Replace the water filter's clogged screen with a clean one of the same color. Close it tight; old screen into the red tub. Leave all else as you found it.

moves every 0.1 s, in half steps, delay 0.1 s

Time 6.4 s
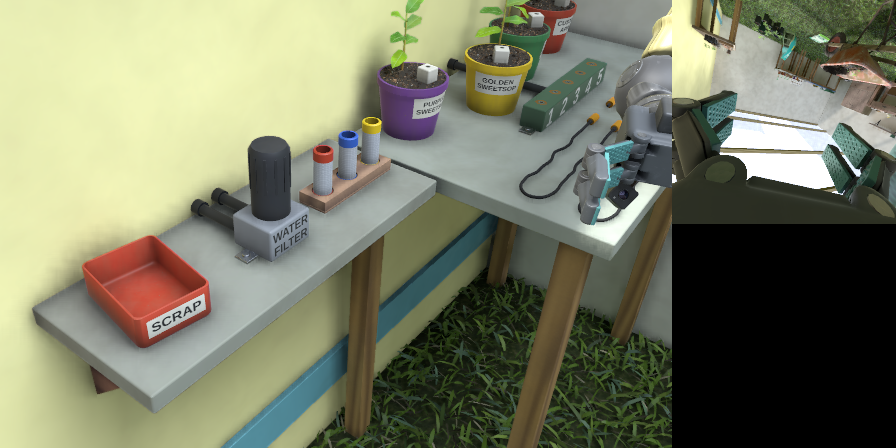C535 R576584370471506405596504471112e665506488

hold
B505500500
B517500500
R496502501 B532500500
B544500500
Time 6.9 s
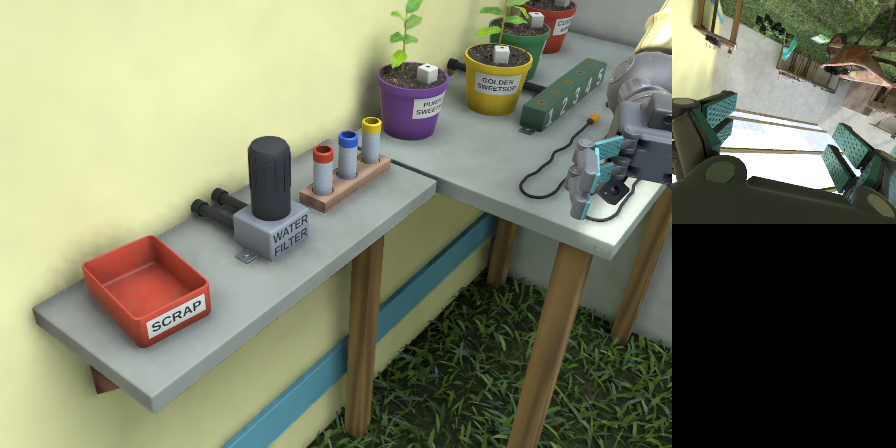C535 R570583373470506405595504471112e658506491

B549500500
B548500500
B539500500
B525500500
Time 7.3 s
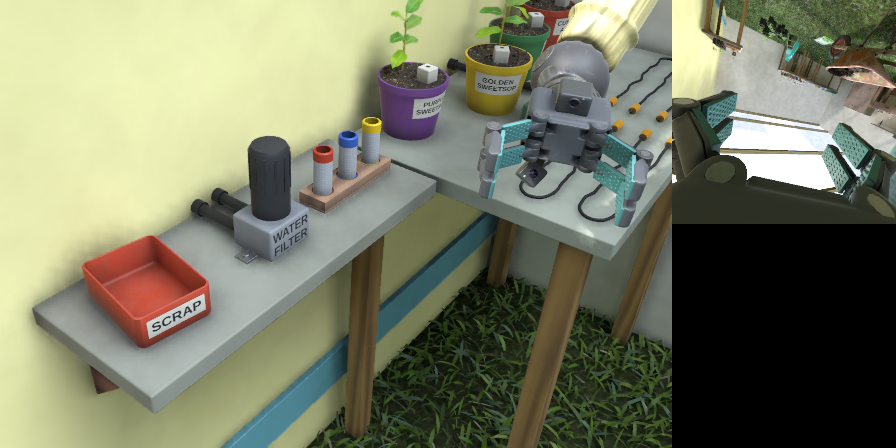C535 R551584382471506405596504471112e641506500

B511500501
hold
hold
hold
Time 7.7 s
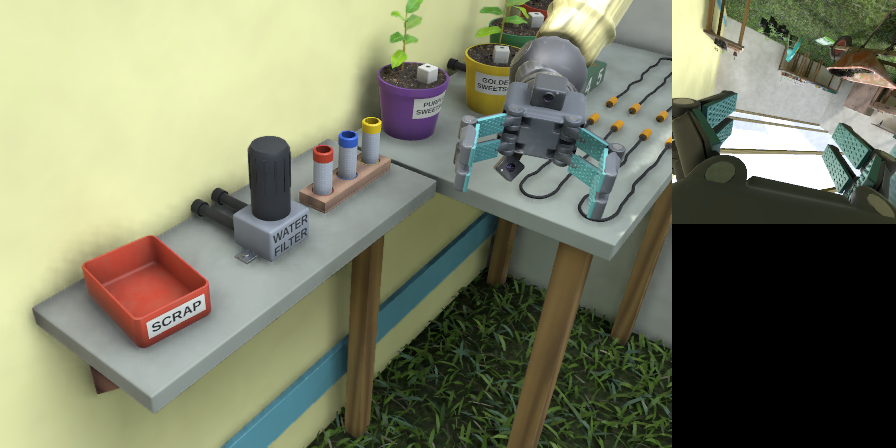C535 R550583382471506405596504471112e638506501

hold
hold
hold
hold
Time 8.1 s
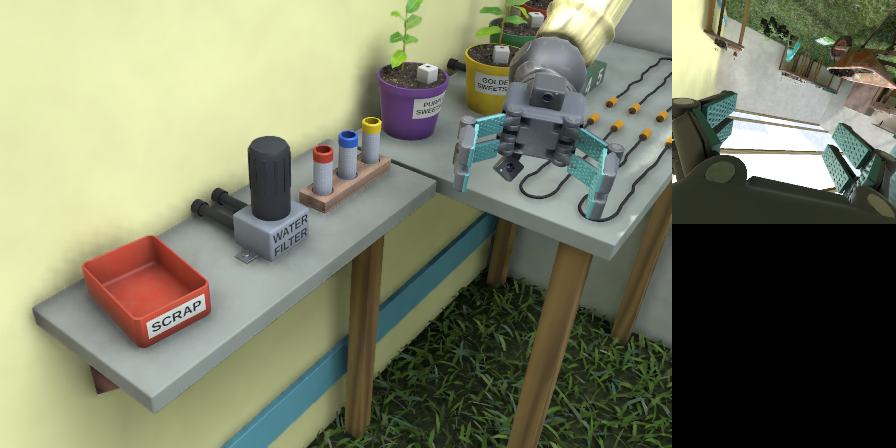C535 R549584383471506405596504471112e638506501

hold
Re503508505
Re513528515
Re521546525
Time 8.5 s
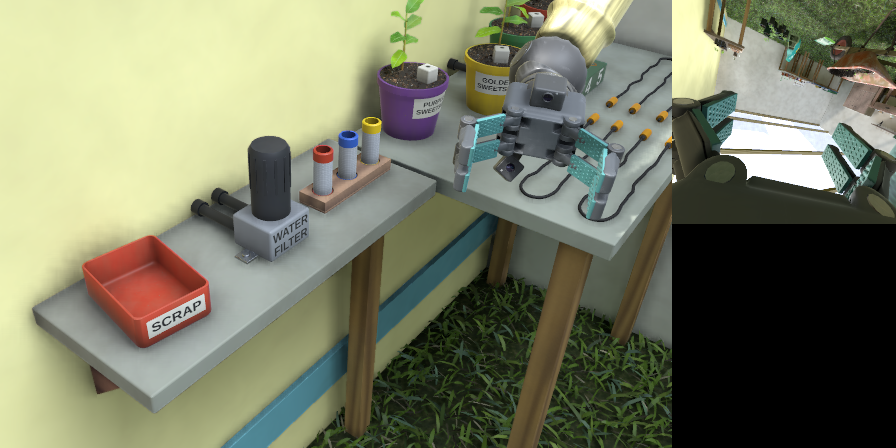C535 R549583382471506405596504471112e639508503

Re525554528
Re525554526
Re522552521
Re521550519
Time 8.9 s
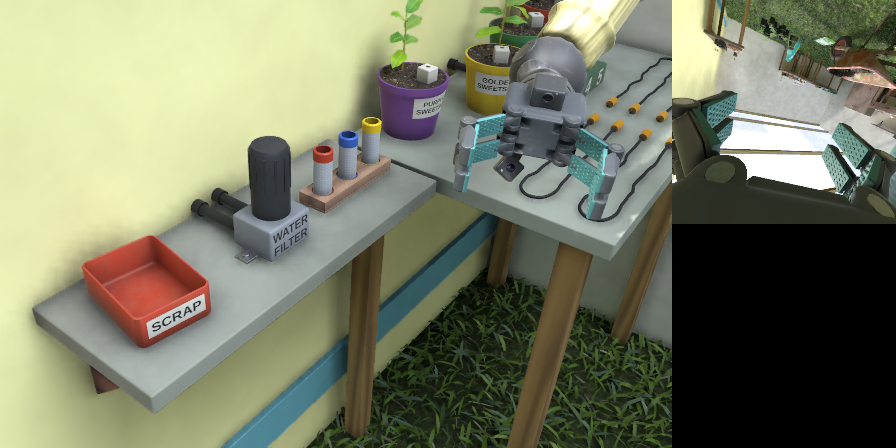C535 R549584383471507405596504471112e644520508

Re521550519
Re519550516
Re518546514
R493502505503502496500e509518506
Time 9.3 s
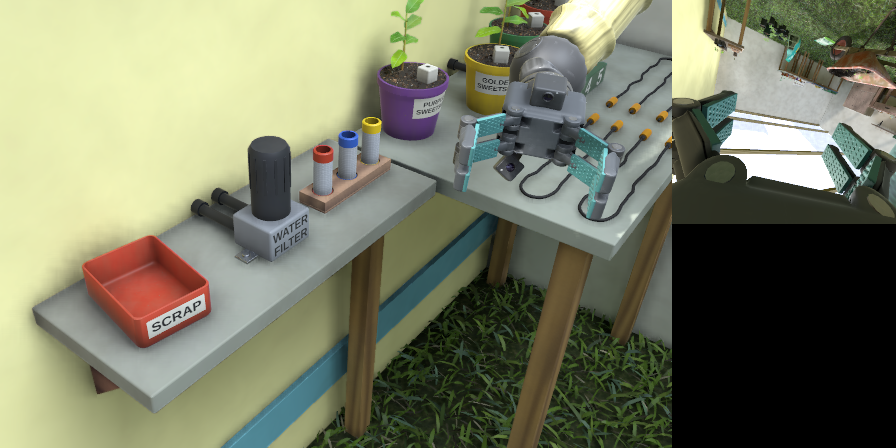C535 R550583383471506405596504471112e648530511

R485500513508502489500e501476496
R473498521514504482500e489434483
R463498529521506478500e481404472
R458498534524508474500e475388460
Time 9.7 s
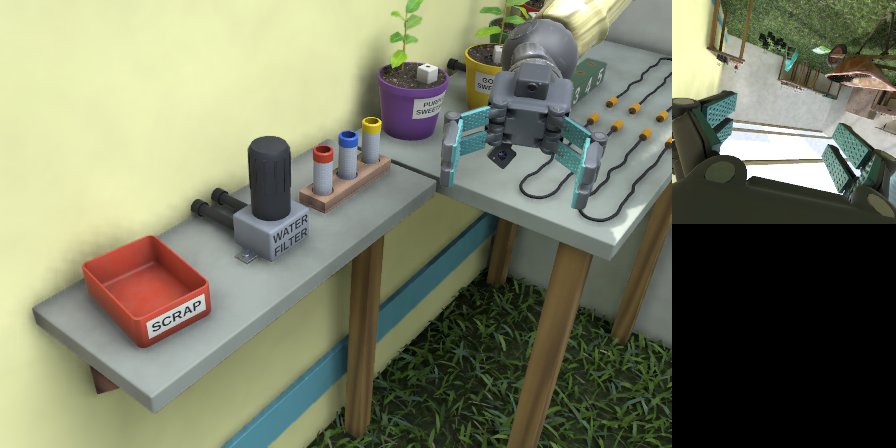C535 R544584388470519407595496468112e647519508

R458500536524510474500
R457498538526512475500
R457498538526512475500
R456498536526514475500
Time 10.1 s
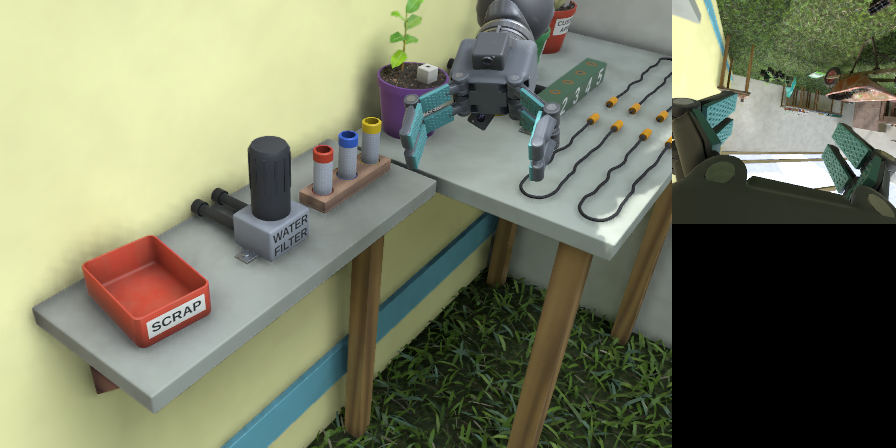C535 R535584396469541414590484459112e641494497

R456500536526514475500
R457498538525516477500
R457498538525518479500
R458498536525518479500
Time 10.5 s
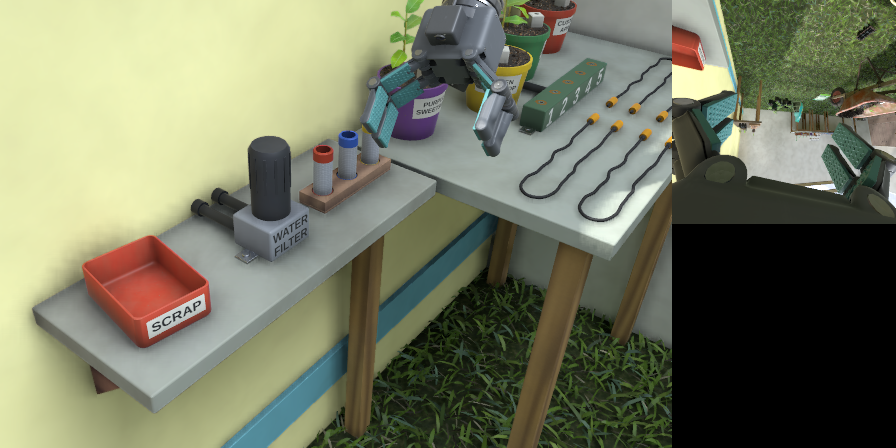C535 R526584405469561427581477446112e633472478

R458498536525520479500
R457500538526520481500e458432396
R457500538526520483500e459446402
R457500538526522483500e456450395
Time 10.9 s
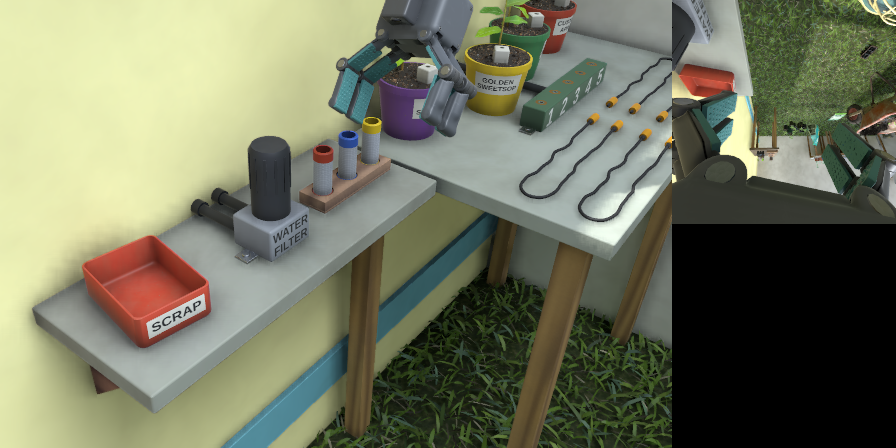C535 R516583414470578445568477430112e623458457

R458500536526524483500
R458498534526524485500
R458498536525524487500
R457500538525524489500
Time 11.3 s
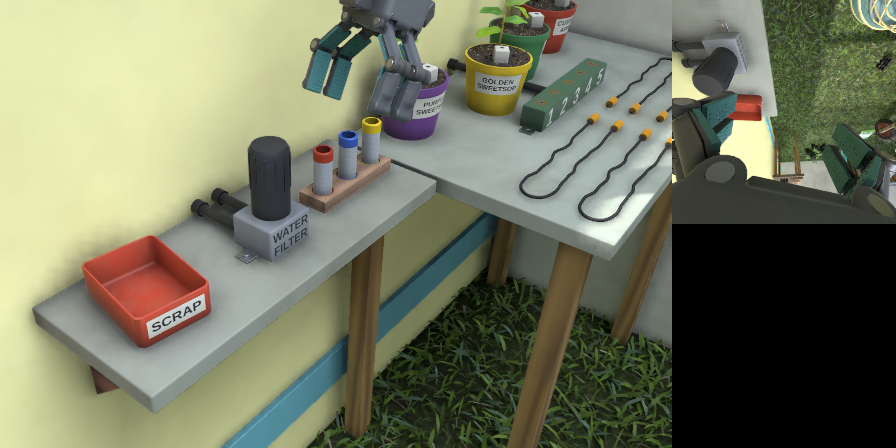C535 R507583422472589465551484416112e613450432

R457500538527526489500
R457500538526526491500
R458500536526526491500
R460502537526526493500
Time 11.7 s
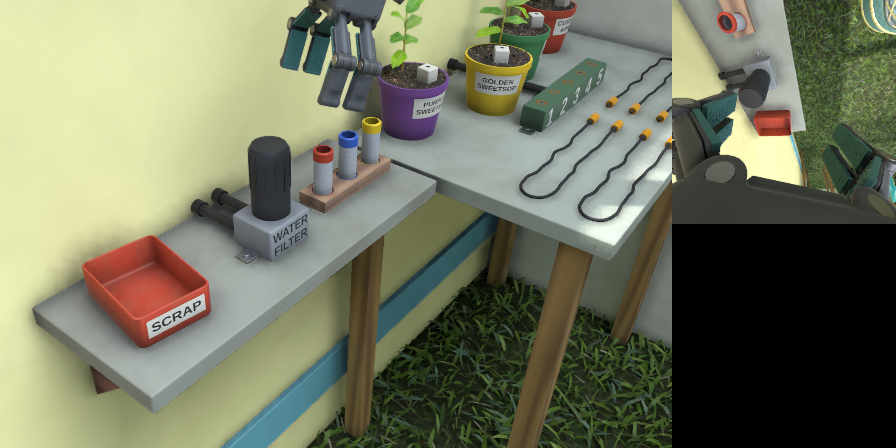C535 R498583431474596488533497406112e601450407

R462502535526524495500e453526409
R470502525519518498500e468522445
R483502513511510498500e483512472
R494502507506504499500e493506493
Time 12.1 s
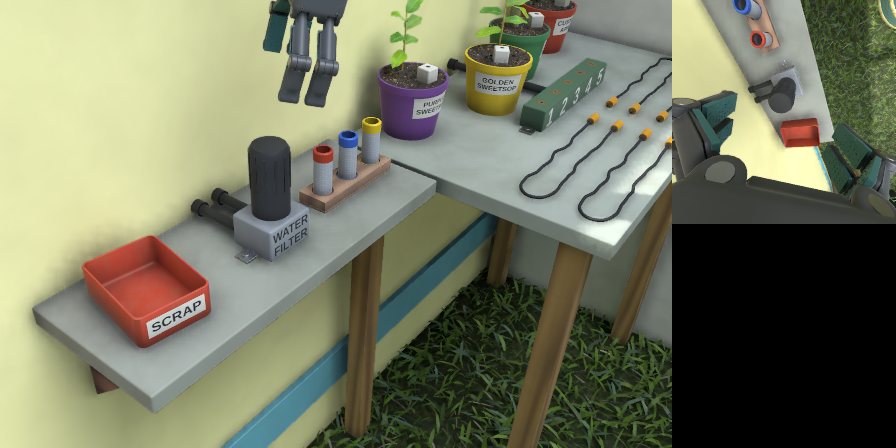C535 R491583437477597505520510403112e594455394

R497502504e501500506
R500502500e502500509
Re501498504
hold
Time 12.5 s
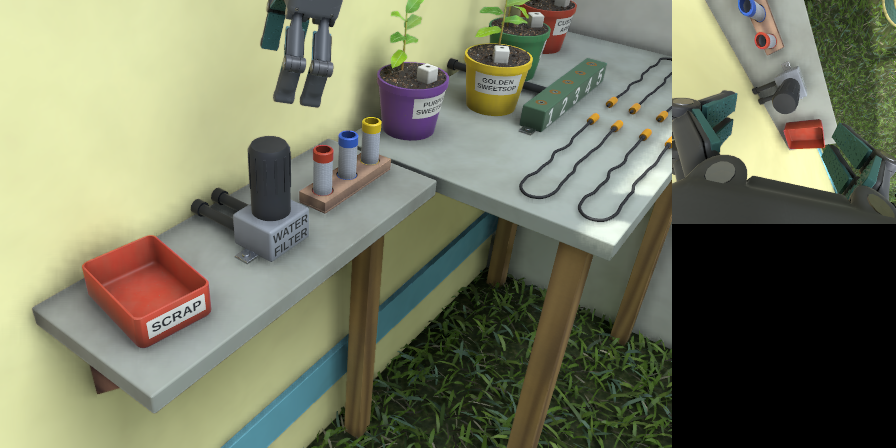C535 R491583438477597506520511403112e594455395

hold
R500502500500502500473
R496514501499504496500
R489528502496504489500
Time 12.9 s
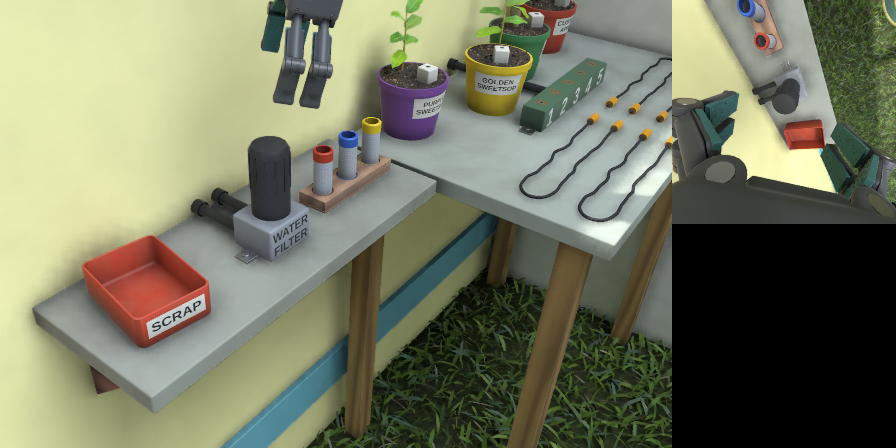C535 R491584438478597506519510402092e593456395

R481552504494508480500
R476572505491512474500
R477584503491512474500
R483584505494512480500e441576517
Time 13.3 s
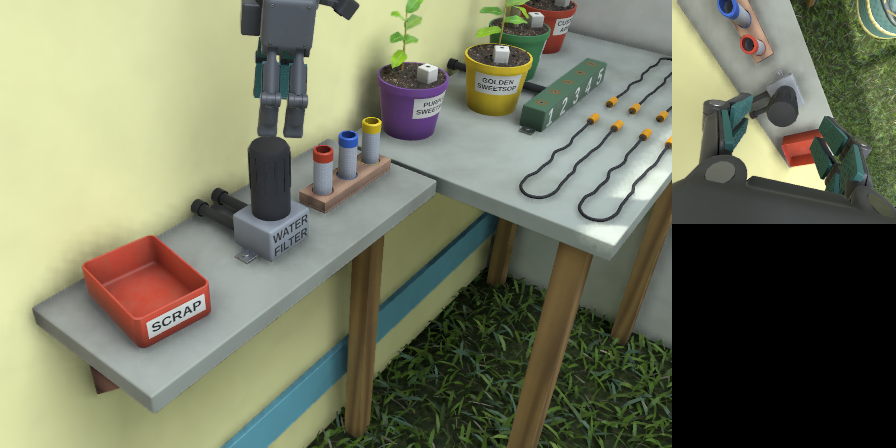C535 R486598439496600501512501401085e579470397

R491576502498510491500e458558514
R498562502500508498500e474538507
R500538498500506500500
R500520498
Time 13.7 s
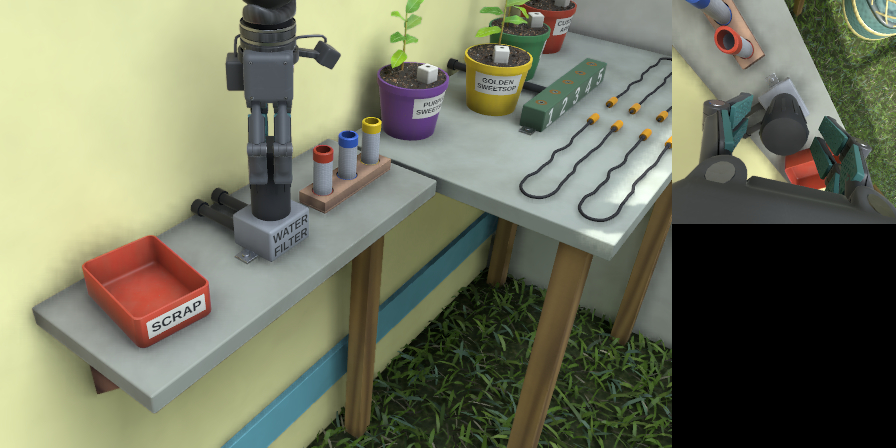C535 R485612439501600500506500400085e572480399

hold
R500502500
hold
hold
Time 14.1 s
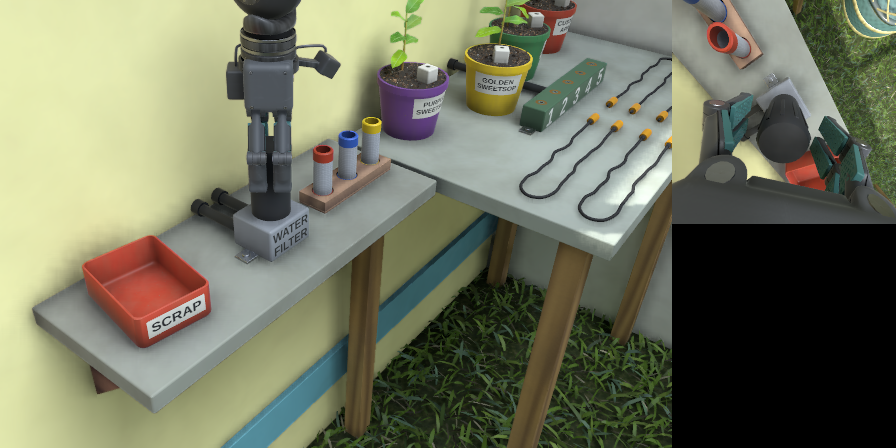C535 R485613439500600500506500400085e572481399

hold
R502502500502502500460
R502506502502502500460
R500506502500500500460
R500502502500500500460
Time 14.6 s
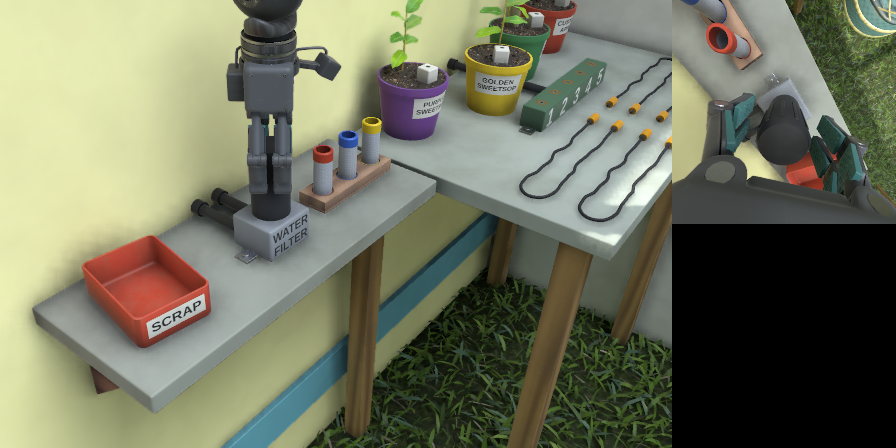C535 R485614439500600500505500400060e571481399

R502500502500500500460
R500500502500500500490
R500500502500500500490
R502500502500500500490
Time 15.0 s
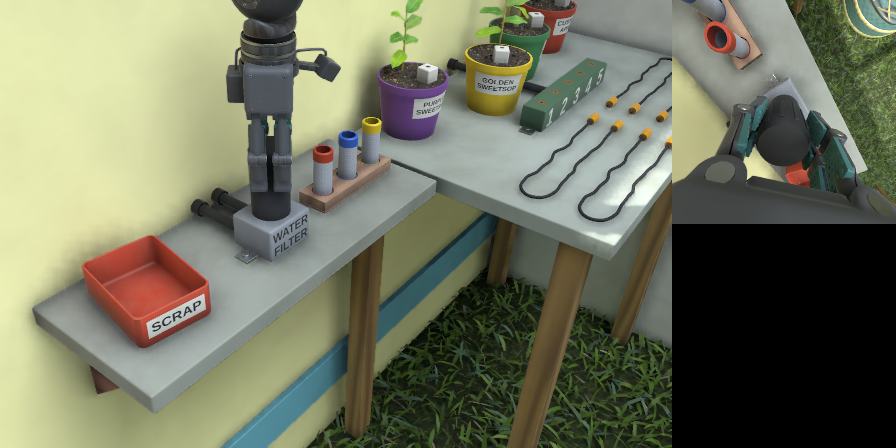C535 R485614439500600500505500400051e571481399

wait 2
R500500502500454500500
R500500502502408500500
R500500502502390500500
R500500502502388498500e520494571
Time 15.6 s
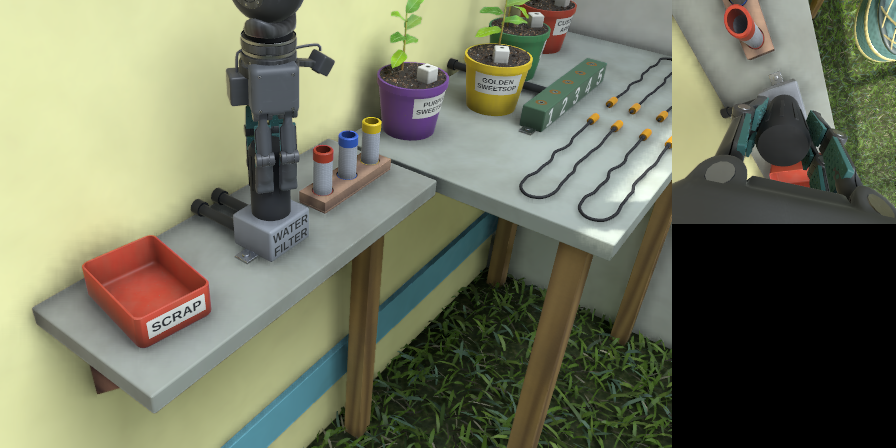C535 R485614439500600500547500412051e574480408

R500500500502388498500
R502500500502390500500
R502500500502392500500
R502500500502392500500e519506567
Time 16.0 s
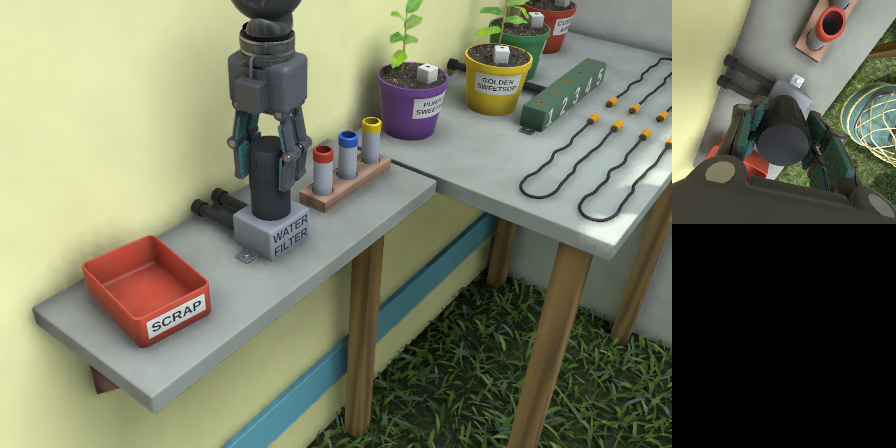C535 R485614439501600499597499477051e578480423

R502500498502390500500
R502498498502390500500
R502498498502390500500e519518565
R504498499502390500500
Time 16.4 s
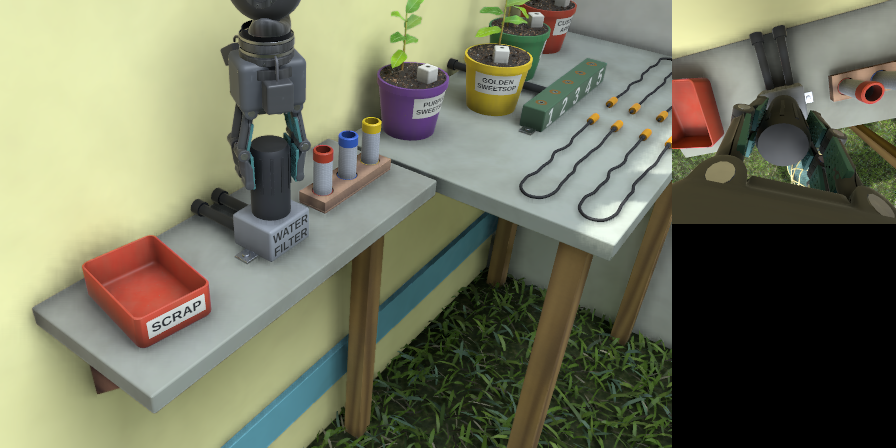C535 R485614439500600500582500557051e582483438

R504498501502392498500
R504498501502392498500
R504498501502390498500e515530556
R504498501504390499500
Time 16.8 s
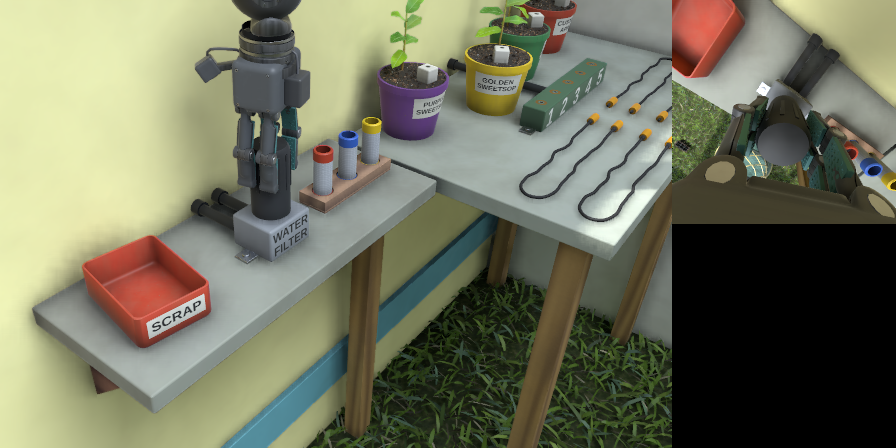C535 R484614439500600499513501599051e586489451

R505498503504392499500e513530546
R504498503506392499500
R504498503506390501500e510528539
R503498505506390501500
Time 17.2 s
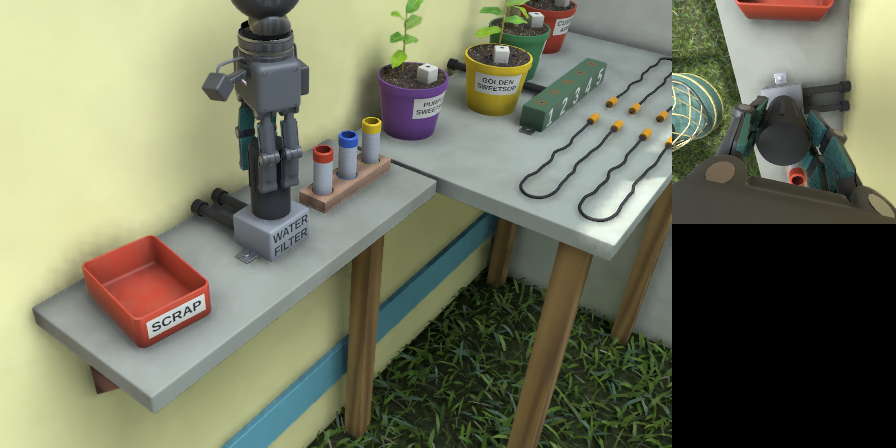C535 R485613439501600498435502576051e588497461

R503498505505390503500
R503498505505392503500e512528531
R501498504505394503500
R501498506505394505500
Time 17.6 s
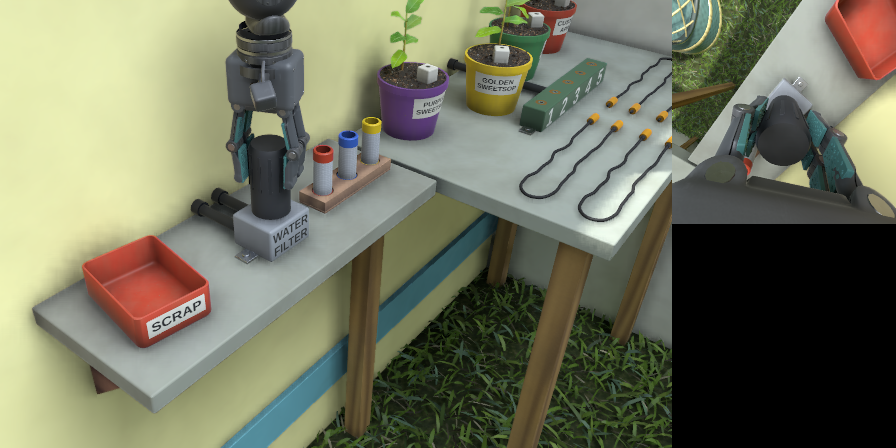C535 R485613438502600498400502504051e590504468

R501498506503396505500e513524527
R499498506503396505500
R499496506503396505500e513524525
R499496506501398504500
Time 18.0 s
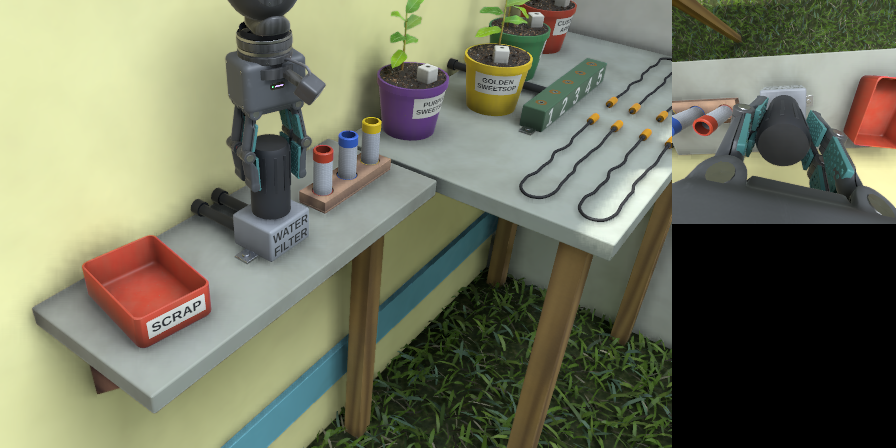C535 R485613438502600500428501431051e591511472

R499496506501428504500
R497498505501470504500
hold
R497498504499500504500
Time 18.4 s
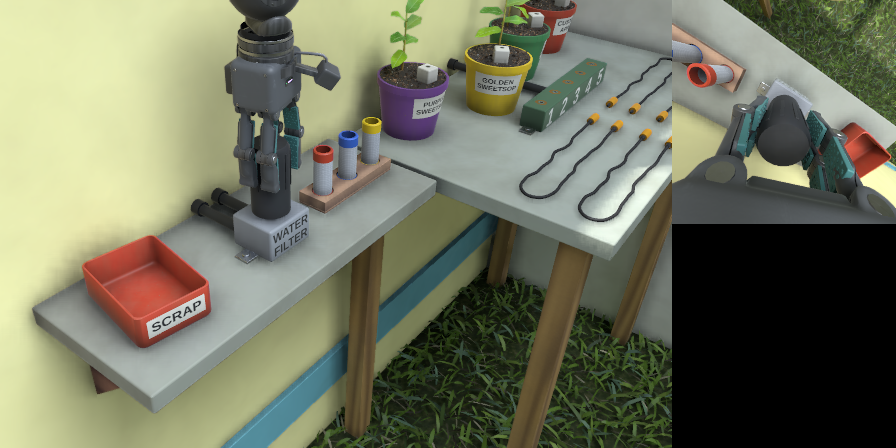C535 R485613439502600500463501407051e592513474

hold
R497498505499502504515
hold
hold
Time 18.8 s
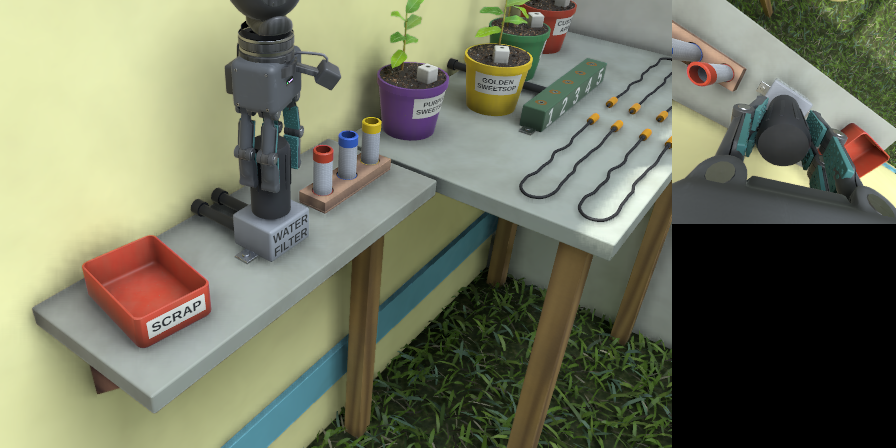C535 R485613439501600500464500407061e592512474

hold
R501498496
R501498496500532500500
R500500498500574500500e496484489
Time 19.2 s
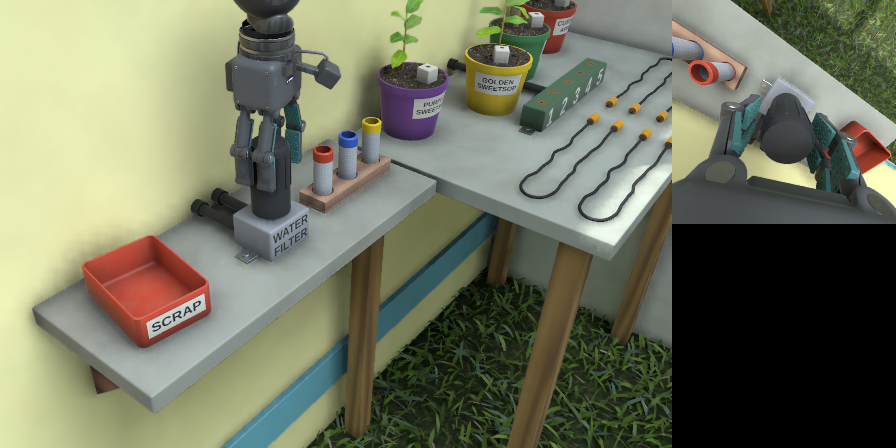C535 R485613439500600500460500408067e592511474

R500500500500598500500
R500500500498604502500
R500498498498604502500e494470478
R500498498500604500500
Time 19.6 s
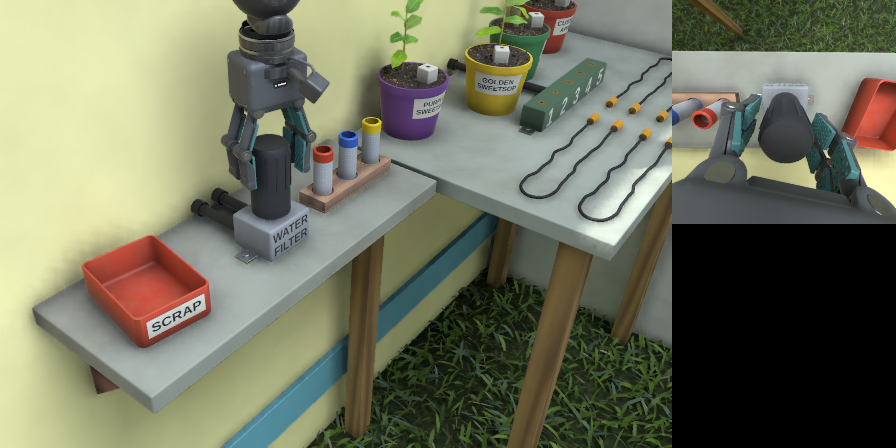C535 R485613439500600500409500458067e591505470

R500498500500606500500e491470474
R498498498498608500500
R500500500498608502500
R500498500500610502500e491466465
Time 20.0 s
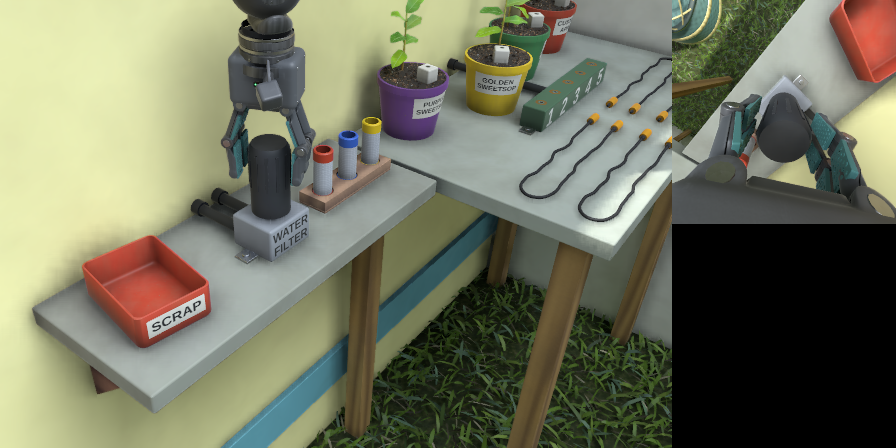C535 R485613439500600500407500538067e589498463

R500498498500610500500
R500498498498608500500
R500498498498608502500e488468457
R500498498500610502500
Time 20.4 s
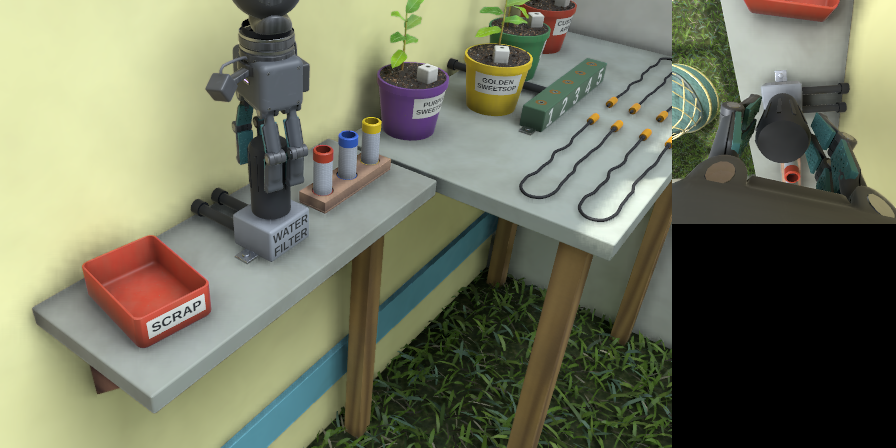C535 R485613439500600500466500594067e587491454

R500498500498610500500
R500498500498608500500e486474450
R500500500500608500500
R500498500500610500500
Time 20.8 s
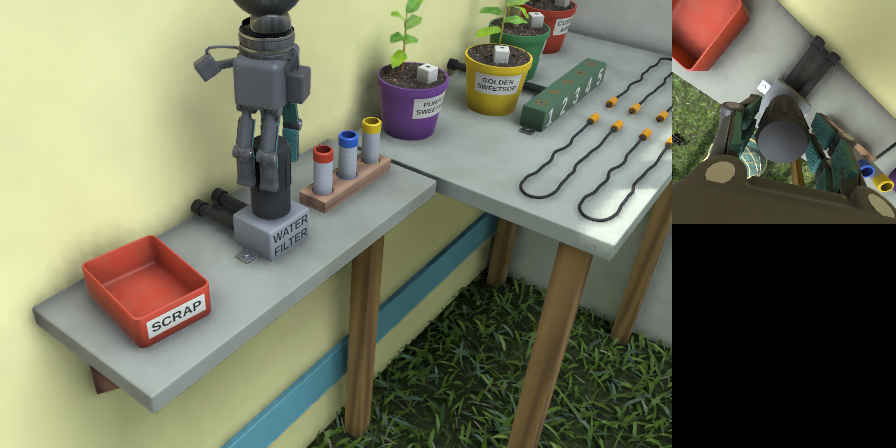C535 R485613439500600500547500588067e583485442

R498498498498610502500e485478442
R500498498498608502500
R502500500498608500500e484484440
R500498498500608500500
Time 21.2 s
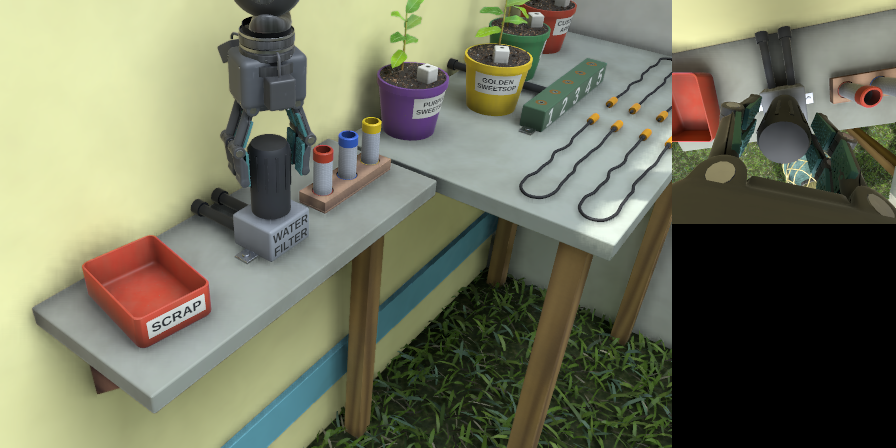C535 R485613439500600499597500524067e580480429

R498498498500608500500
R500498498500610500500e483494435
R500500500500610500500
R500500500498608502500
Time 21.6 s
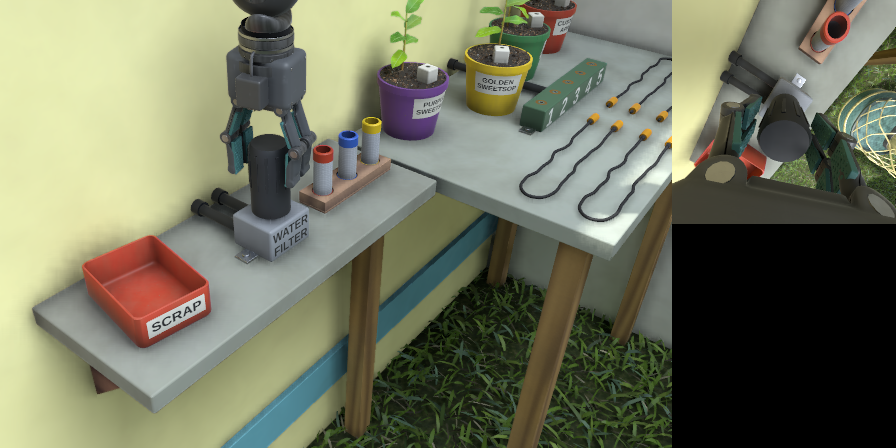C535 R485613439500600500583500444067e576479414

R500500498498608502500
R500498500500608500500
R500498500500588500500e486508446
R500500500500544500500
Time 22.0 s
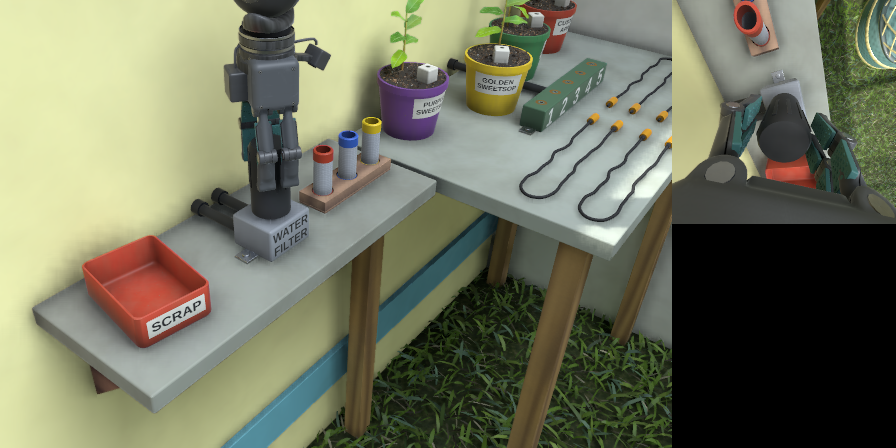C535 R485613439500600500516500401067e572480401

hold
R500500500500500500500
hold
R500498498500500500460
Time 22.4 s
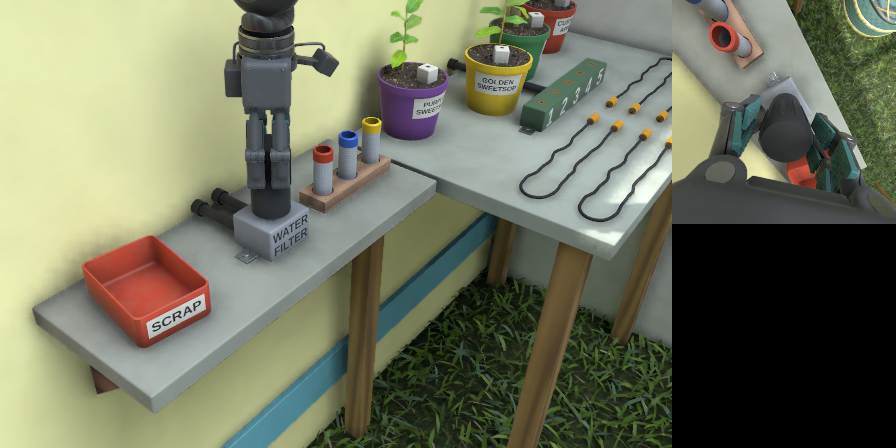C535 R485613439500600500505500400067e572481400

R502500498500500500460
R502500500500500500460
R500500500502498500460
R500500500502498500490
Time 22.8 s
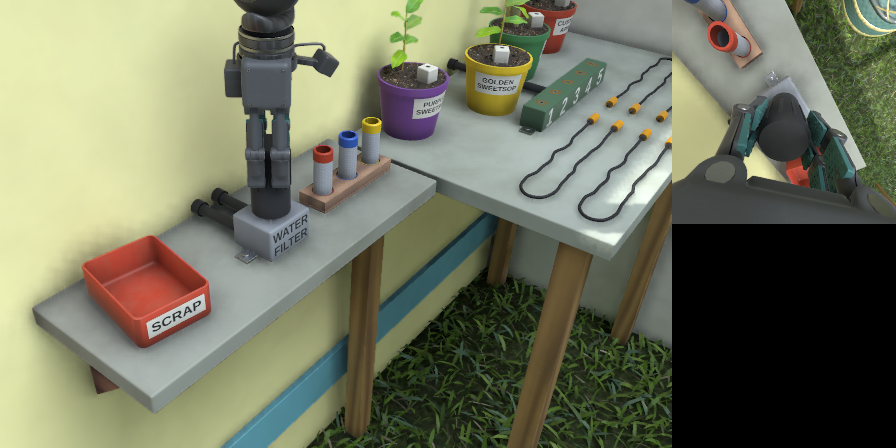C535 R485613439500600500505500400051e572480400

R500500500500500500490
R500500500502480500490
R500500500502436500500
R500500500502402500500
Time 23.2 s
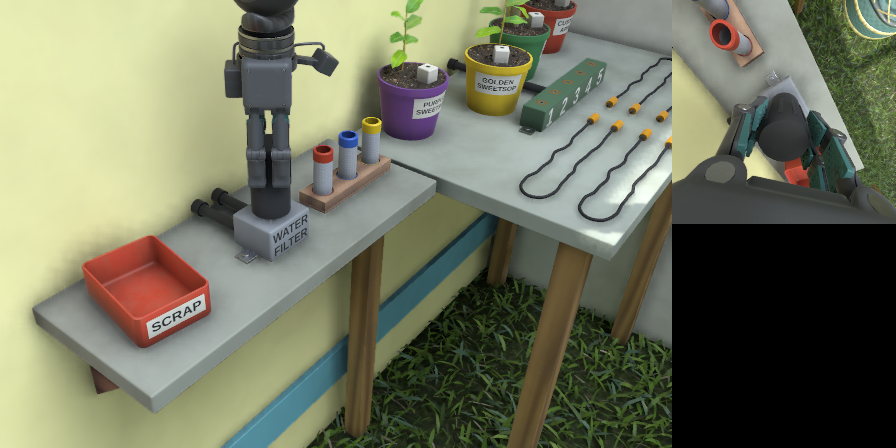C535 R485613439500600499518499402051e573480404

R500498500502390500500e519492567
R500498500504390501500
R500498500504392501500e519498567
R500498500504392501500
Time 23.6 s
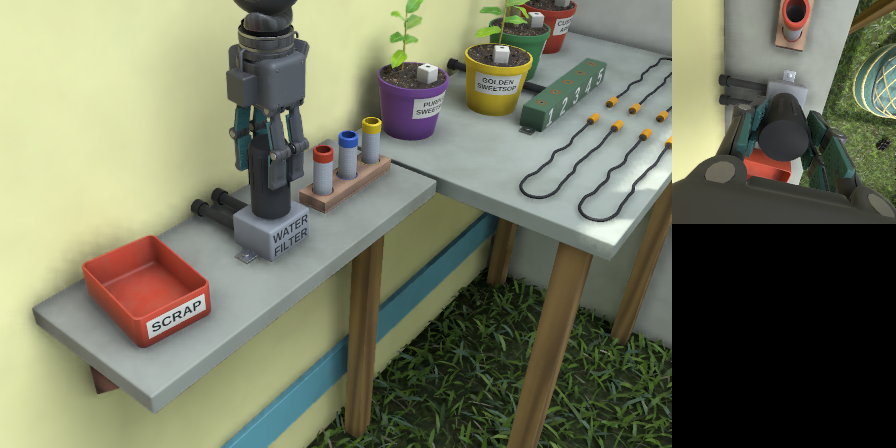C535 R485612439501600499584499446051e577479419

R500498500504390501500
R500498500502390500500
R500498500502390500500e519512565
R500498500502392502500
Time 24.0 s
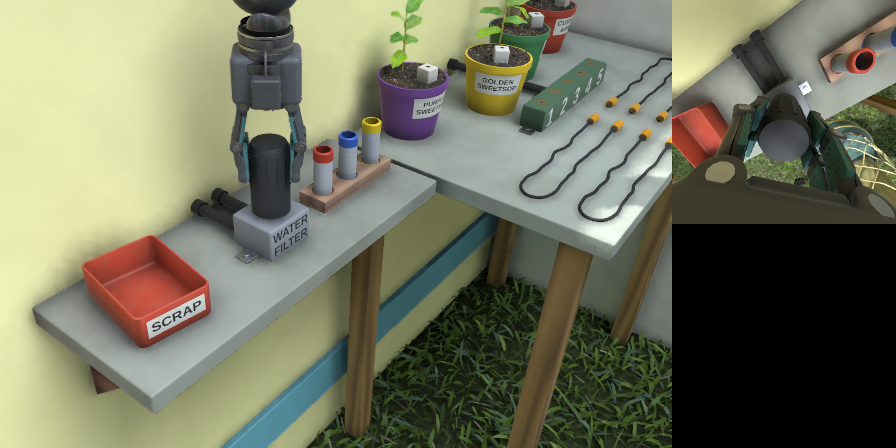C535 R485612439501600500596499527051e581481433

R500498500502392500500
R500496500502390500500e518522561
R500496500502390500500
R500496500502392500500
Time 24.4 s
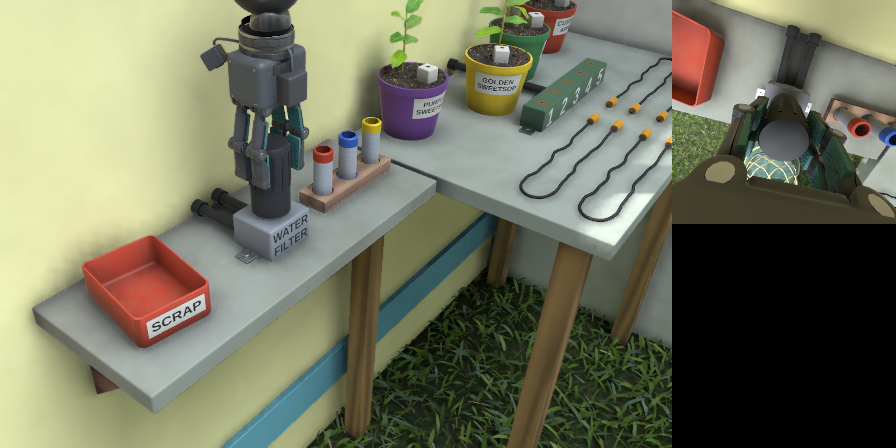C535 R485612439501600499545500589051e585486447

R500496498504392501500e514526550
R500496498504390501500
R500496498504390501500
R500496498504392503500e512528539
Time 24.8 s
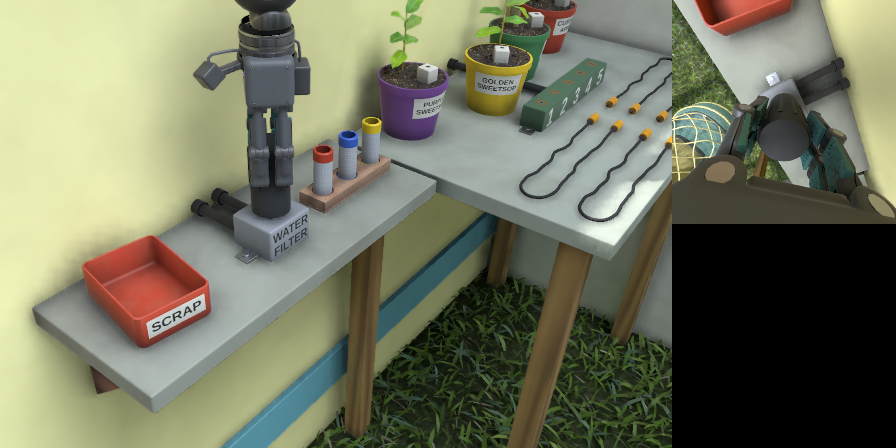C535 R485612439501600499464501593051e588493458

R500496498504392503500
R500496498504390503500
R501496496504390503500e512528533
R501496496504392503500
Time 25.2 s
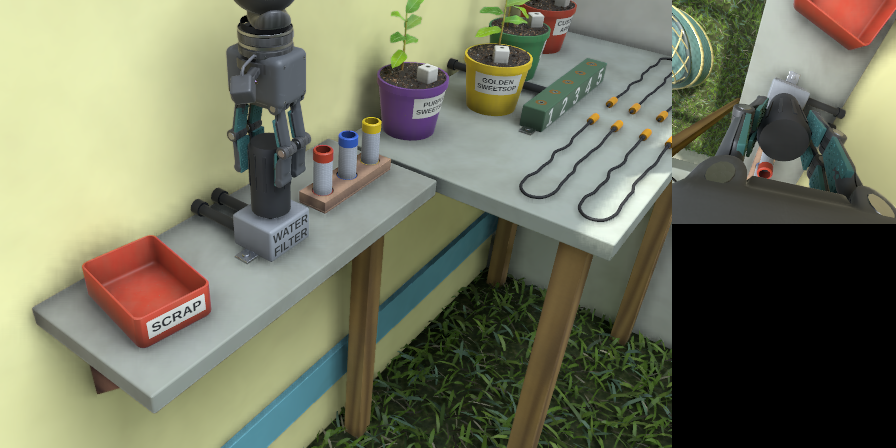C535 R485612439501600499407502536051e590501466

R503494496504394503500
R503494496502394502500e514526529
R503494496502394502500
R503494496502396502500
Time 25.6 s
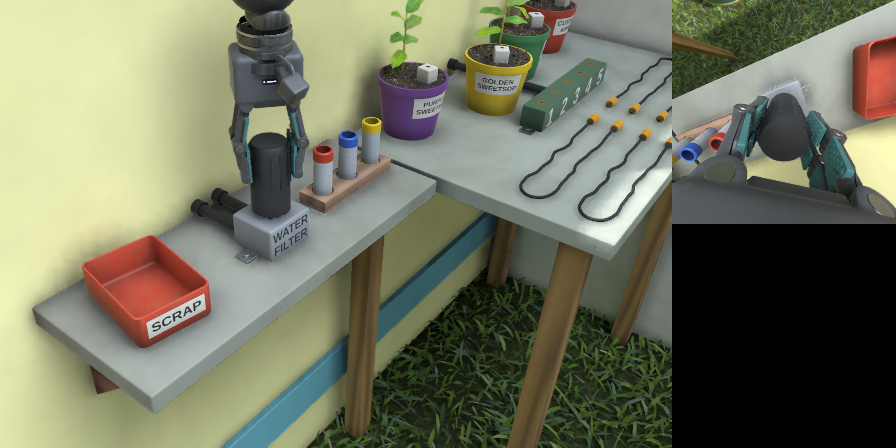C535 R485612439501600500410501457051e591507471

R503494496500396502500e511526525
R503494496500406502500
R505494497500444502500
hold
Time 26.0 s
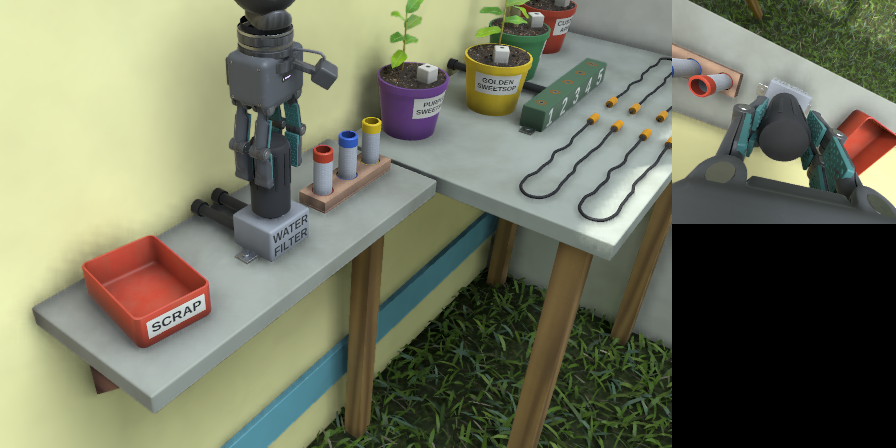C535 R485611439501600500460500408051e593512474

hold
R503494496500500500516
hold
hold
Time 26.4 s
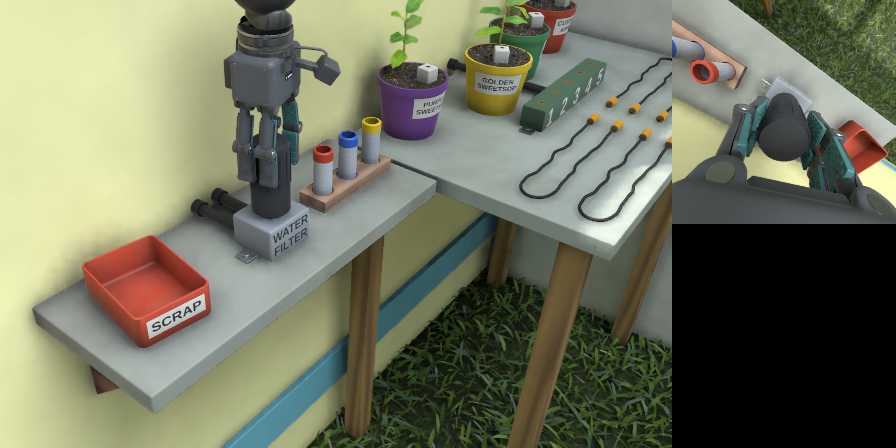C535 R485611439501600500464500407056e593511474

hold
R500504498500502500500
R500502498500528500500e502500500
R502500498500570502500
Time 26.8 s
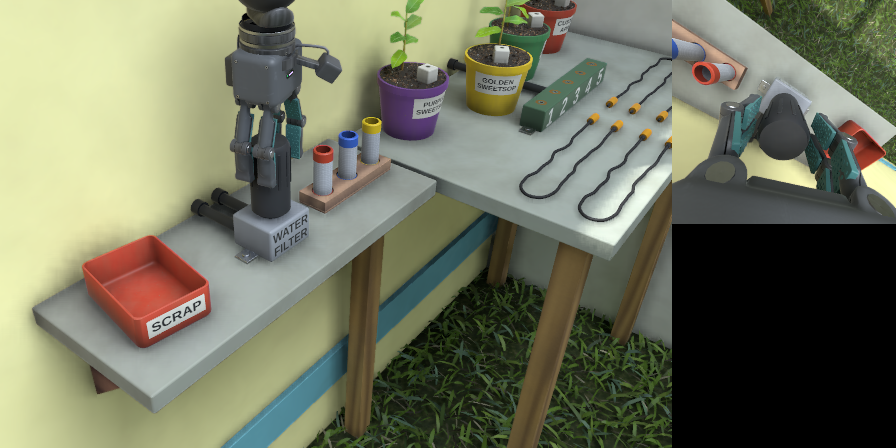C535 R485611439500600500461500408067e593511474

R500500500498596502500
R500498498498604500500e494470478
R500498498498606500500
R500500500500604500500e493472476
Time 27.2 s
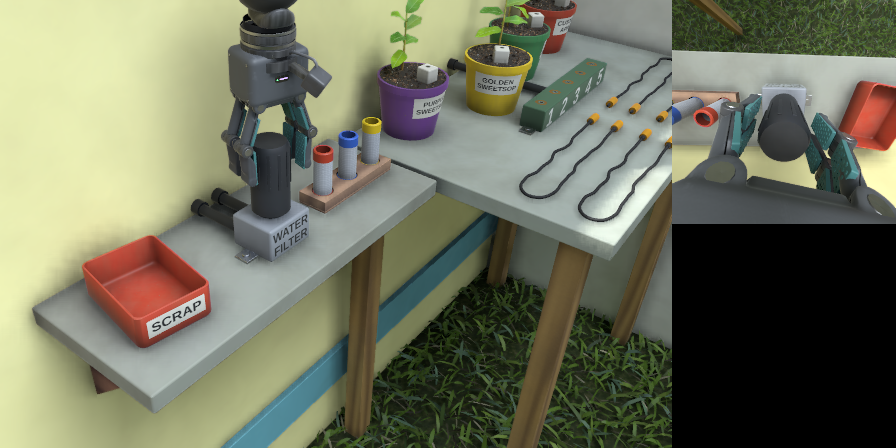C535 R485611438500600500410500457067e592505470

R500500500500604500500
R498500500500608502500
R498498500500610502500e492468470
R500498500498608500500
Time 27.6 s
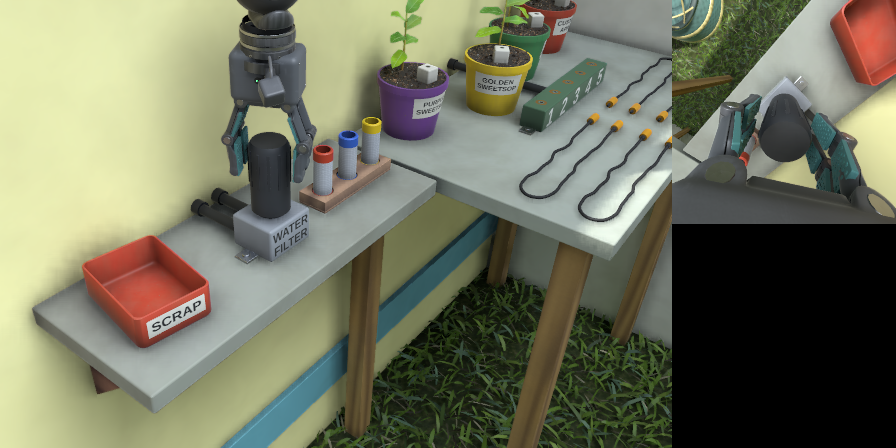C535 R485611439500600500407500536067e590498464

R502500500498608500500
R500500500500610502500
R498498498500610502500e490468459
R498498498498608500500
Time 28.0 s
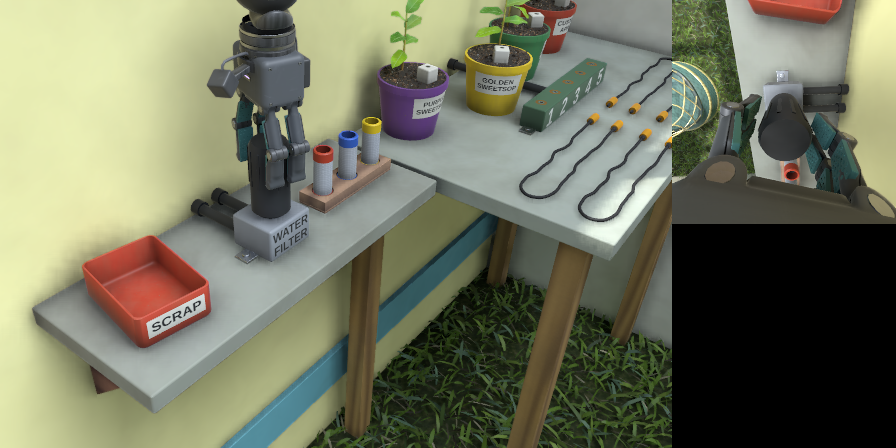C535 R485611439500600500464500593067e587491455

R500500502498608500500
R500500500500610502500
R500498498500610502500e486472446
R500498498498608500500
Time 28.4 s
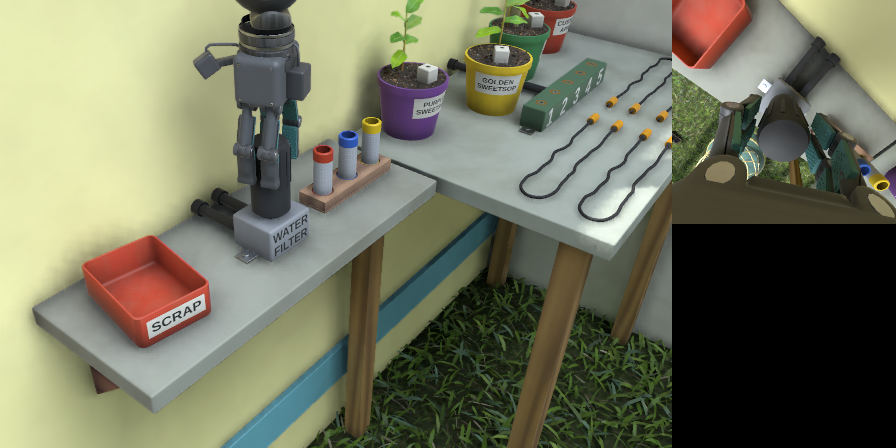C535 R485612439500600500545500589067e584484443

R500500500498608500500
R498500500500610502500
R500498498500610500500e484484440
R500498500498608500500
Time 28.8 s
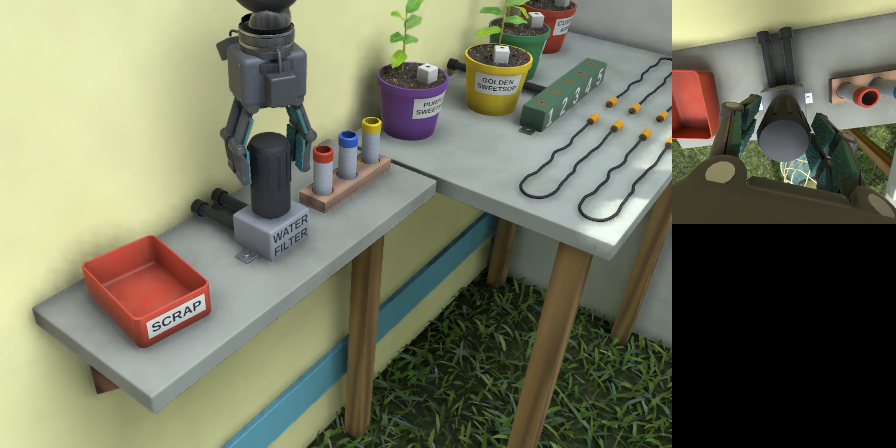C535 R485612439500600500597500526067e581480430

R500500502498608502500
R500502500500608502500
R500500498500608500500
R500498498498608500500e482500437
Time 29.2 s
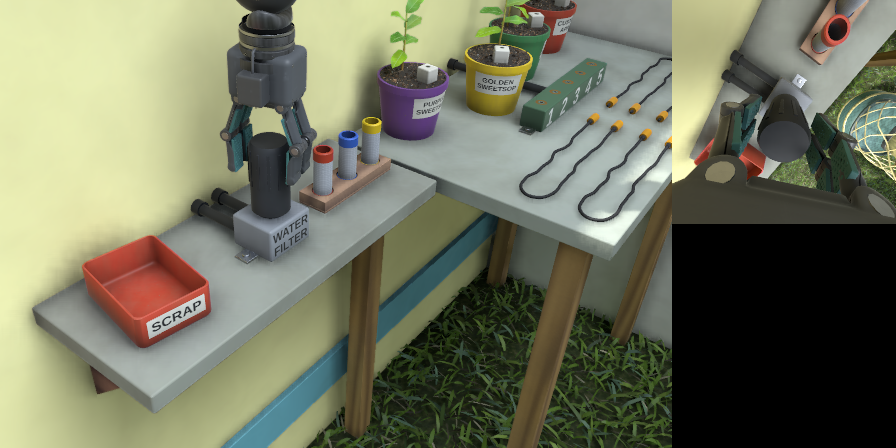C535 R485612439500600500584500446067e576478415

R500500500498610502500
R500500502500610502500
R500500498500590500500e485510444
R498500498500548500500
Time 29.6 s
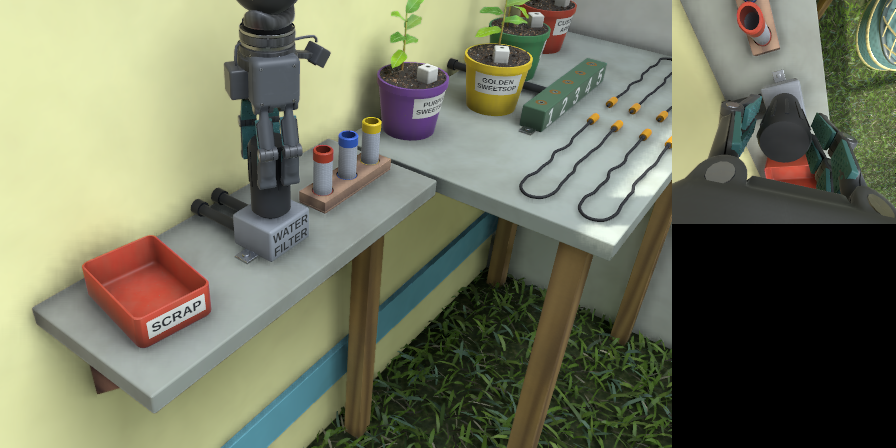C535 R485612439500600500518500402067e573480402

R500500502500514500500
R502500502
hold
hold
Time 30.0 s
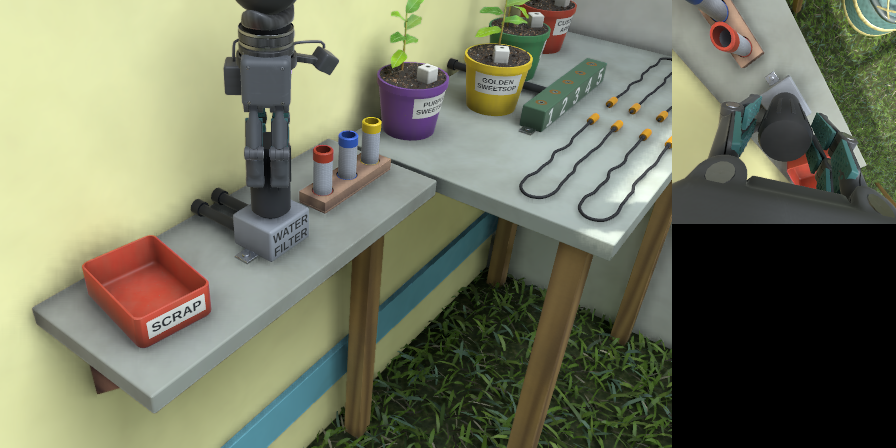C535 R485612439500600500505500400067e573480401

R500500500500500500460
R500500500500500500460
R500498500500500500460
R500498498500500500460
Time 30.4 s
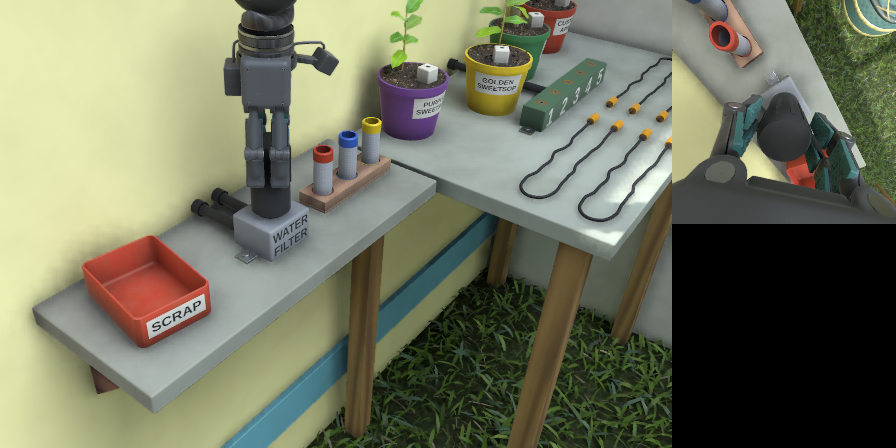C535 R485612439500600500505500400052e572480401

R500498500500500500490
R500498500500500500490
R500498500500496500490
R502498500500462500500
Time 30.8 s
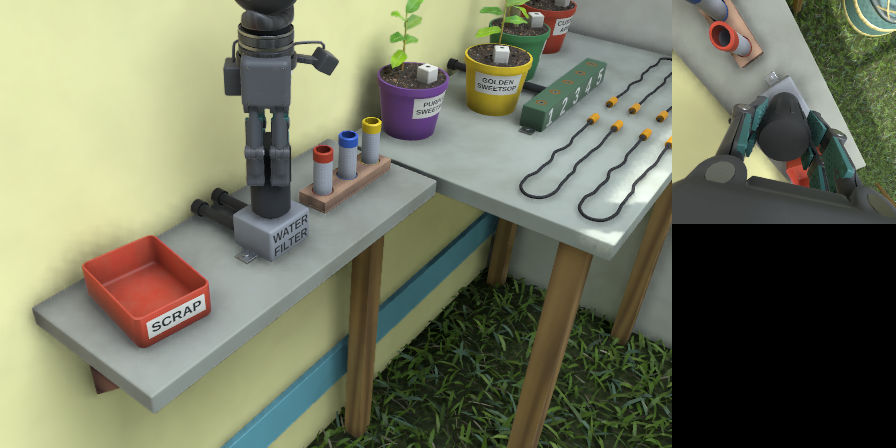C535 R485612439500600500505500400051e573480401

R502498500502418498500
R502498500502396498500e517492565
R500498500502390498500
R500496500502390500500
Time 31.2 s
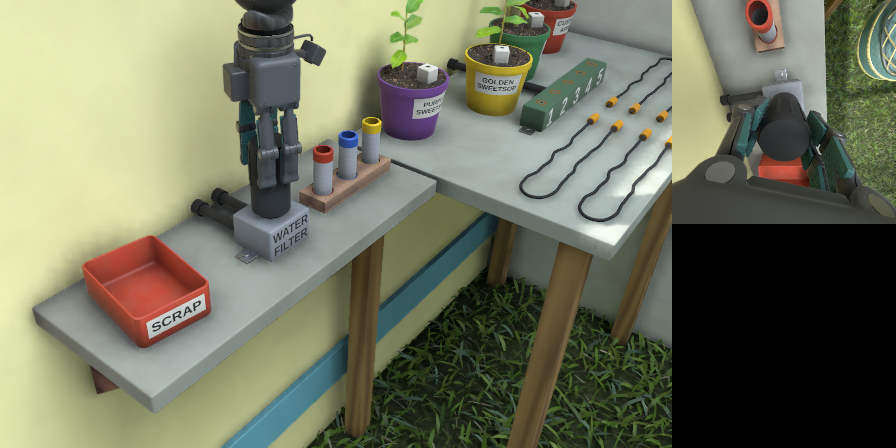C535 R485612439500600499561499421051e576479414

R500496500502390500500
R500496502504390501500e519504567
R500496502504390501500
R500496502502390500500
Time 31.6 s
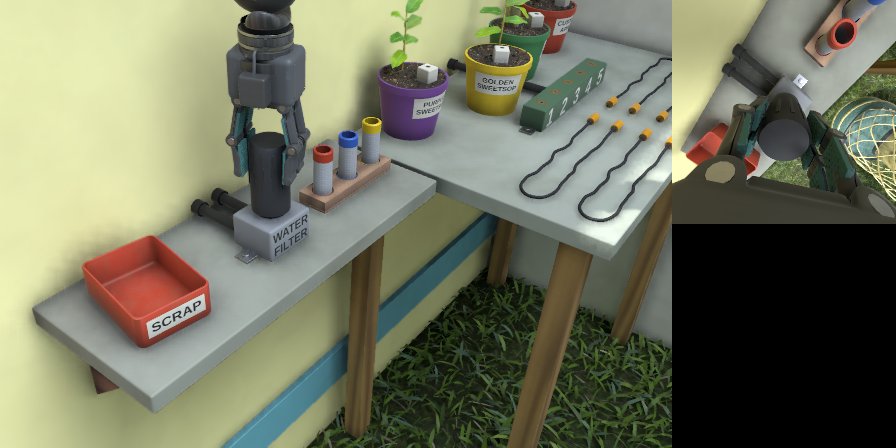C535 R485612439501600499600499493051e580480428

R498496502502392500500
R498494502502392500500e518516563
R498494502502390500500
R498494502502390500500
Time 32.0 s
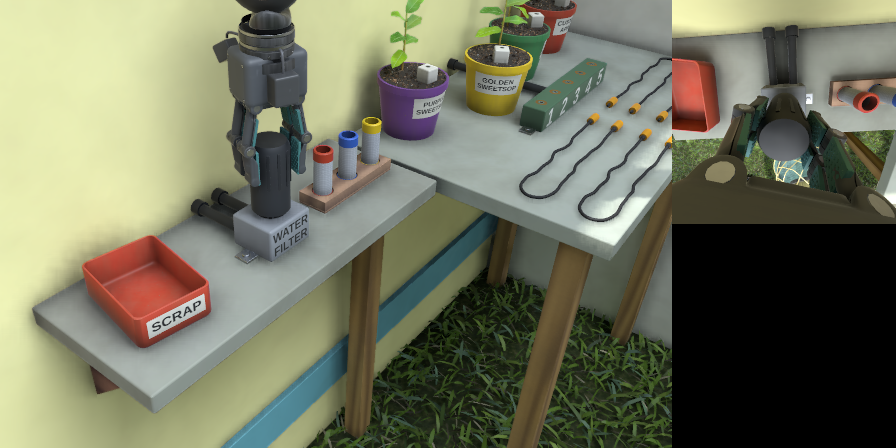C535 R485612439501600499572500569051e584484442

R498494502504390501500e517528559
R496494501504390501500
R496494501504392501500
R496494499504392501500
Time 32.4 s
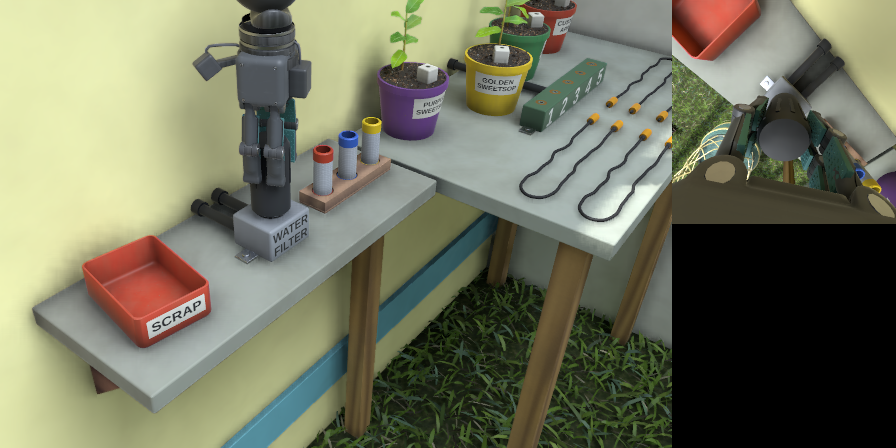C535 R485611439501600499496501600051e587491454

R496494499504390503500e514528542
R496494499504390503500
R496492497504390503500e511528535
R496492497504390503500e513528535
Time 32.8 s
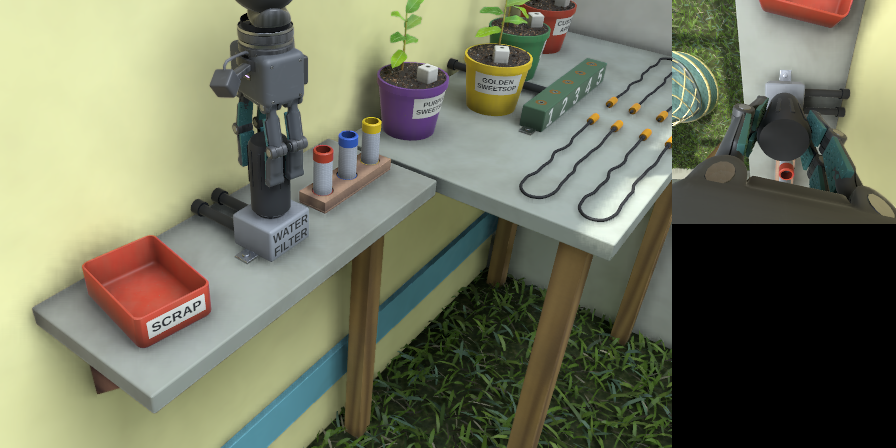C535 R485611439502600499424502564051e589498463

R498492498503390505500e512528533
R498492498501392504500e512524529
R499492496501394504500e511524527
R499492496501396504500e511526527
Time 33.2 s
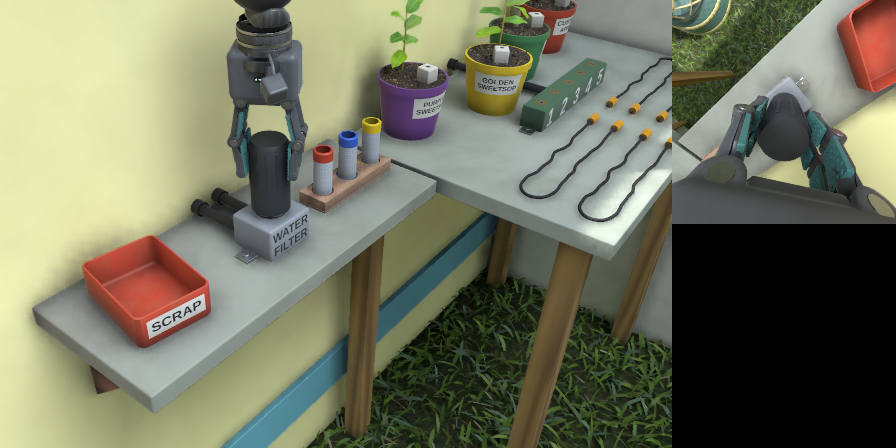C535 R485611439502600500401502487051e591505469

R501492496500396502500e511526525
R501492496500396502500e511524525
R501490496500396502500e510524522
R500490498500420502500e509516516
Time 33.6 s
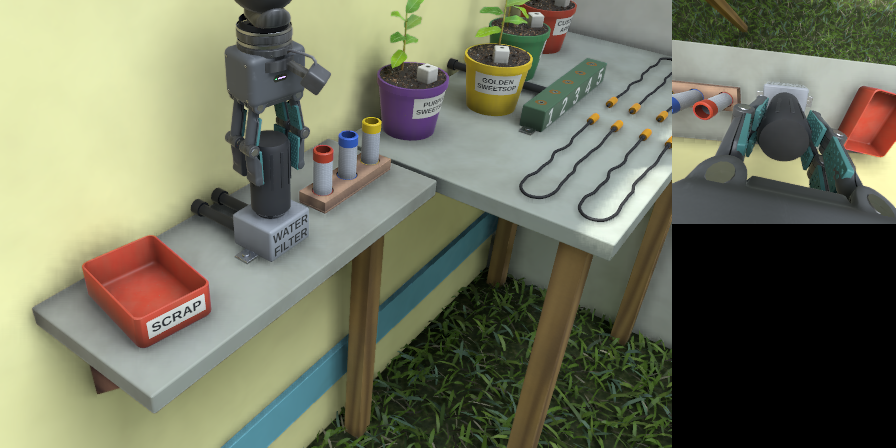C535 R484611439501600500440501420051e592511474

R502490498500462502500e506508509
R502490498500490502500
hold
hold
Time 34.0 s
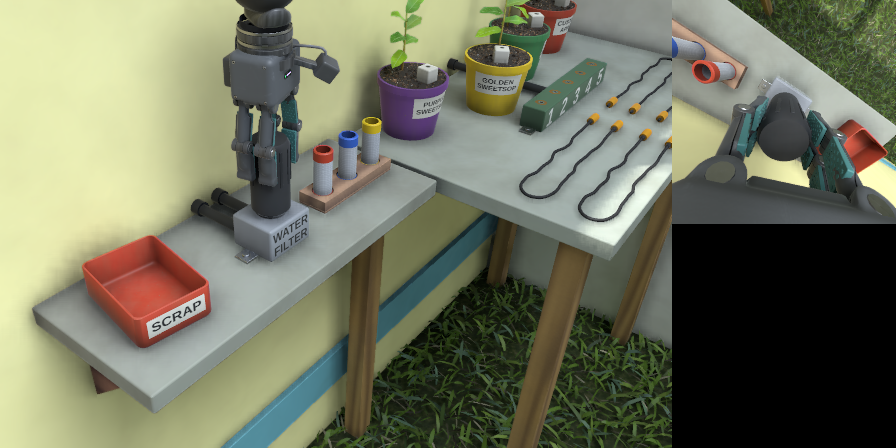C535 R484611439501600500464500407051e593513475

R502490498500502502516
hold
R502492498
R500502498500500500500
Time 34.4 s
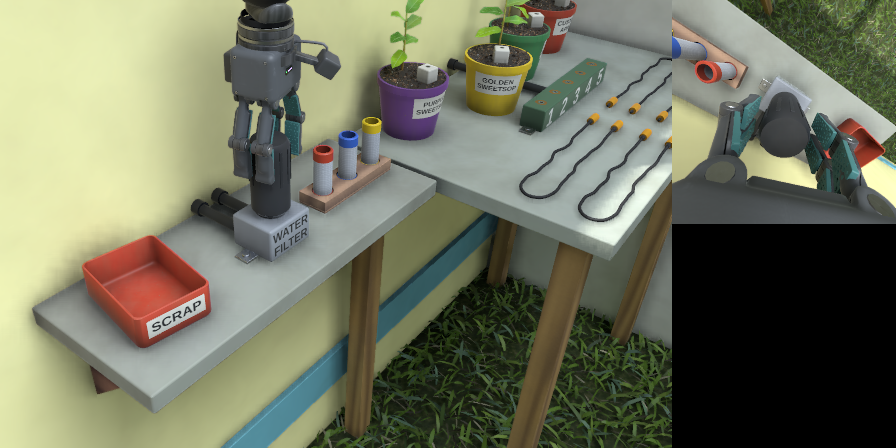C535 R485609439500600500463500407067e593512475

R498504500500524500500
R500502498498566500500
R502498498498594500500e495476485
R500500500500604500500
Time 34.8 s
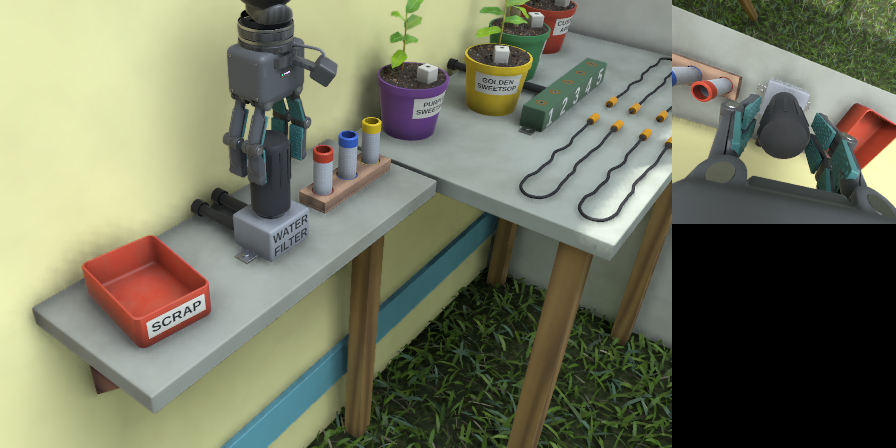C535 R485610439500600500428500431067e592509473

R498502500500604502500e496472481
R500500498498604502500
R502498500498606500500
R500498500500608500500e493470472
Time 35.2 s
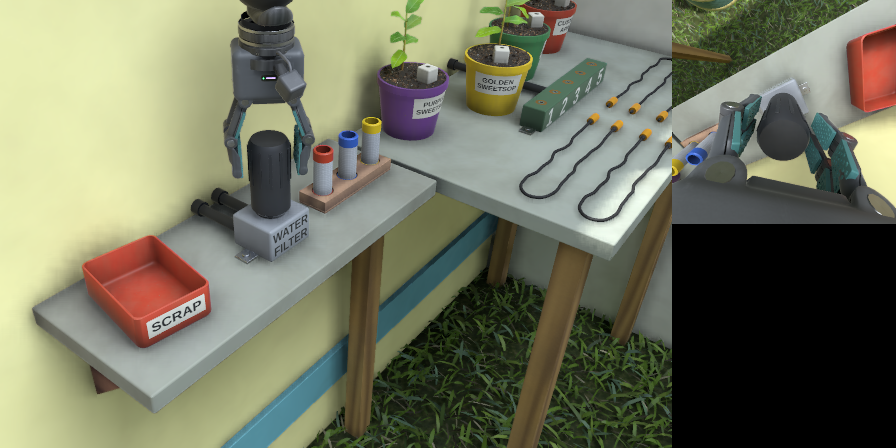C535 R485610439500600500400500504067e591502468

R498500498500608500500
R500500500498608502500
R500498500498608502500e491466465
R500498500500610500500
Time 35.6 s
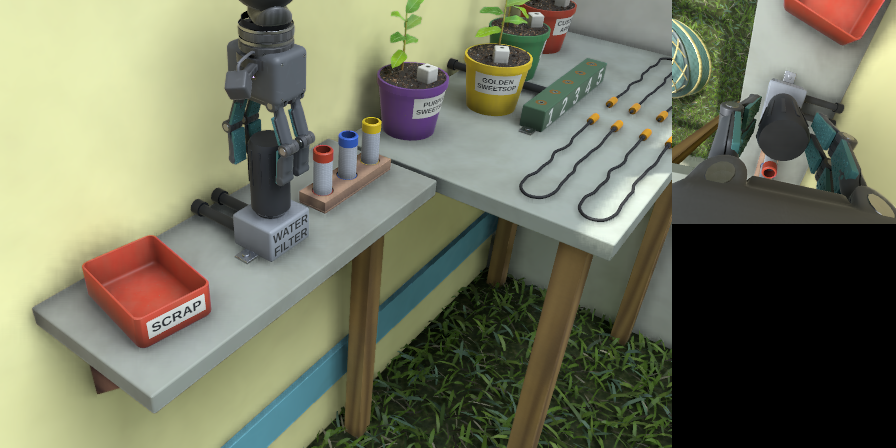C535 R485610439500600500435500576067e589495461

R500500498500610500500e488468459
R500500498498610502500
R502500500498608502500
R500498500498608500500
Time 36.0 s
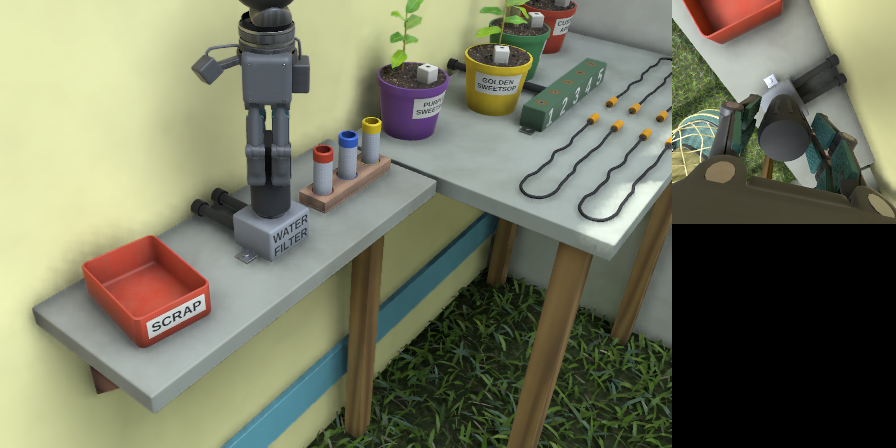C535 R485611439500600500513500599067e587488451

R498500498498610500500e485474446
R498500500500610500500
R502500500500608500500
R500498500500608500500e485478442
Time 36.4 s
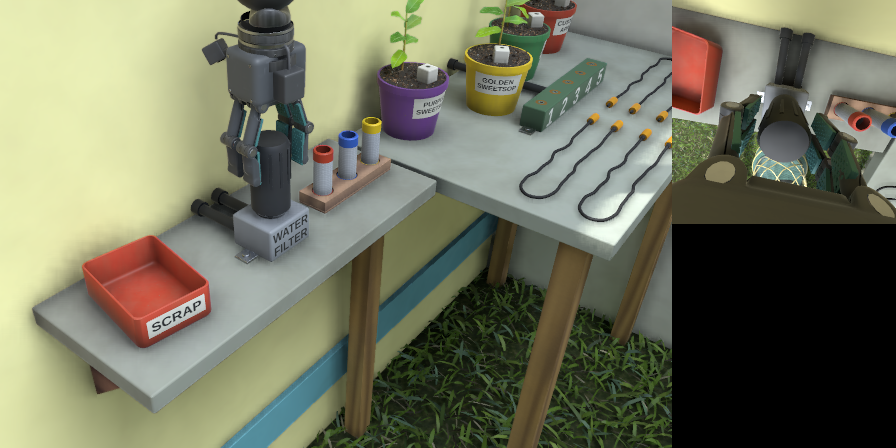C535 R485611439500600500583500556067e583482438

R500498498498608502500
R500500500498608502500
R500500500500610500500
R500500498500610500500e481492433
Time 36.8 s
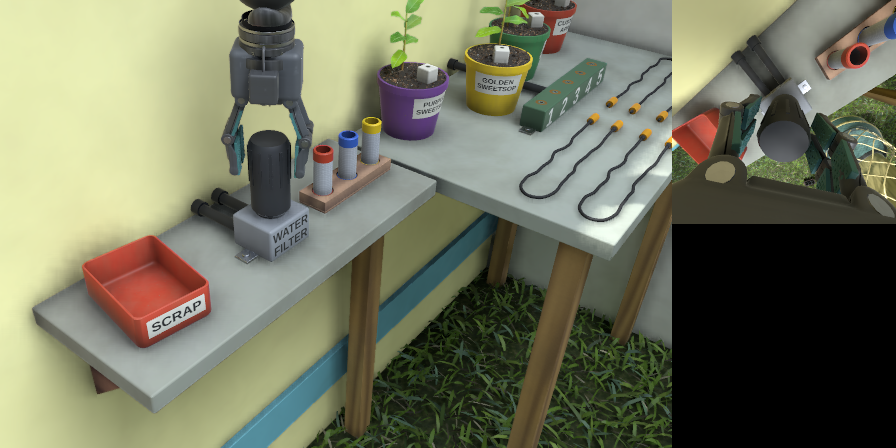C535 R485611439500600500597500476067e579478424

R500500498498608500500
R500500500498608502500
R500500500500608502500
R500500498500608500500e483506431
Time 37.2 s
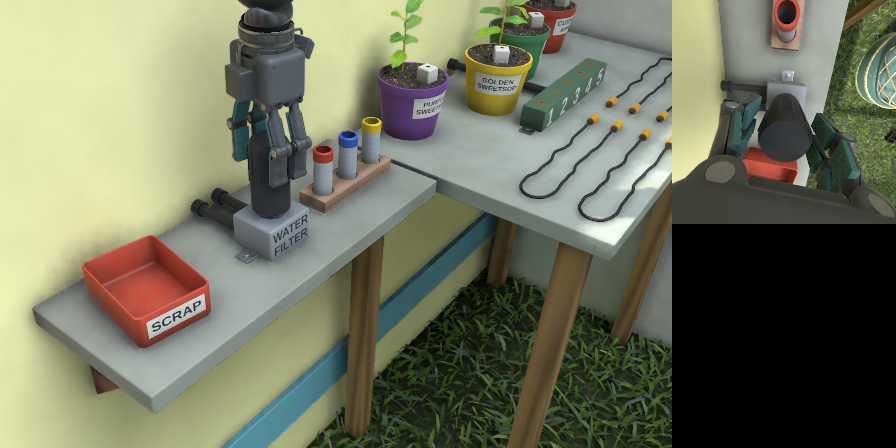C535 R485611439500600500548500412067e575478409

R500500498500596500500
R500500500500554500500
R500500500500516500500
hold
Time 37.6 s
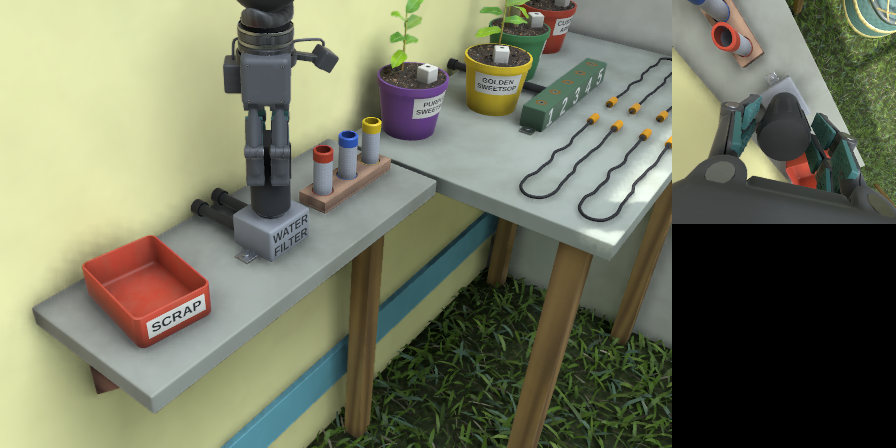C535 R485611439500600500504500400067e573479401

hold
R500500500500498500460
R500498500500498500460
R500498500500500500460
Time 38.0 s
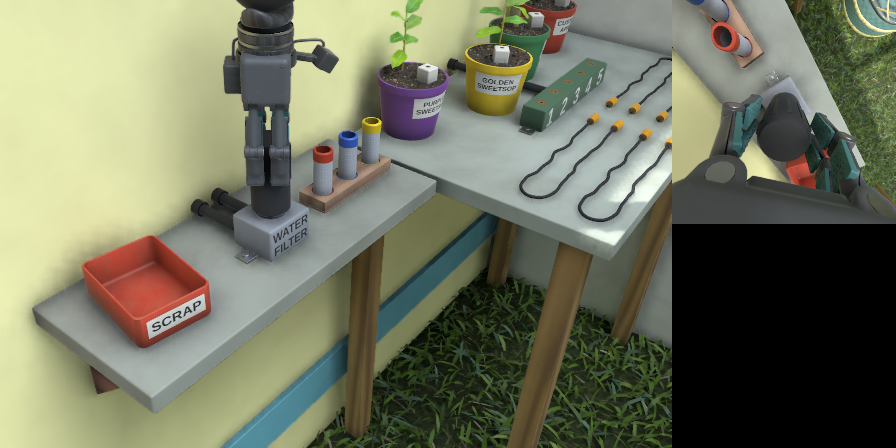C535 R485611439500600500505500400052e573479401

R500500500500500500490
R500500500500500500490
R502500500500500500490
R502500500500486500500
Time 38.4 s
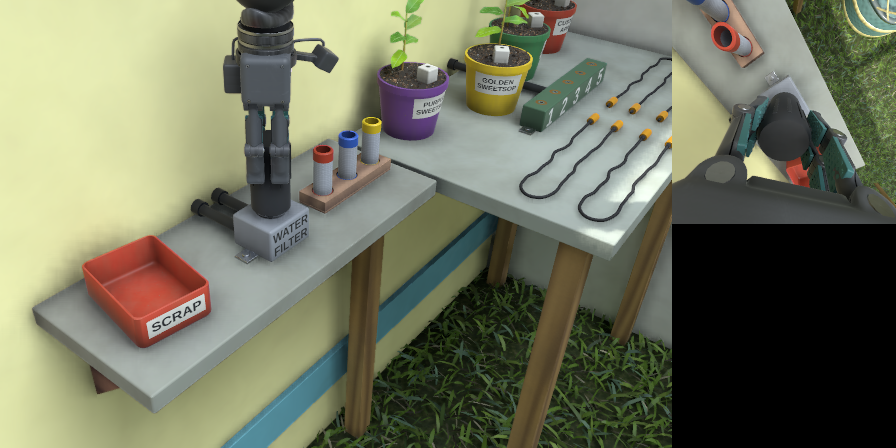C535 R485611439500600500505500400051e573479401

R502498500500444500500
R502498500502408498500e515492558
R502498500502392498500
R502498500502390498500
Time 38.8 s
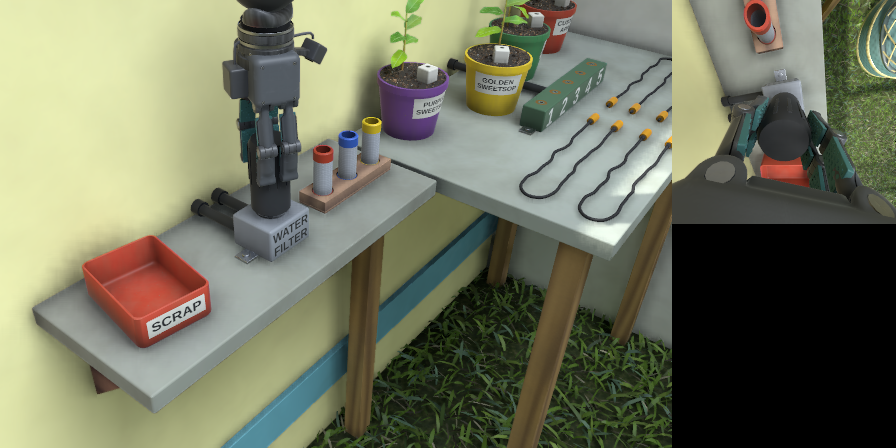C535 R485611439500600499560499420051e576478412

R500496502502390500500
R500496502502390500500e519504567
R500496502504390501500
R500496502504390501500e519510567
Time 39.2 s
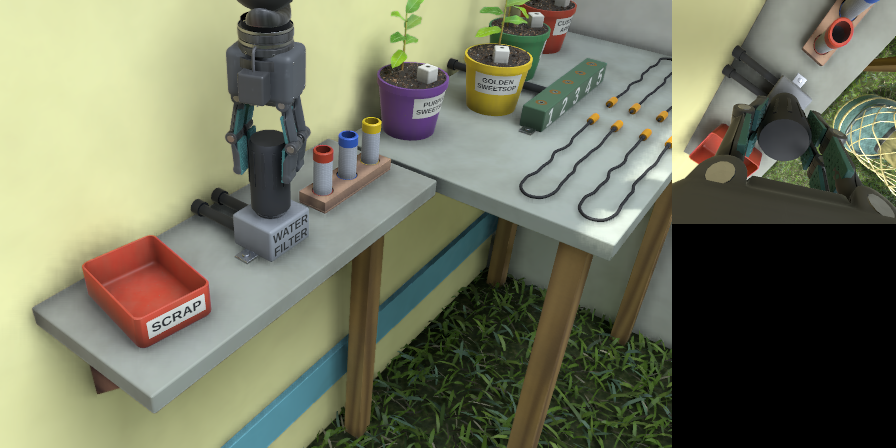C535 R485611439501600499600499491051e580479426

R500496502502390500500
R497494504502390500500
R497494504502390500500
R498494502502390500500e517522559
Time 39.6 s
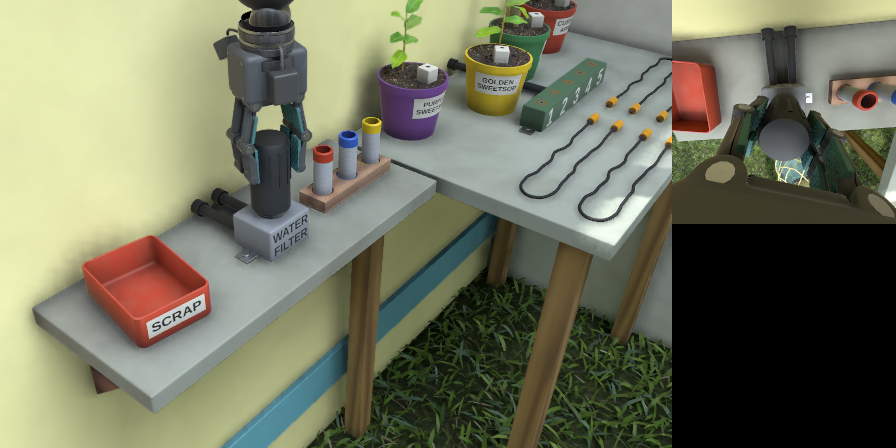C535 R485611439501600499574500568051e584483441

R498494502504390501500
R496494501504390501500e515528554
R496492501504390501500
R496492501504390501500
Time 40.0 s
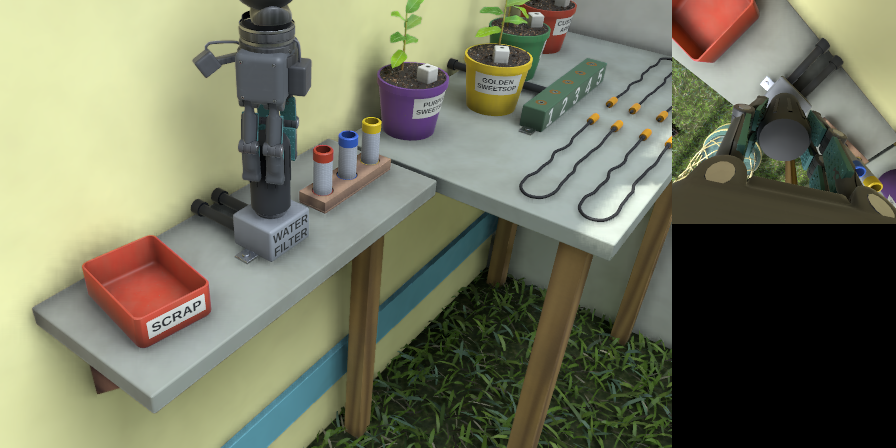C535 R485611439501600499499501600051e587490454

R496492501504390503500e512526539
R496492499504390503500e512530541
R496492499504392503500e511530537
R496492499504404503500e510522529
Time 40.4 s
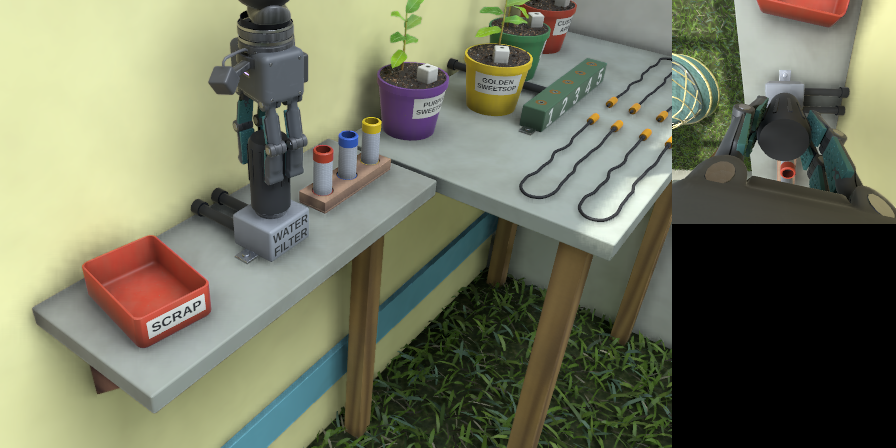C535 R485611439502600499425502566051e589497463

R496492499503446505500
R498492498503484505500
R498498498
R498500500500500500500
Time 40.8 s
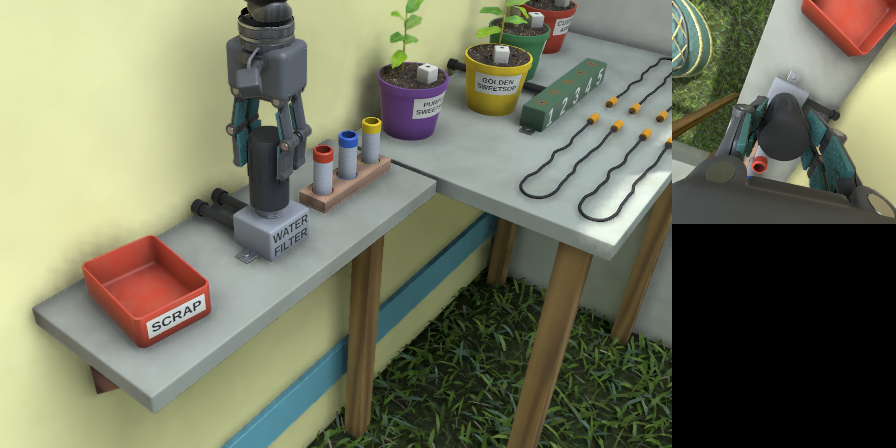C535 R485609439500600500411500546051e590498465

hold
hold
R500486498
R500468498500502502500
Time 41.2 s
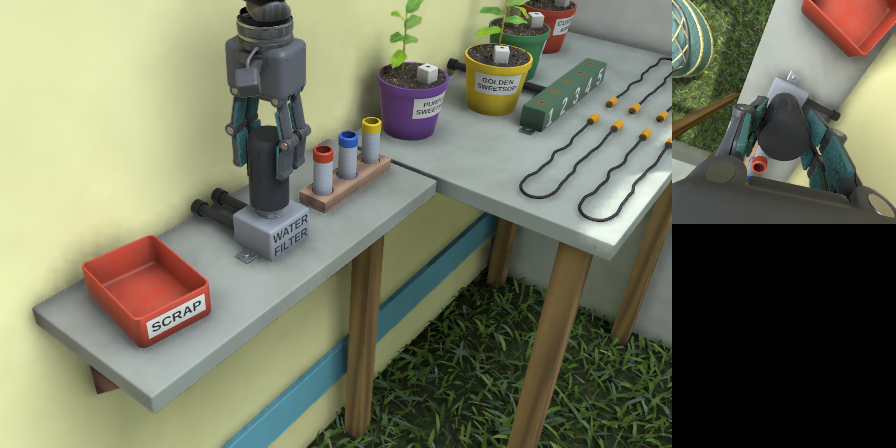C535 R485608439500600500411500546052e591498465

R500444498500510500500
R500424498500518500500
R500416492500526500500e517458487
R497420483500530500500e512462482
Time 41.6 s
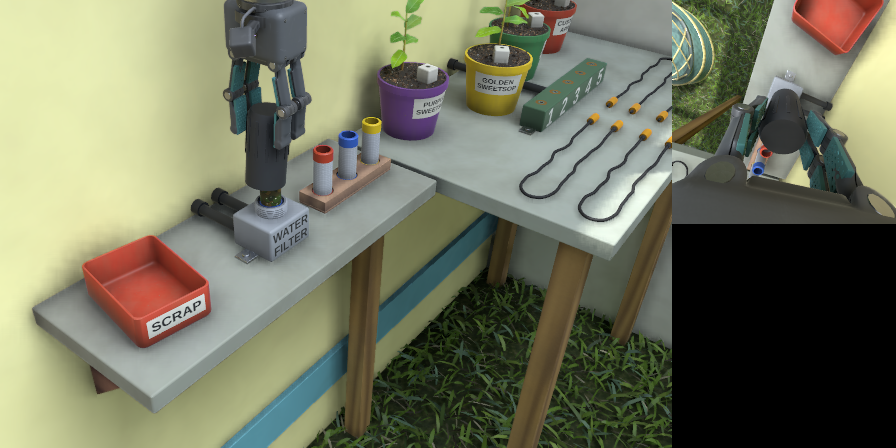C535 R485594439500600500418500557052e594490463

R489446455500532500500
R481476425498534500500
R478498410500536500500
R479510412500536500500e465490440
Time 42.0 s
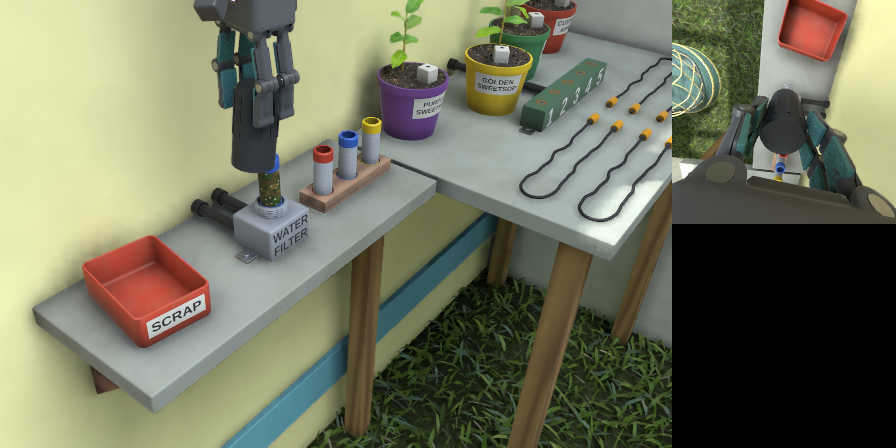C535 R481587424500600500436500576051e590484452

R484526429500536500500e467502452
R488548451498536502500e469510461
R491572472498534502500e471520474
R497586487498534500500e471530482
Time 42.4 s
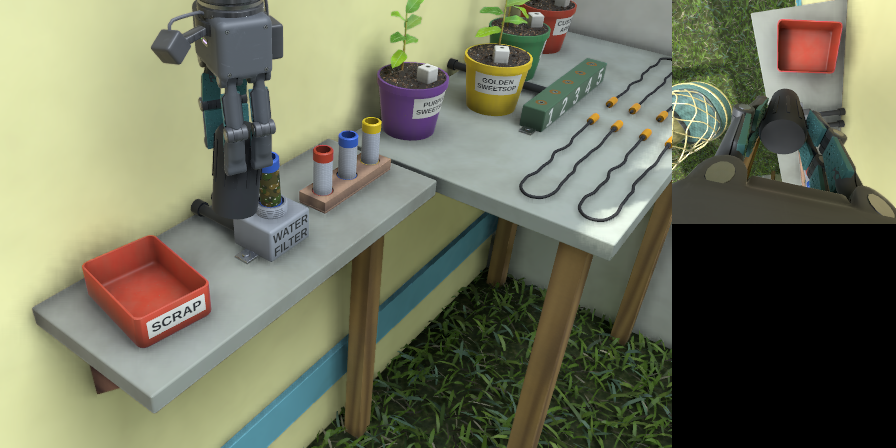C535 R478597413500600500459500591051e583486443

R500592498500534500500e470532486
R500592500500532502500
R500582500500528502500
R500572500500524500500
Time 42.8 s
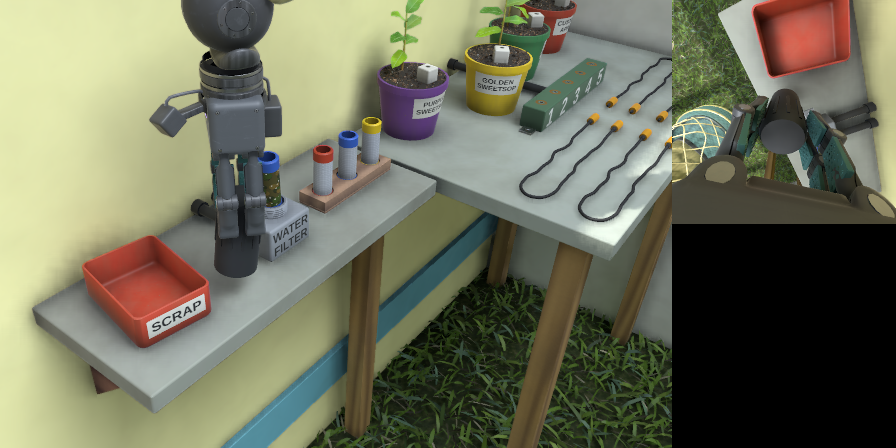C535 R478617412500600500482500598051e576493439

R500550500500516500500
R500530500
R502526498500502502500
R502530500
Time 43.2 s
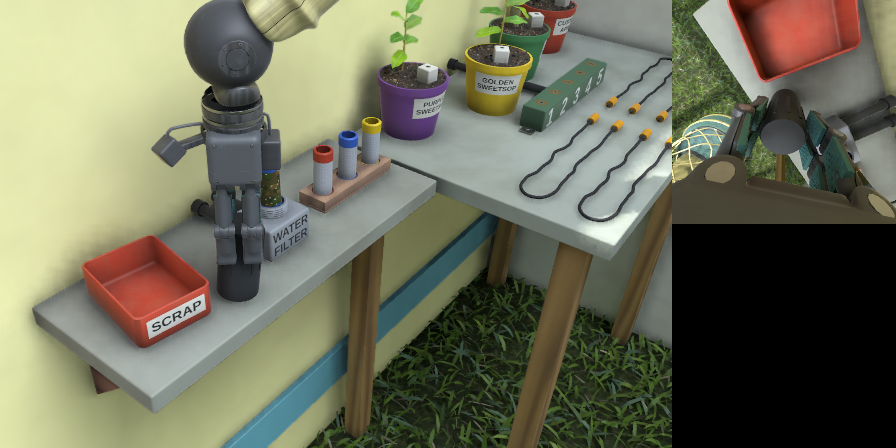C535 R478622412500600500490500599051e574496437

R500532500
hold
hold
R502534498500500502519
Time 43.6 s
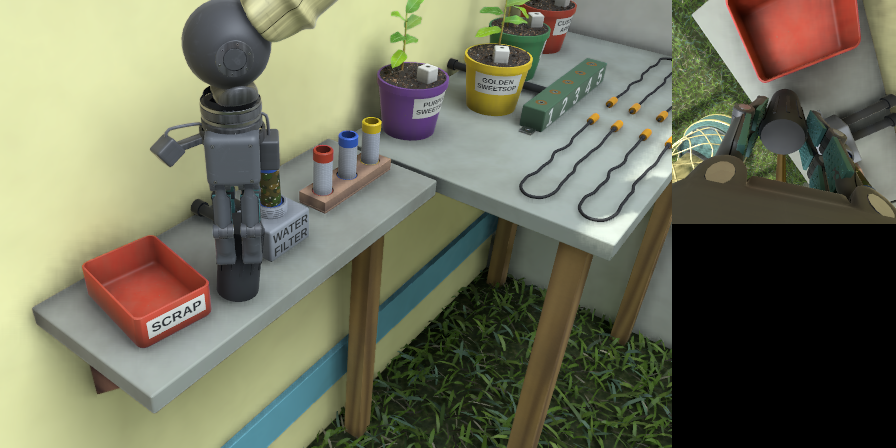C535 R478622413501600500490500600051e574496437

hold
R500524500
hold
R502488498
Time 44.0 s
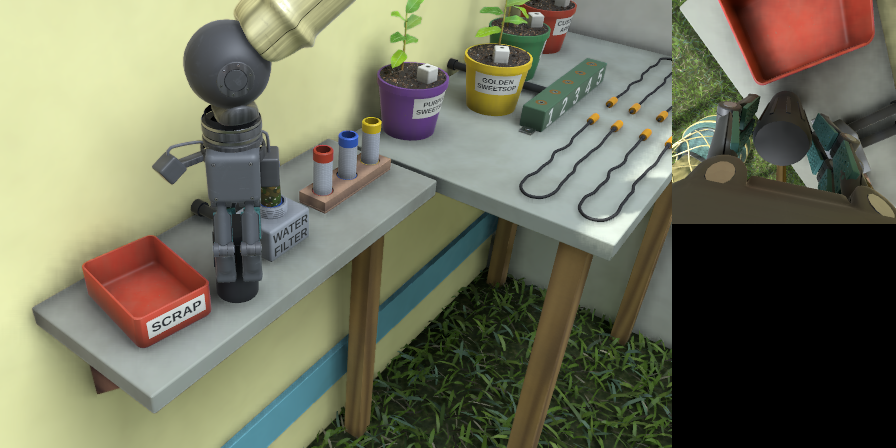C535 R478626412501600500490500600070e573498437

R500484500500504502500
R500472502500510500500e510482502
R500444500502518502500e518464493
R502424498503524505500e524444482
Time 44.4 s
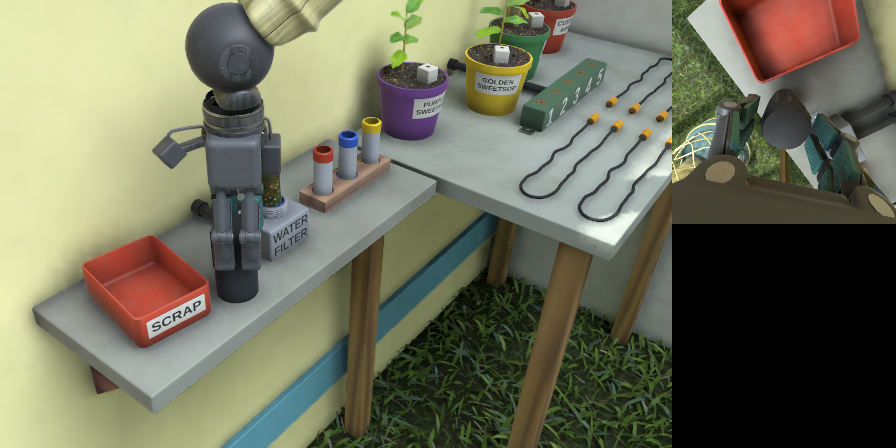C535 R478620413499600500498500600070e575493437

R502418500506528509500e530430471
R501422506509530514500e534426464
R502436519509530516500
R505452536509530516500
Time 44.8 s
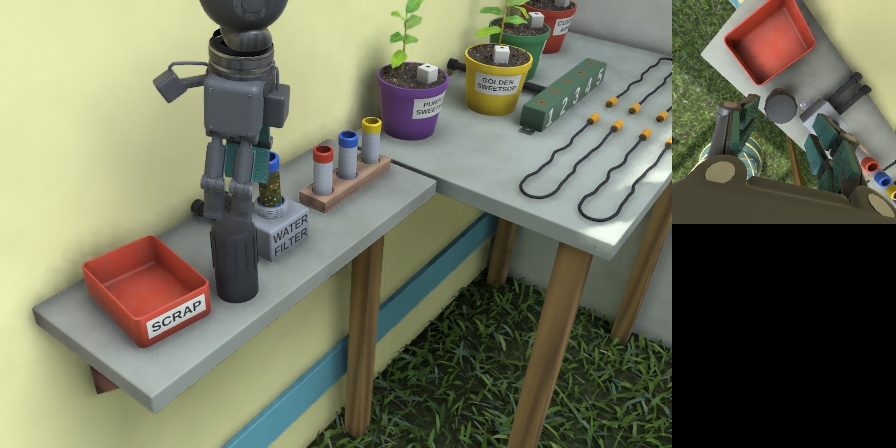C535 R478603415490599507520495598070e582478430

R506472550507530516500
R508488561505532517500
R511496568503532517500
R513500568503532517500
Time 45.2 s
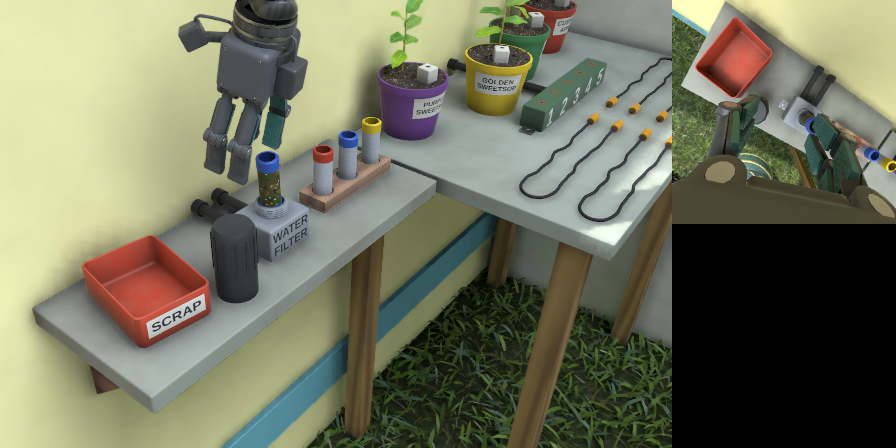C535 R480600428481597515544495590070e587470426

R511510568503532517500e507484487
R510524563501528516500
R504542542502518511500
R502552519501508504500
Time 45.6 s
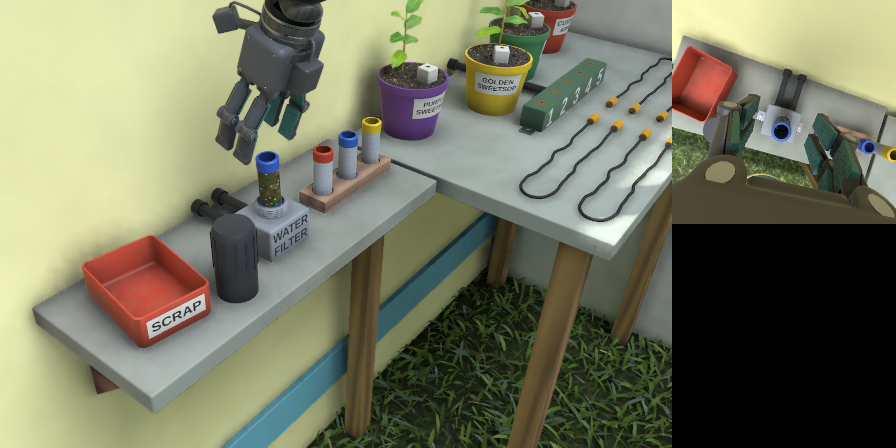C535 R482605441474594520561500579070e587468423

R500540502
R500520500
hold
R500500500
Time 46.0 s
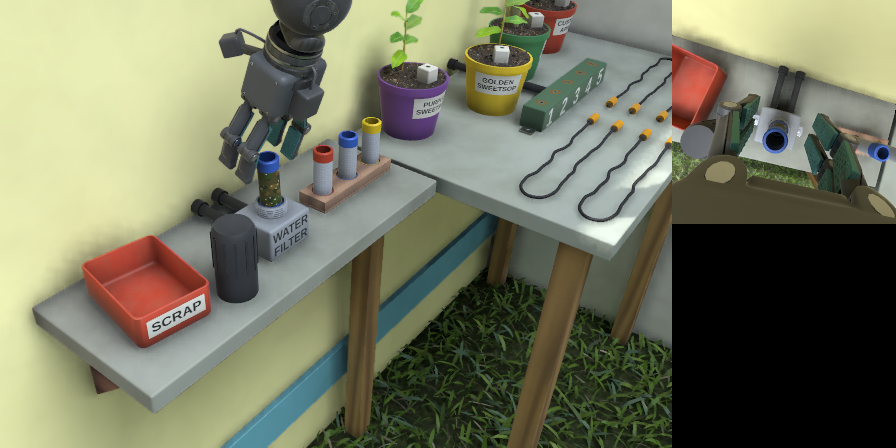C535 R482610441473594521562500578070e584471422

hold
R500502498
hold
hold
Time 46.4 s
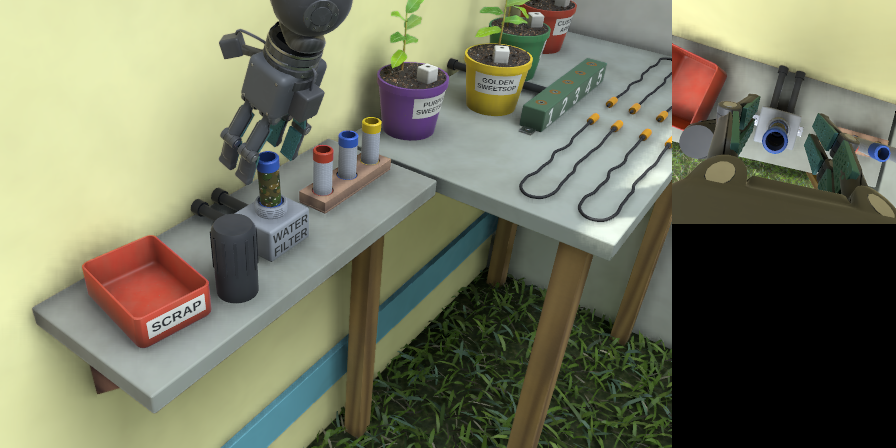C535 R482611441473594521562500578070e584471422

R502498500500500500460
R502500500500500500460
R502500498500500500460
R500498498500500500460
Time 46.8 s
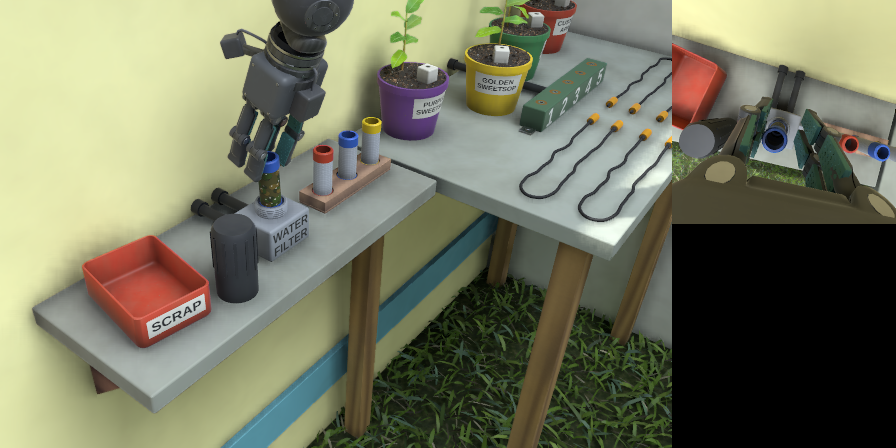C535 R483611441473594521562500578029e584471422

R500490500500500500470
R500480500
R500470498
R500464498
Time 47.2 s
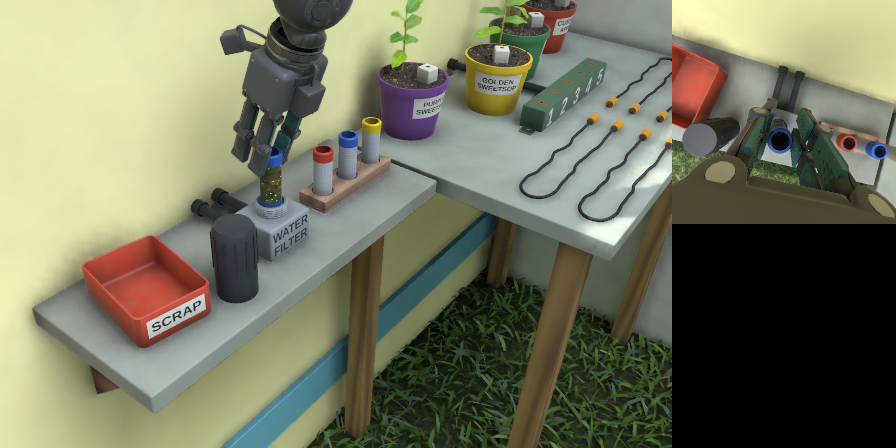C535 R482608441473594521562500578028e586469422

R502460498
R500460498
R486454487500498500500e515488507
R471448472500492500500
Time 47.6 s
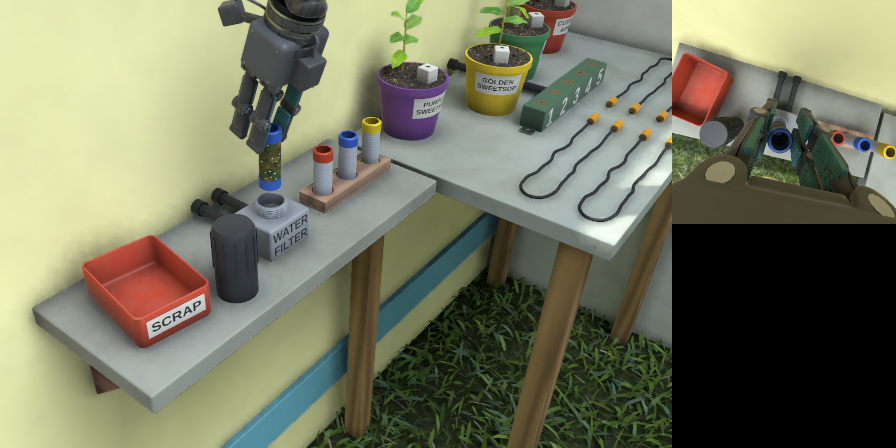C535 R481598440473594521561500579028e590466423

R449464451500486500500
R432486435500482498500
R425502429500480498500
R425502429500478502500e461542490
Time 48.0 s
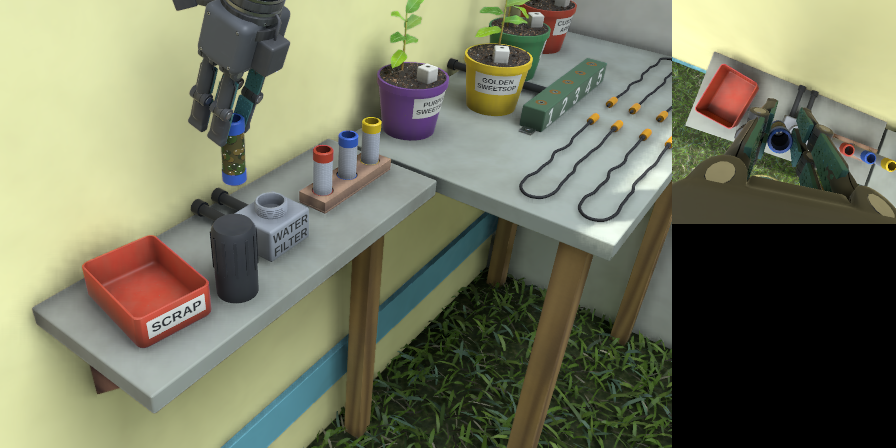C535 R468594427472594517551499586028e584471421

R427500428500478502500e461546490
R427504428500480502500e458550485
R430522433500480502500e455556483
R440540443502482502500e455560481
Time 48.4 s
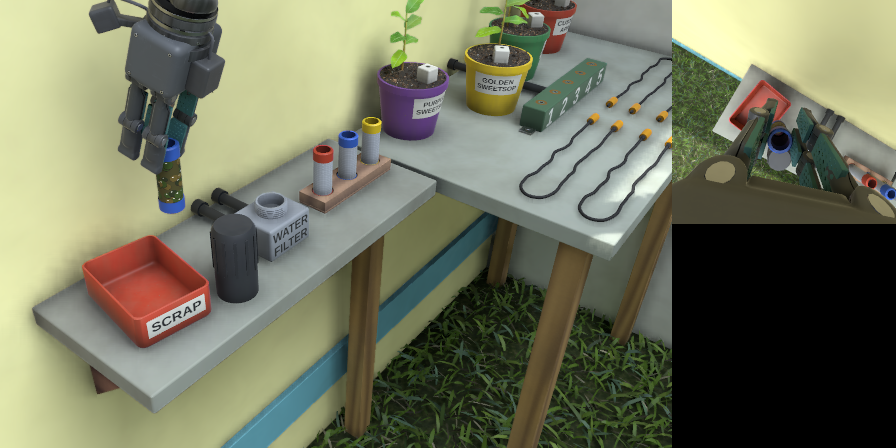C535 R452596412469594512537500593028e575482418

R462550464502490502500
R481550484500494502500
R495534495
R500518500500500502500
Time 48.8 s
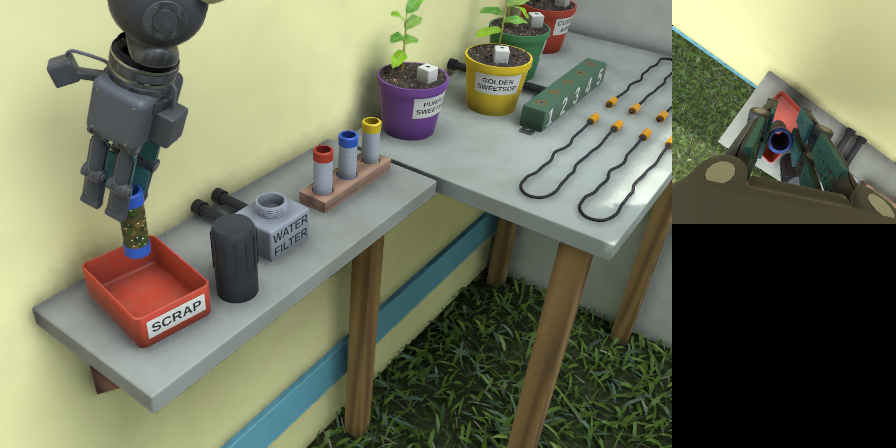C535 R446605407468594511531500595028e569491416

R502506500
hold
hold
hold
R500514500
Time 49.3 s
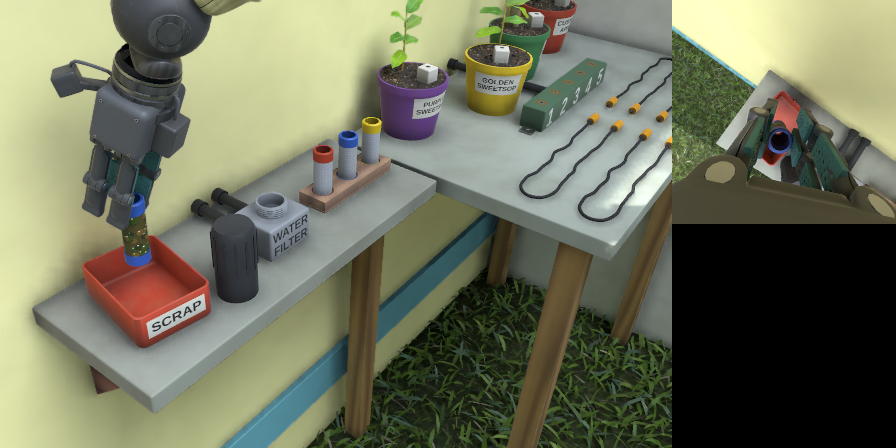C535 R446606407467594511532500595028e569491416

R500532500
R500552500
R500562498
R500552498
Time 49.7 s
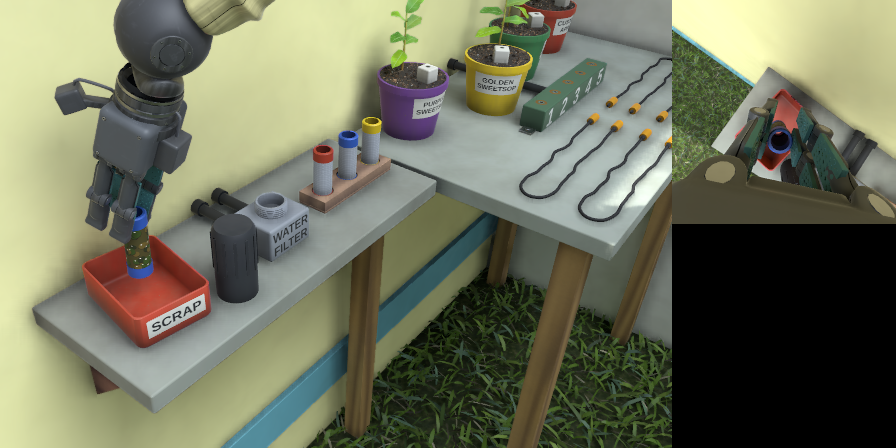C535 R446615407468594511532500595028e566496415

R500532500
R502520500
R502514500
R500506500
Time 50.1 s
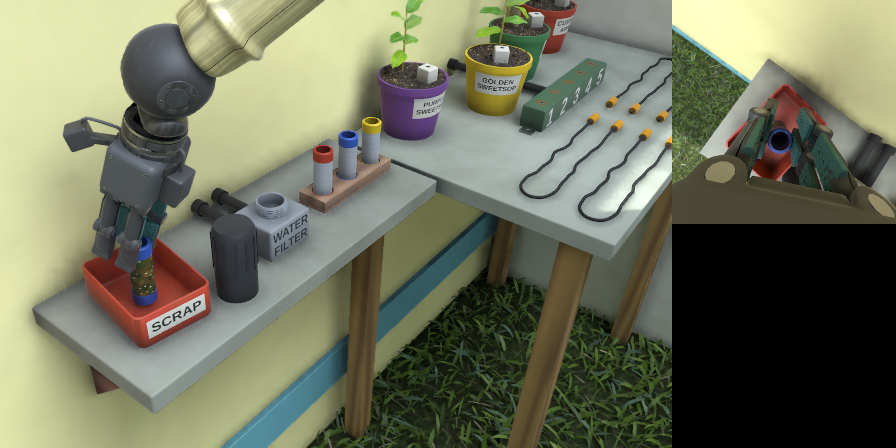C535 R447622407467594511532500595028e564499414

R500504498
hold
hold
R500504498500500500516
hold
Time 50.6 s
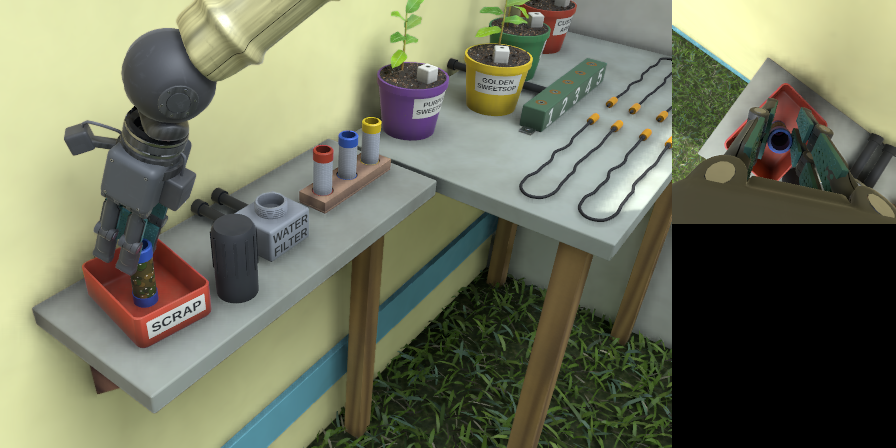C535 R447622407468594511532500595030e564499414

hold
hold
R500490500e502498511
R500478500e506490511
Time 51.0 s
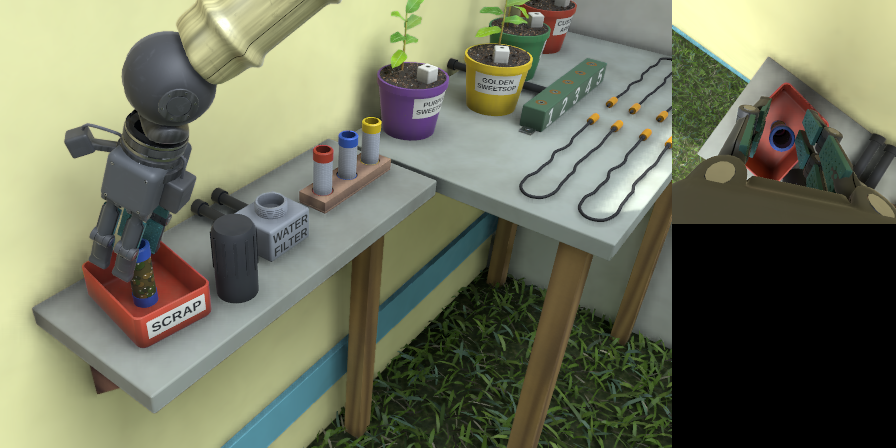C535 R446622406467594511532500595044e564499414

R500458502
R502438500
R514432513500502500500
R533442537500506500500
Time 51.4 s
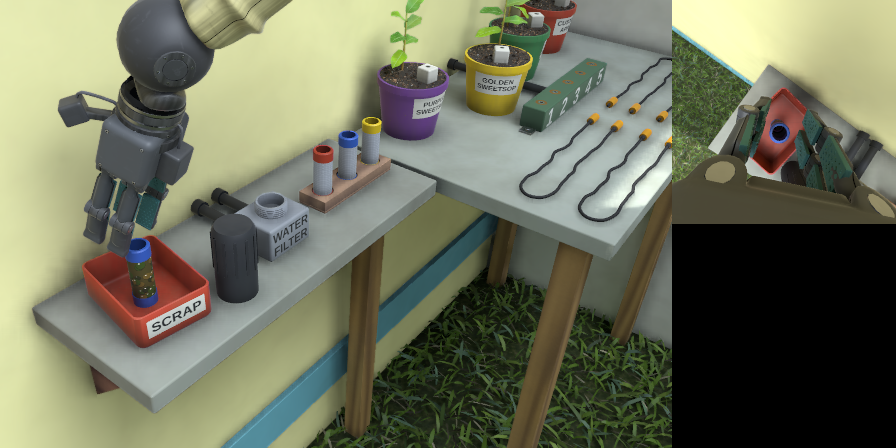C535 R447610408467594511532500595044e568492416

R553462560498508498500
R564484574498510498500
R568498579500510500500e540460543
R568502579500510500500
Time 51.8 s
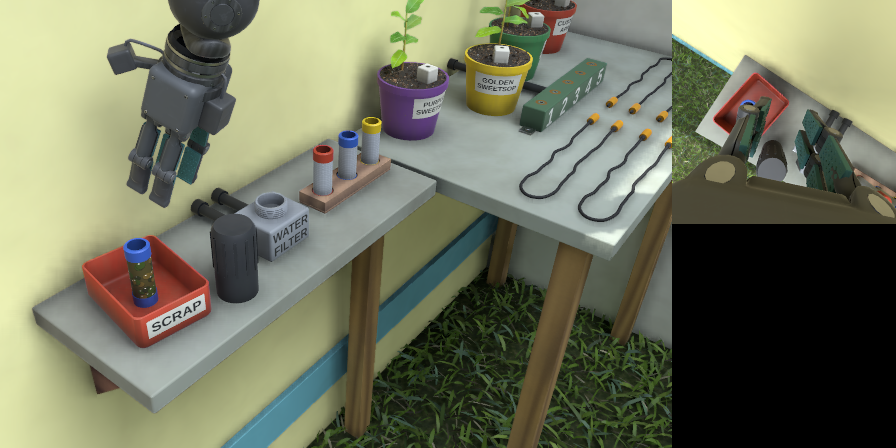C535 R460606423468594513539500592044e577481423

R570500579500512498500
R568498577500512498500
R568500577500510498500
R568502579500510498500e541474541
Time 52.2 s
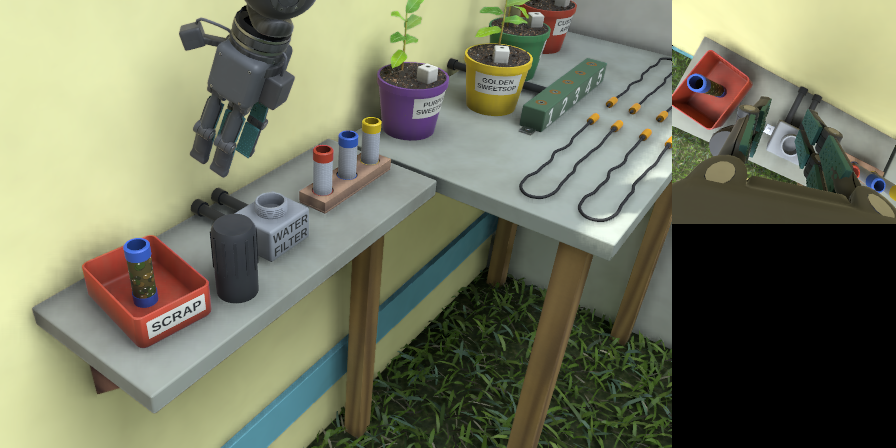C535 R476606440470594516546500589044e586473430

R569500581500510500500
R570500579500512500500
R570500578500512498500
R568500577500510498500
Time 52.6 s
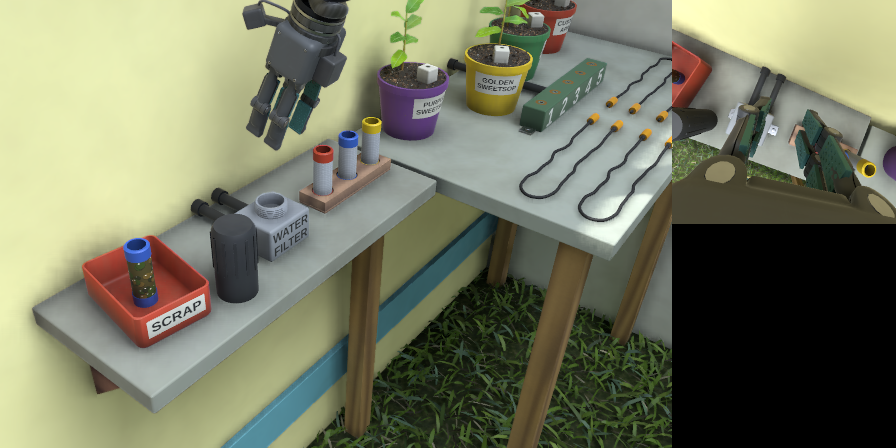C535 R491606458471594518554500584044e595468438

R568502579500510500500e541484537
R568502579500512500500e539486537
R559510569500510498500
R541522547500506500500
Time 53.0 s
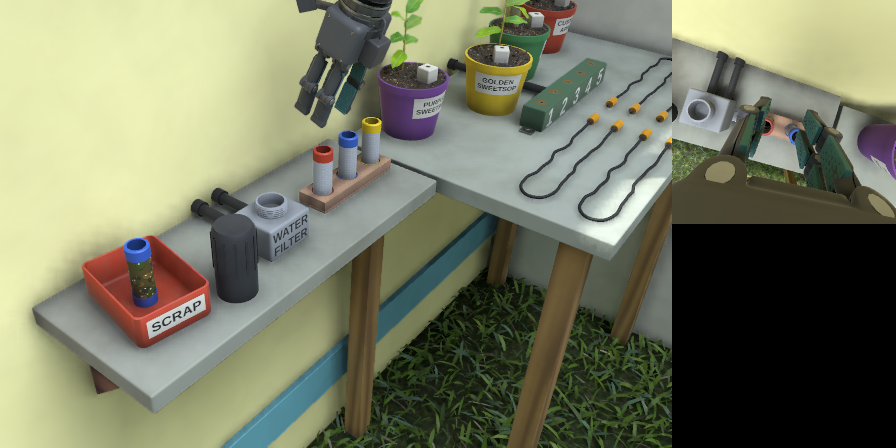C535 R505607475473594520560500580044e603465446

R523528527500504500500
R510522512
R502510500
hold
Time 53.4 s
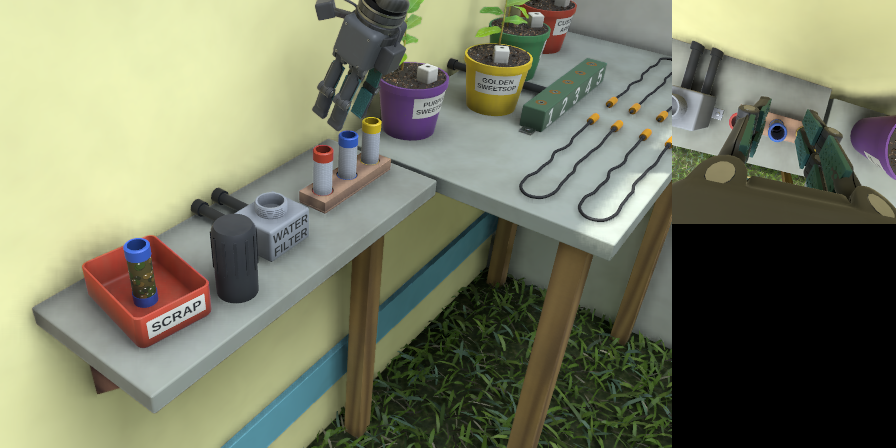C535 R508611478473594520561501579044e603466447

R498500498
hold
hold
hold
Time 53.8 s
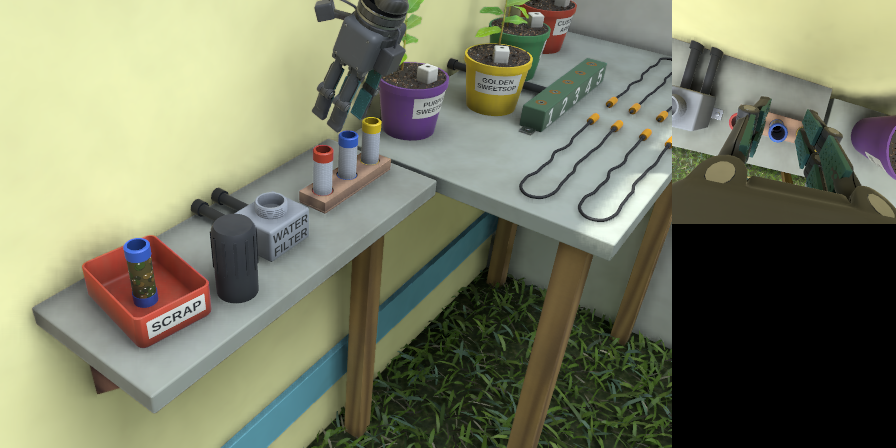C535 R508611478473594521561500579044e602466447

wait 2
R500514500
R500528500
R500540500
R498542500
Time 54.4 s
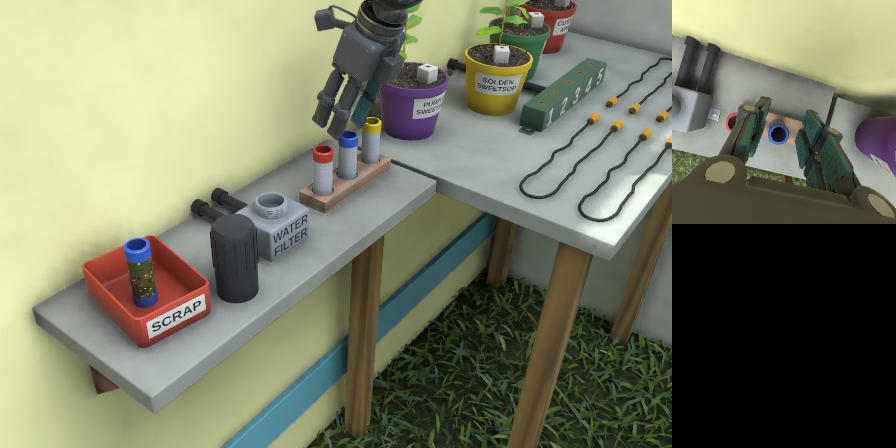C535 R508617478473594520561501579044e599469447

R500532498
R500518498
R500506500
R500502500
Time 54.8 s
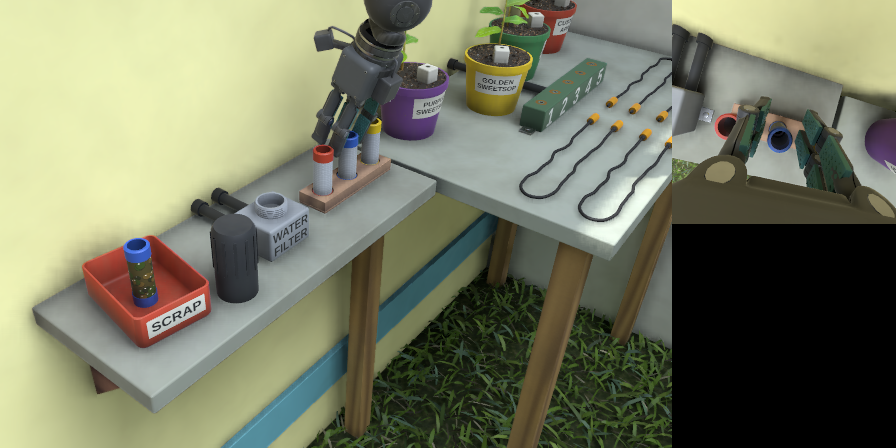C535 R508622478473594521561500579044e596472446

hold
hold
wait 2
R500498498502500500460
R500498498502500500460
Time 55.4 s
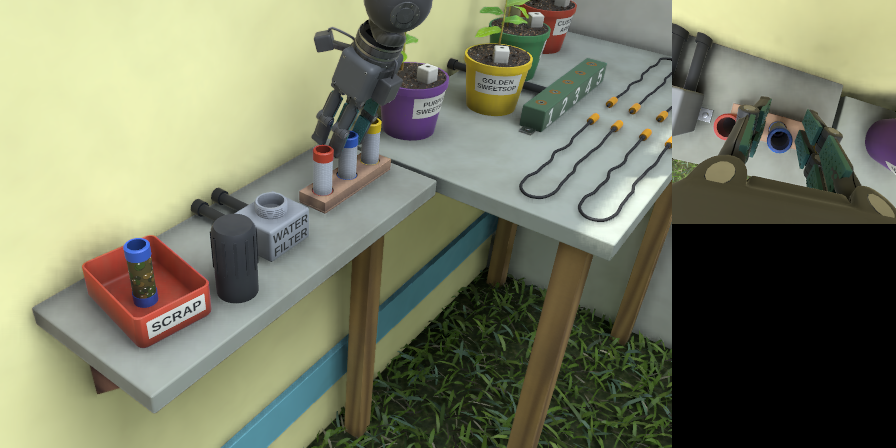C535 R508622478473594521561500579041e595472445

R498498498500500500460
R500498500
R502488500
R500474498
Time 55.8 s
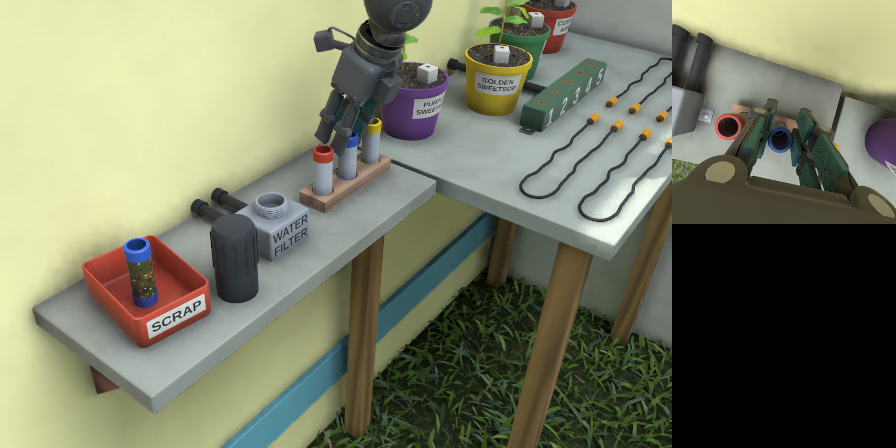C535 R508621478473594521561500579028e596471445

R500456498e527480510
R500446498e536474512
R500430500e545466511
R499416496e548462506
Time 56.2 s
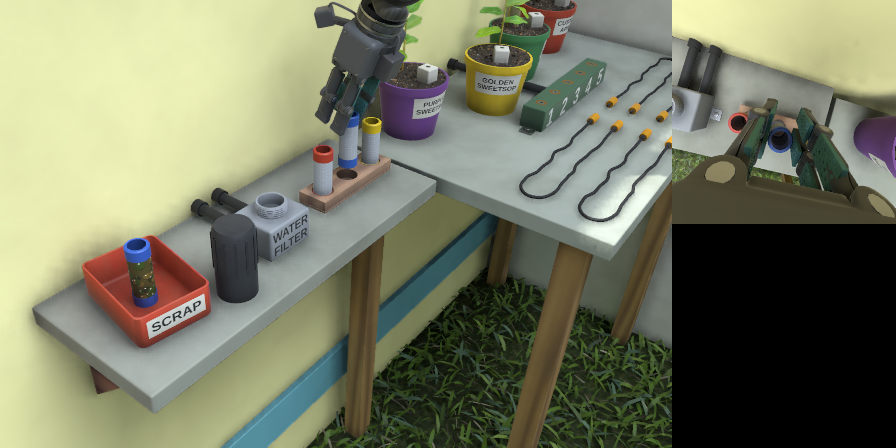C535 R508609478473594521561500579028e603465447

R483420472e531468490
R467440450e504478470
R451470431e477492454
R443492419e458504446
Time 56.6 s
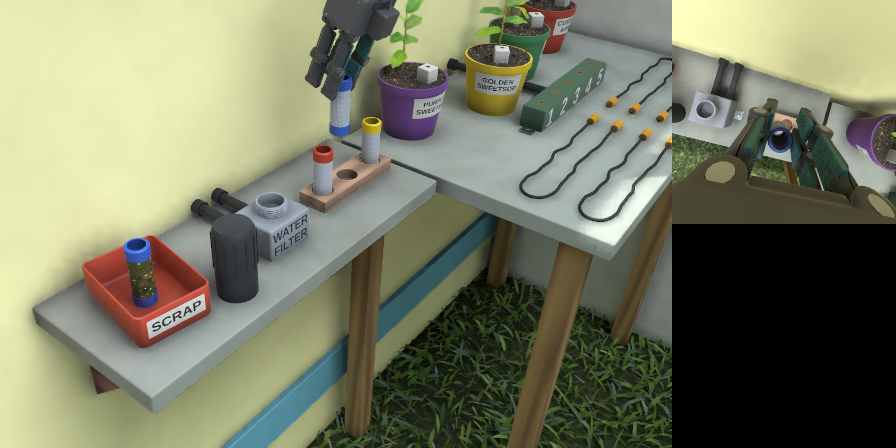C535 R502596468473594521561500579028e605460441

R440500414500502500500e452508443
R442500415e454512444
R442502415e456514446
R445508421e457518450
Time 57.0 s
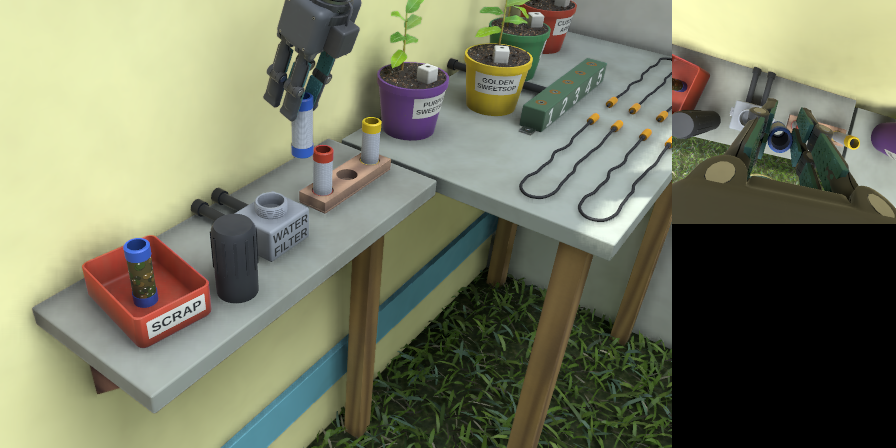C535 R489596450474594521562500578028e595462428

R459524443
R476538467
R491532486
R498518498
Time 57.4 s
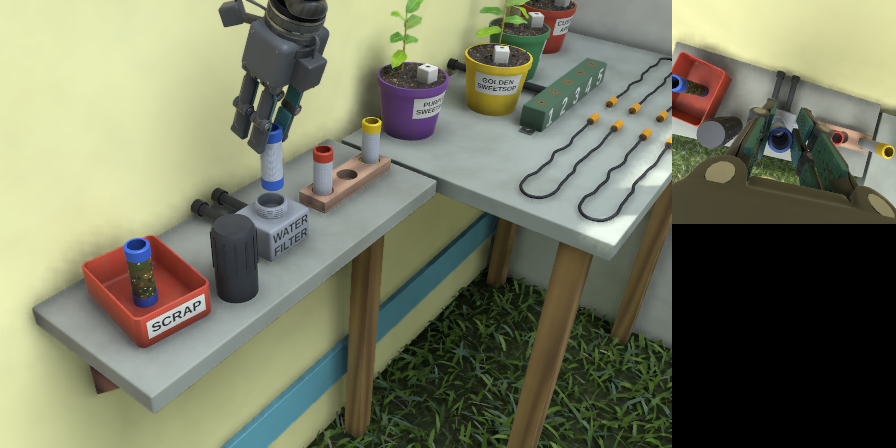C535 R482603441474594521562500578028e588467422

R502504500
R502500500
R500500500
hold
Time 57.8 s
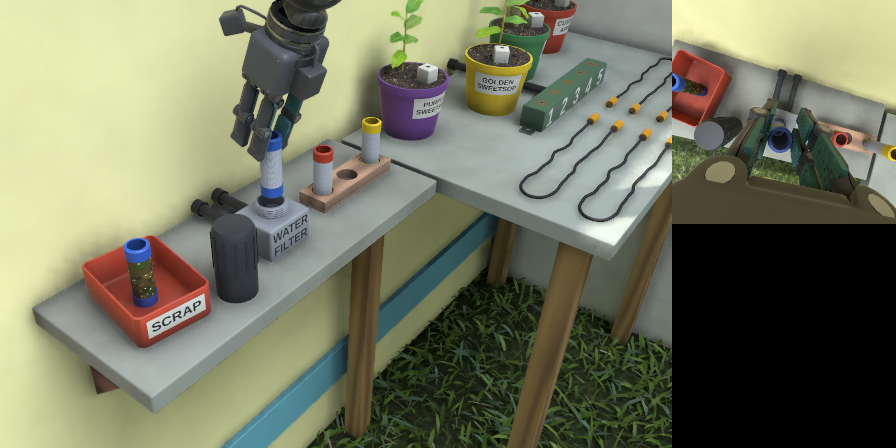C535 R483604441473594521562500578028e587468422

hold
hold
R500508500
R498516502
R498520502
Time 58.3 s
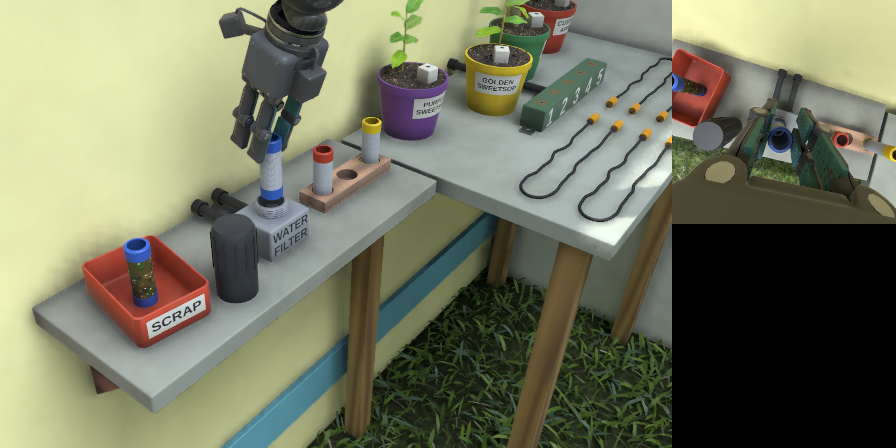C535 R482605441473594521562500578028e586469422

R498518500
R500516498
R500516498
R500518500
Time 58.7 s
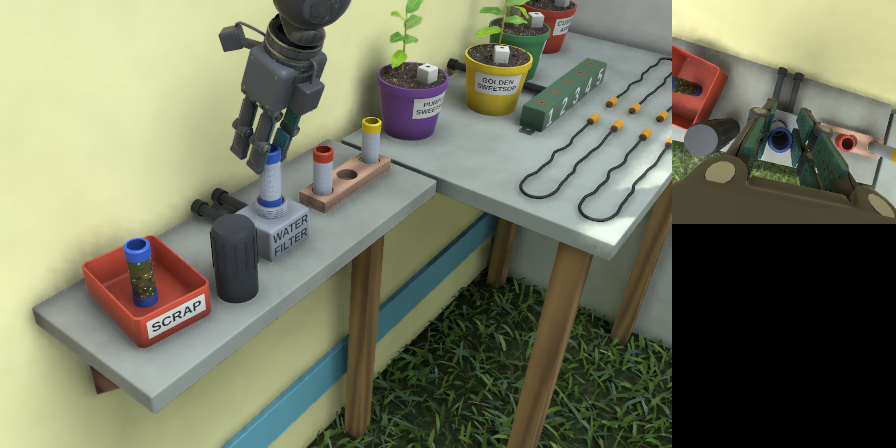C535 R482609441473594521562500578028e584470421

R500518500
R500514500
R500514500
R500516500
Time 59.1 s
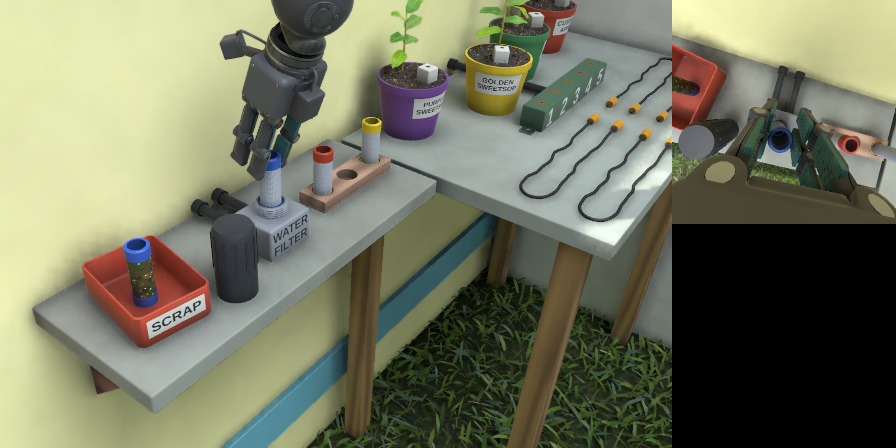C535 R482611441473594521562500578028e583471421

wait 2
R500512500
R500506500
R500502500
R500498500
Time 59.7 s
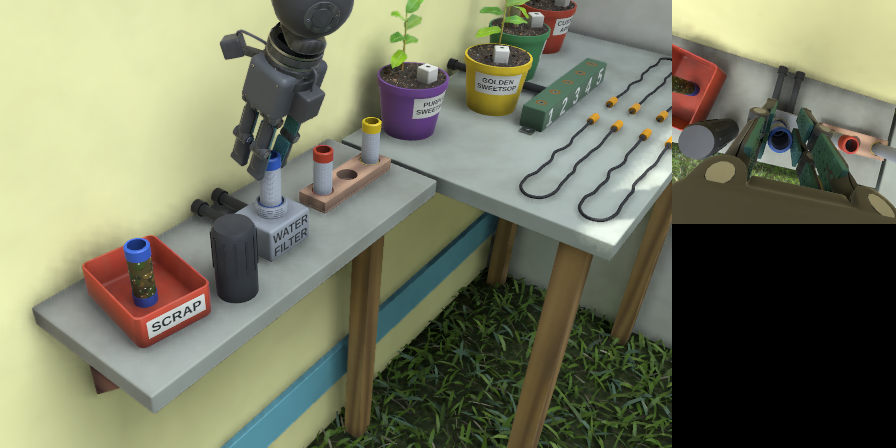C535 R482611441473594521562500578028e584471421

R500496500
hold
hold
hold
hold
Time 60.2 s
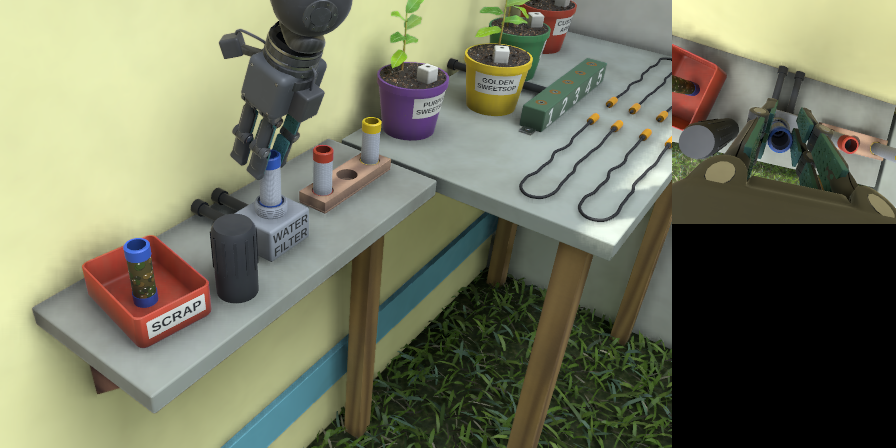C535 R482610441473594521562500578028e584471421

hold
R500498498
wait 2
R502486498500500502500
R502476498e515486507
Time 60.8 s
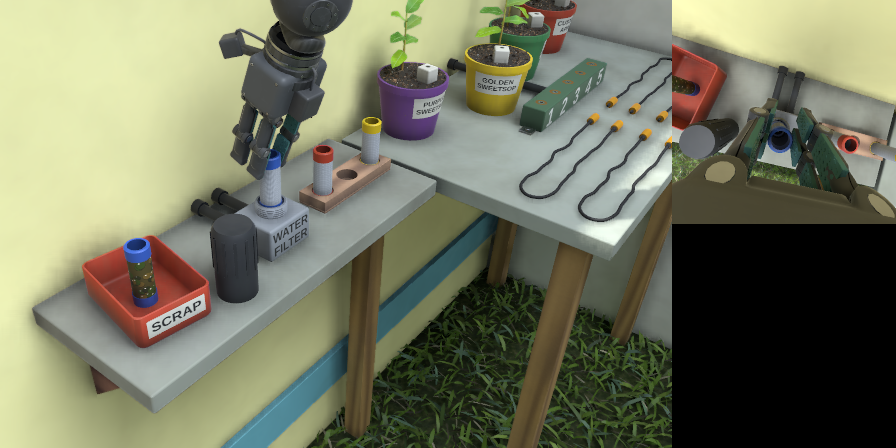C535 R482610441473594522562500578028e584470420

R502480498500500502500e511490506
R502496498500500502500e504496501
R500512498e496504497
R500520500e491510496
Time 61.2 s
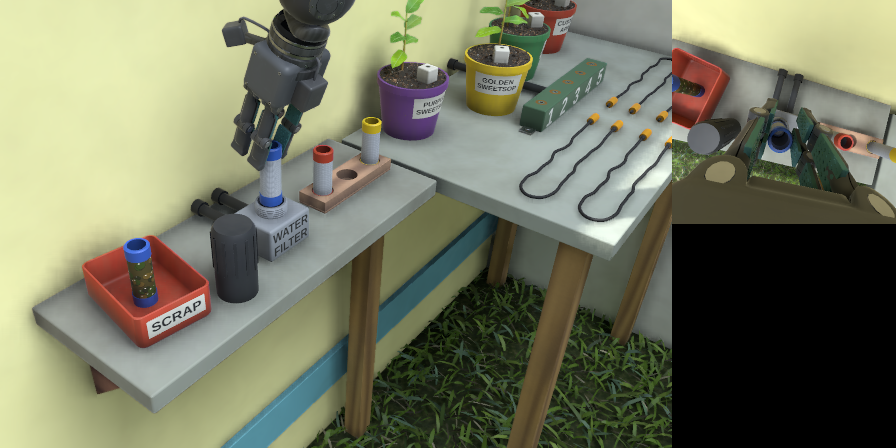C535 R482608441472593521562501578028e585469421

R500522500e489510496
R500522500e490510498
R500520500e490510498
R502524500e490512498
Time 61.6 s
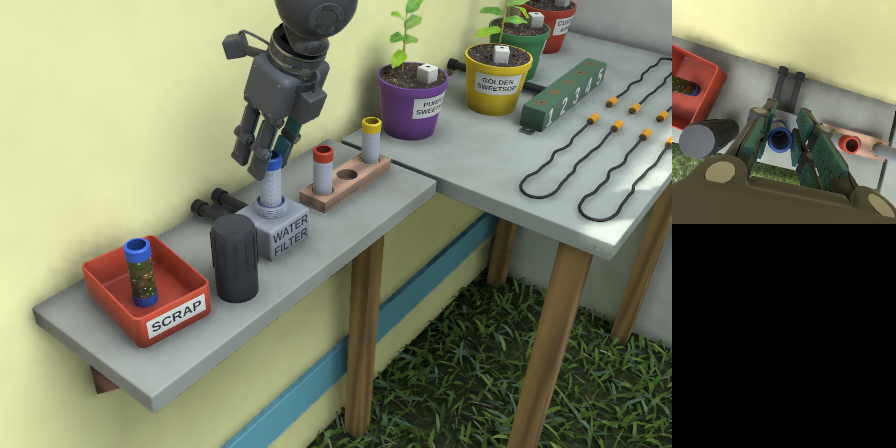C535 R482611441472593522562501579028e584471420

R502530500e488514498
R500534500e487516495
R500536500e487516495
hold
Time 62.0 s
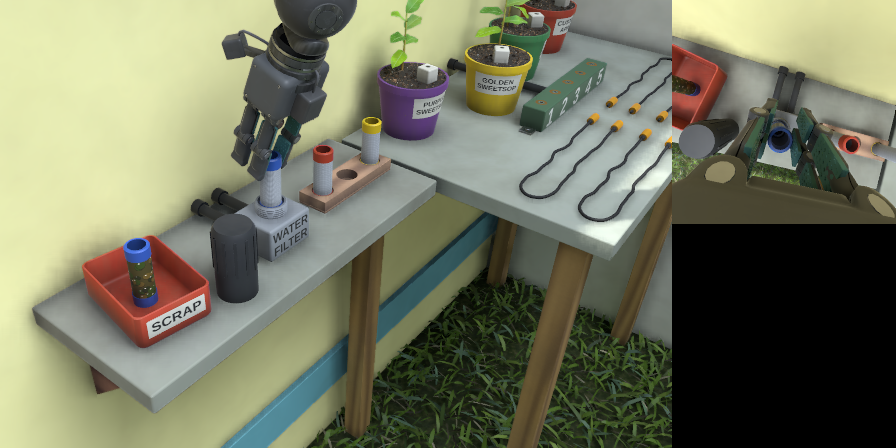C535 R482611441472594522562500579028e583471421

R502536500
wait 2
R502530500
R502524500
R500516500
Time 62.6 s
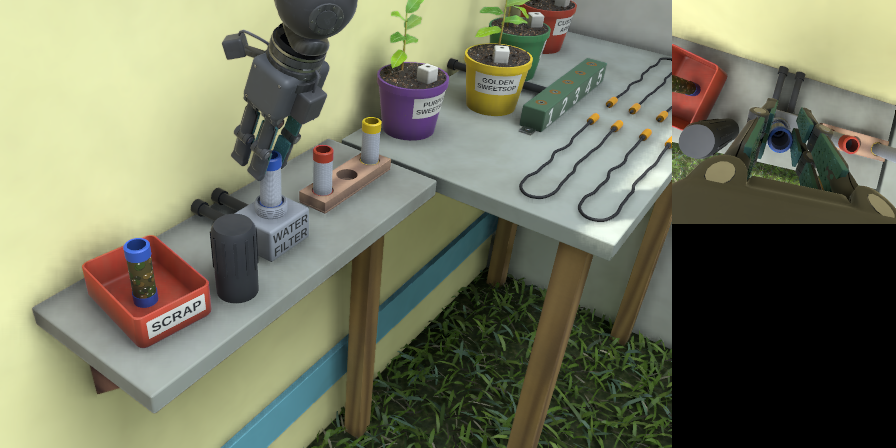C535 R482611441472593522562501579028e584471421

R500510500
R500502500
R502496500
hold
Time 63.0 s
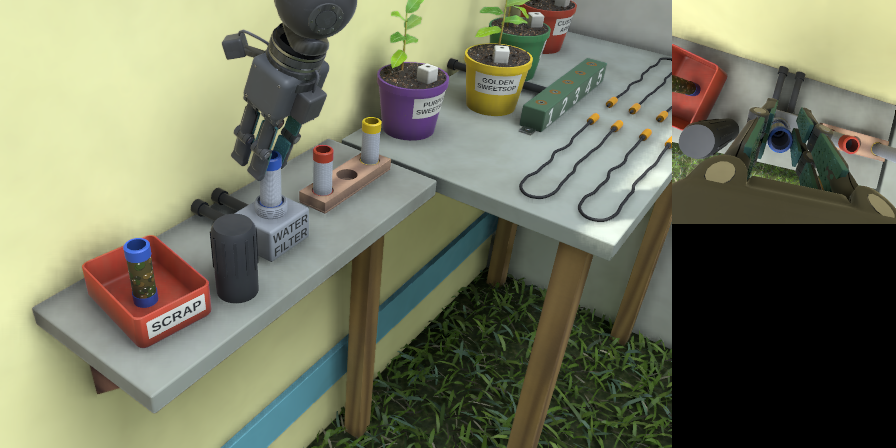C535 R482611441472593522562501578028e584471420

hold
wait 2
R500496498
hold
hold
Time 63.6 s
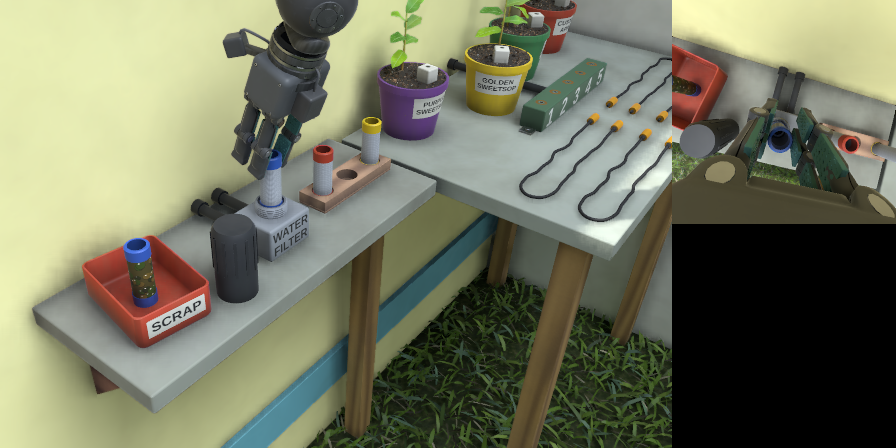C535 R482610441471593522562501578028e584470420

R500498500
hold
hold
hold
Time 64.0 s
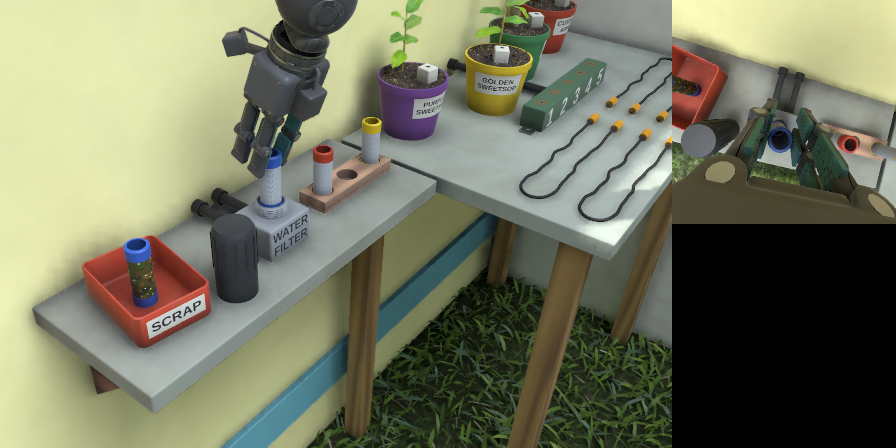C535 R482610441472593521562501578028e584470420

R500486498
R500472498
R502466500
R502470500
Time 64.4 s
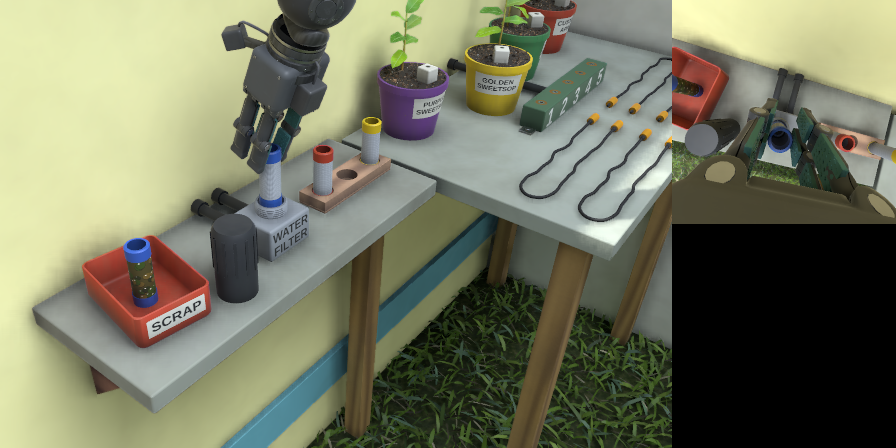C535 R482606441471593522562501578028e587468421

R500492500
R498514498
R498522498
R500520500
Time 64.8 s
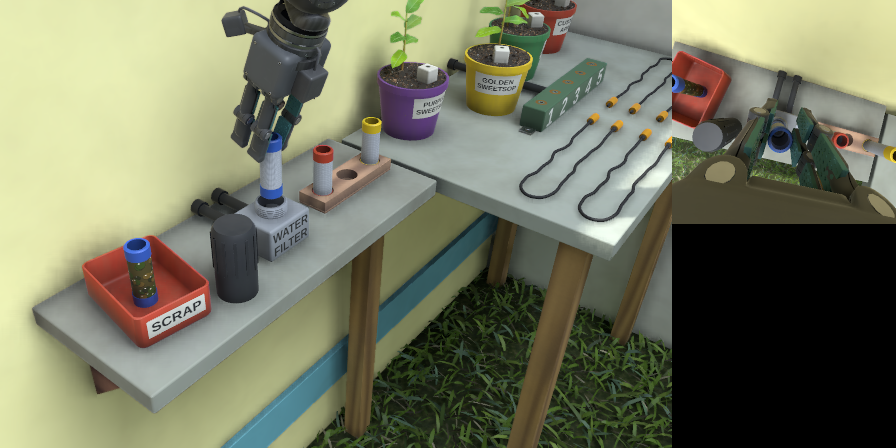C535 R482606441472593521562501578028e586468421

R502518500
R502518500
R500518500
R500518500e493510505
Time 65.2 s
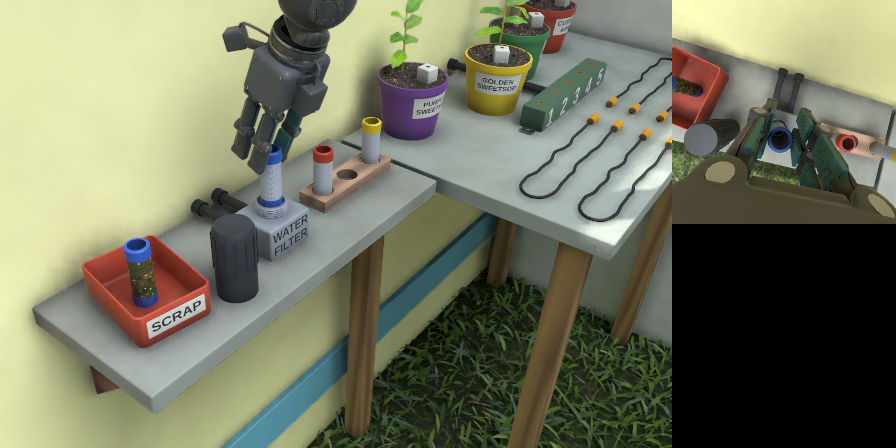C535 R483609441471593521562501578028e584470420

R500518500e493510505
R500516500e494508501
R500512500e496506499
R500508500e500502500
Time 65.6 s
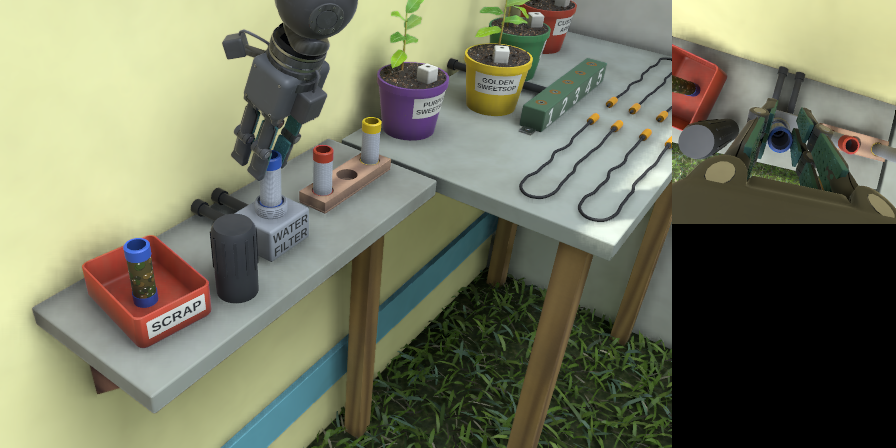C535 R482611441472593522562501578028e584471420

R502504500
R502502500
hold
hold
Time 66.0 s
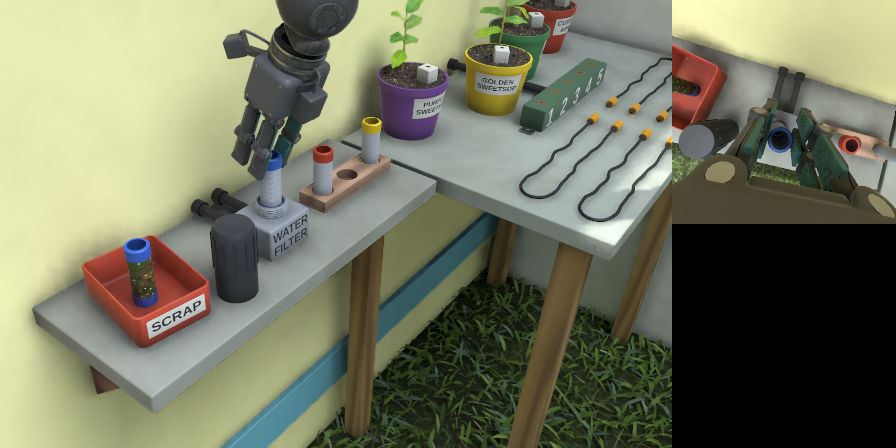C535 R482611441471593522562501578028e584471420

R500502500500500500540
R500502500500500500540
R500502500500500500540
R500498500500502500526
hold
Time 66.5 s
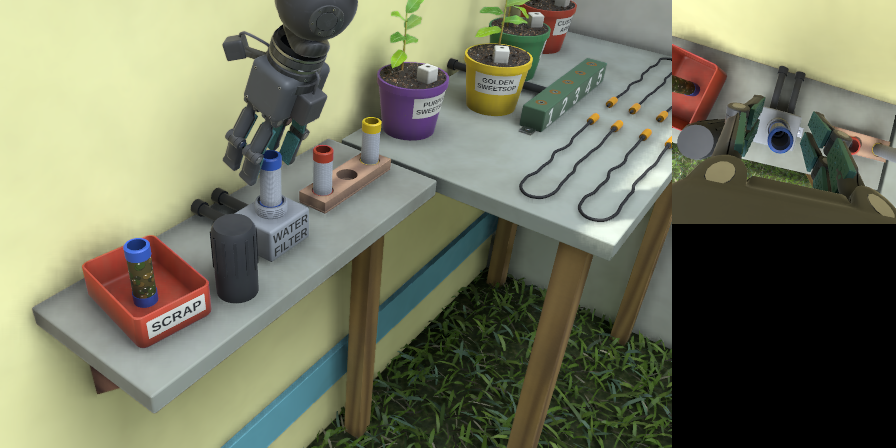C535 R482611441472593522562501578073e584471420

R500498500500500500500
R500492500
R500480500
R499462494498498498500
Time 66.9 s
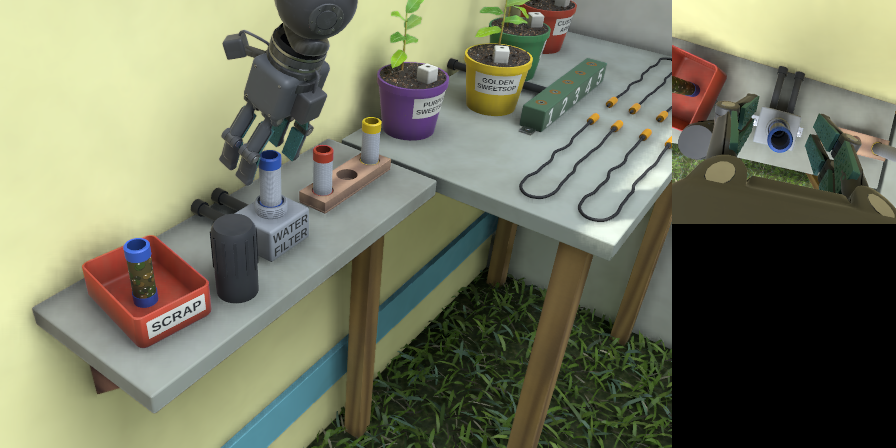C535 R482610441472593522562501578073e585470420

R499446484499494496500
R496450469496488489500
R492472451493480482500e506512542
R487494442492476478500e491530543
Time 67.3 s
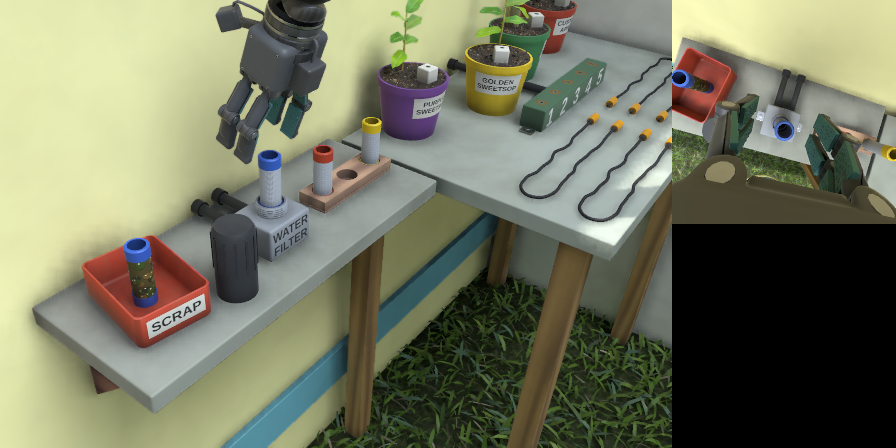C535 R482600436476595518557499582073e589468426

R488504440492474478500e483536533
R488502436490474478500e478538526
R490502437490474480500e477540522
R489512443489474482500
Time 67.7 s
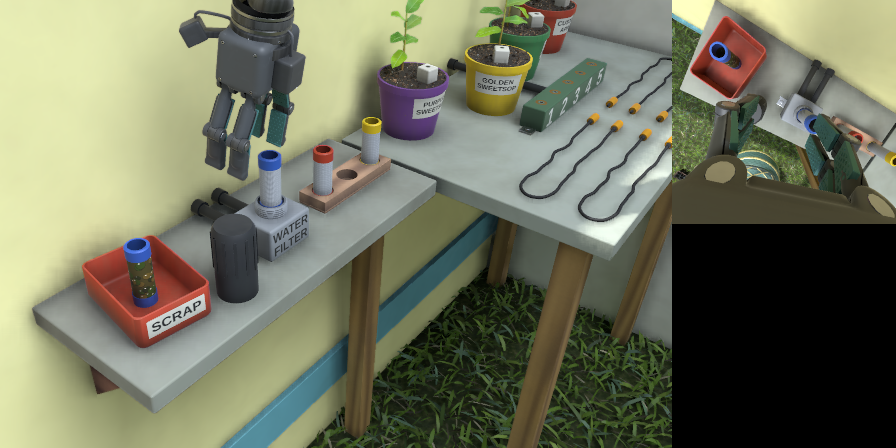C535 R479599423490599508539497592073e584476432

R490530451489472483500
R493540464492474488500
R496548479495478495500
R500540492498486498500
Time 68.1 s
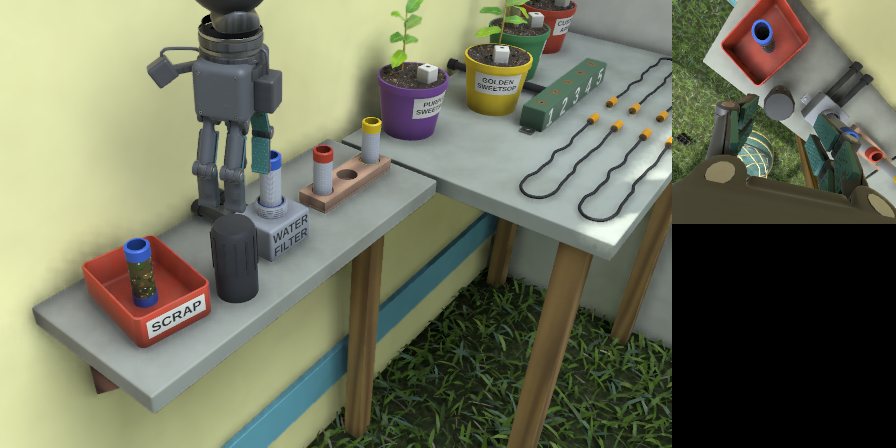C535 R477606413500600501520500598073e578486434

R500524498500494500500
R500508500
R500502500500498500500
R500500500
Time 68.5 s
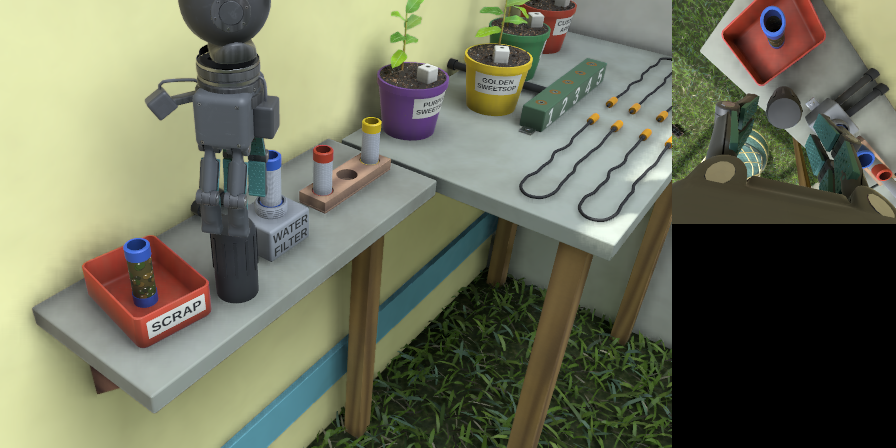C535 R477611413500600500515500599073e577488434

hold
hold
hold
R500510500
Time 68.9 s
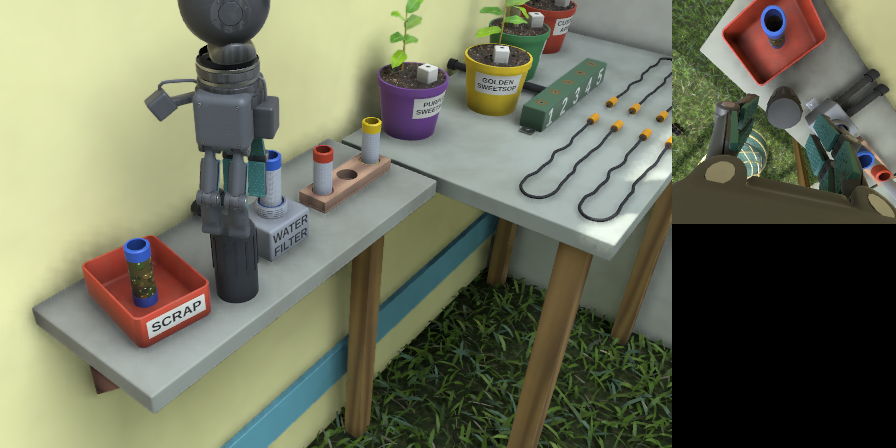C535 R477611413500600500514500599073e577488434

R498524500
R496540499
R496550499e487530505
R498548500
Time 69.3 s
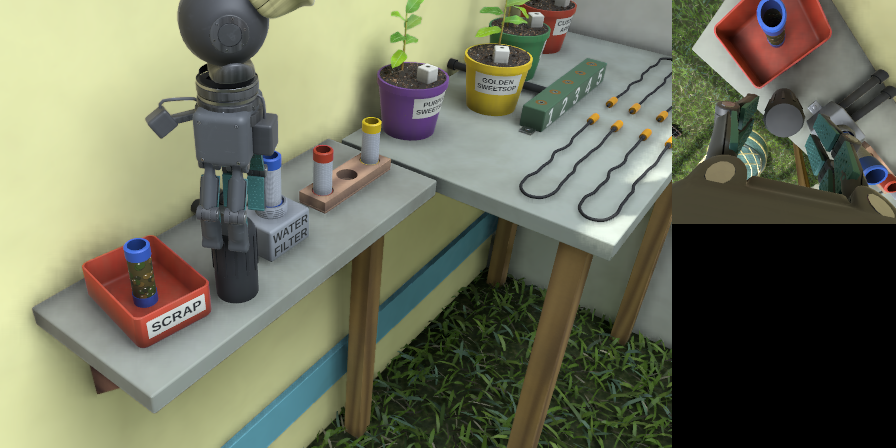C535 R477619413500600500514500599073e574493434

R498540500
R498524500
R500512498
R500504500
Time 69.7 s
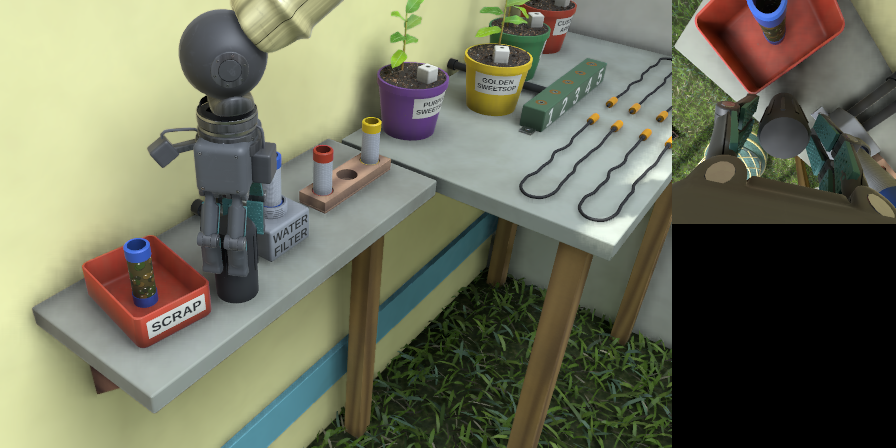C535 R476625413500600500514500599073e572497434

hold
hold
hold
R500500500500500500460
R500500500500500500460
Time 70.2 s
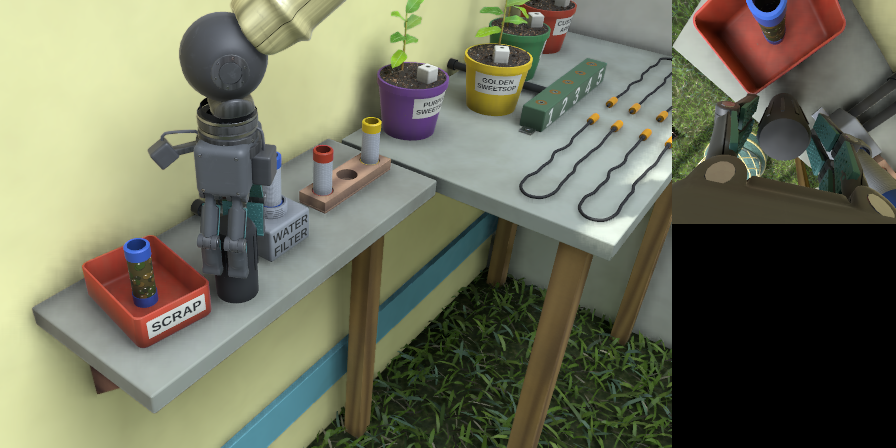C535 R476625413500600500514500599072e572497434

R500500500500500500460
R500500500500500500460
R500500500500500500490
R500500500500500500490
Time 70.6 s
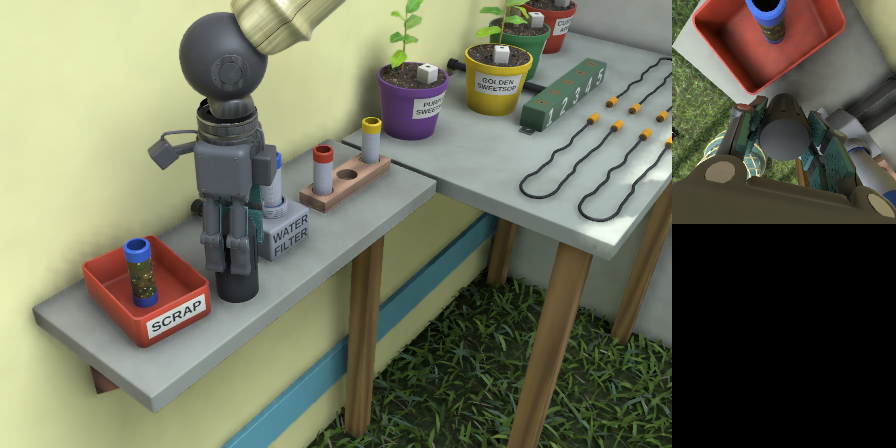C535 R476625413500600500514500599052e572497434

R500500498500500500490
hold
R500492500500498500500
R500478500500494500500
R502454500500486500500
R502428498500476500500
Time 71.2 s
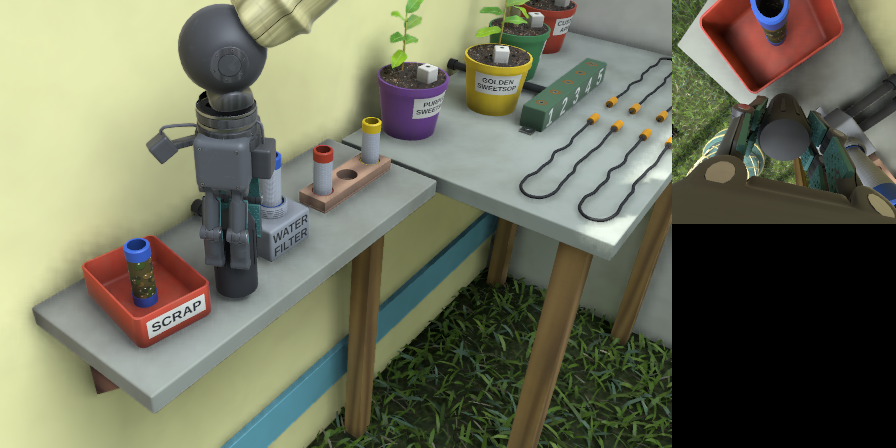C535 R476621413500600500509500600052e574494435

R502410498500472500500e529464518
R502404500500470500500e531464521
R502406502500468500500e531466519
R501406506500466500500e531468519
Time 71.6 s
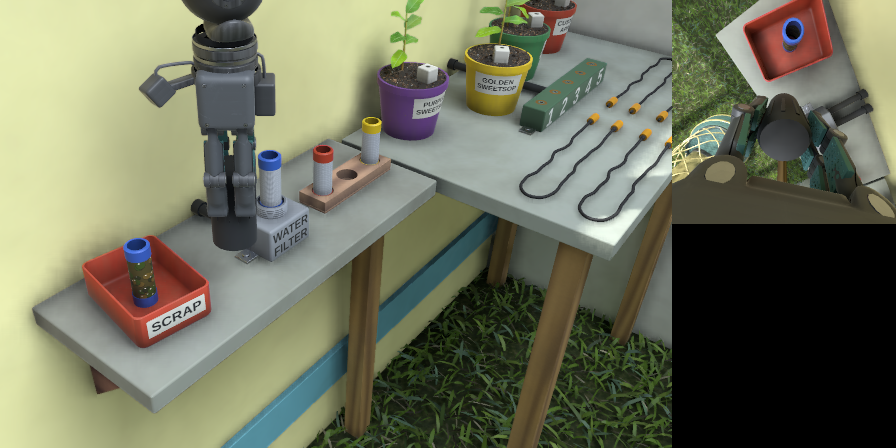C535 R477600413500600500486500599052e581486439

R507420524500466498500e531478529
R517444548500464498500
R522472572500464500500
R525488587500466500500
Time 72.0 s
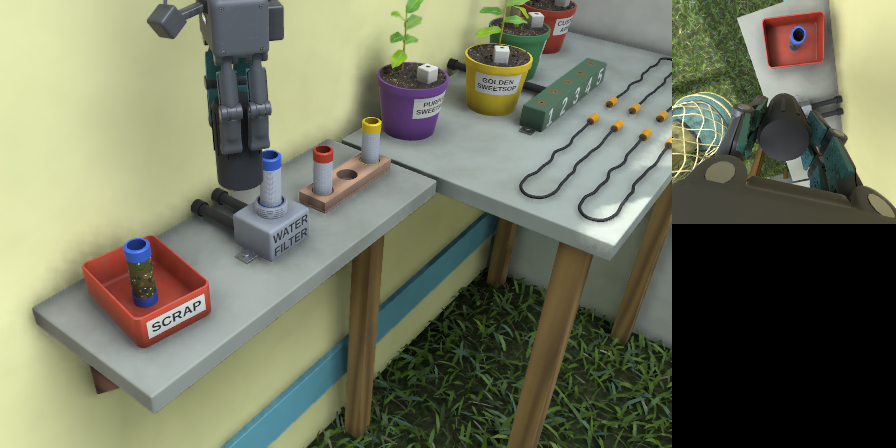C535 R480588423500600500459500591052e588482448

R526498585500470500500e534512562
R522504570502474498500e528516553
R517508548502480498500e518512534
R508510522500486500500
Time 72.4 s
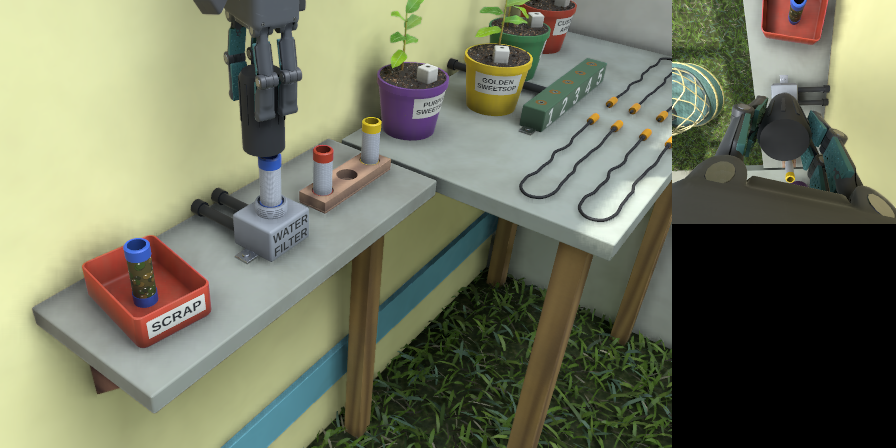C535 R484588438500600500442500581052e595485459

R501508504
R500504500502498500500
hold
hold
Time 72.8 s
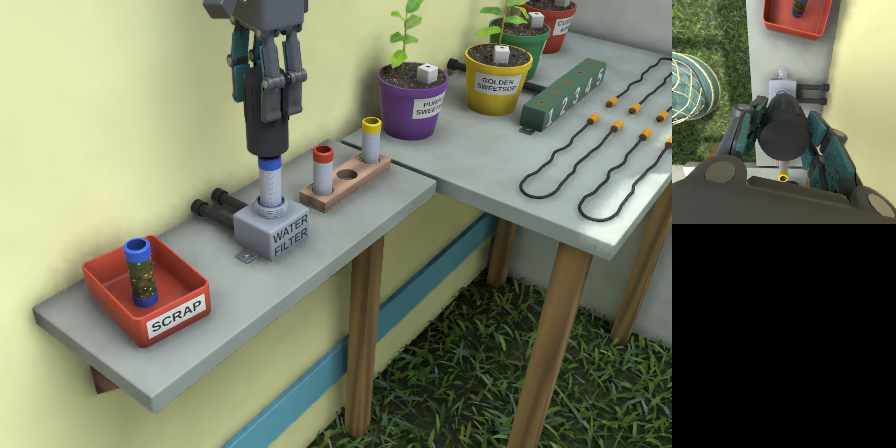C535 R485589439500600500439500579052e595485460

R500512498500490500500
R500528500500480500500
R500542500500472500500
R498548500500466500500
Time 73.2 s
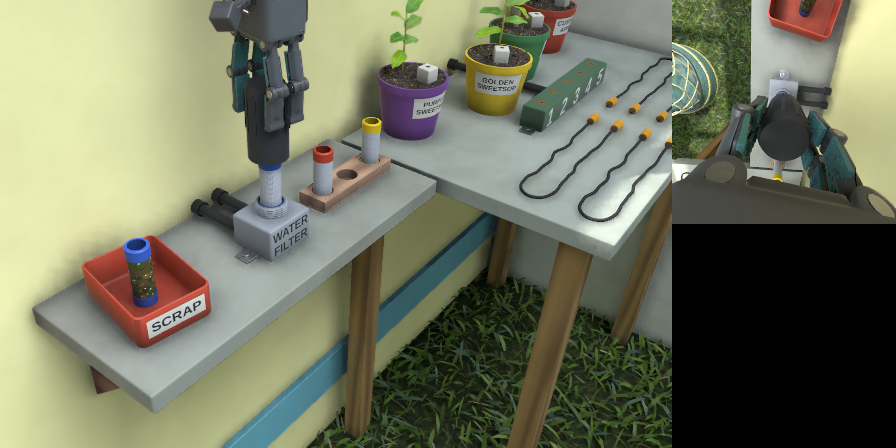C535 R485595439500600500429500570052e594489461

R498552500500464500500
R500550500500466500500
R500542500500472500500e493532515
R500532500500480500500e494526511
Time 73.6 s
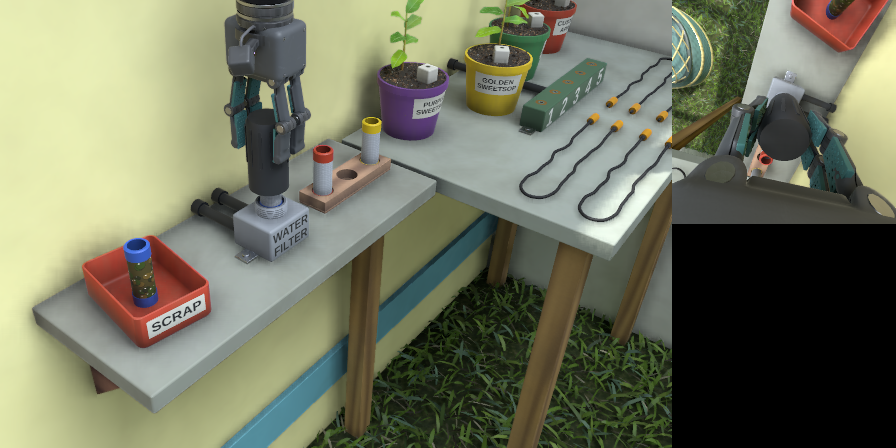C535 R484606439500600500414500550052e591496464

R500524498500490500500e495516505
R500518498e496510501
R500512498e496506499
R500510500e496504499
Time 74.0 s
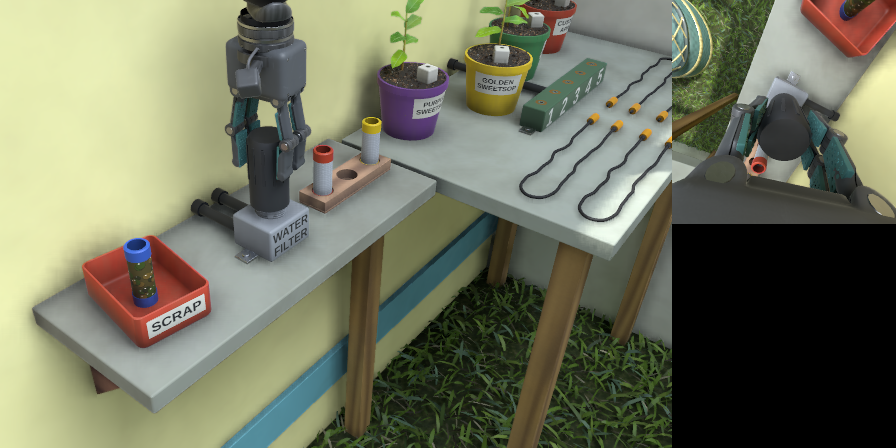C535 R485610439501600499411501546052e590499465

hold
R498506500
hold
hold
R498506500502546502500
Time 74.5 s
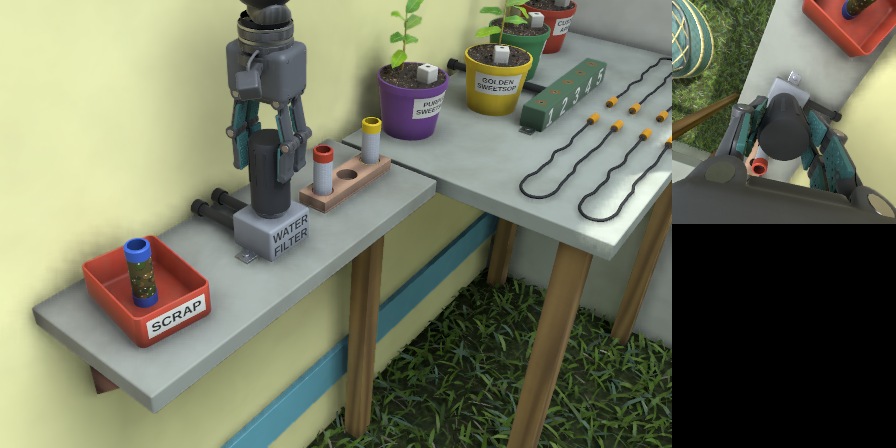C535 R485610439501600499411501546052e590499465

R498506500502592502500e492472470
R498506500502606502500
R498506500502608502500
R498506500502610502500e489466455
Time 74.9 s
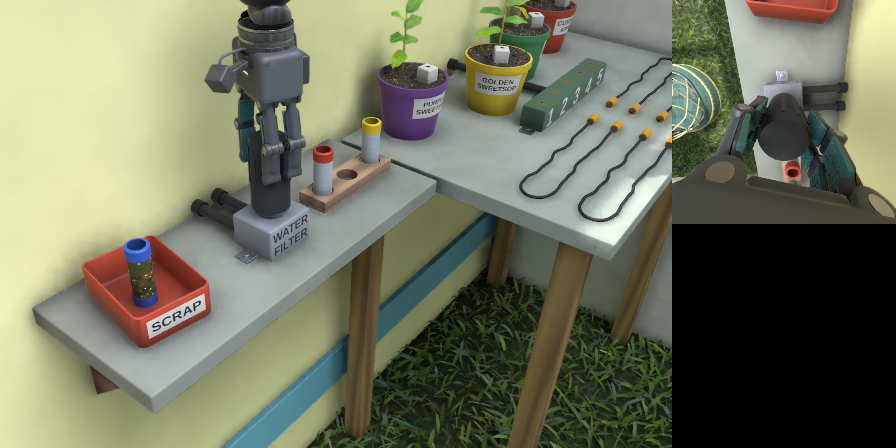C535 R485610439501600499466501594052e588492457

R496506499500610502500
R496506501500608502500
R496506501500608502500
R496504501500610502500e486472448
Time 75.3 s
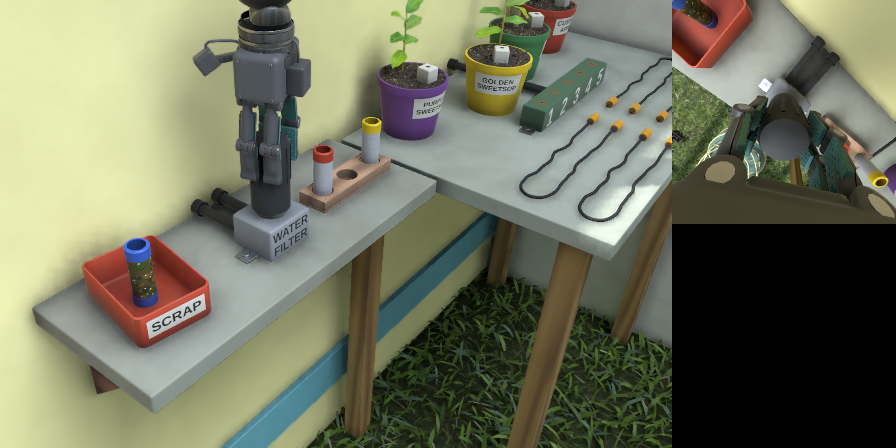C535 R485611439501600500545500589052e585486446

R498504502499610504500
R498504502499610504500
R498504502499610504500
R498504502499608504500e485484442
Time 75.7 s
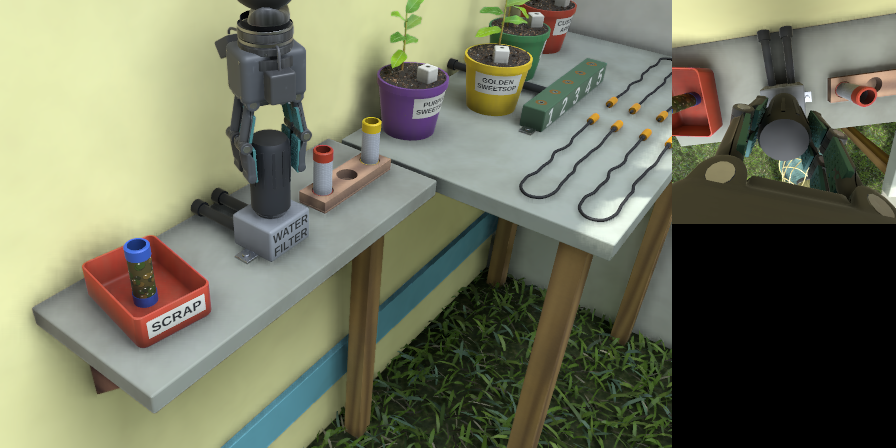C535 R485611439501600500596499528052e581481433

R498504502499608504500
R498504502499610504500
R500504502501610504500e485490436
R500504502501608504500
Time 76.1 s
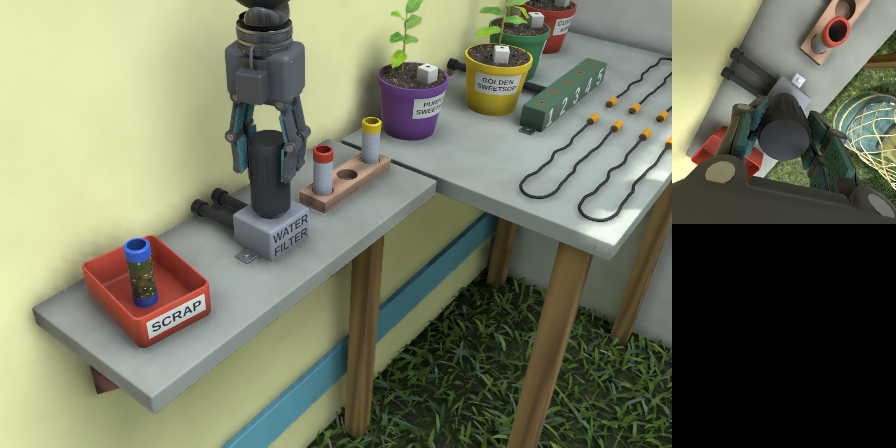C535 R485611439501600499586498449052e578479420

R500504502501608504500
R500504502502610502500
R500504500502610502500e482504429
R500504500502608502500
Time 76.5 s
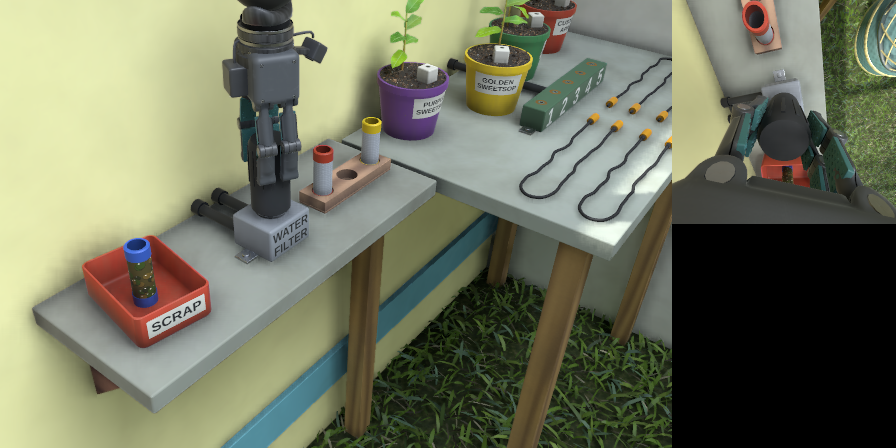C535 R485611439500600499521499402052e574479406

R500504500502600502500
R500504500502564500500
R500504500502524500500
hold
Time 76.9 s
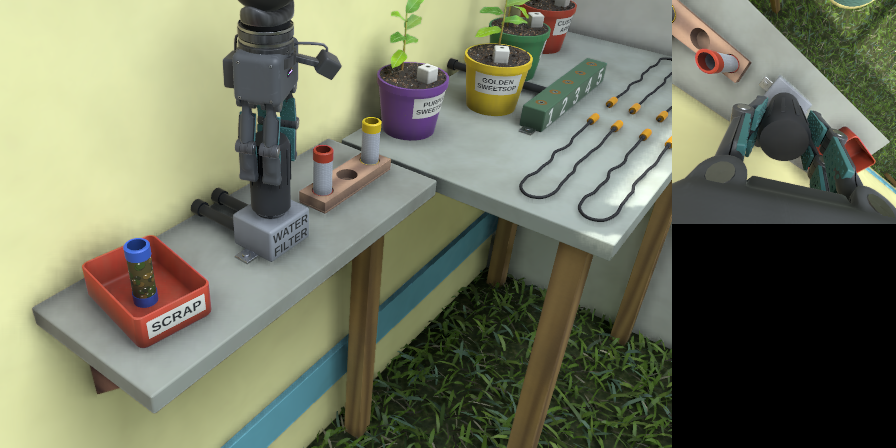C535 R485611439500600499473499404052e572481397

hold
R500504500502500500515
hold
hold
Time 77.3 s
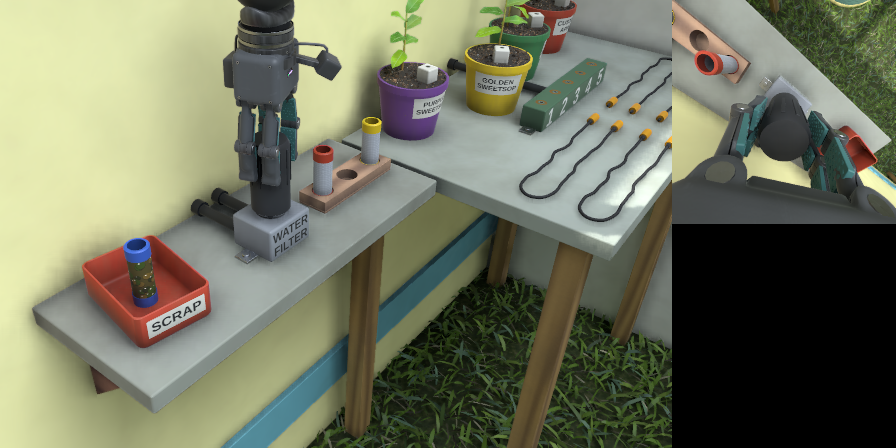C535 R485612439500600500473500404068e571481397

hold
R500496498500476500500
R500498500500432500500e513488546
R500500502502400500500
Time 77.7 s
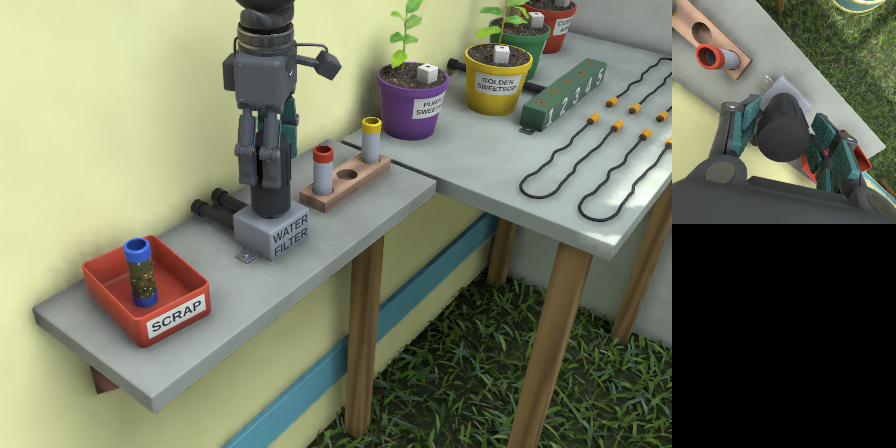C535 R485612439500600500497500400067e573480401

R502500502502392500500
R500498500502392498500e518494571
R500498498500392498500
R500500500500392498500
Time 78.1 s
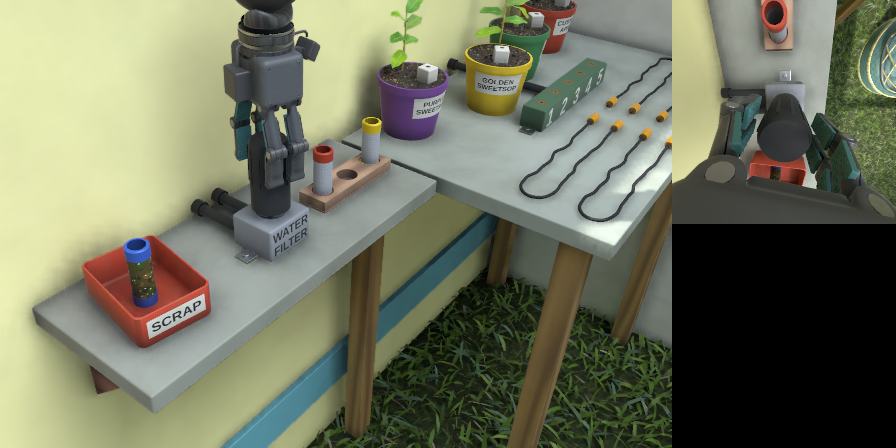C535 R485611439500600500572500430067e577478416

R500500502500392500500
R500498500500392500500
R500500500502392500500e519512569
R500502500502390498500
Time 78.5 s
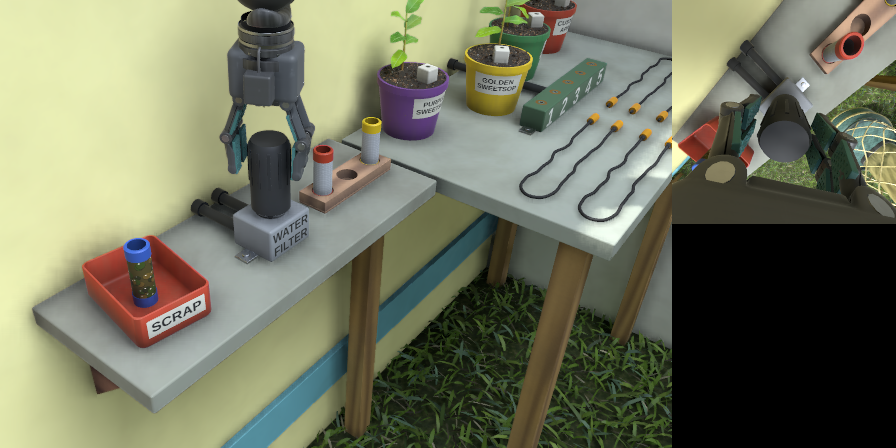C535 R485611439500600500600500506067e581480430

R500500500500392498500
R500498498500392500500e517522565
R500500498502392500500
R500500500502392498500e515528558
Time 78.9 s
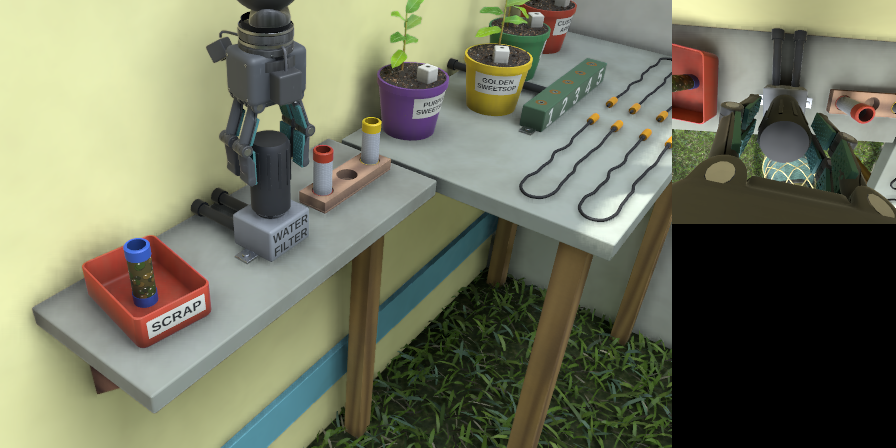C535 R485611439500600500563500578067e584484443

R500500500500392498500
R500502500500392500500
R500500500502392500500e514532550
R500500498502392498500
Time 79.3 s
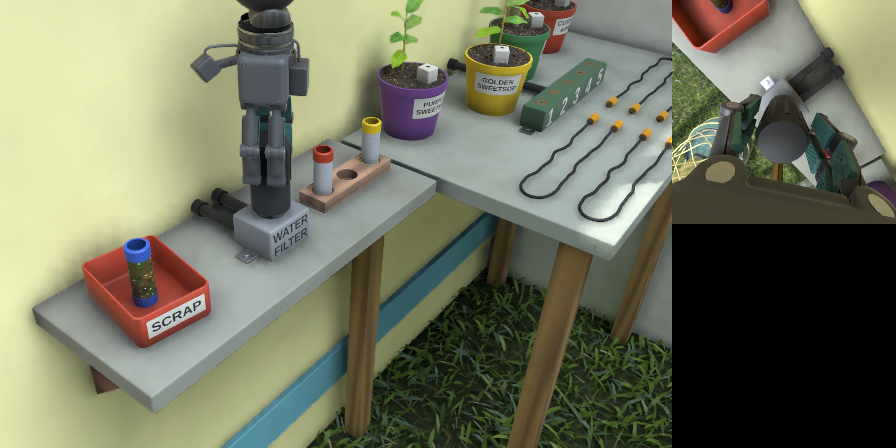C535 R485611439500600500485500599067e587491455

R500500498500392498500
R500500500500392500500e512536543
R500500500502390500500
R502500498502390498500e509534535
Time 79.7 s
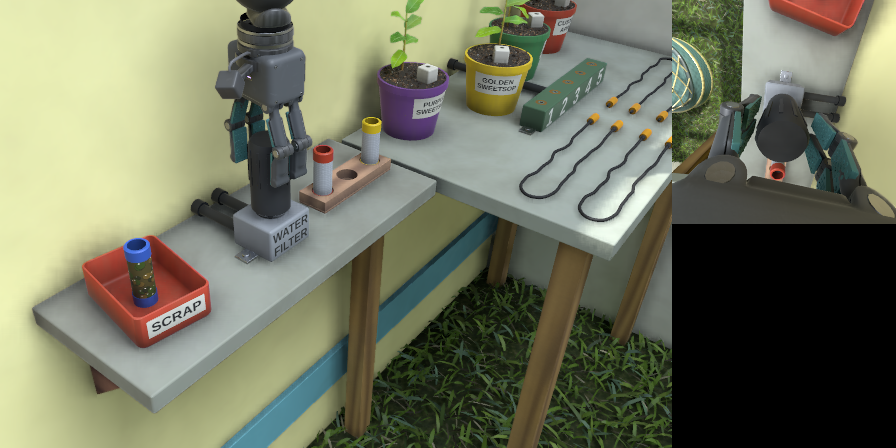C535 R485611439500600500416500555067e590498464

R500498498502392498500
R500500500500394500500
R500500500500394500500e509534528
R500500498500396500500
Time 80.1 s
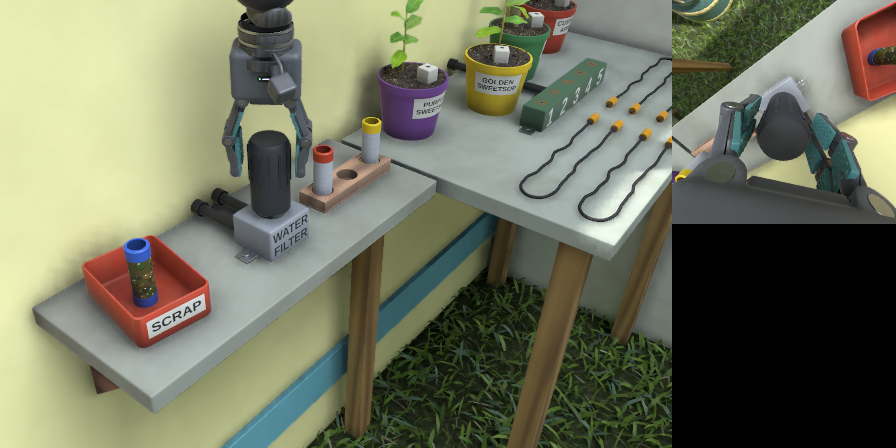C535 R485611439500600500403500476067e592506470

R500500500502396498500e506530522
R500500498502396498500
R500500498502398500500e504530519
R500500500500398500500
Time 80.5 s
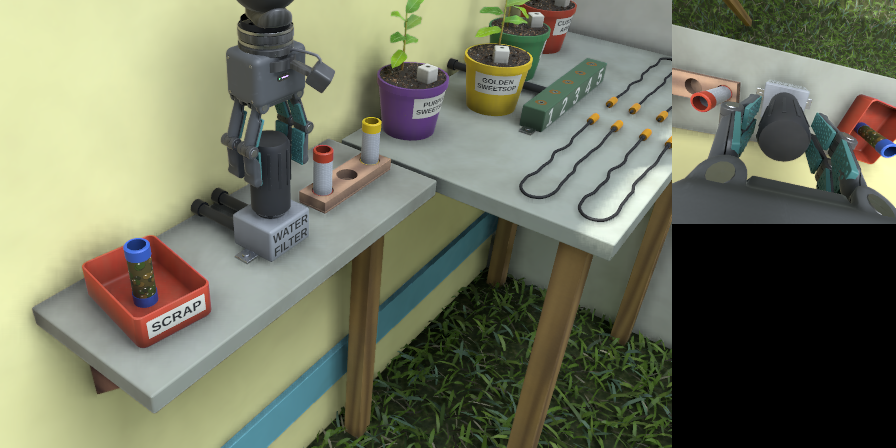C535 R484611439500600500448500414067e593512475

R500500500500396498500e505530517
R498500498502406500500e505550526
R500502498500444500500
hold
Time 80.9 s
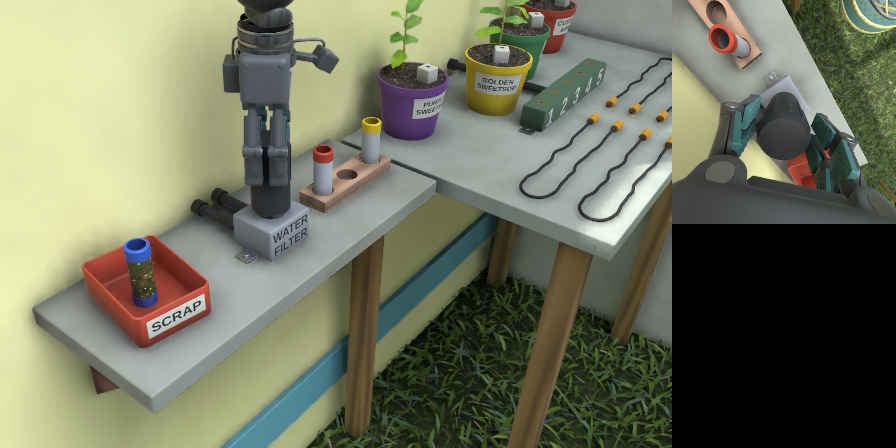C535 R485611439500600500509500400067e594520479

R500498500500498500500
hold
R500498498500500500460
R500500500500500500460
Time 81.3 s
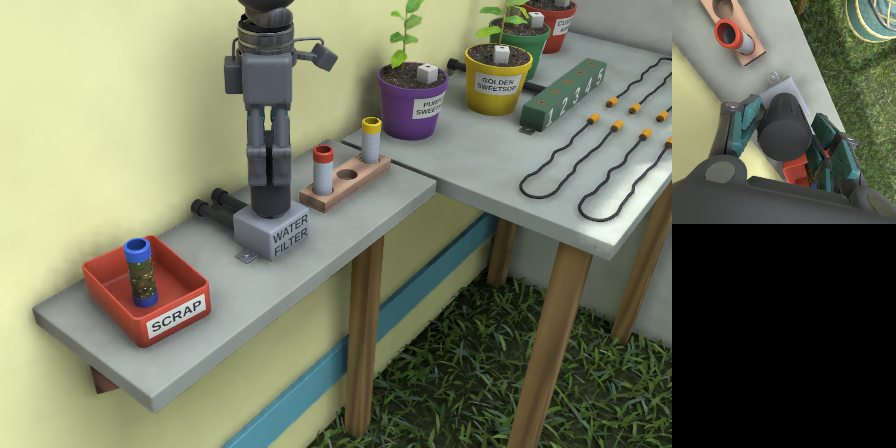C535 R485611439500600500511500401066e594520479

R500500500500500500460
R500500500502502500460
R500500500502502500490
R500500500500500500490
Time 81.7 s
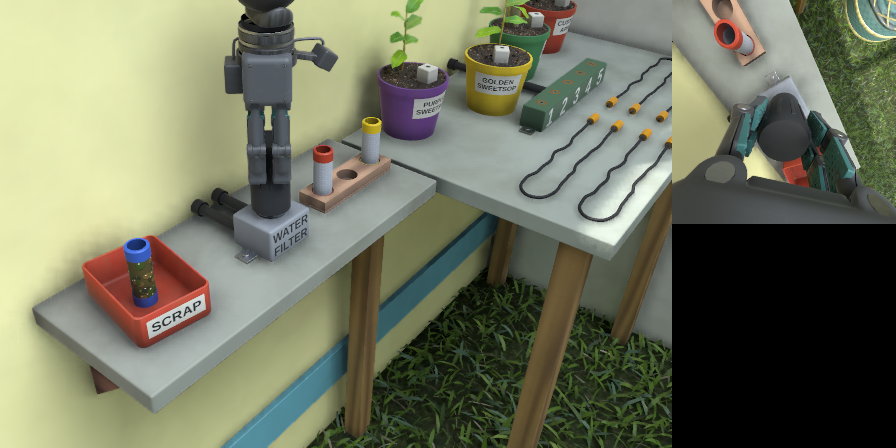C535 R485611439500600500510500400052e594520479

R500500500500510500490
R500500500500548500500
R500500500500586500500
R498500500500602500500
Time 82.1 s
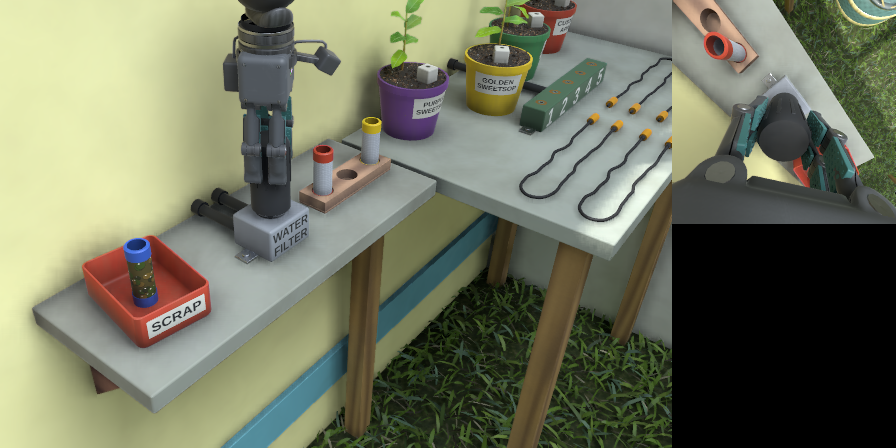C535 R485611439500600500476500403052e593517477

R498500500500604502500e497474485
R500502500498604502500
R500502500498604502500
R498502500498604502500e497474485
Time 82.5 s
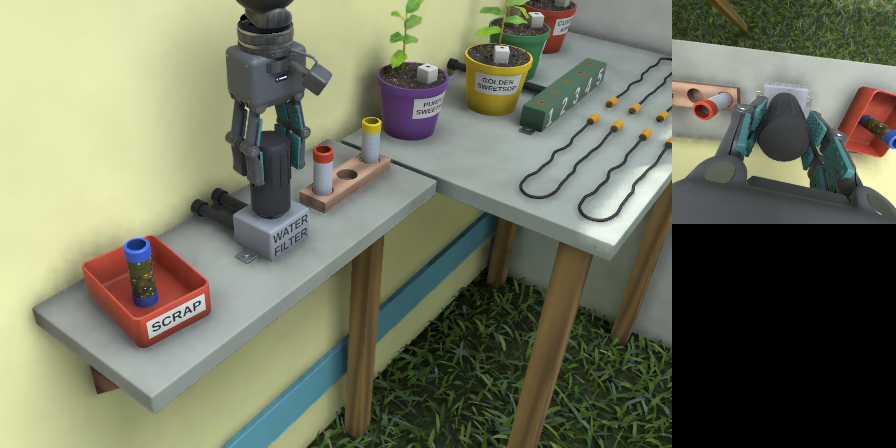C535 R485611439501600501414501449052e592510473

R498502500497604504500
R498502500497606504500e499474485
R498502500499606504500
R498502500499606504500e500472482
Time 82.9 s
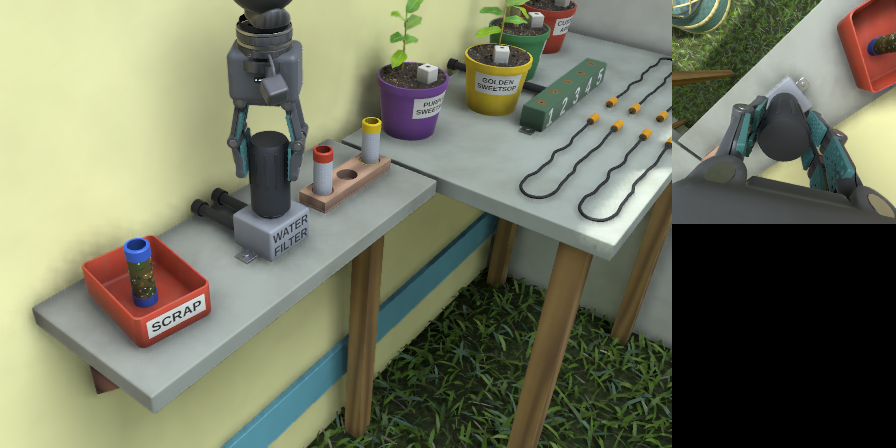C535 R485611439502600500404502527052e590504468

R498502500499608506500
R498502500499608506500
R498502500501608506500e495466473
R498502500501610504500
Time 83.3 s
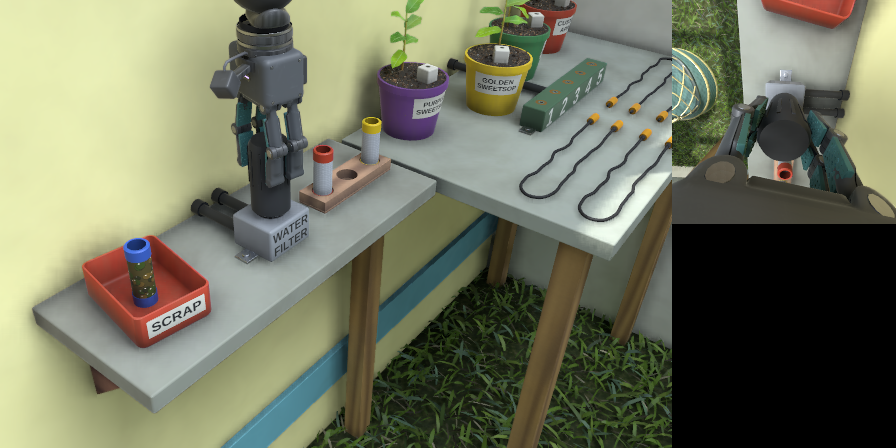C535 R485611439502600499454501589052e589498463

R498502500501610504500
R496502499501610504500e490462457
R496502499501610504500
R498502500501610504500
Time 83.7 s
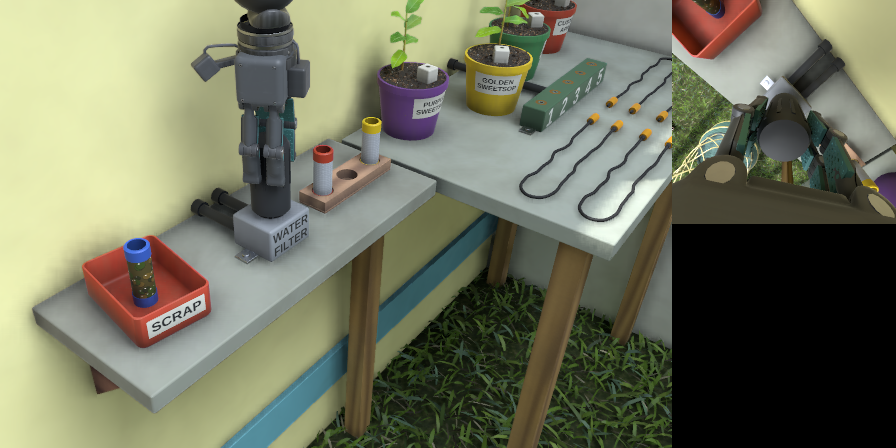C535 R485611439501600499536500593052e587491454

R498504502501610504500e488466447
R498504502502608502500
R498504502502608502500e485472442
R498504500502610502500
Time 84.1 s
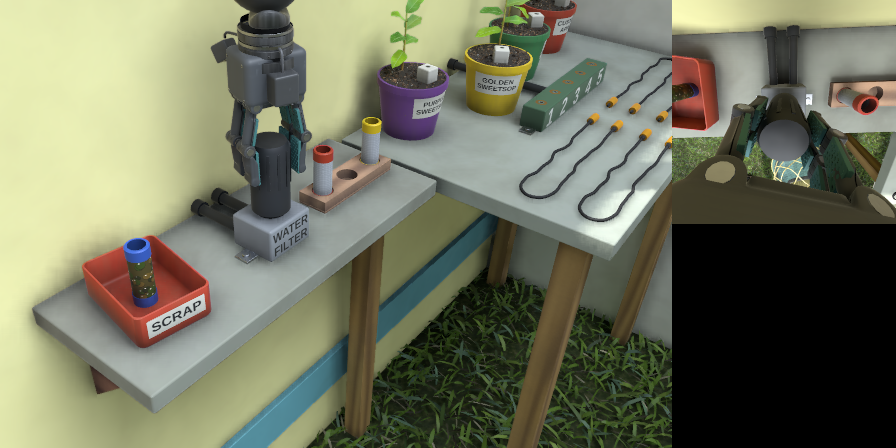C535 R485612439501600499593499537052e583484442

R498504502502610502500
R498504502502610502500e485480436
R498504500502610502500
R498504500502610502500
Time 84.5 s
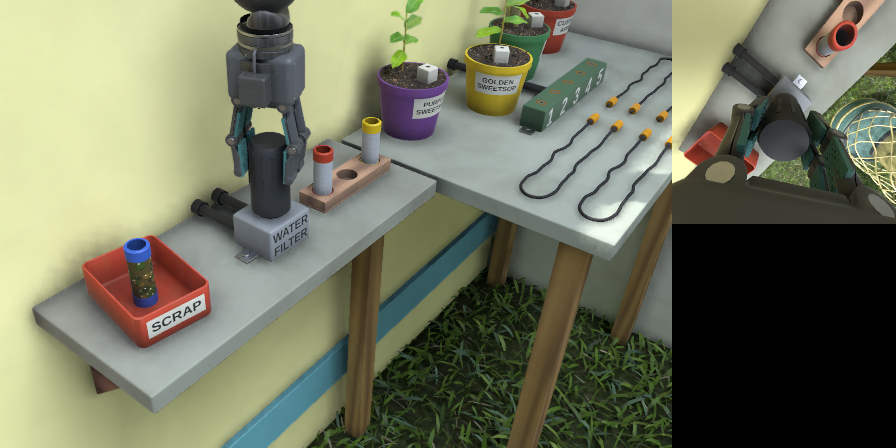C535 R485612439501600499589499455052e580480428

R500504500502610502500
R500504500502608502500e483494435
R500504500502608502500
R500504500502580502500
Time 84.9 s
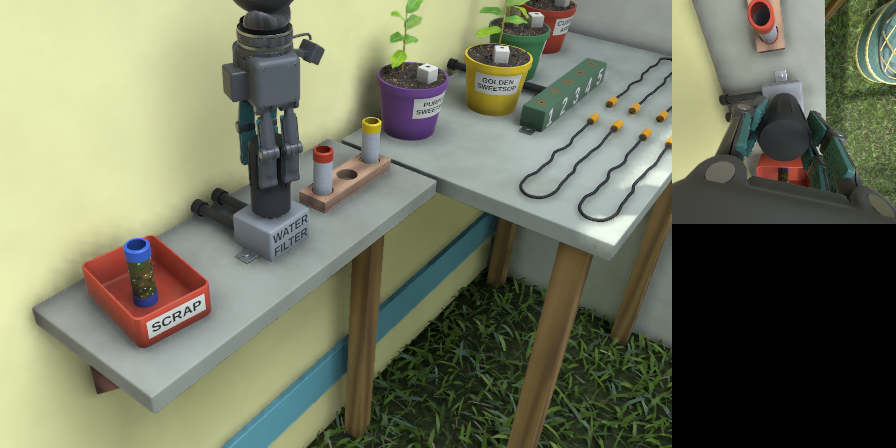C535 R485612439501600499527499404052e576479413

R500504500502536502500
hold
hold
R500504500502498502515
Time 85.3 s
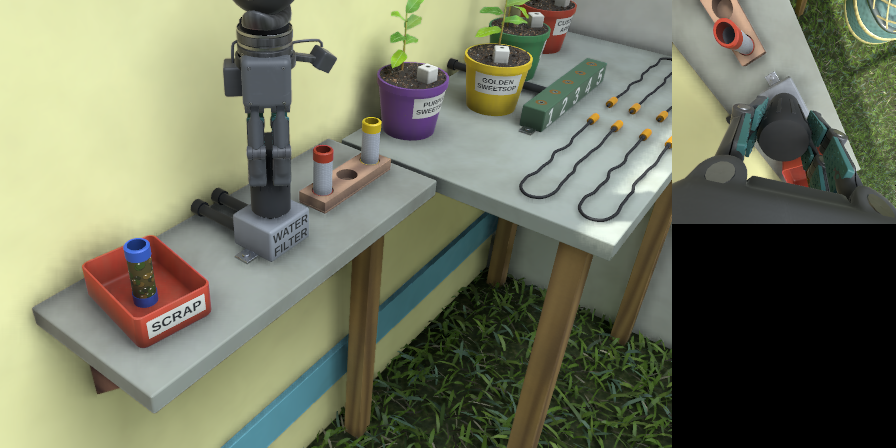C535 R485612439501600499510499401052e575479410

hold
hold
hold
R500498498500490502500
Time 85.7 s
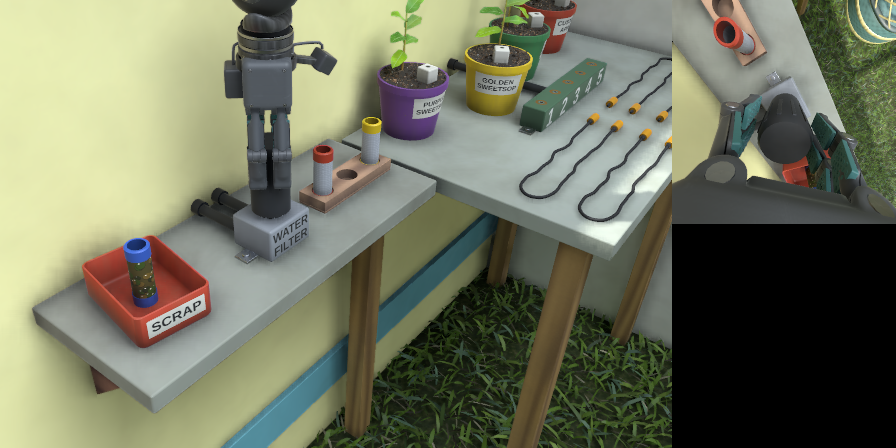C535 R485613439500600500511500401067e575479410

R500498498500452500500
R500500500502414498500e514500554
R500500502502398500500
R500500500500396500500
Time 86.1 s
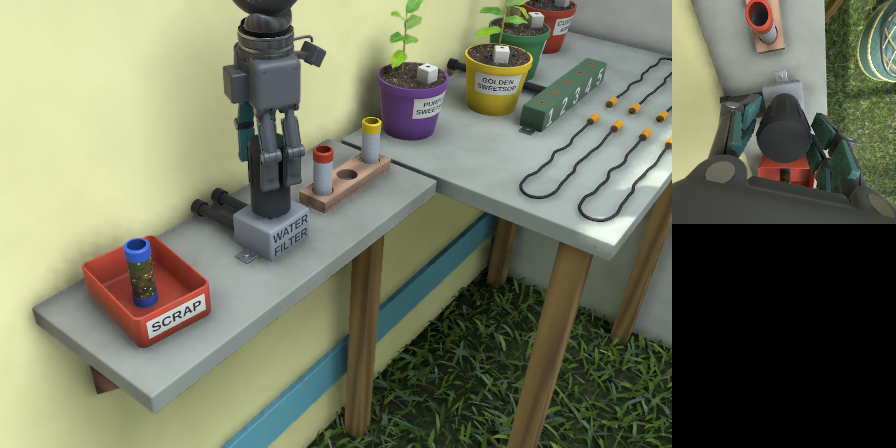C535 R485612439500600500561500421067e578479420

R500500498500396498500
R498500498502396498500e517514565
R500500500502396500500
R502498502500396500500
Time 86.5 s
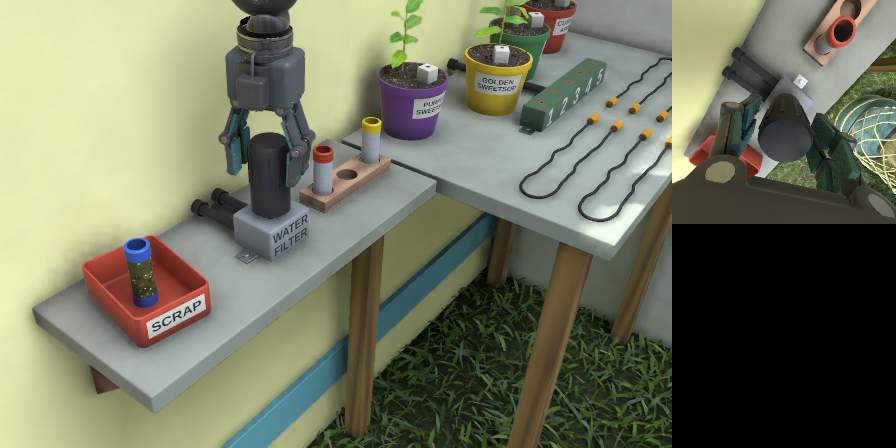C535 R485612439500600501599500489067e581481434

R500498500500396498500
R498500498500396498500e514526560
R500502498500398498500
R502500500502398500500e515526554
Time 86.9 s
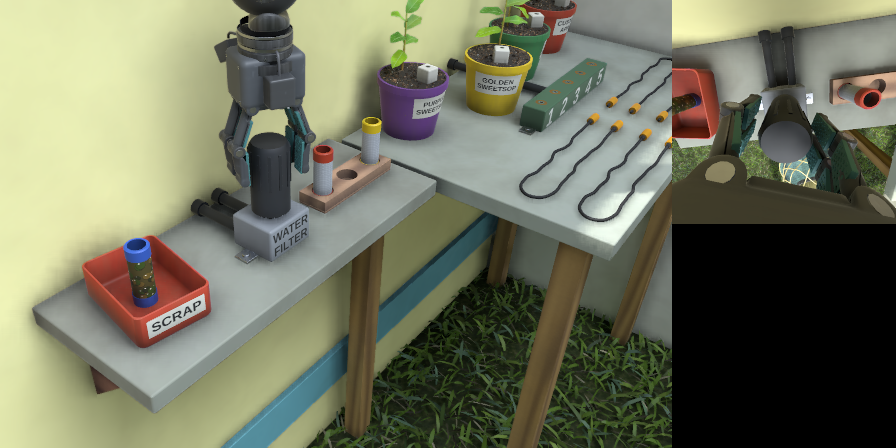C535 R485612439501600500578500563067e584486446

R500500500502396500500
R500498500500396500500
R500500498500396498500e513534548
R500500500502396498500
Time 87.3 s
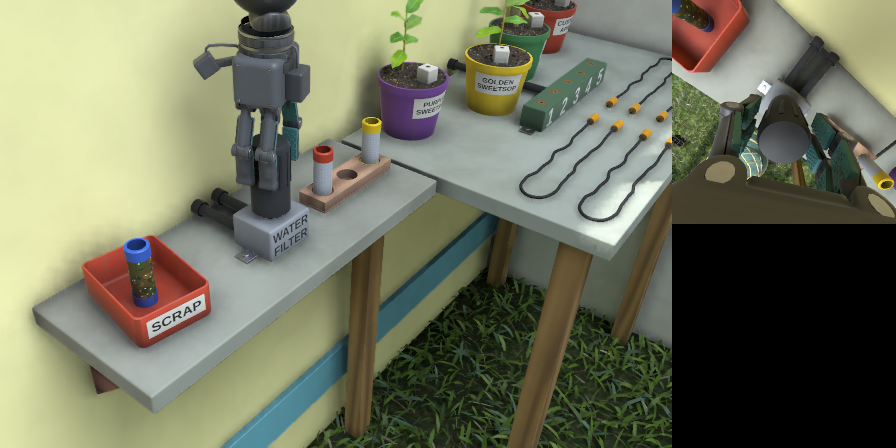C535 R485612439500600500509500600067e588493457

R500500500502396500500
R500500498500396500500e510534539
R500500498500396498500
R500502500502396498500e508534532
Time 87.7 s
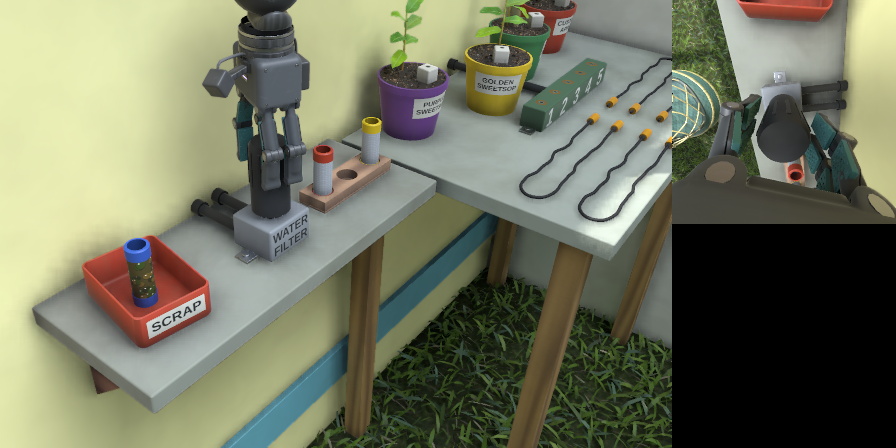C535 R485612439500600500435500576067e590500465

R500500500502396500500
R500500498500396500500
R500500500500398498500e507532524
R500500500502396500500
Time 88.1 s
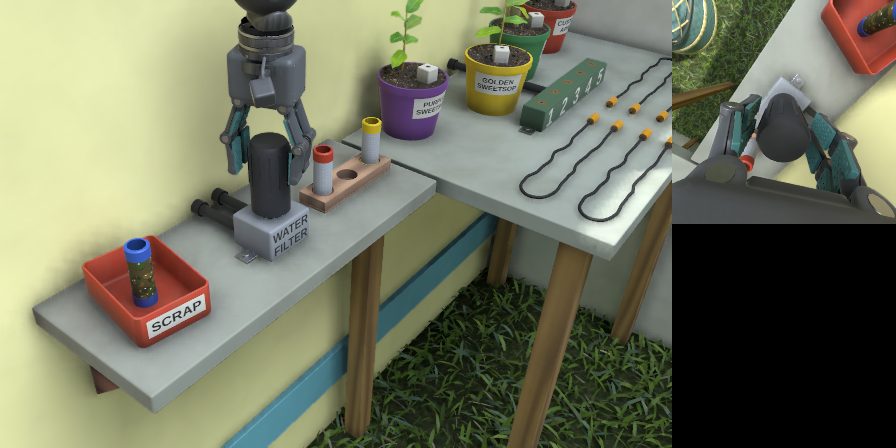C535 R485612439500600500400500507067e591507471

R500500500502396500500e507532524
R500498498502396498500
R500498498500396498500
R500500498500396500500e503528517
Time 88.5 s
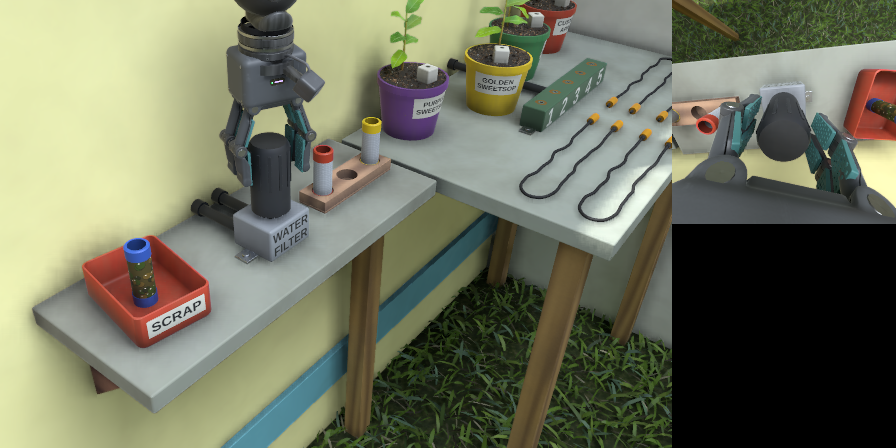C535 R485612439500600500425500434067e592512474

R500500500500396500500
R500500500502406500500e503528515
R498500500502444500500
R500500498
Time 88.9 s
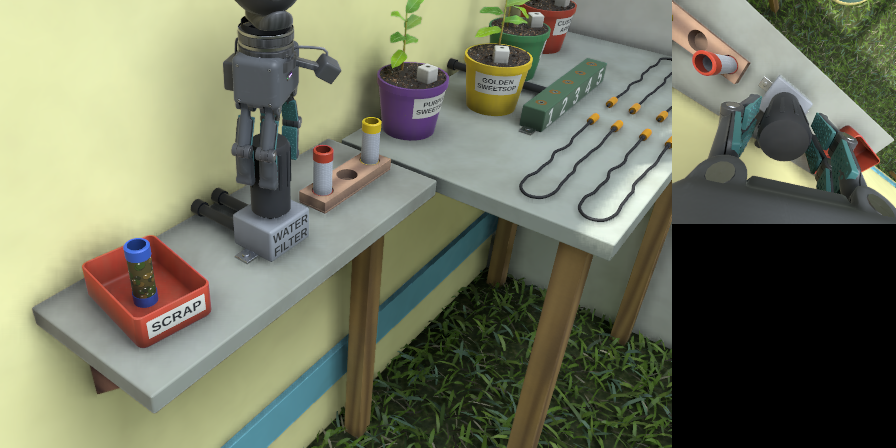C535 R484612439500600500480500402067e593518478

hold
hold
R500500500500500500460
R500500500500500500460
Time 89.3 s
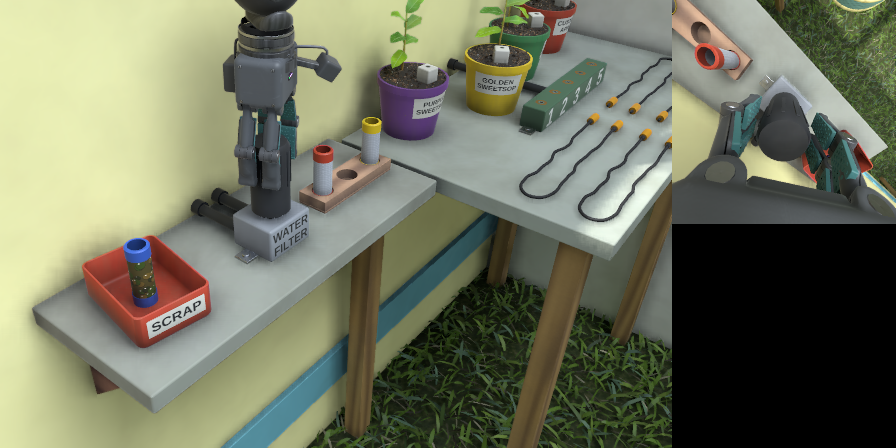C535 R484612439500600500480500402067e593518478

R500500500500500500460
R500500500500500500460
R500500500500500500490
R500500500500500500490
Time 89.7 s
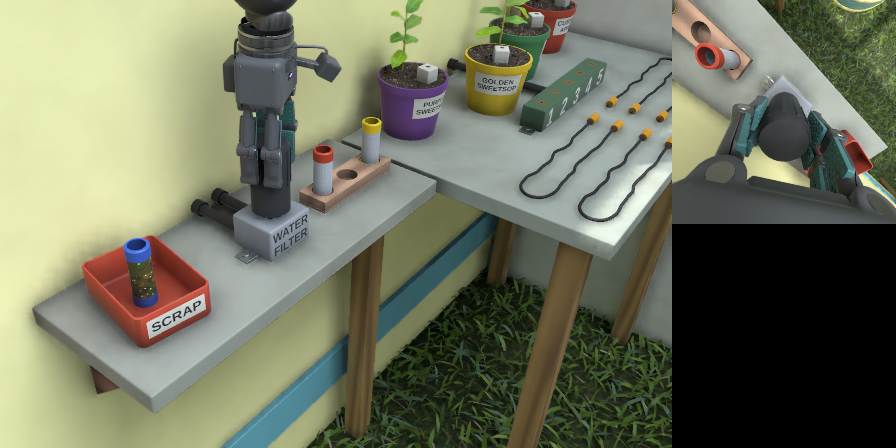C535 R484612439500600500480500402052e593518478

R500500498500510500490e498484491
R500500498498548500500e493458476
R500500500498586500500
R500500498498602502500
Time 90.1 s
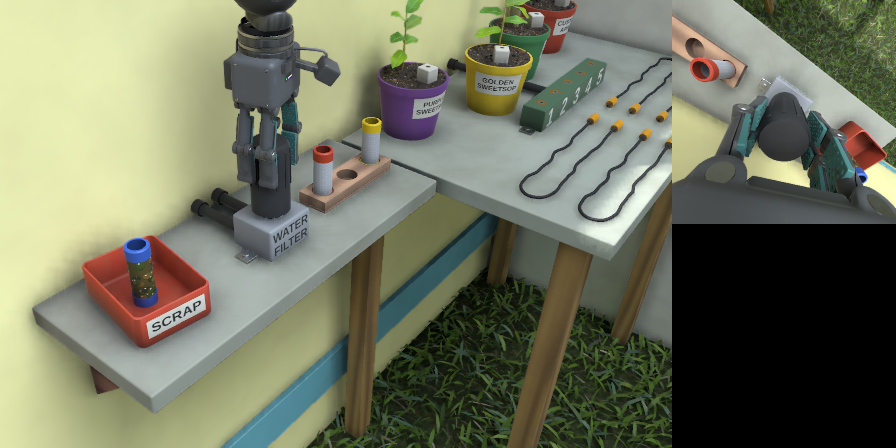C535 R484612439500600500448501414052e592511474

R500500498498606502500e496472481
R500500498498606502500
R500500498497604504500e497474483
R498500498497606504500
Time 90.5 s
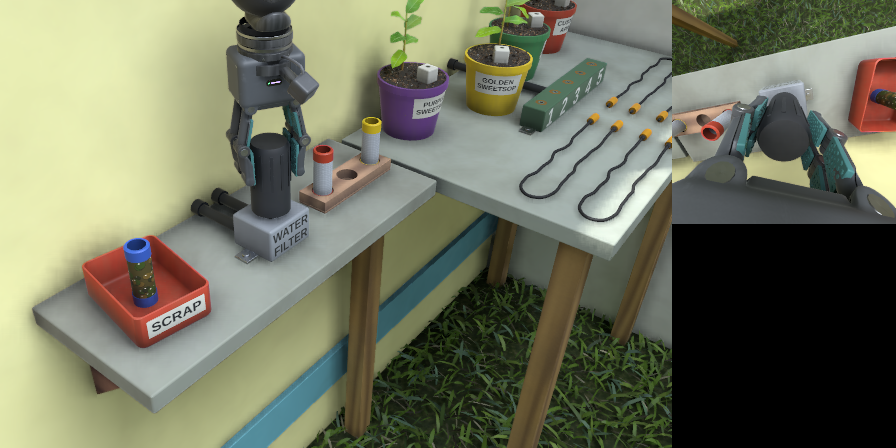C535 R485612439501600501403502478052e590504468

R498500498497608504500
R498500498497608505500e497468477
R498500498499610506500
R498500498499610506500e496464469
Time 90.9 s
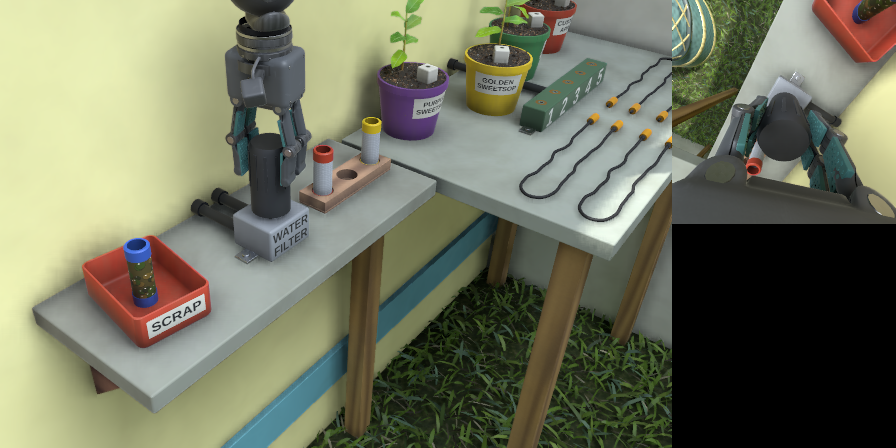C535 R485612439502600500418502557052e588498462

R496500497501610504500
R496500499501610504500e492464460
R496502499501608504500
R496502499501608504500
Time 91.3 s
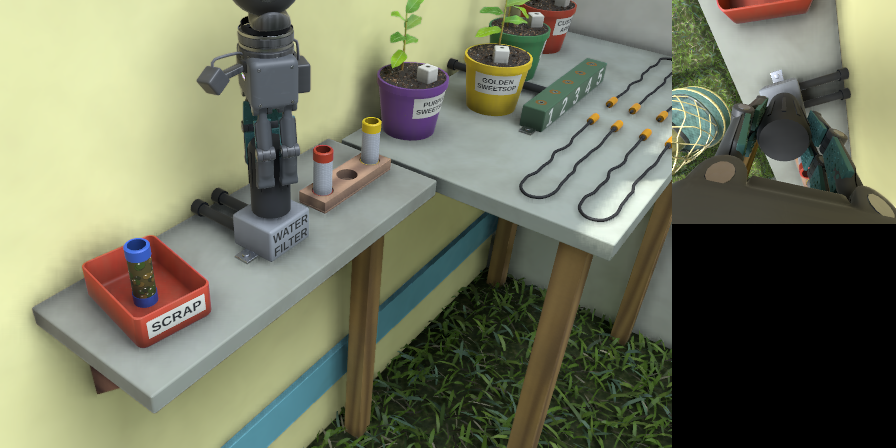C535 R485612439501600499487501599052e586491453

R496502499502610502500e486468446
R496502499502610502500
R496502501502610502500
R496502501502610502500
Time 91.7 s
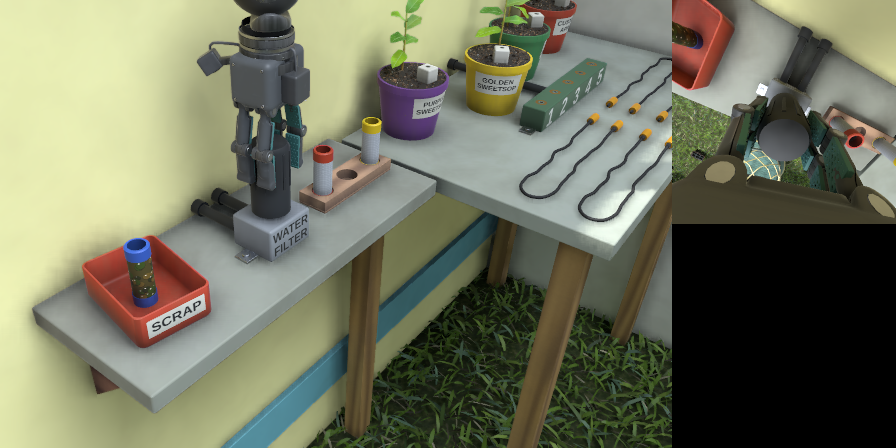C535 R485612439501600499565500576052e583484441

R496502501502610502500e484478440
R496502501500610502500
R496502501500608502500
R498502502502602502500e486488440
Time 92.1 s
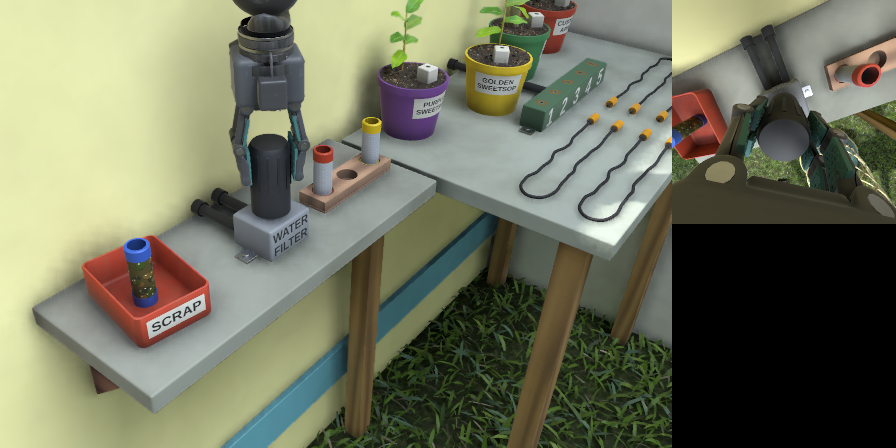C535 R485613439501600499600499503052e579480428

R498502502502596502500e489492453
R497502504502596502500
R499502504502602502500
R500502502502608502500
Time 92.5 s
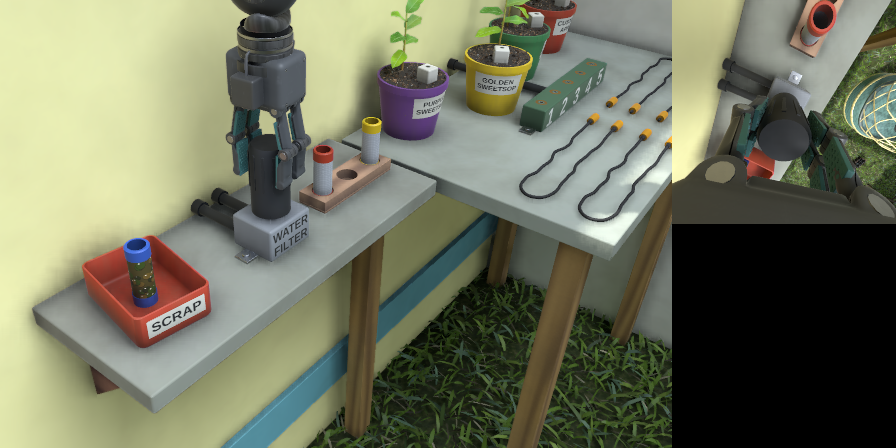C535 R485613439501600499575499433052e576479416

R500504502502610502500e483502433
R500502502502588502500
R500502502502544500500
hold
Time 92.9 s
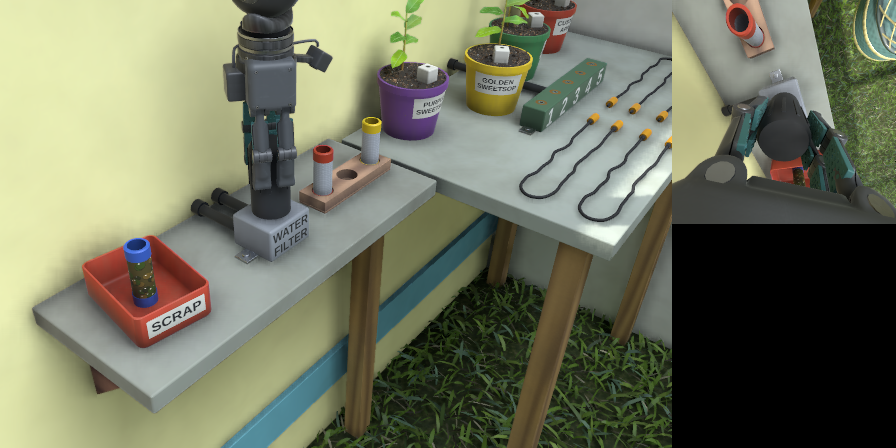C535 R485613439500600499523499403052e573480406

hold
R500502502502500500515
hold
hold
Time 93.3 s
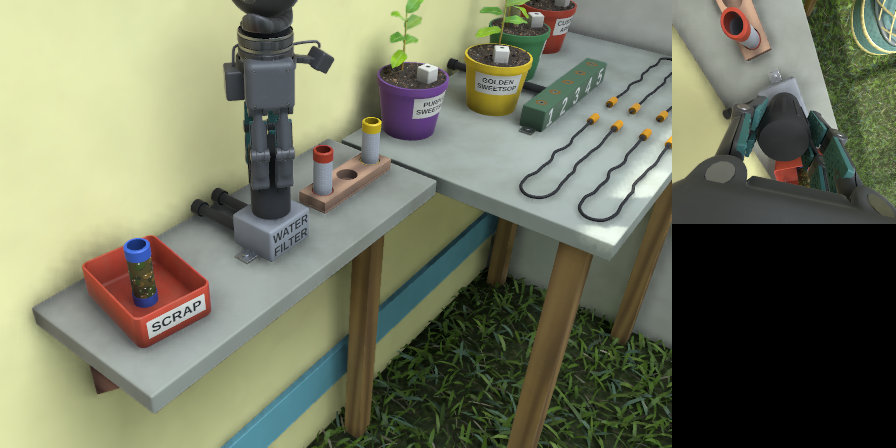C535 R485613439500600500521500402064e573480406

hold
R502500498500494500500
R502500498500456500500
R500500500502414500500
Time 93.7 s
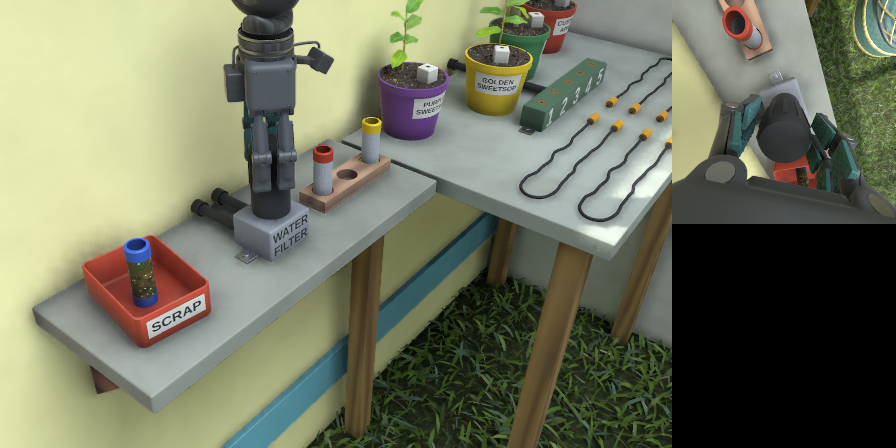C535 R485613439500600500535500406067e574480408

R500498502502394500500
R500498500500392498500e518500571
R500500498500392498500
R500500500502390500500
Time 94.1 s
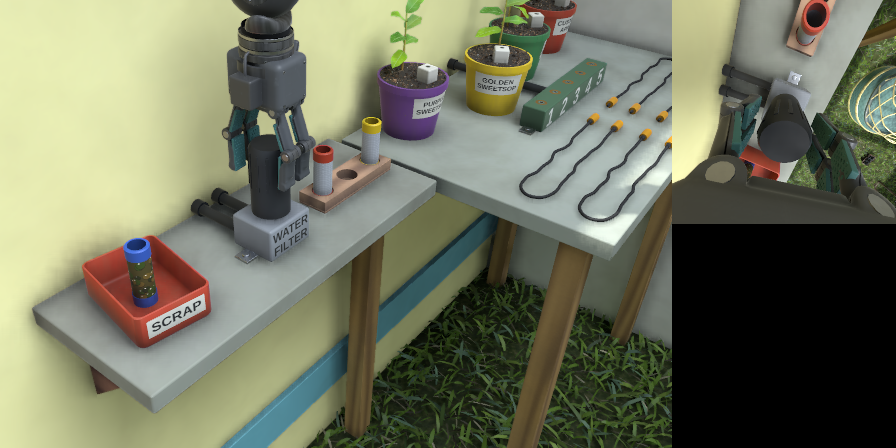C535 R485613439500600500592500462067e578479422

R500500500502390500500e519512569
R500498500500392498500
R500500500500392498500
R500500500500392500500e517520565
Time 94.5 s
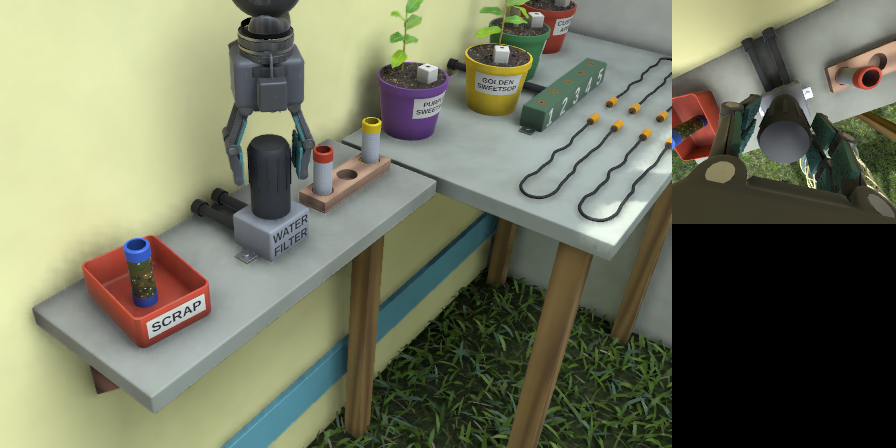C535 R485613439500600500590500543067e582482436

R500500500502392500500
R500498500502390500500e516528560
R500500498500390498500
R502500500500392498500
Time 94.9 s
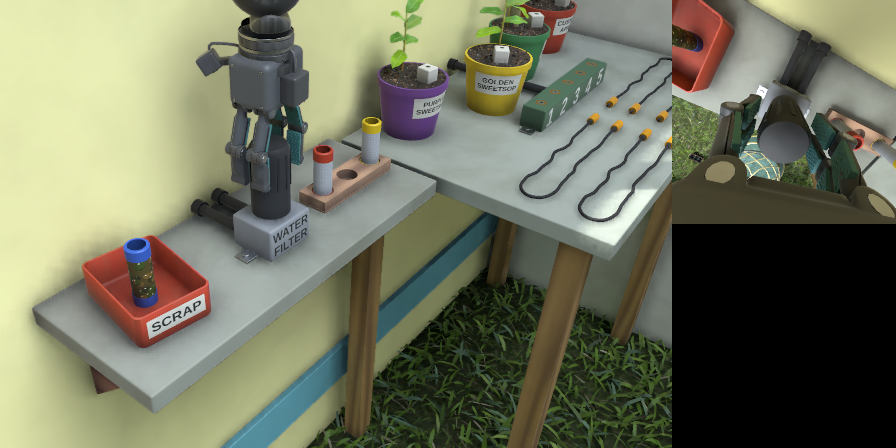C535 R485613439500600500528500596067e585488449

R500500500502392500500e514532552
R500500498502392500500
R500500500502392498500
R500500500500390498500e510538543
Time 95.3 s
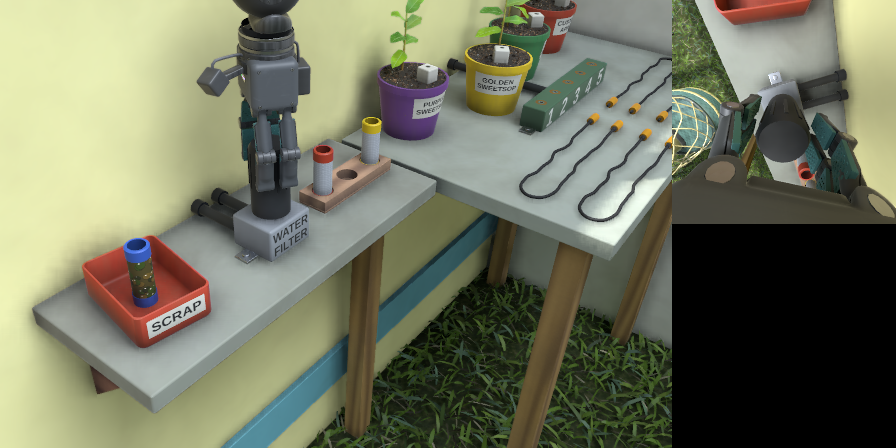C535 R485613439500600500448500586067e588495459

R500500498500390500500
R500500500502392500500
R500500498502392500500e508534532
R500500498502390498500
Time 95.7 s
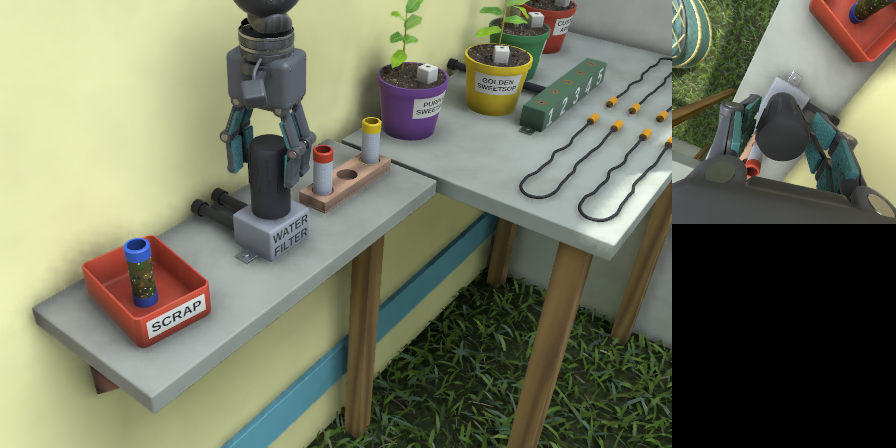C535 R485612439500600500402500519067e590502467

R500500500500392498500e509534528
R500500500500396498500
R500500500502396500500e506530522
R500500498502396500500
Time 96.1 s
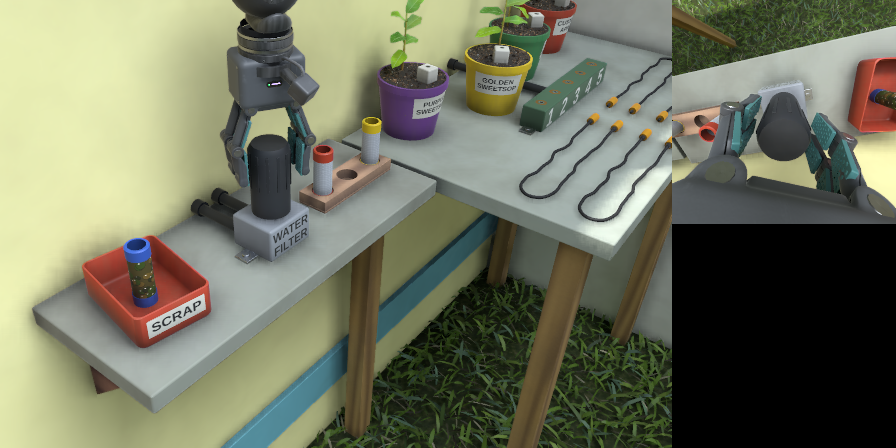C535 R484612439500600500419500442067e592509472

R500500498500428500500
R500500500500470500500
R500500500
hold
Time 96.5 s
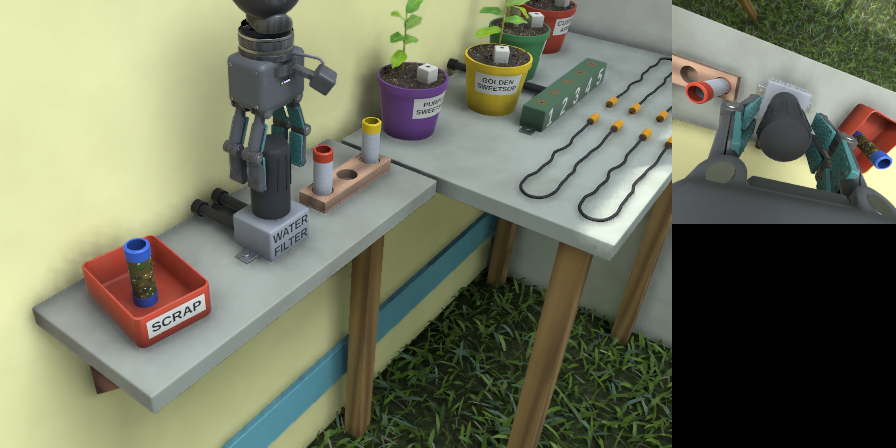C535 R484612439500600500442500418067e592511474

R500498500500502500460
R500500500500502500460
R500500498500500500460
R500500498500500500490
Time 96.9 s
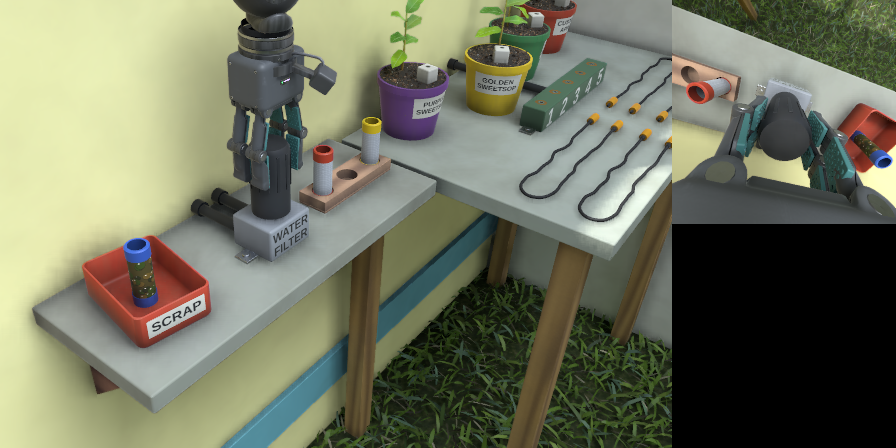C535 R484612439500600500442500419052e592511474

R500500498500502500490
R500500498500532500490e500500500
R500500498498574500500
R500502498498598502500
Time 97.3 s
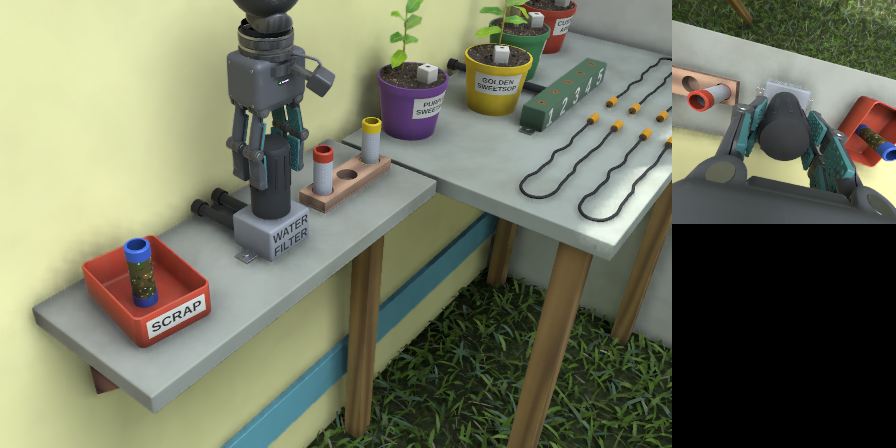C535 R485612439500600500422500437052e592510473

R500502498498602502500e496472481
R498502498498602502500
R498502498497604504500e496474481
R498502498497604504500
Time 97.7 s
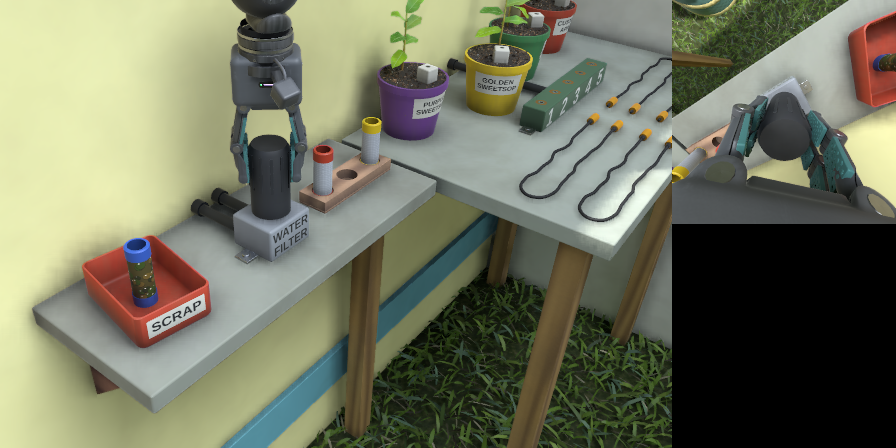C535 R485612439501600500401501511052e590504468

R498502498497604504500
R496502497499604504500e493470472
R496502497499604504500
R496502499499604504500
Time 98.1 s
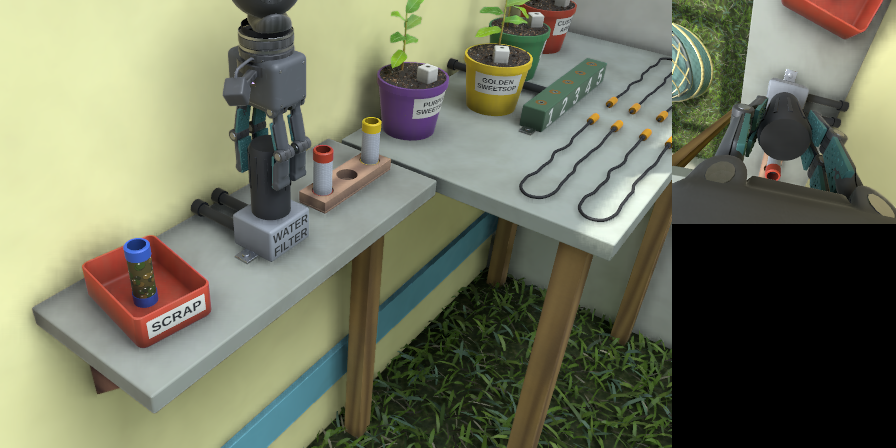C535 R485613439501600499438501578052e588497461

R494502499501604504500e490468461
R494502499502604502500
R494502501500604502500
R494502501500604502500
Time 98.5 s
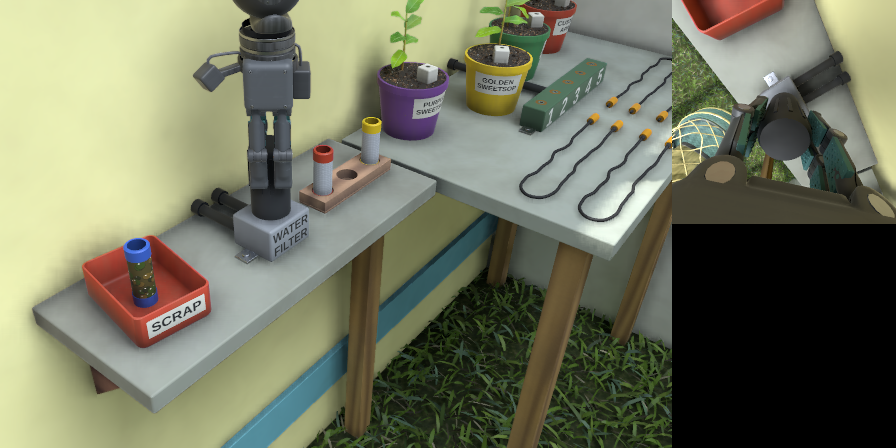C535 R485613439501600500512500599052e586490452

R494502501500604502500e486472450
R494502501500604502500
R495502503499604504500
R495504503499604504500e486478446
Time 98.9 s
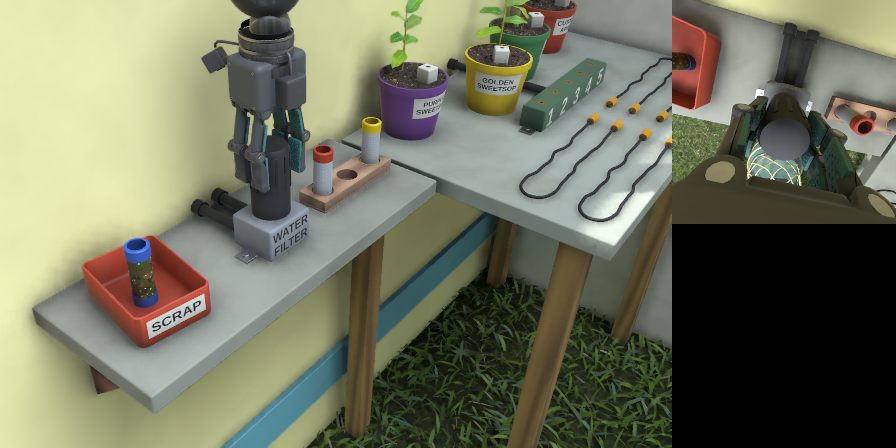C535 R485613439501600500579499561052e582484440

R495504503499604504500
R495504503499604504500e485482442
R497504504501604504500
R497504504501604504500e486488440
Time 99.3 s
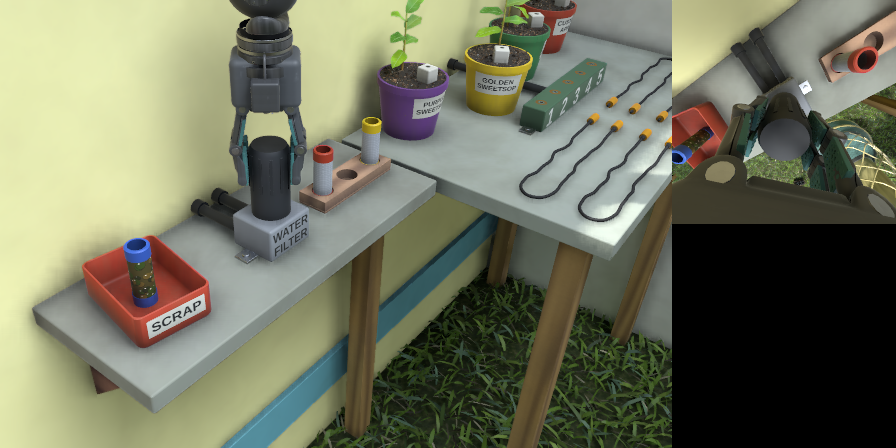C535 R485613439502600499599498487052e579481427

R499504504501604504500
R499504504501604504500
R500504502502604502500
R502504502502604502500e481500431
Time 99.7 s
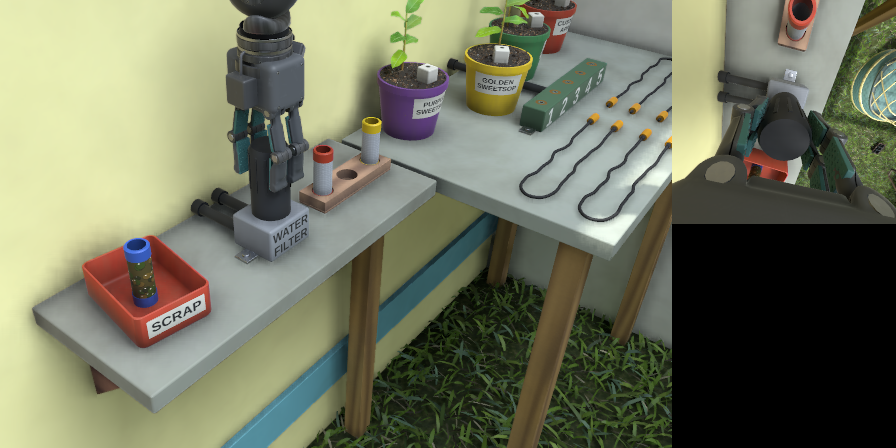C535 R485613439501600498560498420052e575480414

R502504502502604500500
R498504500502582502500e486506450
R498504500502550502500
hold
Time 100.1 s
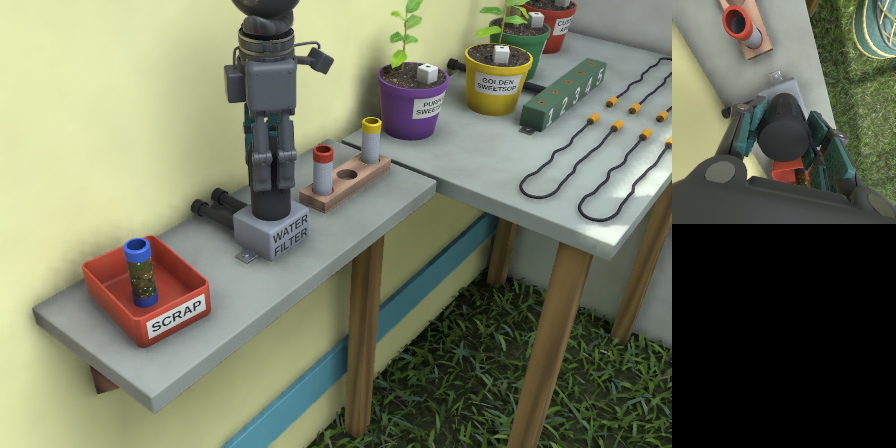C535 R485613439500600499518499402052e574480406

hold
R498504502502512500540
R498504502500510500540
R498504500500508500540
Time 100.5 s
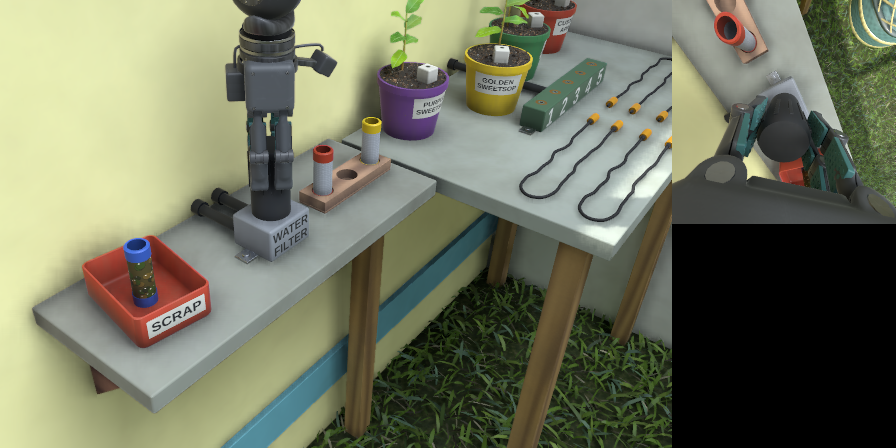C535 R485614439500600499514499401072e573480406

R500500498502506500540
hold
R500498498500500500500
R500500500
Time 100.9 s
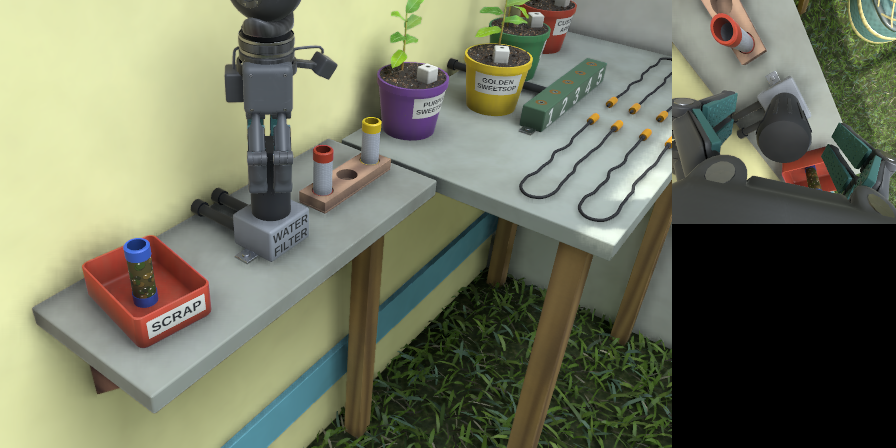C535 R485614439500600500512500401112e573480405

R500492500
R500476500
R502452498
R502432498
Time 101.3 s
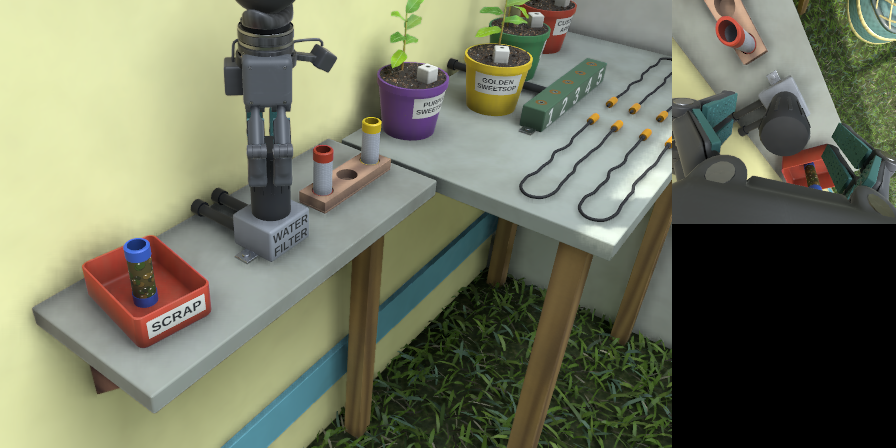C535 R485609439500600500512500401112e575477404

R511424496501496504500
R524426495504488511500
R537444491507482518500
R543462488508478522500
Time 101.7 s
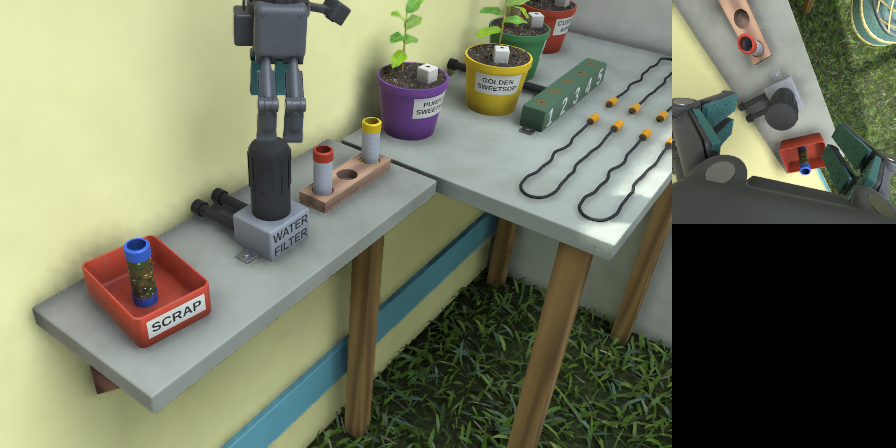C535 R489594438491600503519504402112e585464401

R543476488508476520500e563438511
R541482488509478518500
R531488490507484514500
R518492493504492509500
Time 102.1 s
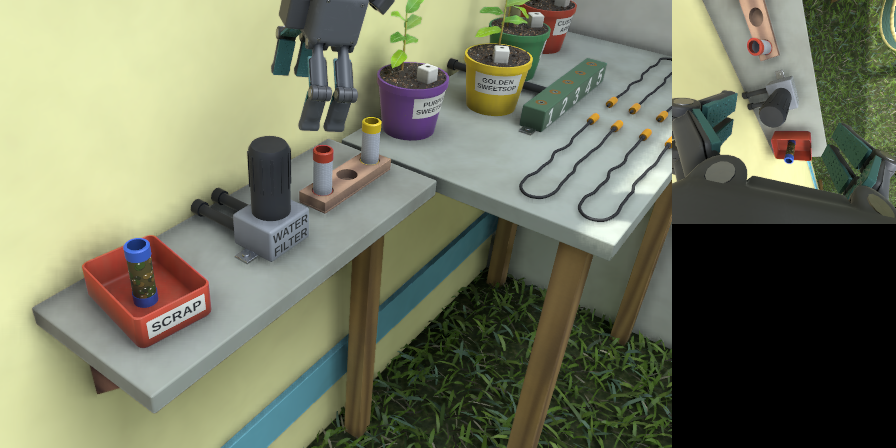C535 R498589436477597506533514407112e597453402

R507496497502496502500
R502500500500498500500
hold
hold
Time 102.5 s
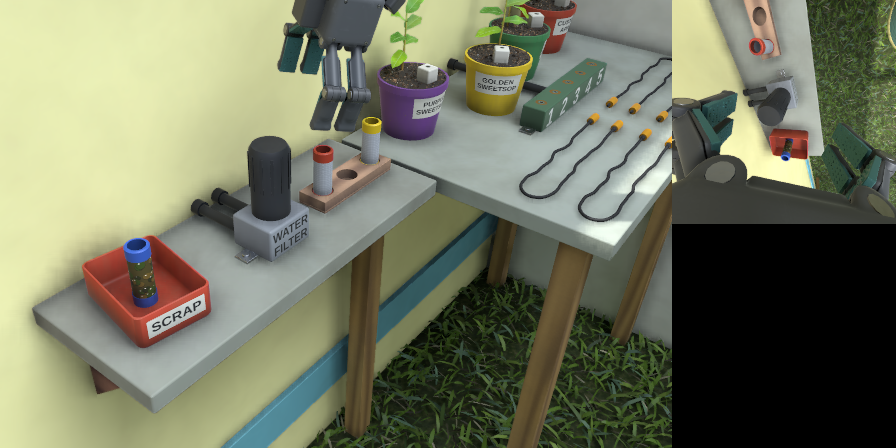C535 R499589435475597507535515408112e598452403

hold
hold
hold
hold
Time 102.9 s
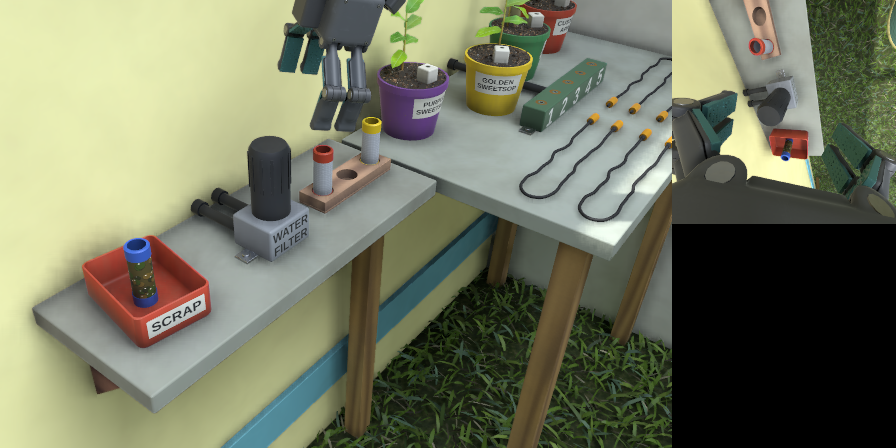C535 R499589435475597506535515408112e598452403

hold
hold
hold
hold
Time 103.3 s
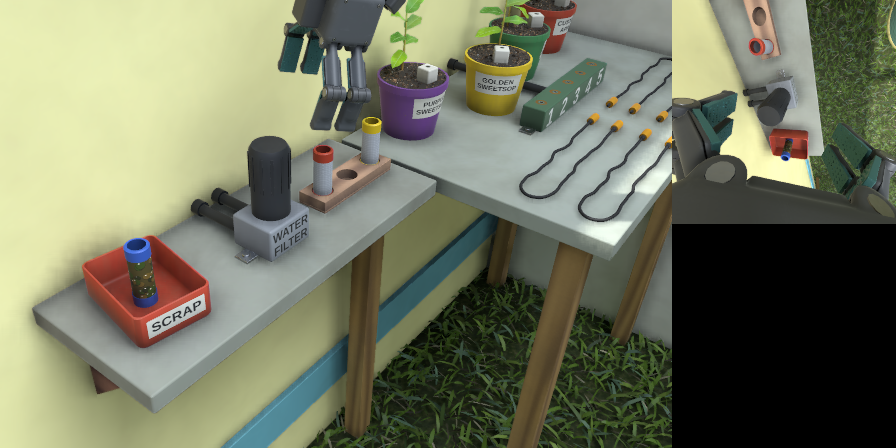C535 R499589435475597507535515408112e598452403

done
